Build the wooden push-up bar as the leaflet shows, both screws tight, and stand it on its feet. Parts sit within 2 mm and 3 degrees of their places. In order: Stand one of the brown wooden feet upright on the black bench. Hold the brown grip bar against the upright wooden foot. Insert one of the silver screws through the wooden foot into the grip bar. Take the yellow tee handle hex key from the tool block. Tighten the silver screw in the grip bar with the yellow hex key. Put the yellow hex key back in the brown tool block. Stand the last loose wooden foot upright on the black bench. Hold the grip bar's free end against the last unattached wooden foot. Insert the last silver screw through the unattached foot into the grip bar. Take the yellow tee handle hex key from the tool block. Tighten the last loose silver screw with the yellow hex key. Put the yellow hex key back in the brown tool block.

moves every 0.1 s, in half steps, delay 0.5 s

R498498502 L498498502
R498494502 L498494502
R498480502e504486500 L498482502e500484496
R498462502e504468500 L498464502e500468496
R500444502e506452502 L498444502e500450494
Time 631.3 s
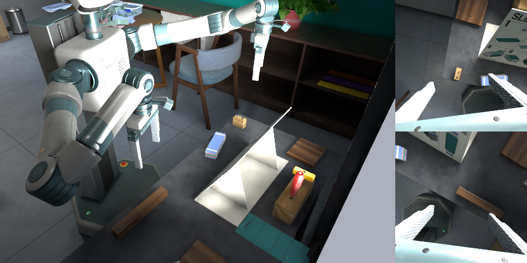C537 R458665435500600500470500405128e409635377 L565641538500600500470500405128e525608604

R498436504e506444502 L498434504e500442494
R498434502e506442502 L498434502e500440494
R498438502e504444500 L498438502e500442494
R500444502e504448500 L498444502e500448496
R500446502e504450500 L498446502e500450496
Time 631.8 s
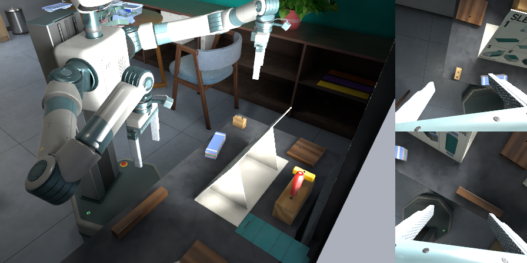C537 R458662435500600500470500405128e409632377 L565638537500600500470500405128e525606603

R500450502e502452500 L498450502e500452496
R498458502e500458500 L498460504e502458498
Re498472500 Le502474500
hold
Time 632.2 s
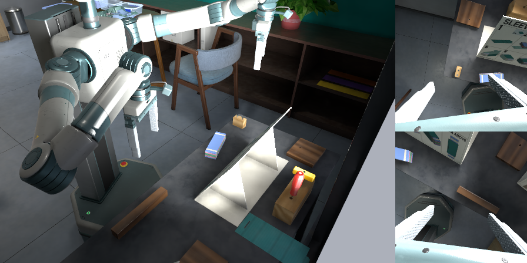C537 R458652435500600500470500405128e410622377 L565628537500600500470500405128e525596603

hold
hold
hold
L498496502
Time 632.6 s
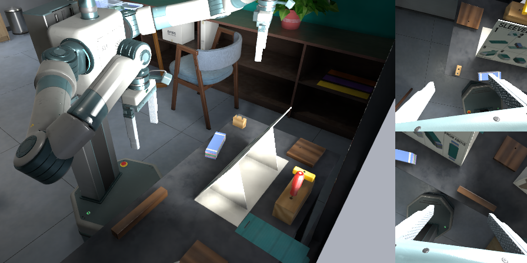C537 R458643435500600500470500405128e410614377 L565619537500600500470500405128e525587603

R500498502
R504504494500506500500e492494498
R511514483500516500500e480488495
R520530463500532500500e460482490 L498498502
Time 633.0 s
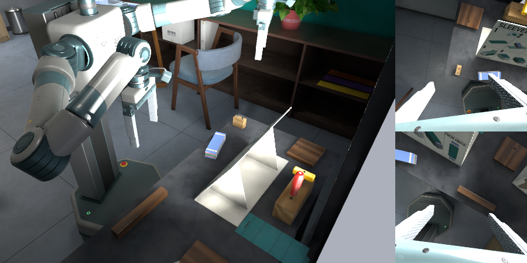C537 R458642435500600500470500405128e409612376 L565618538500600500470500405128e525586604

R531546443500544500500e452480490
R542562424498558500500e450484490
R551572410498568498500
R555578403498576498500
R557580401498578498500
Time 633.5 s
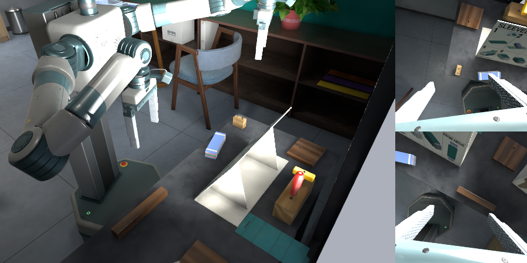C537 R459643434500600500467500405128e408611376 L565618538500600500470500405128e525586604

R557582401498578498500
R557582401498578498500
R557582401498578498500
R557580401498576498500
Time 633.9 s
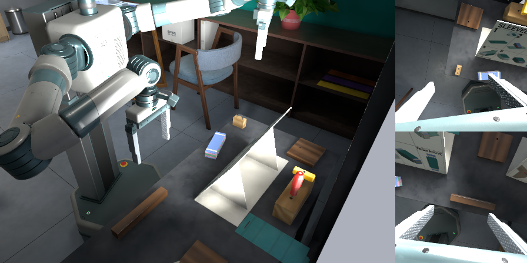C537 R465653422499600500440500420128e400608374 L565618537500600500470500405128e525586604

R557580401496576498500
R557580401496576498500
R557582401496578498500
R557582403498578498500
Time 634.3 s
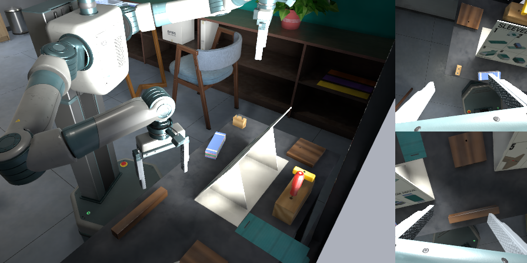C537 R475667405499600501411499455128e397613374 L565618537500600500470500405128e525586604

R557582405498576498500
R555582411498572498500
R546578424496560500500
R537568440496548500500
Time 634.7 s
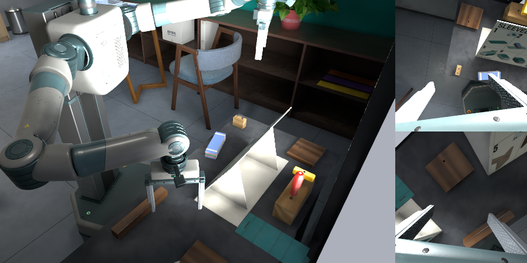C537 R485681388499600501400499498128e401618376 L565618537500600500470500405128e525586604

R524554463496532498500
R513538481498518498500
R504520494498508498500
hold
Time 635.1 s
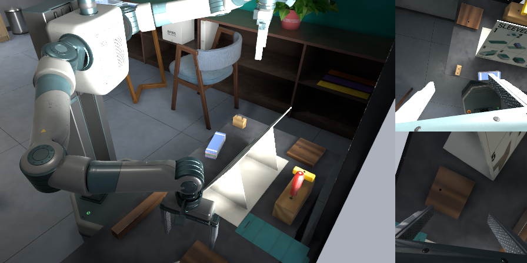C537 R495696371499600501409499542128e410624379 L565618537500600500470500405128e525586604

hold
R500498502
hold
hold
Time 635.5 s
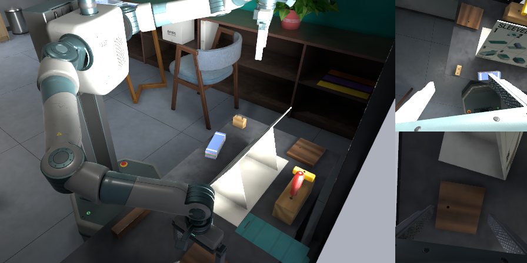C537 R500706362499600500421499561128e417629382 L565618537500600500470500405128e525586604

R502504504
R502514504
R504526504500500498500
R502536502
R500540502
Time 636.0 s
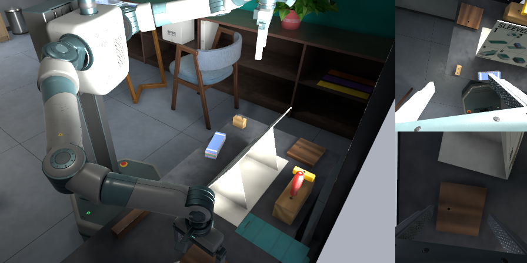C537 R500708362499600500422500562128e418629382 L565618537500600500470500405128e525586604

R500540502
R500532504
R500524504
R498512504
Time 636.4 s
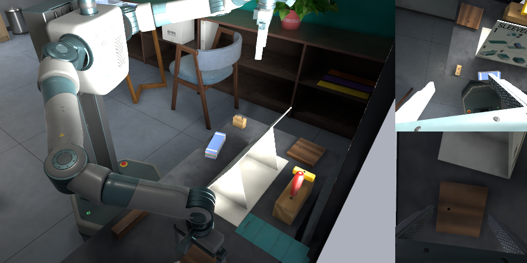C537 R501710362500600500422500562128e419631383 L565618537500600500470500405128e525586604

hold
hold
hold
hold
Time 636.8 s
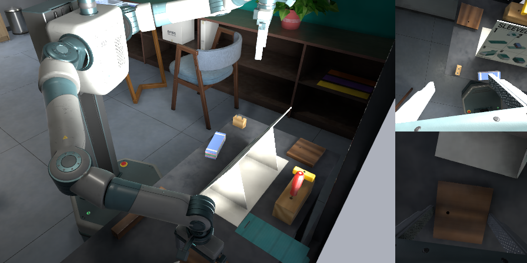C537 R501717362500600500422500562128e420634384 L565618537500600500470500405128e525586604

hold
R498494504
hold
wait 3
R498496502500500500460
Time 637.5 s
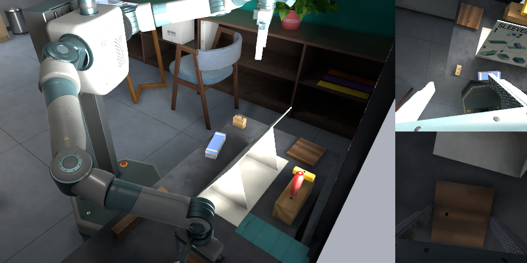C537 R501719362500600500422500562128e420634384 L565618537500600500470500405128e525586604

R498496502500500500460
R498496502500500500460
R500496502500500500490
R500492502500500500490
R500486502500500500490
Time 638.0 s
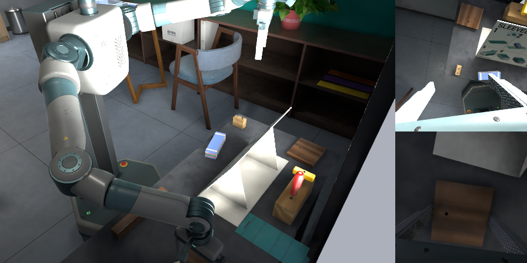C537 R501719363500600500422500562128e419634384 L565618537500600500470500405128e525586604

R498474502
R498460502
R498444504
R498430504
R500416504
R500404502
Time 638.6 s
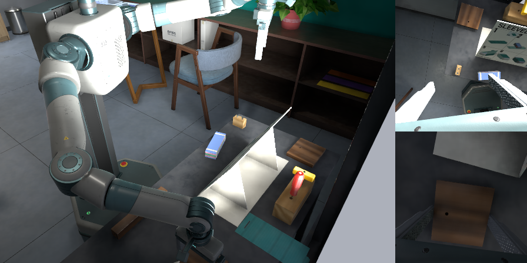C537 R501718363500600500422500562121e419634384 L565618537500600500470500405128e525586604

R498396502
R498386502
R498378502
R498370502
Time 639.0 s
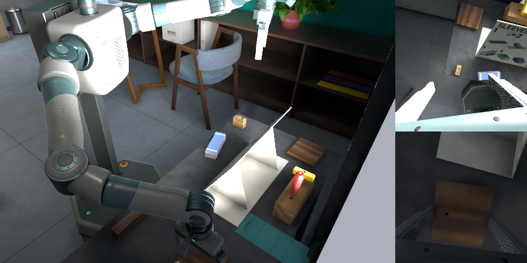C537 R501711363500600500422500562121e418631383 L565618537500600500470500405128e525586604

R498366502
R498364504
R500366504
R500368504
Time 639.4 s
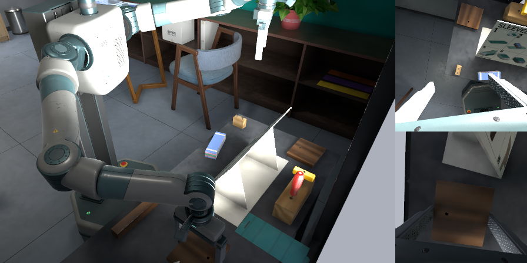C537 R501694363500600500422500562121e417624381 L565618537500600500470500405128e525586604

R500374504e524444505
R498386502e522436503
R498408502e516438505 Le500502494
R498432502e514450505
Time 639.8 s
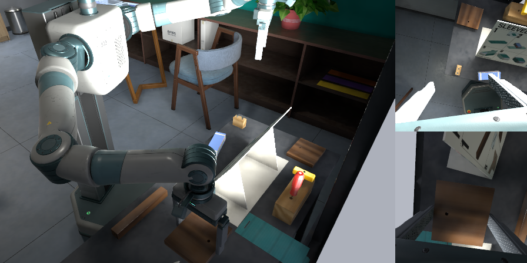C537 R501672362500600500422500562121e417616379 L565618537500600500470500405128e525586604

R498456504e512466505
R498476504
hold
hold
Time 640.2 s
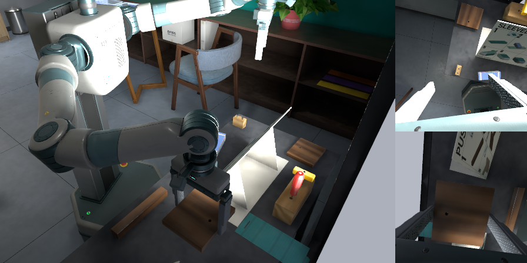C537 R501651363500600500422500562121e420606379 L565618537500600500470500405128e525586604

R498494502
hold
B498499497
B493494485
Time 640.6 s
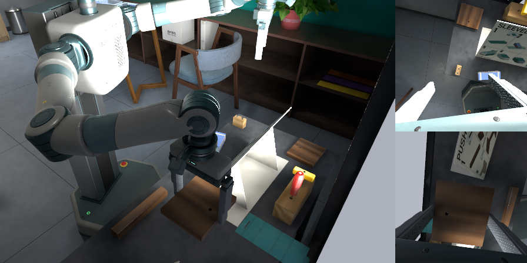C537 R501643363500600500422500562121e420599380 L565618537500600500470500405128e525586604

B484488467
B476482450
B469479438
R490498498500500498500 B466476432
B465476432
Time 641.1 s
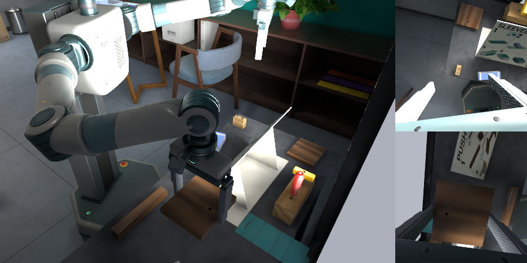C537 R500642362500600500422500562121e420599379 L565618537500600500470500405128e525586603

B469479438
B475483449
B484489465
R506494506 B493495484
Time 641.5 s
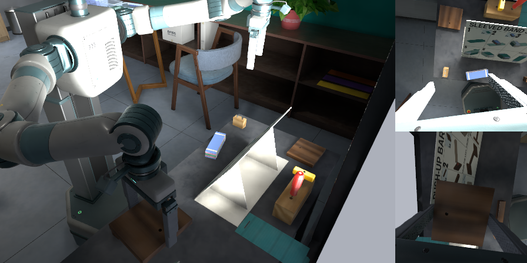C537 R467642346500600500430500572121e388599373 L553618511499600500458500409128e521586583

hold
hold
hold
hold
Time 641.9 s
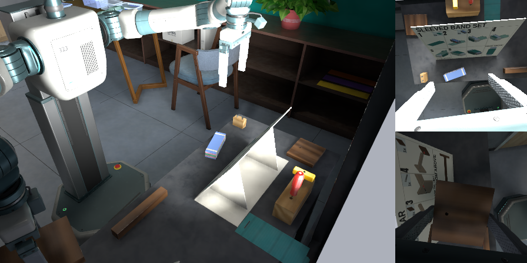C537 R415643330501600500444500583121e344599371 L528618478500600501443501418128e511586554

hold
hold
hold
R504496504
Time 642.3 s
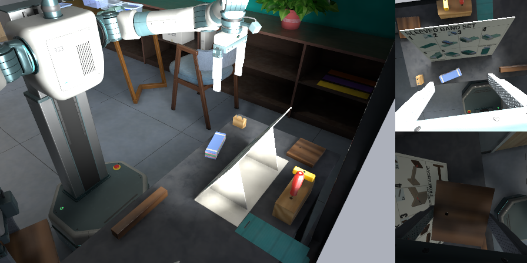C537 R409642329500600500446500584121e338599371 L526619474499600500441500419128e509586550

hold
hold
hold
R504496508500498496500 L498498504500500500460
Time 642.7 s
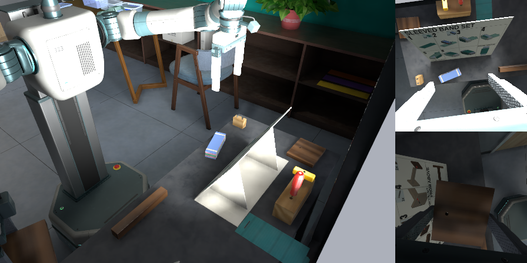C537 R407642329500600500446500584121e337599371 L525618473500600500440500420128e509586549

R511496513501494490500 L500498504500500500460
R521496521501488482500 L500500504500500500460
R529496527503482474500 L500498504500500500460
R536496536504476466500 L498498504500500500469
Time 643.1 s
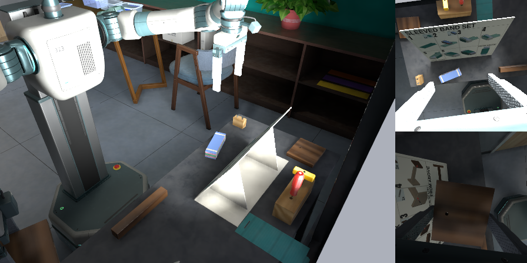C537 R408642329500600500446500584121e338599371 L526618474500600500441500420128e509586549

R542496540502472460500
R548494544500470456500
R550494547498468454500
R550494547496470454500
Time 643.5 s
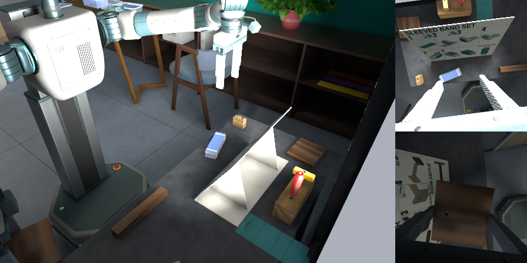C537 R410643330504600500444502583121e336600371 L526618474500600501441500420076e509586549

R550492547494470452500
R548492546492472452500 L496500502498508500500e500492500
R548490546490472451500 L492504500498518500500e498480504
R548490546490474451500 L486508497500536500500e496470508
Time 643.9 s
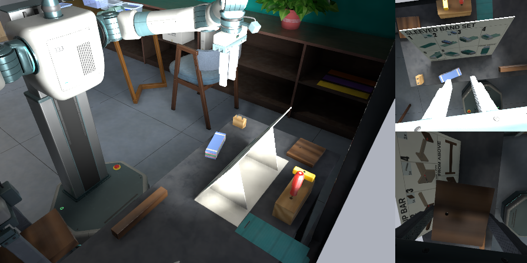C537 R417643336525597503434515573121e327603372 L525618474500600501441500420045e509586549

R548490546488474451500 L480512497500552500500e496468508
R548490544486476451500 L472514493500570500500e494462508
R546488544484478451500 L466518490498580500500e492454510
R546488544482480451500 L464520490500586500500e490460503
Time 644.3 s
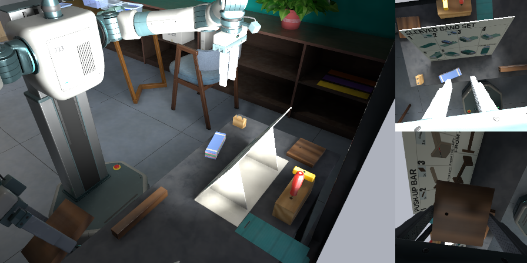C537 R425642343550587507428536560121e317608373 L525618474499600501440500420045e509586549

R544486544480482451500 L464520490500588500500e494484496
R544488544480484451500 L465520488500590502500e499506488
R544488546480484451500 L465522488498592502500e503520486
R543492552480488453500 L465522488498590502500e503522486
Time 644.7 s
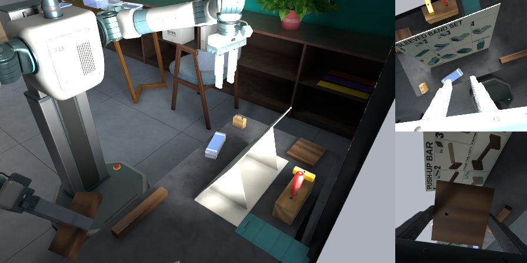C537 R433641351570570511434559546121e309612375 L522620472500600501421500439045e509580552

R543498558480490457500 L464522490500590500500e501522484
R544506572482494463500 L464522490500590500500e501522482
R546516584485496471500 L464520490500590500500e501522484
R547526594489500479500 L466520490500586500500e501522484
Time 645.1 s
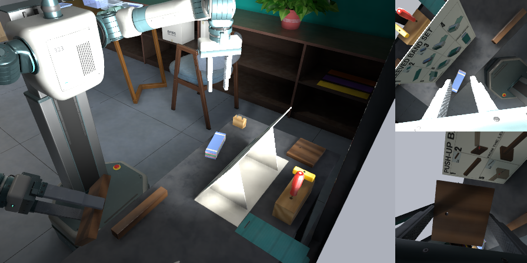C537 R441640358586549514449580532121e303617377 L516624470500600501401500486045e508576552

R545532600491502486500 L468520490500582500500e499520482
R538530588493502490500 L474516493500566500500e499516484
R527518569 L480510495500548502500
R517510555498498496500e524500493 L484506497500532502500
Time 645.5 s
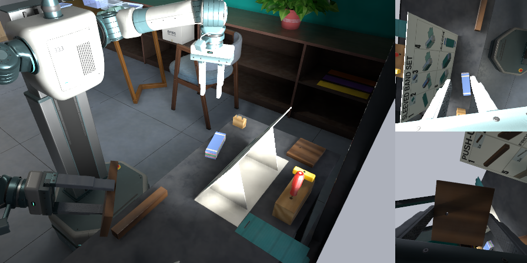C537 R449640367595527515470594519121e302625379 L511628467500600501408500539045e508579550

R514508545498498498500e518540505 L488504499500526500500
R514510539498500498500 L488504499498524500500
R512510533498502496500 L490504499498524500500
R512508533498502496500 L490504499500524500500
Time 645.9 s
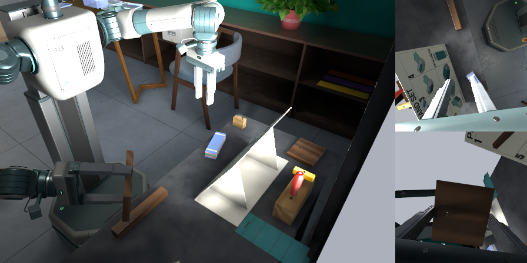C537 R456645382598518513481597513121e305627378 L505632465500600501437499578045e508582548

R516512543496502496500 L488506499500530500500
R529522568494502494500 L480510495500548500500
R539534594494502492500 L472516493500568500500
R549540611495504488500 L468520490500582500500e497516482
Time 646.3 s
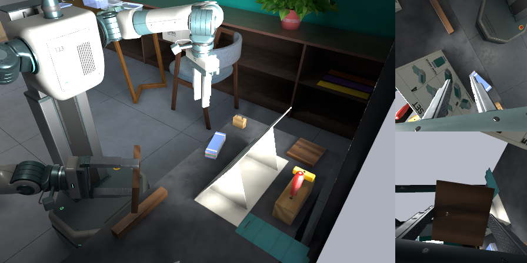C537 R459648390598516514482598512121e308631378 L503633464500600501452499588045e508583547

R550542617493504488500 L467522488500588500500e497516482
R550542621493506488500e574664618 L465520488500590500500e497516480
R550542621493504488500e577660642 L463520488500590500500e497520480
R550544623493504490500e578658668 L463520488498590500500e497520480
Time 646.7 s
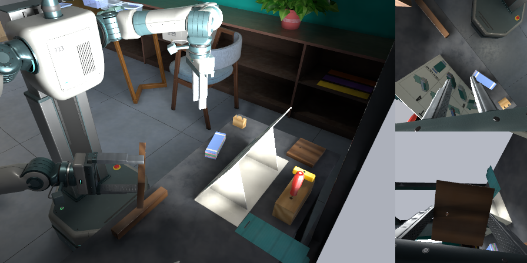C537 R462650397598514513484598510121e311645383 L501634463500600501469499595045e508584546

R550542619493504490500e575640684 L463522488500590502500
R545538608492504492500e565612679 L465522488500590502500
R537532594494504492500e554584663 L465522488500590500500
R529524570496504494500e540556628 L465520488498590500500
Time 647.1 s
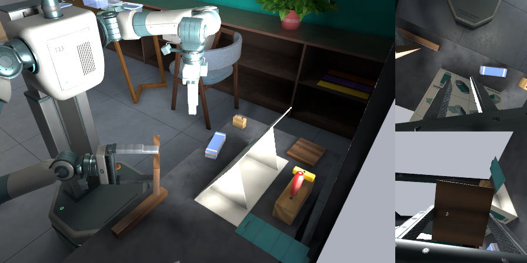C537 R470658416599508510491599506121e322673398 L496638461500600501519499598045e508587543

R518516549496502496500e527534593 L465520488498588500500
R509506526e517516553 L467518488500580500500
R503502512 L470516491500570500500
L476512493500552500500
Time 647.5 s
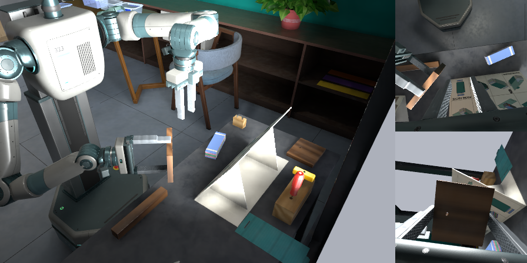C537 R479665436600503508497600502121e334698428 L490642459500600501566499575045e507590540

L484508495500536500500
hold
R498496502 L496500502500508500500
L498498502
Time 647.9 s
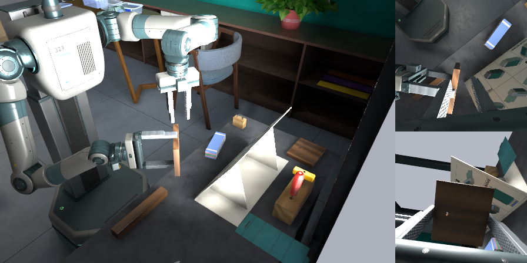C537 R483669445600500506500600500121e339705447 L484646456500600500595500532045e506593537

hold
hold
hold
hold
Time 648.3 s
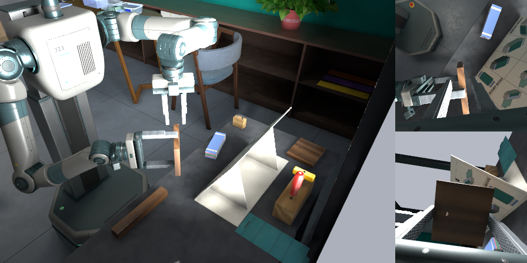C537 R483669446600500506500600500121e339705447 L481648455500600500600500507045e505594535

R498498502 L496496504
hold
hold
R498498500
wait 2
L498500502
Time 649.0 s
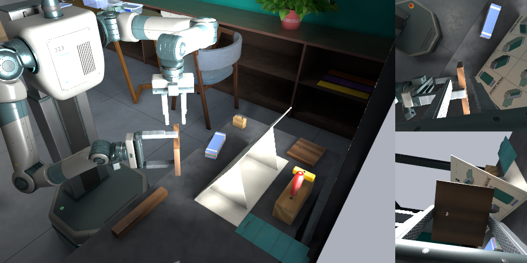C537 R483669446600500506500600500121e339705447 L481648455500600500600500506045e505595535

L498508502
L498518502
L500534502
L500548500
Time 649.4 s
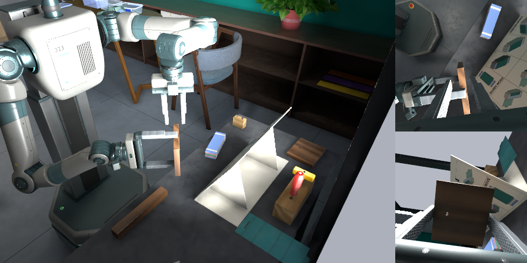C537 R483669445600500506500600500121e339705447 L481647455500600500600500506045e505594535

L500558500
L500560500
L500548502
L500536502498500500500
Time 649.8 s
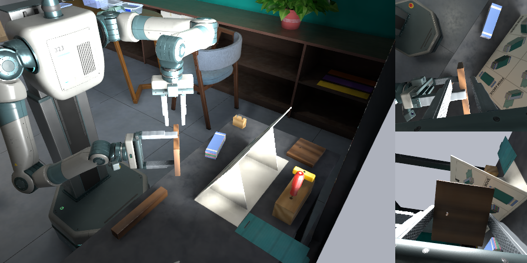C537 R483669445600500506500600500121e339705447 L481649455500600500600500506045e506595535

L498520502
hold
hold
hold
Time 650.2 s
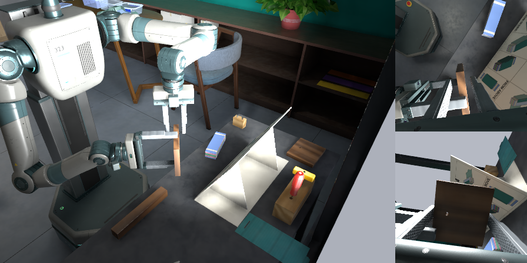C537 R483669445600500506500600500121e339705447 L481659455500600500600500506045e506601535

L498498500500500500460
L498498500500500500460
L498498502500500500467
L498498502
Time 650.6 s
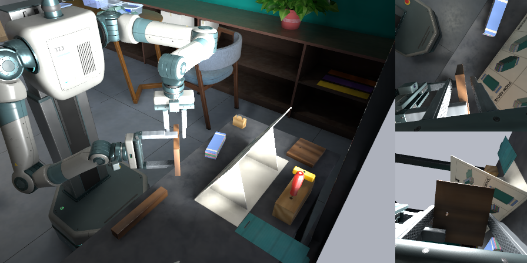C537 R483669445600500506500600500121e339705447 L481663455500600500600500506045e506604536

hold
hold
R500498502500500500514
hold
hold
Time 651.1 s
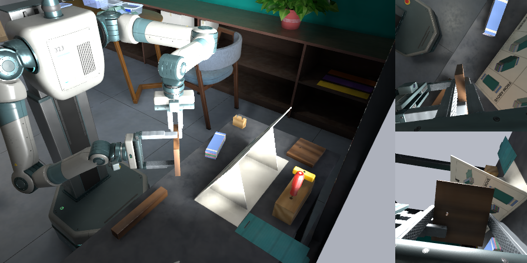C537 R483669445600500506500600500121e339705447 L481663455500600500600500506017e506604536

hold
R494498502
R486498501e492502508
R472498501e479506515
R456498500e463506518
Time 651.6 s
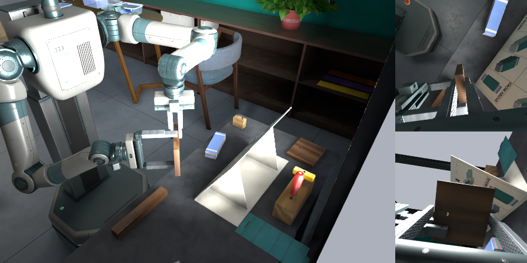C537 R483669445600500506500600500128e339705447 L481663455500600500600500506017e506604536

R440500495498500502500e448502505 L498498502500496500500
R428502490496500506500e436496491 L498504502500488500500
R425506482493500514500e435488473 L496514504500472500500
R425512474489500521500e444482455 L494528508500456500500
R432516463484498531500e457472434 L491538512500438500500
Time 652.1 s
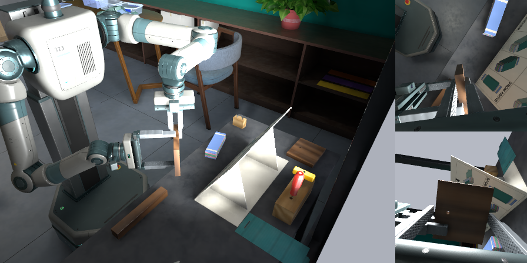C537 R480669445600500506500600500128e338706448 L481663455500600500600500506017e506604536

R436520457480496539500e470464412 L489548513498424500500
R438520451478496543500e481452395 L489552513498416500500
R438524449476494547500e486444385 L487556513498412500500
R437524447478492547500 L489556513500410500500
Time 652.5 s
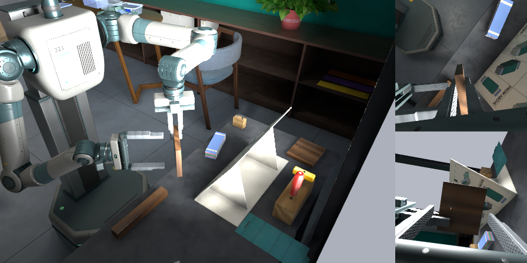C537 R469670443600505506495600497128e328706448 L481665455500600500599500516017e506605536

R435522447478490547500 L487558513500410500500e498534504
R434522449480490547500 L489556513500410500500e498536506
R434520451478488547500 L489556513500414500500
R434520451480488549500e502404390 L489552513500422500500
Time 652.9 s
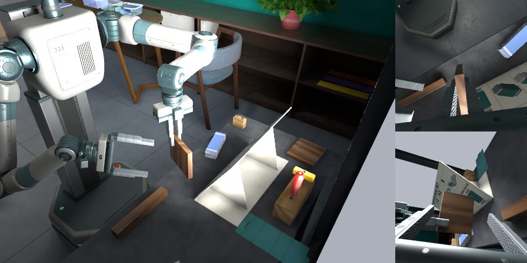C537 R458674436596528506473595486128e321700435 L479673457500600500582500557017e506610537

R432520449480486549500 L491548512500436500500
R432518449482484549500 L494540510498454500500
R432514453484484547500 L496536506498472498500
R438504463486482547500 L498528506500486498500
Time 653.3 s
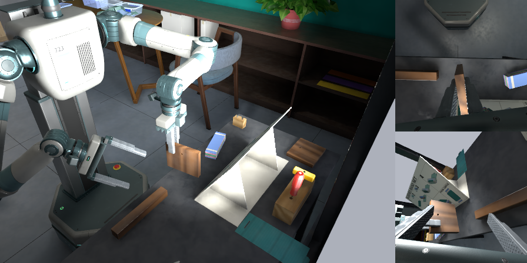C537 R447678426584553505450582472128e319688416 L477683459500600501542500591017e506616538

R443490475486482549500 L500524504
R450470492488480549500e577430442 L500518502500498500500
R458452506490480550500e593414439 L500512502
R463440516490480548500e601396439 L500506502
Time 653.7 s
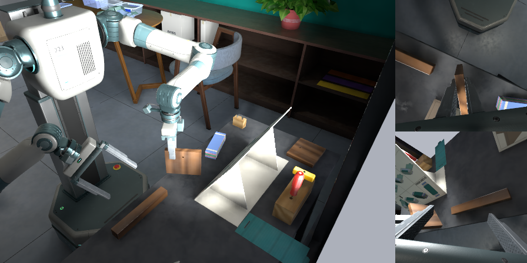C537 R436682417566575504433561458128e318673399 L476692461499600500507500600017e506623540

R465432522492480548500e605386445
R467432522492480546500e598388455
R471434521496482544500e592400469
R475446519496484536500e573418480
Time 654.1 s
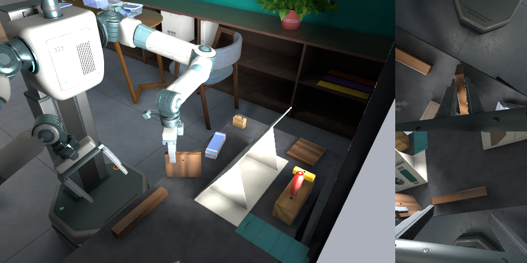C537 R426680413542591503424537446128e325660389 L476697461500600501503499600017e505626540

R483458515499488526500e551436487
R487474511499492516500
hold
R498494504
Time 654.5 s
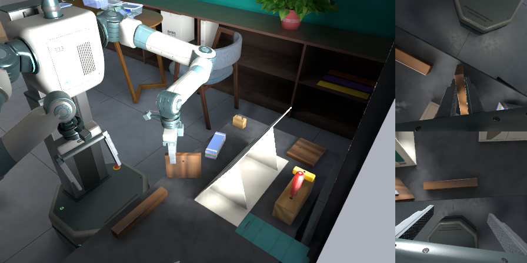C537 R420670415516599501424513436128e342642379 L476697461500600500503500600017e505627540

hold
hold
hold
hold
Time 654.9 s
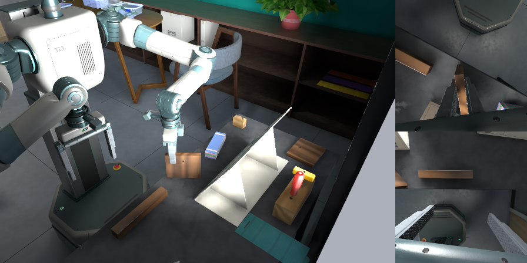C537 R418663417501600500428500431128e351630376 L476697461500600500503500600017e505627540

R500498504 L502496504
hold
hold
R500498504
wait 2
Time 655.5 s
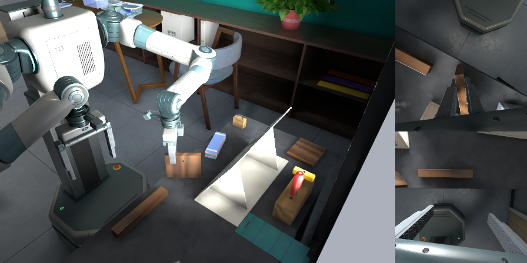C537 R418663417500600500428500431128e352629376 L476697461500600500503500600017e505627540

R508506504500508500460e504490498 L498496502500500500528
R518514507500518500460e506484496
R536528510500536500460e518474497 L498490502
R551540515500552500471e532472500 L500480502
R569556519500568500500e548468502 L500464502
R581566520500578500500e562478509 L500448504
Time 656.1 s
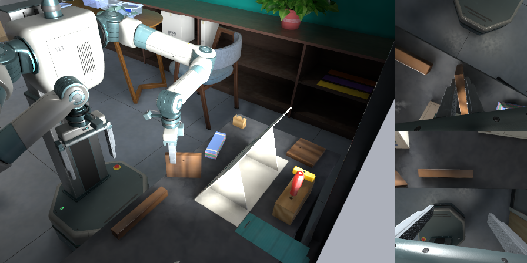C537 R418663418500600500428500431128e352630376 L476697461500600500503500600017e505627541

R587572520498586498500 L500432506
R589574522498588498500 L503426514
R589574522498590498500 L506430530
R591576525500588498500 L511444555
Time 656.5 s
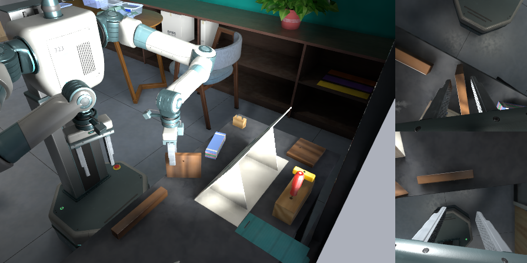C537 R423667419500600500417500444065e355626376 L476696461500600501503499600045e505626540

R589576522500586498500 L518462585
R583576522500582498500 L526476611500500500500
R571572520498570498500 L532488630
R555566515498554498500 L531494638
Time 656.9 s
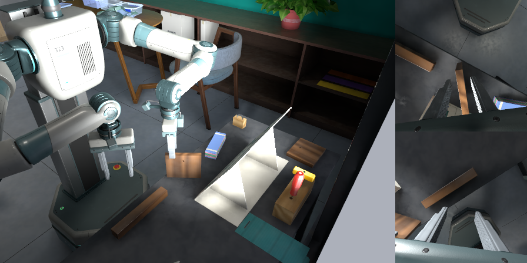C537 R437679422499600500401499489065e366625378 L476686461500600500503500600045e506621541

R535552512498536496500 L531498640e513492641
R520538505498520496500 L531498638
R506520502 L530496628
L524496613
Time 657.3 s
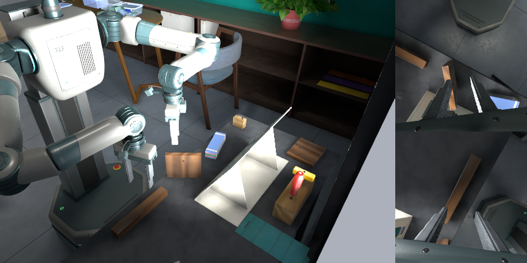C537 R452693425499600501408499539065e378634385 L479678473500600500503500600045e510617552

L518496585
R498498500500500500500 L511498559
L504498530
hold
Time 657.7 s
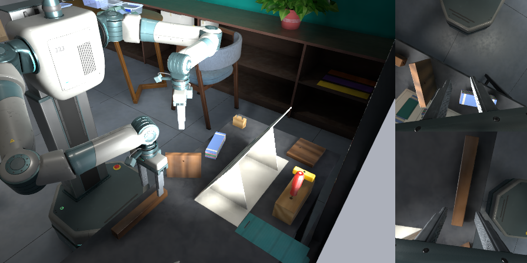C537 R460702428500600500421500562065e383640390 L485678497500600499503501600045e513615577

L500498504
hold
hold
hold
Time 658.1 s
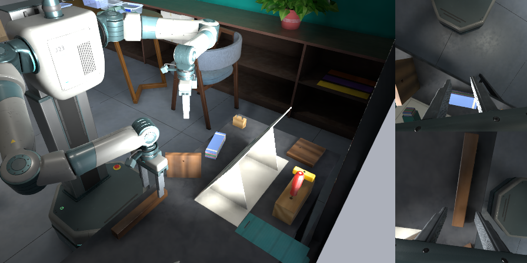C537 R460704428500600500422500562065e383641390 L489677513500600500503500600045e511614595

hold
L496498498
R498498498
L496498498
hold
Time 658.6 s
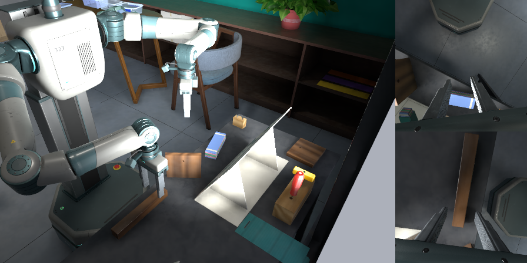C537 R460704428500600500422500562065e384641391 L489677515500600500503500600045e511614596

hold
hold
R498508500
R498518500
R498536500
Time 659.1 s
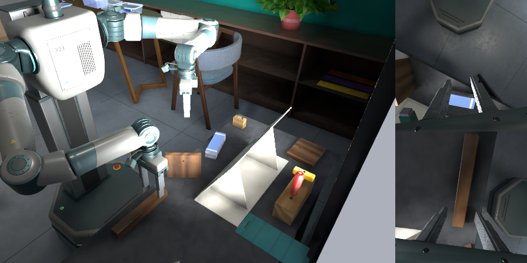C537 R460704427500600500422500562065e383641390 L489677515500600500503500600045e511614596

R498546500
R498554500502502500500
R500554500
R500546500
R498536502
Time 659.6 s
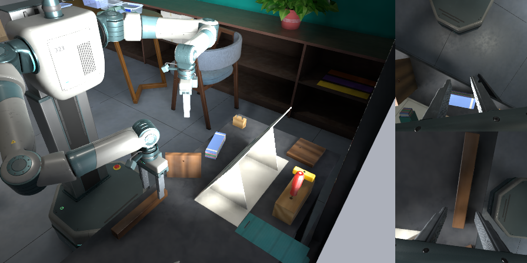C537 R460706427500600500422500562065e383642391 L489677514500600500503500600045e511614596

R498522502
hold
hold
R498498500
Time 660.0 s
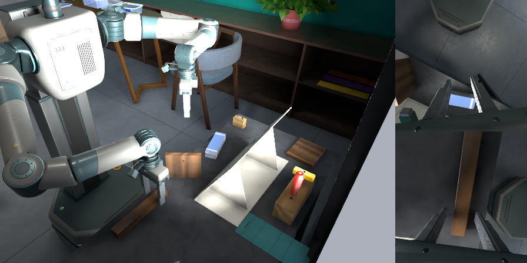C537 R460715427500600500422499563065e382646392 L489677514500600500503500600045e511614596

hold
R498498500500500500460
R498498500500500500460
R498498500500500500460
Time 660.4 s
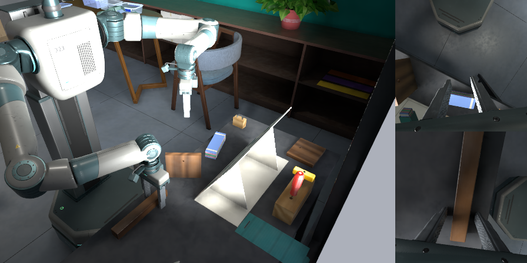C537 R460719427500600500422500563065e382648393 L489677514500600500503500600045e511614596

R498498500500500498465
R498496500
R498488500
R498476500500500500500
R498456500
R498438500
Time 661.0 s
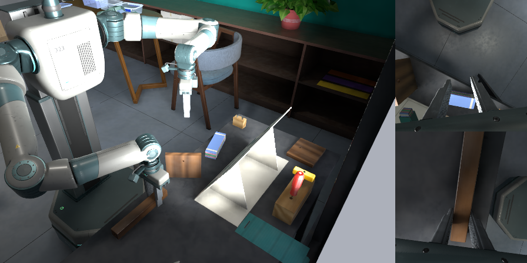C537 R460719427500600500422499563033e382648393 L489677514500600500503500600045e511614596

R498426500
R498426500
R498438500
R498454500
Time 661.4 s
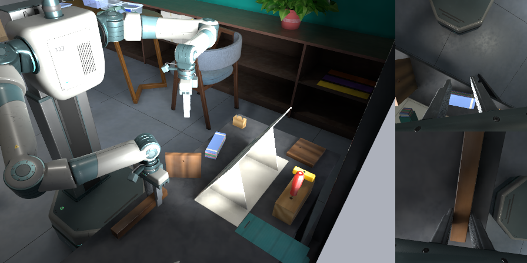C537 R460717427501600501422500563033e382648393 L489678514500600500503500600045e511614596

hold
R498486500
hold
hold
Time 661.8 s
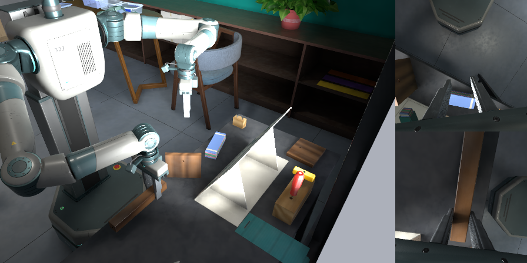C537 R460707427501600500422500563033e383643391 L489677514500600500503500600045e511614596

L506500504500492500485
L514502509500482500500
L531506516500466500500
L545510522500450500500
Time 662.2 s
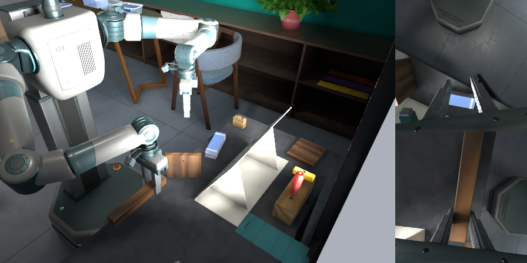C537 R460701427500600501422500563033e383640390 L489678514500600500503500600045e511614596

L561514529500434500500
L572516536500422500500
L578518540500416498500
L582518542500412498500e488496541
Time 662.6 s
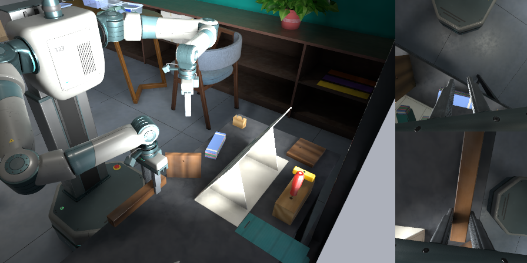C537 R460701427500600501422500563033e383640390 L490678515500600500497500600030e511614597

L582518540500412498500e488500537
L582516538500412498500e491500530
L582516540500412500500e491502526
L580518540500412500500e491504524
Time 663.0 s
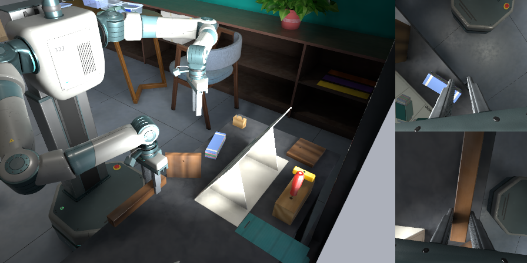C537 R460701427500600501422500563033e383640390 L501680520499600500459500591030e509615603

L582516540500412498500
L580518540500412498500
L580518540500412498500
L580518538500412498500
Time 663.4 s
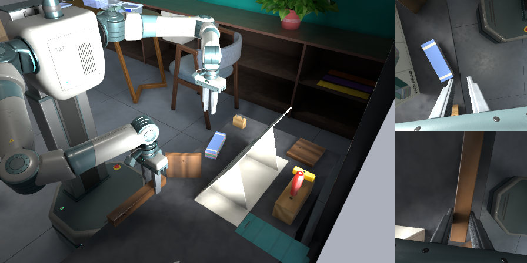C537 R460701427500600501422500563033e383640390 L515684527499600500419499559030e507615611

L582516538500414498500
L582516538500414498500
L578520540500416498500
L574522536500420498500e505508486
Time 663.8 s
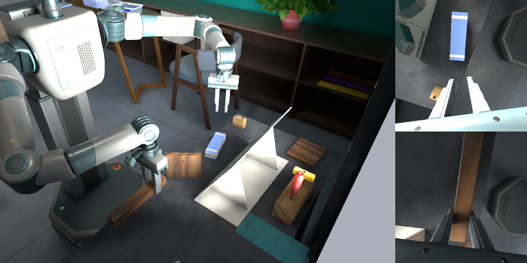C537 R460701427500600501422500563033e383640390 L530687534499600500400499510030e505616615

L563526531500432498500e505506486
L549528522500448498500
L529526515500466498500
L514524509500482498500
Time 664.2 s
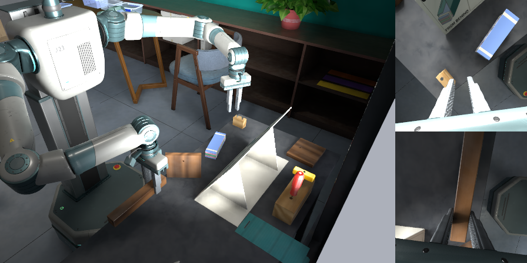C537 R460701427500600501422500563033e383640390 L544691541499600500409499459030e504617616

L504514504
hold
hold
L498498498500500500500
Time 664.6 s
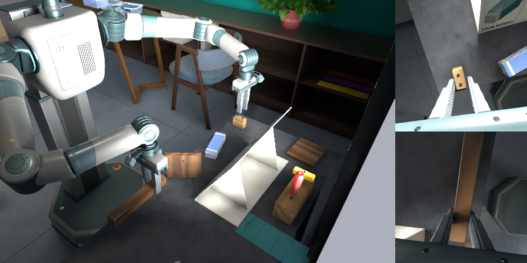C537 R460701427500600501422500563033e383640390 L555696546499600499431499428030e505618615

hold
hold
L498502500
L496510498
L496520498
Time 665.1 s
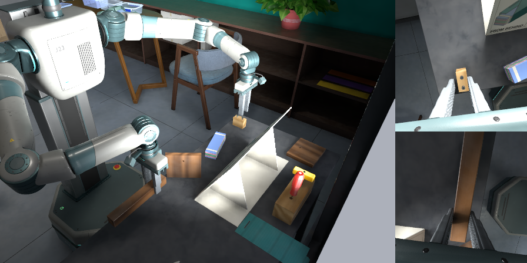C537 R460701427500600501422500563033e383640390 L556699547500600500435500424030e505620615

L496528496502498500500
L498532498
L496530498
L498524500500500498500
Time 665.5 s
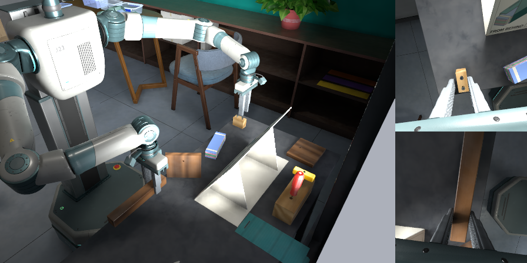C537 R460701427500600501422500563033e383640390 L556699547500600500435499424030e505620614

L498516500
hold
hold
hold
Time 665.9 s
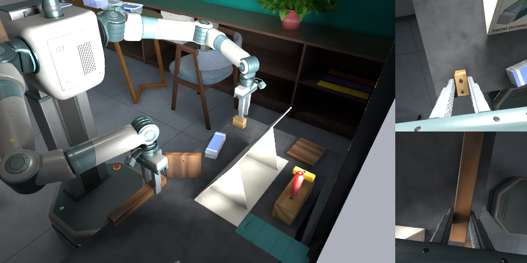C537 R460701427500600501422500563033e383640390 L556704546499600500436500423030e505622613

hold
L496498500500500500470
hold
hold
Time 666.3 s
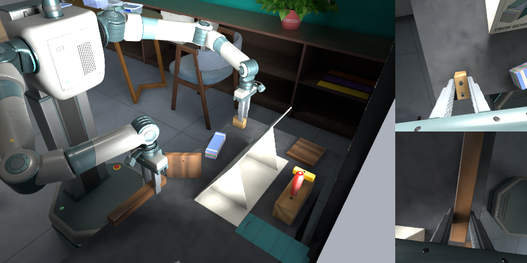C537 R460701427500600501422500563033e383640390 L556707546500600500436500423030e505623613

hold
L498492500
L498486500
L498472500
L498460500
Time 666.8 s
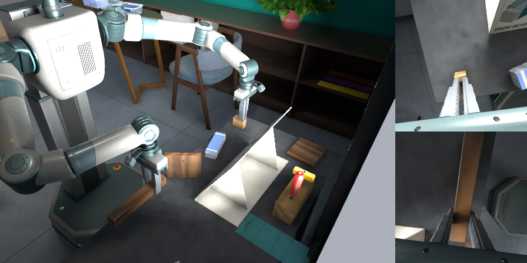C537 R460701427500600501422500563033e383640390 L556707546500600500436500423008e505624613

L498450500
L498444500
L498444500
L498444500
L496450500
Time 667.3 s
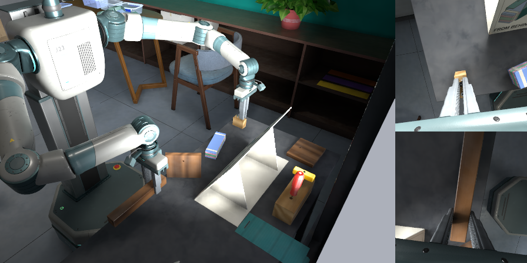C537 R460701427500600501422500563033e383640390 L556705546500600500436500423008e505623613

L496458500
L496472500
hold
hold
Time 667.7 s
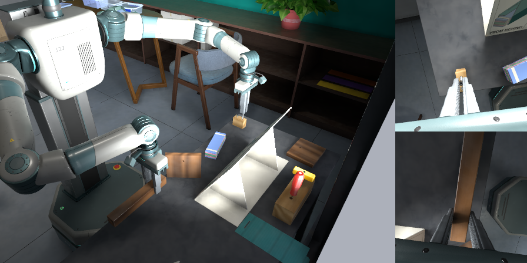C537 R460701427500600501422500563033e383640390 L556696546500600500436500423008e505620614

hold
R508494504498492500500 L490494492496506500500
R522490509498482500500 L481488483492512498500
R545484518498464500500 L466480468484522497500e493492520
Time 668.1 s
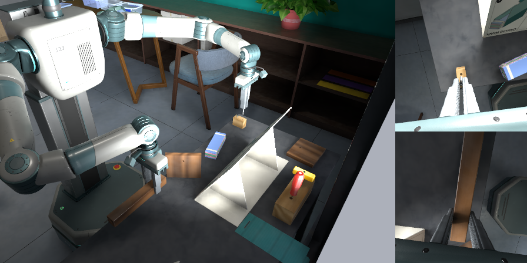C537 R460701427500600501422500563033e383640390 L556690546500600500436500423008e505618615

R565480525500450500500 L450474457476530495500
R586476532500436500500 L437466443470538493500
R594476537498430500500 L425462432464546490500
R588482540498434500500 L420458424463550486500
R572492542498446500500 L416456422461550484500
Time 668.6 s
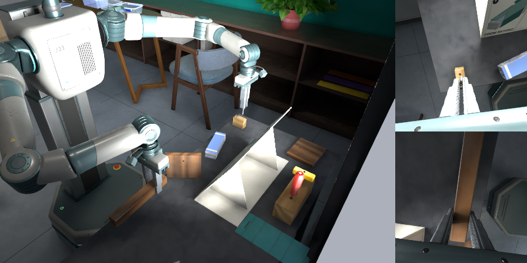C537 R462701428500600500420500560033e385639390 L555689545500600499434499425008e505617615

R548504536498464498500 L416454422461550480500
R526510531498480498500 L416452424461550476500
R509512522 L416452422461548474500e482496531
R501510516 L416452422461546470500
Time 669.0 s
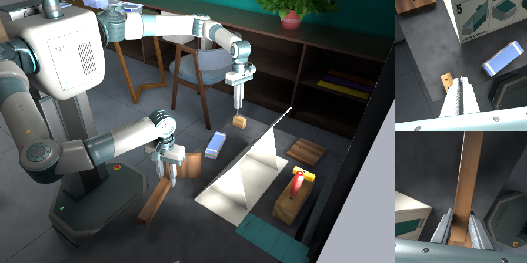C537 R475698433500600501405500530033e397635397 L546685536503599483420493441008e502616622

R500506508 L416452422462546468500
L416454426462544466500
L418456426462542464500
L419460430464540462500
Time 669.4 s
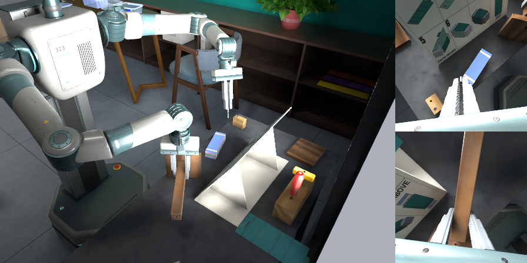C537 R485698439500600500400500504033e407632404 L533678523506592461405493469008e498616629

L425474436464538458500
L433494445464538456500
R496496500500498500500 L442520457464538456500
L450540465464538456500
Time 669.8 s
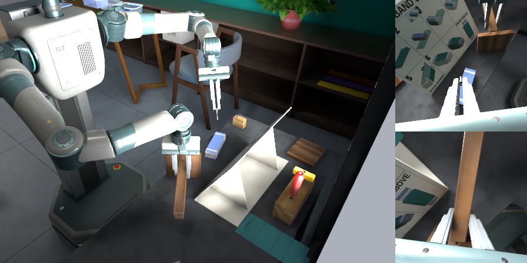C537 R486700441500600500400500503033e408633406 L519670510509580440400507496008e495616634

L457554474464536454500
L459560476464534452500
R498498500 L461560480466530452500
L461558482468526454500
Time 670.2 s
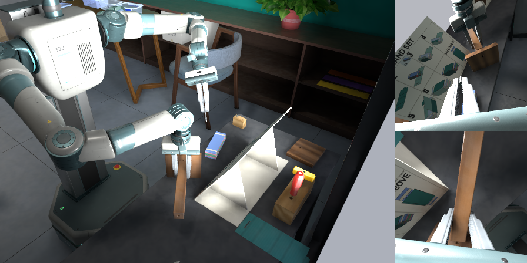C537 R486700441500600500400500503033e408633406 L507666499510563423406532514008e494619635

L463554482468522454500
L465554484468518454500
L465554484468516454500
L467556482466514454500e431628485
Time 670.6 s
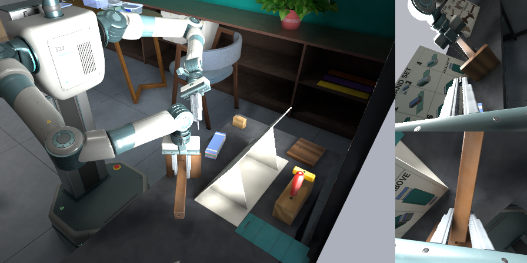C537 R486700442500600500400500502033e408633406 L500674493506543410423559523008e491627637

L467554478466512454500e429624474
L469548472472508461500e436612467
L476534467478504469500e454586462
L484520463487502481500e478560459
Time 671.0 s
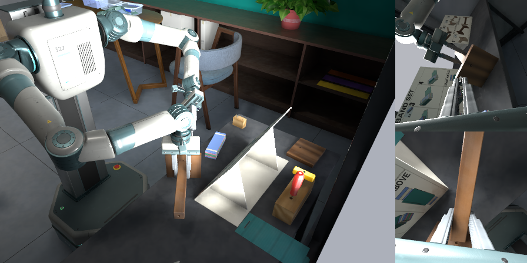C537 R486700442500600500400500502033e408633406 L493683490502525403446582520008e485643636

L490508463493500490500
L496502470498500496500
L497498480
L499498490
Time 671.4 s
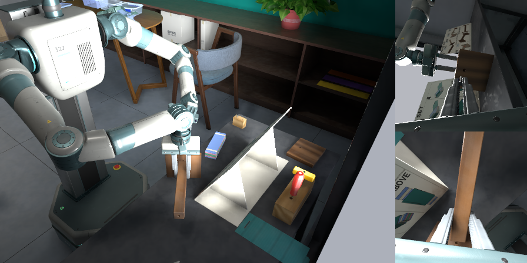C537 R486700442500600500400500502033e408633406 L488693487498506400471595506008e473663633

L496498496
hold
hold
hold
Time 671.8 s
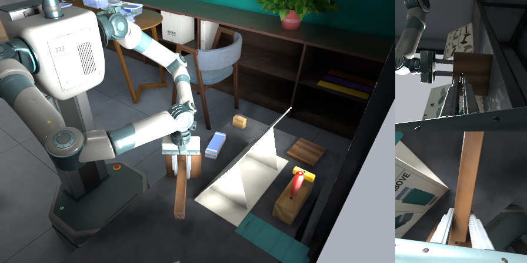C537 R486700442500600500400500502033e408633406 L486696480497500400479598500008e470672627

R498496504 L498498496
R498496508 L497500490
R497496512500502498500 L497500486
R497496514 L497500484
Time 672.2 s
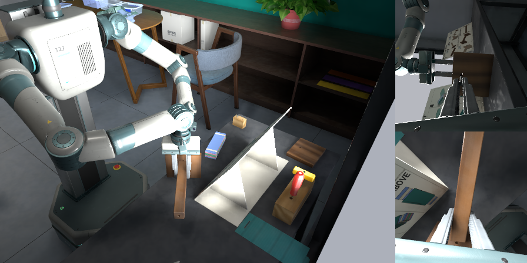C537 R486700442500600500400500502033e408633406 L486696479497500400479598501008e470672626

R499496514
R499496514 L496498494
hold
L498498500498502500500
hold
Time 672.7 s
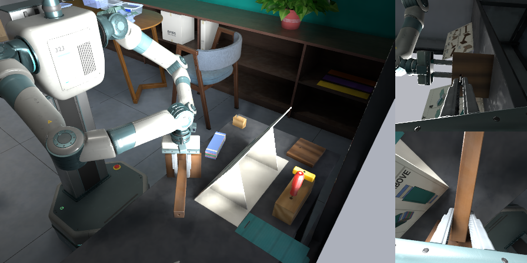C537 R486700443500600500400500503033e409634406 L486696478497500400479598501008e471673625

hold
hold
R496498500498500500500 L496498498
L496498494502498500500
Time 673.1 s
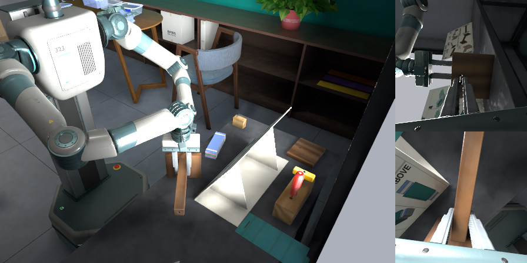C537 R486700445500600500400500503033e409634407 L486696476497500400479598501008e471673624

L497498488
L497498482
L497498476
L495498474
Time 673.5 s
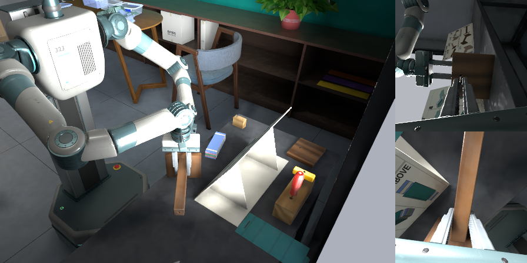C537 R486700445500600501400500503033e409634407 L486696476497499400479598500008e471673624

L497498474
L497498476
L497498480
L497498484
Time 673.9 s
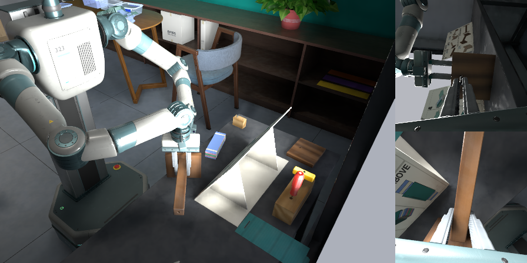C537 R486700445500600500400500503033e409634407 L486696474497500400479598501008e471674623

L497498488
L497498490500500492500
L496498494498500452500
L498498496497500408500
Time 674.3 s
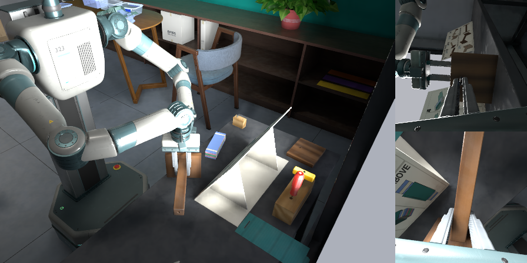C537 R486700445500600500400500503033e409634407 L486696470497500400479598501008e472676619

L498498496496500374500
L498498496495500362500
L498498496495500358500
L498498496495500356500
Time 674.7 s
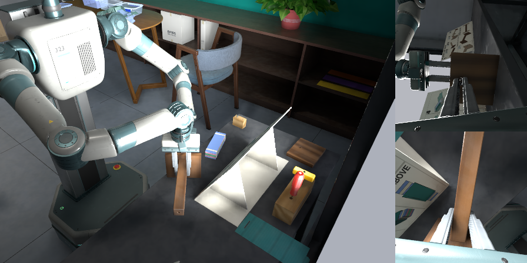C537 R486700445500600500400500503033e409634407 L486696468497500400481598501008e473676617

L498498496495500356500
L498498496495500356500
L498498496495500356500e461532486
L498498496495500364500
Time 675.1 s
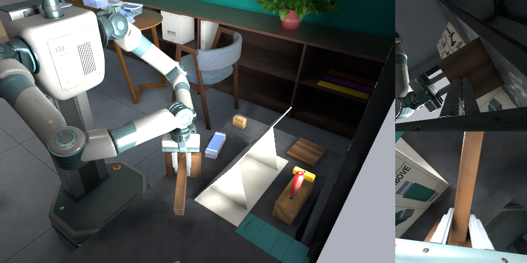C537 R486700445501600499400501503033e409634407 L486697468497500400549587499009e470679617

L498498496497500402500
L498498498499500446500
L498498500
L498498504
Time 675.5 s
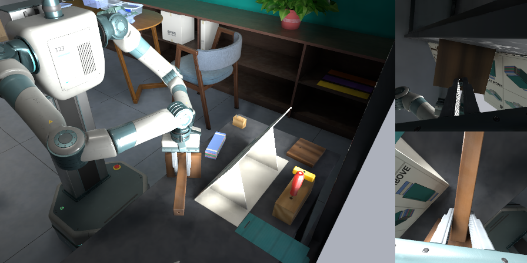C537 R486700445501600500400501503033e409634407 L486697468498501400597523498009e464684616

L498498506
L498498508
hold
hold
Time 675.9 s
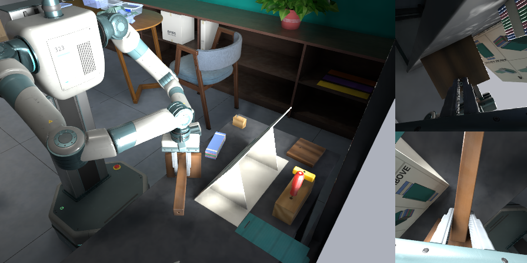C537 R486700445501600500400501503033e409634407 L487697468498501400596471498009e459688614

L498498504
hold
R498498496498500502500
hold
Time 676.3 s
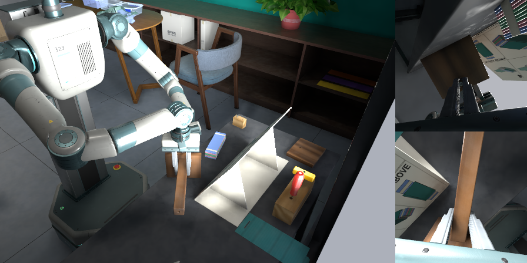C537 R486700445501600500400501503033e409634407 L487696469498501400595470498008e458688615

hold
R496496496 L498498502500500500527
hold
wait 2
L498498502
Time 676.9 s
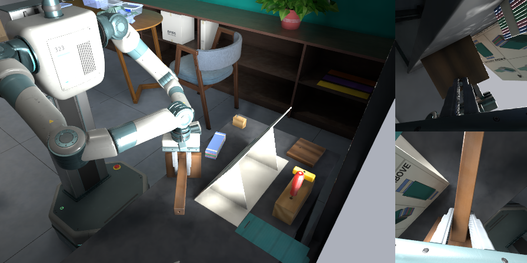C537 R486700446500600500400500503033e409634407 L487696469498501400595470498009e458688615

L498498508
L497498518
L500498534502500498500
L504496548506502500500
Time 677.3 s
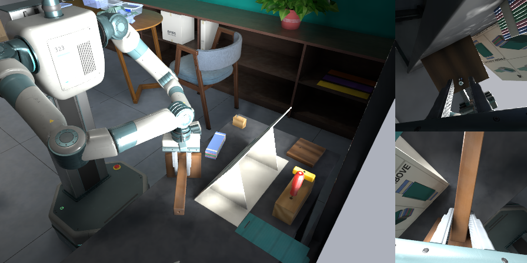C537 R486700445500600500400500503033e410634407 L487696469498501400595470498036e458688615

R498494500 L507496562516504501500
R498488500 L508496571524504501500e578398574
R498480500 L512494573534506502500e614352574
R496472500 L516494575542508502500e627324560
R492462498 L520492573544508502500e618316544
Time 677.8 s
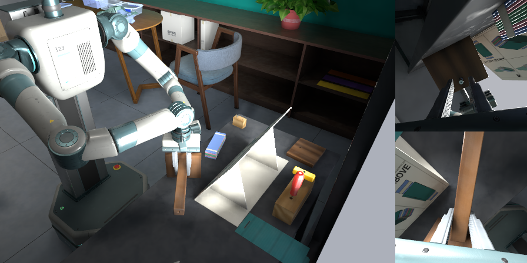C537 R486700445500600500400500503033e410634407 L487697472498501400595469498036e457687618

R486454493 L518492573544508502500e595328531
R475440487 L516490571546508504500e567354521
R463430482 L515490569548508504500e543386516
R447414475 L509488559550506503500e530416507
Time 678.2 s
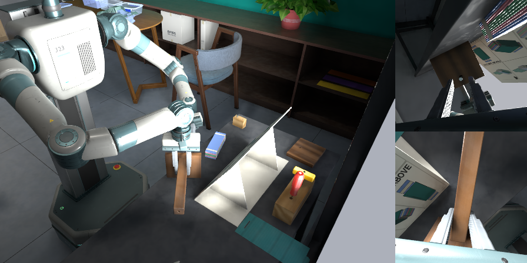C537 R486699445500600499400500503033e410633407 L488696483496513401595471492036e467672630

R435404469 L504486546550502499500e524444497
R426398464e449434441 L496480532550500497500
R422396460e447416441 L493476522550498495500
R422396460e439402441 L487474513550498493500
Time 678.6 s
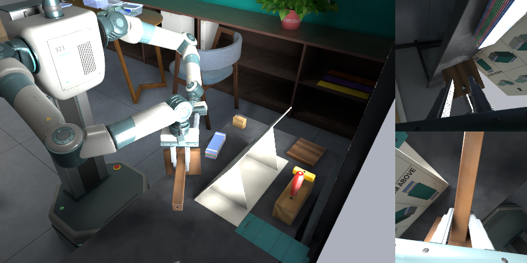C537 R484692444500600499400500503033e409630405 L492695495491537408595476481036e485643637

R422396462e438412449 L485472511550498493500
R422396462e436404453 L484472509550500493500
R422396462 L483470511550500493500
R428404464e434418465 L481470511550500493500
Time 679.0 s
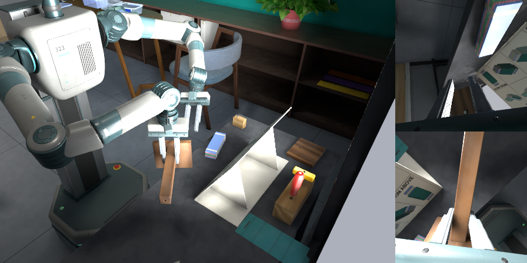C537 R475678440501600499400501503033e402622397 L493693504489562422595483473036e489630638

R435416469e441432473 L481468511550498493500
R449434475e453440482 L481468511550500495500
R463450482e465450488 L483466511550500493500e548472378
R478470491e478466495 L483468513546500494500e540464384
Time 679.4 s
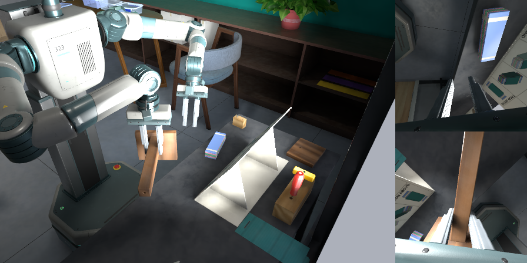C537 R462661433501600499400501503033e391607387 L491689506492582443595488470036e495628629

Re490482498 L483470511542500494500
L486476509534500496500
L490480507526500497500
hold
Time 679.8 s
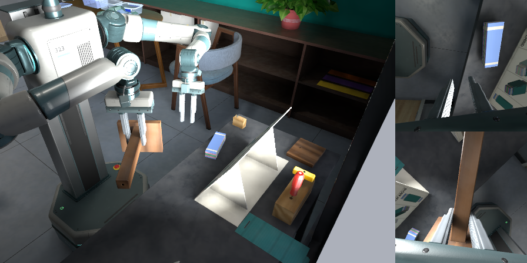C537 R451646427500600499400500503033e381594382 L489684508496595469594493468036e504627612

hold
L496496502
hold
hold
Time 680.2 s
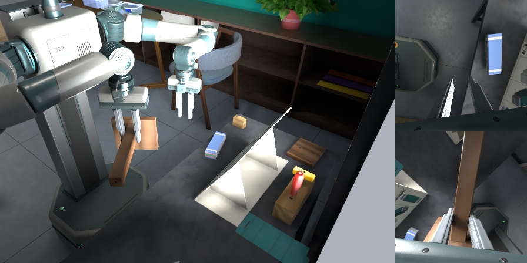C537 R449643426500600499400500503033e378589381 L487679510500600493594498467036e510622595

hold
hold
B504500500
B512501499
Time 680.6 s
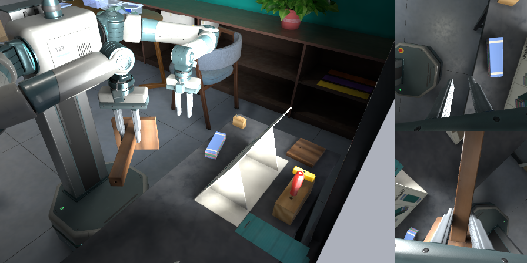C537 R449643426500600499400500503033e378589381 L486678510500600500594500467036e511621591

R498496500502500500500 B522502498
L502502498502500500500 B532502497
B540502497
B547503497
B551504496
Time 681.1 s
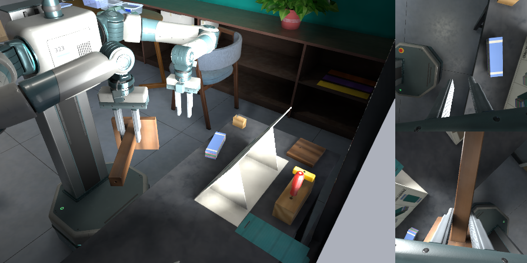C537 R449643426500600499400500503033e378589381 L486677510500600500594500467036e511621590

B554504495
B555504495
B555503496
B553503496
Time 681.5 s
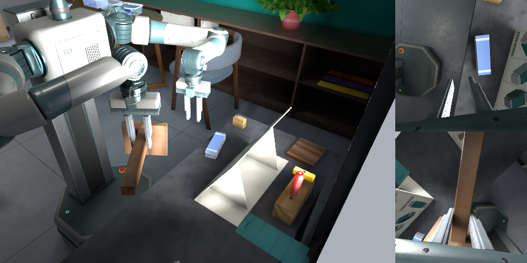C537 R460643417500600500400500504033e387590374 L498678501500600500594500466036e522621582

B548503496
B542503496
B535502497
B526502498
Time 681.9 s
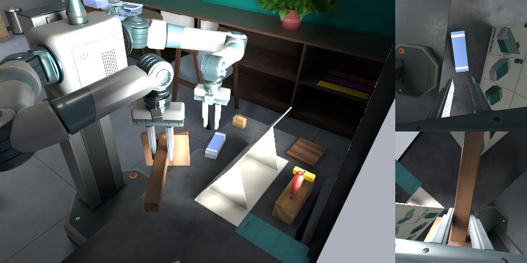C537 R477643404500600500400500505033e403590362 L516678488500600500594500465036e541621569

B516501499
hold
hold
hold
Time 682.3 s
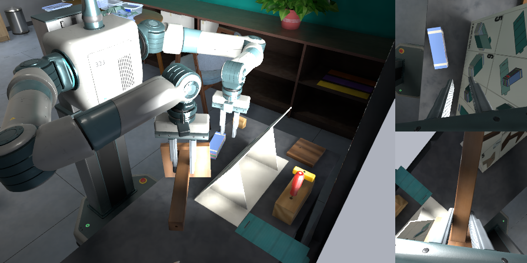C537 R492643392500600500400500506033e418590351 L532678476500600501593500464036e558621556

hold
hold
hold
hold
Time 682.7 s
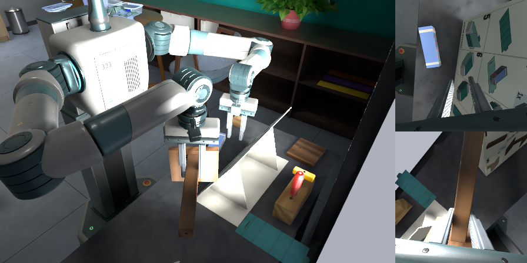C537 R496643389500600500400500507033e424589346 L536678472500600500593500464036e564620551

hold
hold
hold
hold
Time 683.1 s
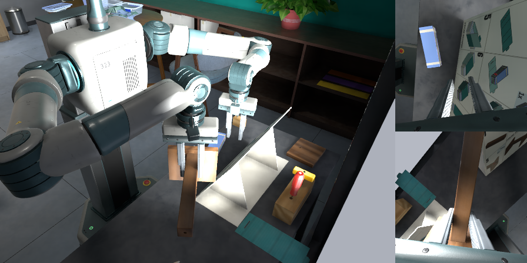C537 R496643389500600500400500507033e423590346 L536678472500600500593500464036e564621551

hold
hold
hold
hold
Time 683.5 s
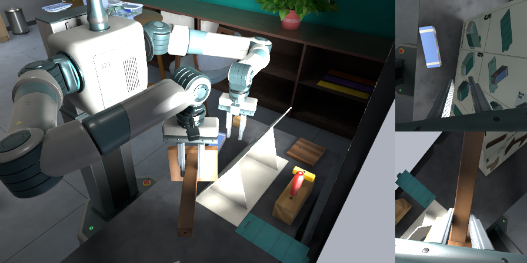C537 R496643389500600500400500507033e424590346 L536677472500600500593500464036e564621551

hold
hold
hold
hold
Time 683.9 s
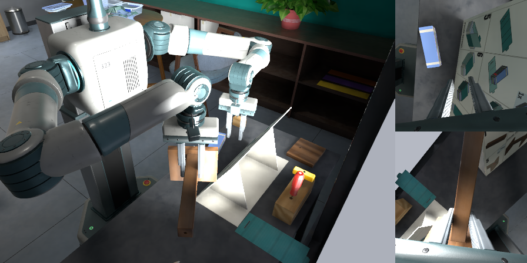C537 R496643389500600500400500507033e424590346 L536678472500600500593500464036e564621551

hold
hold
hold
hold
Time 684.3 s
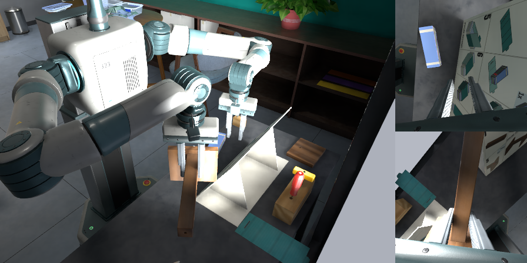C537 R496643389500600500400500507033e424590346 L536677472500600500593500464036e564621551

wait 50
L502486498500500500540
L508472494500502500540
L519446487500504500539
L527426481500506500500
L535400476500508500500e509434476
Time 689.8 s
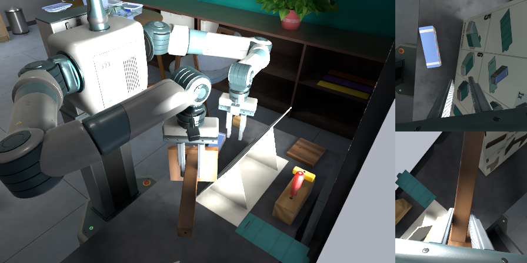C537 R496643389500600500400500507033e424590346 L536677472500600500593500464036e564621551

L541384472500510500500e509410476
Re502504500 L548378468500512500500e505386474
L554382463500512500500e502396468
L562400457500510500500e498408464
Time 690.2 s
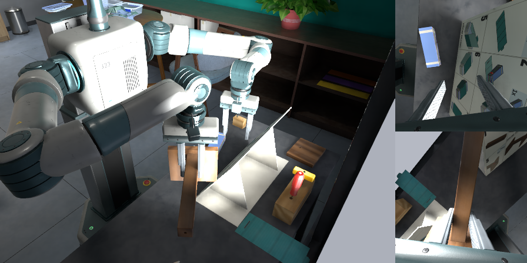C537 R496643389500600500400500507033e424590346 L538674471500600500593500463078e564619550

L575420450500510498500e496428458
L589448440498510498500e497454450
L601470433498512498500e497478440
L608494429498512498500e498498430
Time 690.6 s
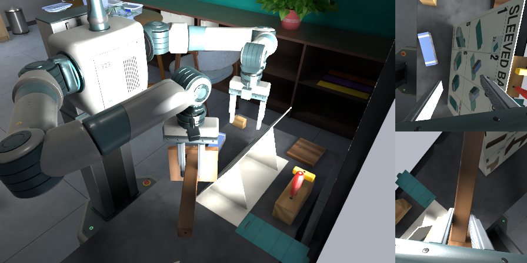C537 R496643389500600500400500507033e424590346 L545656467500600500591501458090e566605547

L608510429500510498500e496508424
L599532435500510498500e494514426
L589554442500510498500e494528430
L577582452498510496500e495540442
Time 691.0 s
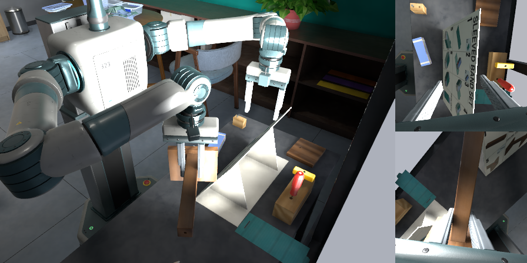C537 R496643389500600500400500507033e424590346 L557641458499600501588501452090e565591541

L566602457498510496500
R498496502 L556618463498510496500
L550622468498510498500
L541614474498510498500
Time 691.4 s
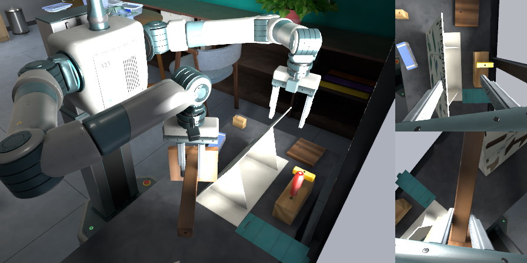C537 R496643389500600500400500507033e424590346 L575642446499600501585502447090e565591529

L531600480
L521574487
L510552495500502498500
L502526498
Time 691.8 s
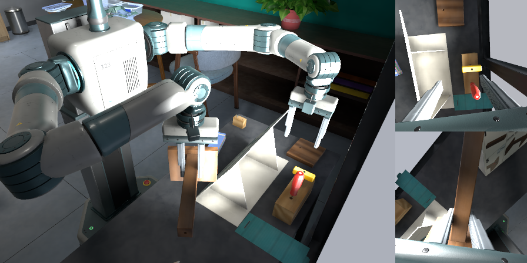C537 R496643389500600500400500507033e424590346 L588657438499600501581501442090e564598520

hold
L498502502
hold
hold
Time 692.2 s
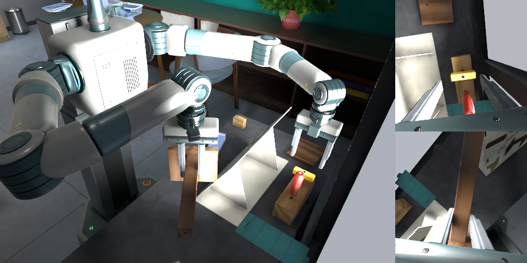C537 R496643389500600500400500507033e423590346 L594675434499600500579501438090e563607514

hold
hold
hold
hold
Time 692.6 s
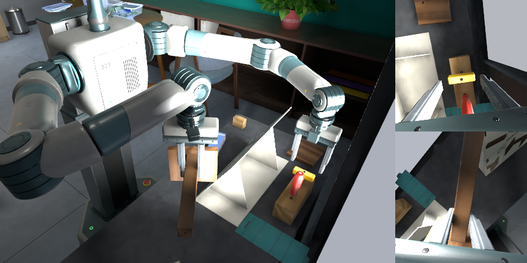C537 R496643389500600500400500507033e423590346 L595678434500600500578500438090e563608513

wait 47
L496498502
L496504502500500498500
L494512500
L494526498502500496500
L494536498
L496546500
L500548502
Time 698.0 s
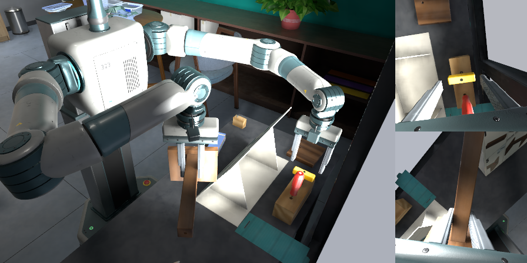C537 R496643389500600500400500507033e423590346 L595678434500600500578500438090e563609513

L500552504
L498548502
L498540502
L498530502
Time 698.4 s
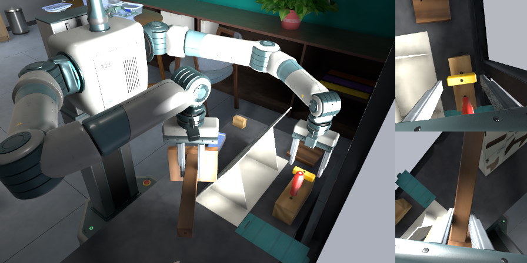C537 R496643389500600500400500507033e423590346 L594683433501600501578500438090e562610512

L498516502
L498506502
hold
hold
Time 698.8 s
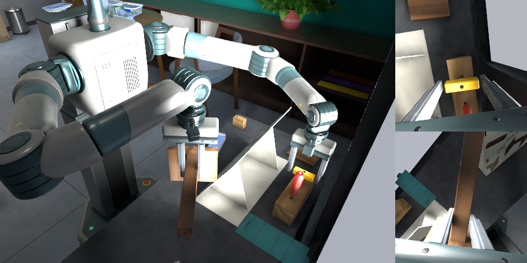C537 R496643389500600500400500507033e424590346 L594692434501600502578500438090e562615512

hold
hold
hold
hold
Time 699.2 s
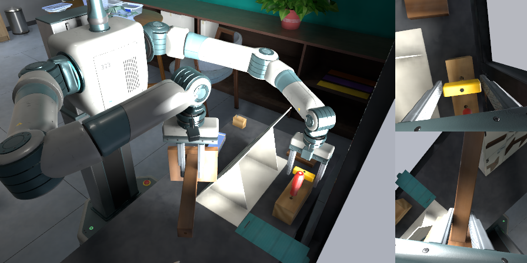C537 R496643389500600500400500507033e423590346 L594695434502600501578500438090e561617511

hold
L498498502500500500460
L498498502500500500460
L498498502500500500460
L498498502500500500490
L498498502500500500490
L498492502500500500490
L498484502
L498470500
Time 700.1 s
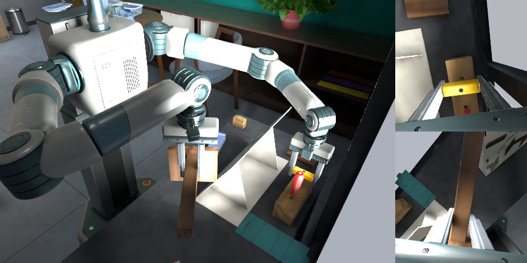C537 R496643389500600500400500507033e423590346 L595695434502600501578500438075e561617512

L498458500
L498444500
L498436502
L498430502
L498428502
L496424504
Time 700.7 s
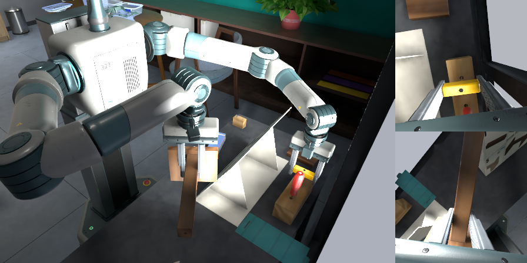C537 R496643389500600500400500507033e423590346 L595693434501600502578500438075e562616512

L494420506
L488410509
L479400513
L471386521
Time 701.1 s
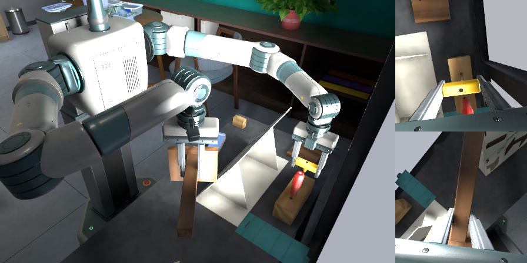C537 R496643389500600500400500507033e423590346 L595683433502600501578499438075e562611512

L465376524
L463368526
L461366528
L459366528e493422516
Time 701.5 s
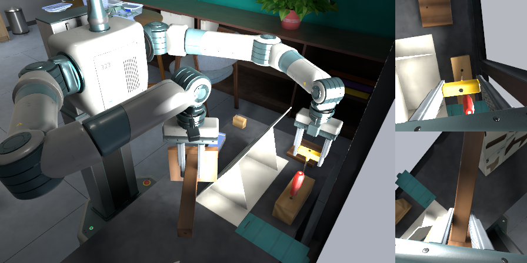C537 R496643389500600500400500507033e423590346 L594669434502600501578499438075e563605513

L454370530e489410519
L446384537e486402531
L436404545e488420541
L419434556e493444554
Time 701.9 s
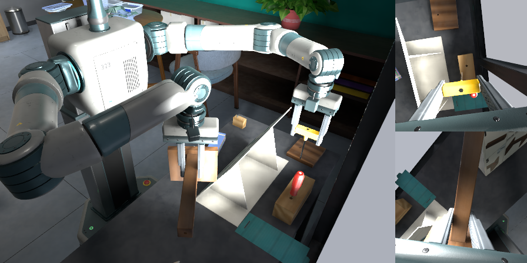C537 R496643389500600500400500507033e423590346 L588648438502600501578499438075e564595518

L405458565e495454566
L394482573e496466574
L390498577e496478572
L396522571
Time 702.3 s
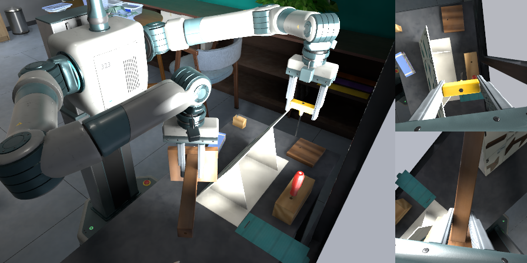C537 R496643389500600500400500507033e423590346 L580627443502600501578499438075e562580523

L407544563
L423572552
L436596543
L446616535e513554523
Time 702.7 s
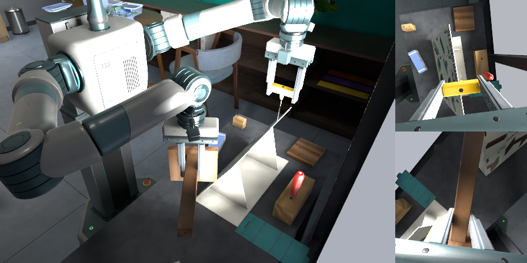C537 R496643389500600500400500507033e423590346 L565620453503600501578498438075e561570535

L454626530e513558517
L457630528e515572515
L459628528e514580507
L461620526
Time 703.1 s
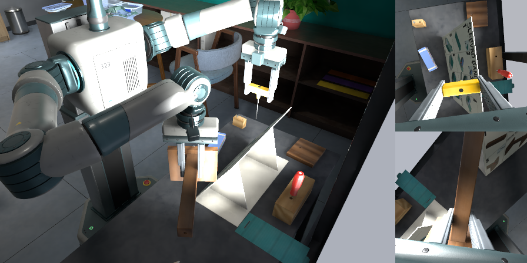C537 R496643389500600500400500507033e423590346 L550629464503600501578499438075e561571545

L467604522
L473578517
L481554513
L488530507
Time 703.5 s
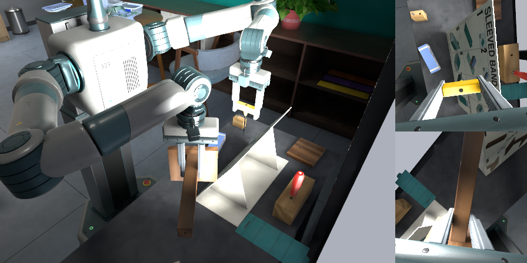C537 R496643389500600500400500507033e424590346 L542650469502600502578500438075e563581549

hold
hold
hold
hold
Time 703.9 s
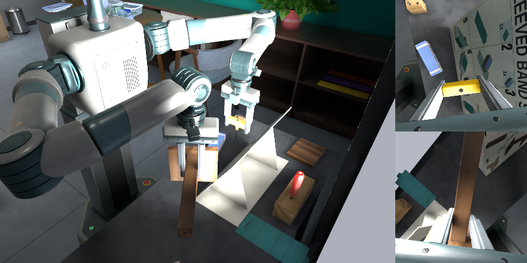C537 R496643389500600500400500507033e424590346 L537668472502600502578500438075e565593550

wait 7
B499500500
B497500500
B495500500
B494500501
B492499501
B491499501
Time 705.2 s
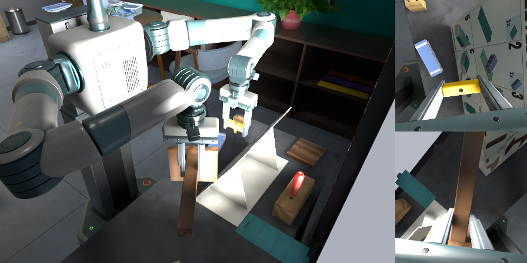C537 R496643389500600500400500507033e424590346 L536670473501600502578500438075e565595551

B490499500
B490500500
B489500501
B489500501
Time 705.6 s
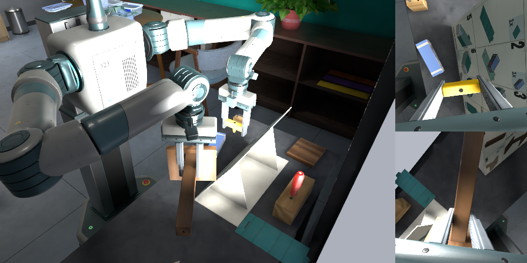C537 R494643390500600500400500507033e422590347 L535670474501600502578500438075e564595552

B490499501
B490499501
B491499501
B492500500
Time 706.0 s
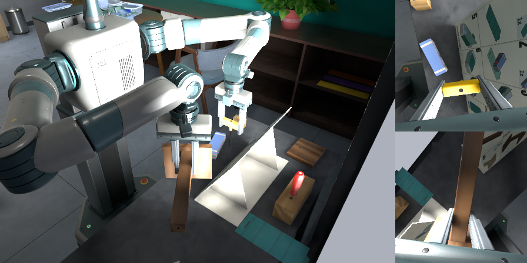C537 R491643392500600500400500506033e419590350 L532670476501600502578500438075e561595554

B494500500
B496500500
hold
B499500500
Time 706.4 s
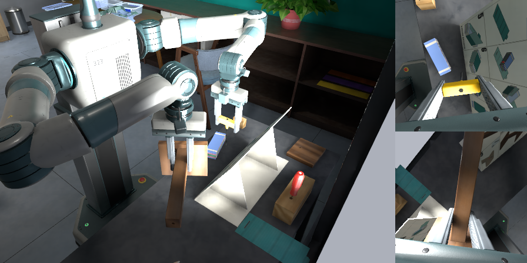C537 R488643395500600500400500506033e416590352 L528670479501600501578500438075e557595557

hold
hold
B499500500
hold
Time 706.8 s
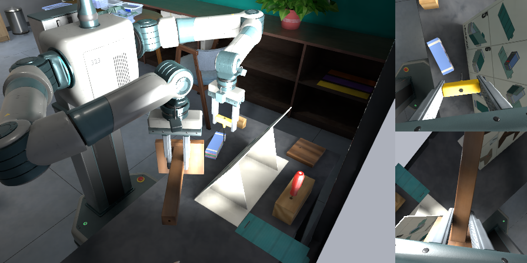C537 R486643397500600500400500506033e414590354 L526670481501600502578500438075e555595559

B498500500
B498500500
B497500500
B497500501
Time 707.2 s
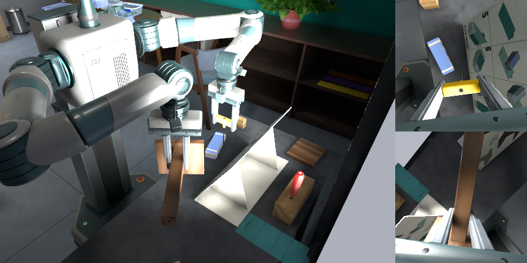C537 R486643397500600500400500506033e414590354 L526671481501600502578500438075e555595559

B496500501
B496499500
B496499500
B496500500
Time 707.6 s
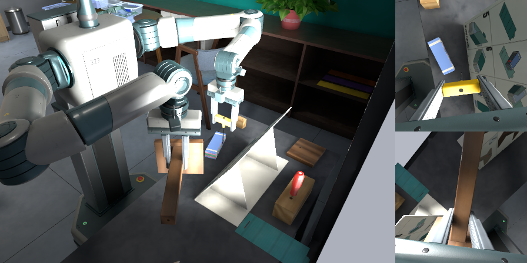C537 R485643397500600500400500506033e413590354 L526670481501600502578500438075e554595559

B496500500
B496500500
B495500501
B495500501
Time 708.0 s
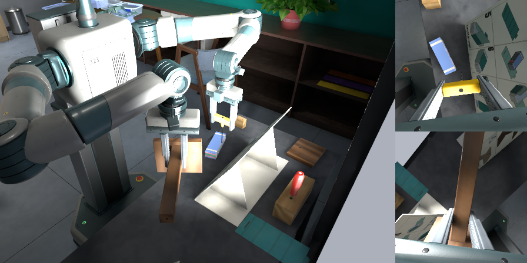C537 R484643398500600500400500506033e412590355 L524670482501600502579500438075e553595560

B495499500
B495499500
B494500500
B494500501
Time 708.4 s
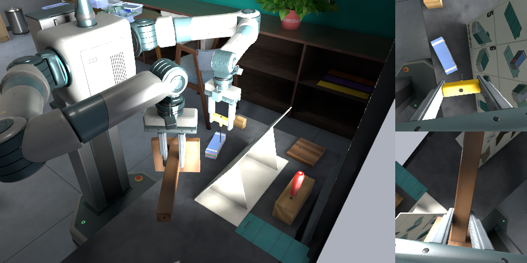C537 R483643399500600500400500506033e411590356 L523670483501600502579500438075e551595561

B494500501
B494500501
B494500500
B494499500
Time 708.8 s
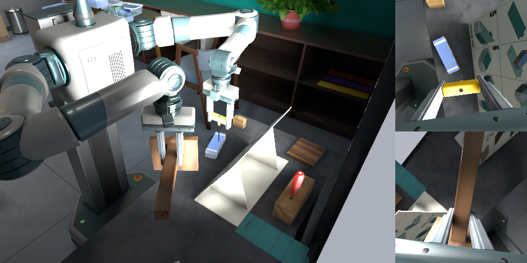C537 R481643400500600500400500506033e410590357 L521670484501600502579500438075e550595563

B494499500
B494500500
B495500500
B495500501
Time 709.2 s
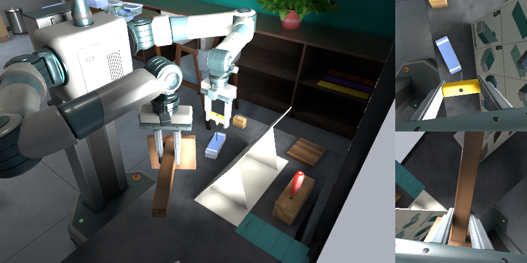C537 R480643402500600500400500506033e408590359 L519670486501600502579500438075e547595565

B495500501
B494500500
B495499500
B495499500
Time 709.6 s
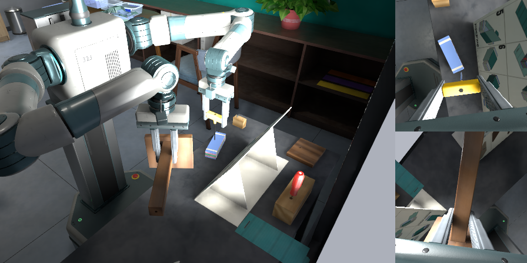C537 R478643403500600500400500506033e406590360 L517670488501600502579500438075e545595566

B496500501
B495500500
B496500500
B496500500
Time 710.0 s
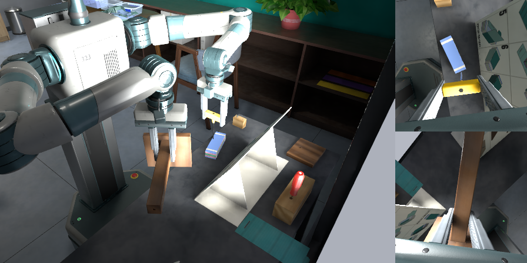C537 R476643405500600500400500505033e405590361 L516671489501600502579500439075e544595567

B497500501
B497500500
B497500500
hold
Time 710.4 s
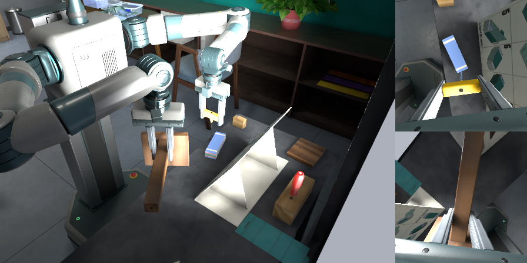C537 R475643406500600500400500505033e403590362 L514670490501600502579500439075e542595568

B498500501
B498500500
hold
hold
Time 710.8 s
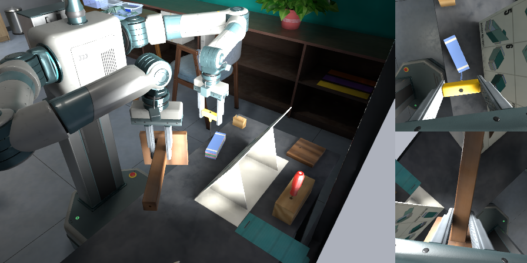C537 R474643407500600500400500505033e402590363 L513670491501600502579500439075e541595569

hold
B499500500
B498499500
B497499501
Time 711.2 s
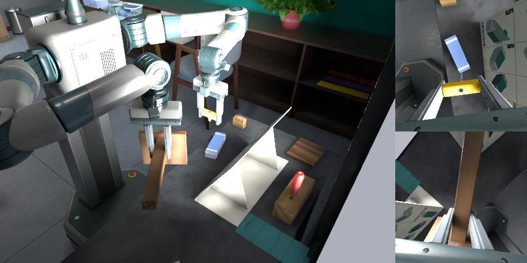C537 R473643407500600500400500505033e401590364 L512671492501600502579500439075e540595570

B495500501
B494500500
B492500500
B491499501
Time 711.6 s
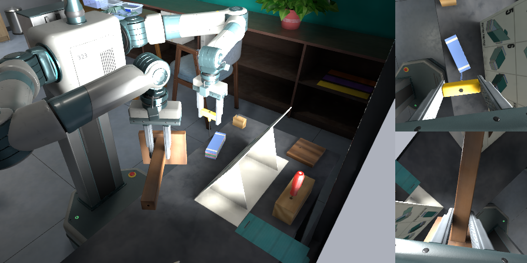C537 R473643407500600500400500505033e401590364 L512671492501600502579500439075e540595570

B490499501
B490499501
B489500500
B489500500
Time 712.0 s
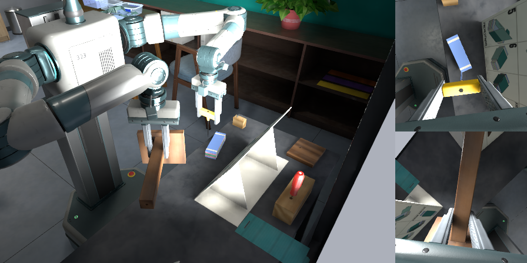C537 R471643408500600500400500505033e400590365 L511670493501600502579500439075e538595571

B490500501
B490499501
B491499501
B492500500
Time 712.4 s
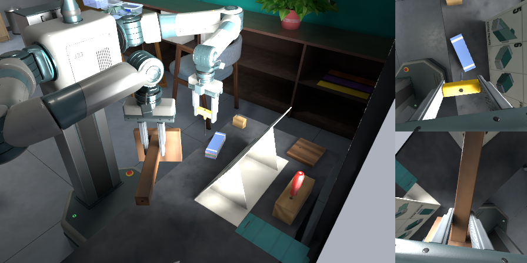C537 R468643411500600500400500505033e397590367 L507670495501600502579500439075e535595574

B494500500
B495500500
hold
hold
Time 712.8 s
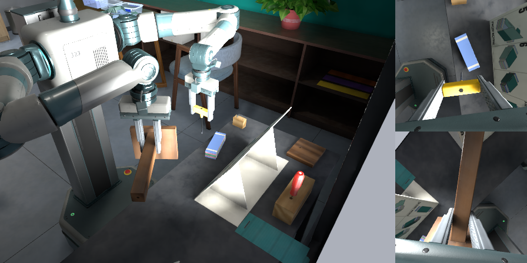C537 R465643414500600500400500505033e394590370 L504670498501600502579500439075e531595577

B499500500
hold
hold
B499500500
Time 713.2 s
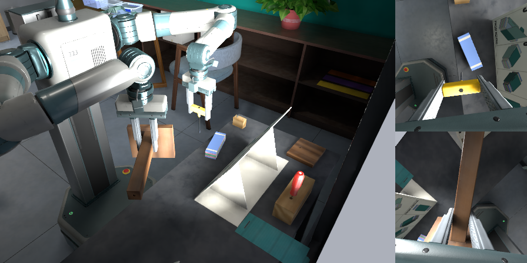C537 R463643415500600500400500505033e391590371 L502670500501600502579500439075e529595578

hold
B498499500
B497499500
B497500501
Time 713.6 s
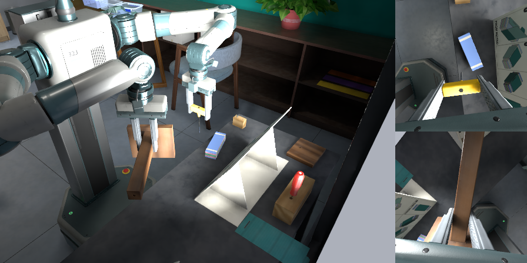C537 R463643415500600500400500505033e391590372 L502671500501600502579500439075e529595579

B497500501
B497500500
B496500500
B496500500
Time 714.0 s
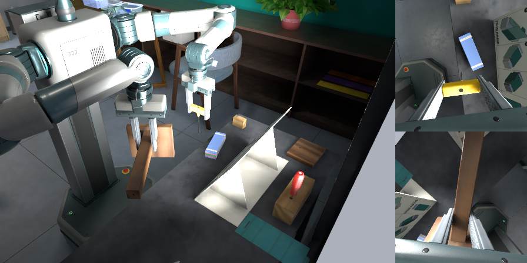C537 R462643416500600500400500505033e391590372 L501670500501600502579500439075e528595579

B495500500
B495500500
B495500501
B495499501
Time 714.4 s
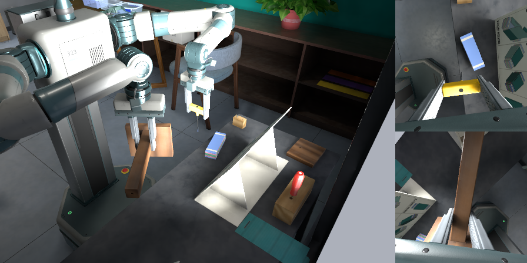C537 R461643417500600500400500504033e390590372 L500670501501600502579500439075e527595580

B495499500
B495500500
B495500500
B494500501
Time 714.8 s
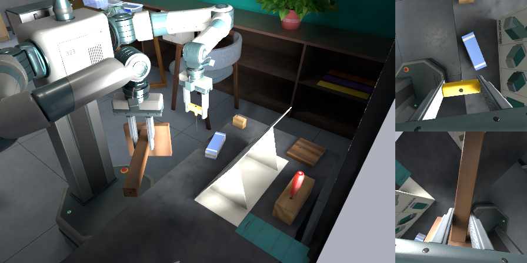C537 R460643418500600500400500504033e388590374 L498670502501600502579500439075e526595581

B494500501
B494500500
B494499500
B494499500
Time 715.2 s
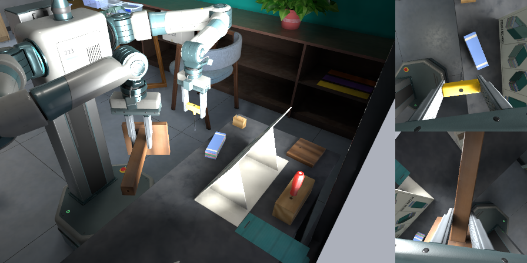C537 R458643419500600500400500504033e387590375 L497670503501600502580500439075e524595582

B494500501
B494500500
B494500500
B495500500
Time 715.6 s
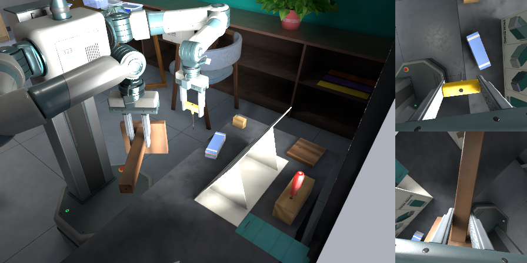C537 R456643420500600500400500504033e385590376 L495670505501600502580500439075e522595584

B495500501
B495499501
B495499500
B495500500
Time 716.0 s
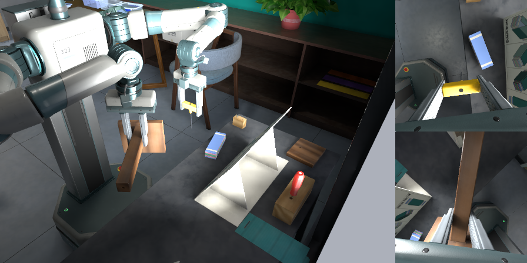C537 R454643422500600500400500504033e383590377 L493670507501600502580500440075e520595585

B495500500
B495500501
B496500501
B496500500
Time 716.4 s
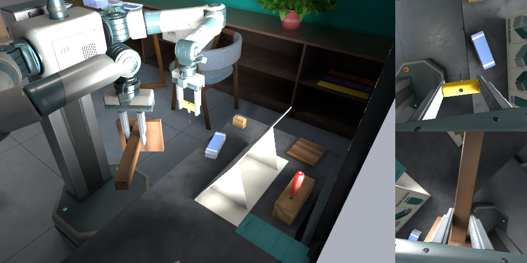C537 R453643423500600500400500504033e382590379 L491671508501600502580500440075e518595587

B497500500
B497500500
B497500500
B497499500
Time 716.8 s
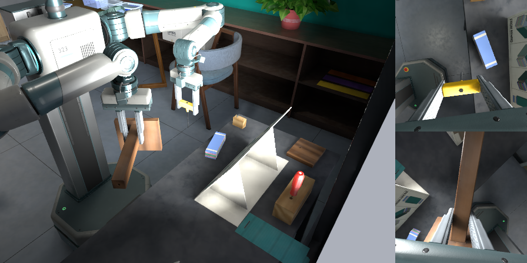C537 R451643424500600500400500504033e380590380 L489670509501600502580500440075e516595588

B498499500
B498500500
hold
hold
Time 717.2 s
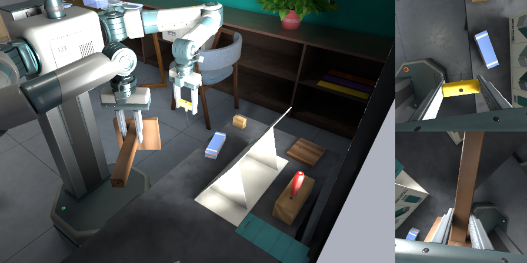C537 R450643425500600500400500504033e379590381 L488670510501600502580500440075e515595589

hold
B499500501
B497500501
B495499500
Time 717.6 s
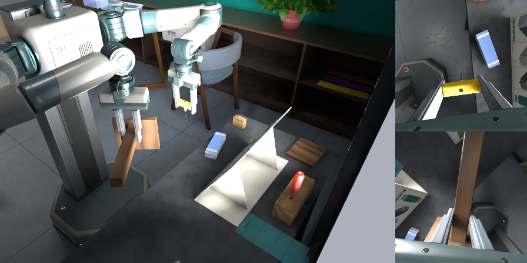C537 R449643425500600500400500504033e378590381 L487670510501600502580500440075e514595589

B495499500
hold
hold
hold
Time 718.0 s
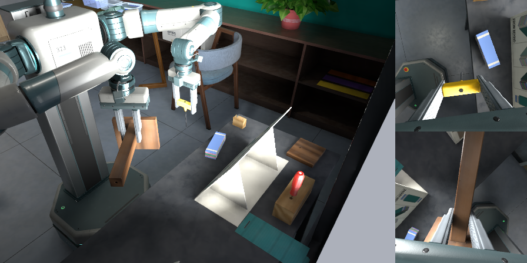C537 R449643426500600500400500504033e378590381 L487671511501600502580500440075e514595590

hold
hold
hold
hold
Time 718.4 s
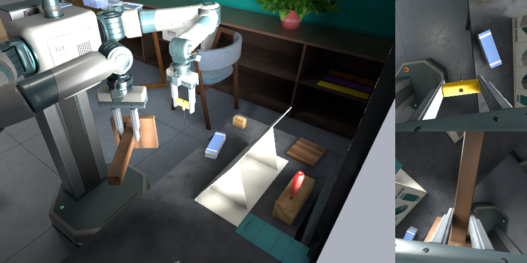C537 R447643427500600500400500504033e377590382 L485670512502600502580500440075e512595591

R506506504 L496500500496496502500
R516520509 L492502498492490504500
R531542518 L486506497484480505500
R545560526 L480510495478470509500
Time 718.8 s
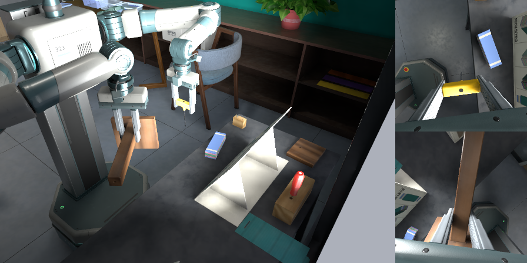C537 R448643427500600500400500504033e377590382 L486671512501600502580500440075e512595590

R561580531 L474514495471462513500
R570594538 L470516493467456518500
R576602540 L468516490465452522500
R578606542 L466514490465450524500
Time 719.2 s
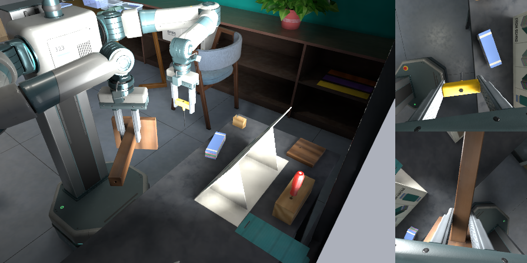C537 R449644427500600500400500504033e378591382 L485671512501600500581499442075e512596592

R578606542 L466514490465452526500
R580606540 L466512490467452528500
R578604540 L466514490466454532500e468532580
R572598538 L468512490466456536500
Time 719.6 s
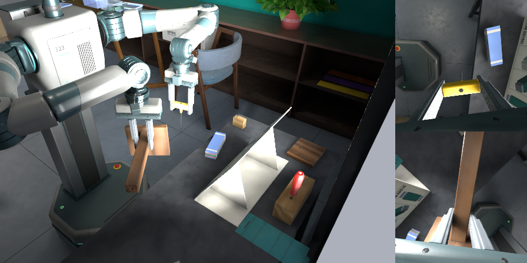C537 R458657432499600500400499504033e387598386 L482673510496599485591497459075e511600601

R561588531 L470514491468458538500
R547572524500498496500 L476514491468460538500
R529552515 L487518489466462534500
R516536509 L499522490462466530500
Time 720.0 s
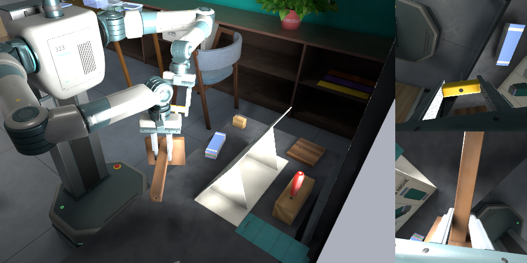C537 R472676439499600500400499504033e400609395 L477676509489592463599506487075e506608615

R506522502 L512526491461468526500
R500516500 L520528493459470524500
R498510500 L526530493459472524500
R498506500 L528530493459474524500
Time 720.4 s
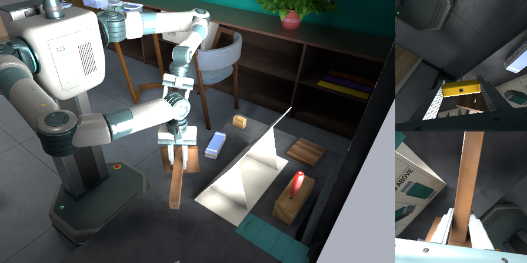C537 R483692445499600500400499503033e409618404 L473679507483580443596527510075e500613628

L528530495459476526500
L528528495459478526500
L528528497459478526500
L528528495459480528500
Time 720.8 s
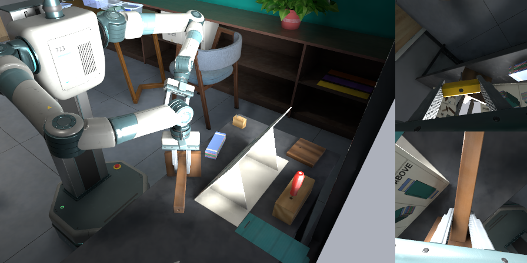C537 R486698446500600500400500503033e410622406 L474683505484562423586547519075e493618638

L528526497459482528500
L526524495459486526500
L521520487465488522500
L515514477473492519500
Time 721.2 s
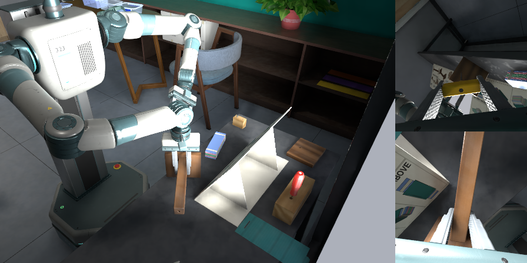C537 R486699446500600501400500503033e410622406 L479688504488539409575564518075e489624641

L508508468483494511500
L504504466490496505500
L500500470
L499498478
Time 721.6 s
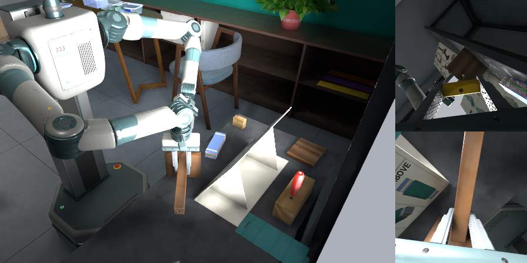C537 R486699446500600501400500503033e410622406 L484694504494514401562578507075e490631637

hold
hold
hold
hold
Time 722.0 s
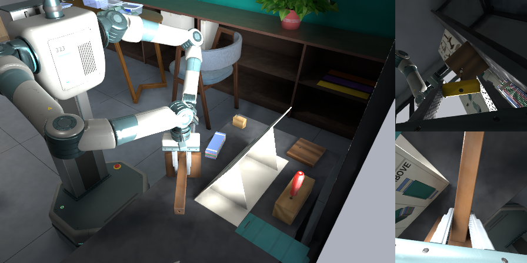C537 R486699446500600501400500503033e410622406 L487696499497501400555583499075e492639631

hold
L496498498
hold
hold
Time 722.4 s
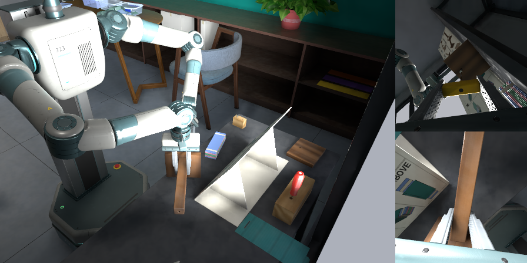C537 R486699446500600501400500503033e410622406 L487696497497500400555583499075e492641629

L498496498
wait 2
R496498500 L496498496500500502500
R494500500 L495498490
L495498486502500504500
L495498486
hold
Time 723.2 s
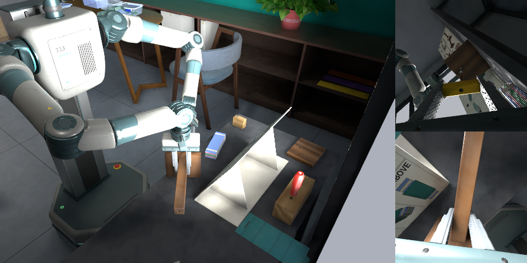C537 R486699446500600501400500503033e410622406 L487696496497500400555583499075e492641629

hold
L496496498
hold
hold
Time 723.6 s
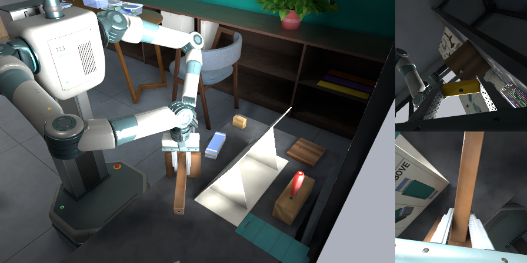C537 R485700446500600501400500503033e410623406 L487696495497500400554584499075e492642628

L496498496
L496498492
L497498488
L497498488498500492500
L496498492498500454500
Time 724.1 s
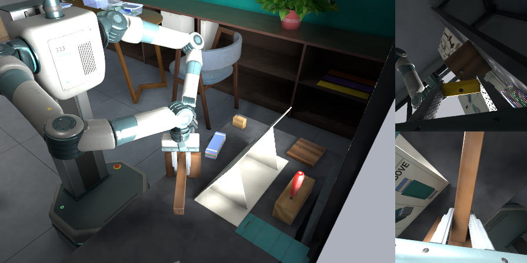C537 R485700446500600501400500503033e410623406 L486696494497501400553585499075e493642627

L496498494497502410500
R498496504500500500500 L498496494496502376500
L498498496495502364500
L498496494493500359500
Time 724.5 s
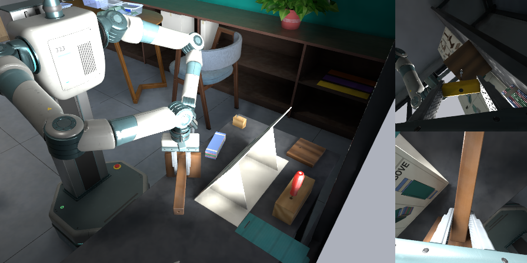C537 R485700446500600501400500503033e410623406 L486696493497501400553585499075e493643627

L496498496493500357500
L496496496493500357500
L498496496495502358500
L498496496495502358500
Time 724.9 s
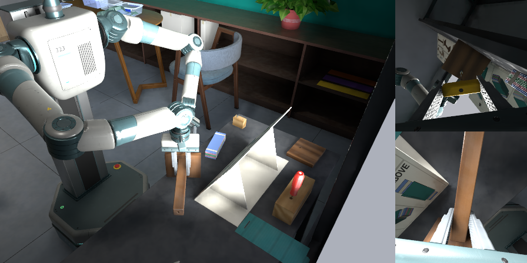C537 R485700445501600500400501503033e410623405 L486696492497501400582557498075e491645627

L498496494495500356500
L496496494493500355500
L496496496493500357500
L498494496493502357500
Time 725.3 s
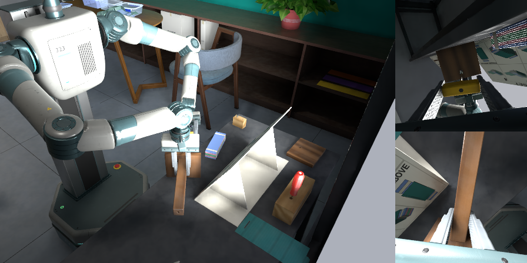C537 R485700445501600500400501503033e410623406 L486696492498500400598479498075e488649630

L498494496495502358500
L496494496495500356500
L496494496493500357500
L496494496493500359500
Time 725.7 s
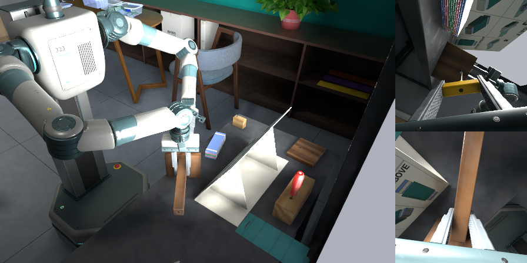C537 R485700445501600500400501503033e410623405 L487696492498501400550414498075e483653632

L496496496495502366500
L496496496495500402500e484516497
hold
L496496498498500492500
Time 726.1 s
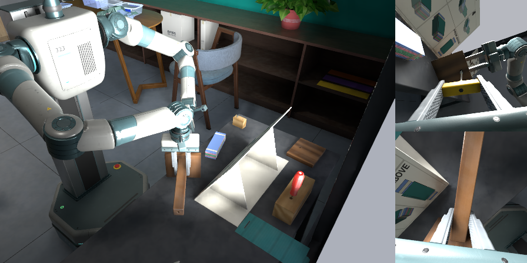C537 R485700445501600500400501503033e410623405 L487696492497501400470404500075e479657634

L496496502501502518500e516486495
L496496508501502522500e518480499
L497496514501502518500e520474501
L495496512500500544500e534462494
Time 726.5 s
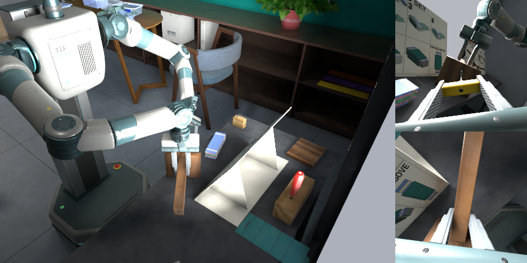C537 R485700445501600500400501503033e410622405 L487696492497501400413451502075e473662636

L496498508502500584500
L498498504504500618500
L500500502505502632500
L498498500505500634500
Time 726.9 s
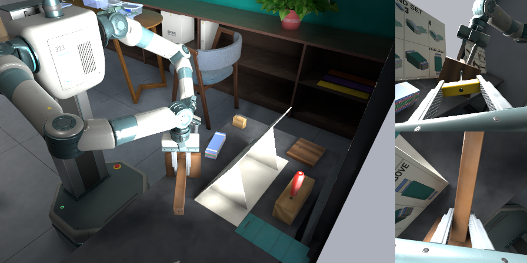C537 R485700446500600501400500503033e410622406 L487696492497501400414450502075e475661636

L498498500505500634500
L496498498505500634500
L496498500505500634500
L496498498505500630500
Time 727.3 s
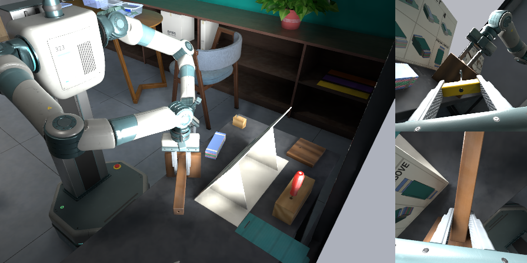C537 R485700446500600501400500503033e410622406 L487696494497500400440420502075e480654635

L496498500506500626500
L496496498504500626500
L496496500503500630500
L496496500503500634500
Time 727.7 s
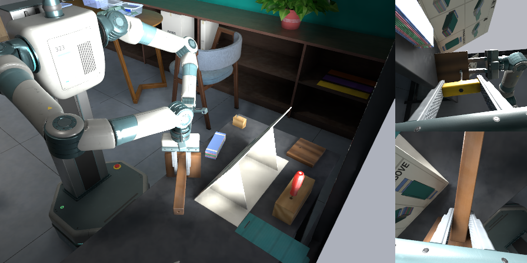C537 R485700446500600501400500503033e410622406 L487696494497500400516401500075e485650633

L496498500505500634500
L496498498505500634500
L496498498505500634500
L496496498505500636500
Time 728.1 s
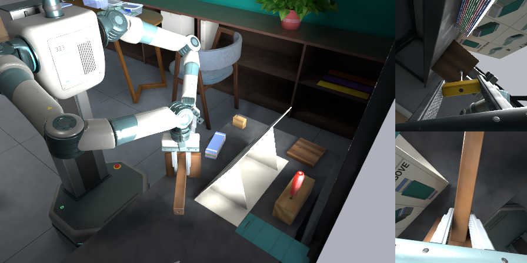C537 R485700446500600501400500503033e410622406 L487696494497501400580440497075e488646630

L498496500505500636500
L498496500505500636500
L498496500505500634500
L498496498505500634500
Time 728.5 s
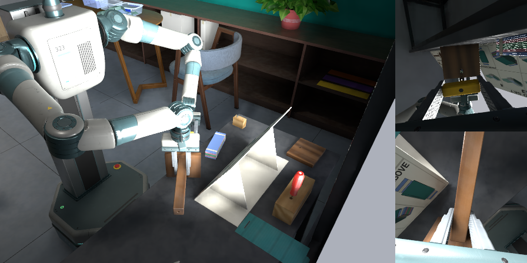C537 R485700446500600501400500503033e410622406 L486696494497500400599515497075e491644628

L496496498507500635500
L496498500507500637500
L498498500505500636500e517484479
L500498500505500636500
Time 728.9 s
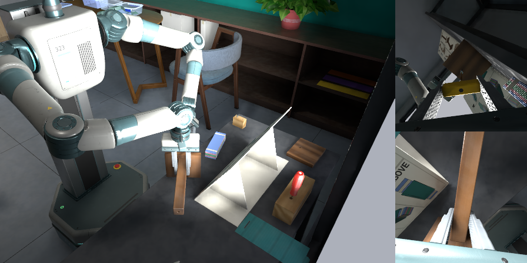C537 R485700446500600501400500503033e410622406 L486696494497500400557582498075e494641626

L500498498505500634500
L498496498505500604500
L496496500503500560500
hold
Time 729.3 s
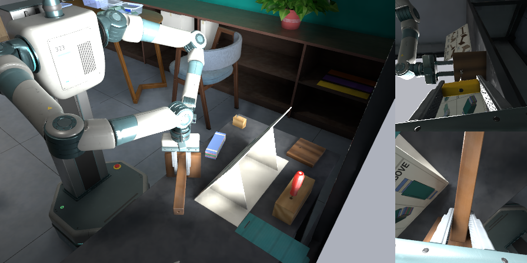C537 R485700446500600501400500503033e410622406 L486696493497501400481598501075e496638623

hold
L498498500
hold
L500498498500500500500
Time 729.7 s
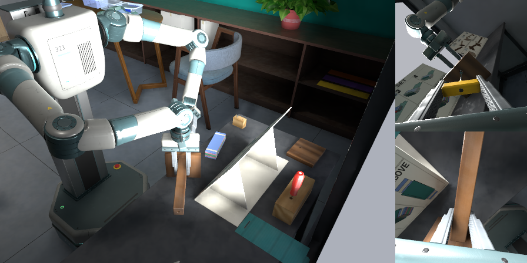C537 R485700446500600501400500503033e410622406 L487696493497500400418557503075e498636621

L500498496
L500498494500500502500
L498498492
L499496490
L497496488
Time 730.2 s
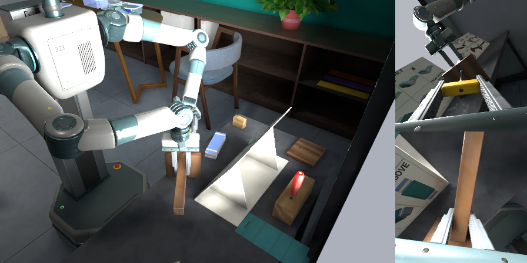C537 R485700446500600501400500503033e410622406 L486696493497501400413548503075e499636620

hold
hold
hold
L498496504
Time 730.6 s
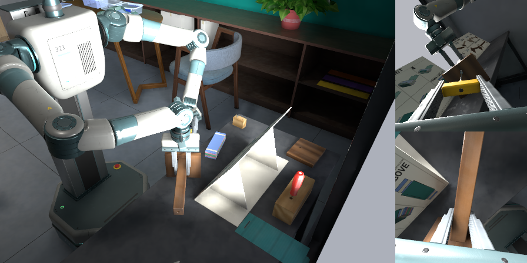C537 R485700446500600501400500503033e410622406 L487696492497501400412547503075e499636620

L498496510
L497496512
hold
hold
hold
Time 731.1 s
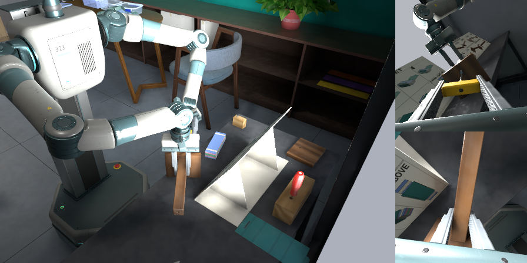C537 R485700445500600500400500503033e410622406 L487696492497501400412547503075e499636619

L496498494
L497498490
L497498488
L497496488
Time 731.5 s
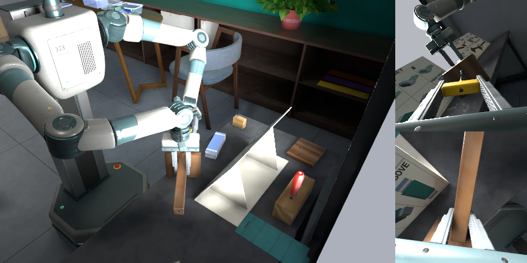C537 R485700446500600501400500503033e410622406 L487696493497501400412547503075e499635620

hold
hold
hold
L498496504
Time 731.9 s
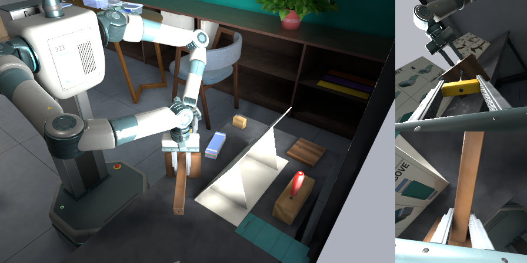C537 R485700446500600501400500503033e410622406 L487696492497501400412547503075e499636620

L498496510
L497496512
hold
hold
hold
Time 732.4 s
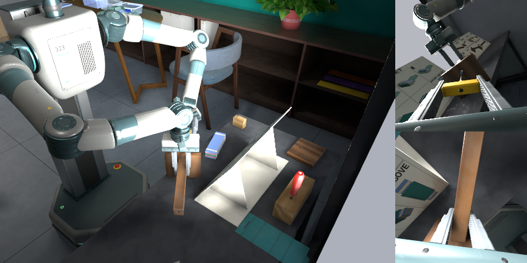C537 R485700445500600500400500503033e410622406 L487696492497501400412547503075e499636619

hold
L498498494
L499498490
L497498488
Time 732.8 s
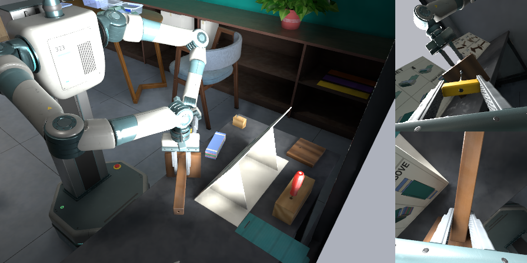C537 R485700446500600501400500503033e410622406 L487696493497501400412547503075e498636621

L497496488
L496496492
hold
hold
L498496504
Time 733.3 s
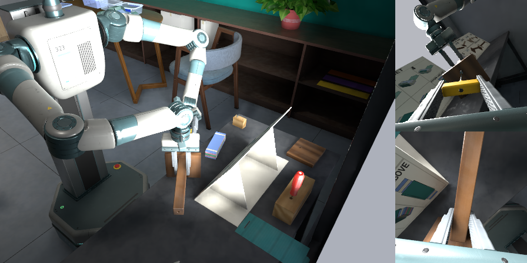C537 R485700446500600500400500503033e410622406 L487696493497501400412547503075e499636620

L498496510
L497496512
hold
hold
hold
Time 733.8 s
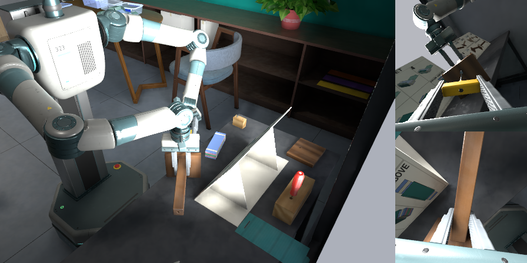C537 R485700445500600500400500503033e410622406 L487696492497501400412547503075e499636619

L496498494
L497498490
L497496488
L497496488
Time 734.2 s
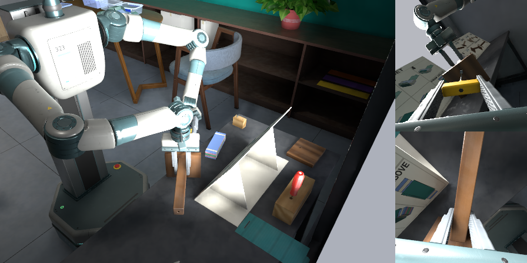C537 R485700446500600501400500503033e410622406 L487696493497501400412547503075e498636621

L496496492
hold
hold
L498496504
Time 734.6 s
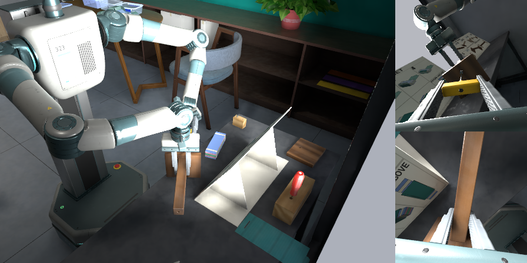C537 R485700446500600500400500503033e410622406 L487696493497501400412547503075e499636620

L498496510
L497496512
hold
hold
hold
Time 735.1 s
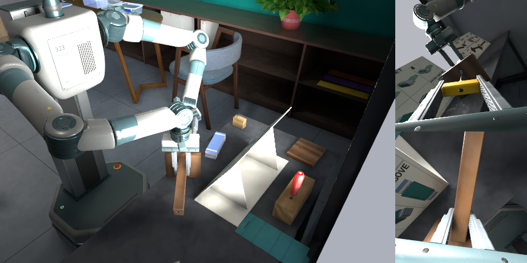C537 R485700445500600500400500503033e410622406 L487696492497501400412547503075e499636620

L496496496
L498498494
L498498492
L498498492498500492500
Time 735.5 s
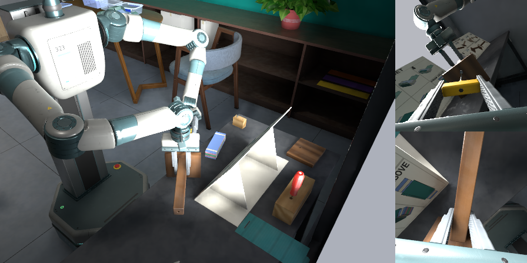C537 R485700446500600501400500503033e410622406 L487696493497501400412547503075e498636621

L496496492498500454500e502504492
L496496492497500410500e498508498
L496496494494500376500e494512504
L496496494493500363500
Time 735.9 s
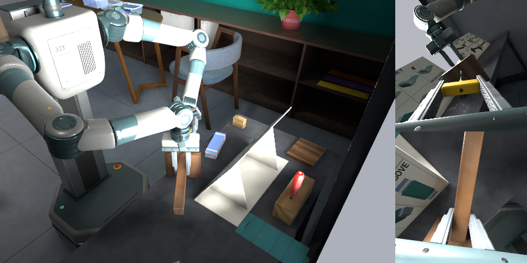C537 R485700446500600501400500503033e410622406 L487696493497501400412547503075e498636620

L496496496493500361500
L496496496493500359500
L496496496493500359500
L496498498495500360500
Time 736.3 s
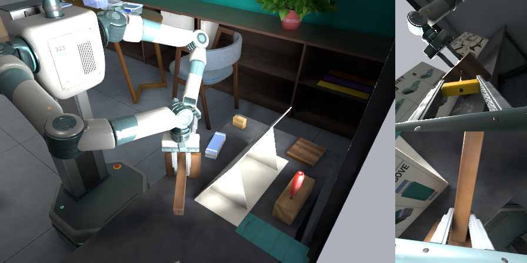C537 R485700445500600500400500503033e410622406 L487696492497501400424565503075e498636620

L496498498493500359500e490516507
L496498496493500357500
L498498496493500357500
L498498496493500359500
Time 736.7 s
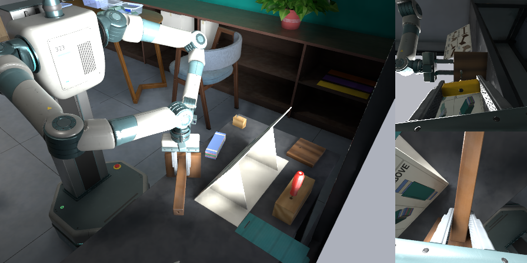C537 R485700445500600501400500503033e410622406 L487696492497501400494600501075e496639623

L498496498495500360500
L498496498495500358500
L498496498493500357500
L498496498493502357500
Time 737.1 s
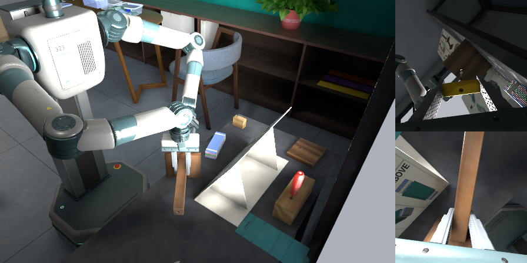C537 R485700445501600501400501503033e410622406 L487696492497501400569572499075e494642625

L498496496493502359500
L498496496493500359500
L498496496493500357500
L498496498493500357500e480526507
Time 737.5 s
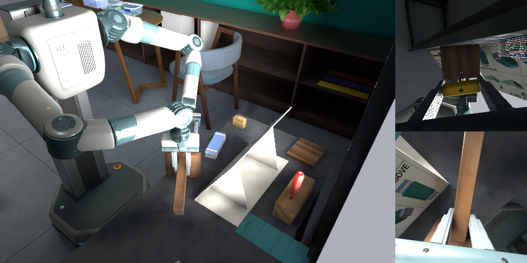C537 R485700445501600501400501503033e410622406 L487696492498501400600498498075e491645628

L498494498493500357500
L498494498493500359500
L496496496493500357500
L496496496493500357500
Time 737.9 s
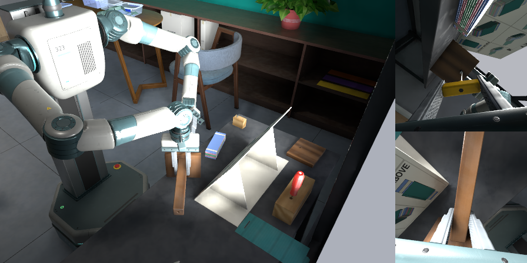C537 R485700445501600501400501503033e410622405 L487696492497501400567425497075e487649630

L496496496493500357500
L496494498495500366500
L498494498495500404500
L496496498496500452500
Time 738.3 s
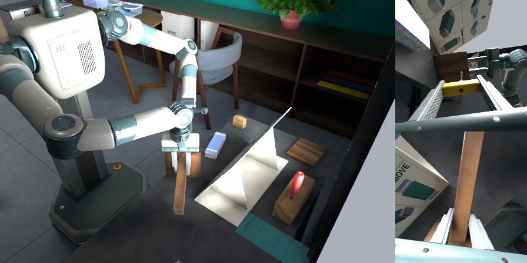C537 R485700446501600501400501503033e410622405 L487696492497501400490400500075e483653632

L498496500498500496500e508496494
L496496504499500520500e516484495
L498496510501500520500
L497496514499500520500
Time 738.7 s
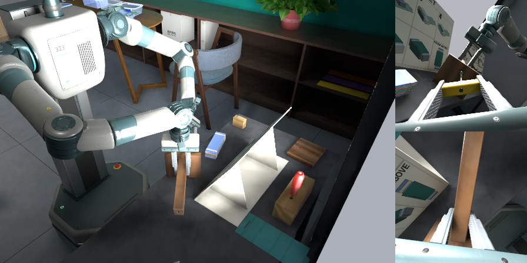C537 R485700445501600501400501503033e410622405 L487696491497501400420439502075e478658634

L497496514501500550500
L498498508501500590500
L498498502504500620500
L498500500505500632500
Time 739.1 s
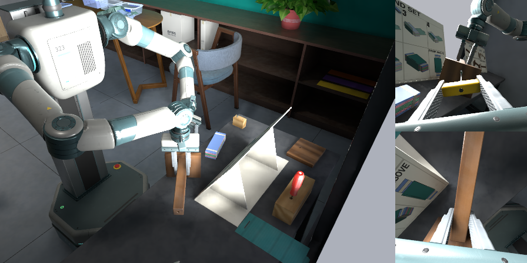C537 R485700446500600501400500503033e410622406 L487696492497500400412453502075e477658635

L496498500505502634500
L496498500505500634500
L496498500505500630500
L496498500504500626500
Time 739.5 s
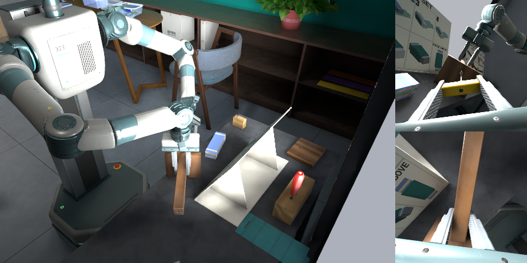C537 R485700446500600501400500503033e410622406 L487696494497500400428431502075e479655635

L496498500504500626500
L496498500503500630500
L498498498505500632500
L498496498505500634500
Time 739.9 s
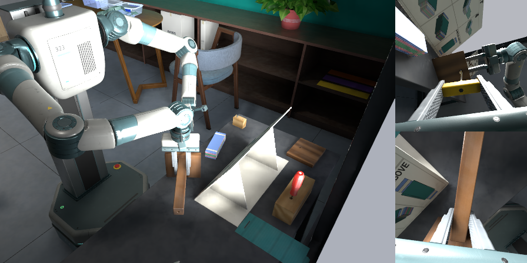C537 R485700446500600501400500503033e410622406 L487696494497500400498400500075e484650633

L496496498505500634500
L496496500505500636500
L496496500505500636500
L498498500505500636500
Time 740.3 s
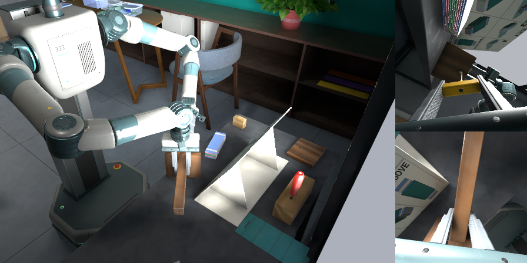C537 R485700446500600501400500503033e410622406 L487696494497500400568426498075e488647631

L498498498505500634500
L498496498505500634500
L496496498505498634500
L496496500505498636500
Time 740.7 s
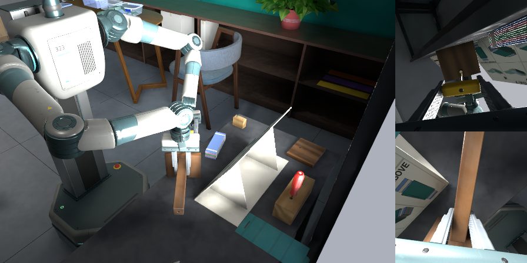C537 R485700446500600501400500503033e410622406 L487696493497500400600497497075e491644628

L498496500505498636500
L498498500505500636500
L498498500505500634500
L498498500505500634500e519482477
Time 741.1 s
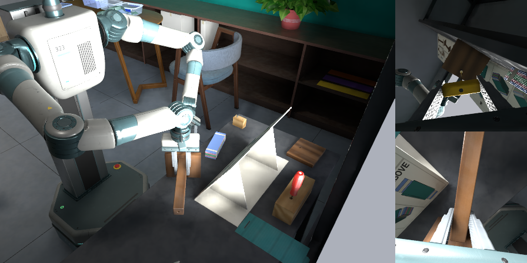C537 R485700446500600501400500503033e410622406 L487696493497500400571570498075e494641626

L498496500505500634500
L498496498505500632500
L498498498505500600500
L498498498501500556500
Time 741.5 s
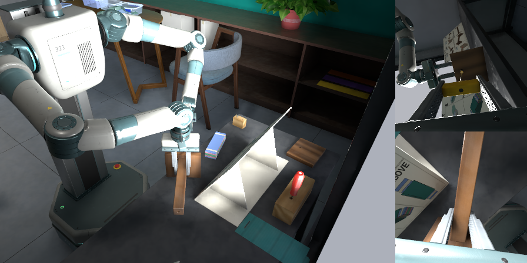C537 R485700446500600501400500503033e410622406 L487696493497500400498600500075e496639624

L498498500501500520500
hold
hold
L498498500500500500500
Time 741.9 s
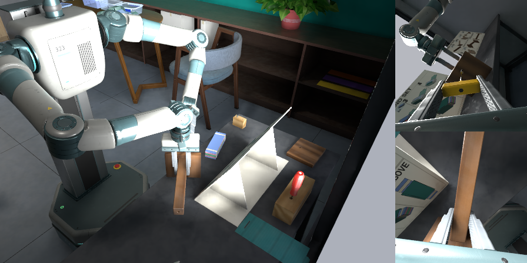C537 R485700446500600501400500503033e410622406 L487696493497500400427569502075e498636621

L498498498
L496498494
L497498490
L497498488
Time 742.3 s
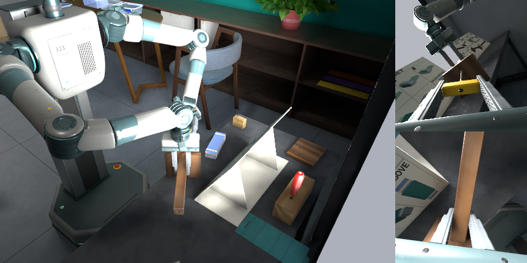C537 R485700446500600501400500503033e410622406 L487696493497501400412548503075e499635620

L497498490498500494500
L496498494498500456500
L496496496497500410500
L496496498494500376500
L496496498495502362500e490514509
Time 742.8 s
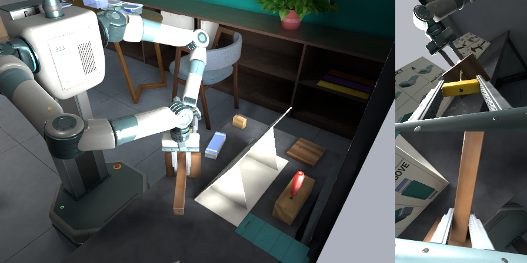C537 R485700446500600501400500503033e410622406 L487696492497501400412548503075e499636619

L496496496493502357500
L496498496495500358500
L496498496493500357500
L496498498493500357500e490516507
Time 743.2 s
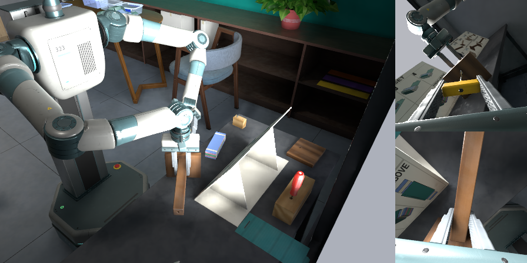C537 R485700445500600500400500503033e410622406 L487696491497501400424565502075e499637620

L498496498495502358500
L498496498495500358500
L498498496495500358500
L498498496493500357500
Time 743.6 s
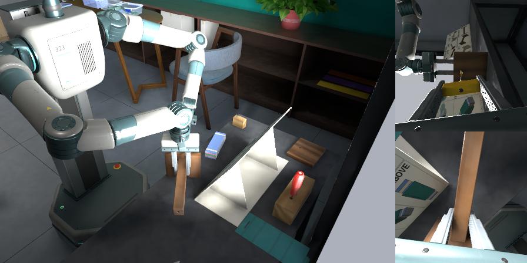C537 R485700445501600500400501503033e410622406 L487696491497501400494600501075e496639622

L498498498493502357500
L498496498493502357500
L498496498493500357500
L498496496493500357500
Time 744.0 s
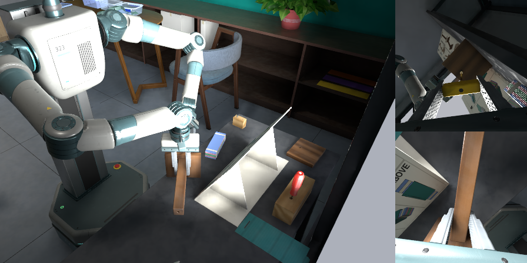C537 R485700445501600500400501503033e410622406 L487696491497501400569572499075e494642624

L498496496493500357500e484522507
L498496496493500357500
L498496496493500357500
L498496498493500357500
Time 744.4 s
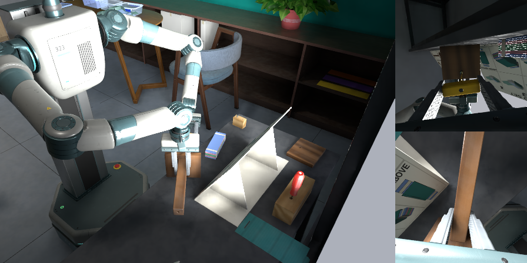C537 R485700445501600501400501503033e410622405 L487696491497501400600498497075e491645627

L498494498495500358500
L498494498495500358500
L496496496493500357500
L496496496493502357500
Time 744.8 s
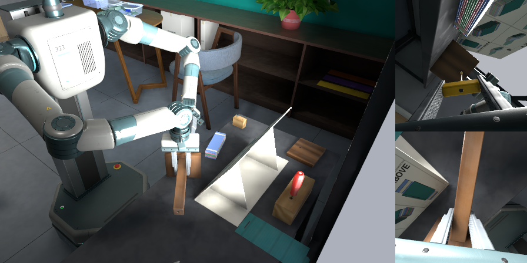C537 R485700445501600501400501503033e410622405 L487696491497500400566425498075e488649629

L496496496493500357500
L496494498495500366500
L496496498495500404500
hold
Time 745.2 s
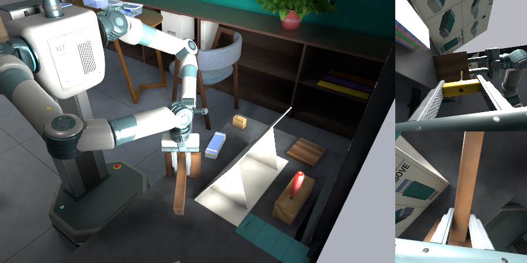C537 R485700446501600501400501503033e410622405 L487696491497501400490401499075e483653632

L498496500498500496500
L498496504501500520500
L498496510501500522500
L497496514501500520500
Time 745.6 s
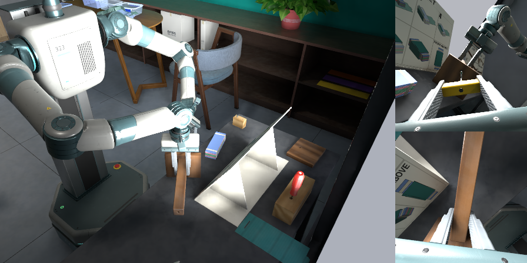C537 R485700445501600501400501503033e410622405 L487696491497501400420439502075e478658634

L497498514500500548500
L498498508502500588500
L498498504504500622500
L498498500505500632500
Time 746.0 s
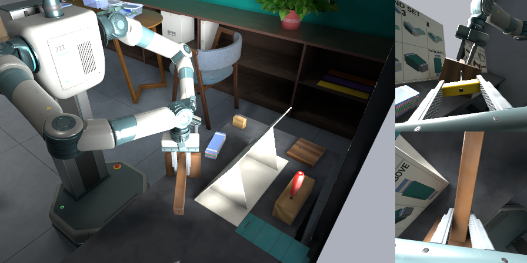C537 R485700446500600501400500503033e410622406 L487696491497500400412453502075e477659634

L496498500505500634500
L496498500505500634500
L496498500505500634500
L496498500505500634500
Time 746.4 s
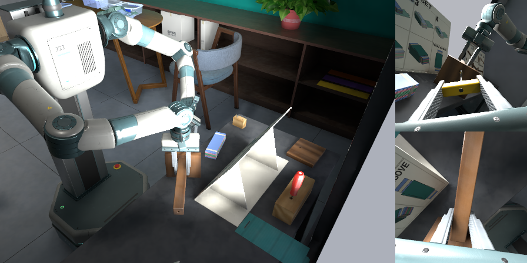C537 R485700446500600501400500503033e410622406 L487696493497500400427431502075e478657635

L496498498503500634500
L496498498503500634500
L496498498505500636500
L496498500505500636500
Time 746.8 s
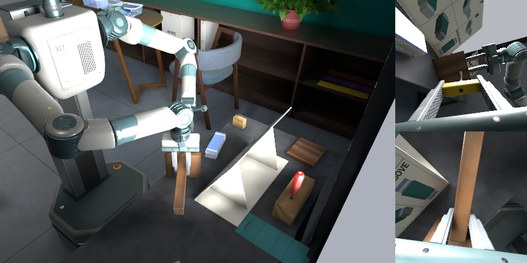C537 R485700446500600501400500503033e410622406 L487696493498500400498400500075e483652633

L496496500505500636500
L498496500505500634500
L498496498505500634500
L498496498505500634500e523478479
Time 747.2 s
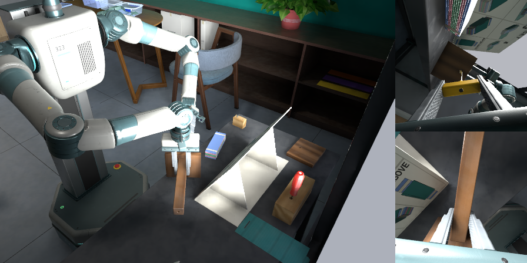C537 R485700446500600501400500503033e410622406 L487696493498500400570429498075e487648631

L496498498505500636500
L496496500505500636500
L496498500505500636500
L498496500505498634500
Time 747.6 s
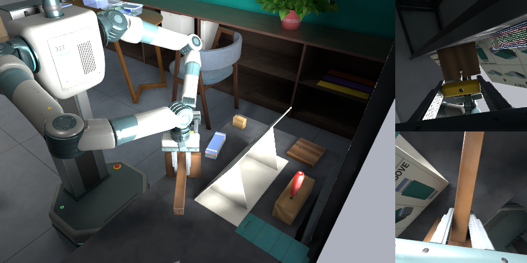C537 R485700446500600501400500503033e410622406 L487696493497500400600502497075e491644628

L498496500505498634500
L498496500505500634500
L498496498505500636500
L498498498505500636500e519482475
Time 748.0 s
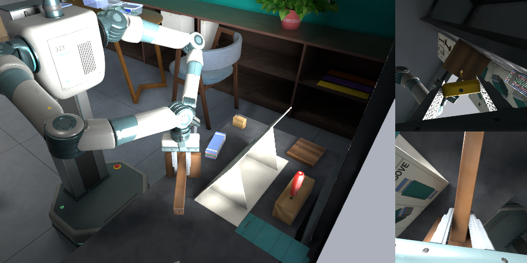C537 R485700446500600501400500503033e410622406 L487696493497500400568573498075e494641625

L498498498505500636500
L498498500506500628500
L498498500503500590500
L498496500502500548500
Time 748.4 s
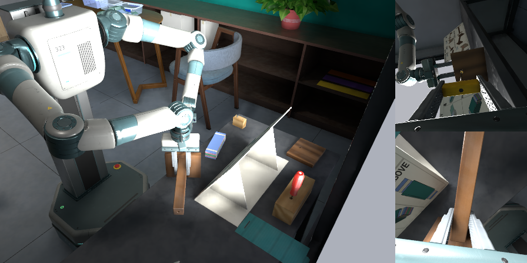C537 R485700446500600501400500503033e410622406 L487696493497500400495600500075e496639623

hold
hold
hold
L498500498
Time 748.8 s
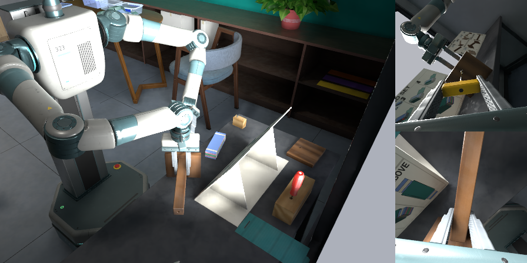C537 R485700446500600501400500503033e410622406 L487696493497500400425566502075e499636620

L498500498500500498500
L498500494
L496498492
L497498490
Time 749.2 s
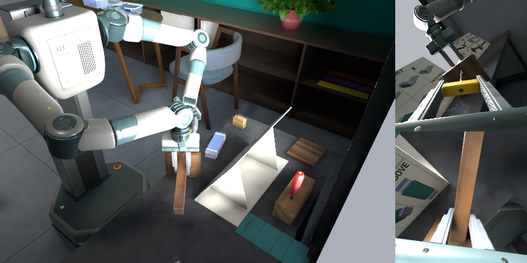C537 R485700446500600501400500503033e410622406 L487696493497500400412548503075e499635619

L497498490
hold
hold
hold
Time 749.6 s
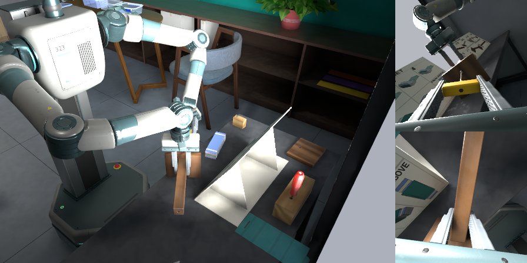C537 R485700446500600501400500503033e410622406 L487696492497500400413549503075e499636619

L496496496498500454500
L496496496497500408500
L496496496494500372500
L496496498495502362500
L496498498495500358500e492514508
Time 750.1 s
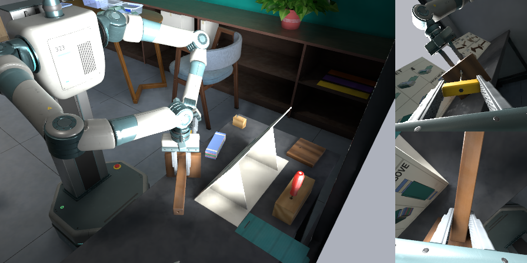C537 R485700446500600500400500503033e410622406 L487696491497500400413549503075e499636618

L498498498495500358500
L496498496493500357500
L498496496495502358500
L496496496495500356500
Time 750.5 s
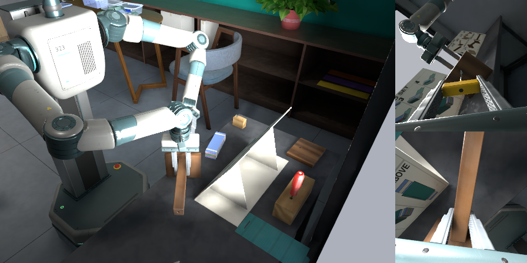C537 R485700445501600500400501503033e410622406 L487696491497500400438578502075e498638620

L498498498495500356500
L496498498493500357500
L498498498493502357500
L498498496493500357500
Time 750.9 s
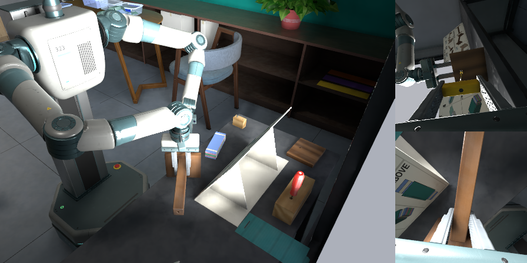C537 R485700445501600500400501503033e410622405 L487696491497501400515599500075e496640622

L498496496495500358500
L498496496495500358500e486520507
L498496496495500358500
L498496496493502355500
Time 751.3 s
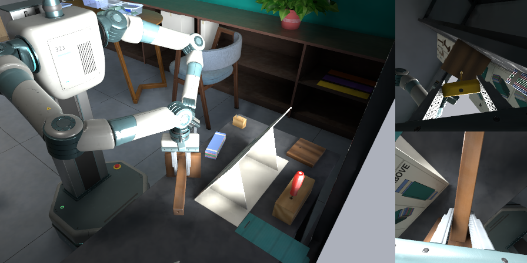C537 R485700445501600500400501503033e410622405 L487696491497501400583556498075e493643625

L498496496493502355500
L498496498493502357500
L498496498493500357500
L498496496493500357500
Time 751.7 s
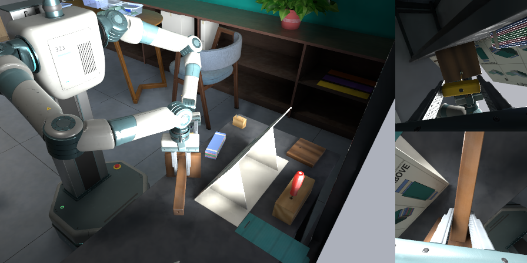C537 R485700445501600500400501503033e410622405 L487696490498501400597478498075e490647627

L498496496493500357500
L498494496495500358500
L496494496495500358500
L496496496495500356500
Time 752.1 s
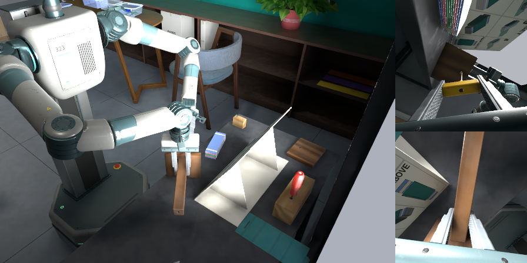C537 R485700445501600500400501503033e410622405 L487696490497501400550413498075e487650629

L496496498493500363500
L496496498495500402500
hold
L498496500500500494500
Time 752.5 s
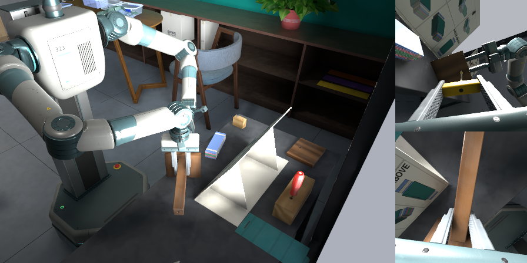C537 R485700445501600500400501503033e410622405 L487696490497500400471404501075e482655632

L498496504501500518500
L498496510501500520500
L497496514499500520500
L497498514500500548500
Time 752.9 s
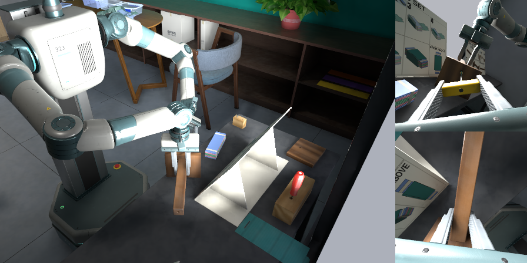C537 R485700446501600500400501503033e410622405 L487696490497500400413451502075e477660634

L498498508502500588500
L498498502504500620500
L498498500505500632500
L496498500505502634500
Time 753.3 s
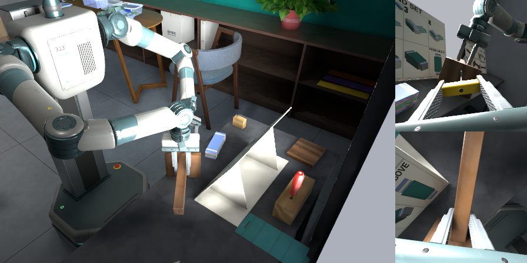C537 R485700446500600501400500503033e410622406 L487696491497501400414450502075e477659634

L496498500505502634500
L496498500505500634500
L498498500505500634500
L496498500505500634500
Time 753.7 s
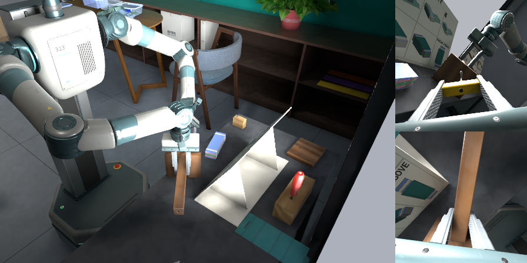C537 R485700446500600501400500503033e410622406 L487696492497500400442419502075e480656634

L496498500505500636500
L496498498505500636500
L496496498505500636500
L496496498505500634500
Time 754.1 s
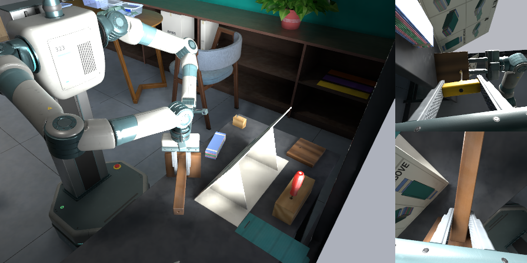C537 R485700446500600501400500503033e410622406 L487696492497500400518402499075e485651632

L496496500505500634500
L496498500505500634500e521480479
L496496500505498636500
L498498498505498636500
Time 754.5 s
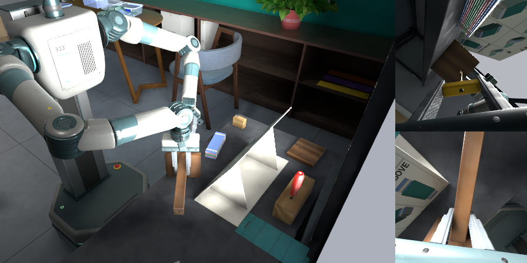C537 R485700446500600501400500503033e410622406 L487696492497500400583445497075e488647629

L498496498505500636500
L498498498505500634500
L498496500505500634500
L498496500505500634500
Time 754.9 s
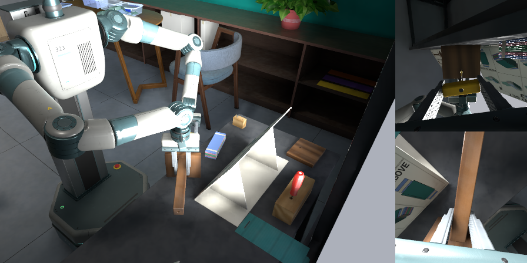C537 R485700446500600501400500503033e410622406 L487696492497500400598521497075e492644627

L498496500505500636500e517482479
L498496498505500636500
L498498498505500636500
L498498498505500634500
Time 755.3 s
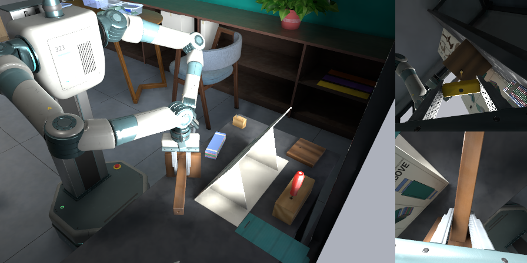C537 R485700446500600501400500503033e410622406 L487696492497500400552585499075e495641624

L498498500506500628500
L498496500505500590500
L498498500504500548500
hold
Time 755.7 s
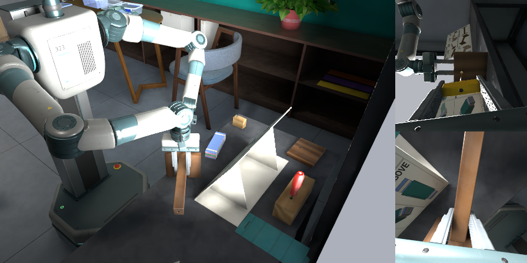C537 R485700446500600501400500503033e410622406 L487696492497500400474597501075e497638622

hold
hold
L496498496
L496498492
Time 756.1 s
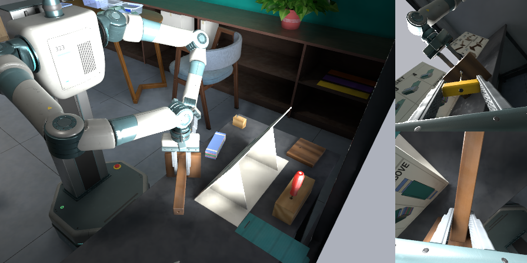C537 R485700446500600501400500503033e410622406 L487696492497500400416554503075e499636619

L497496488
L497496490498500494500
L496498492498500456500e502506492
L496498496497500410500e498508498
L496496496494500376500
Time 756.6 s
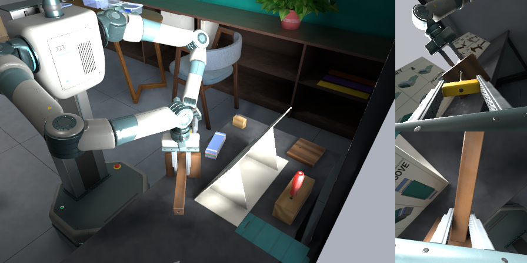C537 R485700446500600501400500503033e410622406 L487696492497501400413548503075e499636619

L496496496495502362500
L496498498495502358500
L496498498495500356500
L496498498493500355500
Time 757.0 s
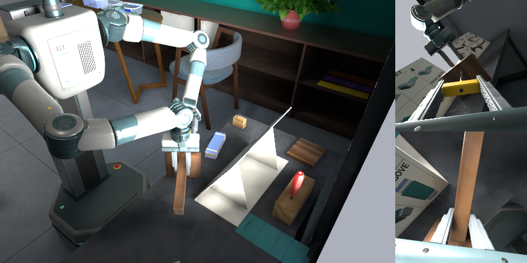C537 R485700446500600500400500503033e410622406 L487696490497500400416554503075e499637618

L496498498493500355500
L498498496493502357500e490516507
L498498496495500358500
L498498496495500358500
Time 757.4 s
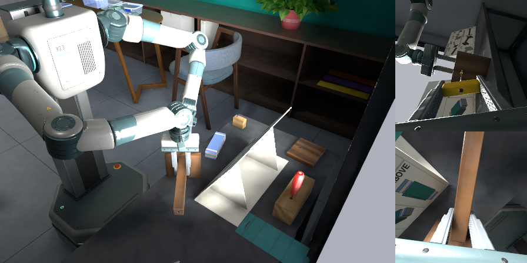C537 R485700445501600500400501503033e410622405 L487696490497501400473596502075e498638620

L498498498495500358500
L498496498493502357500
L498496498493502357500e488520507
L498496496493500355500
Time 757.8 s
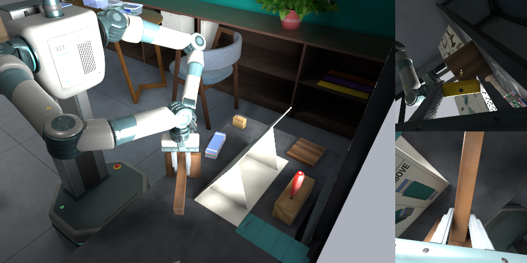C537 R485700446501600500400501503033e410622405 L487696490497501400553585499075e495642623

L498496496493500355500
L498496496493500357500
L498496498493500357500
L498496498493500357500
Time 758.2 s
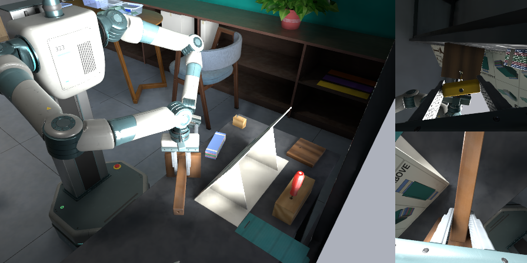C537 R485700446501600500400501503033e410622405 L487696490497501400598519497075e492645625

L498496496493500357500
L498496496495500358500
L496496496495500358500
L496496498495500356500
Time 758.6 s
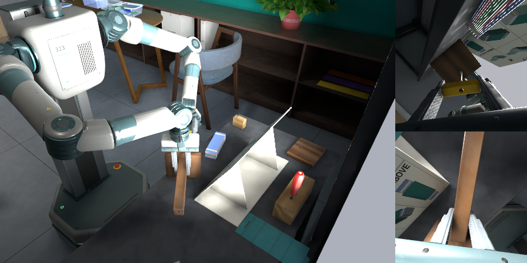C537 R485700445501600501400501503033e410622405 L487696490497501400580440497075e489648628

L496496498493502355500e476528505
L496496498493502357500
L496496496495502366500
L496496496497500404500
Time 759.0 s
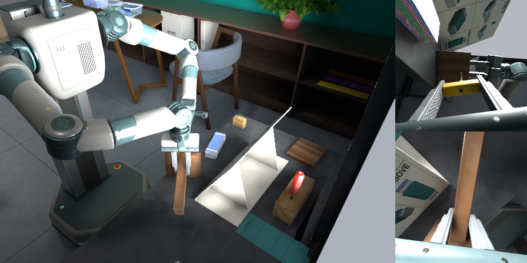C537 R485700445501600501400501503033e410622405 L487696490497500400511401499075e485653630

L496496498
L496496502498500494500
L498498506499500518500
L498498510499500520500
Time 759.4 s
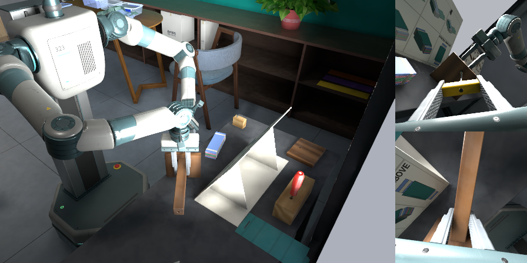C537 R485700446501600500400501503033e410622405 L487696490497500400434425502075e480657632

L499498514501500520500
L497498512502500548500
L496496508504500588500
L496498502504500620500
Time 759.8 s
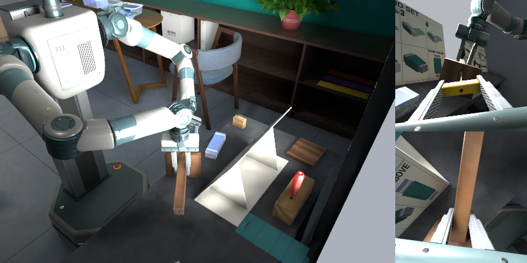C537 R485700446501600500400501503033e410622405 L487696490497501400410456502075e477660633

L498498500505500632500
L498498500505500634500
L498498500505500634500
L496498500505500634500
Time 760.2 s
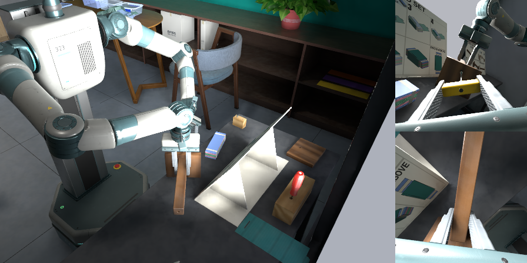C537 R485700446500600501400500503033e410622406 L487696492497500400418443502075e478658634

L496498500505500634500
L496498500505500636500
L496496500503500636500
L496496498503500636500
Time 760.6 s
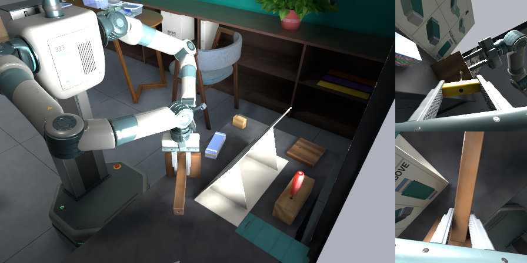C537 R485700446500600501400500503033e410622406 L487696492497500400478402500075e483653633

L496496498505500634500
L496498498505500634500
L496498500505500634500
L498498500505500636500
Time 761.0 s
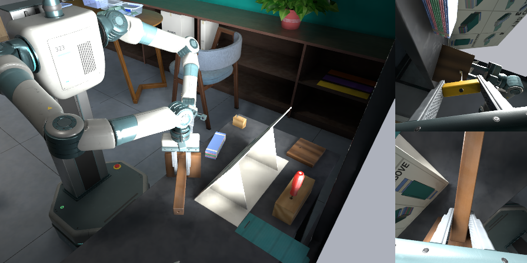C537 R485700446500600501400500503033e410622406 L487696492497501400555416498075e487649630

L498496500505500636500
L498496498505500634500e521480479
L498496498505498634500
L498496498505500634500
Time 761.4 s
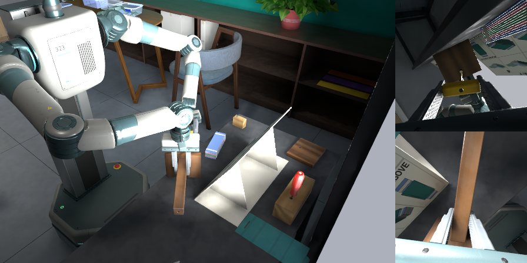C537 R485700446500600501400500503033e410622406 L487696492497500400598482497075e490645628

L496498500505500636500
L498496500505500636500
L498498500507500637500
L498496500505500634500
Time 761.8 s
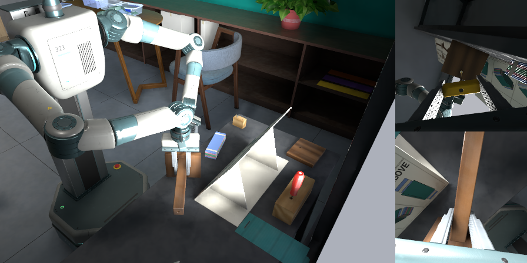C537 R485700446500600501400500503033e410622406 L487696492497500400581558498075e493642625

L498496498505500634500e517482477
L496498498505500634500
L498498498506500628500
L498498500505500592500
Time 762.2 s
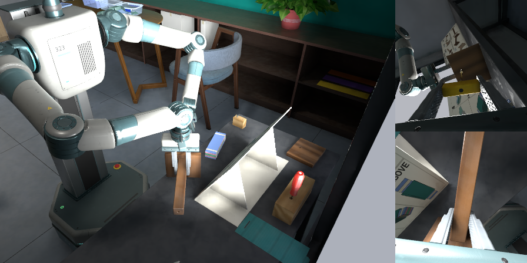C537 R485700446500600501400500503033e410622406 L487696492497500400514599500075e496640622

hold
hold
L498498500500500502500
hold
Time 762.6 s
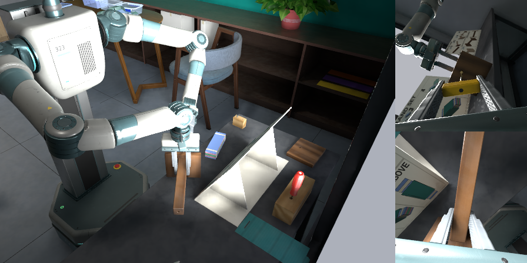C537 R485700446500600501400500503033e410622406 L487696491497500400439579502075e498637620

hold
L496498494
L497496490
L497496488
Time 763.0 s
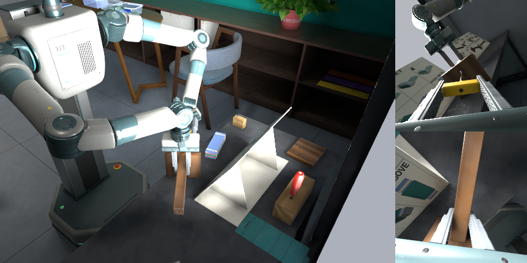C537 R485700446500600501400500503033e410622406 L487696491497501400413549503075e499636619

L497498488498500494500
L496498492496500456500
L496498494497500410500
L496496496496500376500e494510508
L496496496495500360500
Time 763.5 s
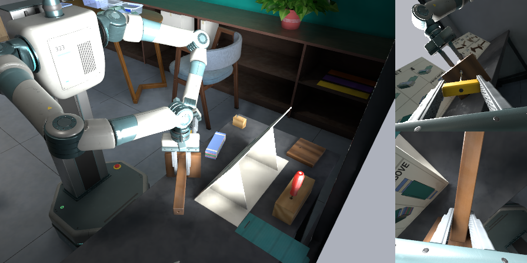C537 R485700446500600501400500503033e410622406 L487696490497501400413548503075e500636618

L496498498493500355500
L496498498493502355500
L498498498495500356500
L498496498495500356500
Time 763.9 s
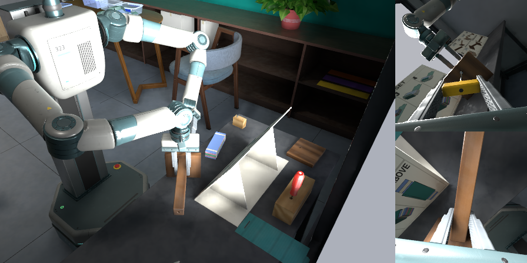C537 R486700445501600500400501503033e410622406 L487696489497501400430571502075e499637618

L496496498493500355500
L498498498493500355500e490516507
L498498496493500355500
L498498496495500356500
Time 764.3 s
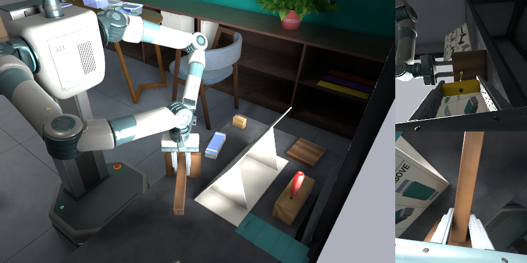C537 R485700445502600500400502503033e410622405 L487696489497501400504600500075e497640620

L498496496495500358500
L498496498495500358500
L498496498493502357500
L498496496493502355500
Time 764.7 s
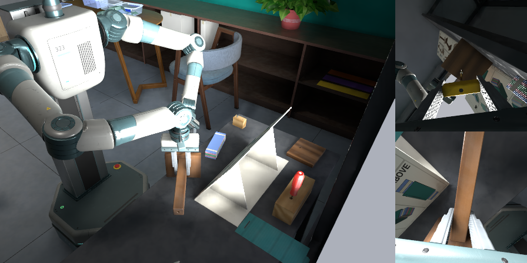C537 R486700446502600500400502503033e410622405 L487696489497501400576565498075e494643623

L498496496493502355500
L498496496493500355500
L496496496493500355500
L496496496493500357500
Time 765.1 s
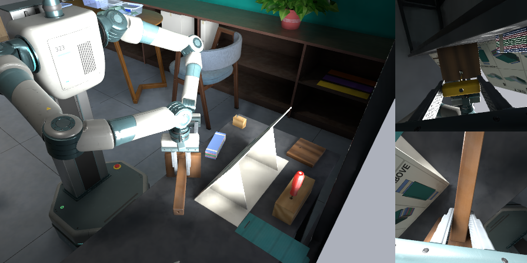C537 R486700445502600500400502503033e409622405 L487696489498501400599488498075e492645625

L496496496493500357500
L498496496493502357500
L498496498493502355500
L498494498495500356500e478526507
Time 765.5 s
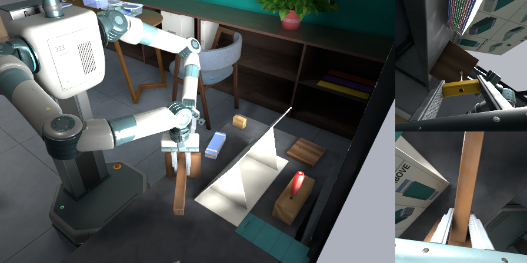C537 R486700445502600501400502503033e409622405 L487696489497501400559419498075e488649628

L496496498493500355500
L496496496495500364500
L496496496495500402500
L496496498
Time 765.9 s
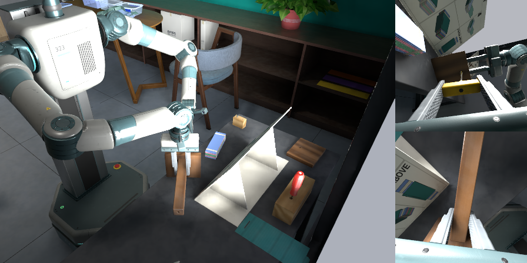C537 R485700445502600500400502503033e409622405 L487696489497500400481402500075e484654630

L496496502498500494500
L498496504501500516500
L498496510501500520500
L499498514501500520500
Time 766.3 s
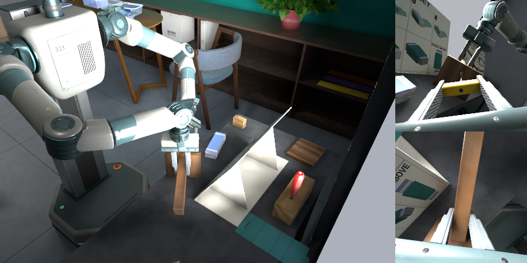C537 R485700445502600500400502503033e409622405 L487696489497500400416446502075e480658632

L497498514499500550500
L496498508502500588500
L496498502504500620500
L498498500505500632500
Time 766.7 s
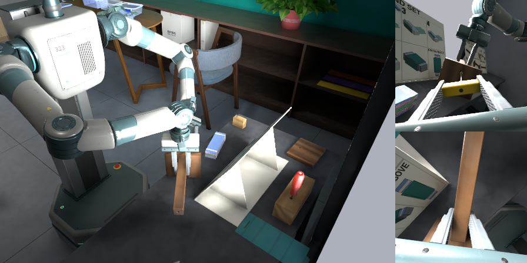C537 R485700446500600501400500503033e410622406 L487696489497500400413452502075e478660633

L498498500505502634500
L496498500505502634500
L496498500505500634500
L496498500505500634500
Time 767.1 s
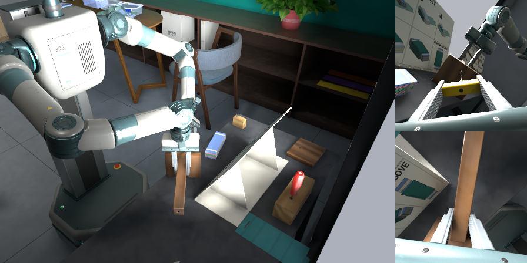C537 R485700446500600501400500503033e410622406 L487696491497500400434425502075e479657634

L496498500505500634500
L496498500505500634500
L498498498505500636500
L496498498505500636500
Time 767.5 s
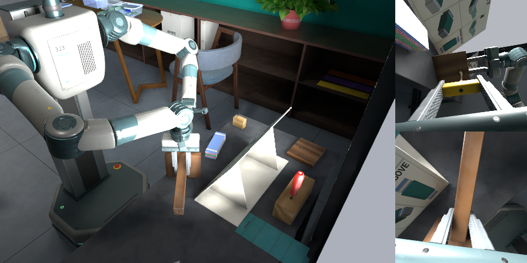C537 R485700446500600501400500503033e410622406 L487696491497500400508400500075e485652631

L496496498505500636500
L496496500505500634500
L496496500505500634500
L498496500505498634500
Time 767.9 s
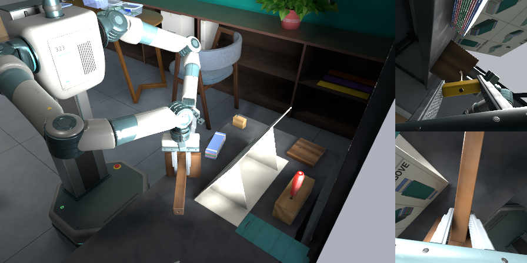C537 R485700446500600501400500503033e410622406 L487696491497500400577436497075e489648629

L498498498505498636500
L498496498505500636500
L496498500505500636500e519482477
L498496500505500634500
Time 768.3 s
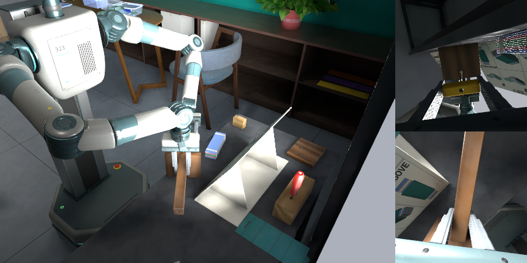C537 R485700446500600501400500503033e410622406 L487696491497500400599512497075e492645626

L498496500505500634500
L498496498505500634500
L498498498505500636500
L498498498505500636500
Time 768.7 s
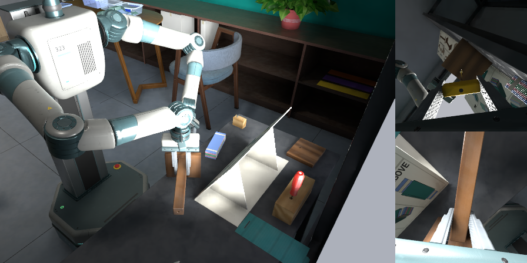C537 R485700446500600501400500503033e410622406 L487696491497500400560580498075e494642624

L498498500505500636500
L498496500506500628500e515484479
L498498500505500590500
L496498500504500548500
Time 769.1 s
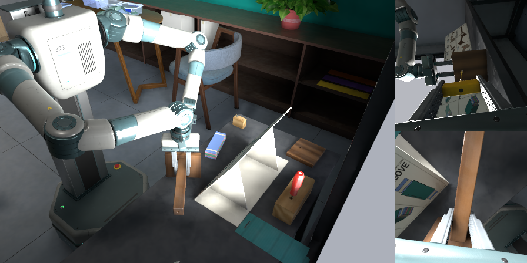C537 R485700446500600501400500503033e410622406 L487696491497500400485599501075e497639621

hold
hold
L498496500
hold
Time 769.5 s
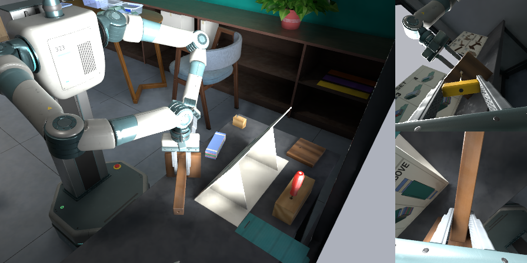C537 R485700446500600501400500503033e410622406 L487696491497500400419559503075e499637619

L498496498
L498496496
L498496494
L499496490
L497498490
L497498490498500492500
L496498492496500454500
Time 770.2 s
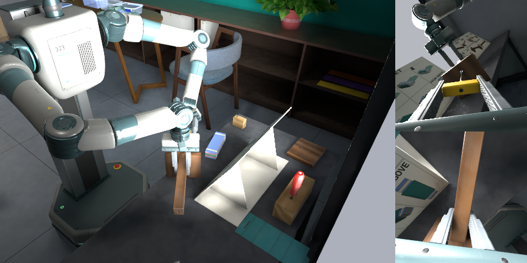C537 R485700446500600501400500503033e410622406 L487696491497501400412548503075e500636618

L496496494495500410500
L496496496494500378500
L496496496495500362500
L496498498495500356500e492514508
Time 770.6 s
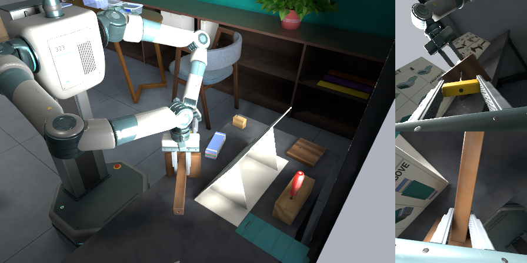C537 R485700446500600501400500503033e410622406 L487696489497501400412548503075e500636617

L496498498493500353500
L496498498493500353500
L498498496493500355500
L498496496495500356500
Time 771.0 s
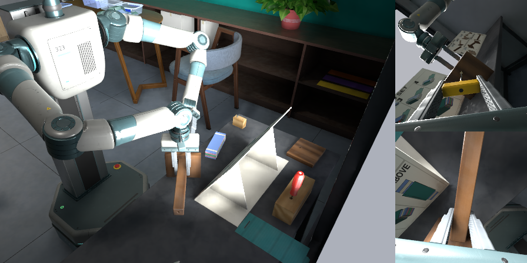C537 R486700445502600500400502503033e409622405 L487696489497500400437578502075e499638618

L498496496493500355500
L498496498493500353500
L498498498493502353500
L498496496493500353500
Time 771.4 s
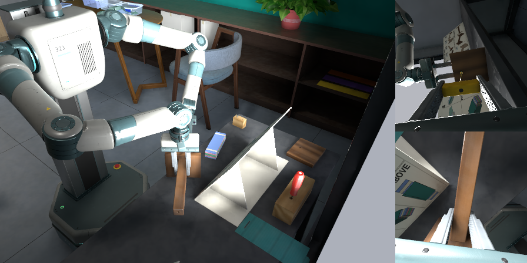C537 R486700445502600500400502503033e409622405 L487696489497501400514599500075e497640620

L498496496493500355500e486520507
L498496496493500355500
L498496496493500355500
L498496496493500353500
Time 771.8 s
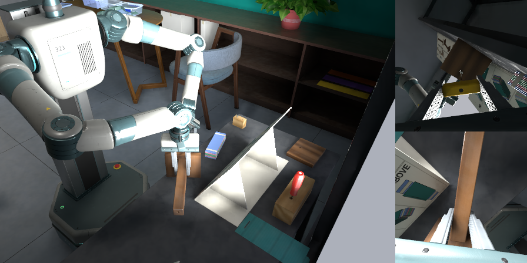C537 R486700445502600500400502503033e409622405 L487696489497501400582557498075e494643623

L498496496493500353500
L498496496493500353500
L498496496493502355500
L496496496493500355500
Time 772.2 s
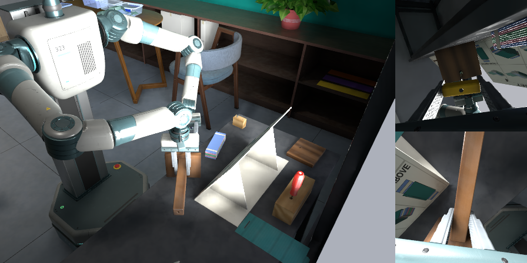C537 R486700445502600501400502503033e409622405 L487696489498501400598479497075e491646625

L496494496493500355500
L496496498493500353500
L496494498495502354500
L496496498493502353500
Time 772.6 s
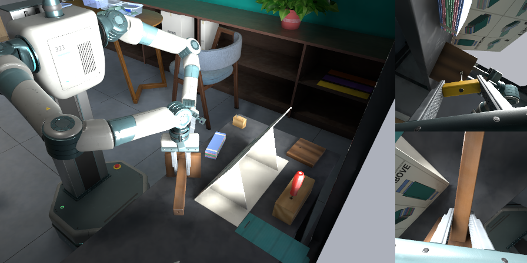C537 R486700445502600501400502503033e409622405 L487696488498501400551414498075e488650628

L496496496495500362500
L496496496495500400500
L496496498497500446500
L498496502498500492500
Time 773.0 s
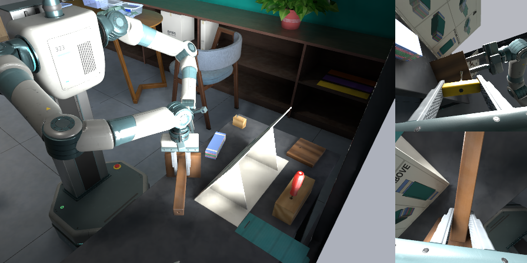C537 R485700445502600500400502503033e409622405 L487696488497500400472404500075e483655630

L498498504499500516500
L498498510499500518500
L499498514501500520500
L497496514502500548500
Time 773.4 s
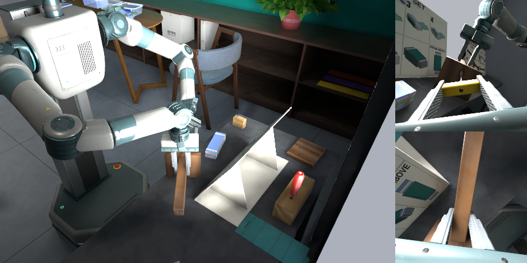C537 R485700445502600500400502503033e409622405 L487696488497501400413450502075e478660632

L498496508504500588500
L496498502504500620500
L498500500503500632500
L496500500505500634500
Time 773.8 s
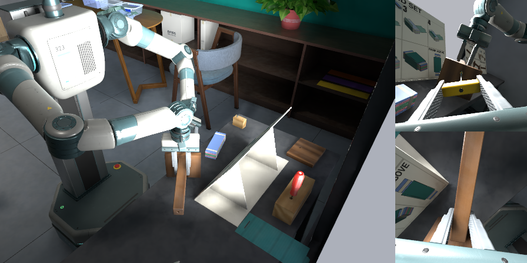C537 R485700446500600501400500503033e410622406 L487696489497500400414450502075e478660633

L496498500505500634500
L496498500505502634500
L496498500505500634500
L498498500505500634500
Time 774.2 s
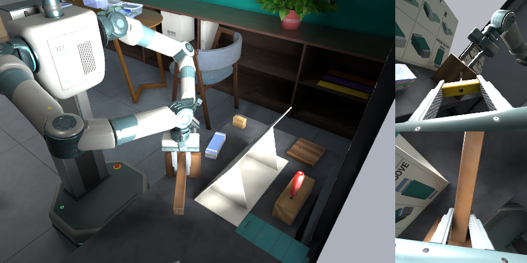C537 R485700446500600501400500503033e410622406 L487696490497500400442419501075e480656633

L496496500505500634500
L496496500505500634500
L496496498505500634500
L496498498505500636500e525478477
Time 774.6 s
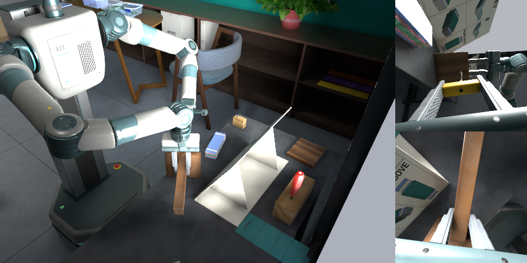C537 R485700446500600501400500503033e410622406 L487696491497500400518402499075e485651630

L496498498505500636500
L498498500505498636500
L498496500505498634500
L496496500505498634500
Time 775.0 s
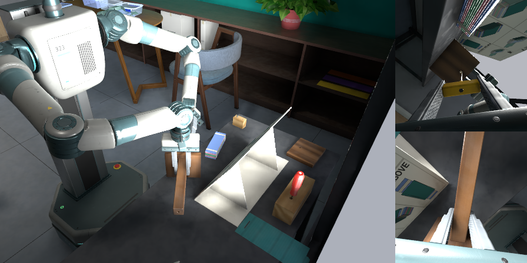C537 R485700446500600501400500503033e410622406 L487696491497500400583444497075e489647628

L496496498505500634500
L496496498505500636500
L498498498505500636500
L498498500505500636500e517484477
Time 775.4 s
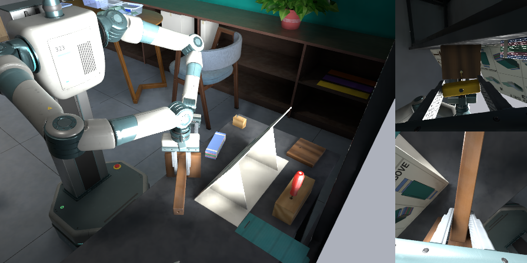C537 R485700446500600501400500503033e410622406 L487696490497500400598522497075e493644625

L498496500505500634500
L498498500505500634500
L498498500505500634500
L498498500505500636500
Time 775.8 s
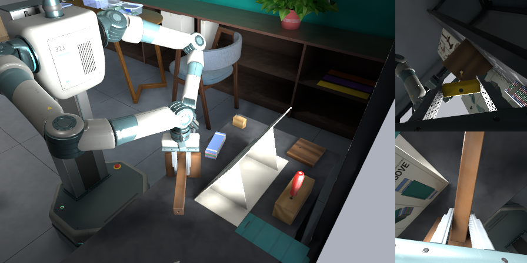C537 R485700446500600501400500503033e410622406 L487696490497501400552585499075e495641623

L498496498506500628500
L498498498505500592500
hold
hold
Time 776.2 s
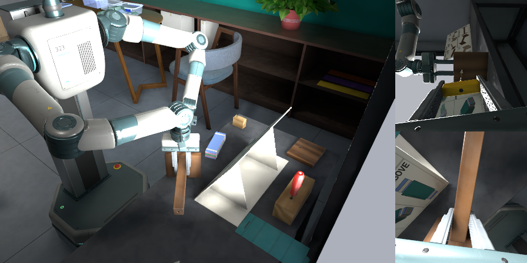C537 R485700446500600501400500503033e410622406 L487696490497500400475597501075e498638620

L496498500500500502500
hold
hold
L498496496e505500488
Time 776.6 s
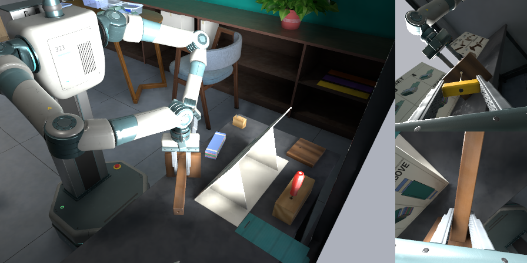C537 R485700446500600501400500503033e410622406 L487696490497500400416554503075e500636618

L498496492e507498486
L497496488
L497496488498500494500
L496498492498500456500
L496496496497500410500
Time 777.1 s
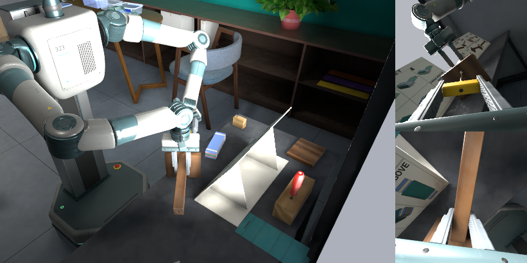C537 R485700446500600501400500503033e410622406 L487696490497501400413548503075e500636618

L498496496494500376500
L496496498495500360500
L496498498493500355500e492514508
L496498498493500353500
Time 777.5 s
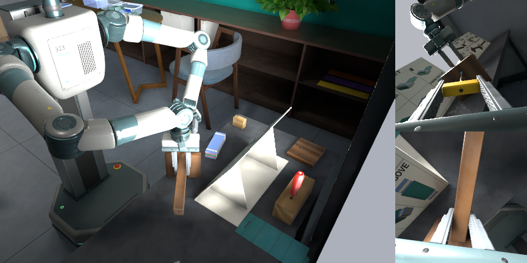C537 R485700446500600500400500503033e410622406 L487696488497500400413550503075e500636616

L496498498493502353500
L498498496495502356500
L498496496495500356500
L498498498493500355500
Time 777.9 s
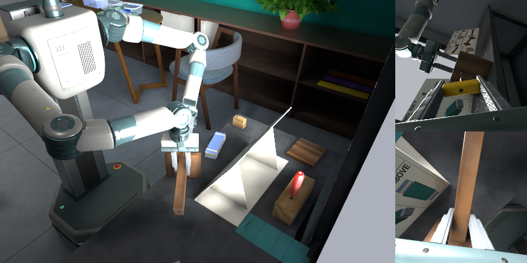C537 R486700445502600500400502503033e409622405 L487696488497501400463593502075e499638618

L498498498493500353500
L498498498493502355500
L498496498493500355500e488518507
L498496496493500355500
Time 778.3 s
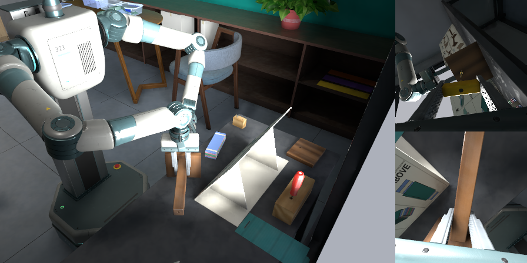C537 R486700445502600500400502503033e409622405 L487696488497501400543590500075e497641620

L498496496493500353500
L498496496493502353500
L498496498493502355500
L498496498493502355500
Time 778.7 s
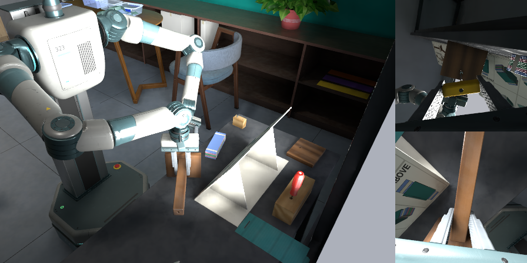C537 R486700445502600500400502503033e409622405 L487696488497501400595530498075e494644623

L496496498493500355500
L496496496493500355500
L496496496493500355500
L498494496493502355500
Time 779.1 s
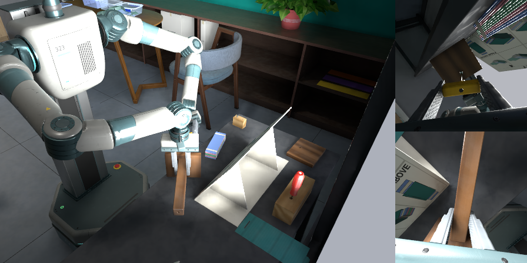C537 R486700445502600500400502503033e409622405 L487696488497501400586450497075e491647625

L498494498493502353500
L496494498495502354500
L496496498493500353500
L496496496493500363500
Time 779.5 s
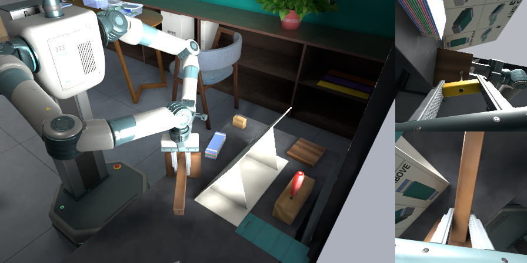C537 R486700445502600500400502503033e409622405 L487696488498500400522403499075e487652628

L496498498495500402500
hold
L496496500500500492500
L498496504501502516500
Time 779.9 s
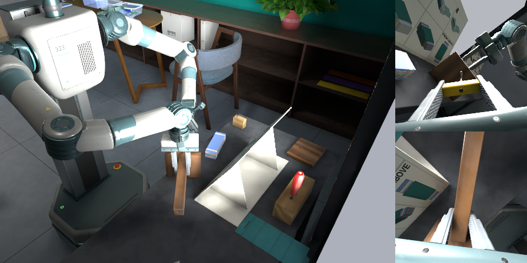C537 R486700445502600500400502503033e409622405 L487696488497501400443418501075e482656630

L498496510501502518500
L499498516499500520500
L497498514500500548500
L496498508502500588500
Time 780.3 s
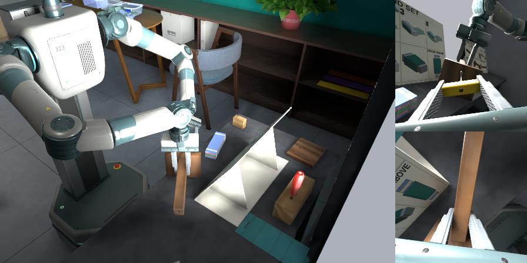C537 R486700445502600500400502503033e409622405 L487696488498500400410456502075e478661632

L496498502504500620500
L498500500505500632500
L498498500505500634500
L498498500505500634500
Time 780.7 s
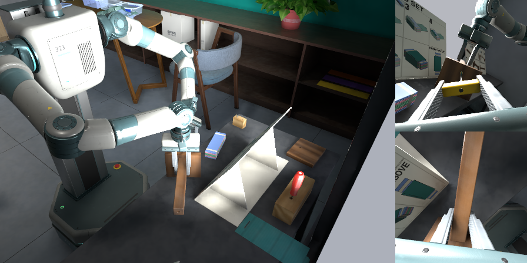C537 R485700446500600501400500503033e410622406 L487696489497500400416446502075e479659632

L496498500505500634500
L496498498505500634500
L496498498505500634500
L496496498505500634500
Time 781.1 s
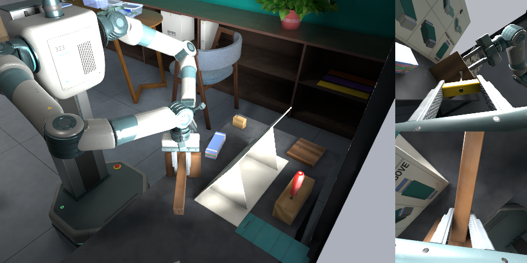C537 R485700446500600501400500503033e410622406 L487696490497500400468405501075e482655632

L496498500505500636500
L496496500505500636500e527474477
L496498500505500636500
L498496500505500634500
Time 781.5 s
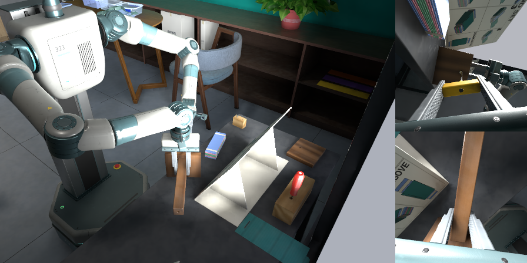C537 R485700446500600501400500503033e410622406 L487696490498500400546411499075e487651629

L496498500505500634500
L498496498505500634500
L496496498505498636500
L498496498505498636500
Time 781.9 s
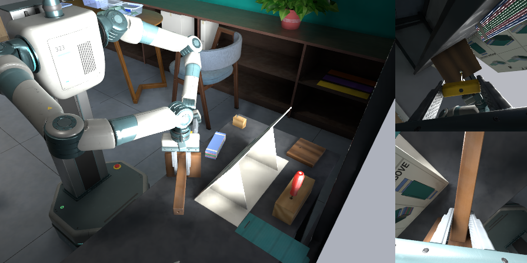C537 R485700446500600501400500503033e410622406 L487696490497501400596472497075e490647627

L496496500505498636500
L498496500505500634500
L498498500505500634500e517484477
L498498498505500634500
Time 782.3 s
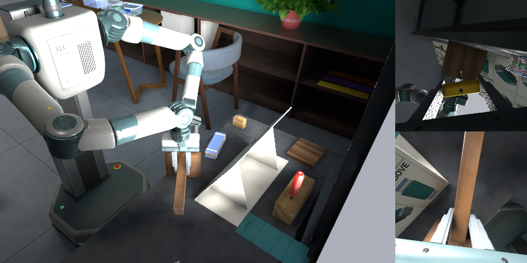C537 R485700446500600501400500503033e410622406 L487696490497501400587549498075e494643624

L498498498505500636500
L498496498505500636500
L498498500505500636500
L498496500506500628500
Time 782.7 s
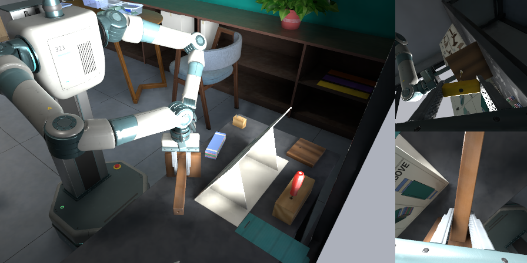C537 R485700446500600501400500503033e410622406 L487696490497501400524597500075e496640622

L498498500503500590500e511490483
L498496500502500548500
hold
hold
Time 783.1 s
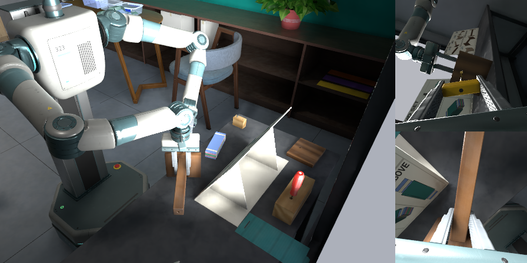C537 R485700446500600501400500503033e410622406 L487696489497500400447585502075e499638619

hold
L496500498
L496500496500500500500
L496500494
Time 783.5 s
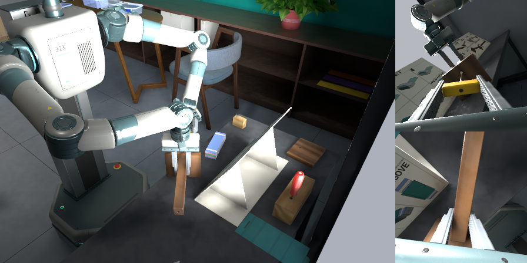C537 R485700446500600501400500503033e410622406 L487696490497500400413549503075e500636617

L498498492
L499498490
L499498490
L496498492
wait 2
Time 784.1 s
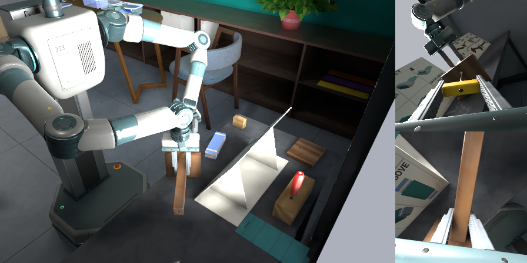C537 R485700446500600501400500503033e410622406 L487696489497500400412548503075e500636616

hold
L498496496498500454500
L498496496497500410500
L496496496496500372500
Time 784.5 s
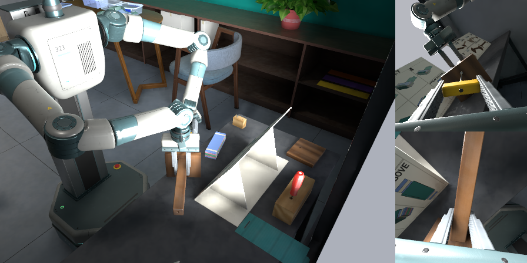C537 R485700446500600500400500503033e410622406 L487696488497500400412548503075e501637615

L496498498495500358500e492514510
L496498498495500354500
L496498498493500353500
L496498496495500354500
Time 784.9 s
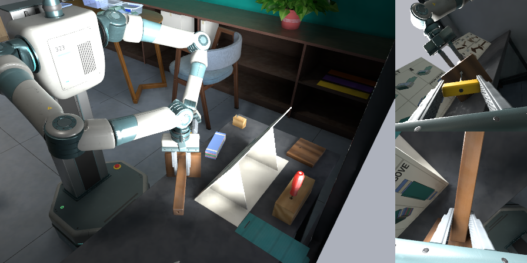C537 R485700445500600500400500503033e410622406 L487696488497500400415552503075e500637615

L496498496495500354500
L498498496495500354500
L498498498493502353500e490516507
L498498498493502353500
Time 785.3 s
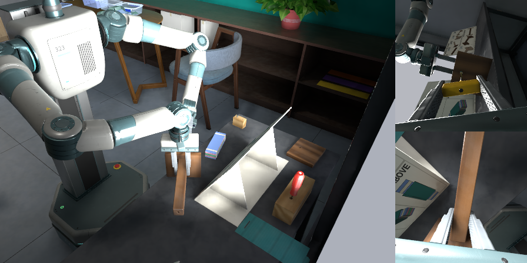C537 R486700445502600500400502503033e409622405 L487696488497500400472596501075e499639618

L498496498495500354500
L498496496495500354500
L498496496493500353500
L498496496493502353500
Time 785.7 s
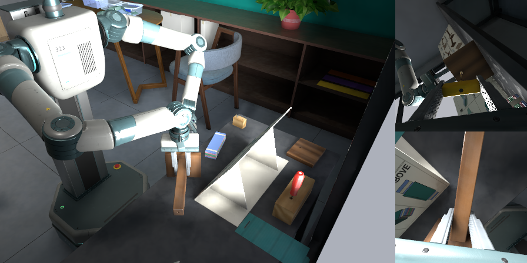C537 R486700445502600500400502503033e409622405 L486696487497501400552586499075e496642620

L498496496493502353500e484522507
L498496496493500353500
L496496498493500353500
L496496498493500353500
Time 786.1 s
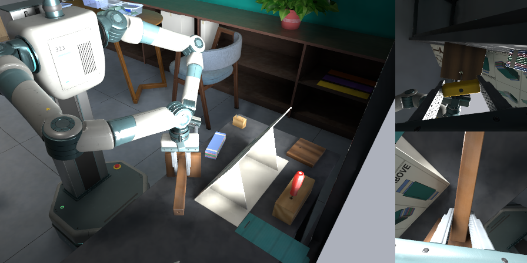C537 R486700445502600500400502503033e409622405 L487696487498501400598520498075e493645623

L496496498495502354500
L496496496495502354500
L496496496495502354500e480526507
L496496496493502353500
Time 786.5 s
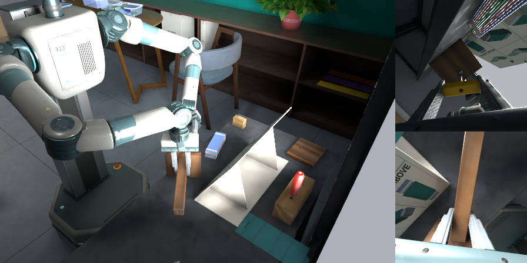C537 R486700445502600500400502503033e409622405 L487696487497501400581442497075e490648625

L496496496493502353500
L496496496493502353500
L496496496495500362500
L496496498497500398500
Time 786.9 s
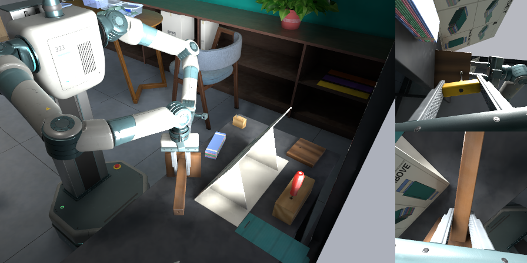C537 R486700445502600500400502503033e409622405 L487696487497501400513401499075e486653628

L496496498499500444500
L496496502499500490500
L496498504499500514500
L498498510501500518500
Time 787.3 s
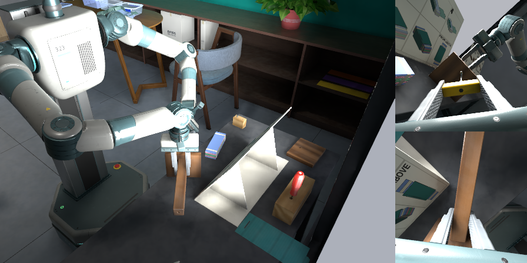C537 R485700445502600500400502503033e409622405 L487696487497500400436423502075e482658630

L499498514501500518500
L497498514502502548500
L498498508504500588500
L498496502504500620500
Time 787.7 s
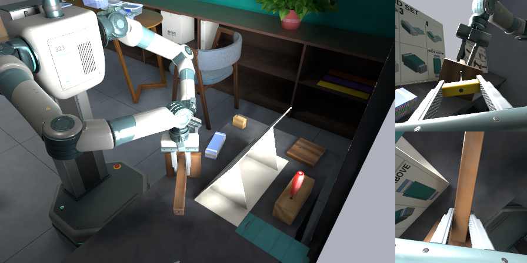C537 R486700445502600500400502503033e409622405 L487696487497500400411455502075e479660631

L496498500505500632500
L496498500505500634500
L496498500505500634500
L496498500505500634500
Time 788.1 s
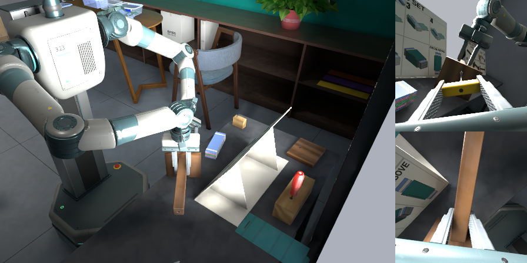C537 R485700446500600501400500503033e410622406 L487696489497500400418443502075e479658632

L496498498503500634500
L496498498505500634500
L498496498505500636500
L498496500505500636500
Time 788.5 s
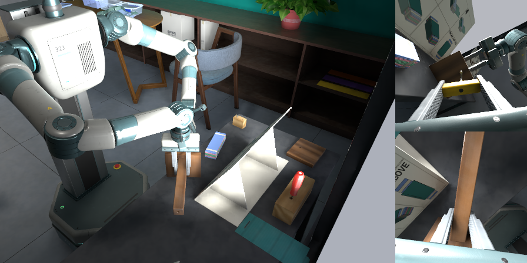C537 R485700446500600501400500503033e410622406 L487696489497500400478402500075e484654630

L496496500505500636500
L496498500505500634500
L496496498505500634500
L496496498505498634500e521480477
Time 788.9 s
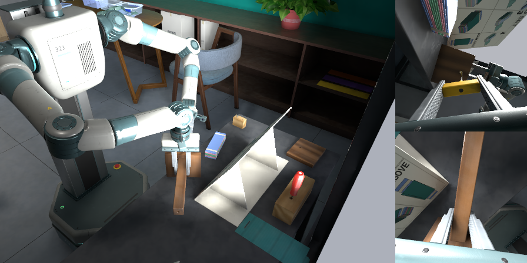C537 R485700446500600501400500503033e410622406 L487696489497500400555416498075e488650628

L498496498505498636500
L498496500505498636500
L498498500505500636500
L496498500505500634500
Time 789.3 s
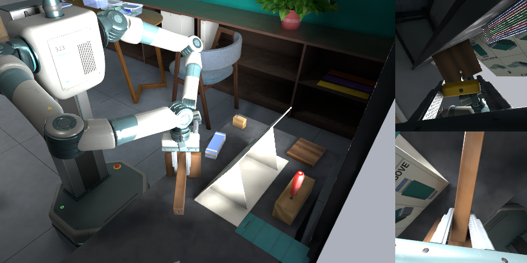C537 R485700446500600501400500503033e410622406 L487696489497501400598482497075e492646625

L496498500505500634500
L498496498505500634500
L498496500505500636500
L498496498505500636500e517482479
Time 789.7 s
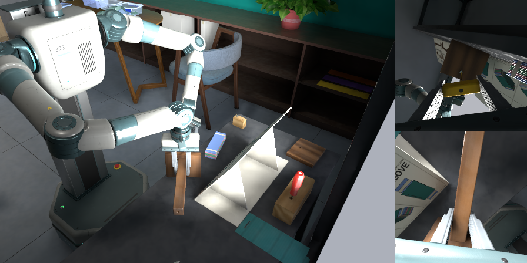C537 R485700446500600501400500503033e410622406 L487696489497501400581558498075e495642622

L498498500505498636500
L498498498505500634500
L498498500506500628500
L498498500503500590500
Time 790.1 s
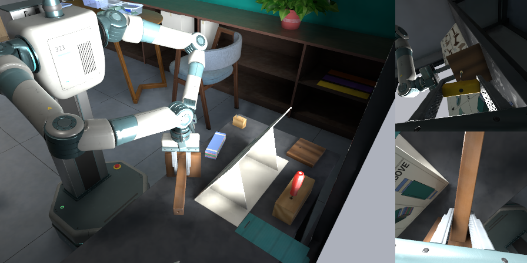C537 R485700446500600501400500503033e410622406 L487696489497501400515599500075e497640620

L498498500504500548500
hold
hold
hold
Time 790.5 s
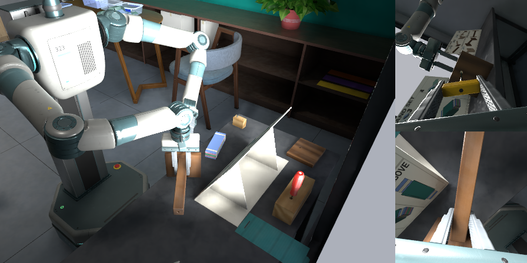C537 R485700446500600501400500503033e410622406 L487696489497500400439579502075e499637617

hold
L498496498498500500500
L496496494
L497496490
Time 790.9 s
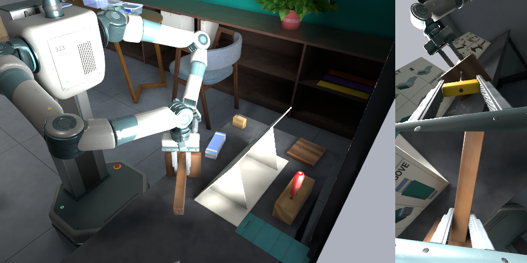C537 R485700446500600501400500503033e410622406 L487696489497501400413548503075e500636616

L497498490
L499498490500500492500
L498498494498500454500
L496496494497500410500e498506500
L496496496494500376500
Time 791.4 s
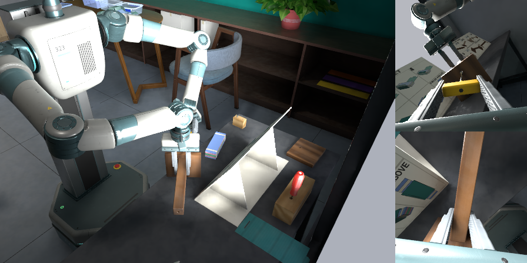C537 R485700446500600501400500503033e410622406 L487696488497500400412548503075e500636616

L494498496495500360500
L496498498493500353500
L496498498493500353500
L498498498493500351500e490516509
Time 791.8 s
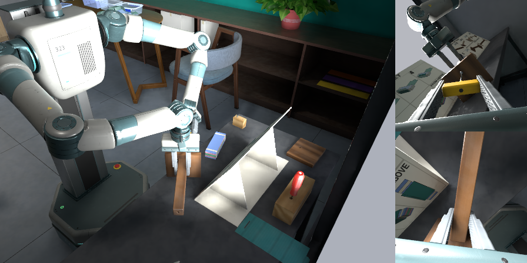C537 R486700445501600500400501503033e410622406 L487696487497500400419558503075e500637615

L496498496495500354500
L498498496495500354500
L496498496493500353500
L498496498493502351500
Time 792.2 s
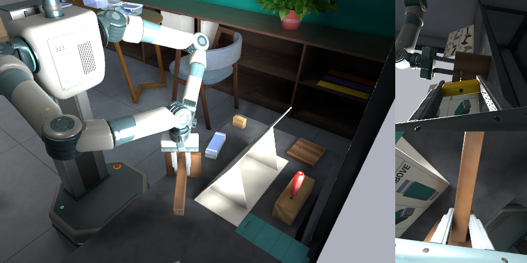C537 R486700445503600500400503503033e409622405 L487696487497500400482598501075e499639617

L498496498493502351500
L498496498493500353500e488518509
L496496496493500353500
L496496496493500353500
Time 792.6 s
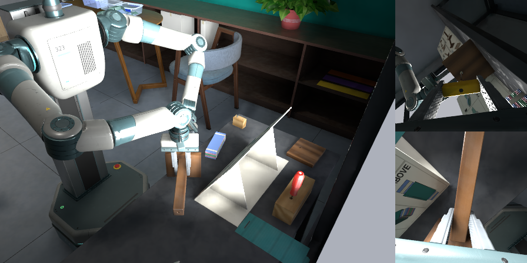C537 R486700445503600500400503503033e409622405 L487696487497501400560580499075e497642619

L498496496493502351500
L498496498493502351500
L498496498493502353500
L496496496493500353500
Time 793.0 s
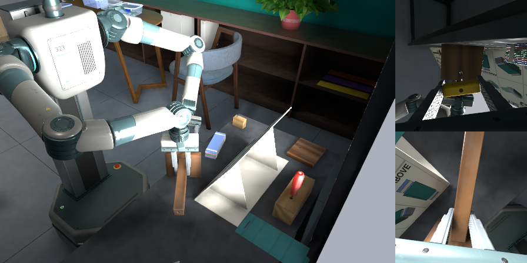C537 R486700445503600500400503503033e409622405 L487696487497501400599510498075e494645622

L496496496493502353500
L496494496493502353500
L496494498493502353500
L496496496493502353500
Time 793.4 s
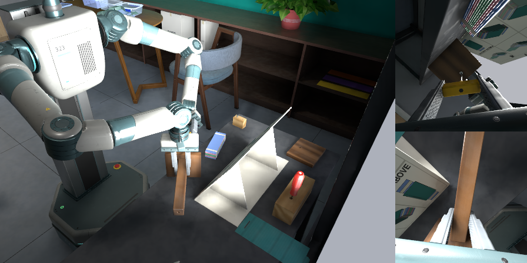C537 R486700445503600500400503503033e409622405 L487696487497501400575434498075e491648625

L496496496493502353500
L496496496493502353500e474530507
L496496496493500359500
L496496498495500398500
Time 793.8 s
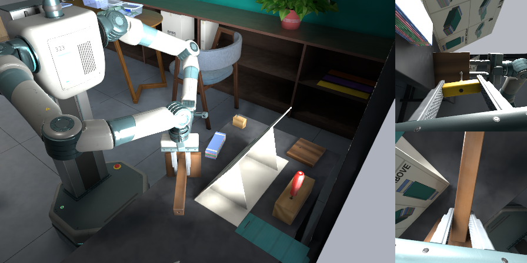C537 R486700445503600500400503503033e409622405 L487696487497501400503400499075e487653627

hold
L496498502501500490500
L496498504501500514500
L498498510501500516500
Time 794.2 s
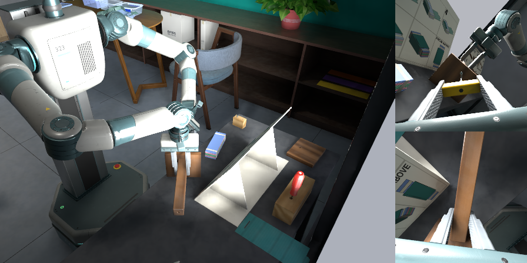C537 R486700445503600500400503503033e409622405 L487696486497500400429430502075e482658629

L499498514501500518500
L497498514501500550500
L496498508504500588500
L496498502504500620500
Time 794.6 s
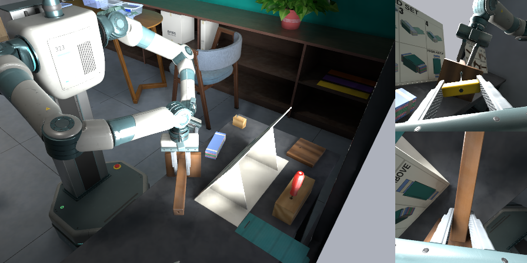C537 R485700446502600500400502503033e409622405 L487696487497500400411454502075e479660631

L498498500503500632500
L498498500505500634500
L498498500505500634500
L496498500505500634500
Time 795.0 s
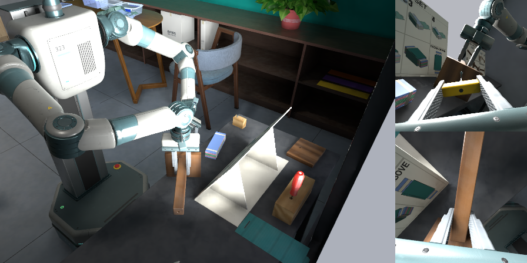C537 R485700446500600501400500503033e410622406 L487696489497500400422437502075e480658632

L496498500505500634500
L496498498505500634500
L496496498505500634500
L496498498505500636500
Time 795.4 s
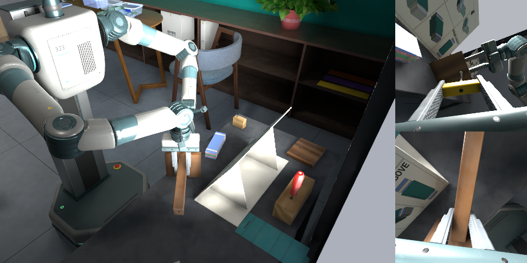C537 R485700446500600501400500503033e410622406 L487696489497500400488401500075e484654630

L496496500503500636500
L496498500505500636500e523478477
L496498500505500634500
L496498498505500634500
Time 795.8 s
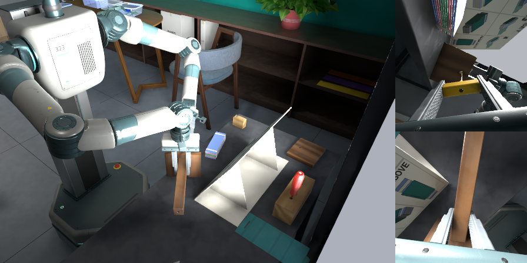C537 R485700446500600501400500503033e410622406 L487696489497501400563422498075e489649627

L496496498505498634500
L498496500505498636500
L498496500505500636500
L498498500505500636500
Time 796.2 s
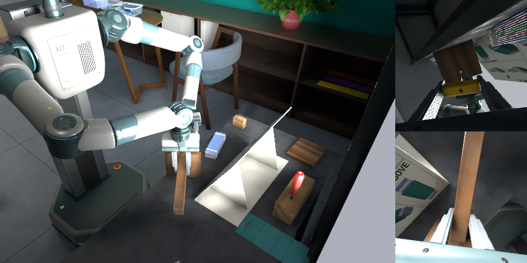C537 R485700446500600501400500503033e410622406 L487696489497500400600492497075e492646625

L498496498505500636500e519480479
L498496498505500634500
L496496500505500634500
L498498500505500634500
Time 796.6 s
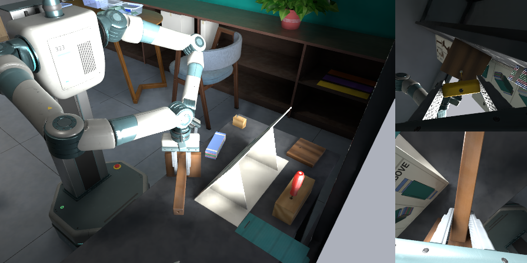C537 R485700446500600501400500503033e410622406 L487696488497500400575566498075e495643622

L498498500507500637500
L498496498505500636500
L498498498506500628500e515484479
L498498498503500590500
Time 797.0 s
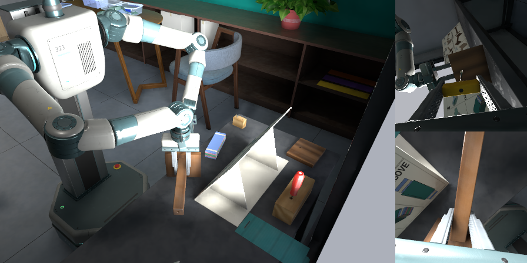C537 R485700446500600501400500503033e410622406 L487696488497500400505600500075e498640619

L498498500502500548500
hold
hold
hold
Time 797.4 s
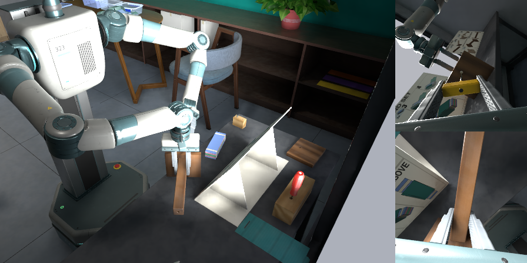C537 R485700446500600501400500503033e410622406 L487696488497500400431572502075e500637617

L498498494
L497498490
L497498488
L497498488500500492500
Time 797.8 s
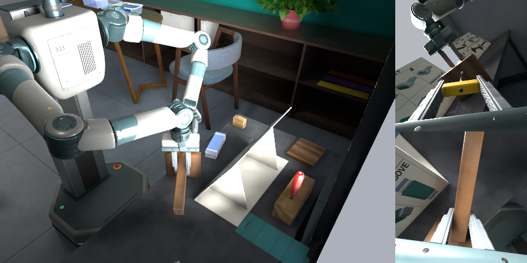C537 R485700446500600501400500503033e410622406 L487696488497500400412548503075e501636615

L496498492498500454500
L496498496497500410500
L496498496496500376500
L496496496495500358500e492514510
L496498496495500354500
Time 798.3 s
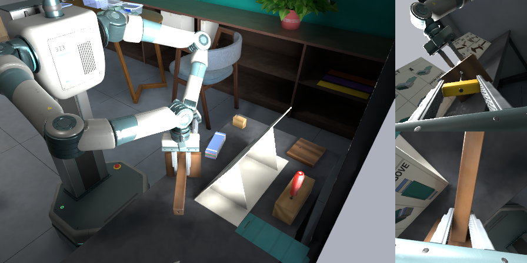C537 R485700446500600500400500503033e410622406 L487696487497500400412548503075e501636614

L498498498495500352500
L498498498495500352500
L498498498495502352500
L498498496493502353500e490516507
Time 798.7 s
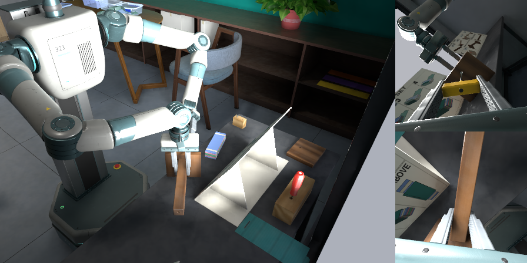C537 R486700445503600500400503503033e409622405 L487696486497500400436577502075e500638615

L498498496493500353500
L498496496493500351500
L498496496493500351500
L498496498495500352500e488518509
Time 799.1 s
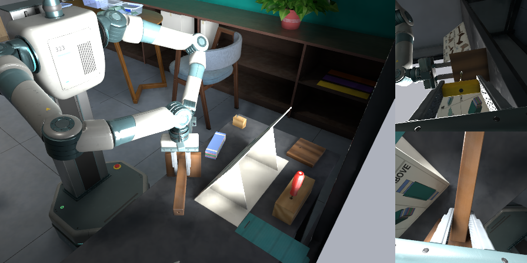C537 R486700445503600500400503503033e409622405 L487696486497501400513599500075e498640618

L498496496493500353500
L498496496493500351500
L498496496493502351500
L498496496493502351500
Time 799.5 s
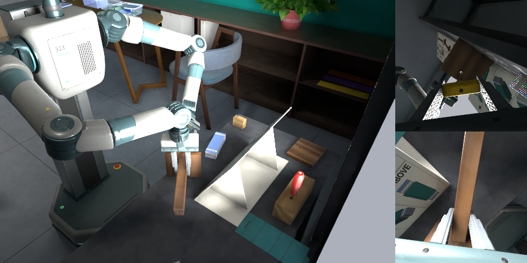C537 R486700445503600500400503503033e409622405 L487696486497500400581558498075e496643620

L496494496493502353500
L496494496493502353500
L496494496493500353500
L496494496493502351500
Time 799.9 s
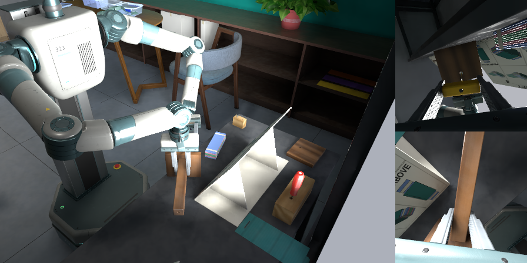C537 R486700445503600500400503503033e409622405 L487696486498501400598480498075e493647622

L496496496493502351500
L496496496493502351500e478526507
L496496496493500351500
L496496496495500352500
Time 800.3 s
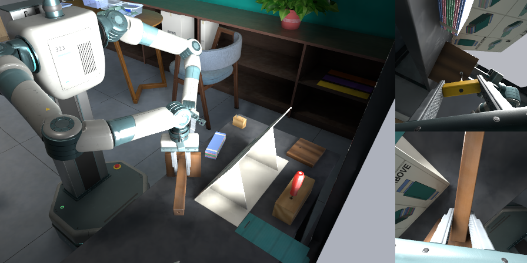C537 R486700445503600500400503503033e409622405 L487696486498500400552414498075e489650625

L496496496495500360500
L496496498497502398500
hold
L496498500501500490500
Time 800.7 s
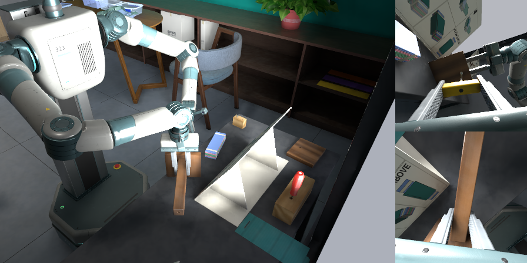C537 R486700445503600500400503503033e409622405 L487696486497500400472404501075e485655628

L496498504501500512500
L496498510501500516500
L497498516501500518500
L497498514501500550500
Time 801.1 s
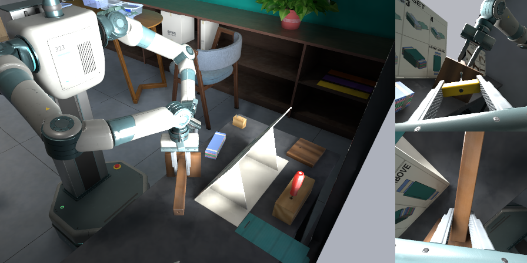C537 R486700445503600500400503503033e409622405 L487696486497500400414450502075e480660630

L498498508504500588500
L498496502504500620500
L498498498505502632500
L498498498505502634500
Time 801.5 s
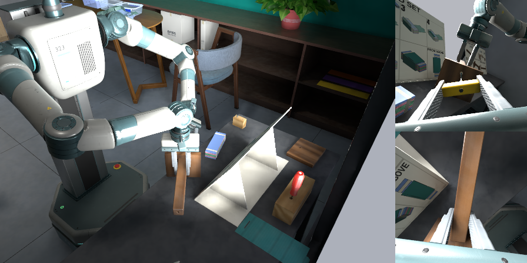C537 R485700446500600501400500503033e410622406 L487696486497500400413450502075e480659630

L498498500505500634500
L496498500505500634500
L496498500505500634500
L496496500505500634500
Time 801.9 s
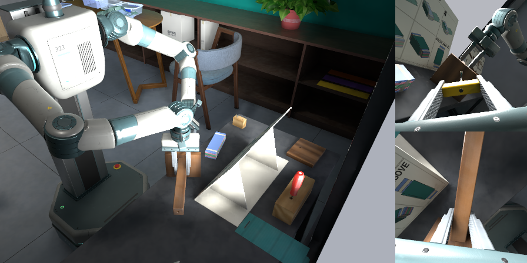C537 R485700446500600501400500503033e410622406 L487696488498500400442419501075e482656630

L498498500505500634500
L496498500505498636500
L496498498505498636500
L496496498505500636500
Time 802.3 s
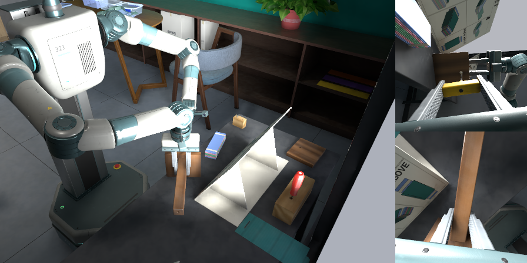C537 R485700446500600501400500503033e410622406 L487696488497501400518402499075e487651628

L496496498505500634500e523478477
L496496500505500634500
L498496500505498634500
L498496500505500636500
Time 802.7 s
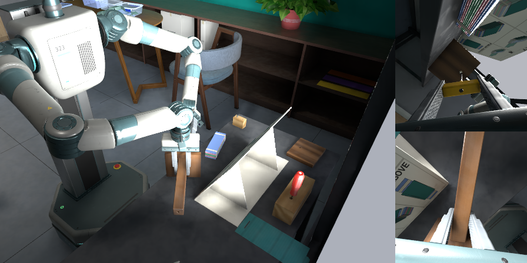C537 R485700446500600501400500503033e410622406 L487696488497500400583444497075e491647625

L496496500505500636500
L498496498505500636500
L498496498505498634500
L498498498505498634500e517482479
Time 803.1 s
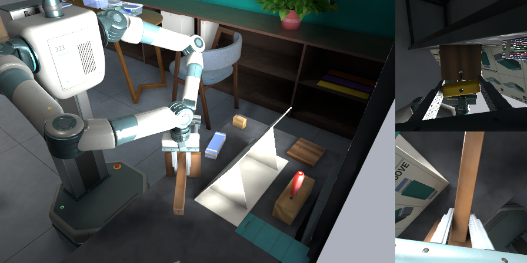C537 R485700446500600501400500503033e410622406 L487696488497501400598522497075e494644622

L496498500505500634500
L498498500505500636500
L498498498505500636500
L498498498505500636500
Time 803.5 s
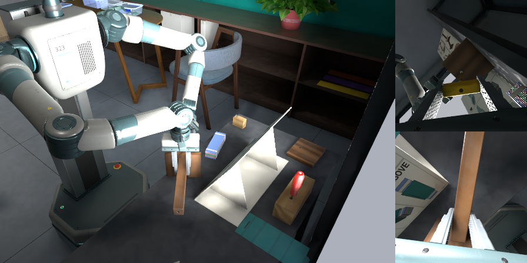C537 R485700446500600501400500503033e410622406 L487696488497501400552585499075e497641620

L498496498506500628500
L498498500503500590500
L498498500502500548500
hold
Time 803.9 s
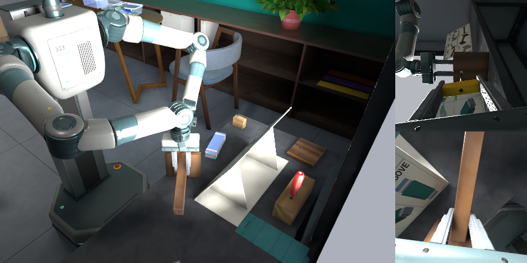C537 R485700446500600501400500503033e410622406 L487696488497500400475597501075e499638617

hold
hold
L496496496
L496496492500500498500
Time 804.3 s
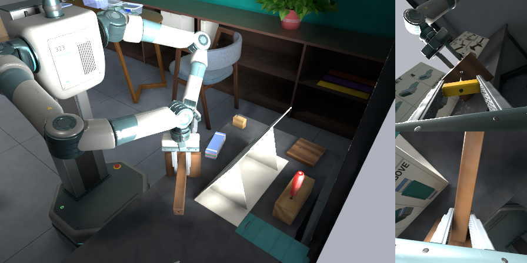C537 R485700446500600501400500503033e410622406 L487696488497500400416554503075e501636615

L497496488
L497498488501500490500
L498498492498500454500e502504490
L496498496497500408500e498508498
L496498496496500372500
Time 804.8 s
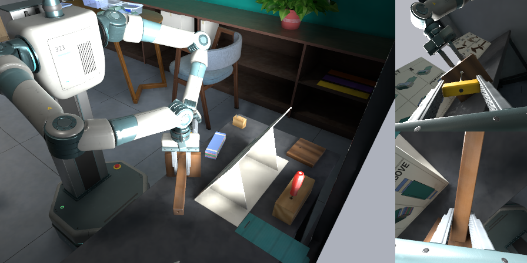C537 R485700446500600501400500503033e410622406 L487696487497500400412548503075e501636615

L496498496495500354500
L496498496495500352500
L496498498493500351500
L498498498496500350500e490516507
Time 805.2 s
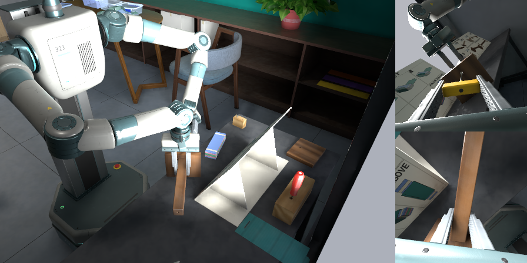C537 R485700445501600500400501503033e410622406 L487696486497500400416554503075e501637614

L498498498496502350500
L498498496496502350500
L498498496494502349500
L498498496494500349500
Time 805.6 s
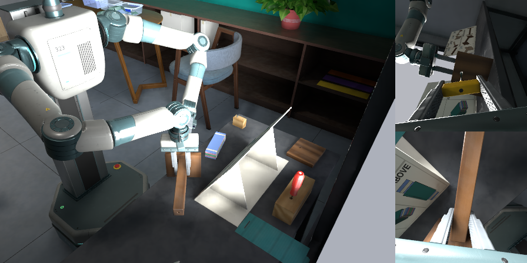C537 R486700445503600500400503503033e409622405 L487696486497500400474596501075e499639616

L498496498494500349500
L498496498494500349500
L498496496494502349500e488518507
L498496496494502349500
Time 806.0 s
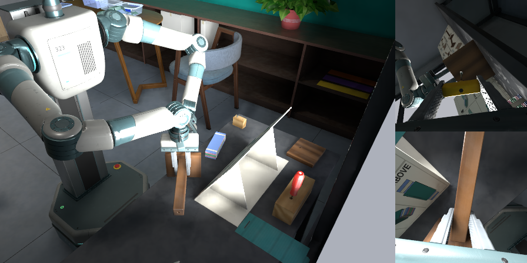C537 R486700445503600500400503503033e409622405 L487696486497501400553585499075e497641618

L498496496494502349500
L496496496494502349500
L496494498494502349500
L496494496494502349500
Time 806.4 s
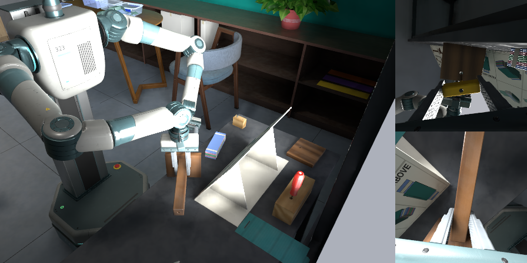C537 R486700445503600500400503503033e409622405 L487696486498501400598517498075e494645621

L496494496493502357500
L496496496495502396500e488518501
L496496498
L496496500499502488500
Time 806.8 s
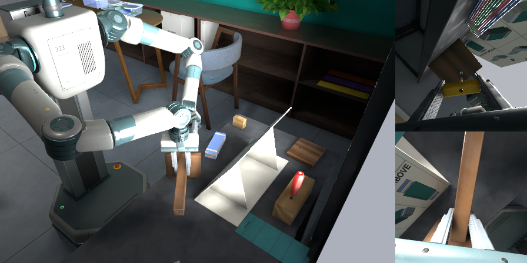C537 R486700445503600500400503503033e409622405 L487696485498501400579439498075e491648623

L496496504499502512500
L496496510499502514500
L497496516499500516500
L497496514500500546500
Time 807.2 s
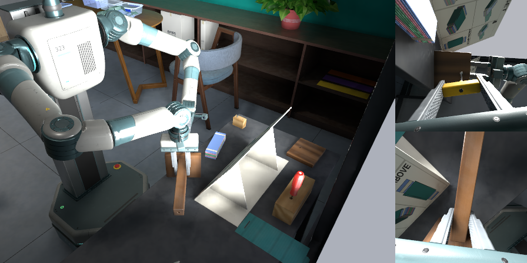C537 R486700445503600500400503503033e409622405 L487696485498501400514401499075e488652626

L496496508502500584500
L498498502504500614500
L498498500506500624500
L498498500506500626500
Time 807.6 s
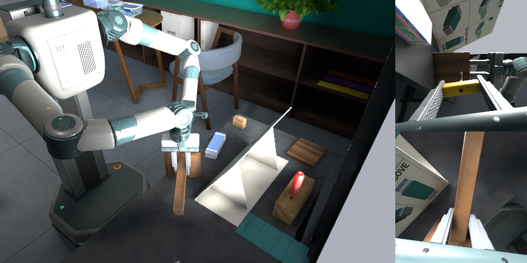C537 R485700446500600501400500503033e410622406 L487696486497501400513401499075e488651626

L496498500506500628500
L496498498504500628500
L496496498504500628500
L496496498506500626500
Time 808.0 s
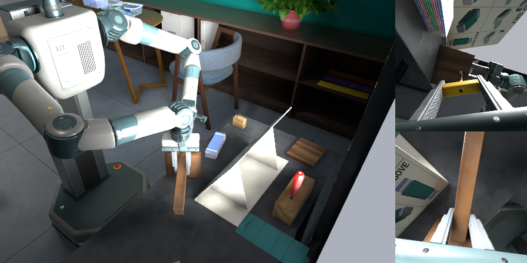C537 R485700446500600501400500503033e410622406 L487696488497500400551414499075e490649626

L498498500506500628500e519480481
L496498500506500628500
L498498500506498628500
L498496498506498626500
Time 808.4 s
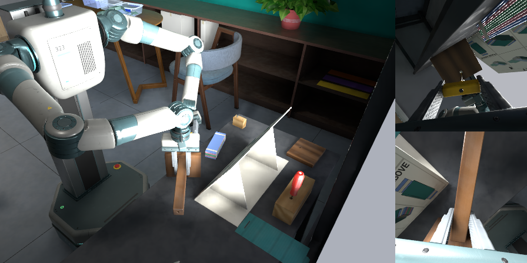C537 R485700446500600501400500503033e410622406 L487696488497500400596473497075e493646624

L498496498506498628500
L496496498504500628500e517484479
L496496498504500628500
L498498498504500628500
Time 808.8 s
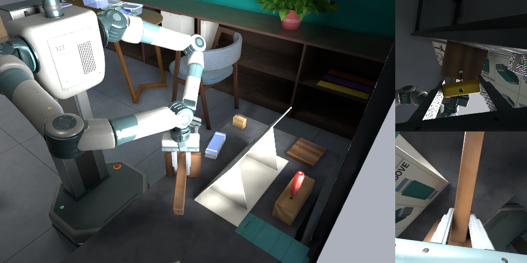C537 R485700446500600501400500503033e410622406 L487696488497500400589546497075e496643621

L498498500506500628500
L498496500506500628500
L498496500506500628500
L498496498506500628500e513486479
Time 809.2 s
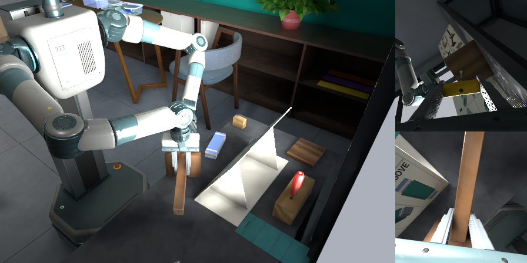C537 R485700446500600501400500503033e410622406 L487696487497501400532595500075e498640619

L498498498504500620500
L498498500504500584500
L498498500502500544500
hold
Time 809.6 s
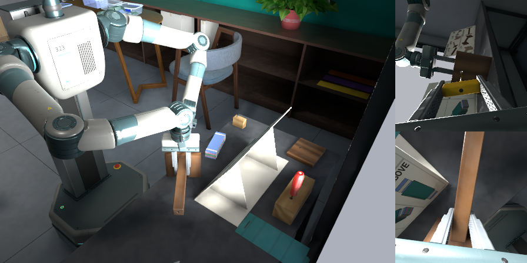C537 R485700446500600501400500503033e410622406 L487696487497500400458591502075e500638616

hold
L496498500500500500500
hold
hold
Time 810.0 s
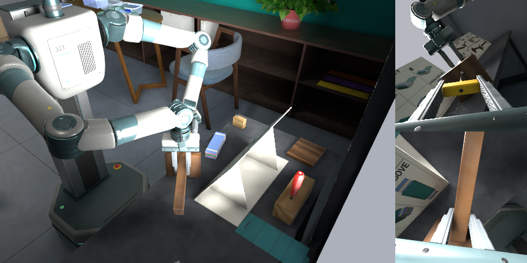C537 R485700446500600501400500503033e410622406 L487696487497500400410542503075e501636614

hold
L496498500
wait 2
L498498494500500502500
L499498490
L499498486
L497496488500500494500
R498496504500500502500 L497496490500500466500
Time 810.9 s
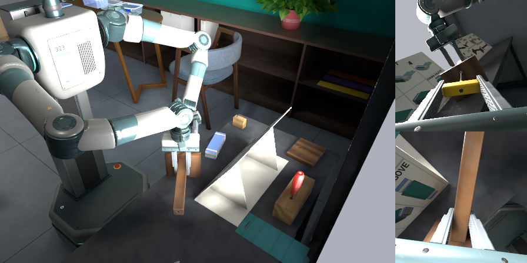C537 R485700446500600501400500503033e410622406 L487696487497500400407537503075e501636614

R498496506500500504500 L496496492497500432500
R498496508500500506500 L496496494497500406500e496510502
L496498494495500402500
L496496494498500430500
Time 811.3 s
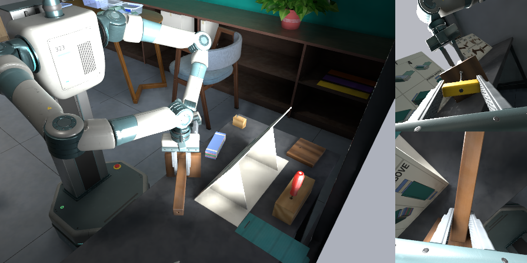C537 R485700445500600500400500503033e410622406 L487696486497500400407536503075e502636613

L496496494498502462500
hold
hold
hold
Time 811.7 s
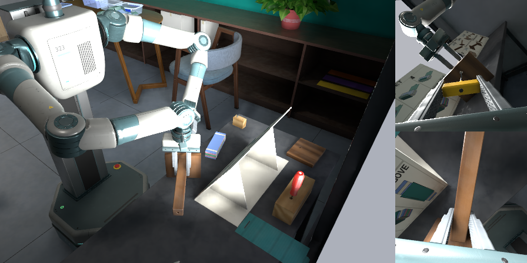C537 R485700445497600500400497503033e411622407 L487696486497501400427568503075e501637614

R498496506502498498500
R498496506500498494500
hold
hold
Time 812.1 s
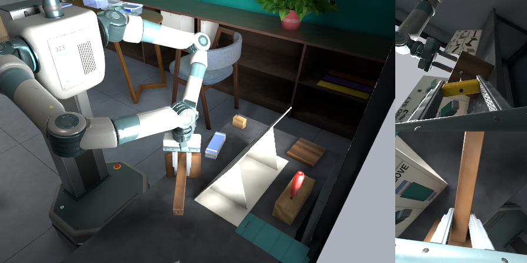C537 R485700445497600500400497503033e411622407 L487696486497501400444583502075e500638614

hold
L498496494
hold
hold
L498496502
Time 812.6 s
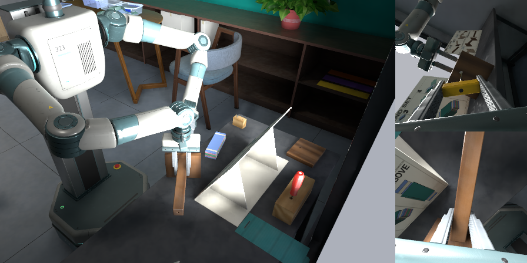C537 R485700445499600499400499503033e411622406 L487696486497501400445583502075e501638614

L498496510500498506500
L498496510500498534500
R498496504 L498496508503498566500
L498498502503500592500e511488485
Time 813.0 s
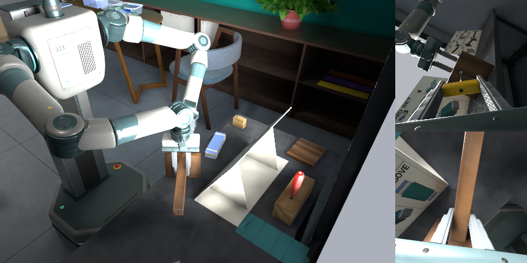C537 R485700445499600499400499503033e410622406 L487696486496501400445583503075e501638614

L498496500503500596500
L498496498503500568500
L498498500502500536500
hold
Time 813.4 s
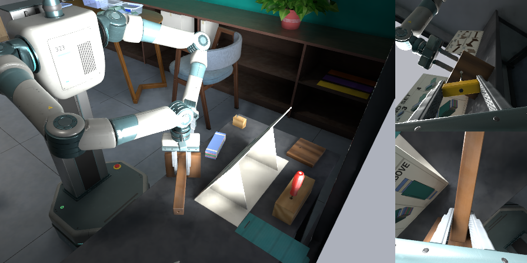C537 R485700446499600500400499503033e411622406 L487696487497500400436577502075e500637615

hold
hold
L496498496
L496496492
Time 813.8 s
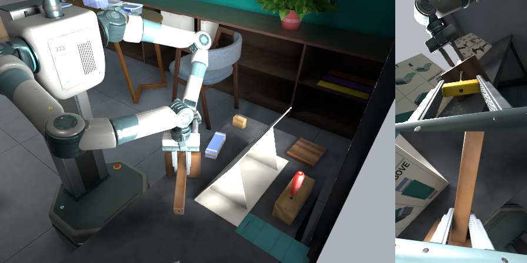C537 R485700446499600500400499503033e411622406 L487696487497500400408538503075e502636613

L497496488
L497496488
hold
hold
hold
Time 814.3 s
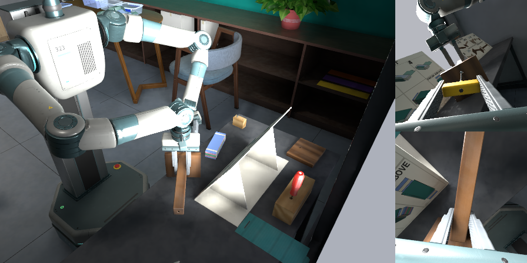C537 R485700446499600500400499503033e411622406 L487696487497501400407536503075e502635613

R498496504502500502500 L498498496498500466500
R498496504502500504500 L498498496498500430500
L496498498497500402500
R494496504501500510500 L496498498497502394500
L496498498498502422500e498504498
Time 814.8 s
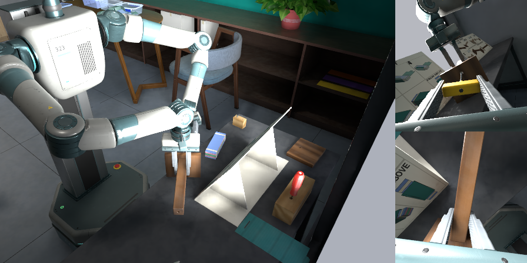C537 R485700446499600500400499503033e411622406 L487696485497500400407536503075e502636612

L496498496498502454500
L496498496
hold
hold
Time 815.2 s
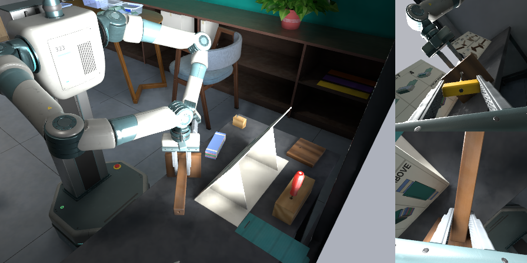C537 R486700445501600500400501503033e410622406 L487696485497500400420559502075e501637613

L496498498499500448500
L496498498497500406500
L496498498497502370500
L496498496497502362500
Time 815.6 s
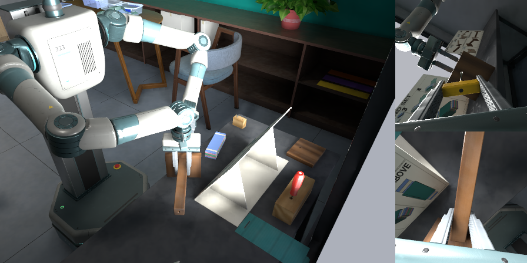C537 R486700445499600500400499502033e411622407 L487696485497500400442581502075e501638614

L496498496495502360500e494512508
L496498496495500366500
L496498498497500402500
L498496498499500442500
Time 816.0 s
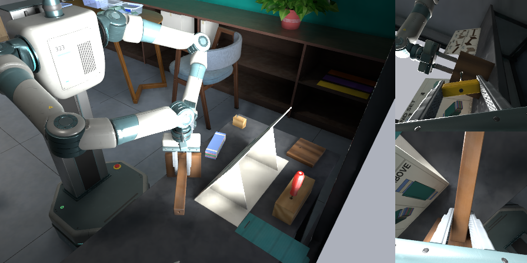C537 R486700445499600500400499503033e411622407 L487696485498500400459591501075e500638614

L498496498499502476500
hold
hold
hold
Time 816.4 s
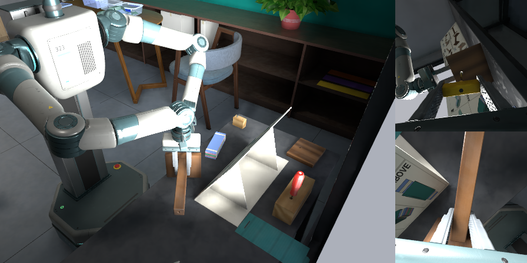C537 R486700445499600500400499503033e411622406 L486696485498500400533595499075e498641617

L496496496499500450500
L496496496496500418500
L496496498496500420500
L498496498497502450500
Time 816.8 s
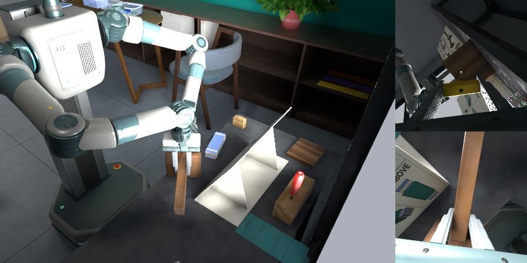C537 R486700446499600500400499503033e411622406 L487696485497501400551586499075e498641617

hold
hold
hold
L496496496499500450500e500502496
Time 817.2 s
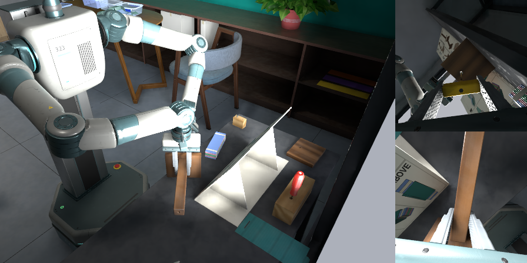C537 R486700445499600500400499503033e411622406 L486696485498501400566575499075e497642618

L496496496498500416500
L496496496498502418500
R492498504 L496496498499502446500
hold
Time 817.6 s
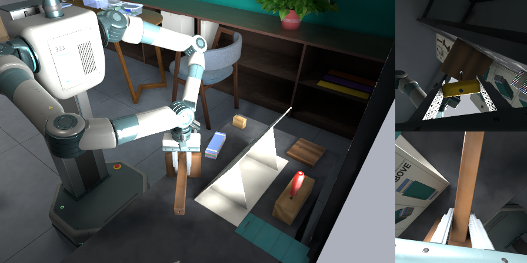C537 R486700446500600500400500503033e411622406 L487696485497500400578563498075e497643619

L498498496
R494500504499502512500
hold
hold
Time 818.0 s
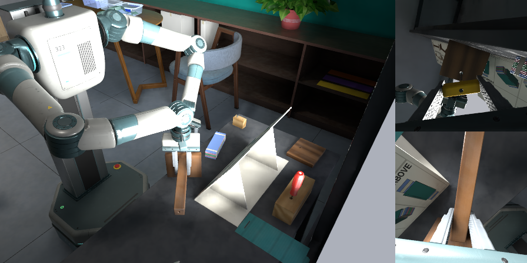C537 R486699446501600500400501502034e410622406 L486696485498500400592539498075e496643619

L498498496500502466500
L498498496500502454500
L498498496500502454500
hold
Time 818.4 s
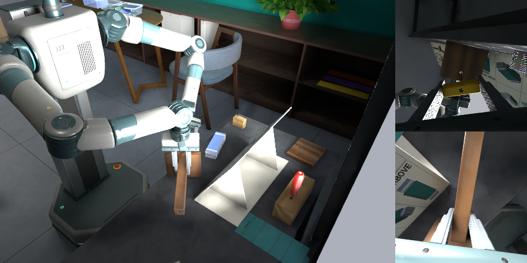C537 R486699445501600500400501502034e410622406 L486696485498500400594534498075e496644619

R492502504
L496500496501502478500
hold
L498500498501502482500
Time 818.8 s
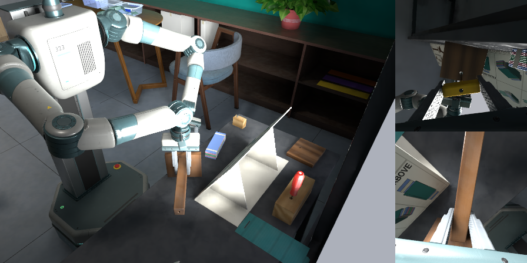C537 R486699446501600500400501502034e410622406 L487696485498500400596527498075e496644619

R494502504499502510500 L498500498502502490500
R494502504500502508500 L498500500502502502500
R494502504500502506500 L498498502503502512500
R494502504500500502500 L498498506503502518500
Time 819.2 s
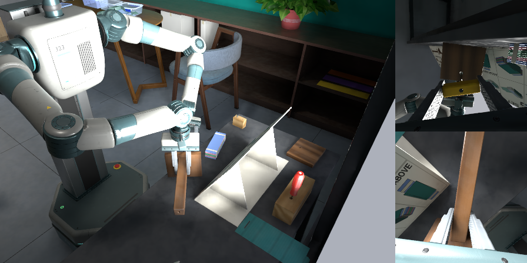C537 R486699445501600500400501502034e410622406 L486696485498500400598521498075e495644620

R496498502500500500500 L497496518503500516500
L499496528
L497496526
L497498516498500500500
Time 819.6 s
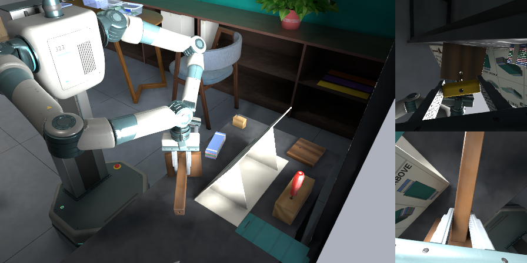C537 R486699445501600500400501503034e410622406 L487696485498499400597523498075e495644619

hold
hold
hold
hold
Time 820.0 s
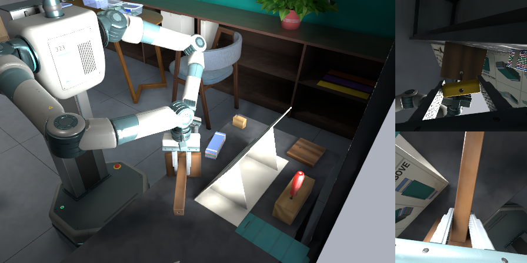C537 R485700446499600500400499503034e411622406 L487696488497501400595532498075e495642621

hold
L498496500
hold
hold
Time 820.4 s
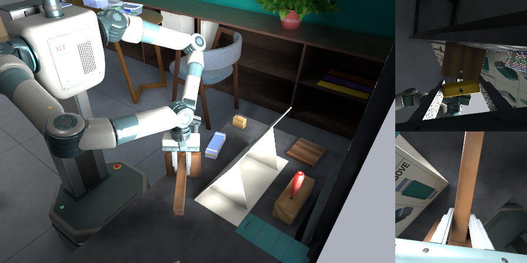C537 R485700446499600500400499503034e411622406 L487696490497500400595532498075e495642622

R498488500 L498496506
R498478500 L499496516
R498462500 L498496530502500500500
R496446500500502500500 L496494538506502502500
R496428500500510500500 L490488538512504503500
R496414500498522500500 L487480529518506503500
R498404500496538500500 L479472511528510505500
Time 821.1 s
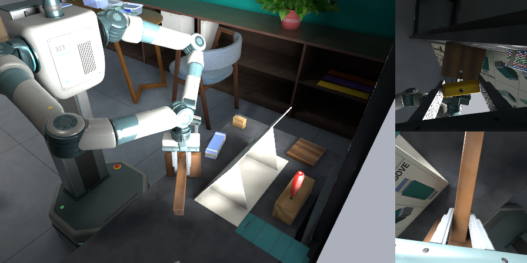C537 R485700446499600500400499503034e411622406 L487696490497500400595532498075e495642623

R498400500494554500500 L476464495536512506500
R498398498494570498500 L471460485542514508500
R496400496492580498500 L469458480546514508500
R497406486492584496500 L467456478546514508500
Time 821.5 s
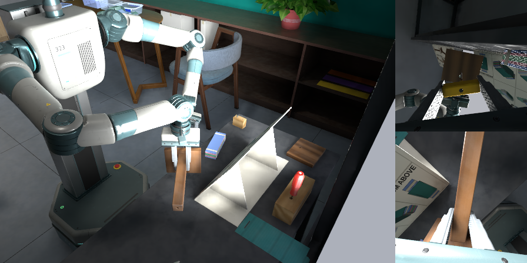C537 R485692446499600500400499505034e411618405 L487695495497503400594533498075e494638627

R497418476490586496500 L465454478548512508500e515478487
R496438454492586494500 L465454480548512506500e519486473
R495458436490586494500 L463456480548510506500e528486455
R494474416490586492500 L467454482548510506500
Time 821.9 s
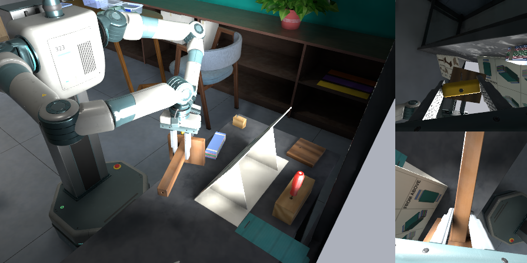C537 R485676446499600497405500533034e412609405 L483690496490521403593537499075e495629632

R495486406490586492500 L467456482548510506500
R495494398491586490500 L468458490548510506500
R495496398491586488500 L468466498548508504500
R495498400491586486500 L473478511546506496500
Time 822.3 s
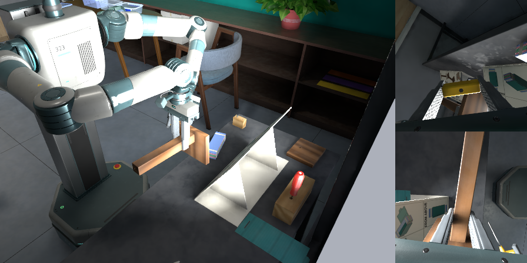C537 R485663442499600492434505575034e412600405 L479683492482546413591542503075e497623630

R495502406491586486500 L477490521545502488500
R494514418491584486500 L480500533545500482500
R495530434491584486500 L482508541545500478500e524458421
R496552456491584484500 L484510545545500478500e522454419
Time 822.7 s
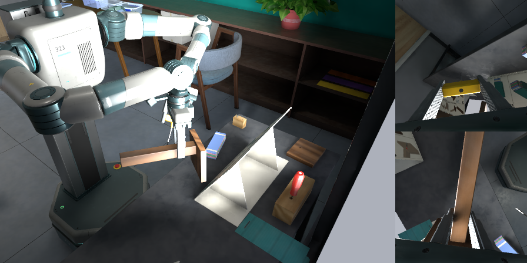C537 R485660427499599488479512597034e408598401 L474676489475567430589544510075e504617619

R495570474491586482500e502542500 L484512547543500478500
R497586488491586482500e502552504 L484512549543498478500
R496592494491584480500e506554506 L484510549543498478500
R496594498491584480500 L484508543539500480500
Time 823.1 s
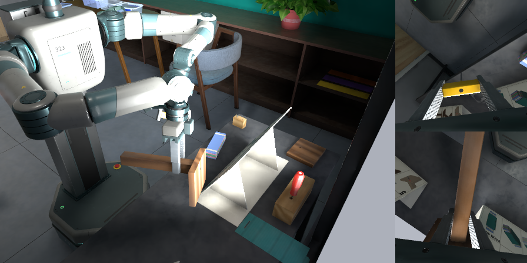C537 R485661410499599483531516594034e404599398 L470674492476584451591536519075e509611606

R496594500491582480500 L486506537535500484500
R496588500491574480500 L489504529527500487500
R498578500493564482500 L491502522518500491500
R498564500495546486500 L493500514510500495500
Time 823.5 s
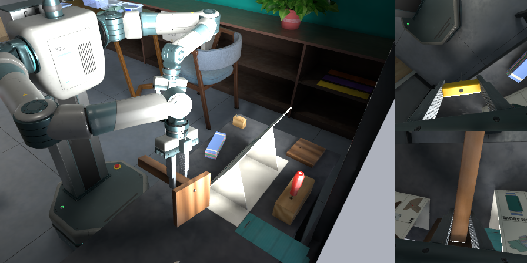C537 R485672404499598478574515565034e403605397 L467676500488596475595519526075e512603593

R498550502497532490500 L496498506
R498538502
R498528502498508498500
R498522500
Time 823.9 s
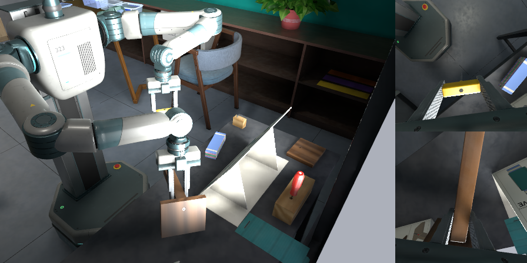C537 R485689403499597474597507521034e403616398 L465677507498600495596503529075e514599579

R498518500
R498512500
R498506502
hold
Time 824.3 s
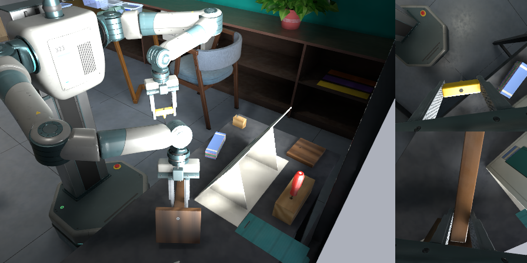C537 R485700404499596472600500499034e404623400 L465677508501600500596499529075e514598576

R498498502
hold
hold
L498498500
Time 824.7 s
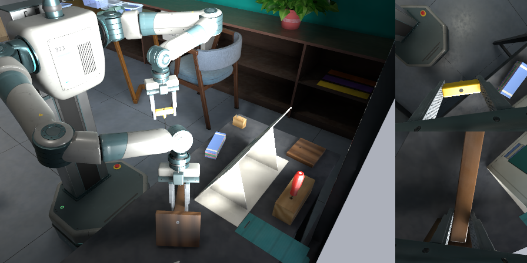C537 R485704403499596471600501497034e404625401 L465678508500600500596500529075e514598576

hold
L498500500
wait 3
R496500500500500500531
hold
hold
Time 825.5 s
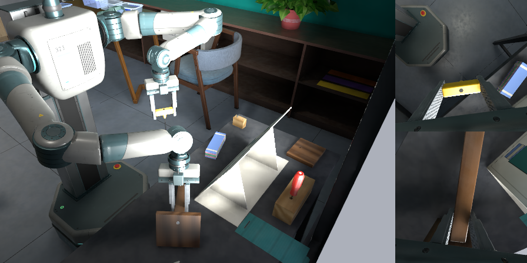C537 R485704403499596471600500498034e404625401 L465678508500600500596500529075e514598576

hold
R498496502
R498490504
R498480506
R498466510
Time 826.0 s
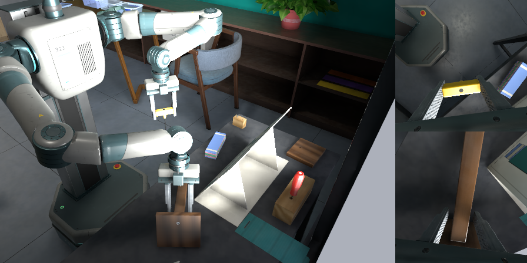C537 R485705403499596471600500498065e404625401 L465678508500600500596500529075e514598576

R499450514
R499434520
R497426522
R487424529506500500500
R472428533512500501500
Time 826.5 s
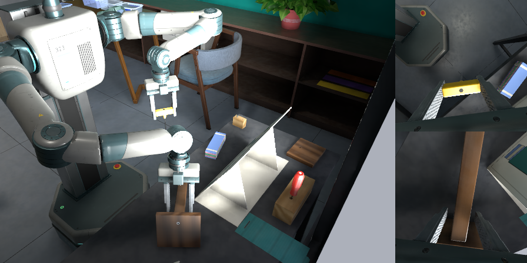C537 R485704404499596471600500498065e404625401 L465678508500600500596500529075e514598576

R450436542520500499500
R431444549528500499500
R419456550534500500500
R417466548534500500500
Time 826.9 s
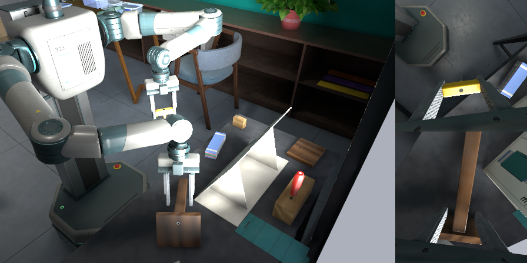C537 R485694407499596471600500498065e404620400 L465678508500600500596500529075e514598576

R432476539528500499500
R450482530522502501500
R471490517
hold
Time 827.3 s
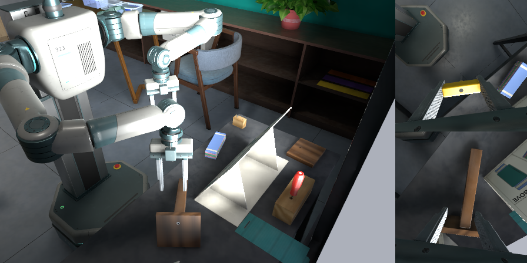C537 R478683413500598480600500498065e399616395 L465678508500600500596500529075e514598576

hold
R498498502
hold
hold
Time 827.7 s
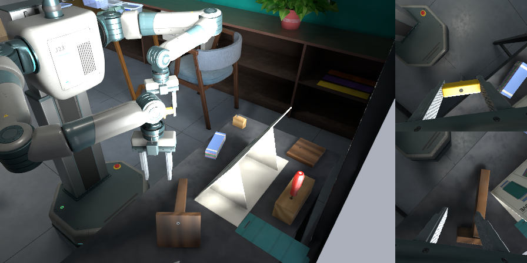C537 R466678420501600497600499498065e388617388 L465678508500600500596500529075e514598576

B505501500
B513503499
B524506498
B533508497
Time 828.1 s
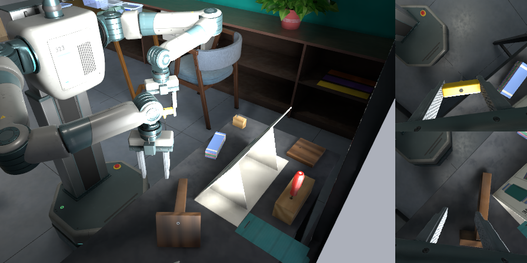C537 R465678421500600500600500497065e387617387 L465678508500600500596500529075e514598576

B541510496
B547512496
B552513496
B554513496
B554513495
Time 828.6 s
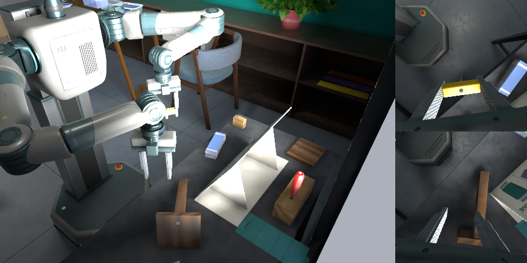C537 R468677419500600500600500497065e391617385 L468677506501600500596499529075e518598573

B552513495
B549512496
L496496502500500500500 B543510497
B536508497
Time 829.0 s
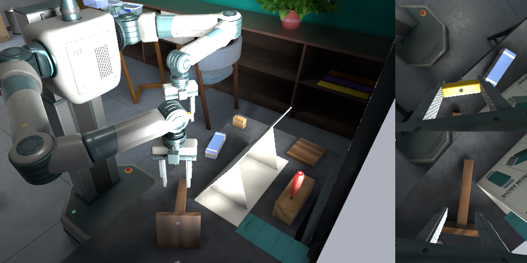C537 R485678410500600500600500496065e407617378 L486678497500600500596500528075e536598564

B527506497
B518504498
hold
hold
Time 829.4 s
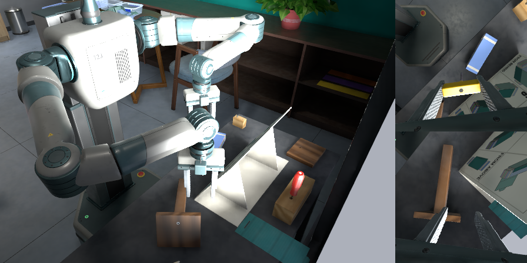C537 R504678400499600500600501494065e425617368 L506678487500600500596500527075e557598553

hold
hold
hold
hold
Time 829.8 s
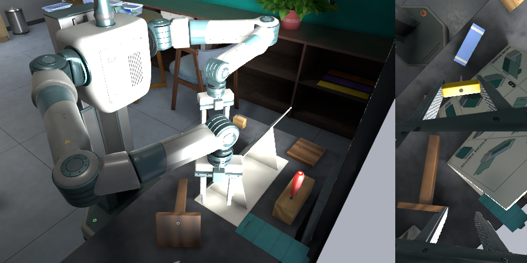C537 R514678394499600500600501494065e435617363 L517678481500600500597500526075e568598547

hold
hold
hold
L502486498500502500500
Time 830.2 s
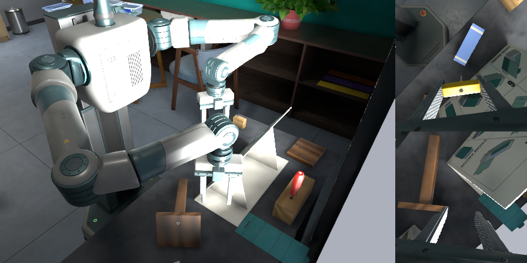C537 R514677394500600500600500494065e435617363 L517677481500600500597500526075e568598547

L506472494500504500500
L514446491500508500500
L521422487500512500500
L529398483500518500500
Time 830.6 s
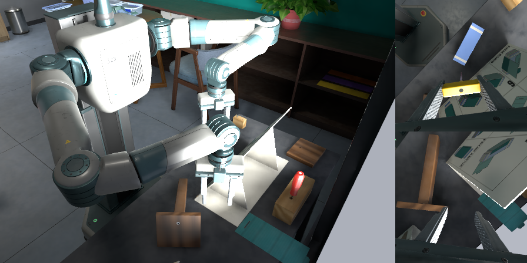C537 R514678394500600500600500494065e436617363 L517678481500600500597500526075e568598547

L535380478500520500500e491430512
L537370476500522500500e488424507
L539366476500522500500
L537366476500522500500
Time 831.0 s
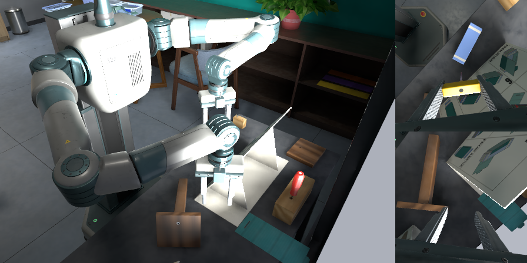C537 R514678394500600500600500494065e436617363 L518674480500600500597500524075e568596547

L539368476500522498500
L539370474500522498500
L543376472500522498500
L554392467500522500500
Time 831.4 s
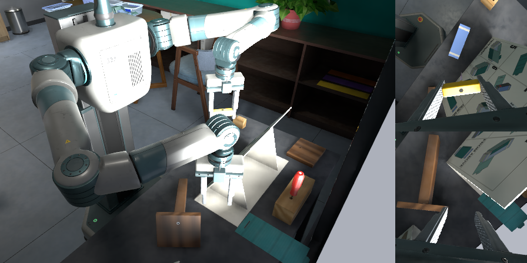C537 R514678394500600500600500494065e436617363 L524655477500600500599500513075e567585550

L566414459500522500500e490472469
L583442450500522500500e492484462
L597466441500522498500e490482455
L609484433500522498500e491484449
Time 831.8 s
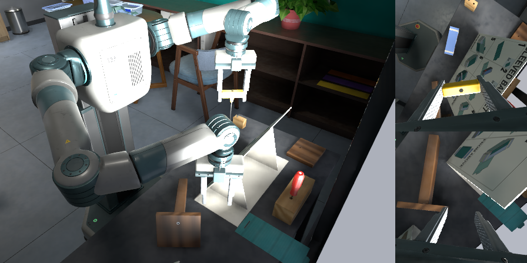C537 R514678394500600500600500494065e436617363 L531633472500600500600500500075e564574550

L616494430500522498500e491492439
L616502430498522498500
L611514433498522496500
L601534439498522496500
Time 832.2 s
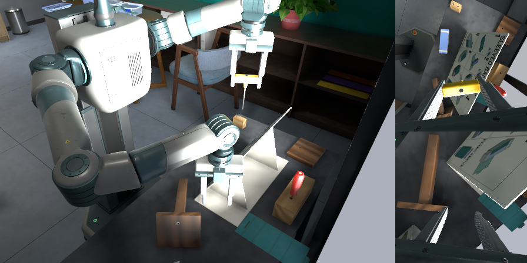C537 R514678394500600500600500494065e436617363 L542617466499600500599501486075e562568546

L589556446498522496500
L572584456498522496500
L562606465498522496500
L554620469500522498500
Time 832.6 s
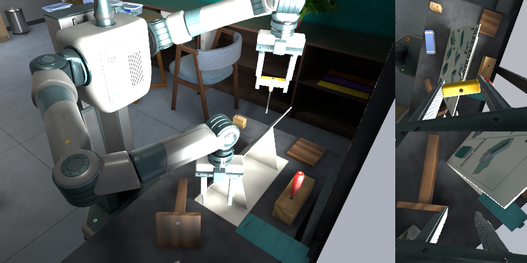C537 R514678394500600500600500494065e436617363 L561615454498600501596502473075e561567537

L550626470500522498500
L546630470500522498500
L545630472498522498500
L541628474498520498500
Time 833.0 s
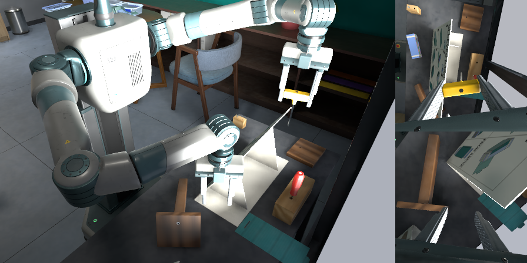C537 R514678394500600500600500494065e436617363 L577623445498600500592502461075e561573526

L537620478498518498500
L529606483498514498500
L521588487498512498500
L510564493
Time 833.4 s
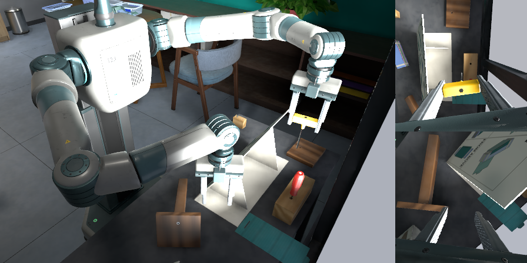C537 R514678394500600500600500494065e435617363 L586644439499600501586501449075e562584520

L504542498
hold
L498508502500500500500
hold
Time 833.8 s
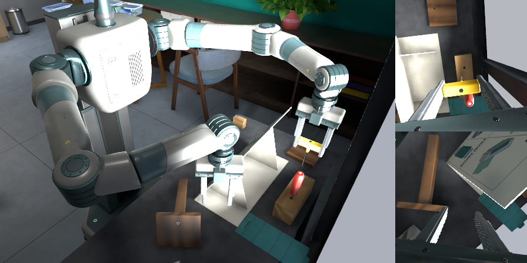C537 R514678394500600500600500494065e435617363 L593664435499600500580501440075e562596514

hold
hold
hold
hold
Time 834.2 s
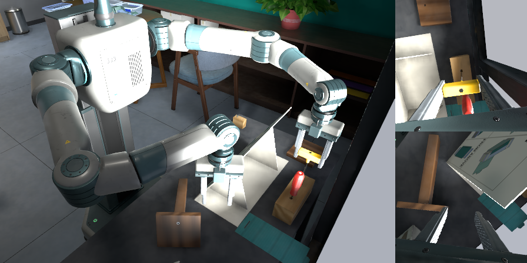C537 R514678394500600500600500494065e435617363 L595674434499600500578500438075e561601513

L498494502
L498494504
hold
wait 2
L498500502
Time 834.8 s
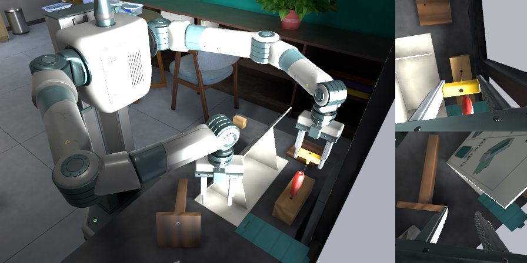C537 R514678394500600500600500494065e435617363 L595674434499600500578501438075e561601513

L498504500
L498512500
L498518500
L498524502
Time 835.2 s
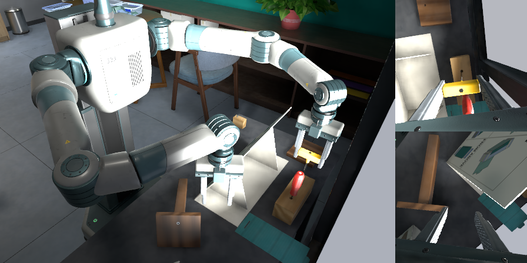C537 R514678394500600500600500494065e435617363 L595674434499600500578500438075e561601513

L498528502498502500500
L498534502
L498540502
L498550502500500500500
L498558502
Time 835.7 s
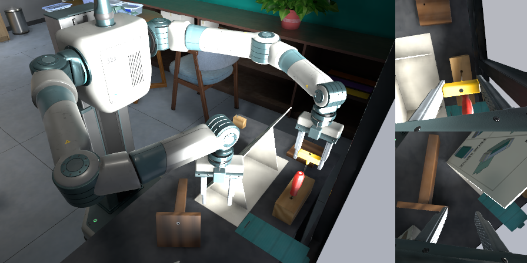C537 R514678394500600500600500494065e435617363 L595675434499600500578501438075e561602513

L498560502
L498552502
L496540502
L498524502
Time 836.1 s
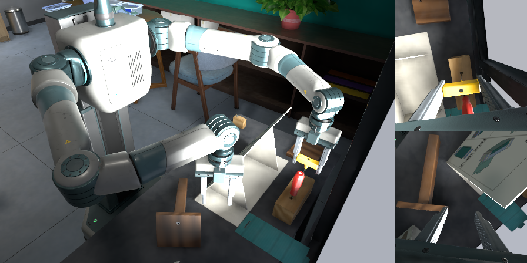C537 R514678394500600500600500494065e435617363 L595681434499600499578500437075e561606513

L498512502
hold
hold
hold
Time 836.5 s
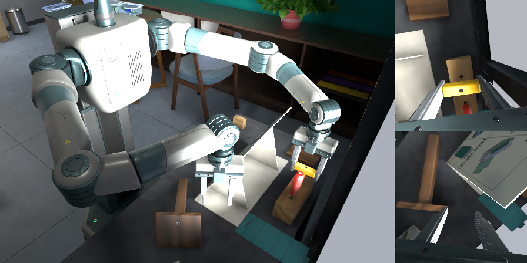C537 R514678394500600500600500494065e435617363 L595691434499600500578501437075e561611512

L498496502500500500540
L498496502500500500540
L498496502500500500540
L498498502500500500516
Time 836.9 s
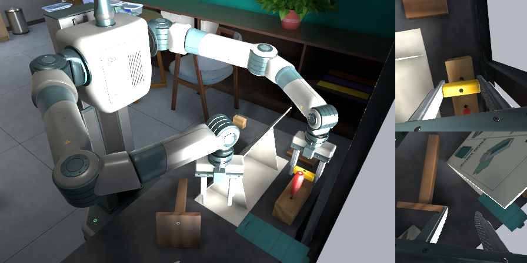C537 R514678394500600500600500494065e435617363 L595695434499600500578500437075e560613511

hold
hold
L498496502
L498490502
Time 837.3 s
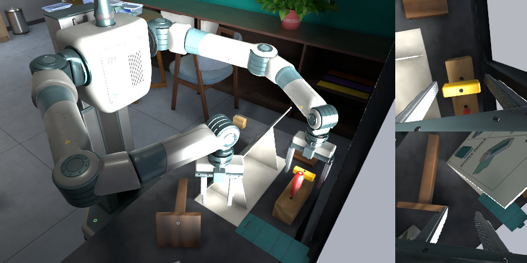C537 R514678394500600500600500494065e435617363 L595695434499600500578500437115e560613511

L498480502
L498464502
L498448502
L498432502
L500424504
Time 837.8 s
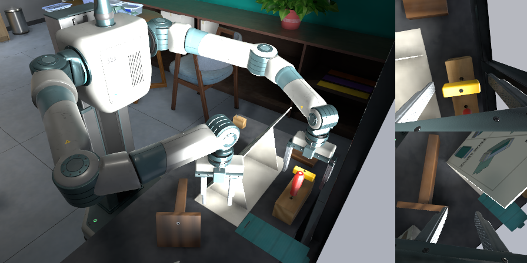C537 R514678394500600500600500494065e435617363 L595695434499600500578501437128e560613511

L503428514
L513440529
L525462551
L540484572
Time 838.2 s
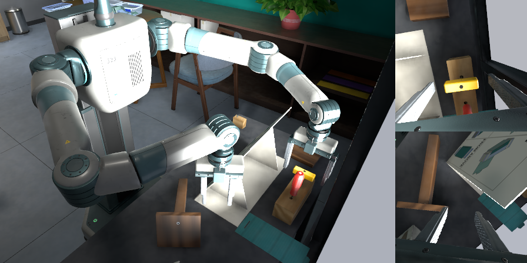C537 R514678394500600500600500494065e435617363 L595689434499600500578500437128e561611512

L553506595500502500500
L561522609
L564530617
L566532619500502500500
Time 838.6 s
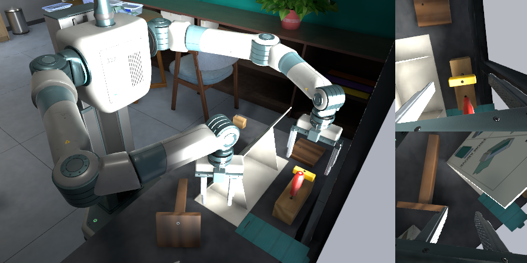C537 R514678394500600500600500494065e435617363 L596678437499600500578500437128e562604514

L566530617
L564532617502502498500
L556540615502502498500
L545548610
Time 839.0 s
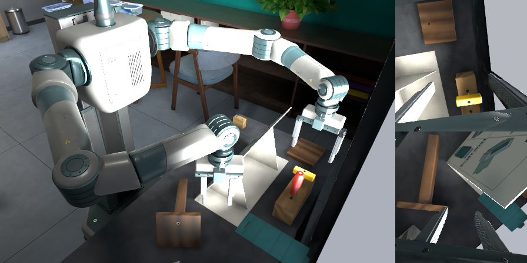C537 R514678394500600500600500494065e435617363 L606679452499600499577500436128e566604526

L529564602500502500500
L513576591500502500500
L502580572
L495576556
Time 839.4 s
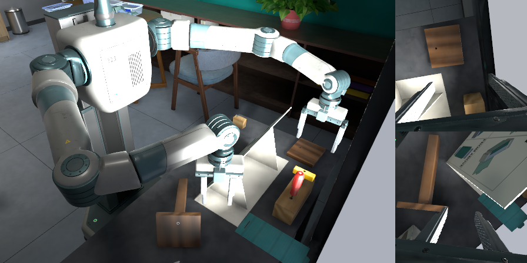C537 R514678394500600500600500494065e435617363 L617685472499600500576500435128e568607541

L492560534
L493542518
L494522508
hold
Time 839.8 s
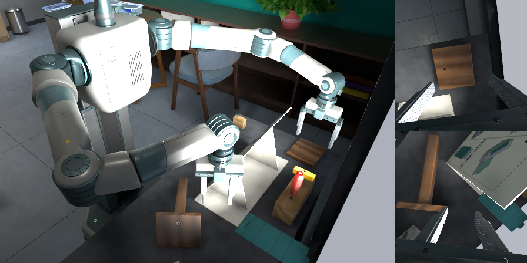C537 R514678394500600500600500494065e435617363 L622696490499600500576500434128e568612553

hold
hold
L498504498
L500514498500502498500
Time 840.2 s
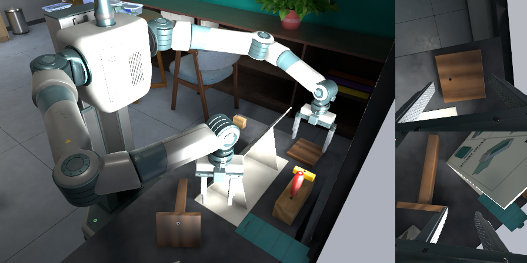C537 R514678394500600500600500494065e435617363 L622707495499600500575500434128e567618558

L498528496
L498536496
L498538496
L498538498
L498532500
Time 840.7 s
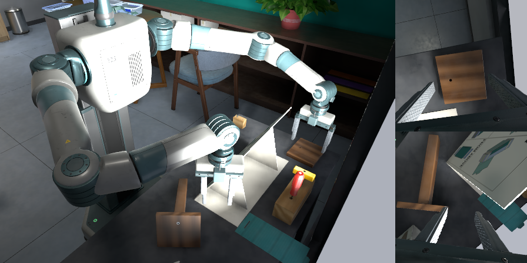C537 R514678394500600500600500494065e436617363 L622708496500600500576500434128e567618558

L498524500
hold
L496504502
hold
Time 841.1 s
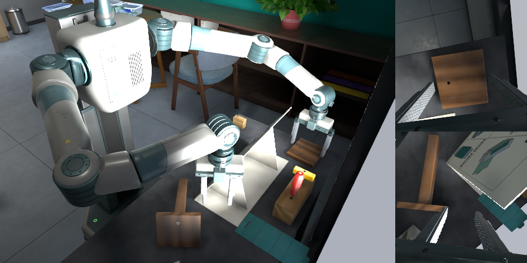C537 R514678394500600500600500494065e436617363 L622714495500600500575500434128e567621556

hold
hold
hold
hold
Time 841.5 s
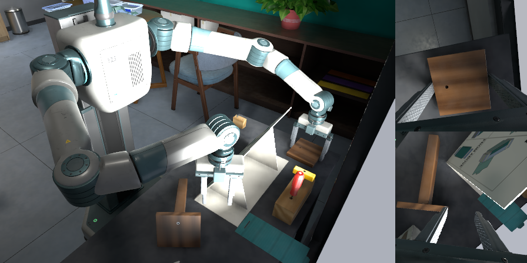C537 R514678394500600500600500494065e436617363 L622719495500600500575500434128e566624555

L498496498
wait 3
L496496500500500500460
L496496500500500500460
L496496500500500500490
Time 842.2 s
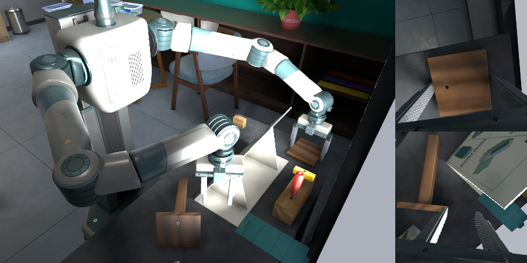C537 R514678394500600500600500494065e436617363 L622719495500600500575500434128e566624555

L498496500500500500490
L498496500500500500490
L498490500
L496480500
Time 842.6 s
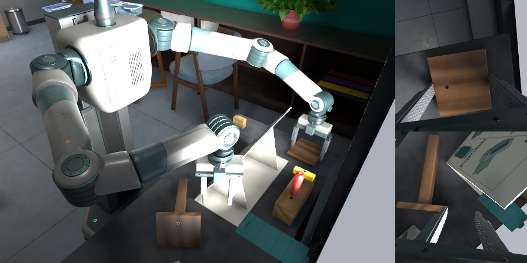C537 R514678394500600500600500494065e436617363 L622719495500600500575500434122e566624555

L496462500
L496446502
L496430506e508462508
L493422512
L485422527
L476428549
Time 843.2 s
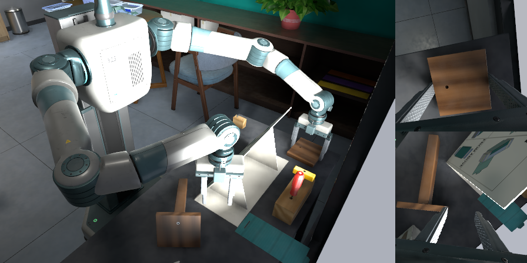C537 R515678394499600500600500494065e436617363 L622718495500600500575500434122e566624555

L462438574
L453446594
L445452607
L438454611
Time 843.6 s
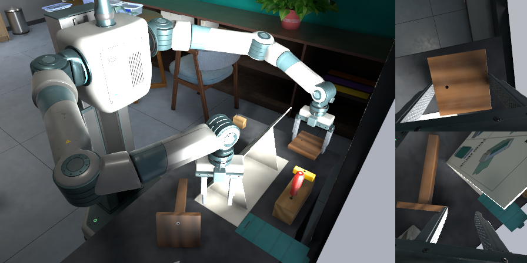C537 R514678394500600500600500494065e436617363 L621707496501600500575499434122e567618558

L429456601
L418458584
L403460557
L388460532
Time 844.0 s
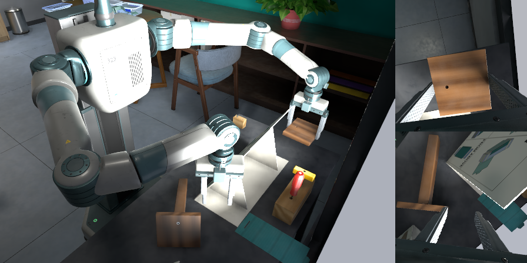C537 R514678394500600500600500494065e436617363 L615697508501600500575499434122e566612573

L375462510
L368462497e482486533
L364464489e487486523
L364466487
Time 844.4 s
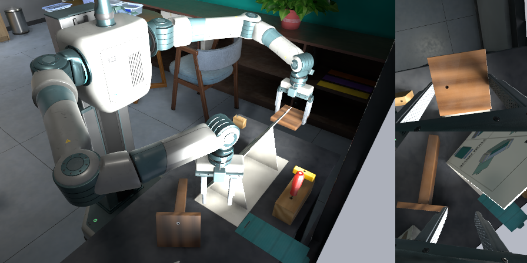C537 R514678394500600500600500494065e435617363 L604690525501600500575499434122e559608594

L374468488
L390472490
L418478492
L442484493
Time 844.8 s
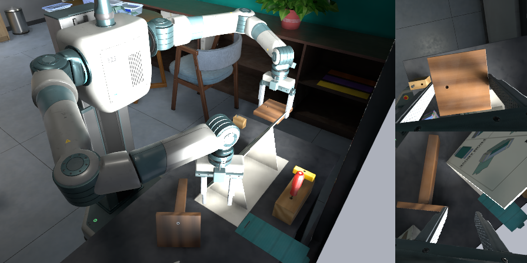C537 R514678394500600500600500493065e435617363 L583684527501600500575499434122e554606605

L466490494
hold
hold
hold
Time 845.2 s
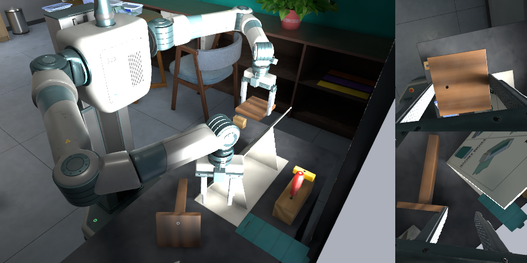C537 R514678394500600500600500494065e436617363 L563679525501600500575499434122e552604609

hold
R496498498
R494498498
R492498496
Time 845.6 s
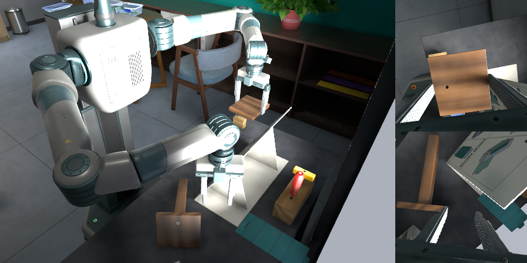C537 R515678394500600500600500494065e436617363 L558678524500600500575500434122e552604609

hold
R492500496
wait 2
R496498500
hold
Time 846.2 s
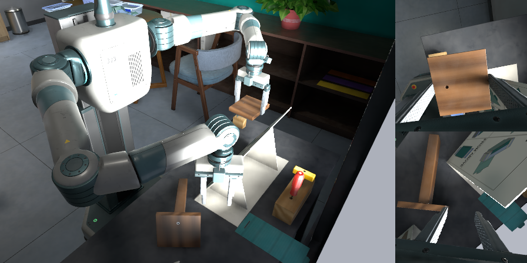C537 R514678393500600500600500493065e435617363 L558678524500600500575500434122e552604609

hold
B497499500
B488497501
B474494503
L492492504500500498500 B460491504
B449488505
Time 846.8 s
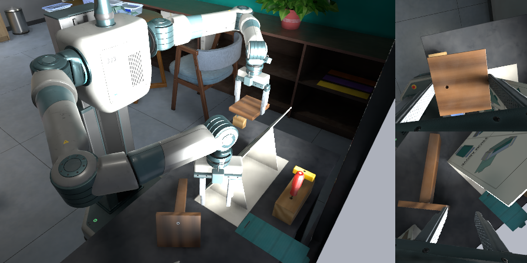C537 R513678393500600500600500494065e434617362 L558678524500600500575500434122e552604609

B442486506
B437485506
B436485506
B438485506
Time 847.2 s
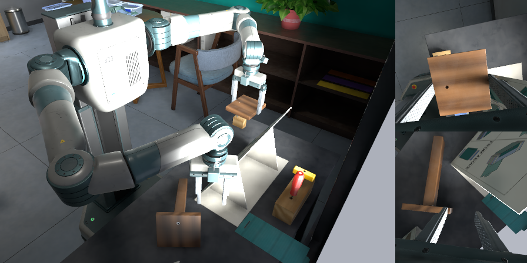C537 R509678396499600500600501494065e430617364 L552678527500600500575501434122e547604611

B445486506
B453488505
B465492504
B478495502
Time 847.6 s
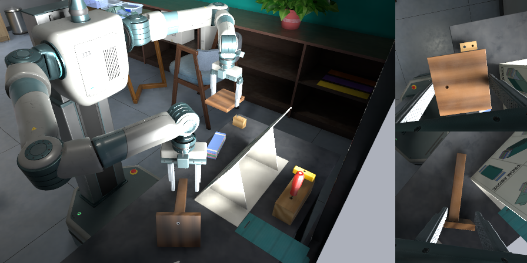C537 R487678408500600500600500496065e412617374 L529677540501600500576500435122e524604623

R502500498
hold
hold
hold
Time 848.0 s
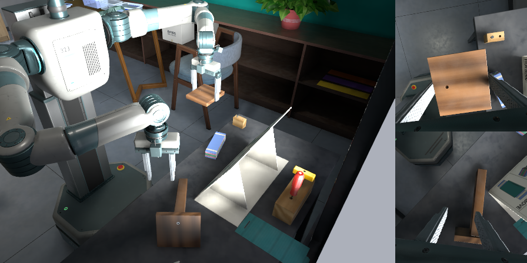C537 R468677419500600500600500497065e393617384 L508677552501600500577499437122e501604635

hold
hold
hold
hold
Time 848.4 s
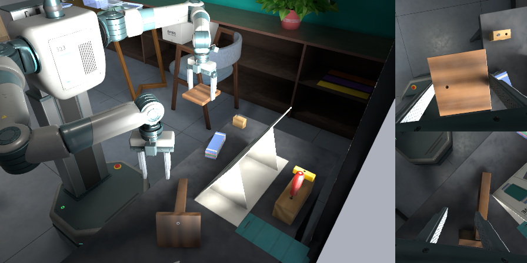C537 R466678420499600500600501497065e388618387 L505678553500600500577500437122e496604637

hold
hold
hold
R496498500500500500480 L491498488496498502500
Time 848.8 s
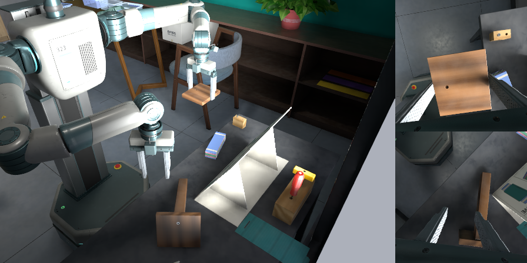C537 R465677421500600500600500497065e388617387 L505677553501600500577500437122e496604638

L481500473492496506500
L467506448485494511500
L454508426479492517500
L439512403471490525500
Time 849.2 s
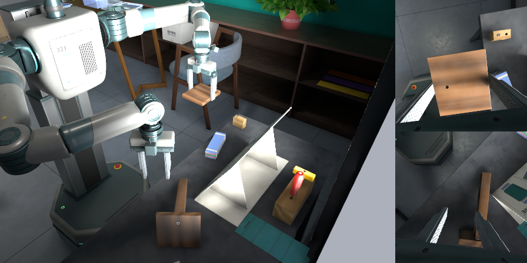C537 R466678420500600500600500497065e388617387 L505678553500600500577500437122e496604637

R498498500 L430512386467488528500
L424508380462486532500e520518463
L422504378462484534500
L424496380464480534500
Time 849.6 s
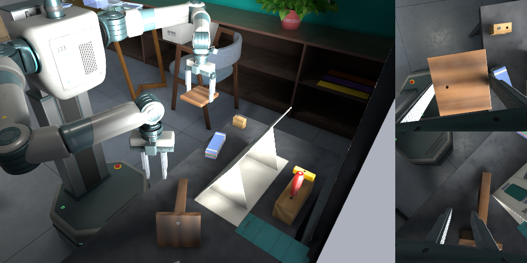C537 R466678420499600500600501497045e388617387 L502678548497600495579500439122e496605636

L426488382466478536500
L428482386468478538500
L432478388468478540500
L435474393470476541500e514534463
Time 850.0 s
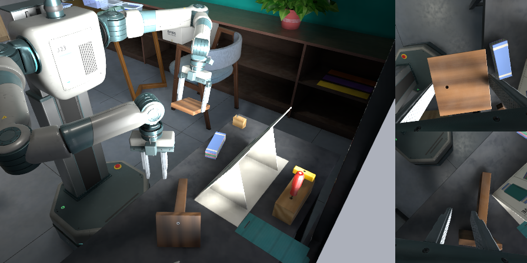C537 R466678420499600500600501497045e388617387 L491681529481595476583502444122e500608631

L441470395470474541500
L445466399472472543500
L451462401474470543500
L457460404476470545500
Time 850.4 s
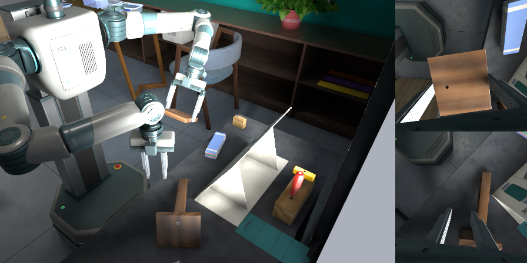C537 R466678420499600500600501497045e388617387 L479680509467583455588511454122e503612624

L465458408476470547500
L472458411478468547500
L480460415480466547500
L488460419482464549500
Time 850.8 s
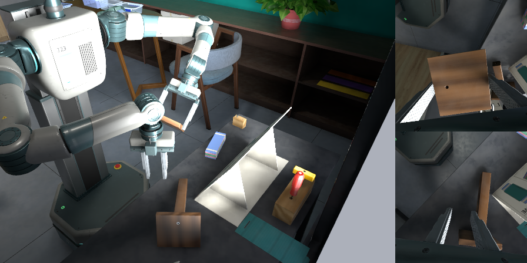C537 R466678420499600500600501497045e388617387 L469675491457565437590526464122e505618618

L494462424482464549500
R498492502500492500500 L502466428483464551500
R498482504500482500500 L508468430483466551500
R500468508500466500500 L515474437485464551500e513502445
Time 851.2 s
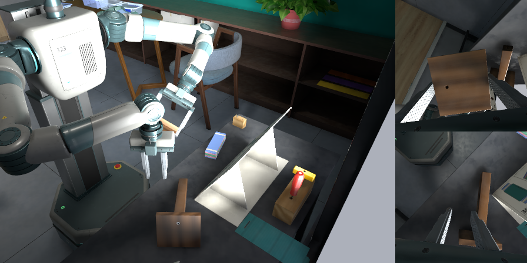C537 R466678420499600500600501497045e388617387 L464669476455543422586546476122e506626612

R501456510500450500500 L521482443490462550500e515492439
R501442514500434498500 L531490449492460550500e511502444
R503432516500422498500 L536498454492460550500e500530452
R503426518502414500500 L538506460492460550500e492548458
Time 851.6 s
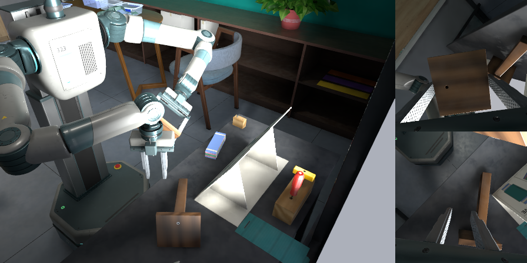C537 R466677420499600500600501500045e388617387 L464663463463523410573567487122e507632606

R505424518500412500500 L540510466492460550500e488554461
R505430522500412500500e520446509 L543520474494460550500
R506436530500412500500e521438513 L545528478496460548500
R508446540500412500500e527446517 L541532484496462544500
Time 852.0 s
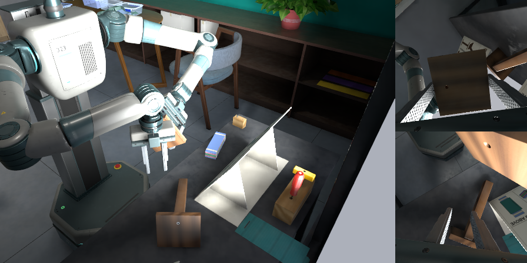C537 R466670422500600500596500529045e389613387 L468661453479507402551586495122e509632597

R511456551500412500500 L537530490496466538500
R515466559502412500500 L526522493497474528500
R517472565502412500500 L518514495497482518500
R517478561500420500500 L510504497498490510500
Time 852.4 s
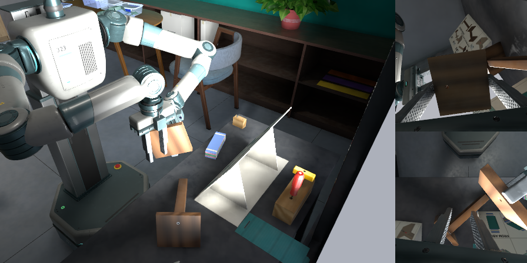C537 R467658425500600500568500573045e392606388 L476663447502500400525597500122e507640590

R515482557500430500500e535476528
R510486543500448500500e527466523
R506490530500464500500e515472515
R501494516e506486506
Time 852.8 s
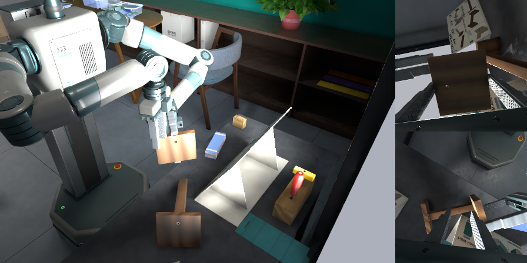C537 R470651434500600500523500597045e396598391 L482669445520500402503600501122e504649586

R500496506502492500500 L496498500
hold
hold
hold
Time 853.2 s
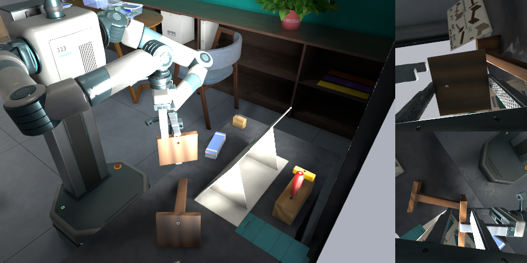C537 R472648443500600500483500599045e402594396 L483669445523500403500600500122e503651585

R496508500
R496518500
R496536500
R498548500
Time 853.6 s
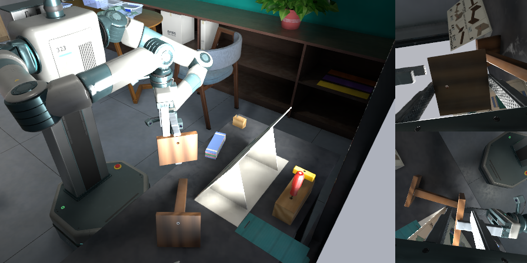C537 R473647444500600500478499597045e403592397 L483669445523500403500600500122e503651585

R498556502
R496556502
R496548502
R496536500
R498520500
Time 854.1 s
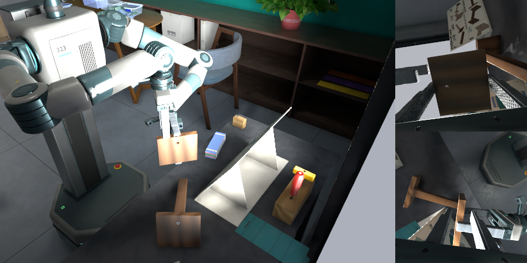C537 R473650444500600501478499597045e403594396 L483669445523500403500600500122e503651585

hold
hold
hold
R498498500500500498460
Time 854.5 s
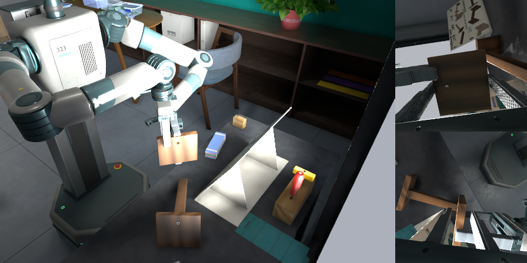C537 R473660444499600501478499597045e403599396 L483669445523500403500600500122e503651585

R498498500500500498460
R498498500500500498460
R498496502500500500482
hold
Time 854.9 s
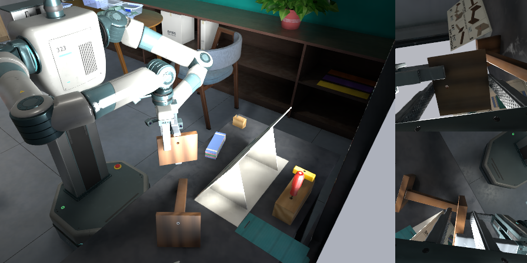C537 R473663444499600501478499597045e403601396 L483669445523500403500600500122e503651585

hold
hold
hold
L498498500500498498515
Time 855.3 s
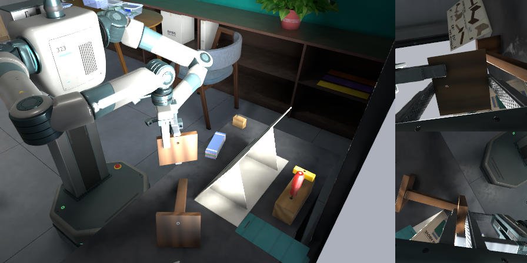C537 R473663444500600501478499597018e403601395 L483669445523501403500600501122e503651585

hold
L498498500500500500500
hold
L496498506
L493498512
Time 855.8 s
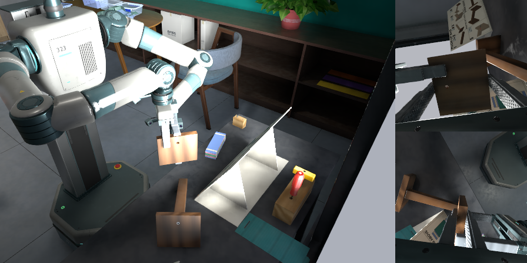C537 R473663444500600500478500597018e403601396 L483669445523500403500600500122e503651585

R496498500 L491498526
L488498541
L485496555502500500500
L483490561506500504500e504478548
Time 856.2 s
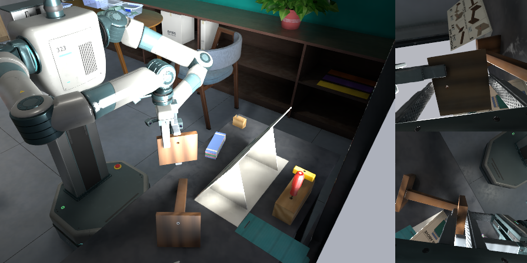C537 R473663444500600501478499597018e403601396 L483669445523500403500600500128e503651585

R500498502500496498500 L485480555512500509500e514456539
R502500502500490498500 L490468542519498515500
R506504504500476500500 L495460530527498521500
R510510506500460500500 L501458522535498526500
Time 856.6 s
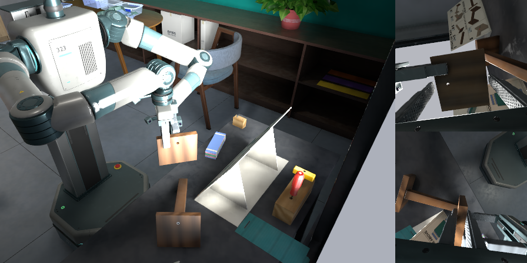C537 R473663444500600501478499597018e403601396 L482669449523500403500600500128e503651588

R513518511500444500500 L509464524541496528500
R517522513500430498500 L518474531543494530500
R519526515500420498500 L526486541545494530500
R521526517500416498500 L537498552545492530500e515366523
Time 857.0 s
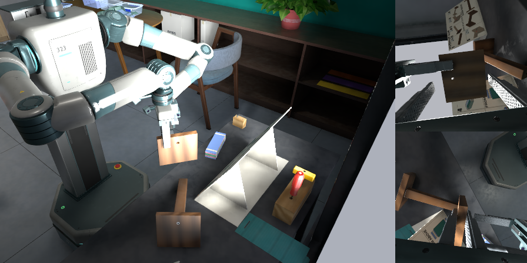C537 R473663444500600501474500597018e403601396 L480666458524509403494599508128e504645595

R521526517498414498500 L541504560545490530500e507370526
R523526517498414498500 L543506564545488528500
R523526515500414498500 L543506564545486528500
R523526517500414500500 L543506564545486526500
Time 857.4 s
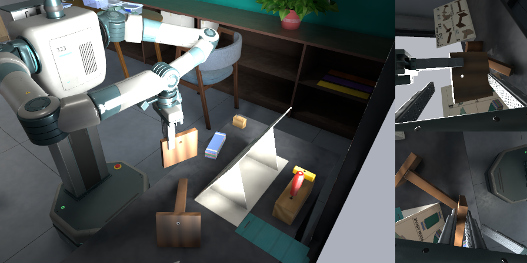C537 R476667446500600501444499583018e405603398 L482661463522534409477593529128e511626595

R521526515500414500500 L545506564545484526500
R521526517500412500500 L543504566545484524500
R521526515500414498500 L543502566545482524500
R523526517502414498500 L541502566545482522500e491434486
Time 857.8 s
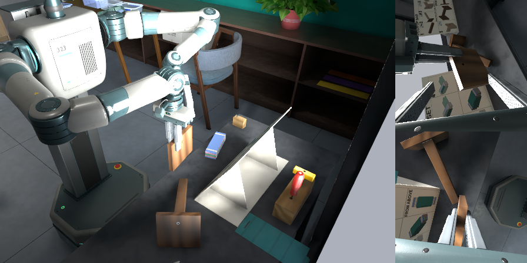C537 R480672449500600500411500545018e409606401 L489661473519560422459577549128e512605599

R523526515500414498500 L541502566547480522500
R521526515500414500500 L541502568547480520500
R521526517500414500500 L541500568547480518500
R521526517500414500500 L541498568547480516500
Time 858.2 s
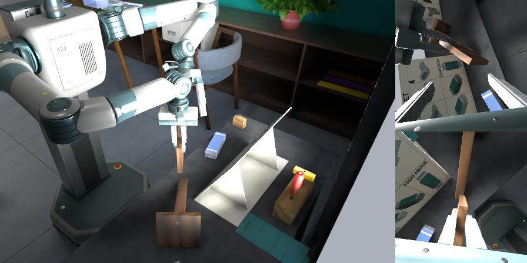C537 R484677452499600500400499495018e413608405 L497662484514580441444556561128e510589602

R523526517500414500500 L539498566545480514500
R521526515500412500500 L535496560541482512500e500474456
R521526515500416500500 L528496549534484508500e500478462
R519526515500420498500 L520496535526488505500e502486468
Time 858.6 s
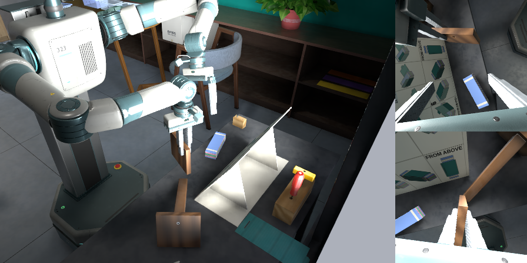C537 R488682454500600500415500447018e416611408 L505663495508593465431530566128e509579601

R517526513500432498500 L511496523516492503500
R513526511500444500500
R508526508500462500500 L498498504
R504524504500478500500
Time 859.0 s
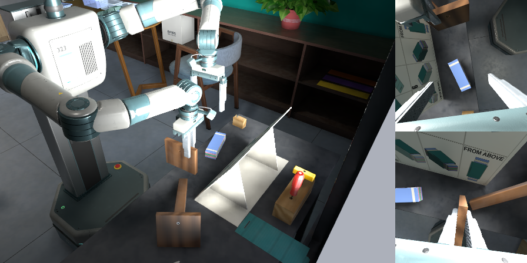C537 R493687457500600499452499412018e420613413 L512663506501600490422507562128e509574596

R500522500500490500500
R498520500
R496516500
R496510500
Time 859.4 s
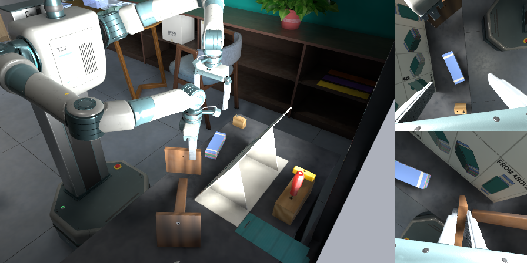C537 R496692460500600499490500400018e422615417 L514663510499600499419500559128e509572593

R498504500
hold
hold
hold
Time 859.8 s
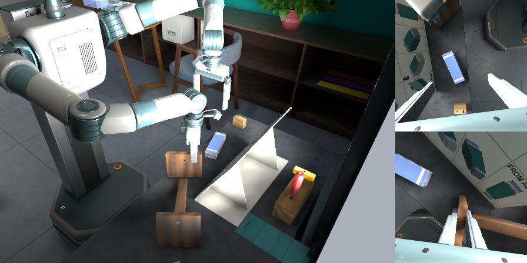C537 R497696460500600500497500400018e423617418 L514663510500600499419500559128e509572593

R496498500500500498527 L504504506502494500460
R496496500 L511510515502484500460
R496490500 L523520529500470500460
R498480500 L534528540500456500460
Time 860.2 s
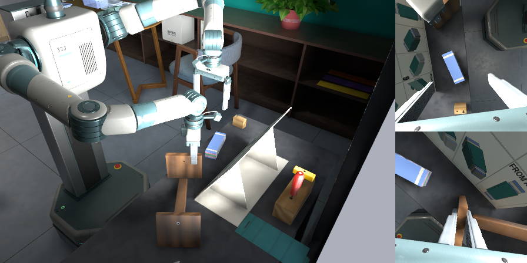C537 R497698460500600499497499400018e423618418 L514663510500600499419500559128e509572593

R498464502 L547540556500442500460
R498450500 L557548567500430500482e501548550
R494436498 L562554573500424498500e499554556
R488428495 L564554575500420498500e497550552
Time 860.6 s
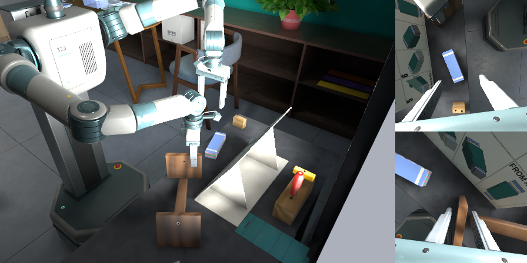C537 R496697460500600499497499400045e423618418 L515664512499600500416499555076e509573593

R473430487 L566554575500420498500e496540544
R453440476 L566554575500418500500e496546542
R428460462 L566554575500418500500e496554540
R406476453502500502500 L564556575500420500500
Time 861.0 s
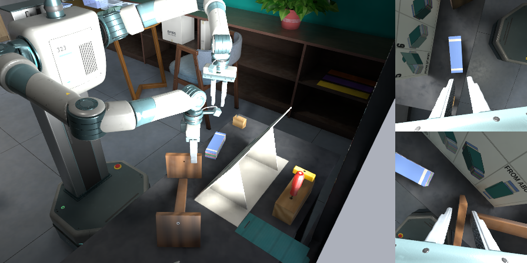C537 R497692460501600499497499400045e423616417 L524671521499600500403499523030e509578600

R389486444 L562558573500424498500
R379492438 L557558567500430498500
R373496436 L545554554500442498500
R373498434 L536548542500456498500
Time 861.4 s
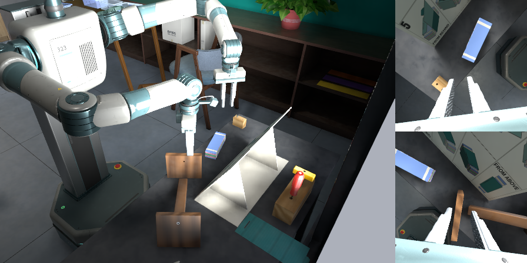C537 R492681457501600499497499400045e420609413 L535681534499600499403499476030e508585609

R373498434 L523538527502472498500
R373498436 L511528515502484498500
R371498435 L502516506
R371498435
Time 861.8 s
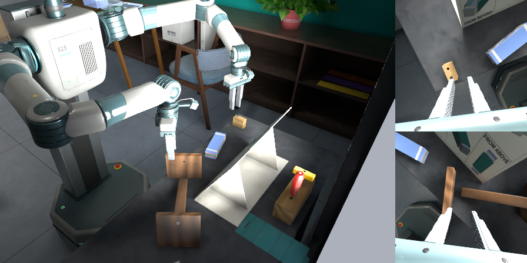C537 R474678448501600500497500400045e407607399 L546691546499600499423499436030e507593616

R371498435e372490452
R375498438e370492459 Le502496492
R385498442
R400498449
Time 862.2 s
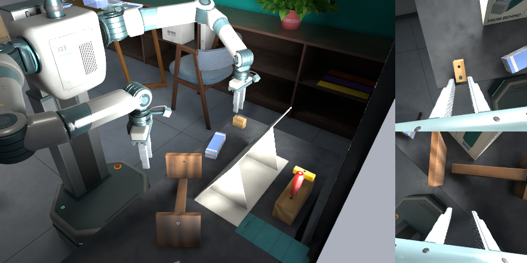C537 R453678437501600500497500400045e388607386 L550698551499600500435500424030e507597617

R424500460
R447498473
R471498487
R484498495
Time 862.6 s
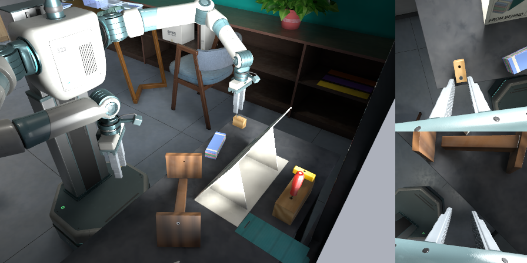C537 R432678426501600500497500400045e366606377 L550699551500600500435500424030e507598617

hold
hold
R498498500
L498498500
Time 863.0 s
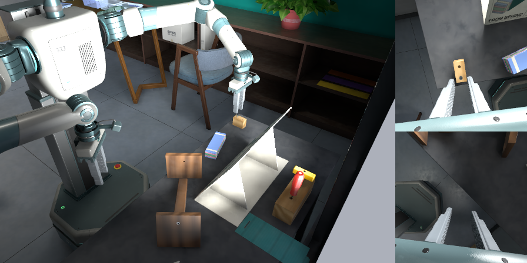C537 R420678419501600500497500400045e349606373 L550699551500600500435500424030e507597616

L498504500
L498510500498500500500
L498520500
L498526500
L498530500
L498530500
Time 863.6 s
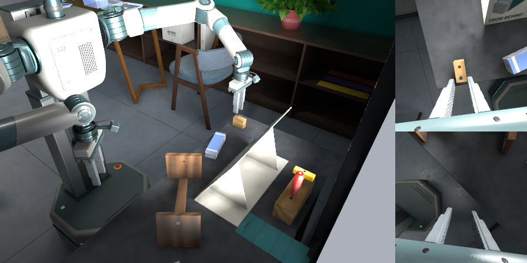C537 R419678419500600500497500400045e347606373 L550699551500600500435500424030e507597616

L498524500
L500518500
hold
hold
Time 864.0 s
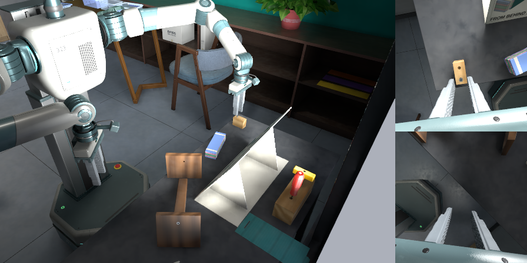C537 R419678419500600500497500400045e347606373 L550702551500600499435499424030e507599616

hold
hold
L496498500500500500470
hold
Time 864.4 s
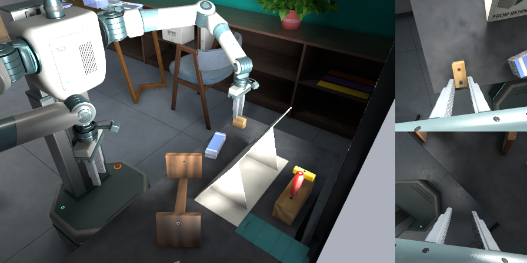C537 R419678419500600500497500400045e347606373 L550707551500600499435499424030e507601615

hold
hold
L498494500
L498486500
L498472500
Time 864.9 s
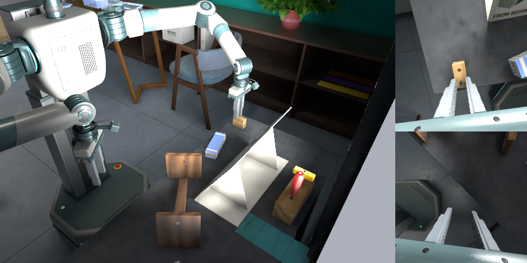C537 R419678419500600500497500400045e347606373 L550707551500600499435499424009e508601615

L498460502
L498450502
L498446502e498474502
L498444500e498474502
L498446500
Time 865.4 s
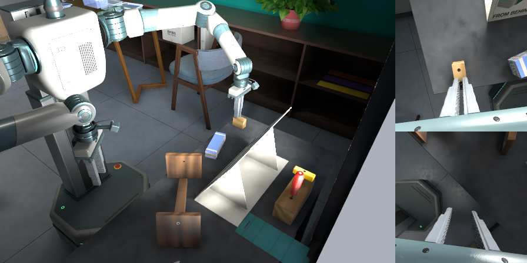C537 R419678419500600500497500400045e347606373 L550707551500600499435499424008e508601615

L498450500
L498460500
L498472502
hold
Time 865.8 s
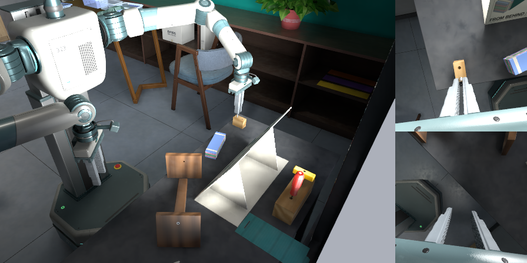C537 R419678419500600500497500400045e347606373 L550700551500600499435499424008e507598617

hold
hold
hold
R510502502500508500520
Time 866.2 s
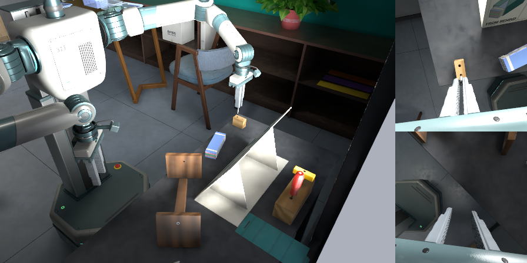C537 R419678419500600500497500400045e347606373 L550691551500600499435499424008e506595618

R524506507500516500500
R545512514500532500500
R565516519500546500500
R589522526500562500500 L498498500
R607526531500572500500e615516528
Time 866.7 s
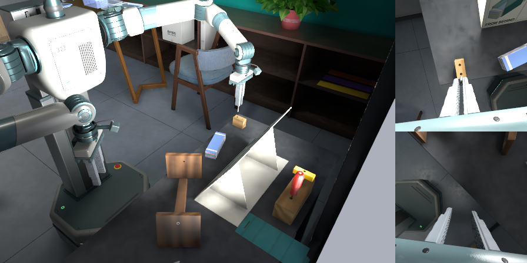C537 R419678419500600500497500400045e347606373 L550690551500600499435499424008e505594619

R618530536498580498500
R622530536498582498500
R622530536498584498500
R622530536500584498500
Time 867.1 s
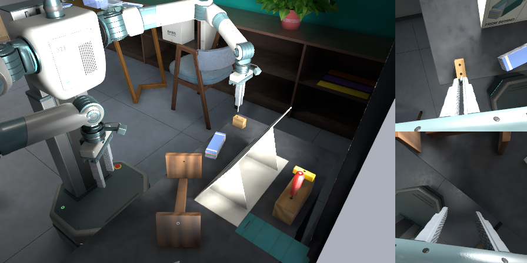C537 R425680421500600500482500402065e354608374 L550690551500600499435499424008e506594619

R622530536500584498500
R620532536500582498500
R616534534498580496500
R609536531498574496500
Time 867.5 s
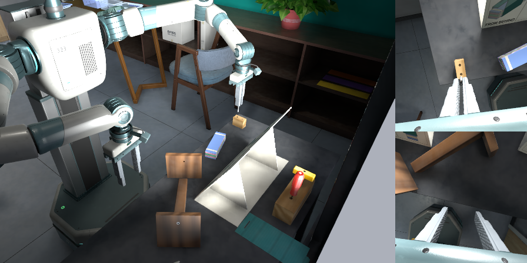C537 R445685426499600500441499419065e374611380 L550690551500600499435499424008e505594619

R591538527498562496500
R569536519500548498500
R543532512500530498500
R524524505500518498500
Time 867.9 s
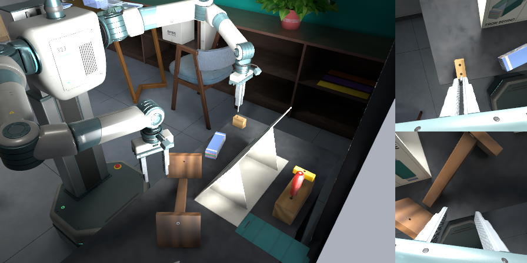C537 R466690433498600500410498457065e393616390 L550690551500600499435499424008e505594619

R508514500
hold
R498500500
hold
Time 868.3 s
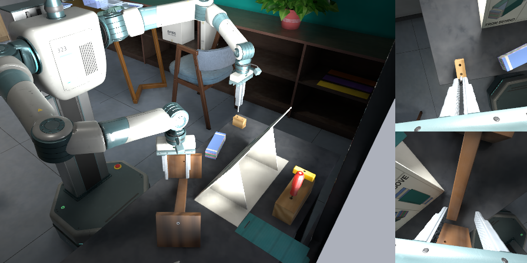C537 R482697438499600500400499495065e407620400 L550690551500600499435499424008e505594619

hold
R498500500494500498500
R498502502488500499500
R498504502480498499500
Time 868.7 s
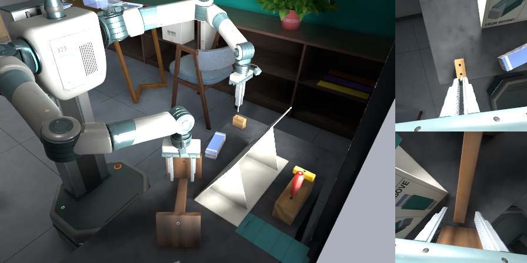C537 R486700438499600500400499503065e409623403 L550690551500600499435499424008e505594619

R500506504472498501500
R500508502468498498500
R500508502468500500500
R498512500470500500500
R498518498476500501500
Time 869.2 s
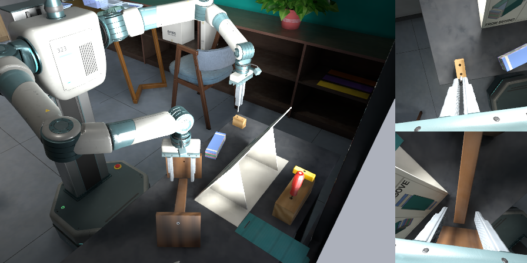C537 R486701438500600498400500503065e409622403 L550690551500600499435499424008e505594619

R496530494484500499500
R497538490
R497546486496500500500
R497546484
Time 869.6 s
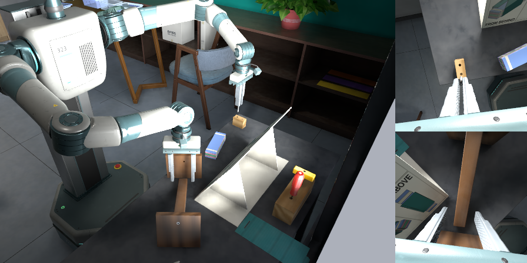C537 R486702439500598481400500502065e414621408 L550690551500600499435499424008e505594619

R499538486
R497528490
R498516494
hold
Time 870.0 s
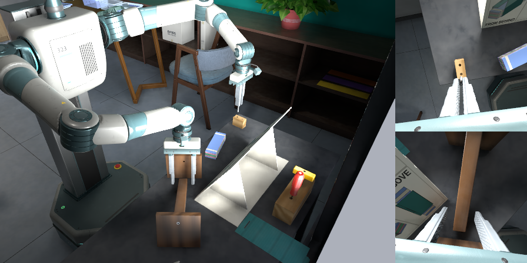C537 R486707438500595470400500502065e417622412 L550690551500600499435499424008e505594619

hold
hold
R496498500500500500460
R496498500500500500460
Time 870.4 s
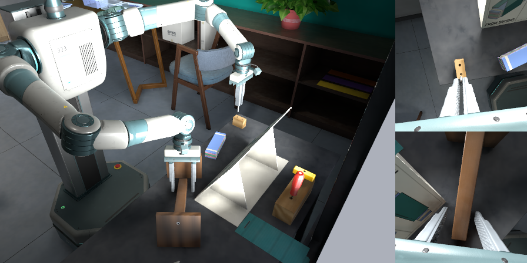C537 R486714436499595469400500502065e417626413 L550690551500600499435499424008e505594619

R496498500500500500460
R498498500500500498467
R498496500
R498492500502500498500
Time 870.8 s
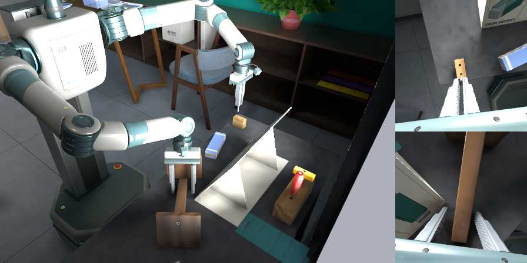C537 R486715436500595469400500502065e417627413 L550690551500600499435499424008e505594619

R498486500506500500500
R498476498512500499500
R498466496516500499500
R498456494520500499500
R498450492522500499500
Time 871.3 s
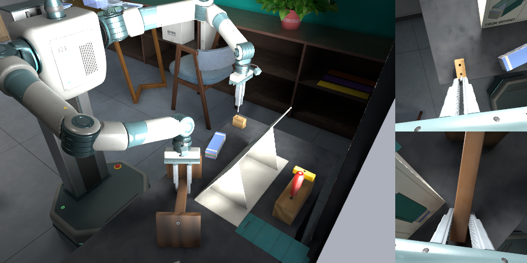C537 R486715436500595469400500502033e417627412 L550690551500600499435499424008e505594619

R499446490522500499500
R499446488520500499500
R499448488518500501500
R499454486514500501500
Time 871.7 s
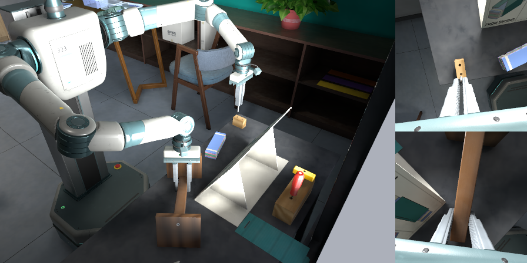C537 R486711435500597476400500502033e415625410 L550690551500600499435499424008e505594619

R497464490510500501500
R496474492
R496484496500500500500
R498490498498500500500
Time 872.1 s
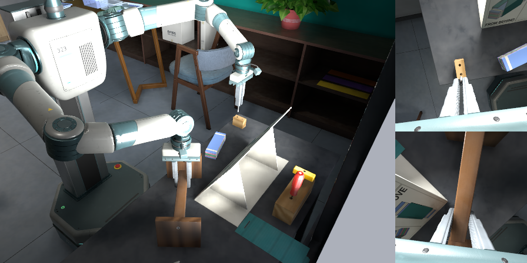C537 R486703434500600491400500502034e410622404 L550690551500600499435499424008e505594619

hold
hold
hold
R496498508 L496486498496500500500
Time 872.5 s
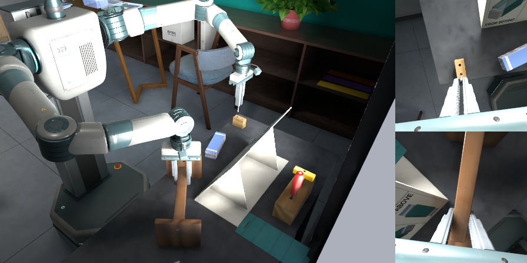C537 R486698432500600499400500502033e407620401 L550690551500600499435499424008e505594619

R495498516 L494474496490500499500
R494500532 L489460487482500499500
R496500540 L479452477474500501500
R496502540 L462452458466498502500e478498545
R496500532 L443456441460498502500
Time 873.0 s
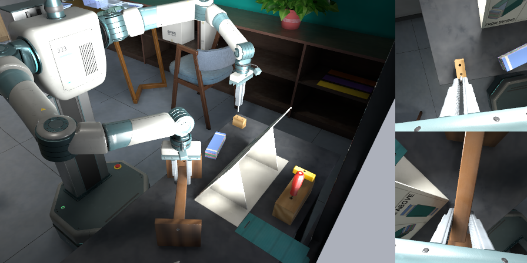C537 R486697432500600500400500502033e407620401 L550690551500600499435499424008e505594619

R495498518 L426468422454498502500
R496498508 L412480413452500502500
L407488407452500504500
L405490405452500504500e485520525
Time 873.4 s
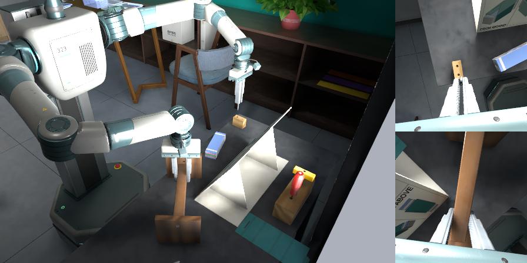C537 R486698436500600499400500502033e408621402 L549685549500600491435493424008e503594624

R498494500496502500500 L403490403452500504500
R498494498 L403488405452500504500
L401488405452500504500
L403488407452500504500
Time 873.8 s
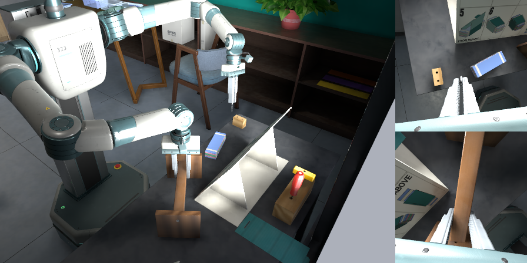C537 R486699441500600499400500502033e410621403 L539679537500594467436474427008e498596633

L404490409452500502500
L408488411454500502500
L420490426460500502500
L433490441468500502500
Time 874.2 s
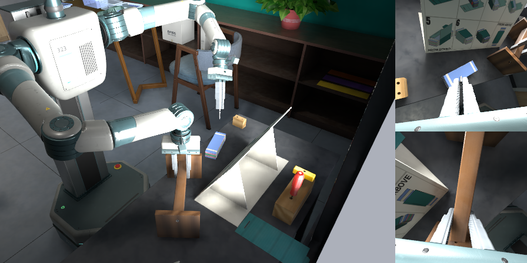C537 R486699441500600499400500503033e410621403 L523678521499582443437455437008e496600637

L444492455474500503500
L450492459478500501500e505548488
L454494462478500501500e501560488
L460500464478500501500e496568492
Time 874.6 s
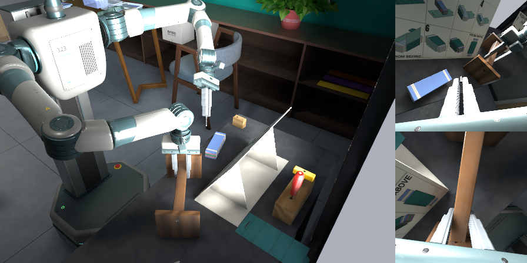C537 R486699441500600499400500503033e410621403 L508676506498564423437439451008e496604637

L464504468478500501500e488582495
L467506470478500501500e482590497
L469508472480500501500e476596497
L473514475478500501500e470600498
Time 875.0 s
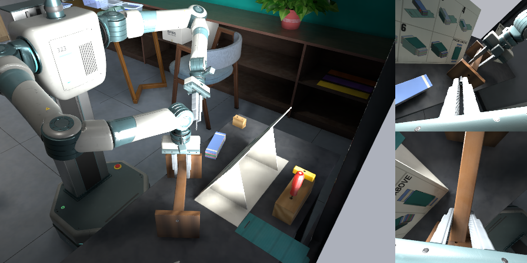C537 R486699441500600499400500503033e410621403 L498675497498550413438431462008e497612635

L477524479476500501500e462604500
L481534483474500501500
L483542485472498501500
L487556487470498502500
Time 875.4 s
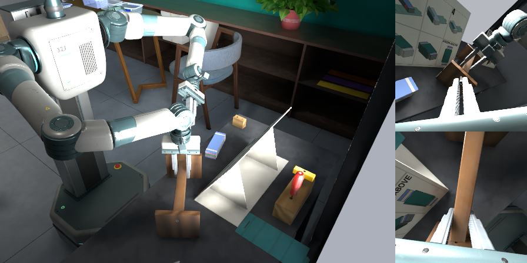C537 R486699441500600499400500503033e410621404 L492676491497539408439427471008e496624634

L493572490466498502500
L497572486468498502500
L497562478474498501500
L496538470484498501500
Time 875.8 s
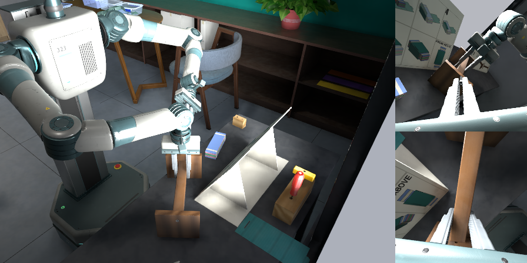C537 R486699441500600499400500503033e410621404 L488680487496526404439423482008e490641634

L496518468
L495506472496500500500
L497500480
L497498488
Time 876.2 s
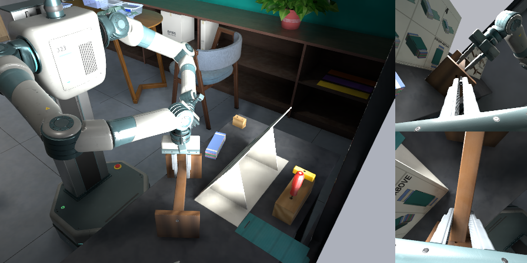C537 R486699441500600499400500503033e410621404 L487691485496507400440420496008e479661632

hold
hold
hold
hold
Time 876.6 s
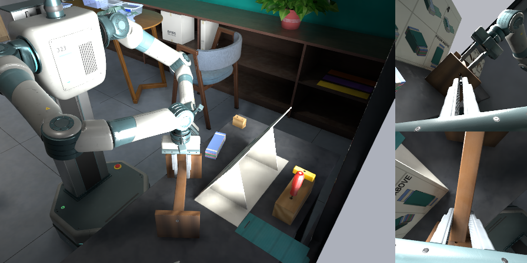C537 R486699441500600499400500503033e410621404 L487696480497500400441420502008e475670627

L498498500
hold
R496496498
hold
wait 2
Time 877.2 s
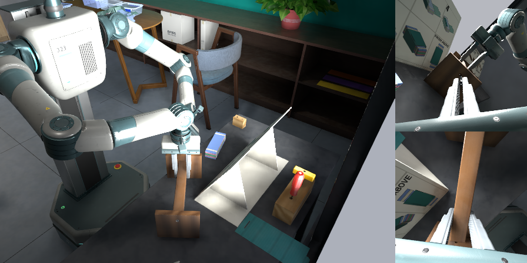C537 R486699441500600499400500503033e410621404 L487696478497499400440420502008e475670625

hold
R498496504 L498498496
R499498510 L498498492502500500500
R499500514 L501498488
R501500514496498500500 L501498488
R499500514
R499498512
R499498510
R500496504498500500500
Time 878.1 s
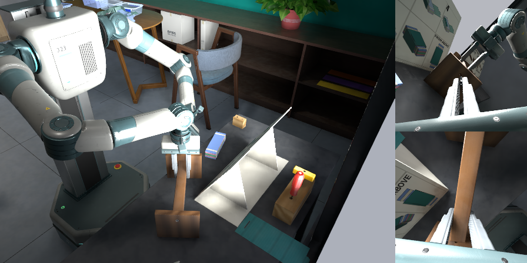C537 R486699441500600499400500503033e410621404 L487696477497499400440420502008e476671625

R498496502
hold
hold
L498498498
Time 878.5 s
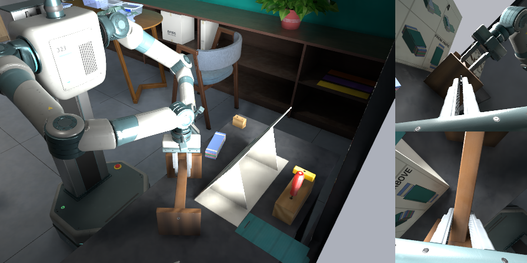C537 R486700444500600499400500502033e411622405 L487696476497500400441420502008e476671623

L496498494500498498500
L497498488
R498496498500500500500 L495496482
L497496476
L497498472
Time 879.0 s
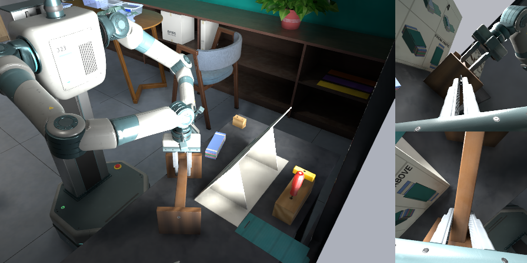C537 R486700445500600499400500502033e411622405 L487696476497500400441420502008e476671623

L497498472
L497498476
L497498480
L497498484
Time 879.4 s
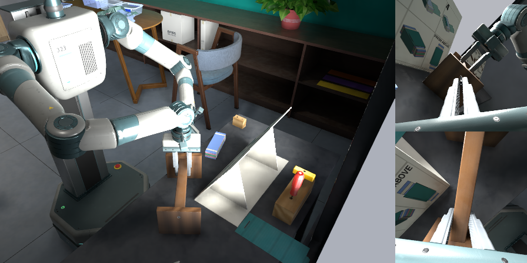C537 R486699444500600499400500502033e411622405 L487696474498500400440420501008e476672622

L497498488
L496498492500500492500
L496498494498500454500
L496496494497500410500
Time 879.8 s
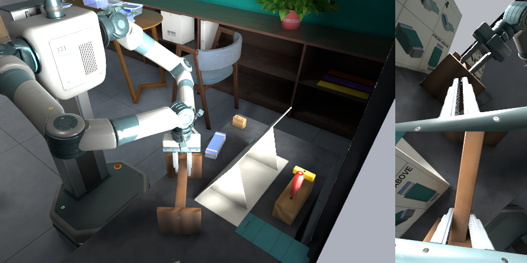C537 R486699444500600499400500502033e411622405 L487696469498500400440420501008e477674618

L496496496496500376500
L494498496495500362500
L494498496495500358500e472528493
L494498496495500356500
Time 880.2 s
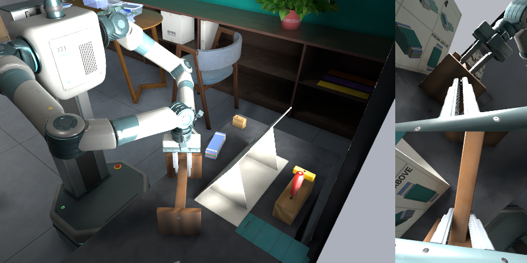C537 R486700444500600499400500502033e411622405 L487696468498500400438422501008e477674617

L496498496495500356500
L496498496495500356500
L496500496495500356500
L496500496495500364500
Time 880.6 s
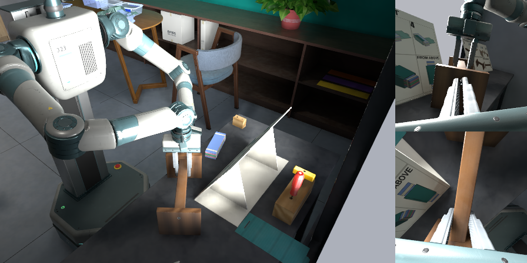C537 R486699444500600499400500502033e411622405 L487696467497500400402479502009e474677616

L496500496497500402500
hold
L498498500499500482500
L496496504
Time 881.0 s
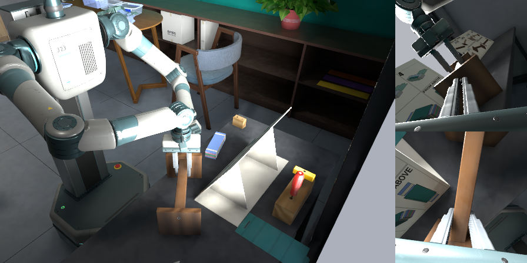C537 R486699444500600499400500502033e411622405 L487696467497501400419559503009e470681616

L498496506
L498498508
L498498506
R496498500498500502500
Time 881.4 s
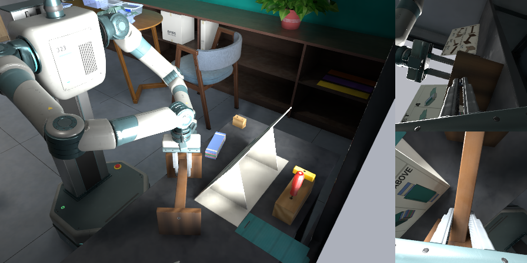C537 R486700444500600499400500502033e411622405 L487696467498501400459591502009e466685616

hold
hold
hold
L498498502500500498527
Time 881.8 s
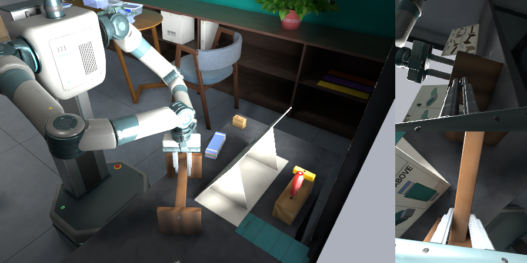C537 R486699445501600499400501502033e411622405 L487696468497500400460592501008e465685616

hold
hold
hold
L496498504
L497498512
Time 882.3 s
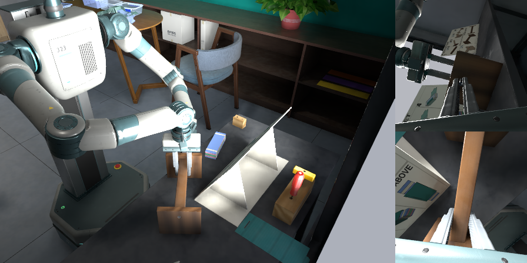C537 R486700445500600499400500502033e411622405 L487696468497501400460592502008e465685616

L499498524
L500498534502502500500
R498494500 L502496540508506498500
R498490500 L506496542516510497500
R498484498 L508496538524516493500
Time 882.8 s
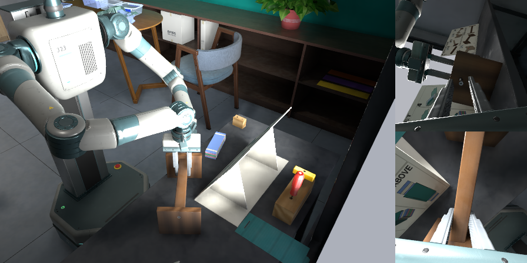C537 R486700445500600499400500502033e411622405 L487696468497501400460592502035e465684617

R498478498 L512494531530520492500e605386517
R494466496 L515496527535524490500e610376502
R486456495 L515496523539526490500e605374489
R475444489 L515496523541528490500e595378479
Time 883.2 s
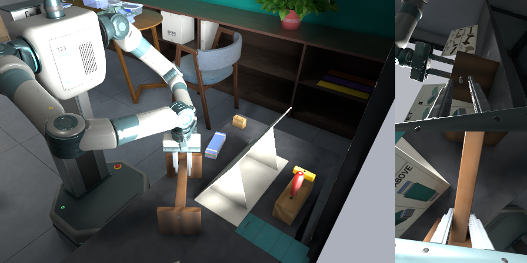C537 R486700445500600499400500502033e411622405 L487696473496502400460592503035e465682621

R459438482 L515494523540530492500e582390470
R441428471 L517494525540530492500e566408465
R426422466 L519494525538530492500
R414418460 L519494525539530490500
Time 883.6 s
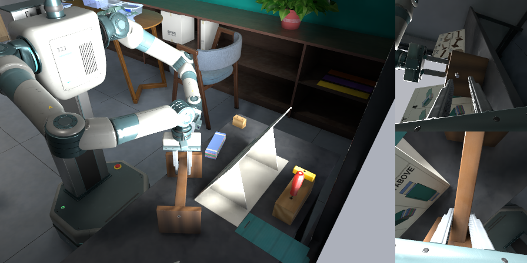C537 R486697444499600500400499502033e411620405 L489696479486518403465591521035e480665626

R408416457 L519492525539530490500
R406416457 L517490527538530492500
R406416457 L517490527538530492500
R412422460 L513490529538530492500
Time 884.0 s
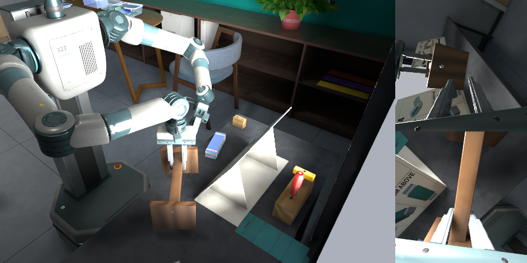C537 R481688442500600499400500502033e407615400 L492695483472540413475585547035e495645622

R422428464 L508486530539528490500
R437442471 L498480534537524486500
R453456480 L490476536535516476500
R471472489 L484472539534510468500
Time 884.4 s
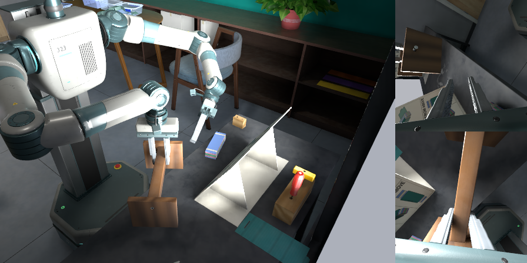C537 R466675435500600499400500503033e394608390 L496695487461559429489573567035e502636616

R484484493 L478468543532506464500
L474464545530506463500
L472464545532506464500
L472462545532506464500
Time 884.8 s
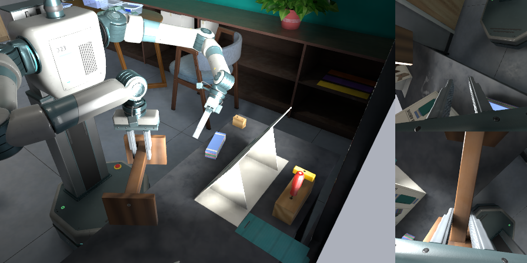C537 R453663428500600499400500503033e382602383 L497693492455575451505557582035e507629607

L472462545532506466500e516446455
L472462543532508468500e516452451
L474466539529506471500
L478470531523506477500
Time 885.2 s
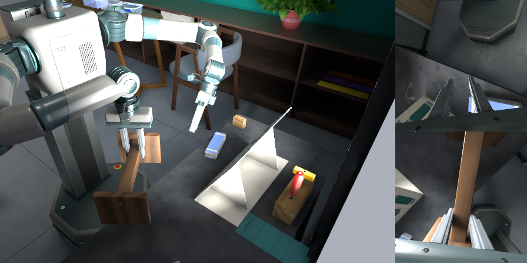C537 R450660427500600500400500502033e379600381 L494688499469590469519538591035e509620605

L485478523517504483500
L491486516511502489500
hold
L496496504
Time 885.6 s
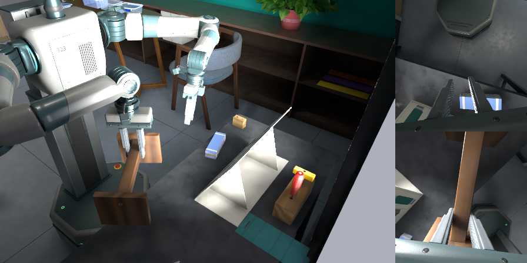C537 R450660427500600500400500502033e379600381 L490682507488598487527516595035e512611599

L496498502502500500500
hold
hold
hold
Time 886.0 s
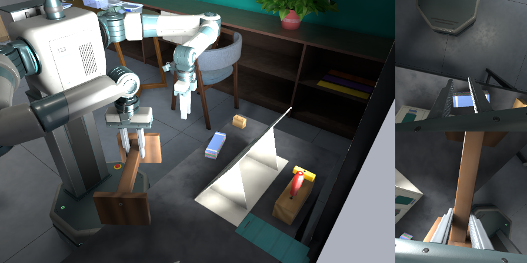C537 R450660427500600500400500502033e379601381 L487678511499600499531501595035e513607593

hold
R498494502 L498500502
hold
hold
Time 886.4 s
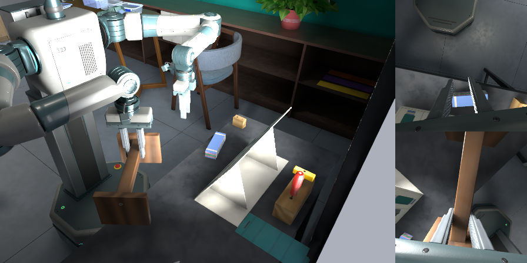C537 R450660427500600500400500502033e379601381 L487678511500600500531500595035e513607592

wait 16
B501500499
B506501493
B516503482
B529506468
B540507457
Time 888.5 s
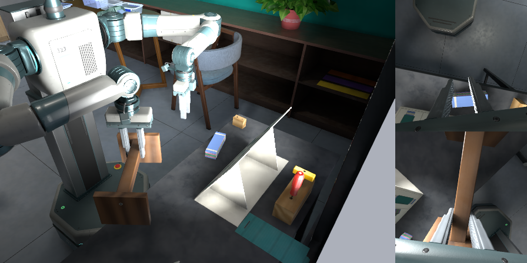C537 R450660427500600500400500502033e379601381 L487678511500600500531500595035e513607592

B547508449
B550508446
R494492502 B550508445
B547507448
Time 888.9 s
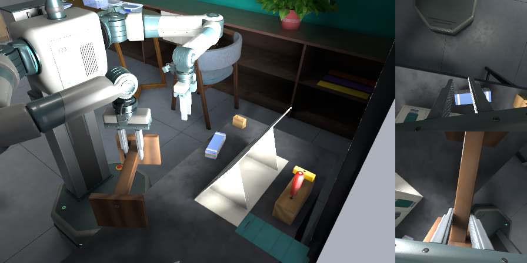C537 R449660423500600499400500506033e378601380 L489677506500600500534500594035e517607587

B540507455
B530505466
B518503480
hold
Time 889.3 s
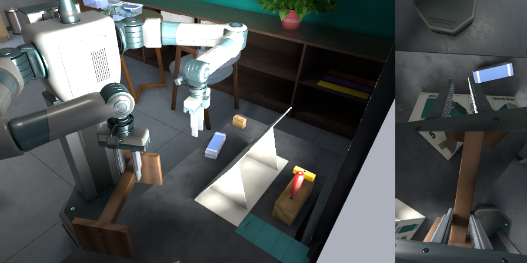C537 R450661401499600500402499520033e372601370 L501678477500600500547500588035e538607556

hold
hold
hold
hold
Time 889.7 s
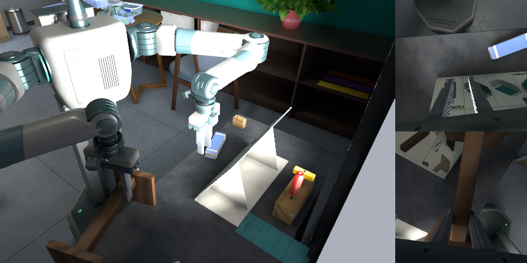C537 R446661384499600500405499531033e365600362 L506678454500600501557500582035e554607525

hold
hold
hold
hold
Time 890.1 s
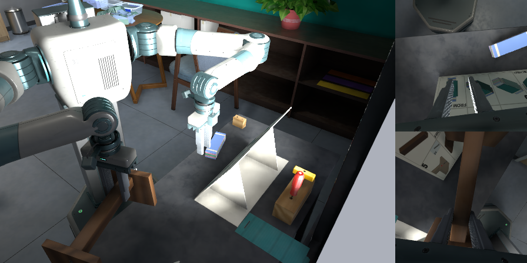C537 R445660384500600499405500532033e364600361 L506678454500600500557500582035e555607522

hold
hold
hold
R498494502
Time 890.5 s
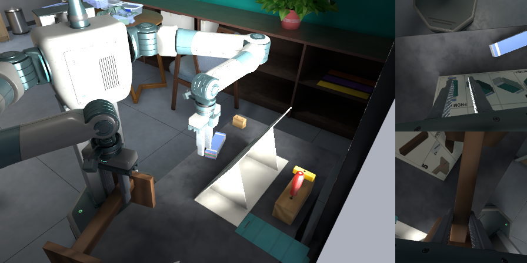C537 R446660383499600500405500532033e365601361 L506678453500600500557500582035e555607522

hold
L498498502500500500540
L502490500500496500540
L510478499500492500540
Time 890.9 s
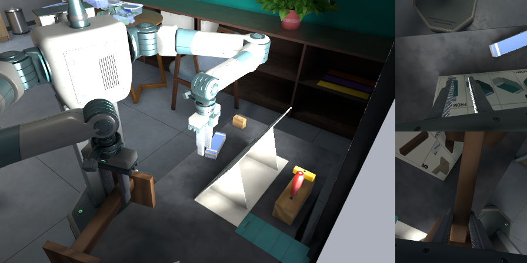C537 R446660383500600500405500532033e365601361 L506678453500600500557500582035e555607522

L522458497500484500521
L532440494500478500500
L544418492500470500500
L557400489500462498500
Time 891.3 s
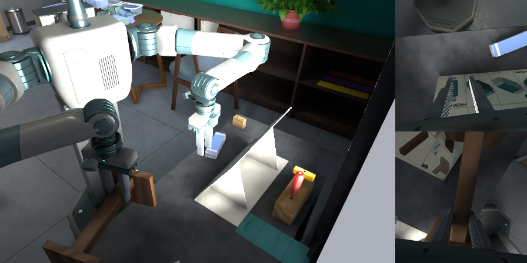C537 R446660384500600500405500532033e365601361 L506678453500600500557500582054e555607522

L563390487500458500500
L567386485500456500500e498446510
L573394486500456500500e497448512
L579406484500456498500
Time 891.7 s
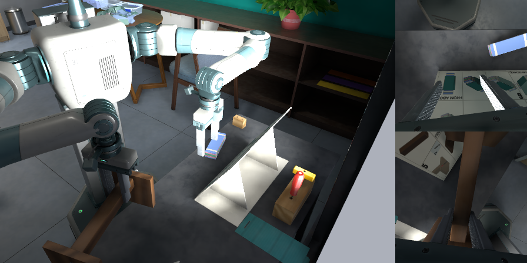C537 R446660384500600500405500532033e365600361 L510671452500600500549500587090e555604524

L591430483500454498500
L601450479500454498500
L613472476500454498500
L621486474500456498500
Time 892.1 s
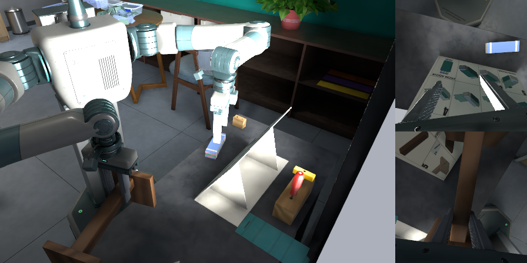C537 R446660384500600500405500532033e365601361 L521653450499600500527500596090e555596527

L628496472500456498500
L628500472500456498500
L624510472498456498500
L617524474498456496500
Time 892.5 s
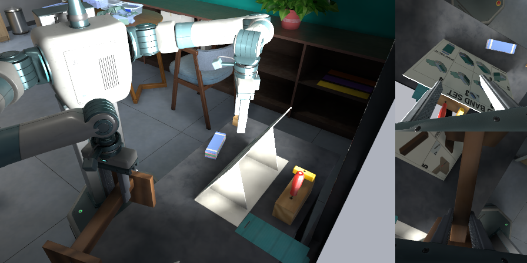C537 R446660384500600500405500532033e365600361 L537641446499600500500500600090e555590528

L607546477498456496500
L595564479500456496500
L585584482500456496500
L579598482500456496500
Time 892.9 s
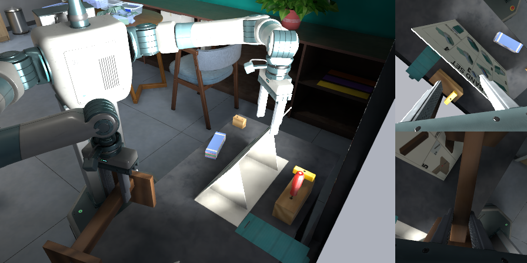C537 R446660384500600500405500532033e365600361 L559640442499600501474499596090e555589525

L573608484500456496500
L567608485498458498500
L555600489498466498500
L542588492498474498500
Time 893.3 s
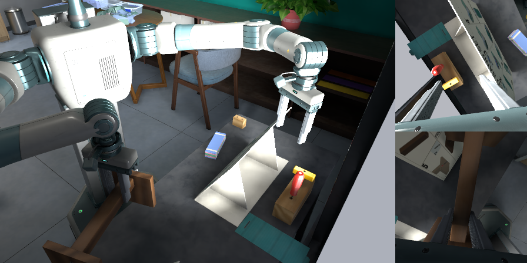C537 R446660384500600500405500532033e365600361 L577648438499600501449499586090e554592520

L526568493500482496500
L514548497
L504526498
L500510500498498498500
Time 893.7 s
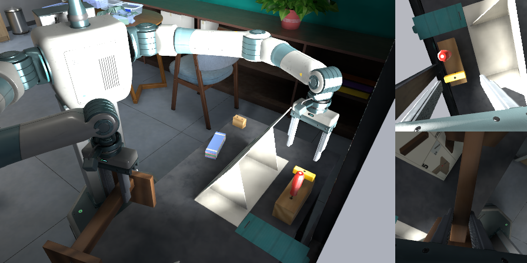C537 R446660384500600500405500532033e365600361 L590666435499600501429499570090e553600512

hold
hold
hold
hold
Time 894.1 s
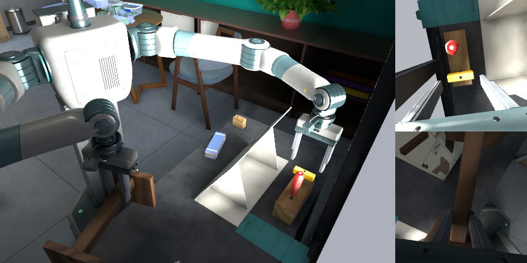C537 R446660384499600500405500532033e365600361 L595677434499600501422499563090e552606508

hold
hold
hold
hold
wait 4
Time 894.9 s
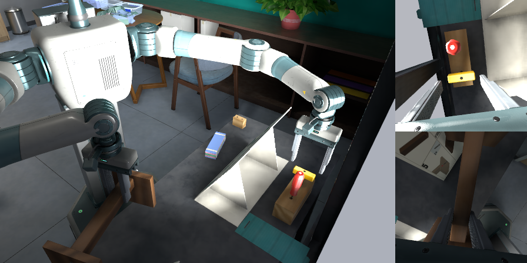C537 R446660384500600500405500532033e365600361 L595678434500600500422500562090e552607508

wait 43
L496504502
L496512502500502500500
L494528502
L496538502
L496546502e495520484
L496550502
L496548502
L496548502
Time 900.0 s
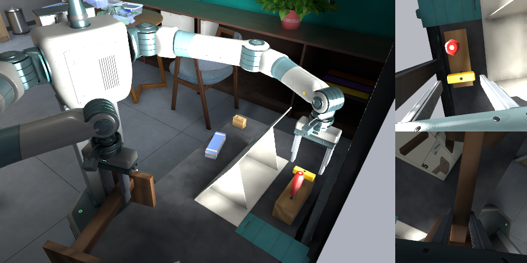C537 R446660384500600500405500532033e365600361 L595680434500600500422500563090e552608508

L498540502
L498530502
L498514502
hold
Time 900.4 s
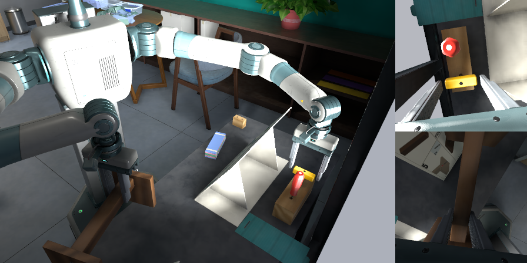C537 R446660384500600500405500532033e365600361 L595688434500600500422500563090e552610507

hold
hold
hold
hold
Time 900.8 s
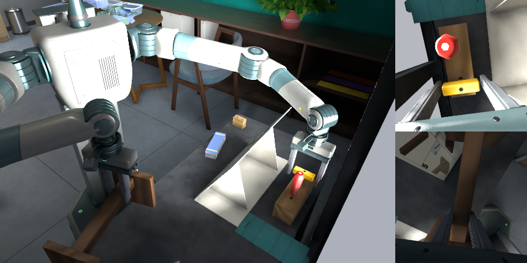C537 R446660384499600500405500532033e365600361 L595695434500600500422500563090e551614506

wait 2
L498498502500500500460
L498498502500500500460
L498498502500500500490
L496498502500500500490
L496496502500500500490
L496490502
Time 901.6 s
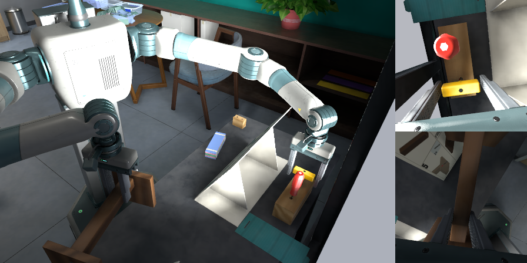C537 R446660384500600500405500532033e365600361 L595696434500600500422500563090e551615507

L498482502
L498468500
L498454502
L496442502
L496432502
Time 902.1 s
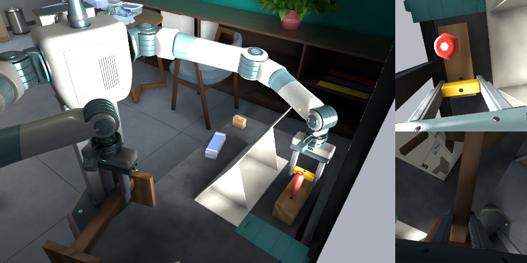C537 R446660384500600500405500532033e365600361 L595696434500600500422500563075e551615506

L496430502
L496428502
L496426504
L494420506
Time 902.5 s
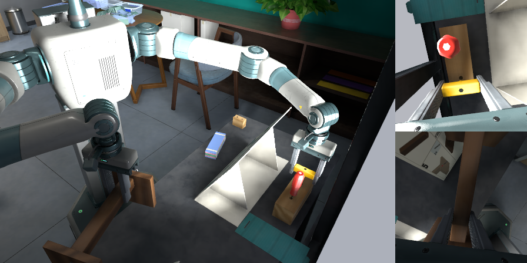C537 R446660384499600500405500532033e365600361 L595692434500600500422500563075e551613507

L487412511
L479402517
L471390527
L466380532
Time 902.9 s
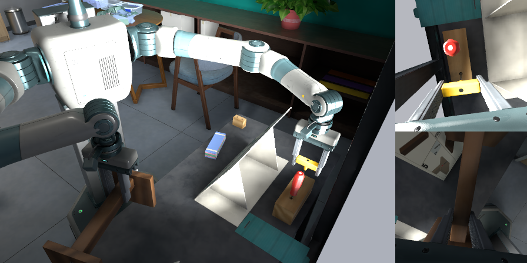C537 R446660384499600500405500532033e365600361 L595681434500600500422500563075e552608508

L462372534
L460370536
L460370536
L458374538
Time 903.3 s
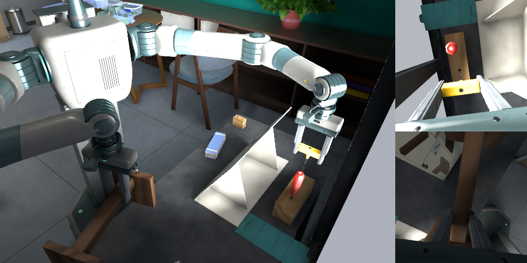C537 R446660384499600500405500532033e365600361 L593667435500600500422500563075e553601511

L452384544e495442530
L443400551e494438544
L431424565e497448562
L420448574e496454580
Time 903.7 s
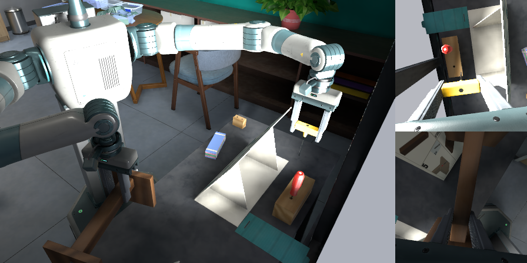C537 R446660384499600500405500532033e364600361 L588647440500600500422500563075e554592518

L410472586
L403490591
L401504591
L404516587
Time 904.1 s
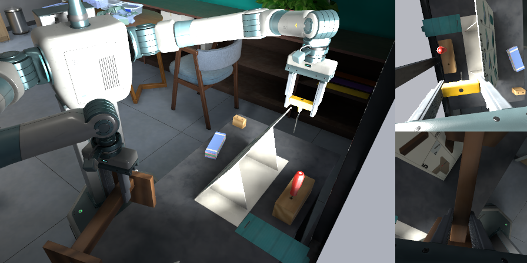C537 R446660384499600500405500532033e365601361 L580627447500600500422500563075e553582525

L414536578
L424558568
L439586555
L448606545e499544550
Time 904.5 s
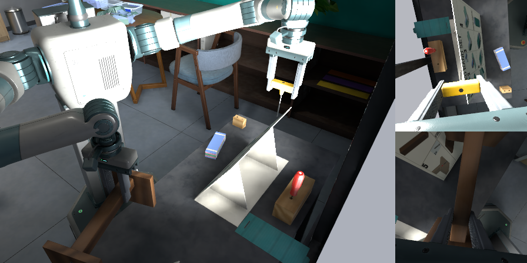C537 R446660384500600500405500532033e365600361 L566620460501600500422501563075e553577541

L456620540e498542544
L458622538
L458624536
L460620534
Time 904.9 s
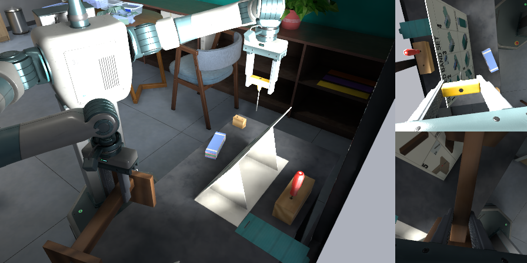C537 R446660384500600500405500532033e365601361 L552626474501600500422501563075e553582556

L464608532
L469590526
L477566521
L483544513
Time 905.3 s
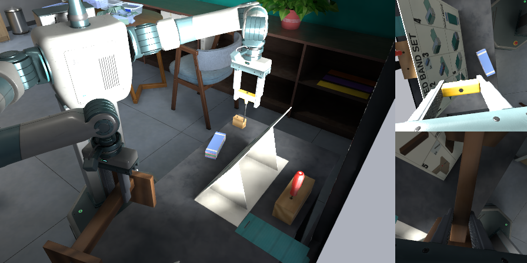C537 R446660384499600500405500532033e365601361 L544645481500600500422500563075e552589564

L490522507
hold
hold
hold
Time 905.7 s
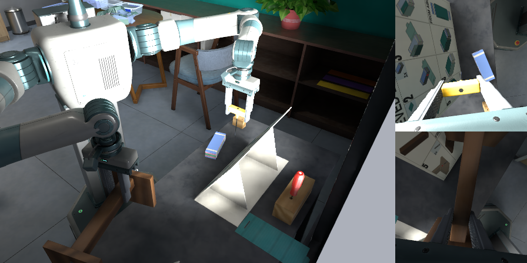C537 R446660384499600500405500532033e365601361 L538665486500600500422500563075e552597570

hold
hold
hold
hold
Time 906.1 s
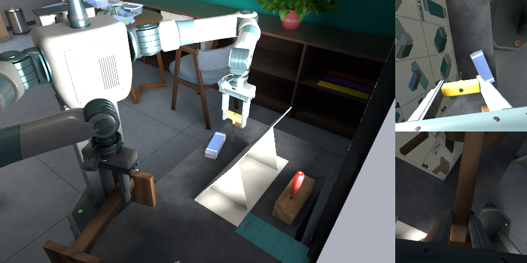C537 R446660384499600500405500532033e365601361 L536671488500600500422500563075e551599571

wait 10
B498500502
B496499505
B493498508
B492498510
B492498509
B495499506
hold
B499500501
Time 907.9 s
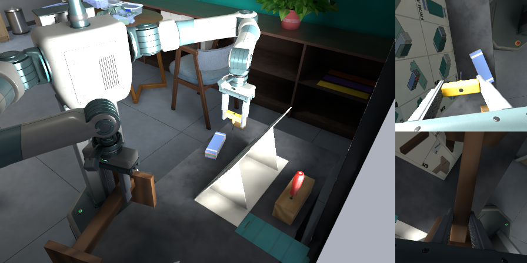C537 R446660384499600500405499531033e365601361 L536671489499600500422499562075e550599573

hold
B499500501
L496494504 B499500502
B498500502
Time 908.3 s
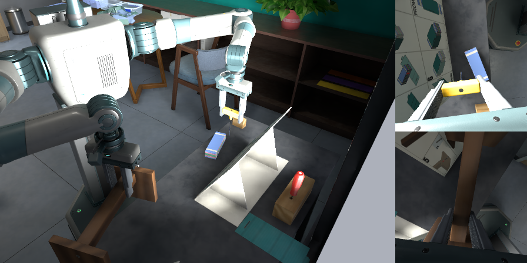C537 R447660388500600500404500529033e366601362 L534671495500600500420500561075e547599579

B498499503
B497499503
B497499503
B497500503
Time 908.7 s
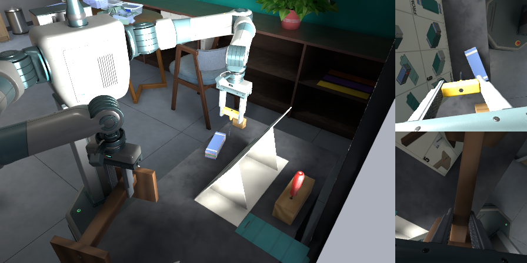C537 R447660388499600500404499529033e367601363 L534671495500600500420499560075e546599579

B497500504
B496499505
B496499505
B496499505
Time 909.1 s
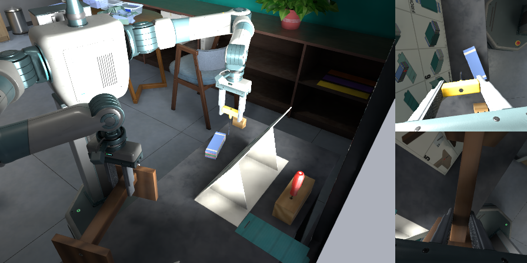C537 R447660389499600500404500528033e367601363 L534671497500600500420500560075e545599581

B496499505
B495499506
B495499506
B495499506
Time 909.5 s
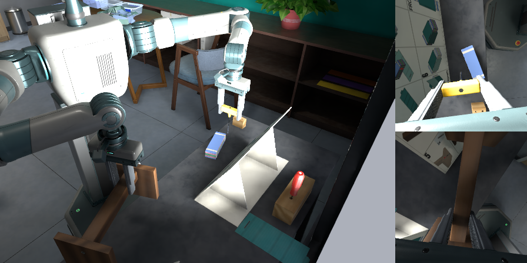C537 R448660391499600500404500527033e368601364 L533671499500600500419500559075e544599584

B495499506
B494499507
B494498507
B494498507
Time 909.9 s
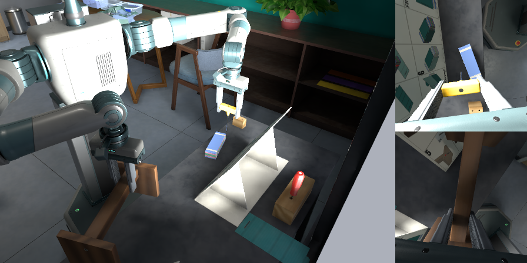C537 R448660393500600500403500525033e369601364 L532671502500600500418500558075e541599587

B494499506
B494499506
B495499506
B495499507
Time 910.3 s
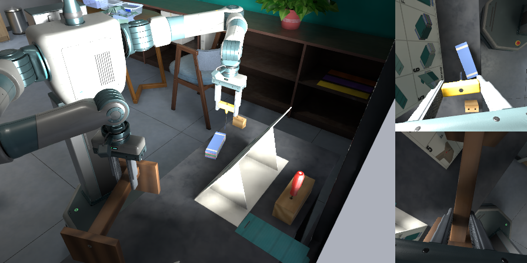C537 R449660395499600500403500524033e370601366 L530671507500600500417500556075e538599591

B494499507
B494499507
B495499506
B495499506
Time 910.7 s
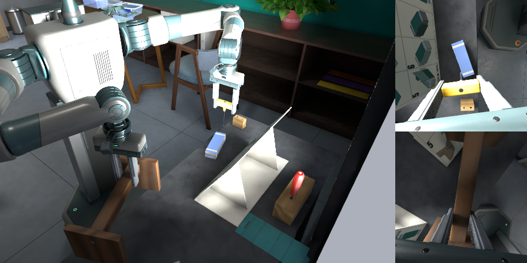C537 R449660398500600500402500522033e371601367 L529671511500600500416500555075e535599595

B495498506
B495498506
B495499506
B495499505
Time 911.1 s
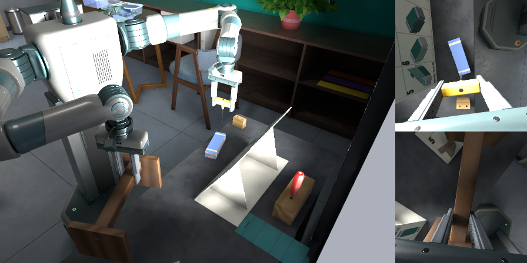C537 R450660401499600500402500520033e372601368 L527671515499600500415499553075e532599600

B496499505
B496499505
B496500505
B496500504
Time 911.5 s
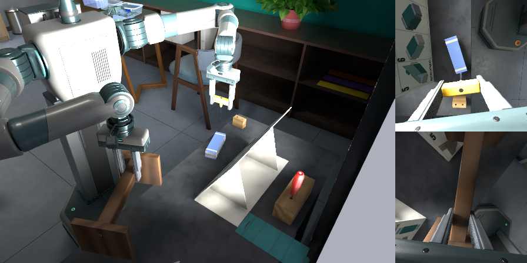C537 R450660403499600500402500518033e373601369 L525671519500600500414500552075e528599603

B497499503
B497499503
B498499503
B498500503
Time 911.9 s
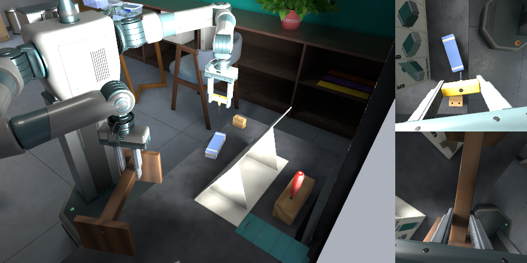C537 R450660405500600500401500517033e374601370 L524671522500600500414500550075e526599607

hold
B499500502
hold
B499500501
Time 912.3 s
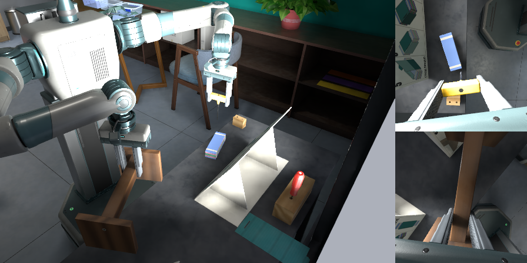C537 R451660407500600500401500516033e374601371 L523671524500600500413500549075e524599609

hold
B497499502
B495499506
B493498509
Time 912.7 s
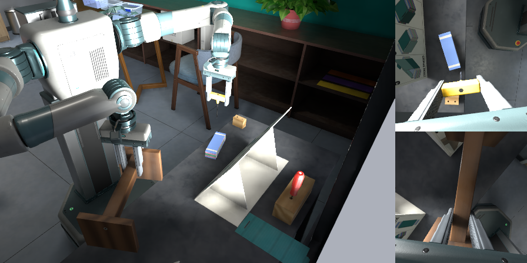C537 R451660408500600500401500515033e375601371 L522671525500600500413500549075e523599610

B492498510
B492498509
B494499506
hold
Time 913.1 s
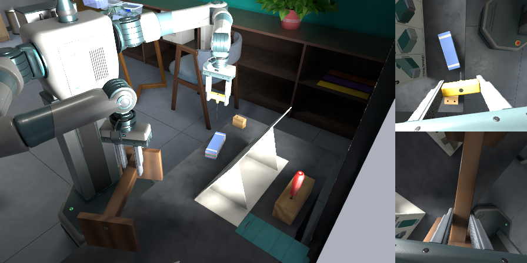C537 R451660408499600500401500515033e375601371 L522671526499600500413499549075e522599611

hold
B500500501
hold
B498500502
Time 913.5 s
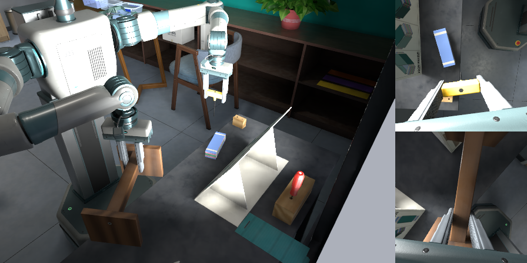C537 R451660412500600500401500512033e376601373 L519670532500600500411500546075e517599617

L496496502 B497499503
B497499504
B497499504
B496500504
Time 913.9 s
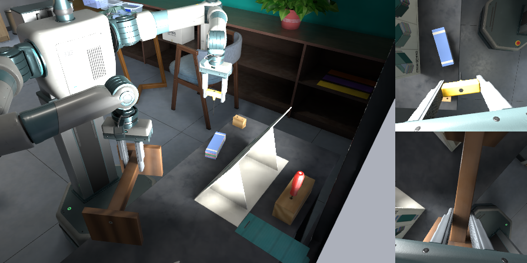C537 R451660412499600500401499512033e376601373 L519671533499600500411499546075e516599618

B496499505
B496499505
B495499505
B495499506
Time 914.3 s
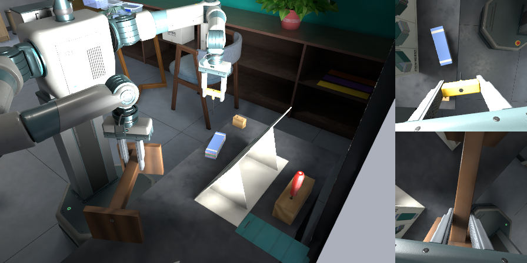C537 R451660414500600500401500511033e377601374 L518671534500600500411500545075e515599619

B495499506
B495499507
B494499506
B494498507
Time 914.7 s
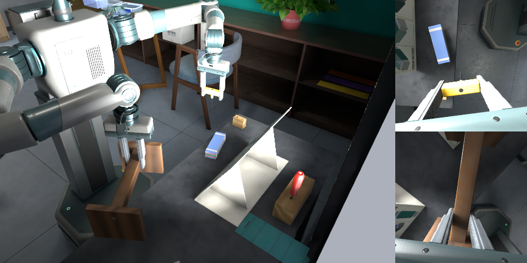C537 R452660415500600500400500510033e377601375 L516671537499600500410500544075e512599622

B494498506
B495499507
B495499506
B495499507
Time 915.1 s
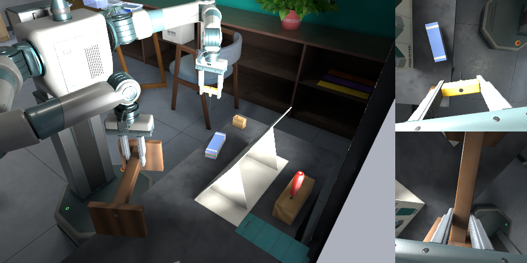C537 R452660418500600500400500508033e378601376 L515671541500600500409500542075e509599625

B495499506
B495499506
B495499505
B495499505
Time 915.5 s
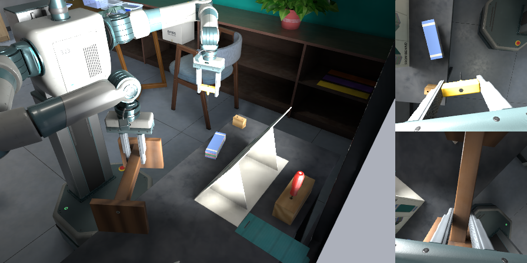C537 R451660420500600500400500506033e379601377 L512671544500600500409500541075e505599629

B496499505
B496499505
B497499504
B497500503
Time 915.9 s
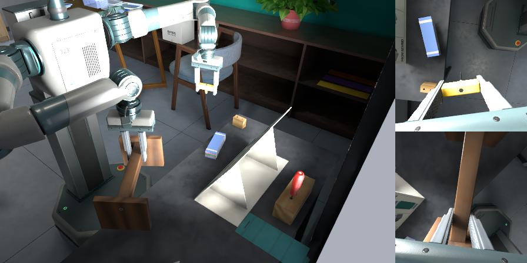C537 R452660423500600500400500504033e380601379 L510671548500600500408500539075e501599632

B498500503
B498500502
B499499502
hold
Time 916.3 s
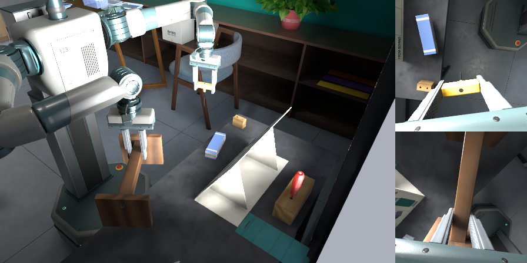C537 R452660425500600500400500503033e381601380 L508671551500600500407500538075e498599635

hold
hold
hold
hold
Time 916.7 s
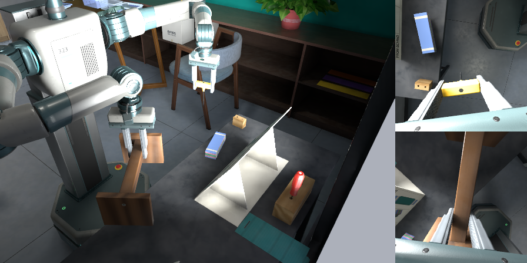C537 R452660426500600500400500502033e381601380 L507671553500600500407500537075e497599637

hold
R506502504 L494500496496500500500
R515514511 L493504488490502499500
R535532520 L489510477482502499500
R551548529 L486514467474504501500
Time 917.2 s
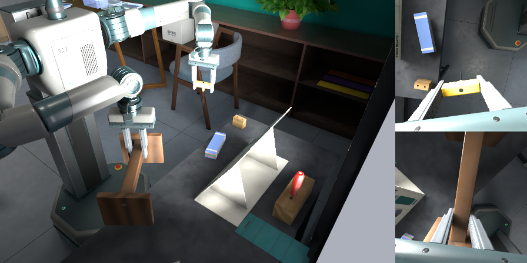C537 R452660426500600500400500502033e381601380 L507671553500600500407500537075e496599637

R568564535 L482520457464504500500
R580576544 L479522449458506502500
R588582546 L477524445454506500500
R588586548 L477524443452506500500
R586584546 L475524443452504500500
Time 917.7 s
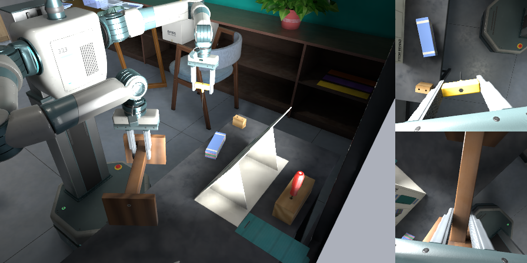C537 R456664428499600500400499502033e384602381 L506672550500600494407502538075e495600638

R580580542496502498500 L475522443452504500500
R568570535 L475520443452504498500
R553556527 L475520443450506497500
R531542518 L473520443450506497500
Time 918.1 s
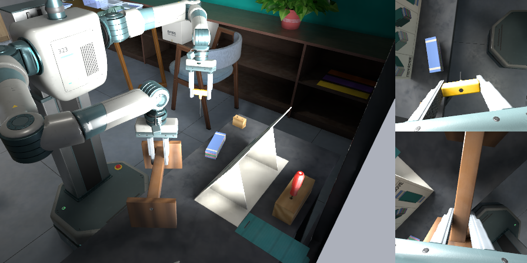C537 R469678436499600500400499502033e397609389 L503676542499596471409511539075e491603644

R516530509 L475520445450504497500
R506520502 L475518445452504498500
R500512500 L477518449454504496500
R498504498 L480514461464502496500
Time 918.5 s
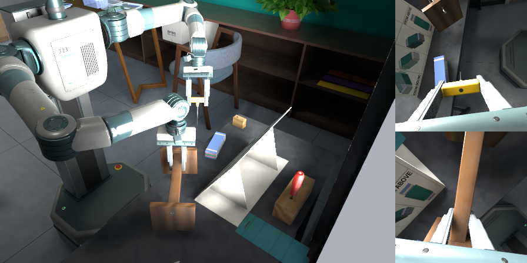C537 R483692443499600500400499502033e409618399 L500681532498584446410522537075e486606650

L485508475478500499500
L491504488488500499500
R498496500 L493502490492500500500
L492502492492502500500
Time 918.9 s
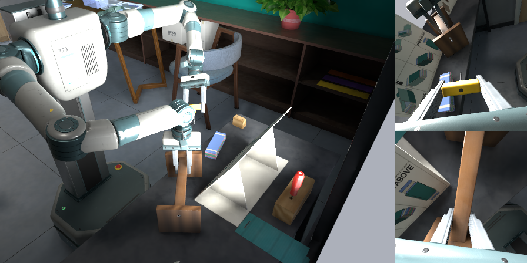C537 R486698445499600500400499502033e412622403 L496684522497566425411533532075e484609652

L491500490492502500500
L493500490492502500500
L493502490492500498500
L493502490492500498500
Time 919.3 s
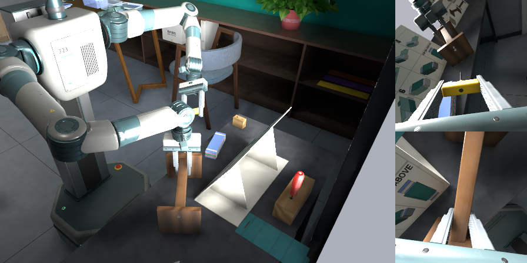C537 R486699445500600499400500502033e413623403 L494686518498555416412538528075e485612650

R496498498e506498506 L491502490492500500500e502518494
Re502500502 L493500490492500500500e498526496
L494502492492500500500e492534504
L494500492492500498500e490538501
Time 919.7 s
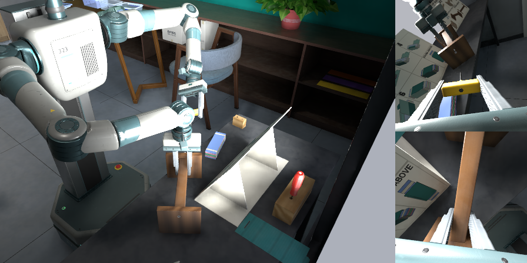C537 R486699445500600499400500503033e413623404 L494687517497551414412540526075e486612649

L493500490492500498500
L493500490490500499500
L493502490490500499500
L492502492490502499500
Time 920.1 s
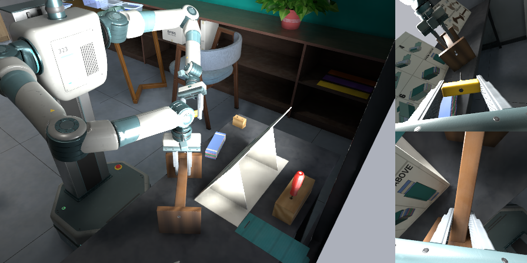C537 R486699445500600499400500502033e413623404 L493688515497547412412541525075e486615649

L492502492490500499500e482548503
L494502492490500498500e482546503
L494502492490500498500e484540503
L494502492490500499500
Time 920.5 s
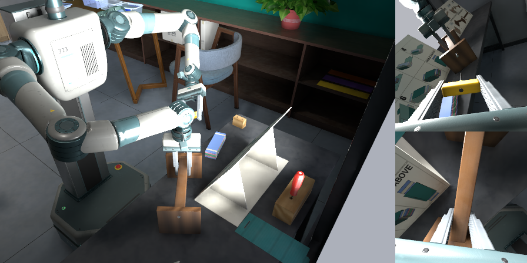C537 R486699445500600499400500502033e412623403 L493688514498543410413543523075e484620650

L494502492490500499500
L495504490488500499500
L491510484482500497500
L487514477474500497500e444608495
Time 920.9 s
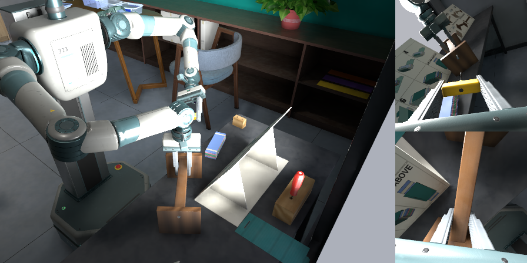C537 R486699445500600499400500502033e412623403 L492689512497538408413545521075e481628651

L487518473468500496500e429632486
L488518469464500496500e413646474
L486520465464498496500e406650461
L486518459468498496500e418632452
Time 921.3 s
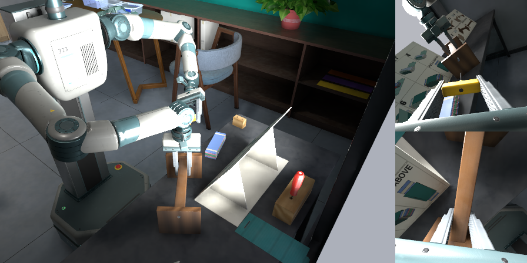C537 R486699445500600499400500502033e413623404 L491690511497532405413546518075e478635652

L486514457476498497500e443602447
L492506458484500499500
L494502462492500500500
L496500470
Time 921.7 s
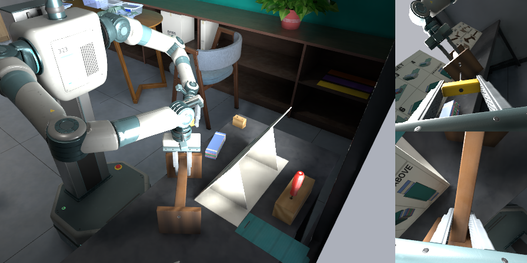C537 R486699445500600499400500502033e412623403 L489694506497514401414550510075e467655650

L495498480
hold
L498496496
hold
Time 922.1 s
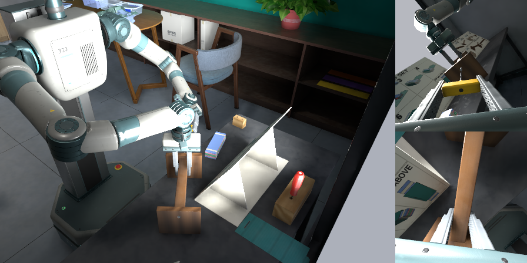C537 R486699445500600499400500502033e413623404 L488696499498500400415552502075e455674642

hold
hold
L496498496499500478500
L497498490498500458500
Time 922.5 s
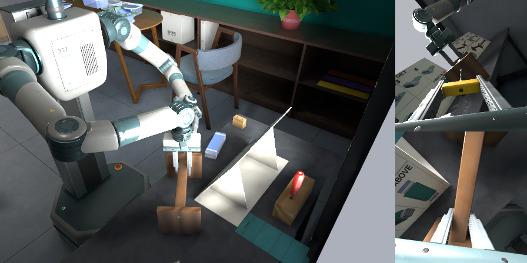C537 R486699445500600499400500503033e413623404 L488696496498500400415552502075e456677639

L497498484497500442500
L497498484497500442500
L499498490498500458500
hold
L498498498
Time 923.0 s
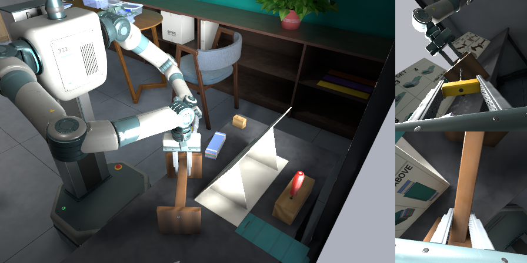C537 R486699445500600499400500503033e413623404 L488696495498500400416554502075e456677639

hold
hold
L498496496
L496496492
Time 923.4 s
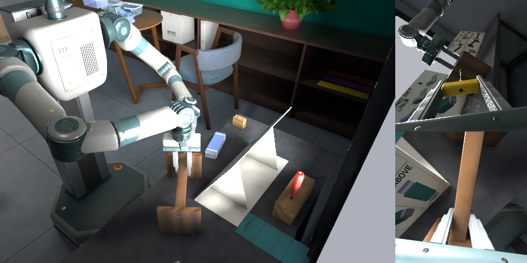C537 R486699445500600499400500502033e413623404 L488696493497499400438578501075e453681636

L497496490
L497498490500500492500
L496498492498500458500
L498496494496500416500
L498496496496500386500
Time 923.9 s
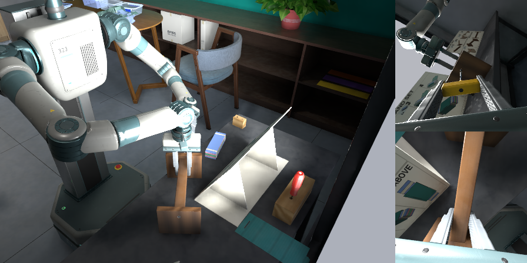C537 R486699445500600499400500503033e413623404 L488696493497500400440580501075e453681635

L498496496494500372500
L496496496495500370500
L496496496495500368500
R498496504 L496496496495500368500
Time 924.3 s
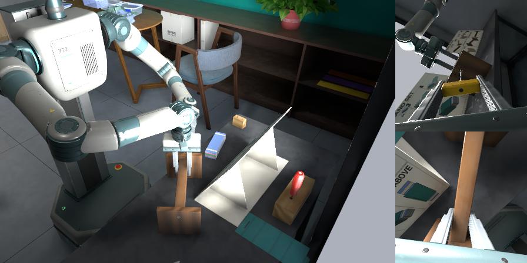C537 R486699445500600499400500503033e413623404 L488696491497500400445583501075e453682634

L496496496495500368500
L496496496495500368500
L496496496495500370500
L494498496495500370500
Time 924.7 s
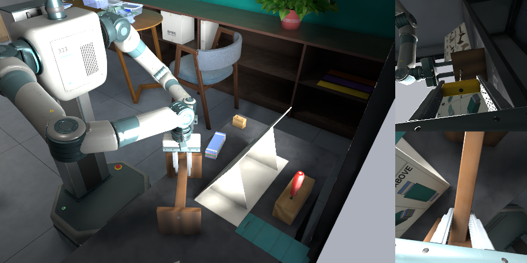C537 R486699444500600499400500503033e412623403 L488696491497500400511599499075e446688631

L494498496495500368500
L494498496495500368500
L496496496494502374500
L496498496497502410500
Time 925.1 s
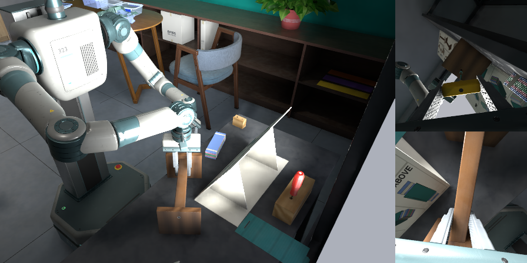C537 R486699444500600499400500503033e412623403 L488696491497500400577564498075e438694626

L496498498498502454500
L496498500498500496500
L496496504499500520500
L498496510501500520500
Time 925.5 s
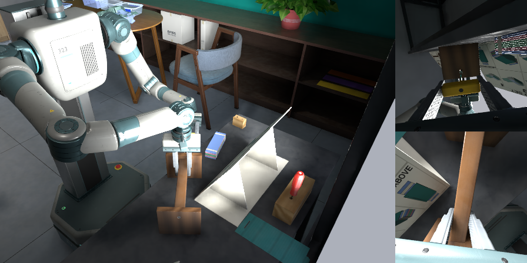C537 R486700444500600499400500502033e412623403 L488696491497500400600493497075e431699620

L497498514501502520500
L497498514502502548500
L498498508504502588500
L500498504504500620500
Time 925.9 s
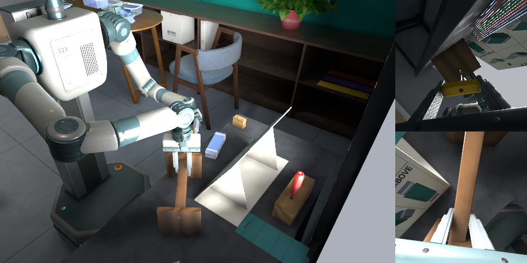C537 R486700445500600499400500502033e412623403 L488696491497500400591458497075e428701617

L500498500505500632500
L500498500505500634500
L498498500505500634500
L498498500505500634500
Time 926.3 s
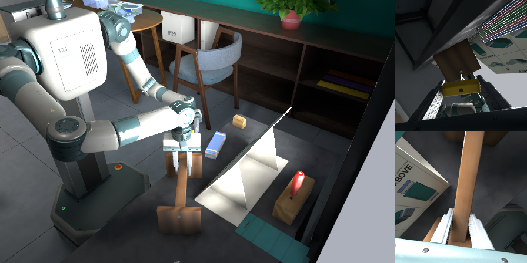C537 R486699445500600499400500502033e413623404 L487696493496500400596472497075e429700619

L498498500505500634500
L498498500505502634500
L498500500505502634500
L498500500505502634500
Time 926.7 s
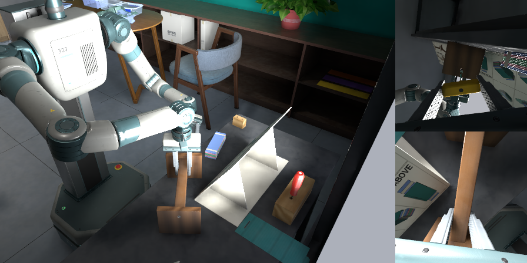C537 R486699445500600499400500503033e413623404 L488696493497499400590544497075e435695625

L496500500507500635500
L496498500507502637500
L496498500507502637500
L496498500505502634500
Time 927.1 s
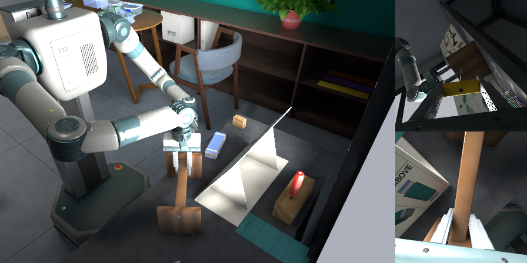C537 R486699445500600499400500503033e413623404 L488696493497499400530595498075e443689631

L496498500505500634500e542468506
L496498500505500634500
L496498500507500635500
L496498500505502634500
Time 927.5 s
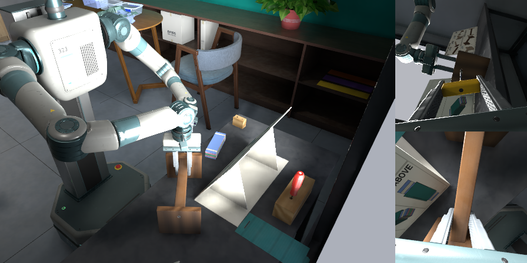C537 R486699445500600499400500503033e413623404 L488696493497499400452588501075e453681635

L496496500505502634500
L496496500505502634500
L496496500505502634500
L498496500505502634500
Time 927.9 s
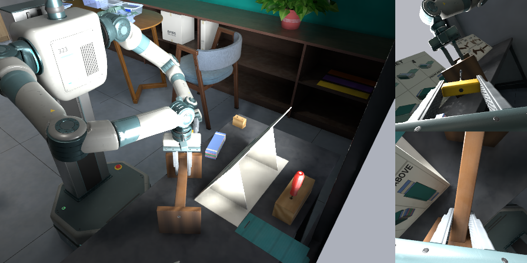C537 R486699445500600499400500503033e413623404 L488696493497499400404526502075e460675637

L498496500505502634500
L498496500505502634500e534470492
L498496500506502626500
L498496500503500590500
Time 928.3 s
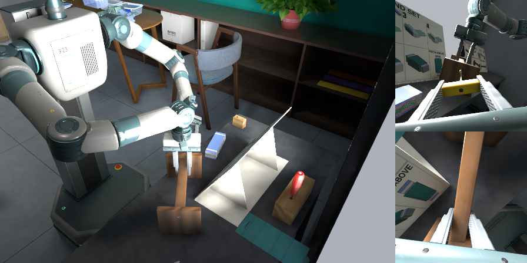C537 R486699445500600499400500503033e413623404 L487696493497500400414448503075e467669638

hold
L496498500501500514500
hold
hold
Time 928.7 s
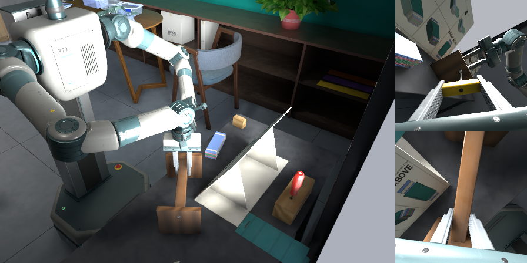C537 R486699445500600499400500503033e413623404 L487696493496500400478403501075e474663637

L498498498500500500500
hold
L498496494
L498496492
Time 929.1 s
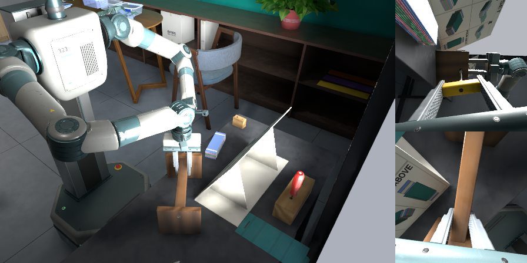C537 R486699445500600499400500503033e413623404 L487696493497500400518402500075e476661636

L497496490
L497498490
L496498492
hold
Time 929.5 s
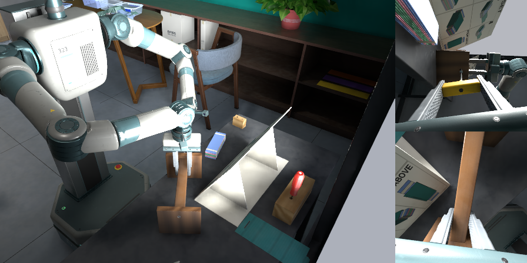C537 R486699445500600499400500503033e413623404 L487696493496500400518402499075e476661636

hold
L496498496498500454500
L496498496497500408500
L496498496494500372500
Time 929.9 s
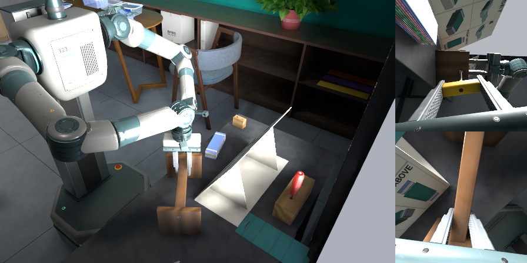C537 R486699445500600499400500502033e413623404 L487696491497500400518402499075e476662635

L496498496493500361500
L498498496493500359500
L498498498493498357500
L498498496493498357500
L498498496493498357500
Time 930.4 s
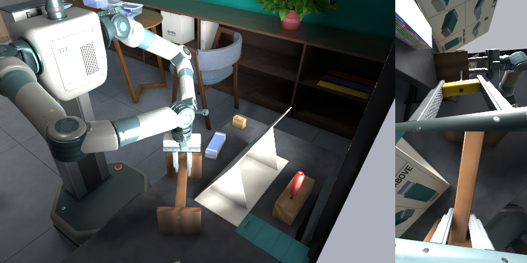C537 R486700444500600499400500502033e412623403 L487696491497500400497400500075e475663635

L498498496495500358500
L498498496495500358500
L498496496493500357500
L498496496493498357500e451548486
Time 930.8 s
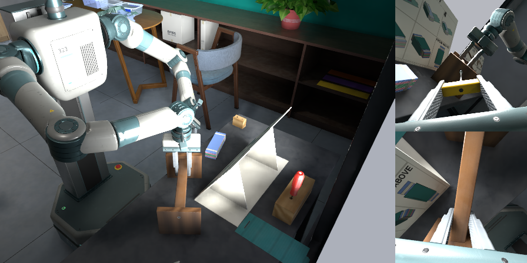C537 R486699444500600499400500503033e412623403 L488696491497500400426433503075e469669636

L498496496493498357500
L496496496493498357500
L498496496493500357500
L498496496493500357500
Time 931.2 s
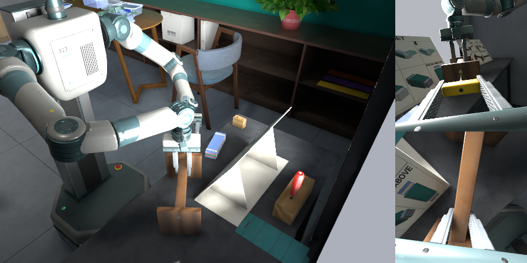C537 R486699444500600499400500503033e412623403 L488696491497500400400509503075e463674636

L498496496493500357500
L496496496493498357500
L496496496493498357500
L496496496493500357500
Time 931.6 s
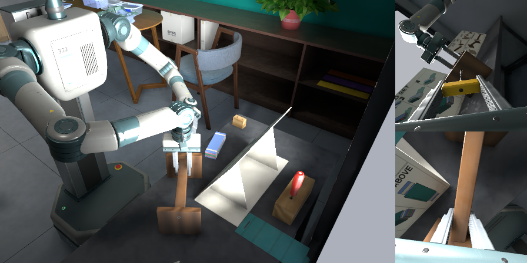C537 R486699444500600499400500503033e412623403 L488696491497500400439579502075e455681634

L496496496493500357500
L496498496493500357500
L494498496493500357500
L494498496493500357500
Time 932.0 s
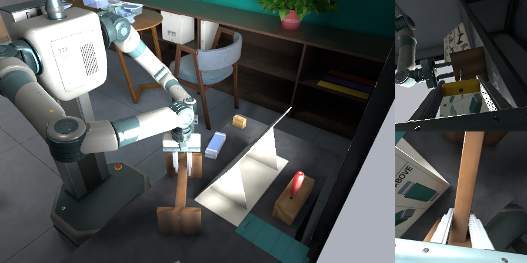C537 R486699444500600499400500503033e412623403 L488696491497500400516599499075e446688630

L494498496493500357500
L496498496495500366500
L496498496495500404500
L496498498
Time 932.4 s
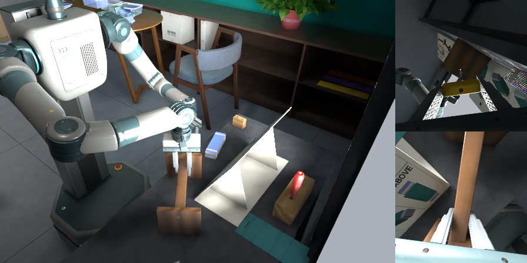C537 R486699445500600499400500503033e412623403 L488696490497500400583555497075e437695624

L496496500500500494500
L496496504501500518500
L498496510501500520500
L497498514499500520500
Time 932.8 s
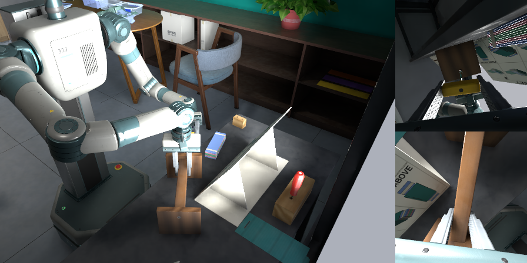C537 R486700444500600499400500502033e412623403 L488696490497500400597477497075e430700618

L499498514502500548500
L498498508504502588500
L500498504506502620500
L498498500505502632500
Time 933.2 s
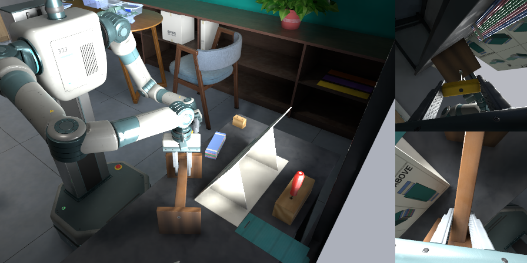C537 R486699445500600499400500502033e413623404 L488696491497500400592461497075e429701617

L500498500505500634500
L498498500505500634500
L498498500505500634500
L498500500505500634500
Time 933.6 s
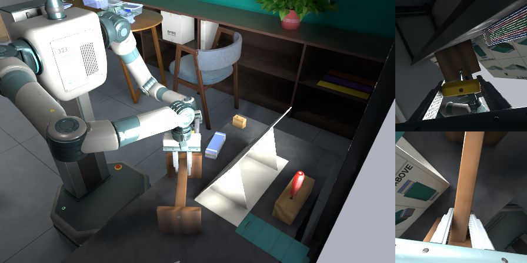C537 R486699445500600499400500502033e413623404 L488696493497499400599487497075e430699620

L498500500505500634500
L498500500507502635500
L498498500507502635500
L498498500507502635500
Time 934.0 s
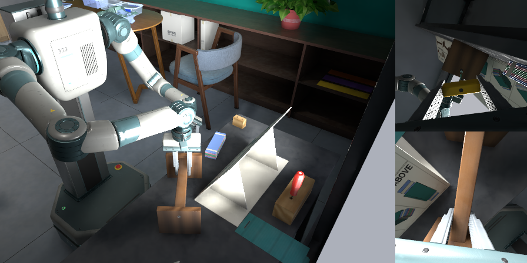C537 R486699445500600499400500503033e413623404 L488696493496499400579561497075e437694626

L496498500505500634500
L496498500505500634500
L494498500505500636500
L496498500505502634500
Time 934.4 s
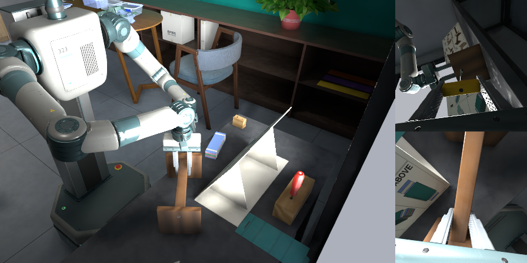C537 R486699445500600499400500503033e413623404 L488696492497499400511599499075e446688632

L496500500507502635500
L496498500505502634500
L496498500507502635500
L496498500505502634500
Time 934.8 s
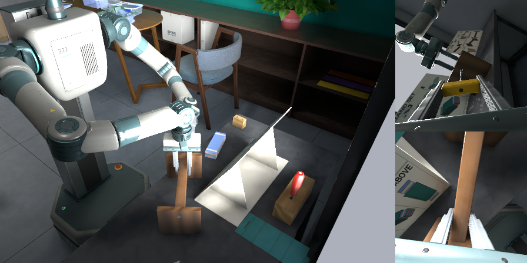C537 R486699445500600499400500503033e413623404 L488696492497499400436577501075e455680635

L498496500505502634500e536472498
L498496500505500634500
L496496500507500635500
L496496500505502634500
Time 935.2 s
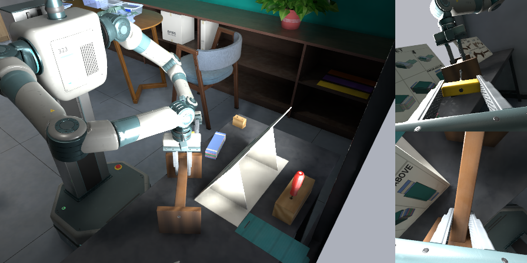C537 R486699445500600499400500503033e413623404 L488696492497500400400507503075e463674637

L496496500505502634500
L498496500506502628500
L498496500503500590500
L498496500502500546500
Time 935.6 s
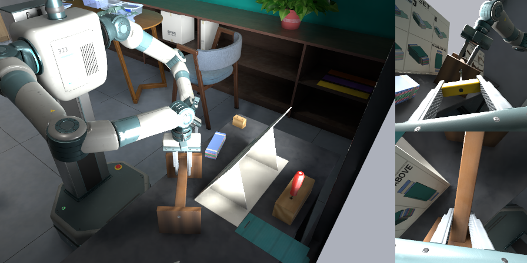C537 R486699445500600499400500503033e413623404 L488696492497500400426433503075e468669637

hold
L498496500500500502500
hold
L498498500
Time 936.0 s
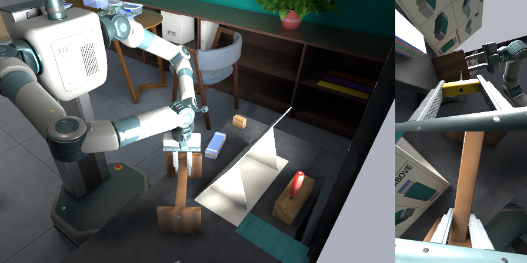C537 R486699445500600499400500503033e413623404 L487696492496500400497400500075e475663636

hold
L498498498
L498498494500500500500
L496498492
L497498490
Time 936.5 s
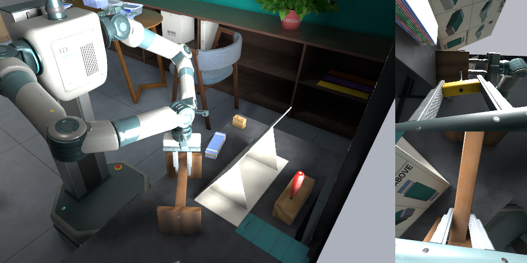C537 R486699445500600499400500503033e413623404 L488696492497500400518402500075e476661636

L497498490
hold
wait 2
L498498496498500454500
L498498496497500408500
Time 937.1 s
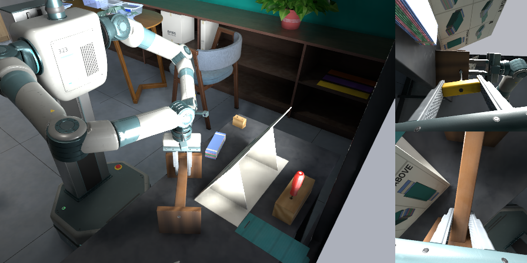C537 R486699445500600499400500502033e413623404 L488696491497500400518402500075e477662635

L496498496494498372500
L496498496493498361500
L496498498493498357500
L498498498495500358500
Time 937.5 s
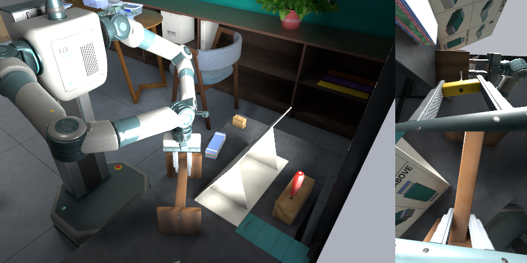C537 R486699445500600499400500503033e413623404 L488696490497500400517402500075e477662635

L498498496495500358500
L498498496495500358500
L498498496493498355500e456544492
L498498496493498355500
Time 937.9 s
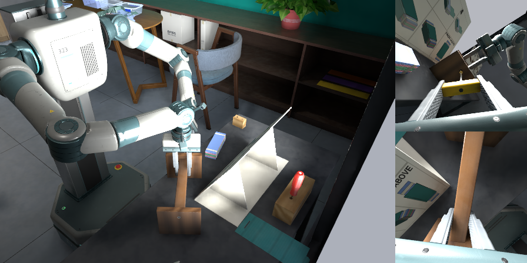C537 R486699444500600499400500503033e412623403 L487696490497500400450413502075e472666635

L498498496493498357500
L498498496493500357500
L498496496493500357500
L498496496493500355500e447548479
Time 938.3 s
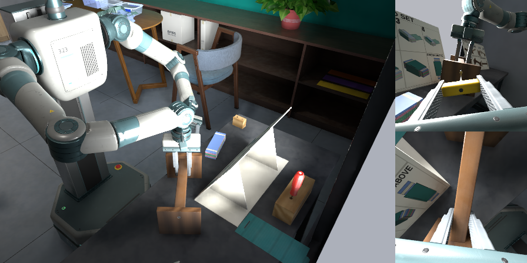C537 R486700444500600499400500502033e412623403 L488696490497500400403477503075e467671636

L498496498493498357500
L498496496493498357500
L496498496493498357500
L496496496493500355500
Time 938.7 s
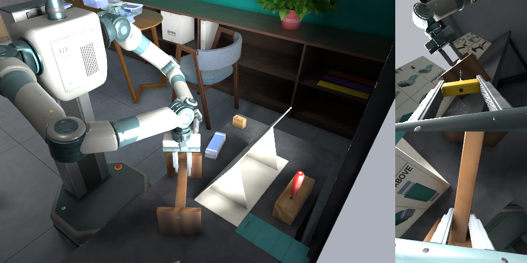C537 R486699444500600499400501503033e412623403 L488696490497500400417556503075e460678635

L496496496493500355500
L496496496493500357500
L496498496493500357500
L496498496493498357500
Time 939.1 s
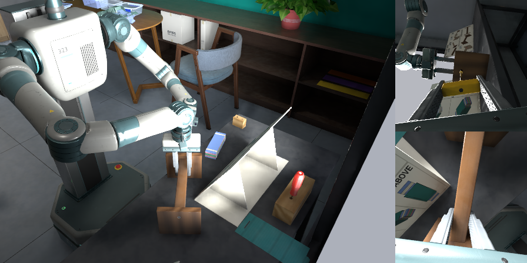C537 R486699445501600499400501503033e412623403 L488696490497500400485599500075e451685632

L496496496493498355500
L496496496493500355500
L496498496493500355500
L496498496495500366500
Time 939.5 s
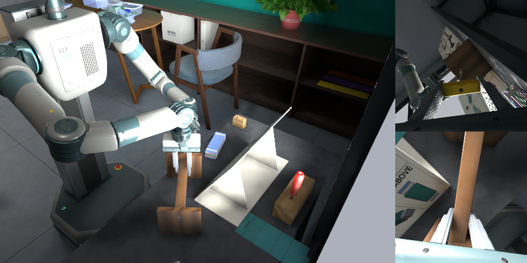C537 R486699445501600499400501503033e412623403 L488696490496500400562578498075e442692627

L496498498495498404500
hold
L496498500500500492500
L498498504501500516500
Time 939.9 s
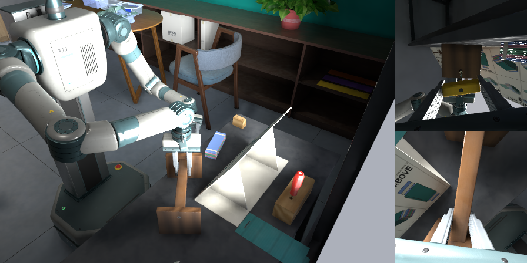C537 R486699445501600499400501503033e412623403 L488696490496500400600507496075e433698621

L498498510501500520500
L499498516501500520500
L497498514502500548500
L500498508504500588500
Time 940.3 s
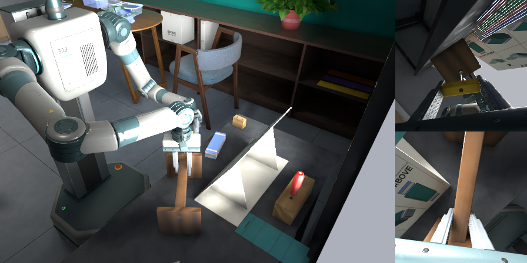C537 R486699445501600499400501503033e412623403 L488696490497499400591458497075e428702616

L498498502504500620500
L500498500505502632500
L498498500505502634500
L498498500505502634500
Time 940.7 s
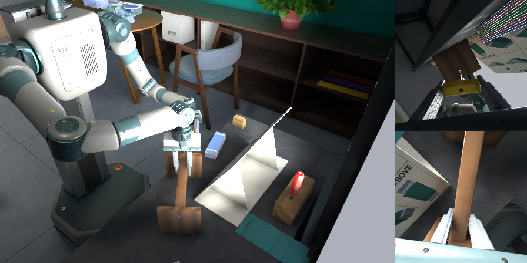C537 R486699445500600499400500503033e413623404 L488696492497500400595468497075e429701617

L498498500505500634500
L498498500505500634500
L498498500505500634500
L498500500505500634500
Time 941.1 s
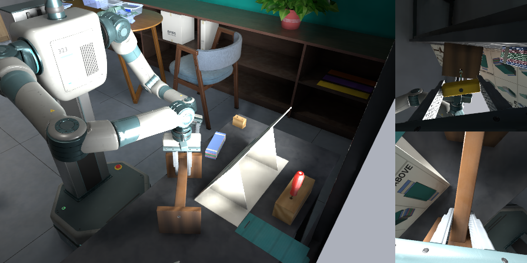C537 R486699445500600499400500503033e413623404 L488696492497499400594535497075e433697623

L498500500505502634500
L496498500507502637500
L496498500507502637500
L496498500507502635500
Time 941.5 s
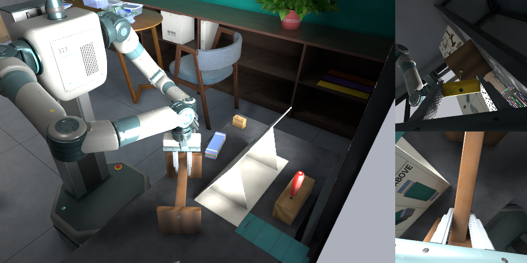C537 R486699445500600499400500503033e413623404 L488696492497499400540592498075e441691629

L496500500505500634500
L496498500505500634500
L496498500505500634500
L496496500505502634500
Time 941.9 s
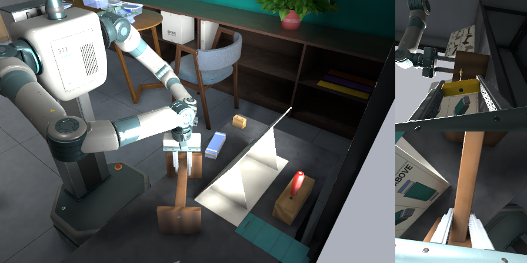C537 R486699445500600499400500503033e413623404 L488696492497499400461592500075e450684633

L498498500505502634500
L496498500505502634500
L496496500505502634500
L496496500505502634500
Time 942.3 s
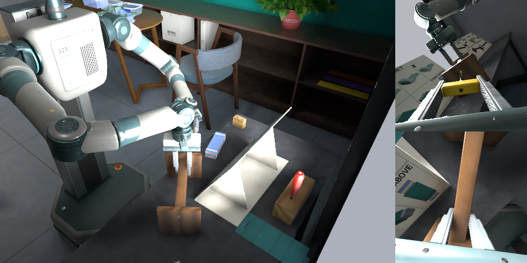C537 R486699445500600499400500503033e413623404 L488696492497499400407536502075e459677636

L496496500505502634500
L498496500505502634500e534470494
L498496500505502634500
L498496500506502626500
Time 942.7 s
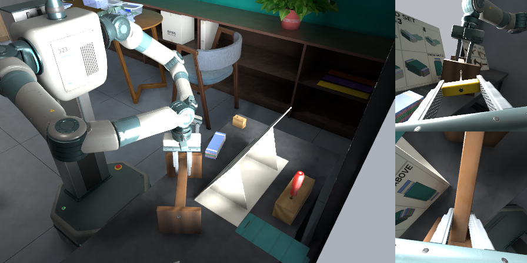C537 R486699445500600499400500503033e413623404 L488697492497500400410457503075e466671637

L498498500505500590500
hold
L498498500501500514500
hold
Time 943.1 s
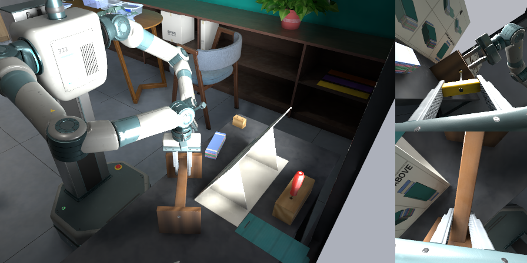C537 R486699445500600499400500503033e413623404 L487696492497500400468405501075e472666636

hold
L496496498
L496496498498500498500
L496496494
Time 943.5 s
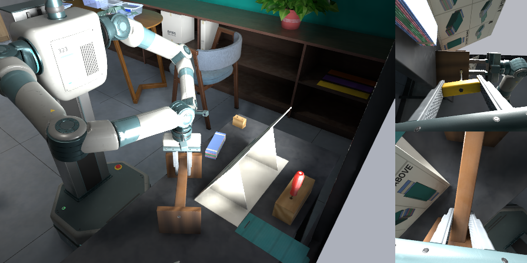C537 R486699445500600499400500503033e413623404 L488696492497500400517401499075e476662636

L496496492
L499496490500500498500
L497496490500500492500
L496498492498500454500
L496498494495500410500
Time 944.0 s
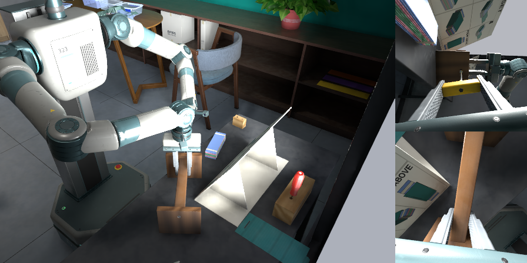C537 R486699445500600499400500503033e413623404 L488696491496500400517402499075e476662635

L496498496494498376500
L496498496493498361500
L498498496493498357500
L498498496493500357500
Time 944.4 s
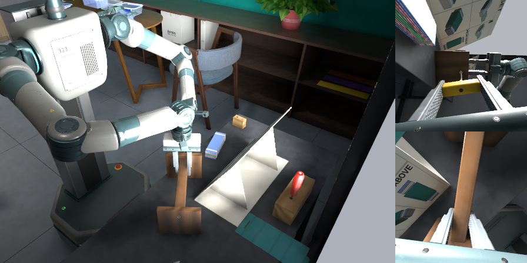C537 R486699445500600499400500503033e413623404 L488696490496500400516401499075e477662634

L498498496493500357500
L498498496493498357500
L498496496493498357500
L498496496493498357500e456544492
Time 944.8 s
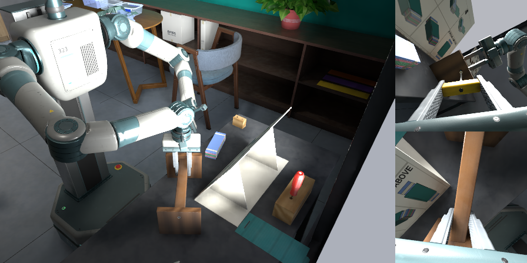C537 R486699444501600499400501503033e412623403 L487696490497500400458409501075e472667635

L498496496493498357500
L498496496493498355500
L498496496493498355500
L498496496493498355500
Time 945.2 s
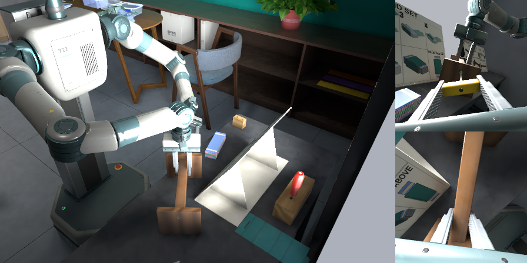C537 R486699444501600499400501503033e412623403 L488696490497500400405468503075e467672635

L498496496493500357500
L498496496493500357500
L496496496493500357500
L496496496491498357500
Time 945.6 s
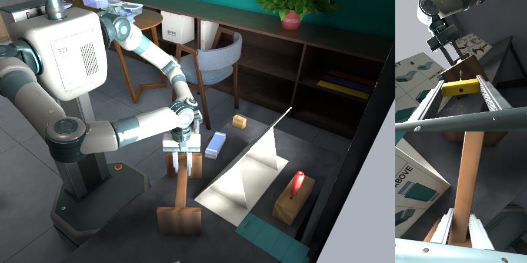C537 R486699444501600499400501503033e412623403 L488696490497500400412548503075e460678634

L496496496491498357500
L496496496491500357500
L496496496493500355500
L496498496493498355500
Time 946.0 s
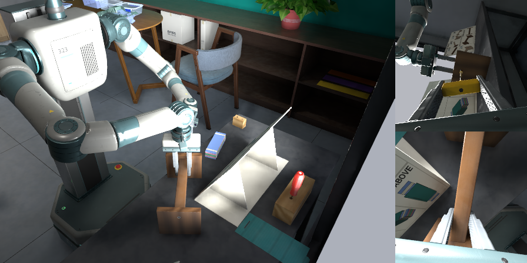C537 R486699444501600499400501503033e412623403 L488696489496500400475597501075e452684632

L494498496493498357500
L494496496493498357500
L496496496493500357500
L496498496493500363500
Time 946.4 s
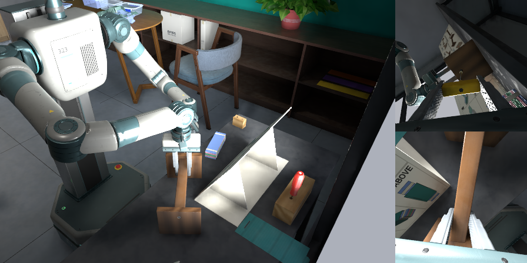C537 R486699445501600499400501503033e412623403 L488696489497500400554584498075e443692627

L496498496495500402500
hold
L496498500500500492500
L498498504501500516500
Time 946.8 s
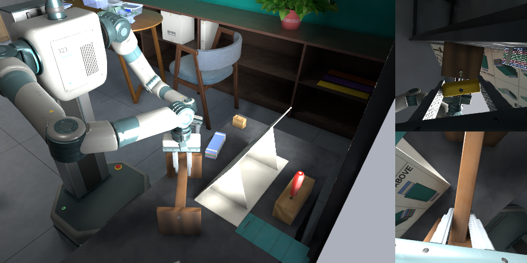C537 R486699445501600499400501503033e412623403 L488696489497500400598518497075e434698621

L498498510501500520500
L499498516499500522500
L499498514502500548500
L500496508504500588500
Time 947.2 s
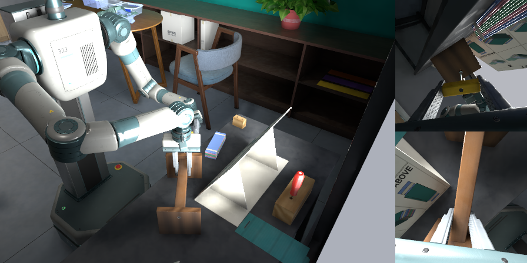C537 R486699444501600499400501503033e412623403 L488696489497500400591458497075e429702616

L498496502506500620500
L498498500505500632500
L498498500505500634500
L500500500505500634500
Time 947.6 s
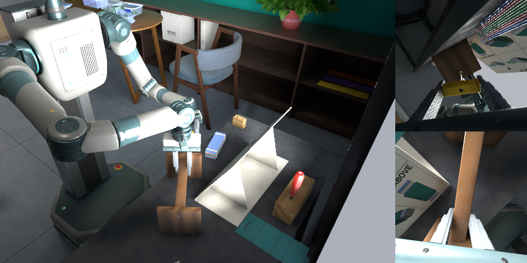C537 R486699445500600499400500503033e413623404 L488696490497499400594467497075e429701617

L500498500505502634500
L498500500505502634500
L498500500505500634500
L496500500505500634500
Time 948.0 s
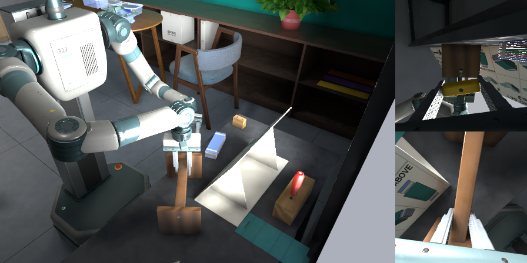C537 R486699445500600499400500503033e413623404 L488696491497500400597526497075e434697623

L496498500505500634500
L496498500505502636500
L498498500507502637500
L498498500507502635500
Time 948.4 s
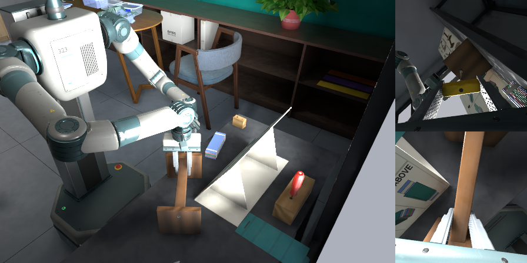C537 R486699445500600499400500503033e413623404 L488696491496499400549587498075e442691629

L496498500507502635500
L496498500505500634500
L496498500505500634500
L496498500505500634500
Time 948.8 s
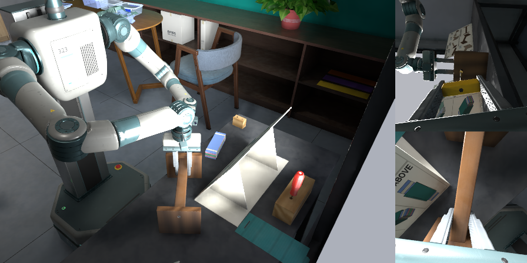C537 R486699445500600499400500503033e413623404 L488696491497499400471596500075e451684633

L496498500505502634500
L496498500505502634500e538470498
L496498500505502634500
L496496500507502635500
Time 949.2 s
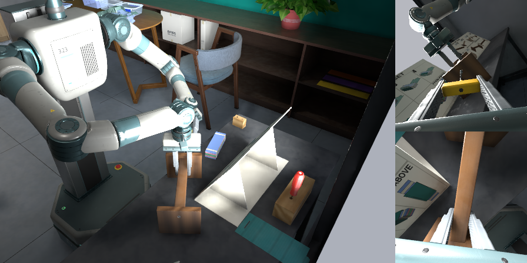C537 R486699445500600499400500503033e413623404 L488696491497500400411545503075e460677636

L496496500505502634500
L498496500505502634500
L498496500505502634500
L498496500506502626500
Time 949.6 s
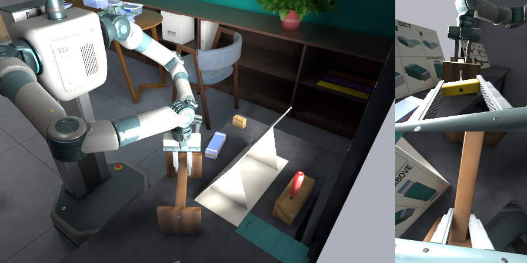C537 R486699445500600499400500503033e413623404 L488696491497500400406467503075e466672636

L498496500505500590500
hold
L496498500501500514500
L496498500
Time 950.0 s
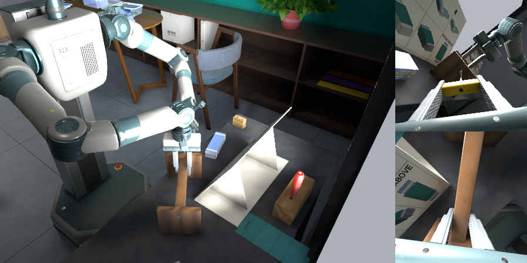C537 R486699445500600499400500503033e413623404 L487696491497500400459409502075e472666636

hold
hold
L498496494
L497496490500500500500
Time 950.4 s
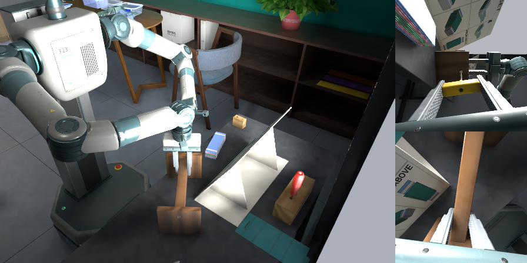C537 R486699445500600499400500503033e413623404 L488696491497500400517401499075e477661635

L497496488
L497498490498500494500
L498498492496500456500
L496498494495500410500
L496498496494498376500
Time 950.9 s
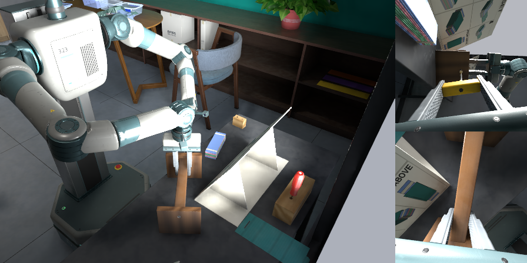C537 R486699445500600499400500503033e413623404 L488696491496500400518402499075e477661635

L496498496493498359500e460540502
L498498496493498357500
L498498496493500355500
L498498496493498355500
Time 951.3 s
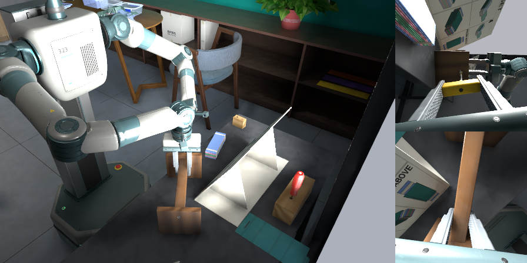C537 R486699445500600499400500503033e413623404 L488696489496500400512401500075e477663634

L498498496493498355500
L498496496493498357500
L498496496493498355500e458540492
L498496496493498355500
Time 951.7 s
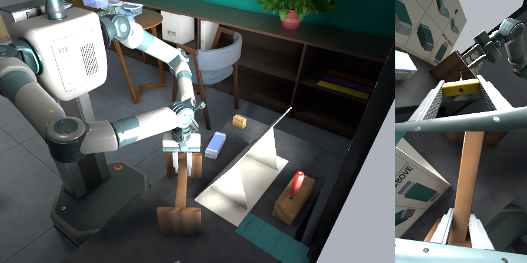C537 R486699444501600499400501503033e412623403 L488696489497500400442419502075e471668635

L498496496493498355500e451546486
L498496496493500355500
L498496496493500355500
L498496496493500355500
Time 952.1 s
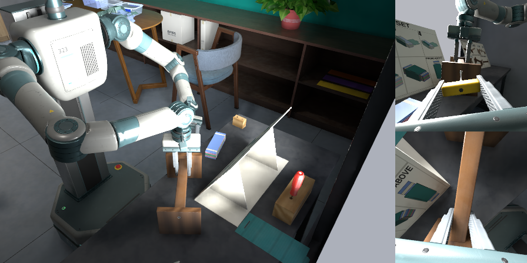C537 R486699444501600499400501503033e412623403 L488696489497500400401487503075e465674634

L496496496493498355500
L496496496491498355500
L496496496491498355500
L496496496493500355500
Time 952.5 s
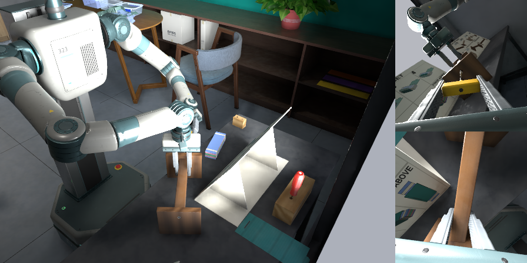C537 R486699444501600499400501503033e412623403 L488696489497500400423564502075e458680633

L496496496493500355500
L496496496493500355500
L496496496493500355500
L494498496493500357500
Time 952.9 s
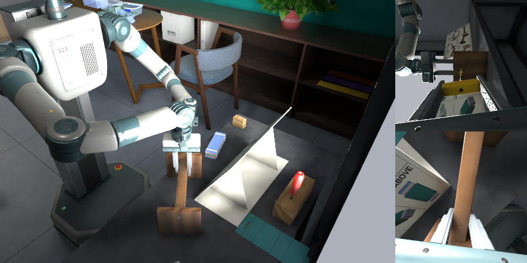C537 R486699444501600499400501503033e412623403 L488696489497500400495600500075e450686630

L494498496493500355500
L496498496493500355500
L496498496493500363500
L496498498495500402500
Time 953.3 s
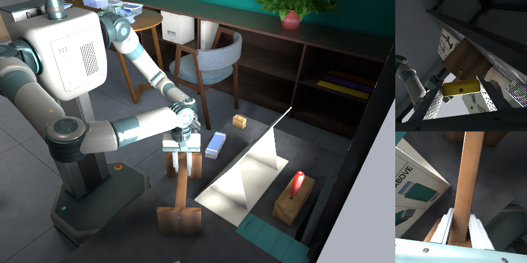C537 R486699444501600499400501503033e412623403 L488696489496500400570571498075e441694625

hold
L496498500498500492500
L498496504499500516500
L498496510501500518500
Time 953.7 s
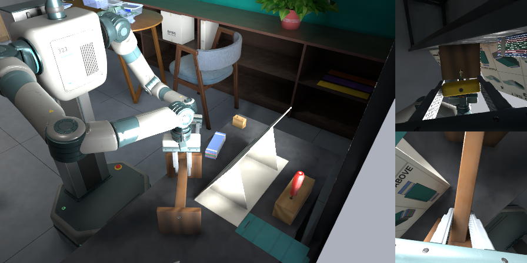C537 R486700444501600499400501503033e412623403 L488696489496500400600497496075e433699619

L499498516501500520500
L497498514502500548500
L498498508504500588500
L498496502506500620500e531480528
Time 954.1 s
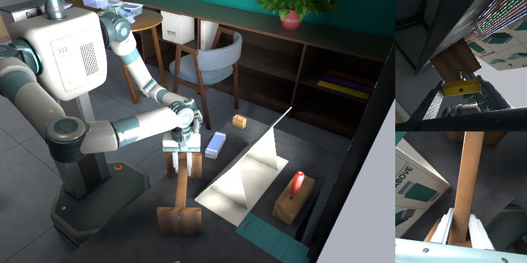C537 R486699444501600499400501503033e412623403 L488696489496500400591459497075e430701616

L500498500505500632500
L500498500505500634500
L498500500505500634500
L498498500505500634500
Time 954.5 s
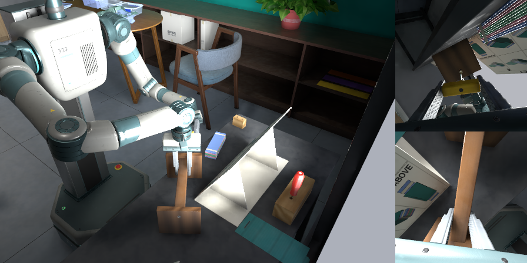C537 R486699445500600499400500503033e413623404 L488696491496499400596472497075e430700618

L498498500505500634500
L498498500505502636500
L498500500505502636500
L498500500505502636500
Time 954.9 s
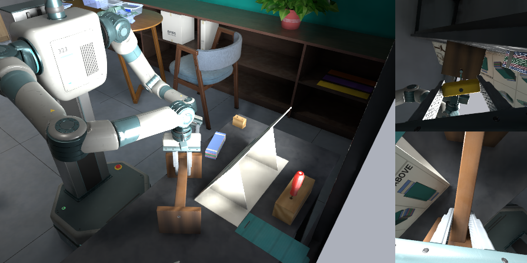C537 R486699445500600499400500503033e413623404 L488696491497499400590544497075e435696623

L496500500507500635500
L496498500507500635500
L496498500507500635500
L496498500505502634500
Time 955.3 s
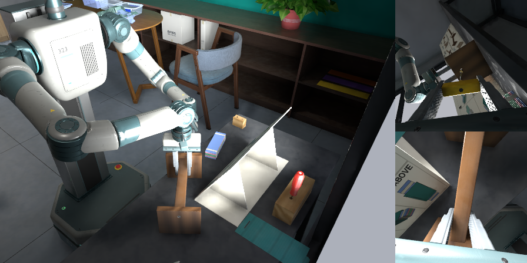C537 R486699445500600499400500503033e413623404 L488696491497499400530595498075e444690629

L496498500505502634500
L496498500505502634500
L496498500505502634500
L496498500505500634500
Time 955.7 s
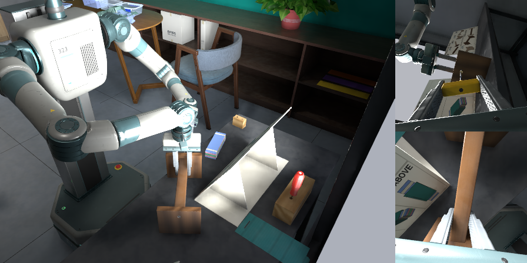C537 R486699445500600499400500503033e413623404 L488696491497500400452588501075e453683633

L496498500505500634500
L496496500507502635500
L498496500505502634500
L498496500505502634500
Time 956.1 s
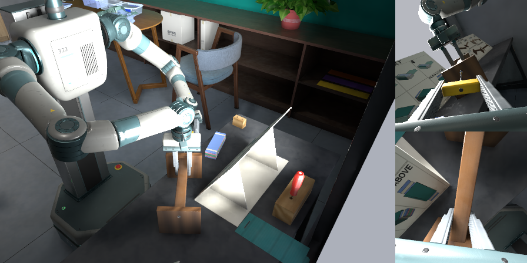C537 R486699445500600499400500503033e413623404 L488696490497500400404526503075e461676635

L498498500505502634500
L498496500505502634500
L498496500506502626500
L498496500503500590500
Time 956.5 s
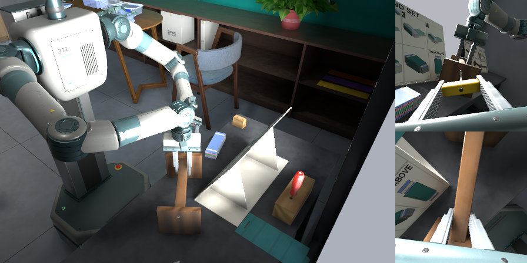C537 R486699445500600499400500503033e413623404 L487696490497500400414448503075e467671636

hold
L496498500501500514500
hold
hold
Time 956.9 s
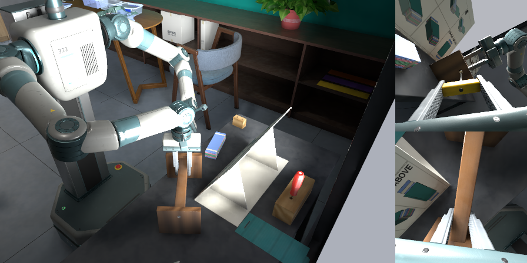C537 R486699445500600499400500503033e413623404 L488696490496500400478402501075e474665635

L496498496
L496496492
L497496488
L497498488498500492500
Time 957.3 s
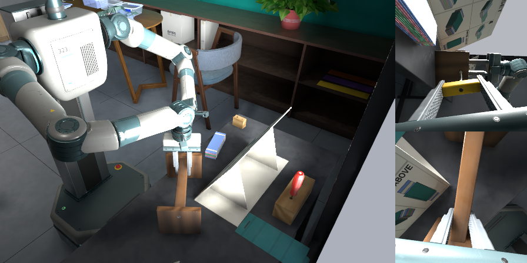C537 R486699445500600499400500503033e413623404 L488696490497500400518402500075e477662634

L496498492496500456500
L496498494494500412500
L496498496494498378500e466536502
L496498496495498360500
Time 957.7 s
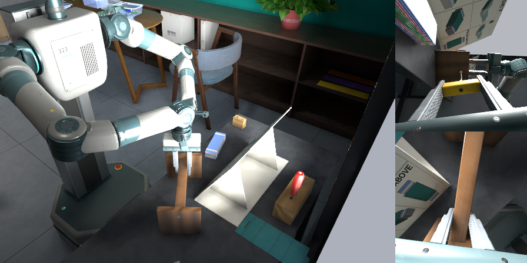C537 R486699445500600499400500503033e413623404 L488696490496500400518402499075e477662634

L498498496493498355500
L498498496493500355500
L498498496493500355500
L498496496493498355500e458540494
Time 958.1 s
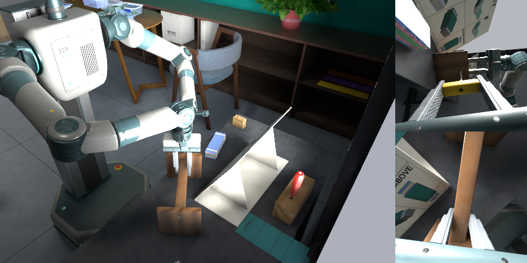C537 R487700445501600499400501503033e412623403 L488696489496500400498400500075e476664633

L498496496493498355500
L498496496493498355500
L498498496493498355500
L498498496493498355500
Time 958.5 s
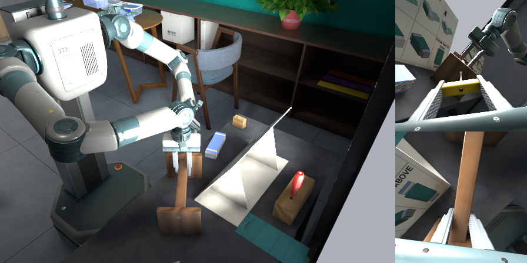C537 R486699444501600499400501503033e412623403 L488696488497500400427432503075e470670634

L498496496493500355500
L498496496493500353500
L496496496493500353500e445552477
L496496496491498355500
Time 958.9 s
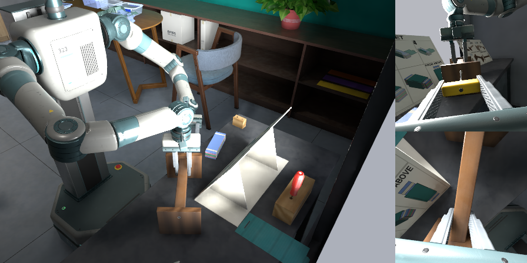C537 R486699444501600499400501503033e412623403 L488696488497500400400507503075e464675634

L496496496491498355500
L496496496493500355500
L496496496493500355500
L496496496493500355500
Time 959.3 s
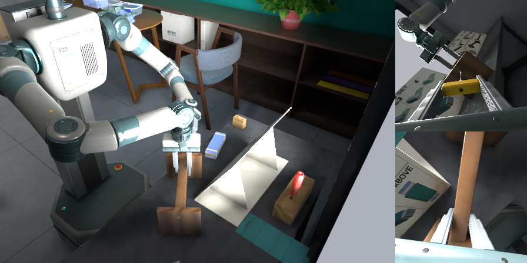C537 R486699444501600499400501503033e412623403 L488696488496500400438578502075e457681632

L496496496491500355500
L496496496493500355500
L494498496493498355500
L494498496493498355500
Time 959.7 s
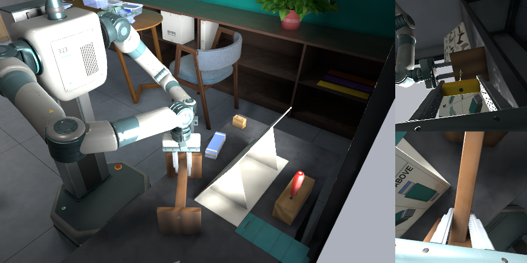C537 R486699444501600499400501503033e412623403 L488696488497500400515599499075e447689628

L494498496493500355500
L496498496493500361500
L496498496495500400500
L496498498
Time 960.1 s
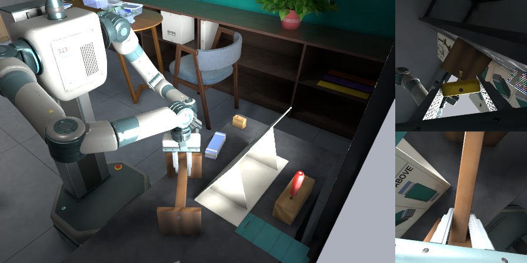C537 R486699444501600499400501503033e412623403 L488696488496500400583556497075e439696623

L496496500500500492500
L498496506501500516500
L498498510501500518500
L499498516499500520500
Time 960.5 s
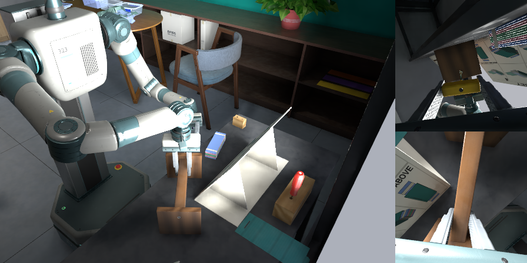C537 R486699444501600499400501503033e412623403 L488696488496500400598478497075e431701617

L499498514502500548500
L500498508504500588500
L498498502506500620500
L498498500505500632500
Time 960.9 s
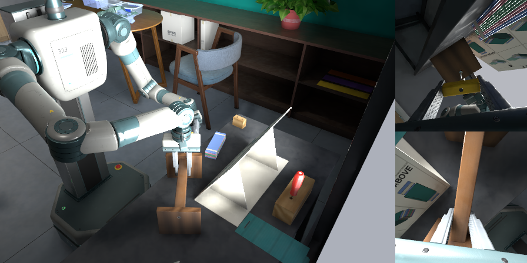C537 R486699445500600499400500503033e413623404 L488696488496500400592461497075e430701616

L500498500505500634500
L500498500505500634500
L498500500505500634500
L498498500505500634500
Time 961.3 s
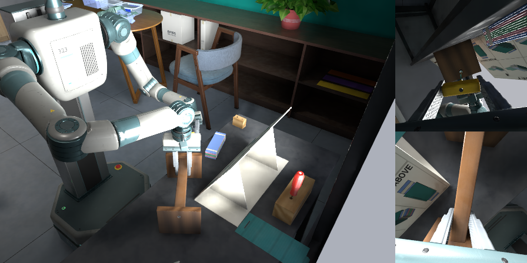C537 R486699445500600499400500503033e413623404 L488696490497500400599487497075e431700619

L498498500505500634500
L498498500505500634500
L496500500505502636500
L496500500505502636500
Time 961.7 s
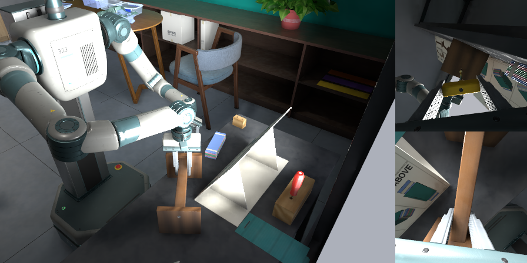C537 R486699445500600499400500503033e413623404 L488696490497500400579561497075e438695625

L498498500505502634500
L498498500507500635500
L496498500507500635500
L496498500507502635500
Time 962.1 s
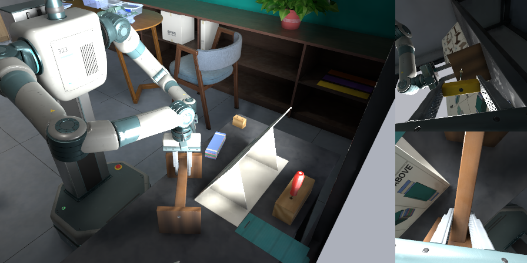C537 R486699445500600499400500503033e413623404 L488696490497500400511599499075e447688630

L496498500505502634500
L498498500505502634500
L496498500505500634500
L496498500505500634500
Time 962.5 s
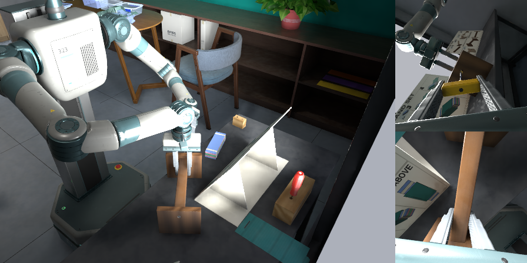C537 R486699445500600499400500503033e413623404 L488696490497499400436577501075e456681634

L496496500505500634500
L496496500505502634500
L496496500505502634500
L498496500505502634500
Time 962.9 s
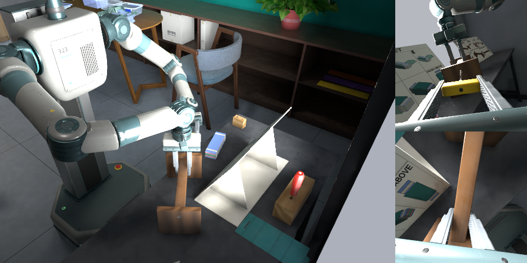C537 R486699445500600499400500503033e413623404 L488696490497500400400506503075e463675635

L498496500505502634500e534470492
L498496500506502626500
L498496500503502590500
hold
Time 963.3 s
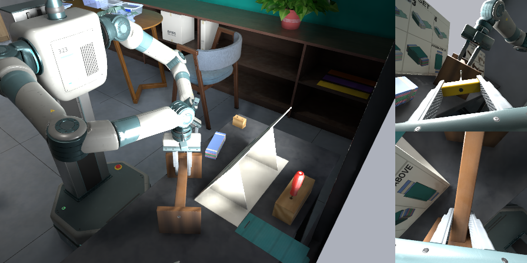C537 R486699445500600499400500503033e413623404 L488696490497500400426432502075e469669635

L496498500501500514500
hold
hold
L498498496
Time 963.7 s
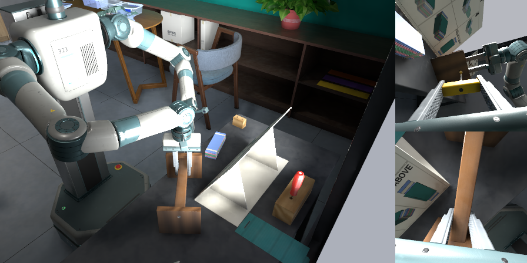C537 R486699445500600499400500503033e413623404 L488696490496500400497400500075e475664634

L499498490
L499498488
L499498488498500494500
L496498492498498456500
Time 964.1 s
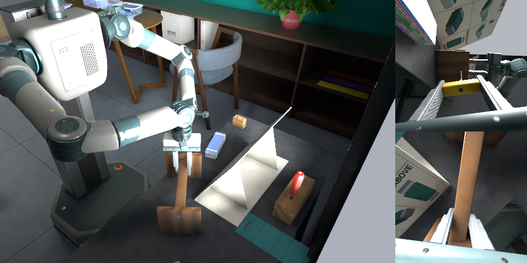C537 R486699445500600499400500503033e413623404 L487696490496500400518402499075e477662634

L496498494496498412500
L496498496494498376500
L496498496493498359500
L498498496493498355500
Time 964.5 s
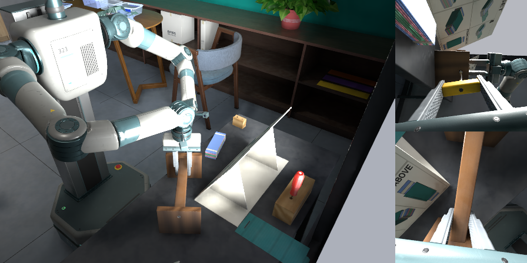C537 R486699445500600499400500503033e413623404 L488696489496500400517402499075e477663633

L498498496493498355500
L498496496495498354500
L498498496493498353500
L498498496493498353500
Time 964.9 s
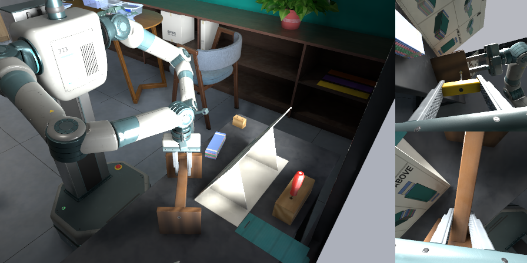C537 R486699444501600499400501503033e412623403 L488696488497500400480402501075e474666633

L498498496493500355500
L498496496495498356500e457542488
L498496496493498355500
L498496496493498355500
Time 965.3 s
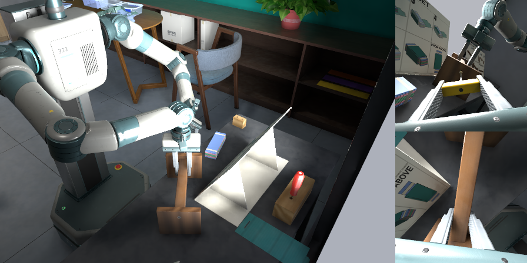C537 R486699444501600499400501503033e412623403 L488696488497500400415448503075e469671634

L498496496493500353500
L498496496493498353500
L496496496493498353500
L496496496493498355500
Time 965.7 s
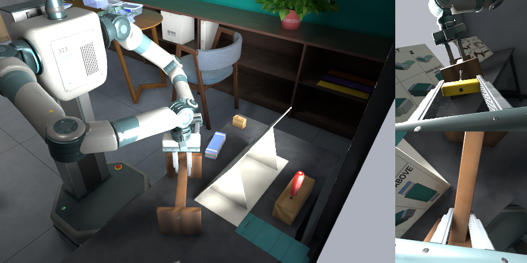C537 R486699444501600499400501503033e412623403 L488696488497500400404528503075e463677633

L496496496493500355500
L496496496493500355500
L496496496493500353500
L496498496493500353500
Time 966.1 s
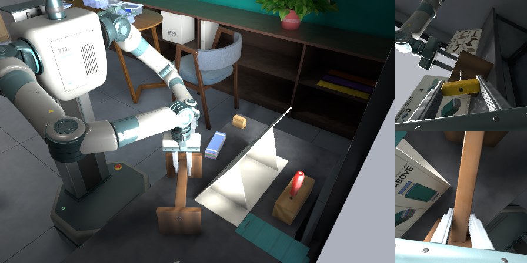C537 R486699444501600499400501503033e412623403 L488696488497500400455589502075e455683631

L496496496493500353500
L496498496493500355500
L494498496493500355500
L494498496493498355500
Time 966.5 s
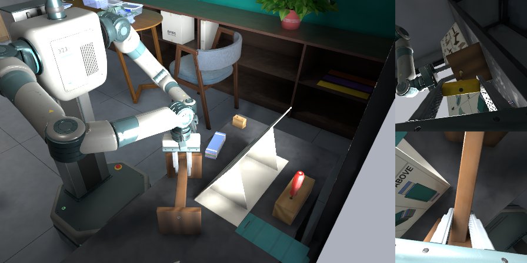C537 R486699444501600499400501503033e412623403 L488696487497500400535594499075e446691627

L496498496493498361500
L496498496495500400500
L496498498
L498498500500500492500
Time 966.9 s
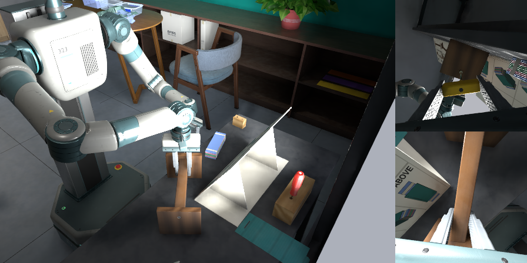C537 R486699444501600498400501503033e412623403 L488696487496500400592538497075e437697621

L498496504501500514500
L498496510501500518500
L499496516501500518500
L497498514502498548500
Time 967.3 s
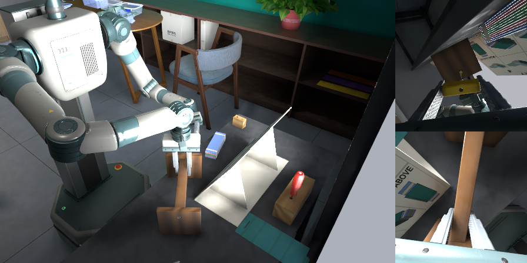C537 R486699444501600498400502503033e412623403 L488696487497499400593464497075e430701615

L498498508504500588500
L498500502504500620500
L500498500505500632500
L500498500505500634500
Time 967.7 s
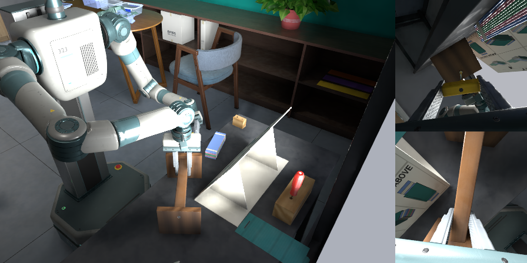C537 R486699445500600499400500503033e413623404 L488696488496500400593465496075e431701616

L500498500505500634500
L498498500505500634500
L498498500505500636500
L498498500505502636500
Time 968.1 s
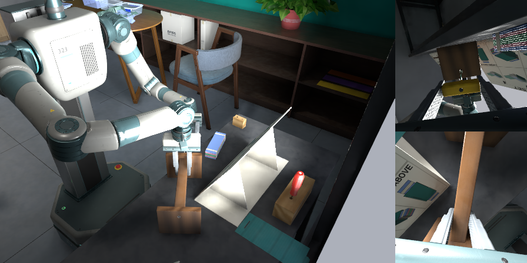C537 R486699445500600499400500503033e413623404 L488696489497500400600506496075e433699620

L498500500505502636500
L498500500505502634500
L496498500507500635500
L496498500507500635500
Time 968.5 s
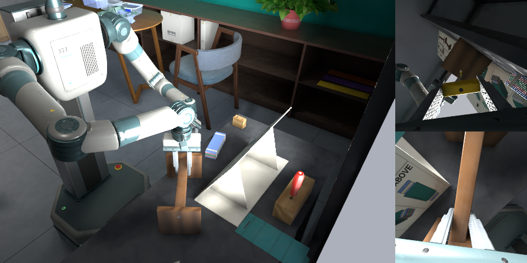C537 R486699445500600499400500503033e413623404 L488696489497499400565576498075e441693626

L496498500507500635500
L496500500505502634500
L498498500505502634500
L496498500505502634500
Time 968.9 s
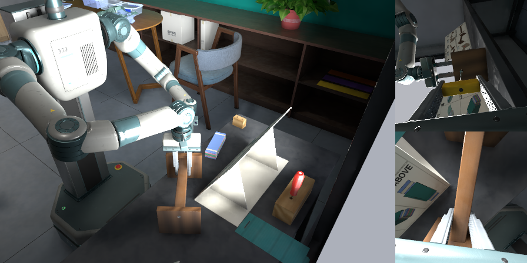C537 R486699445500600499400500503033e413623404 L488696489497499400490600499075e450687631

L498498500505500634500
L496498500505500634500
L496498500505502634500
L496496500505502634500
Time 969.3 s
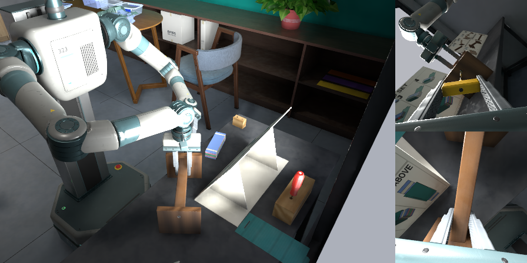C537 R486699445500600499400500503033e413623404 L488696489497500400422562502075e458679634

L496496500505502634500e536470496
L496496500507502635500
L496496500507502635500
L498496500505502634500
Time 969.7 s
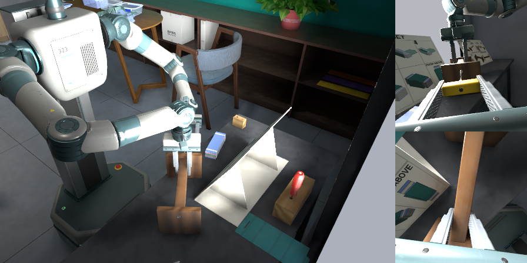C537 R486699445500600499400500503033e413623404 L488696489497500400401486503075e465674635

L498496500506500626500
L500496500503500590500
L498496500
hold
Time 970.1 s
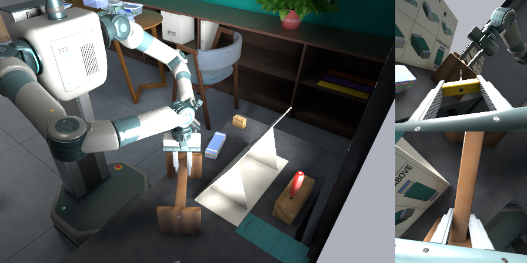C537 R486699445500600499400500503033e413623404 L487696489497500400441419502075e471668635

L496498500500500502500
hold
hold
L496498496
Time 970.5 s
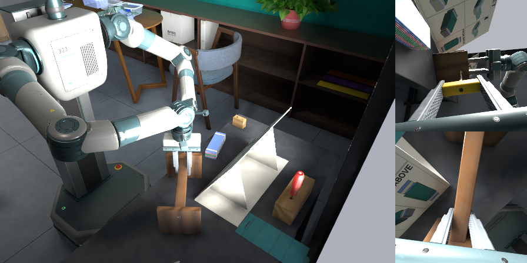C537 R486699445500600499400500503033e413623404 L488696489497500400511401500075e477663634

L496498492
L497498488
L497498488500500492500
L498498492498500454500
L498498494497498410500
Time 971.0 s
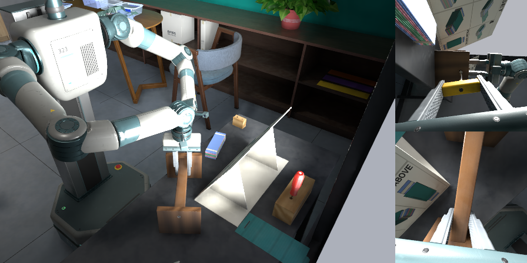C537 R486699445500600499400500503033e413623404 L488696489497500400518402499075e477662634

L496498496494498376500
L496498496493498359500
L498498496493500355500e462540498
L498498496493500353500
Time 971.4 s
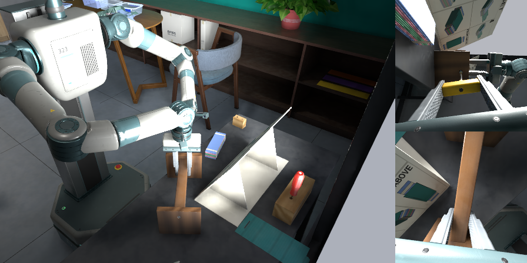C537 R486699445500600499400500503033e413623404 L487696487496500400516401499075e478663632

L498498496493500353500
L498498496493498353500
L498496496493498353500
L498496496493498353500
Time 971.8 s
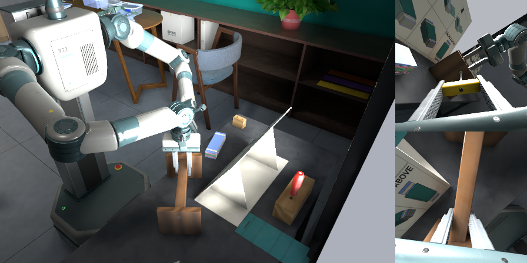C537 R486699444501600498400501503033e412623403 L487696487497500400451413502075e473667633

L498496496493498353500
L498496496493500355500
L498496496493500355500
L498496496493500353500
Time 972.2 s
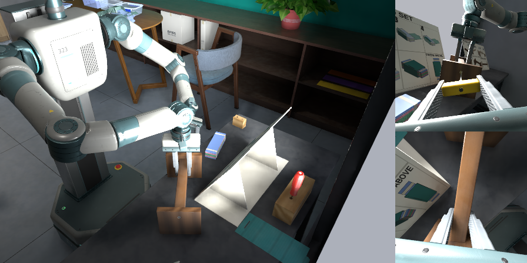C537 R486699444501600498400501503033e412623403 L488697487497500400403477503075e467673633

L498496496493498353500
L496496496491498353500
L496496496493498353500
L496496496493500353500
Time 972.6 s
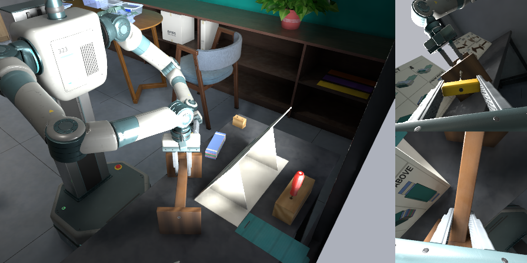C537 R486699444501600498400501503033e412623403 L488697487497500400417555503075e461679632

L496496496493500353500
L496496496493500355500
L496496496493500355500
L496496496493500353500
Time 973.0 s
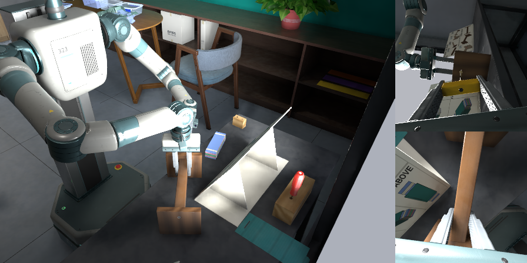C537 R486699444501600498400501503033e412623403 L488696487497500400484599500075e453685630

L496496496493500353500
L496498496493500353500
L494498498493498353500
L494498496493498361500
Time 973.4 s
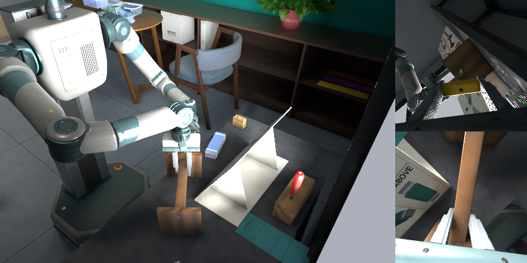C537 R486700444501600498400501503033e412623403 L488696487497500400561579498075e444692625

L496498496495500400500
hold
L498498500501500490500
L498496504501500514500
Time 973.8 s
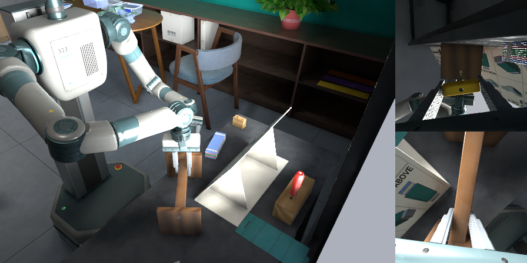C537 R486700444502600498400502503033e412623403 L488696487496500400600509496075e436698619

L497496512501500516500
L499496516501500518500
L499498514502500548500
L498498508504500588500e517488521
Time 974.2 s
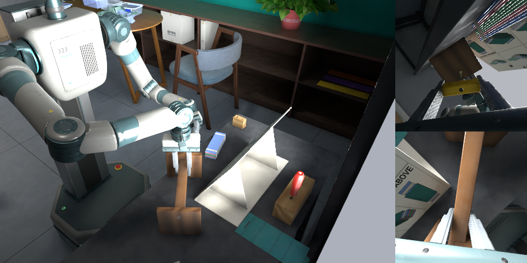C537 R486699444502600498400502503033e412623403 L488696487496499400591459497075e431702615

L498498502504500620500
L498498500505500632500
L500498500505500634500
L500498500505500634500
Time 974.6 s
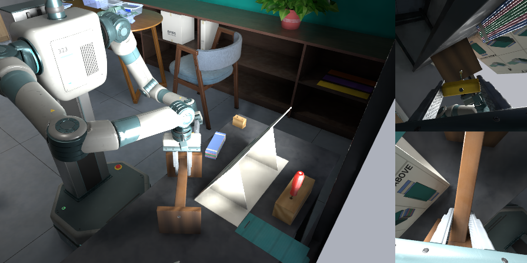C537 R486699445500600499400500503033e413623404 L488696488496500400595468497075e431701616

L500498500505500634500
L498498500505500634500
L498498500505502634500
L498500500505502634500
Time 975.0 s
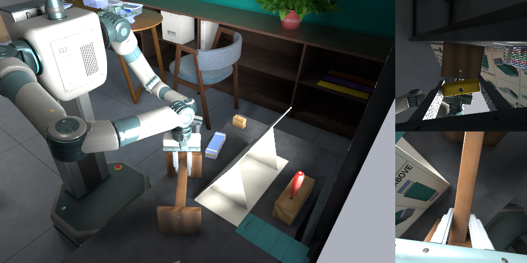C537 R486700445500600499400500503033e413623404 L488696489497499400594535497075e435698621

L498500500505502636500
L498500500507500637500
L496500500507500635500
L496498500507500635500
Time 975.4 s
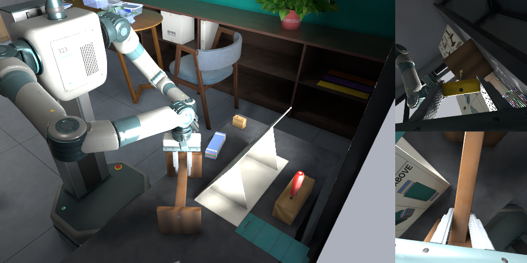C537 R486700445500600499400500503033e413623404 L488696489497499400540592498075e443692627

L496498500505502634500
L496498500505502634500
L496498500505502634500
L496498500505502634500
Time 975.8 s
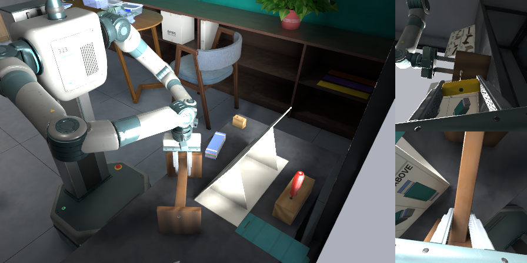C537 R486700445500600499400500503033e413623404 L488696489497499400461592500075e451685631

L496496500505502634500
L496498500507502635500
L498496500507502635500
L496496500507500635500
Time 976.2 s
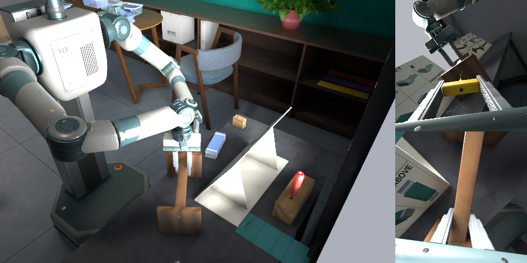C537 R486700445500600499400500503033e413623404 L488696489497499400407536503075e460679633

L496496500505500634500
L496496500505500634500
L498496500505502634500
L498496500506502626500e530474492
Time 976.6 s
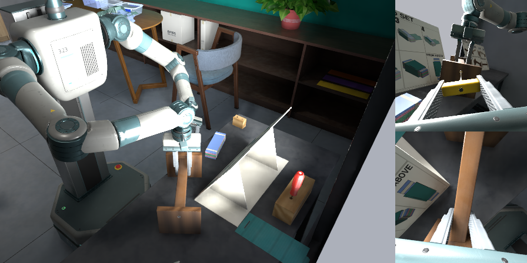C537 R486700445500600499400500503033e413623404 L488696489497500400410457503075e467673634

L498498500503500590500
hold
L496496500499500514500
L498496500
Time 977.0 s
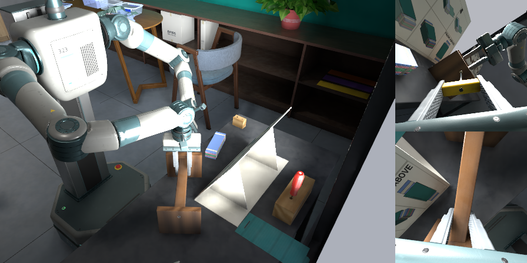C537 R486700445500600499400500503033e413623404 L487696488497500400468405501075e473667634

L498496500500500500500
hold
L496498496
L497498490
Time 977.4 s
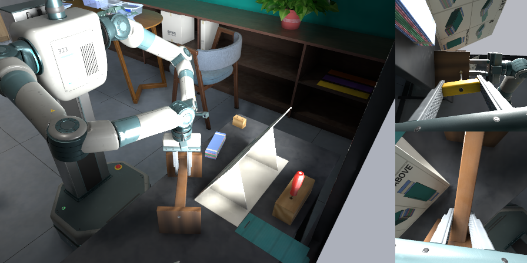C537 R486700445500600499400500503033e413623404 L488696489497500400517401499075e476664633

L497498488
L497498488500500492500
L498498492498500454500
L498498494497500410500
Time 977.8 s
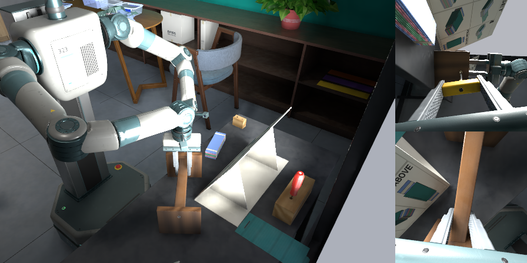C537 R486700445500600499400500503033e413623404 L488696488497500400518402499075e476664633

L498498496494498376500
L496498496493498359500
L498498496493498355500
L498498496493500353500
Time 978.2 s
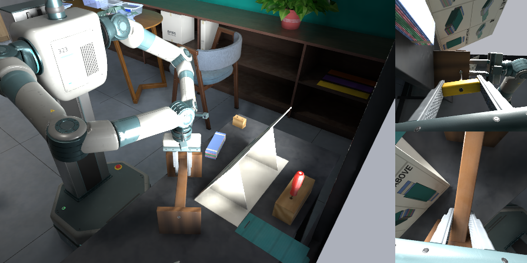C537 R486700445500600499400500503033e413623404 L487696487496500400515401499075e477665632

L498498496493500351500
L498498496493498351500
L498496496493498353500
L498496496493498353500
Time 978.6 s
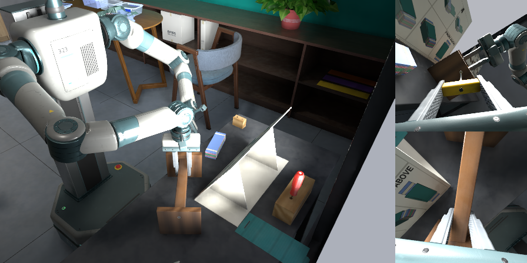C537 R486699444502600498400502503033e412623403 L487696487497500400452412502075e473669633

L498496496493500353500
L498496496493498353500
L498496496493498353500
L498496496493498353500
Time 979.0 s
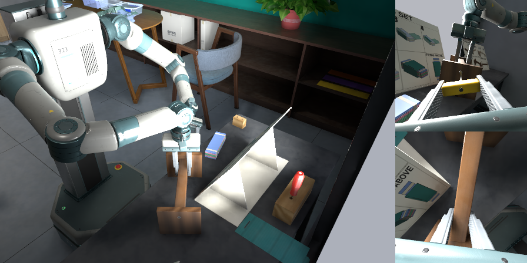C537 R486699444502600498400502503033e412623403 L488697487497500400403476503075e467674633

L498496496493500353500
L498496496493500353500
L496496496493500353500
L496496496493498353500
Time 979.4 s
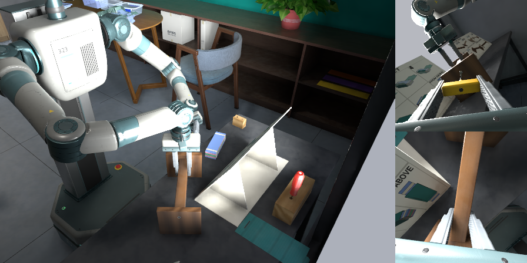C537 R486699444502600498400502503033e412623403 L488697486497500400416555503075e461679632

L496496496493500351500
L496496496491500351500
L496496496493500353500
L496498496493500353500
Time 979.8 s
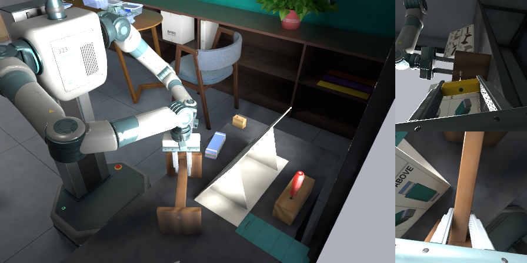C537 R486699444502600498400502503033e412623403 L488696486497500400483599501075e453685630

L496496496493498353500
L496498496493500353500
L496498496493500353500
L496498496493500359500
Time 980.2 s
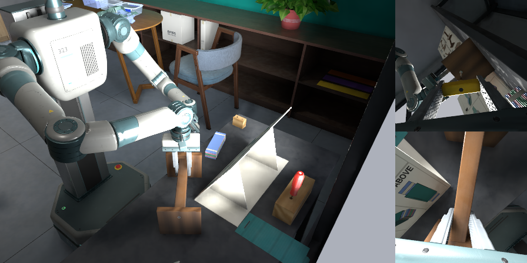C537 R486699444502600498400502503033e412623403 L488696486496500400561579498075e444692625

L496498496495498398500
hold
L496498500501500490500
L498498504501500514500
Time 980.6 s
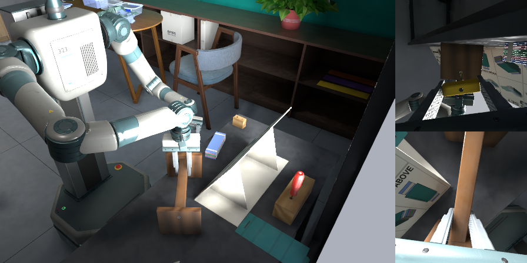C537 R487699444502600498400502503033e412623403 L488696486496500400600509496075e436698619

L499498510501500516500
L499498516501500518500
L499498514504500548500
L500498508506500588500
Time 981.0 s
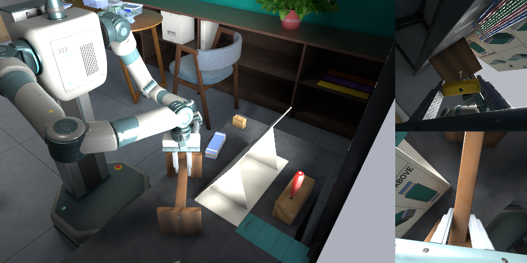C537 R487699444502600498400502503033e412623403 L488696486497499400591459497075e431702614

L498498502506500620500
L498498500503500632500
L498498500505500634500
L500498500505500634500
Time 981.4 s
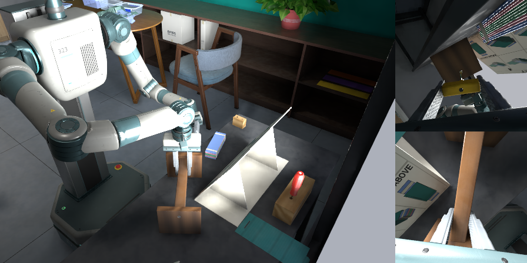C537 R486699445500600499400500503033e413623404 L488696488496499400595468497075e431701616

L498498500505502634500
L498498500505500634500
L496500500505500634500
L498498500505500634500
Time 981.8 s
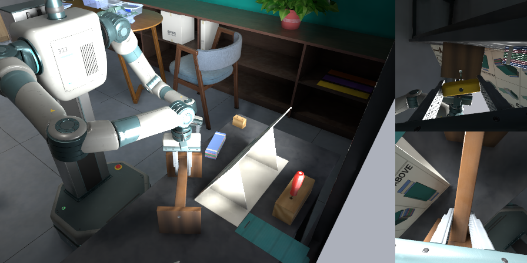C537 R486699445500600499400500503033e413623404 L488696488497499400594535497075e436697621

L498498500505502634500
L498498500505502636500
L496500500505502636500
L496500500507502635500
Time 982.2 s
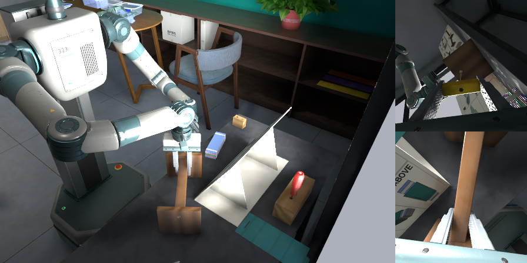C537 R486699445500600499400500503033e413623404 L488696488497499400540592498075e444692627

L496498500507502635500
L496498500507502635500
L496498500507500635500
L496498500505500634500e534472502
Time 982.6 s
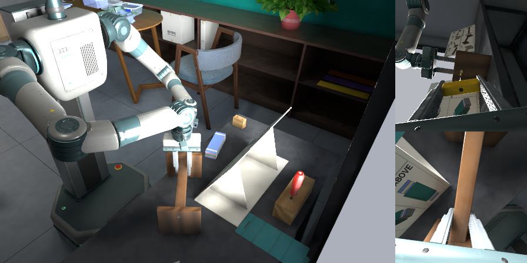C537 R486699445500600499400500503033e413623404 L488696488497499400461592500075e452685631

L496496500505500634500
L496496500505502634500
L496496500505502634500
L498496500505502634500
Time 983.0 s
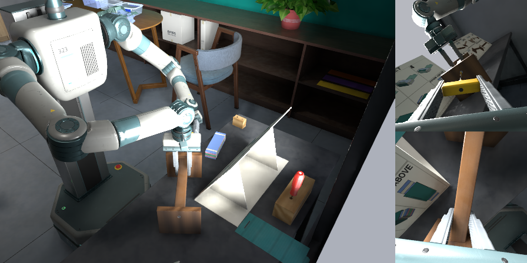C537 R486699445500600499400500503033e413623404 L488697488497500400407536503075e461678633

L496496500505502634500
L496496500505502634500
L496496500505502634500
L498496500506500626500
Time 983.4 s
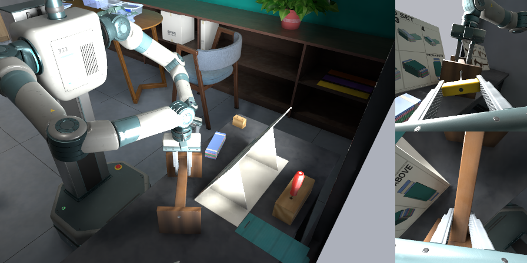C537 R486699445500600499400500503033e413623404 L488696488497500400410457503075e467673634

L498498500505500590500
hold
hold
L498498500500500502500
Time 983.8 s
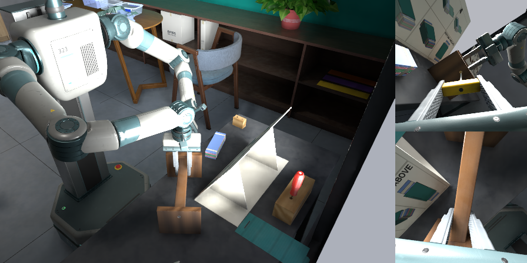C537 R486699445500600499400500503033e413623404 L487696488496500400468405501075e473667633

L498496500
hold
hold
L496496498
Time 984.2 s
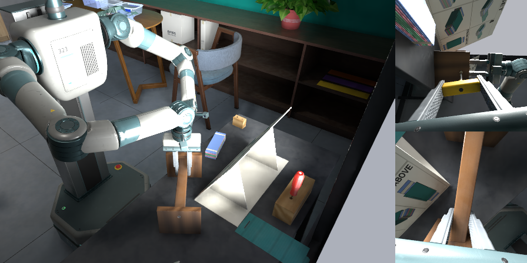C537 R486699445500600499400500503033e413623404 L488696488497500400517402499075e478663633

L496496494
L497496490
L499498488500500502500
L499498488498500494500
L498498492496500456500
L498498494495498410500e472532499
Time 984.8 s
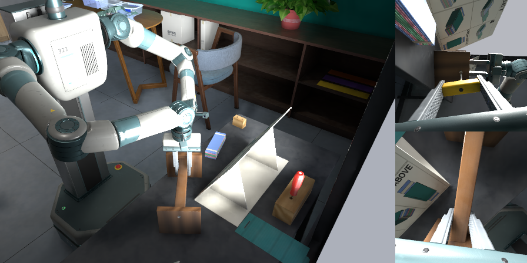C537 R486699445500600499400500503033e413623404 L488696488497500400518402499075e478663633

L496498496494498376500
L496498496493498357500
L496498496493498353500
L498496496493498351500
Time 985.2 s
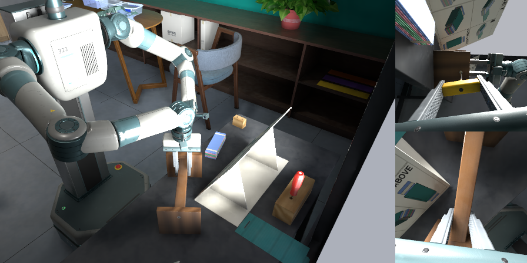C537 R486700444500600499400500503033e413623404 L488696486496500400516401499075e478663631

L498496496493498351500
L498496496493498353500
L498496496493500353500e460542492
L498496496493500353500
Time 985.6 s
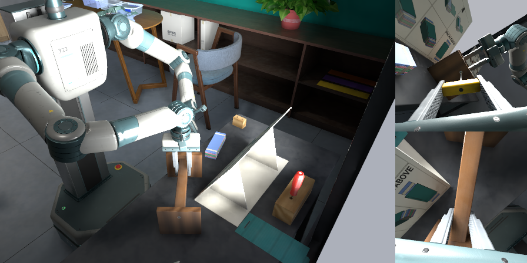C537 R486699444502600498400502503033e412623403 L488696486497500400452412502075e474668632

L498496496493500351500
L498496496491498351500
L498496496491498351500
L498496496491498353500
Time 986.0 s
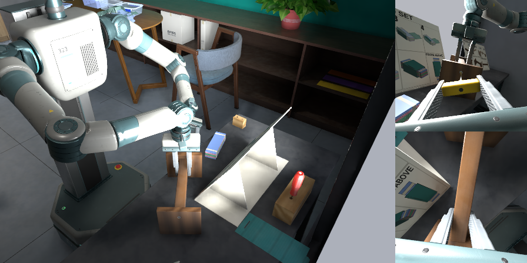C537 R487699444502600498400502503033e412623403 L488696486497500400403475503075e468673632

L498496496493500353500
L498496496493500353500
L496496496493500351500
L496496496491498351500
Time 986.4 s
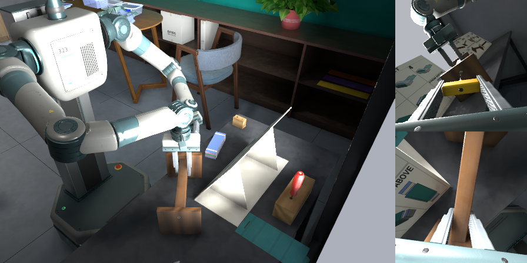C537 R487699444502600498400502503033e412623403 L488696486497500400416555503075e462679631

L496496496491498351500
L496496496491500353500
L496496496493500353500
L496496496493500353500
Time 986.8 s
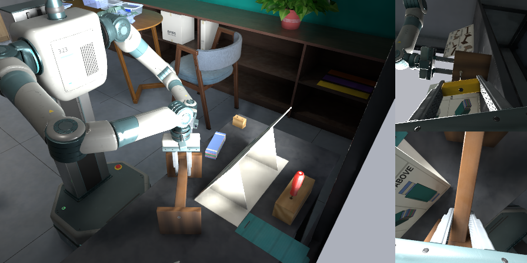C537 R487699444502600498400502503033e412623403 L488696486496500400483599501075e454685629

L494496496493498351500
L494496496493498351500
L496498496493500351500
L496498496493500359500
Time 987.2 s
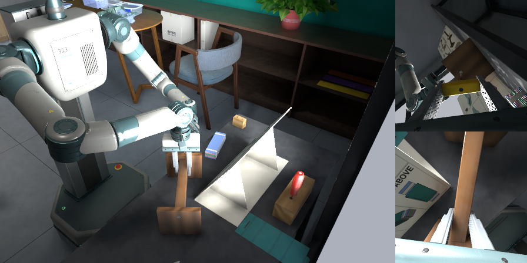C537 R486699444502600498400502503033e412623403 L488696486496500400561579498075e444693624

L496498496495500398500
hold
L496496500499500490500
L498498504499500514500
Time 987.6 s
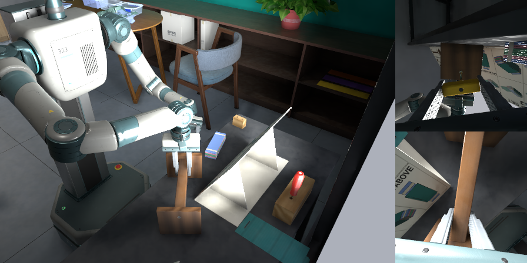C537 R487699444502600498400502503033e412623403 L488696486497500400600509497075e436699619

L499498510501500516500
L501498514501500518500
L499496514502500548500
L500496508504500588500
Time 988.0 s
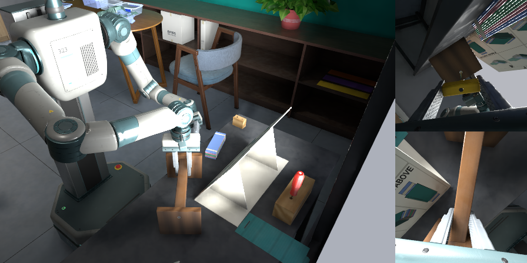C537 R487699444502600498400502503033e412623403 L488696486497500400591459497075e431702614

L498498504506500620500
L498498500505500632500
L498498500505500634500
L498498500505500634500
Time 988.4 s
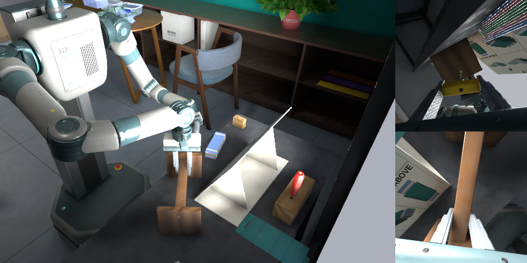C537 R486700445500600498400500503033e413623404 L488696487496500400595468496075e432701615

L498500500505502634500
L498500500505502634500
L498500500505500634500
L498498500505500634500
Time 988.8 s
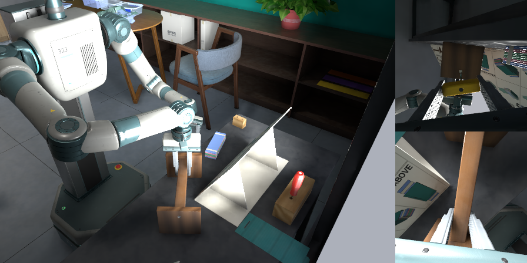C537 R486700445500600498400500503033e413623404 L488696488497500400594535497075e436698621

L496498500507500637500
L496498500505502636500
L496498500505502634500
L496500500505502634500
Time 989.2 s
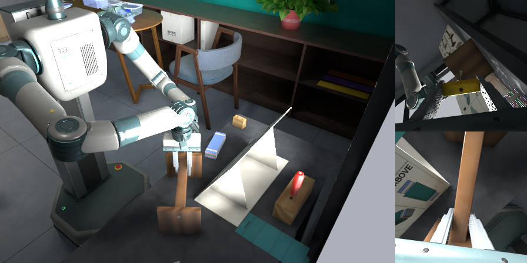C537 R486700445500600498400500503033e413623404 L488696488496499400540592498075e444692626

L496498500507502635500
L496498500507502635500
L498498500507502635500
L496498500505500634500
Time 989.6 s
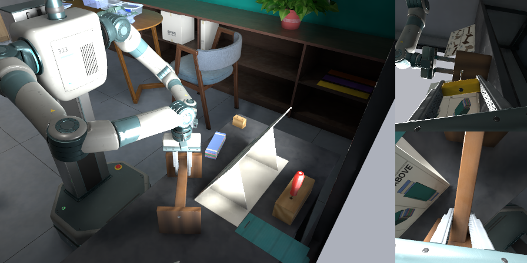C537 R486700445500600498400500503033e413623404 L488696487497499400461592500075e453685630

L496498500505500634500
L496498500505500634500
L498496500505502634500e534472498
L496496500505502634500
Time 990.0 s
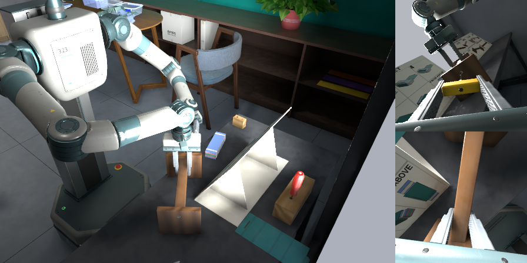C537 R486700445500600498400500503033e413623404 L488696487497500400407536503075e461678633

L496496500505502634500
L496496500505502634500
L498496500505502634500
L498496500506502626500
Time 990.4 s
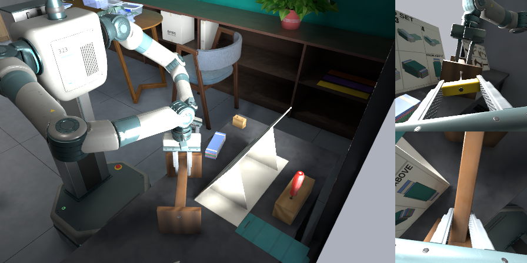C537 R486700445500600498400500503033e413623404 L488696487497500400410457503075e467673633

L498496500503500590500
hold
L498496500501500514500
hold
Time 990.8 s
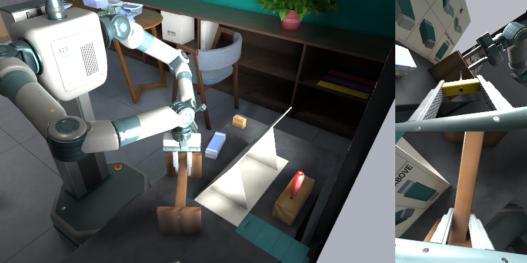C537 R486700445500600498400500503033e413623404 L488696487497500400468405501075e473668633

hold
L496498500500500500500
hold
L496500500
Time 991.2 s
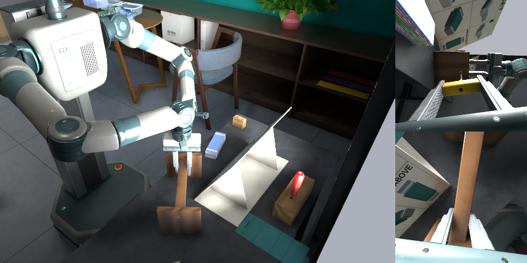C537 R486700445500600498400500503033e413623404 L488696487497500400517401500075e477664632

L496500498
L494500494
L495498490
L497498490
L497498490
L498498494
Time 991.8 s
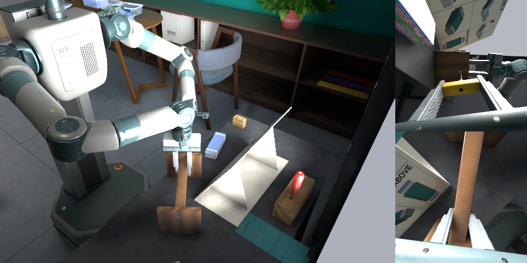C537 R486700445500600498400500503033e413623404 L488696487497500400518402499075e478664632

hold
hold
hold
L498498504
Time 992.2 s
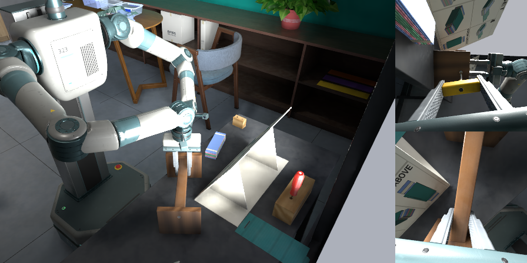C537 R486700445500600498400500503033e413623404 L487696486497500400518402499075e477665631

L498498510
L497498512
hold
hold
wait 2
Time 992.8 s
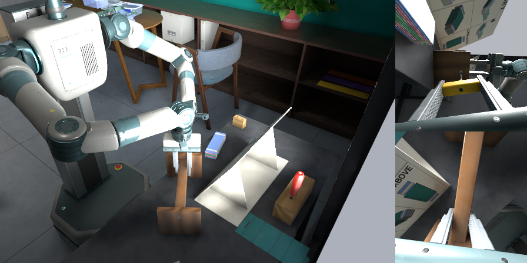C537 R486700445500600498400500503033e413623404 L487696486496500400518402500075e478665631

L498496498
L498496494
L498496492
L499498490
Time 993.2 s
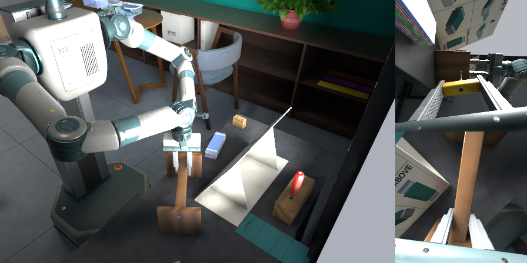C537 R486700445500600498400500503033e413623404 L487696487497500400518402499075e477664632

L499498490
L498498492
hold
hold
hold
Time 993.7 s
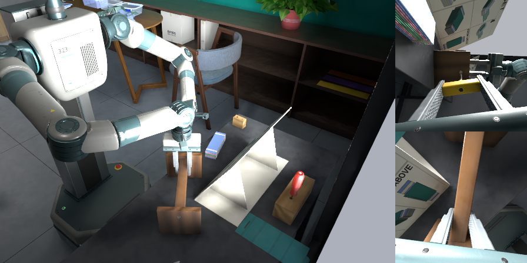C537 R486700445500600498400500503033e413623404 L487696486496500400518402499075e478664632

L498498504
L497496512
hold
L498498508
L498498502
hold
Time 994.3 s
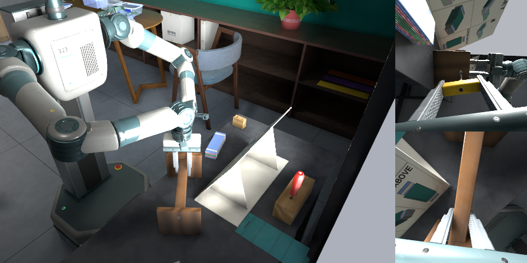C537 R486700444500600498400500503033e413623404 L487696486496500400518402500075e478665631

hold
L498496496
L498496492
L497496490
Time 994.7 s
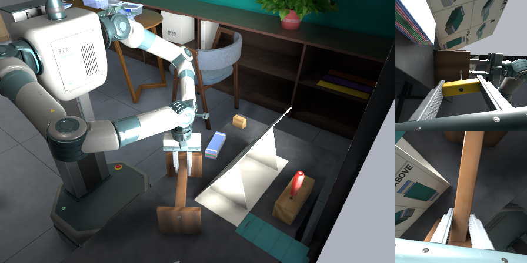C537 R486700445500600498400500503033e413623404 L487696487496500400518402499075e478664632

L497498488
hold
hold
hold
L498496506
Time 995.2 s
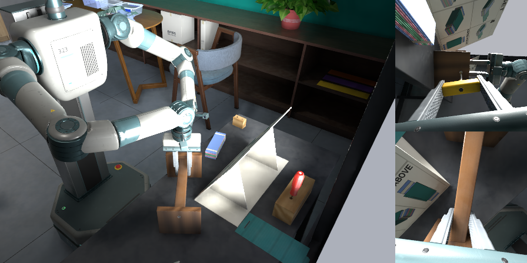C537 R486700445500600498400500503033e413623404 L488696487496500400518402499075e478664632

L499496512
L499496512
hold
L498498502
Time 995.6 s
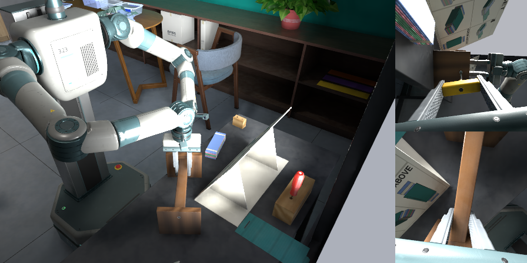C537 R486700444500600498400500503033e413623404 L487696486496500400518402500075e478665631

hold
hold
hold
L496498496
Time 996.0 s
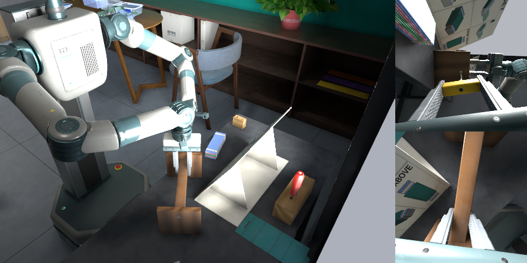C537 R486700445500600498400500503033e413623404 L488696487496500400518402499075e478663632

L496498492
L497496488
L497496488
hold
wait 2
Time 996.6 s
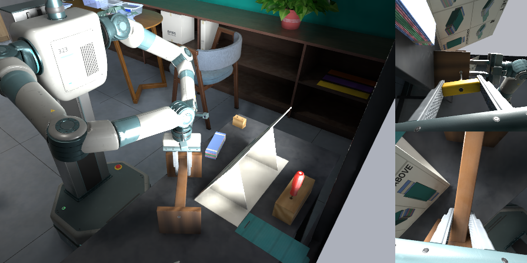C537 R486700445500600498400500503033e413623404 L488696487497500400518402499075e478664632

L498498504
L499498512
hold
hold
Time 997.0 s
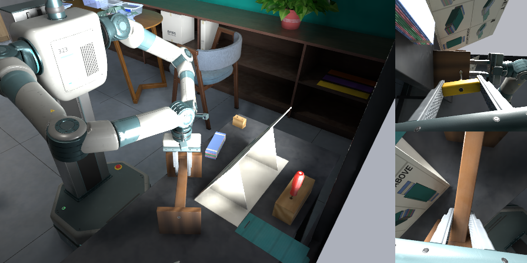C537 R486700445500600498400500503033e413623404 L487696486496500400518402499075e478664631

L498496502
hold
hold
L496498502
L496500502500500498500
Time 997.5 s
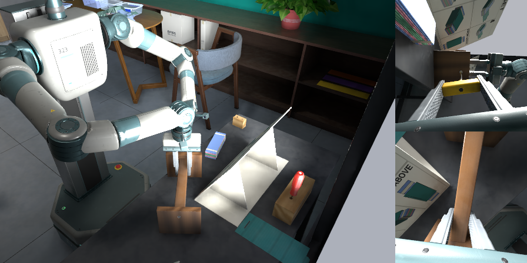C537 R486700445500600498400500503033e413623404 L488696487496500400518402499075e478664632

L496500498
L496498492
L497496490
L497496490
hold
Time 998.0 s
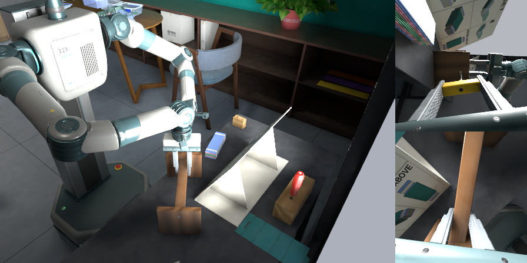C537 R486700445500600498400500503033e413623404 L488696487497500400518402499075e478664632

L496498496
hold
hold
L498498498498500454500
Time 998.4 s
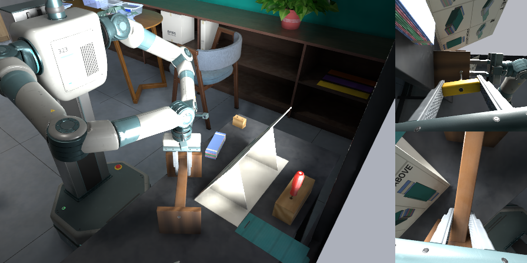C537 R486700445500600498400500503033e413623404 L487696487497500400517401499075e478664632

L498500498497500408500
L498500498494500372500
L496500498493500357500
L498500498493498353500
L498500498493498353500
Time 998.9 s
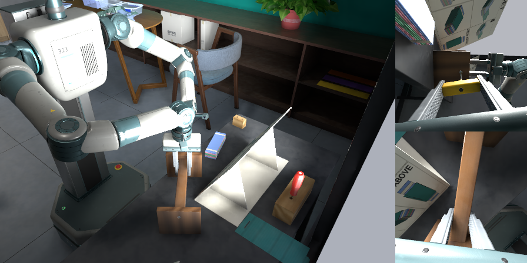C537 R486700445500600498400500503033e413623404 L487696486497500400517401499075e477665631

L498498496495498352500
L500498496495498352500e462536494
L500498496495498352500
L500498498493500353500
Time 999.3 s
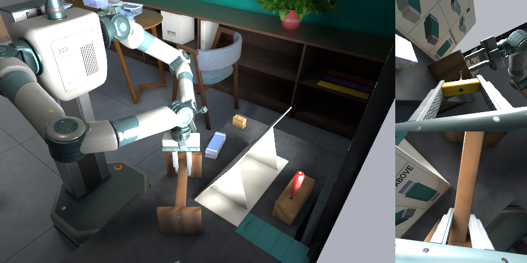C537 R486699445502600498400502503033e412623403 L487696486497500400461408502075e474668632

L500498498493500353500
L500496498493498353500
L498496498493498351500
L498496498493498351500
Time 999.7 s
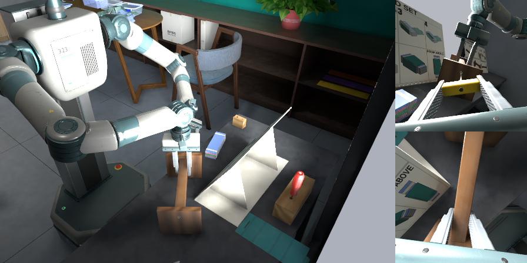C537 R487699445502600498400502503033e412623403 L488697486497500400406467503075e468674632

L498496498493498351500
L498496498493498353500
L498496496493498353500e439552469
L498494496493500351500
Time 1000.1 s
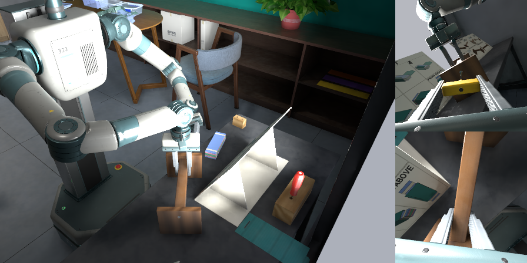C537 R487699445502600498400502503033e412623403 L488697486496500400411546503075e461679631

L496494496493500351500
L496496498493500351500
L494496498491498353500
L494496498491500353500
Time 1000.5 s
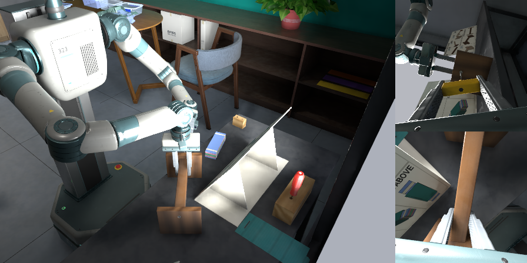C537 R487699445502600498400502503033e412623403 L488696486497500400473596500075e453686629

L494496496493500353500
L494496496493500351500
L494496496493500351500
L494498498493500359500
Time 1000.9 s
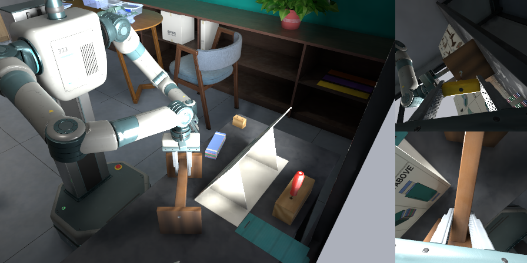C537 R487699445502600498400502503034e412623403 L488696485496500400553585498075e445693624

L494498498495500398500
hold
L496498500499500488500
L498496504501500512500
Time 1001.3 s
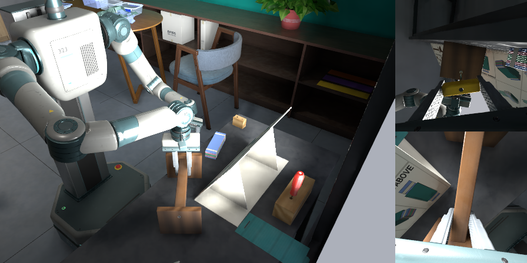C537 R487699445502600498400502503034e412623403 L488696485497500400598520497075e436699618

L497496512501500516500
L499496516501500518500
L499498514502500548500
L500496508504502588500
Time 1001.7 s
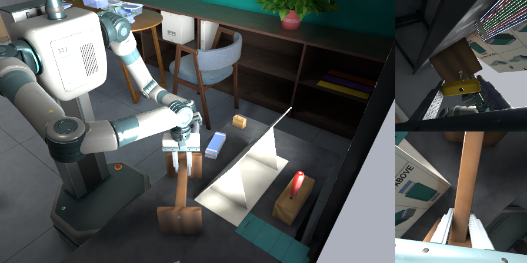C537 R486699445502600498400502502034e412623403 L488696485497499400592460497075e431702614

L500498502504502620500
L500498500505502632500
L500498500505500634500
L500498500505500634500
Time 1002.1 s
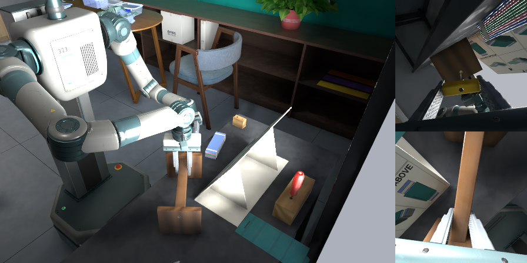C537 R486700445500600499400500503034e413623404 L488696487497500400594467497075e431701616

L498500500505500634500
L498500500505500634500
L498500500505502634500
L498500500505502634500
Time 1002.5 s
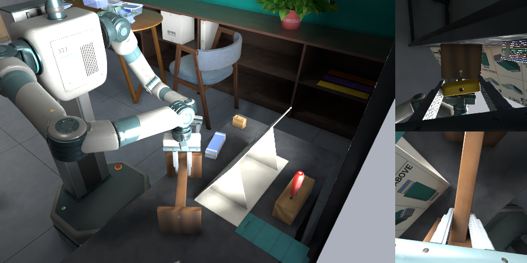C537 R486700445500600499400500502034e413623404 L488696488496499400597526496075e436698620

L498500500507502635500
L498500500507500637500
L498500500507500635500
L496500500505500634500
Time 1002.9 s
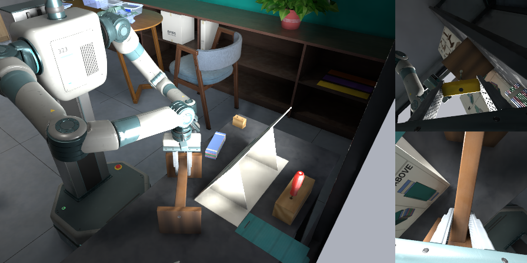C537 R486700445500600499400500502034e413623404 L488696487497499400549587498075e443692626

L496498500505502634500
L494498500505502636500
L496498500505502634500
L494500500507502635500
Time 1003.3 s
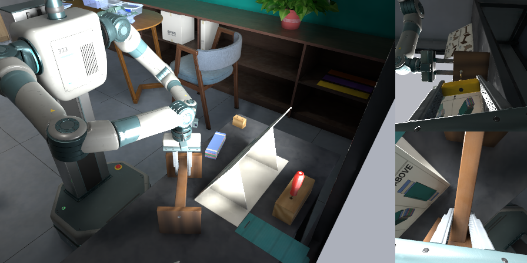C537 R486700445500600499400500502034e413623404 L488696487497499400471596500075e453685630

L494498500505502634500
L496496500505502634500
L496496500505500634500
L496496500507502635500
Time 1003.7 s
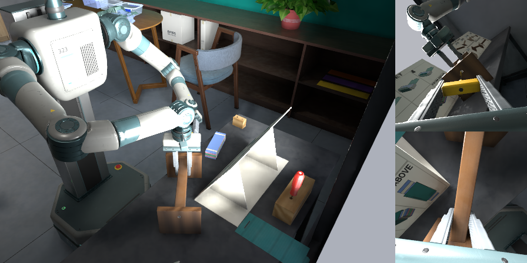C537 R486700445500600499400500502034e413623404 L488697487497499400411545502075e461679632

L494496500505502634500e532472496
L496496500505502634500
L496496500505500634500
L498494500506500626500
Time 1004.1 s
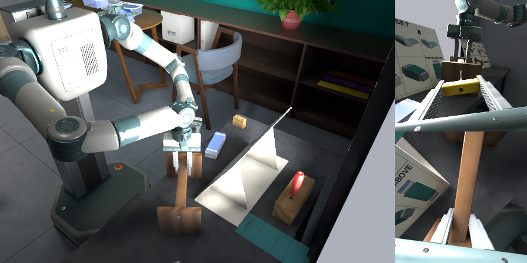C537 R486700445500600499400500502034e413623404 L488697487497500400406467503075e467673633

L498494500503500590500
L498496500
hold
L496498500500500502500
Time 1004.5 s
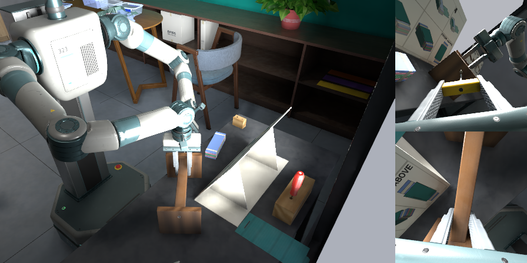C537 R486700445500600499400500502034e413623404 L487697487496500400459409502075e473668633

hold
hold
hold
L496498496500500500500
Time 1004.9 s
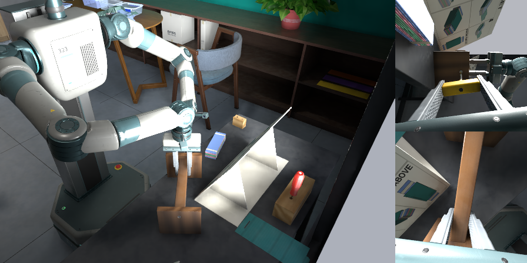C537 R486700445500600499400500503034e413623404 L487696487497500400517401500075e477664632

L496498494
L497496490
L499496490
L497498490500500492500
L496498492498500454500
L496500496495500410500
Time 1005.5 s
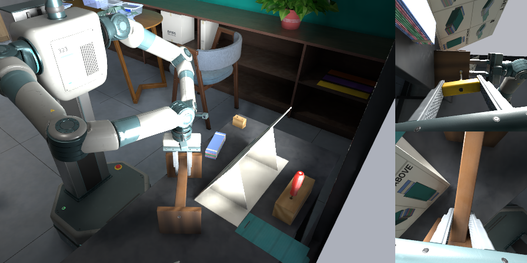C537 R486700445500600499400500503034e413623404 L487696487497500400518402500075e477664632

L496500496494500374500
L496500496495500356500
L498498496495500352500
L498500496496500350500
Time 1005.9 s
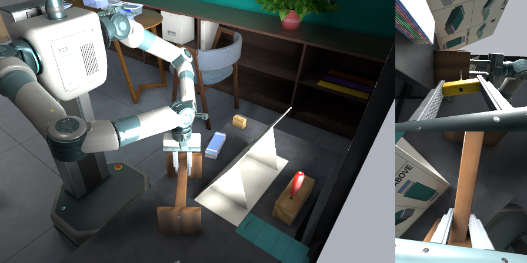C537 R486700445500600499400500503034e413623404 L487696485497500400517402499075e477665631

L498500496494500349500
L498498498494498349500
L498498498494498349500e458542492
L500498498496498350500
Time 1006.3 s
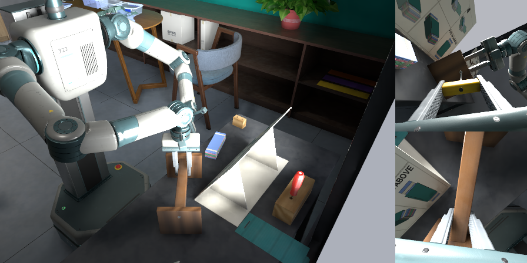C537 R486699445502600498400502502034e412623403 L487696485497500400461408502075e473669631

L500498496494500349500
L500496496494500349500
L498496496494498349500
L498496496494498349500
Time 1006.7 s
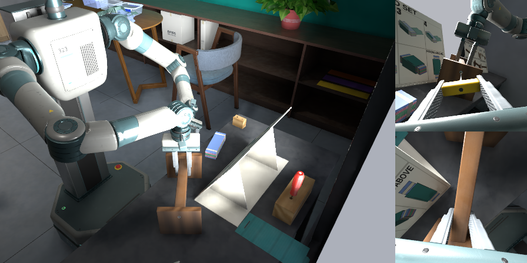C537 R487699445502600498400502503034e412623403 L488697485497499400406467503075e468674631

L498496498494498349500e443550477
L498494496494500349500
L496494498494500349500
L496496496494500349500
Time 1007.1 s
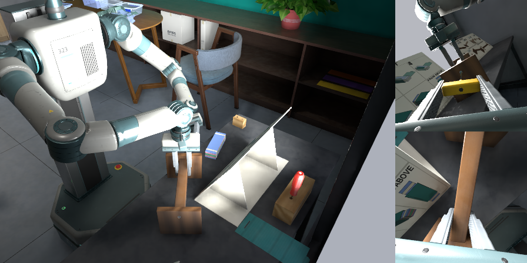C537 R487699445502600498400502503034e412623403 L488697485497499400412548503075e461680630

L496496496492498349500
L496496496491500357500
L496496498493500396500
L496496498497500442500
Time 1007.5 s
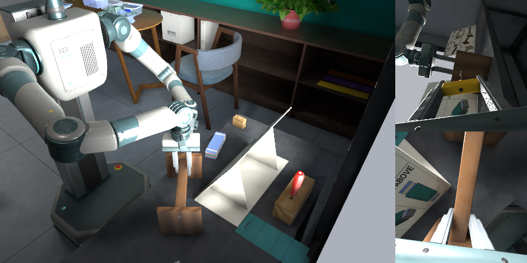C537 R487699445502600498400502503034e412623403 L488696485497500400476597501075e453686628

L496498502499500488500
L496496506499500512500
L498496510501500514500
L499496514501500516500
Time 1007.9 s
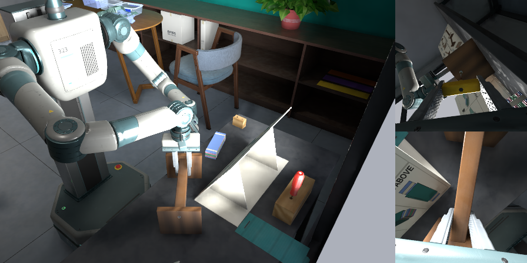C537 R487699445502600498400502503034e412623403 L488696485497500400555583498075e444694623

L499498512502500546500
L498498508502500584500
L498500504504500614500
L498500502506502624500
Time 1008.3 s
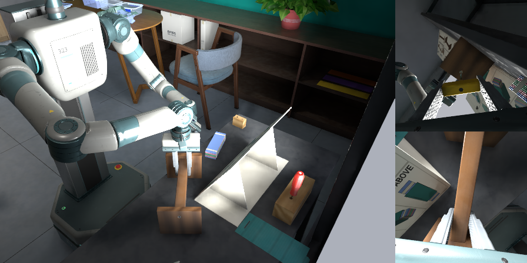C537 R486699445501600498400501502034e412623403 L488696485497499400570572497075e441695622

L498500500506502626500
L498500500506502628500
L498500498506500628500
L496500500506500626500
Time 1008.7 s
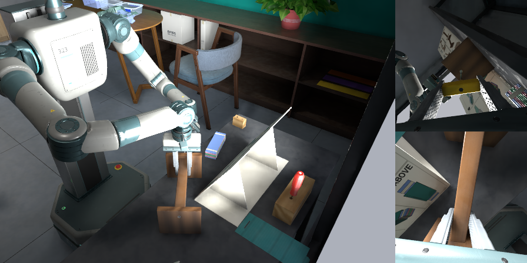C537 R486700445500600499400500502034e413623404 L488696487497499400550586498075e443693625

L496500500506500626500
L494500500506502626500
L496498500506502628500
L496498500506502626500
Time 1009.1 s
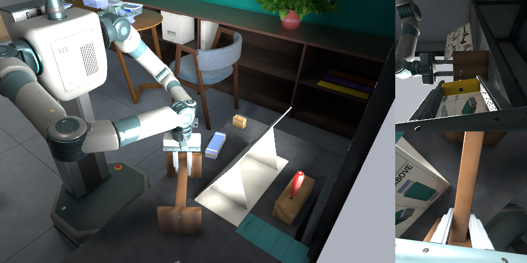C537 R486700445500600499400500502034e413623404 L488696487497499400478598500075e452687629

L496498500506502626500
L494498500506502626500
L494498500506502626500
L494496500506502626500
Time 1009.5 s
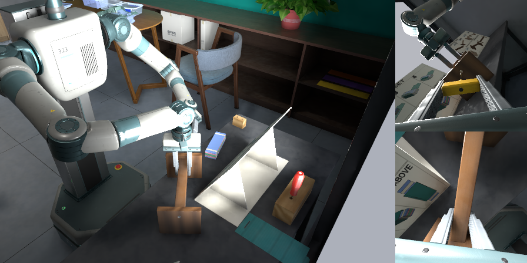C537 R486700445500600499400500502034e413623404 L488697487497499400417555502075e459680632

L496496500506502626500
L496494500506500628500
L496494500506500628500
L496494500506500626500e528476493
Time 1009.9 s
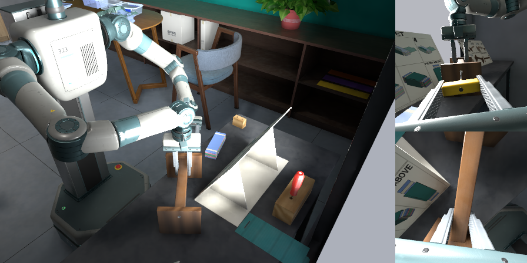C537 R486700445500600499400500502034e413623404 L488697487497500400402483503075e466675633

L498496500506502626500
L498496500504502620500
L498496500504500586500
L498498500502500544500
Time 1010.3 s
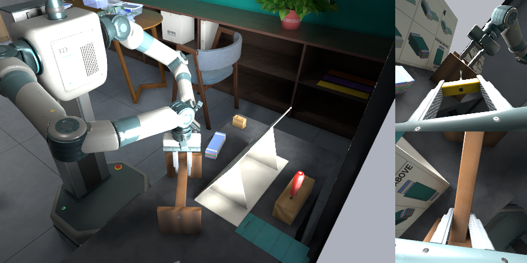C537 R486700445500600499400500502034e413623404 L487697487497500400441419502075e472669633

hold
hold
hold
L496496494
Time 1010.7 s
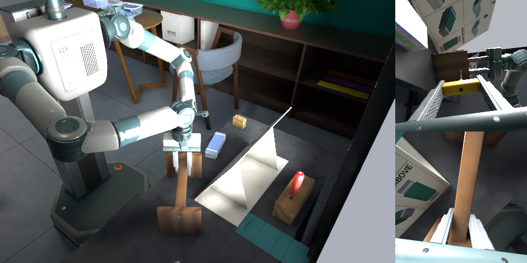C537 R486700445500600499400500502034e413623404 L487696487496500400512401500075e477665632

L497496490
L497496486
L497498488
hold
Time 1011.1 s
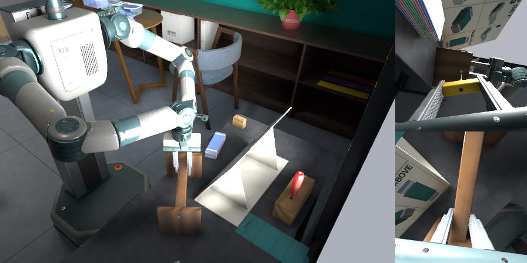C537 R486700445500600499400500502034e413623404 L487696487496500400531405499075e478663632

hold
hold
R496496504500500502500 L496498498498500466500
R496496504500500504500 L496498498497500432500
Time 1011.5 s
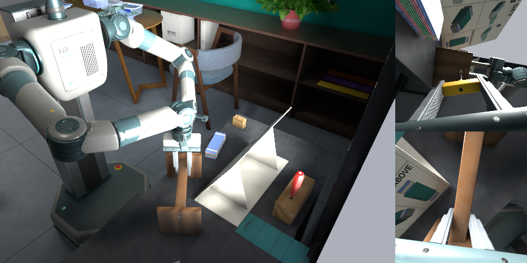C537 R486700445500600499400500503034e413623404 L487696485496500400531405499075e478664631

R496496504500500506500 L496498498495500404500
L496498496495500396500
R494496502501500510500 L496498496496500420500
hold
hold
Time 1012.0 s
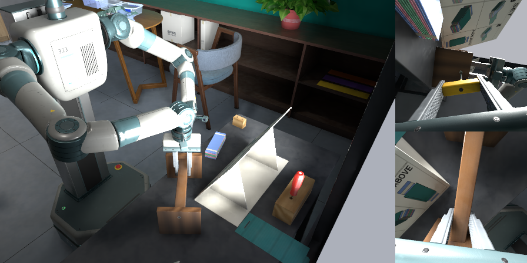C537 R486700445500600499400500503034e413623404 L487696485496500400528404499075e478665630

hold
hold
L496498498499500448500
L496498498497500406500
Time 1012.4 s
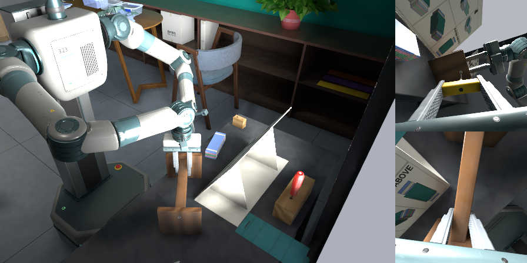C537 R486700445500600498400500502034e413623404 L487696485497500400479402501075e475668631

L498500498495500370500
L498500496495500362500
L498498496495500360500
L498498496495498366500
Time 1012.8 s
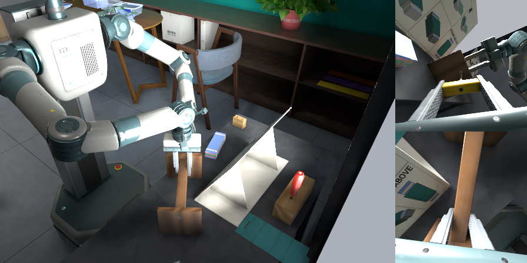C537 R486700444500600499400500502034e413623404 L487696484497500400474403501075e474669631

L498498498495498402500
L498498498497500444500
L498498498499500476500
hold
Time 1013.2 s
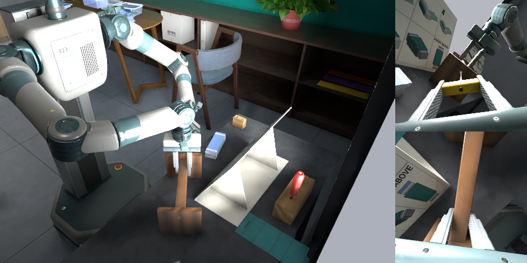C537 R486700444500600499400500502034e413623404 L487697484497500400425433503075e471672631

hold
L498496498498500452500e486516493
L498496498498500418500
L498496498496500418500
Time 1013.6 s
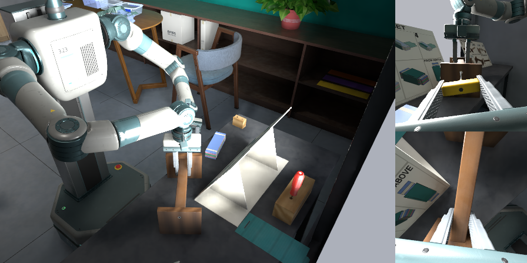C537 R486700444500600499400500502034e413623404 L488697484497499400401485503075e466676631

hold
hold
hold
hold
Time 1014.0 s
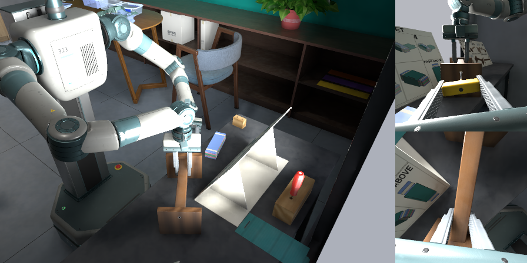C537 R486700444500600498400500502034e413623404 L488697484497500400401490503075e466676631

L498496498499500450500
L498496498496500416500
L498496498496500418500
L498498498497500446500
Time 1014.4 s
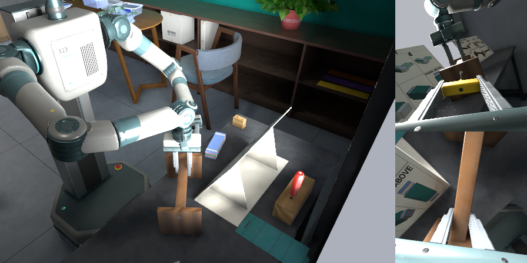C537 R486699444500600499400500502034e413623404 L488697484497499400402521503075e463679630

hold
hold
R494500504
L498500498501500480500
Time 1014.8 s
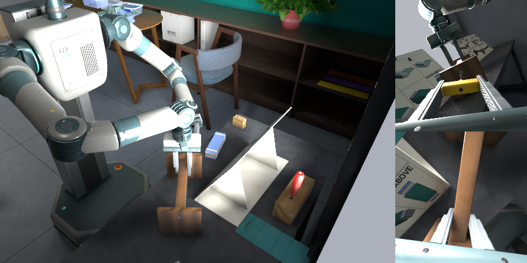C537 R486699444500600499400500503034e413623404 L488697484497500400407537503075e462680630

L496498498501500474500
L496498498502500466500
L496498498502500468500
L498500498501500472500
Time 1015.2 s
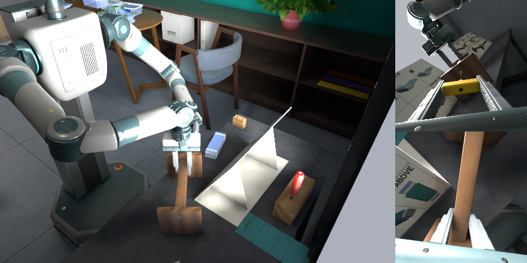C537 R487699444501600498400501502034e412623403 L488696484497498400414552502075e460682629

hold
hold
hold
R494500504500500508500 L498500498502500492500
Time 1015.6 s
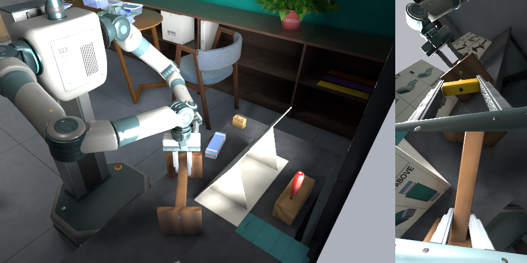C537 R487699445501600499400501502034e412623403 L488696484497499400416555502075e459682630

L498500500502500504500
R496500504500500504500 L498500502503500514500
L498500506503500520500
L499498518501500516500
R496496500500500498500 L499498528
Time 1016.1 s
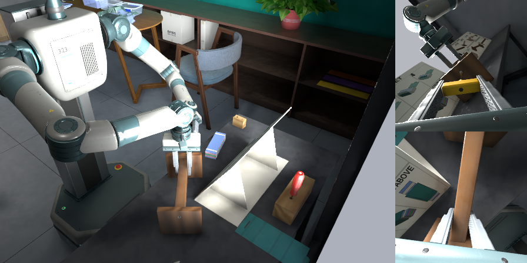C537 R487699445501600499400501502034e412623403 L488696484497499400418558501075e459682629

L497498526
hold
L498496504500500500500
hold
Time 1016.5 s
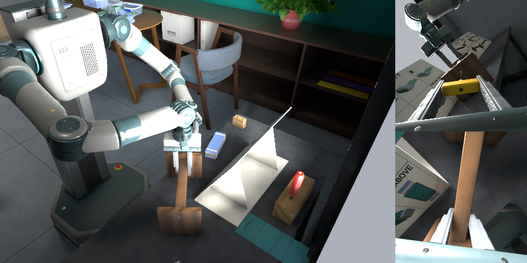C537 R486699445499600498400499502034e413623404 L488697485497500400414552502075e460681630

R498496500
R498500500502500498531 L498498502
L498498508
R498498500 L497498516
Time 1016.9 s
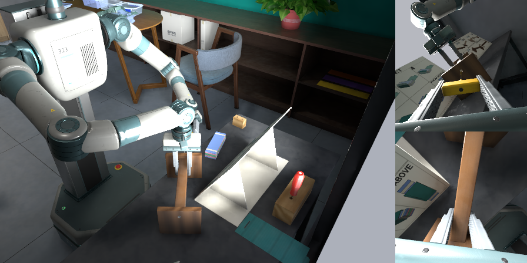C537 R486699445499600498400499502034e413623404 L488697489497499400412548502075e459680633

R496492500 L498498530502500500500
R498482500 L498496542504502500500
R498468500 L495494550510506501500
R498454500 L494488550518508499500
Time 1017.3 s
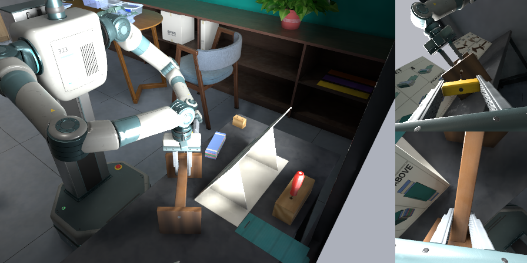C537 R486699445500600498400500502040e413623404 L488697489497499400412548502075e459679633

R496438500 L490484542526512499500
R496430500 L486480533534516498500
R494430496 L487480527538518498500e603360515
R491434490 L487480527538518498500e594364505
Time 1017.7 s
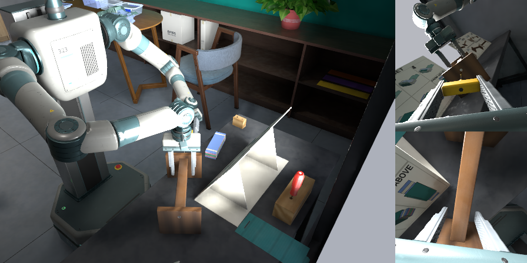C537 R486699445500600499400500502065e412623403 L488697493497501400412548503075e458677637

R481444481 L489480527538516498500e578376498
R472454467 L487478527536516498500e562394493
R460468452 L489478527538516498500e549412490
R447478431 L487478527540518500500
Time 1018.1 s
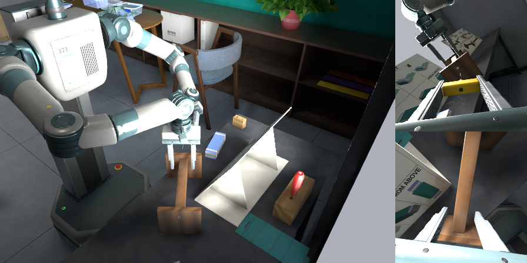C537 R486690445500600499400500502065e412618402 L487695500491513401413547514075e468661644

R438486419 L487476529542518498500
R434494417 L487476529544520498500
R442496427 L488476531544518498500
R455498444 L488476533544518498500
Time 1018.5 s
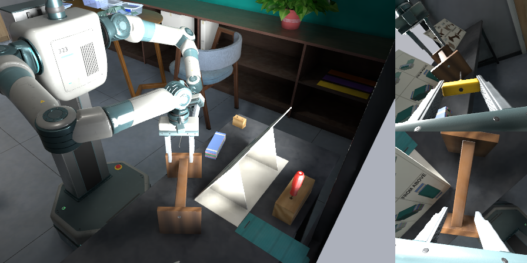C537 R484680442500600499400500502065e410612399 L485691505482535408416542533075e482639645

R470498462 L488474533544518498500
R481498481 L488472535544520498500
R490498492 L490472536544520498500
L492474536542520494500
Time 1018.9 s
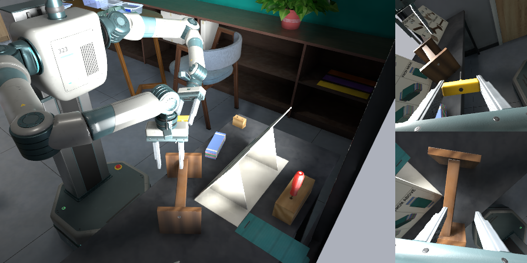C537 R475677430501600499400501502065e399610390 L483688510473555421420533551075e488628644

L496478538539520486500
L504482540533524476500
L510486543528526467500
L514490545524528463500
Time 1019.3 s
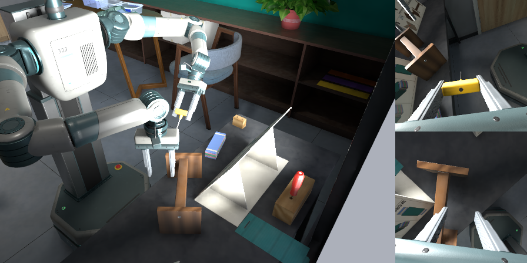C537 R469677422500600499400500502065e392610386 L481684515466574441427519566075e493625639

L518492545524528461500
L518492547526528461500
L520490545528528463500e524486461
L518490541526526469500e522480463
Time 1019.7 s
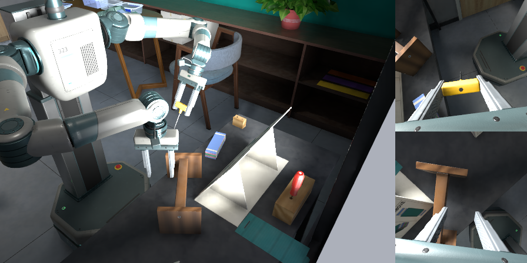C537 R469677421500600499400500502065e392610386 L481680522467587464436507576075e498624631

L514490535523522475500e520484465
L511492527517516481500e513490475
L505494518513512487500
hold
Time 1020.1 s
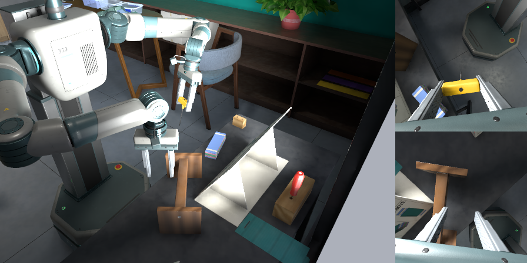C537 R469677422500600499400500502065e392610386 L485679530483597482451508587075e501622626

hold
hold
L498498500
B504501495
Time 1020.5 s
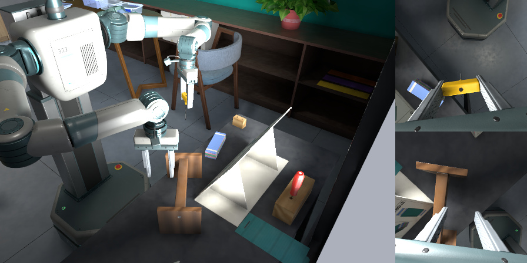C537 R469677421500600499400500502065e392610386 L488678536497600497464502593075e504619621

B514502485
B527504471
R502504496 B538506458
B546507449
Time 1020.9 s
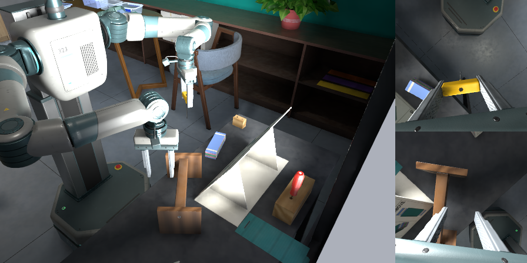C537 R469677421500600499400500502065e392610386 L488678537500600500467500594075e505619620

B551507445
B551507444
B547507448
B539506455
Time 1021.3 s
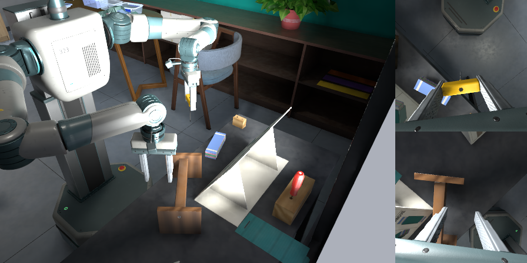C537 R468676413500600499400500508065e390610382 L494677527501600499472501596075e513619612

R496496504500500500500 B529504467
B517502481
hold
hold
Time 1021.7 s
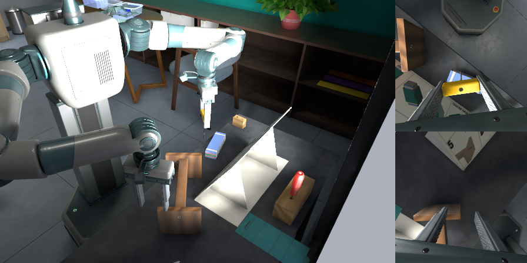C537 R466677387500600499403500523065e384610369 L509678496500600500487500599075e540619578

hold
hold
hold
hold
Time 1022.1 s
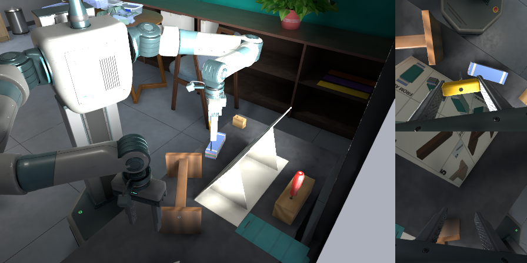C537 R463678373500600500405500531065e378610362 L515678479500600500495500600075e554619554

hold
hold
L500484500500498500500
L506470494500496500500
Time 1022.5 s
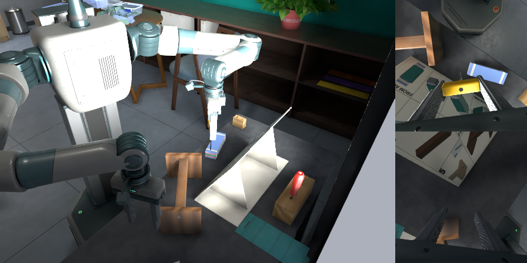C537 R463677374500600499405500531065e378610362 L514678479500600500495500600075e554619554

R498500500 L515444489500492500500
L523422485500488500500
L531396482500484498500
L535380480502482498500
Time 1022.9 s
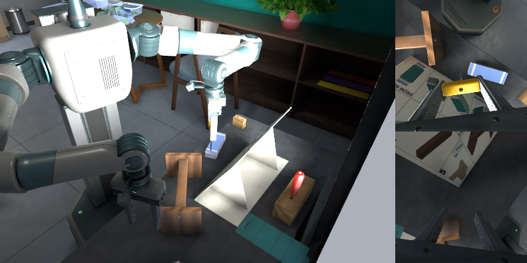C537 R463677374500600499405500531065e379610362 L514678479500600500495500600075e554619554

Re500502500 L539370478500480498500e507434472
Re500502500 L539366476500480500500e503410476
L539366478500480500500e499390484
L539364476500480500500e495384488
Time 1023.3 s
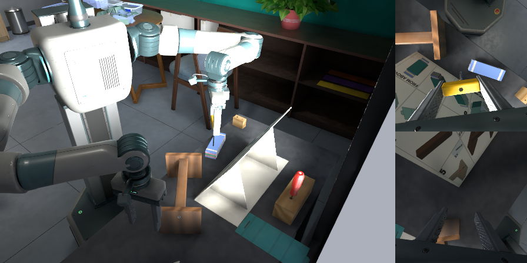C537 R463677374500600499405500531065e379610362 L517668477500600500490500600075e555616553

L541368476500480498500e489384485
L545376474500480498500e485390487
L556392467500480498500e483402481
L568412461500480498500e483418477
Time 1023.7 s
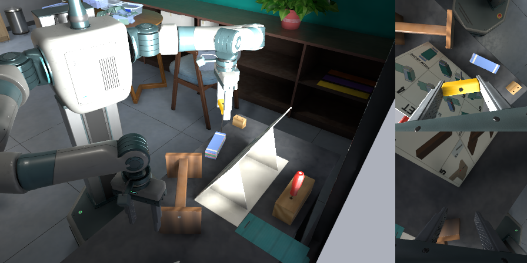C537 R463677374500600499405500531065e379610362 L525647474500600500479500598075e556605549

L585442450500480498500e486438465
L599466443500480498500e486448457
L611484435500480498500e491466443
L618494432500480496500e493480434
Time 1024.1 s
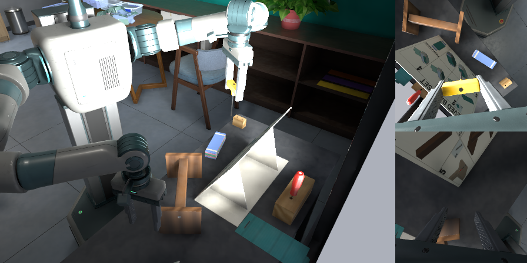C537 R463677374500600499405500531065e379610362 L532625469500600500468500595075e554585547

L618504432498478496500e496494424
L613516434498478496500
L603534441498480496500
L591554448500480496500
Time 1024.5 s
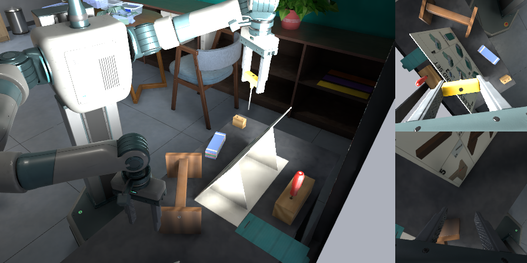C537 R463677374500600499405500531065e379610362 L547616461499600501456499590075e552573543

L574584458500480496500
L562606463500480496500
L554622469500480496500
L550628470498480498500
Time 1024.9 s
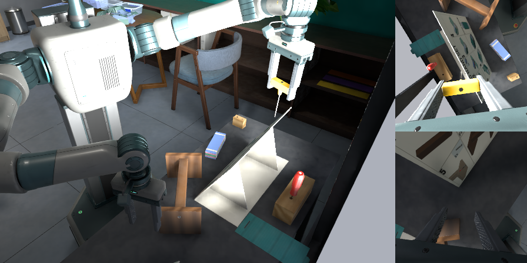C537 R463677374500600499405500531065e379610362 L567616449499600501445499584075e551570531

L546632470498480498500
L543632472498480498500
L541630474500482498500
L537624478500484498500
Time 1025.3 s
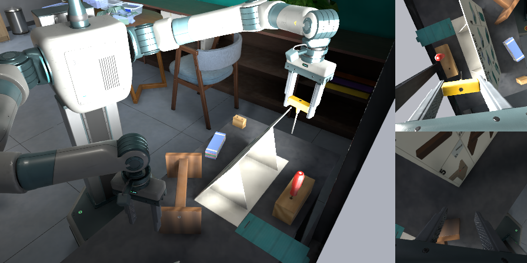C537 R463677374500600499405500531065e379610362 L581630442500600502436499577075e551575521

L529610481500488498500
L519592487500490498500
L508566492
L502542498
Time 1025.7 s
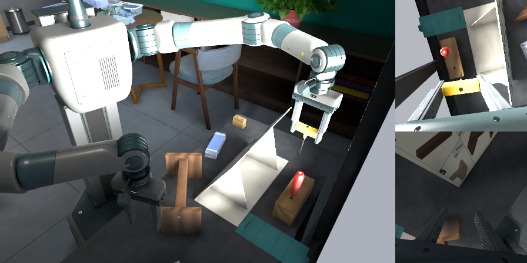C537 R463677374500600499405500531065e379610362 L589652437500600501427499568075e552586515

L498520500
hold
hold
hold
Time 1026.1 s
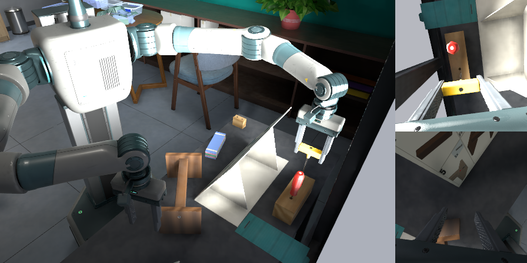C537 R463677374500600499405500531065e379610362 L595670434501600502422499563075e551596508

hold
hold
L496500502
L496504502498500500500
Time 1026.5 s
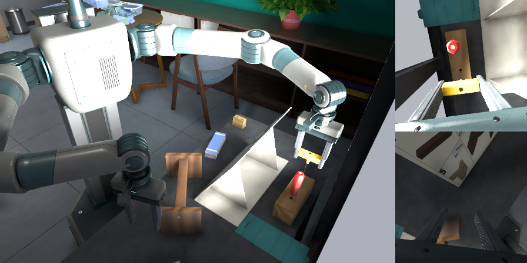C537 R463677374500600499405500531065e379610362 L595674434501600502422500562075e551599507

L496510502
L496516502
L496522502
L496528500
L498534500
L498540500
L498550502
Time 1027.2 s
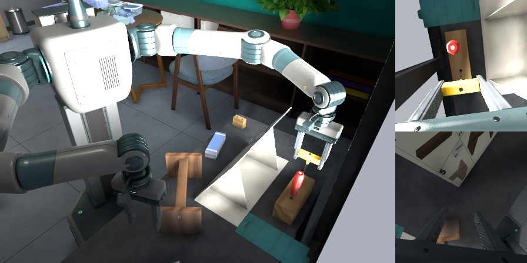C537 R463677374500600499405500531065e379610362 L595675434501600501422500562075e552599507

L496556502
L496556502
L496550502
L498536500
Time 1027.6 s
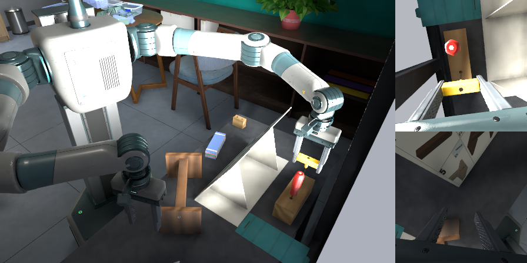C537 R463677374500600499405500531065e379610362 L595680434501600501422500562075e551602507

L498522502
L498508502
hold
hold
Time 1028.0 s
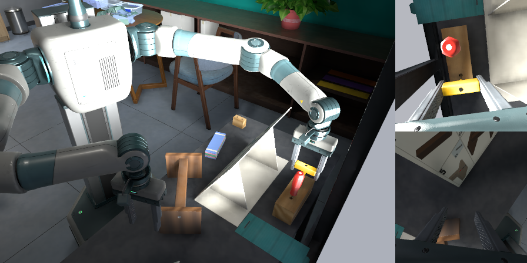C537 R463677374500600499405500531065e379610362 L595690434501600501422500562075e551607506

hold
L496498500500500500515
hold
hold
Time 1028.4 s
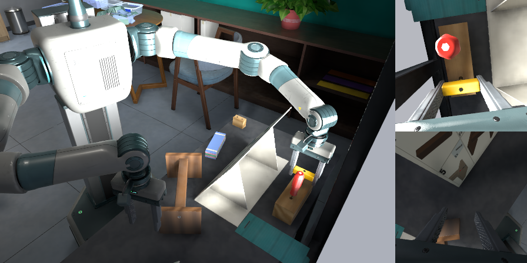C537 R463677374500600499405500531065e379610362 L595695434501600501422500562075e551610505

hold
L498490502
L498476502
L498454502
L498430502
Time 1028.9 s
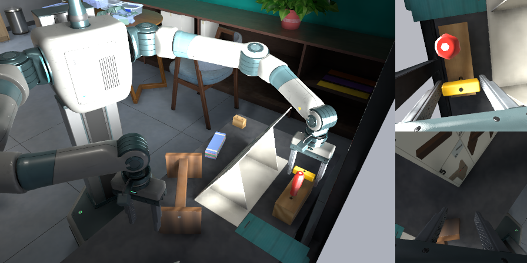C537 R463677374500600499405500531065e379610362 L595695434501600501422500562090e551610505

L496412502
L496404502
L496402502
L498404502
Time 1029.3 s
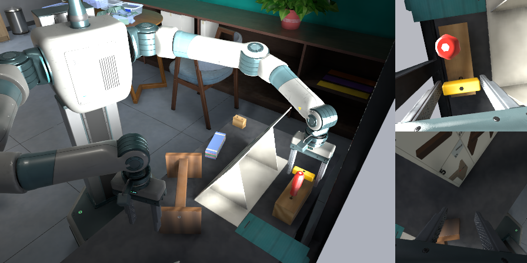C537 R463677374500600499405500531065e379610362 L595694434501600501422500562090e551609505

L496414502
L496430502
L496452502
L498474500
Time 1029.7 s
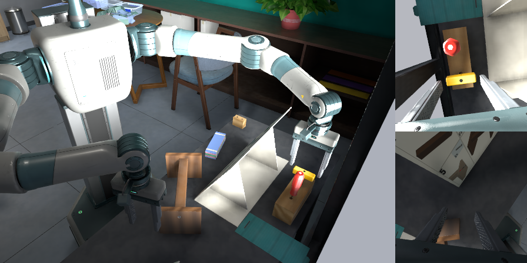C537 R463677374500600499405500531065e379610362 L595682434501600501422500562090e552603507

hold
hold
hold
hold
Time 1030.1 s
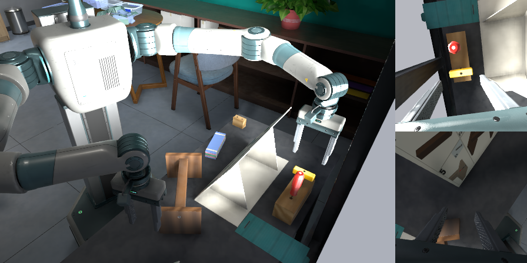C537 R463677374500600499405500531065e379610362 L595667434501600501422500562090e552596508

hold
hold
hold
hold
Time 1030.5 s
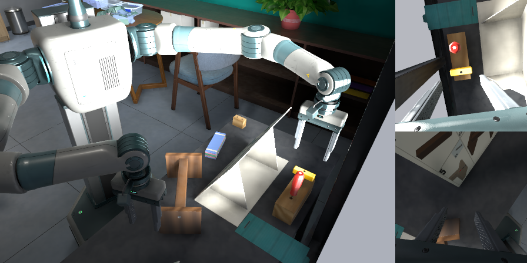C537 R463677374500600499405500531065e379610362 L595664434501600501422500562090e551594507

hold
hold
hold
hold
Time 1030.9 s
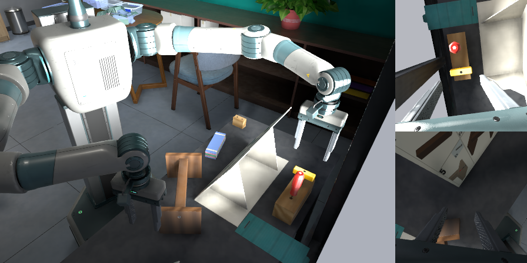C537 R463677374500600499405500531065e379610362 L595664434501600501422500562090e551594507

hold
hold
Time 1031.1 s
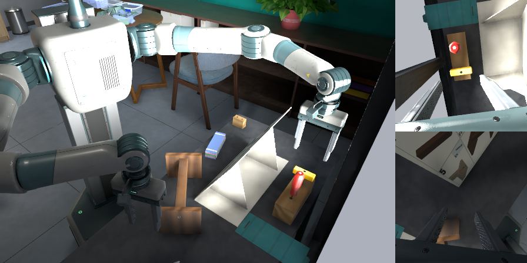C537 R463677374500600499405500531065e379610362 L595664434501600501422500562090e551594507

L496496502
done
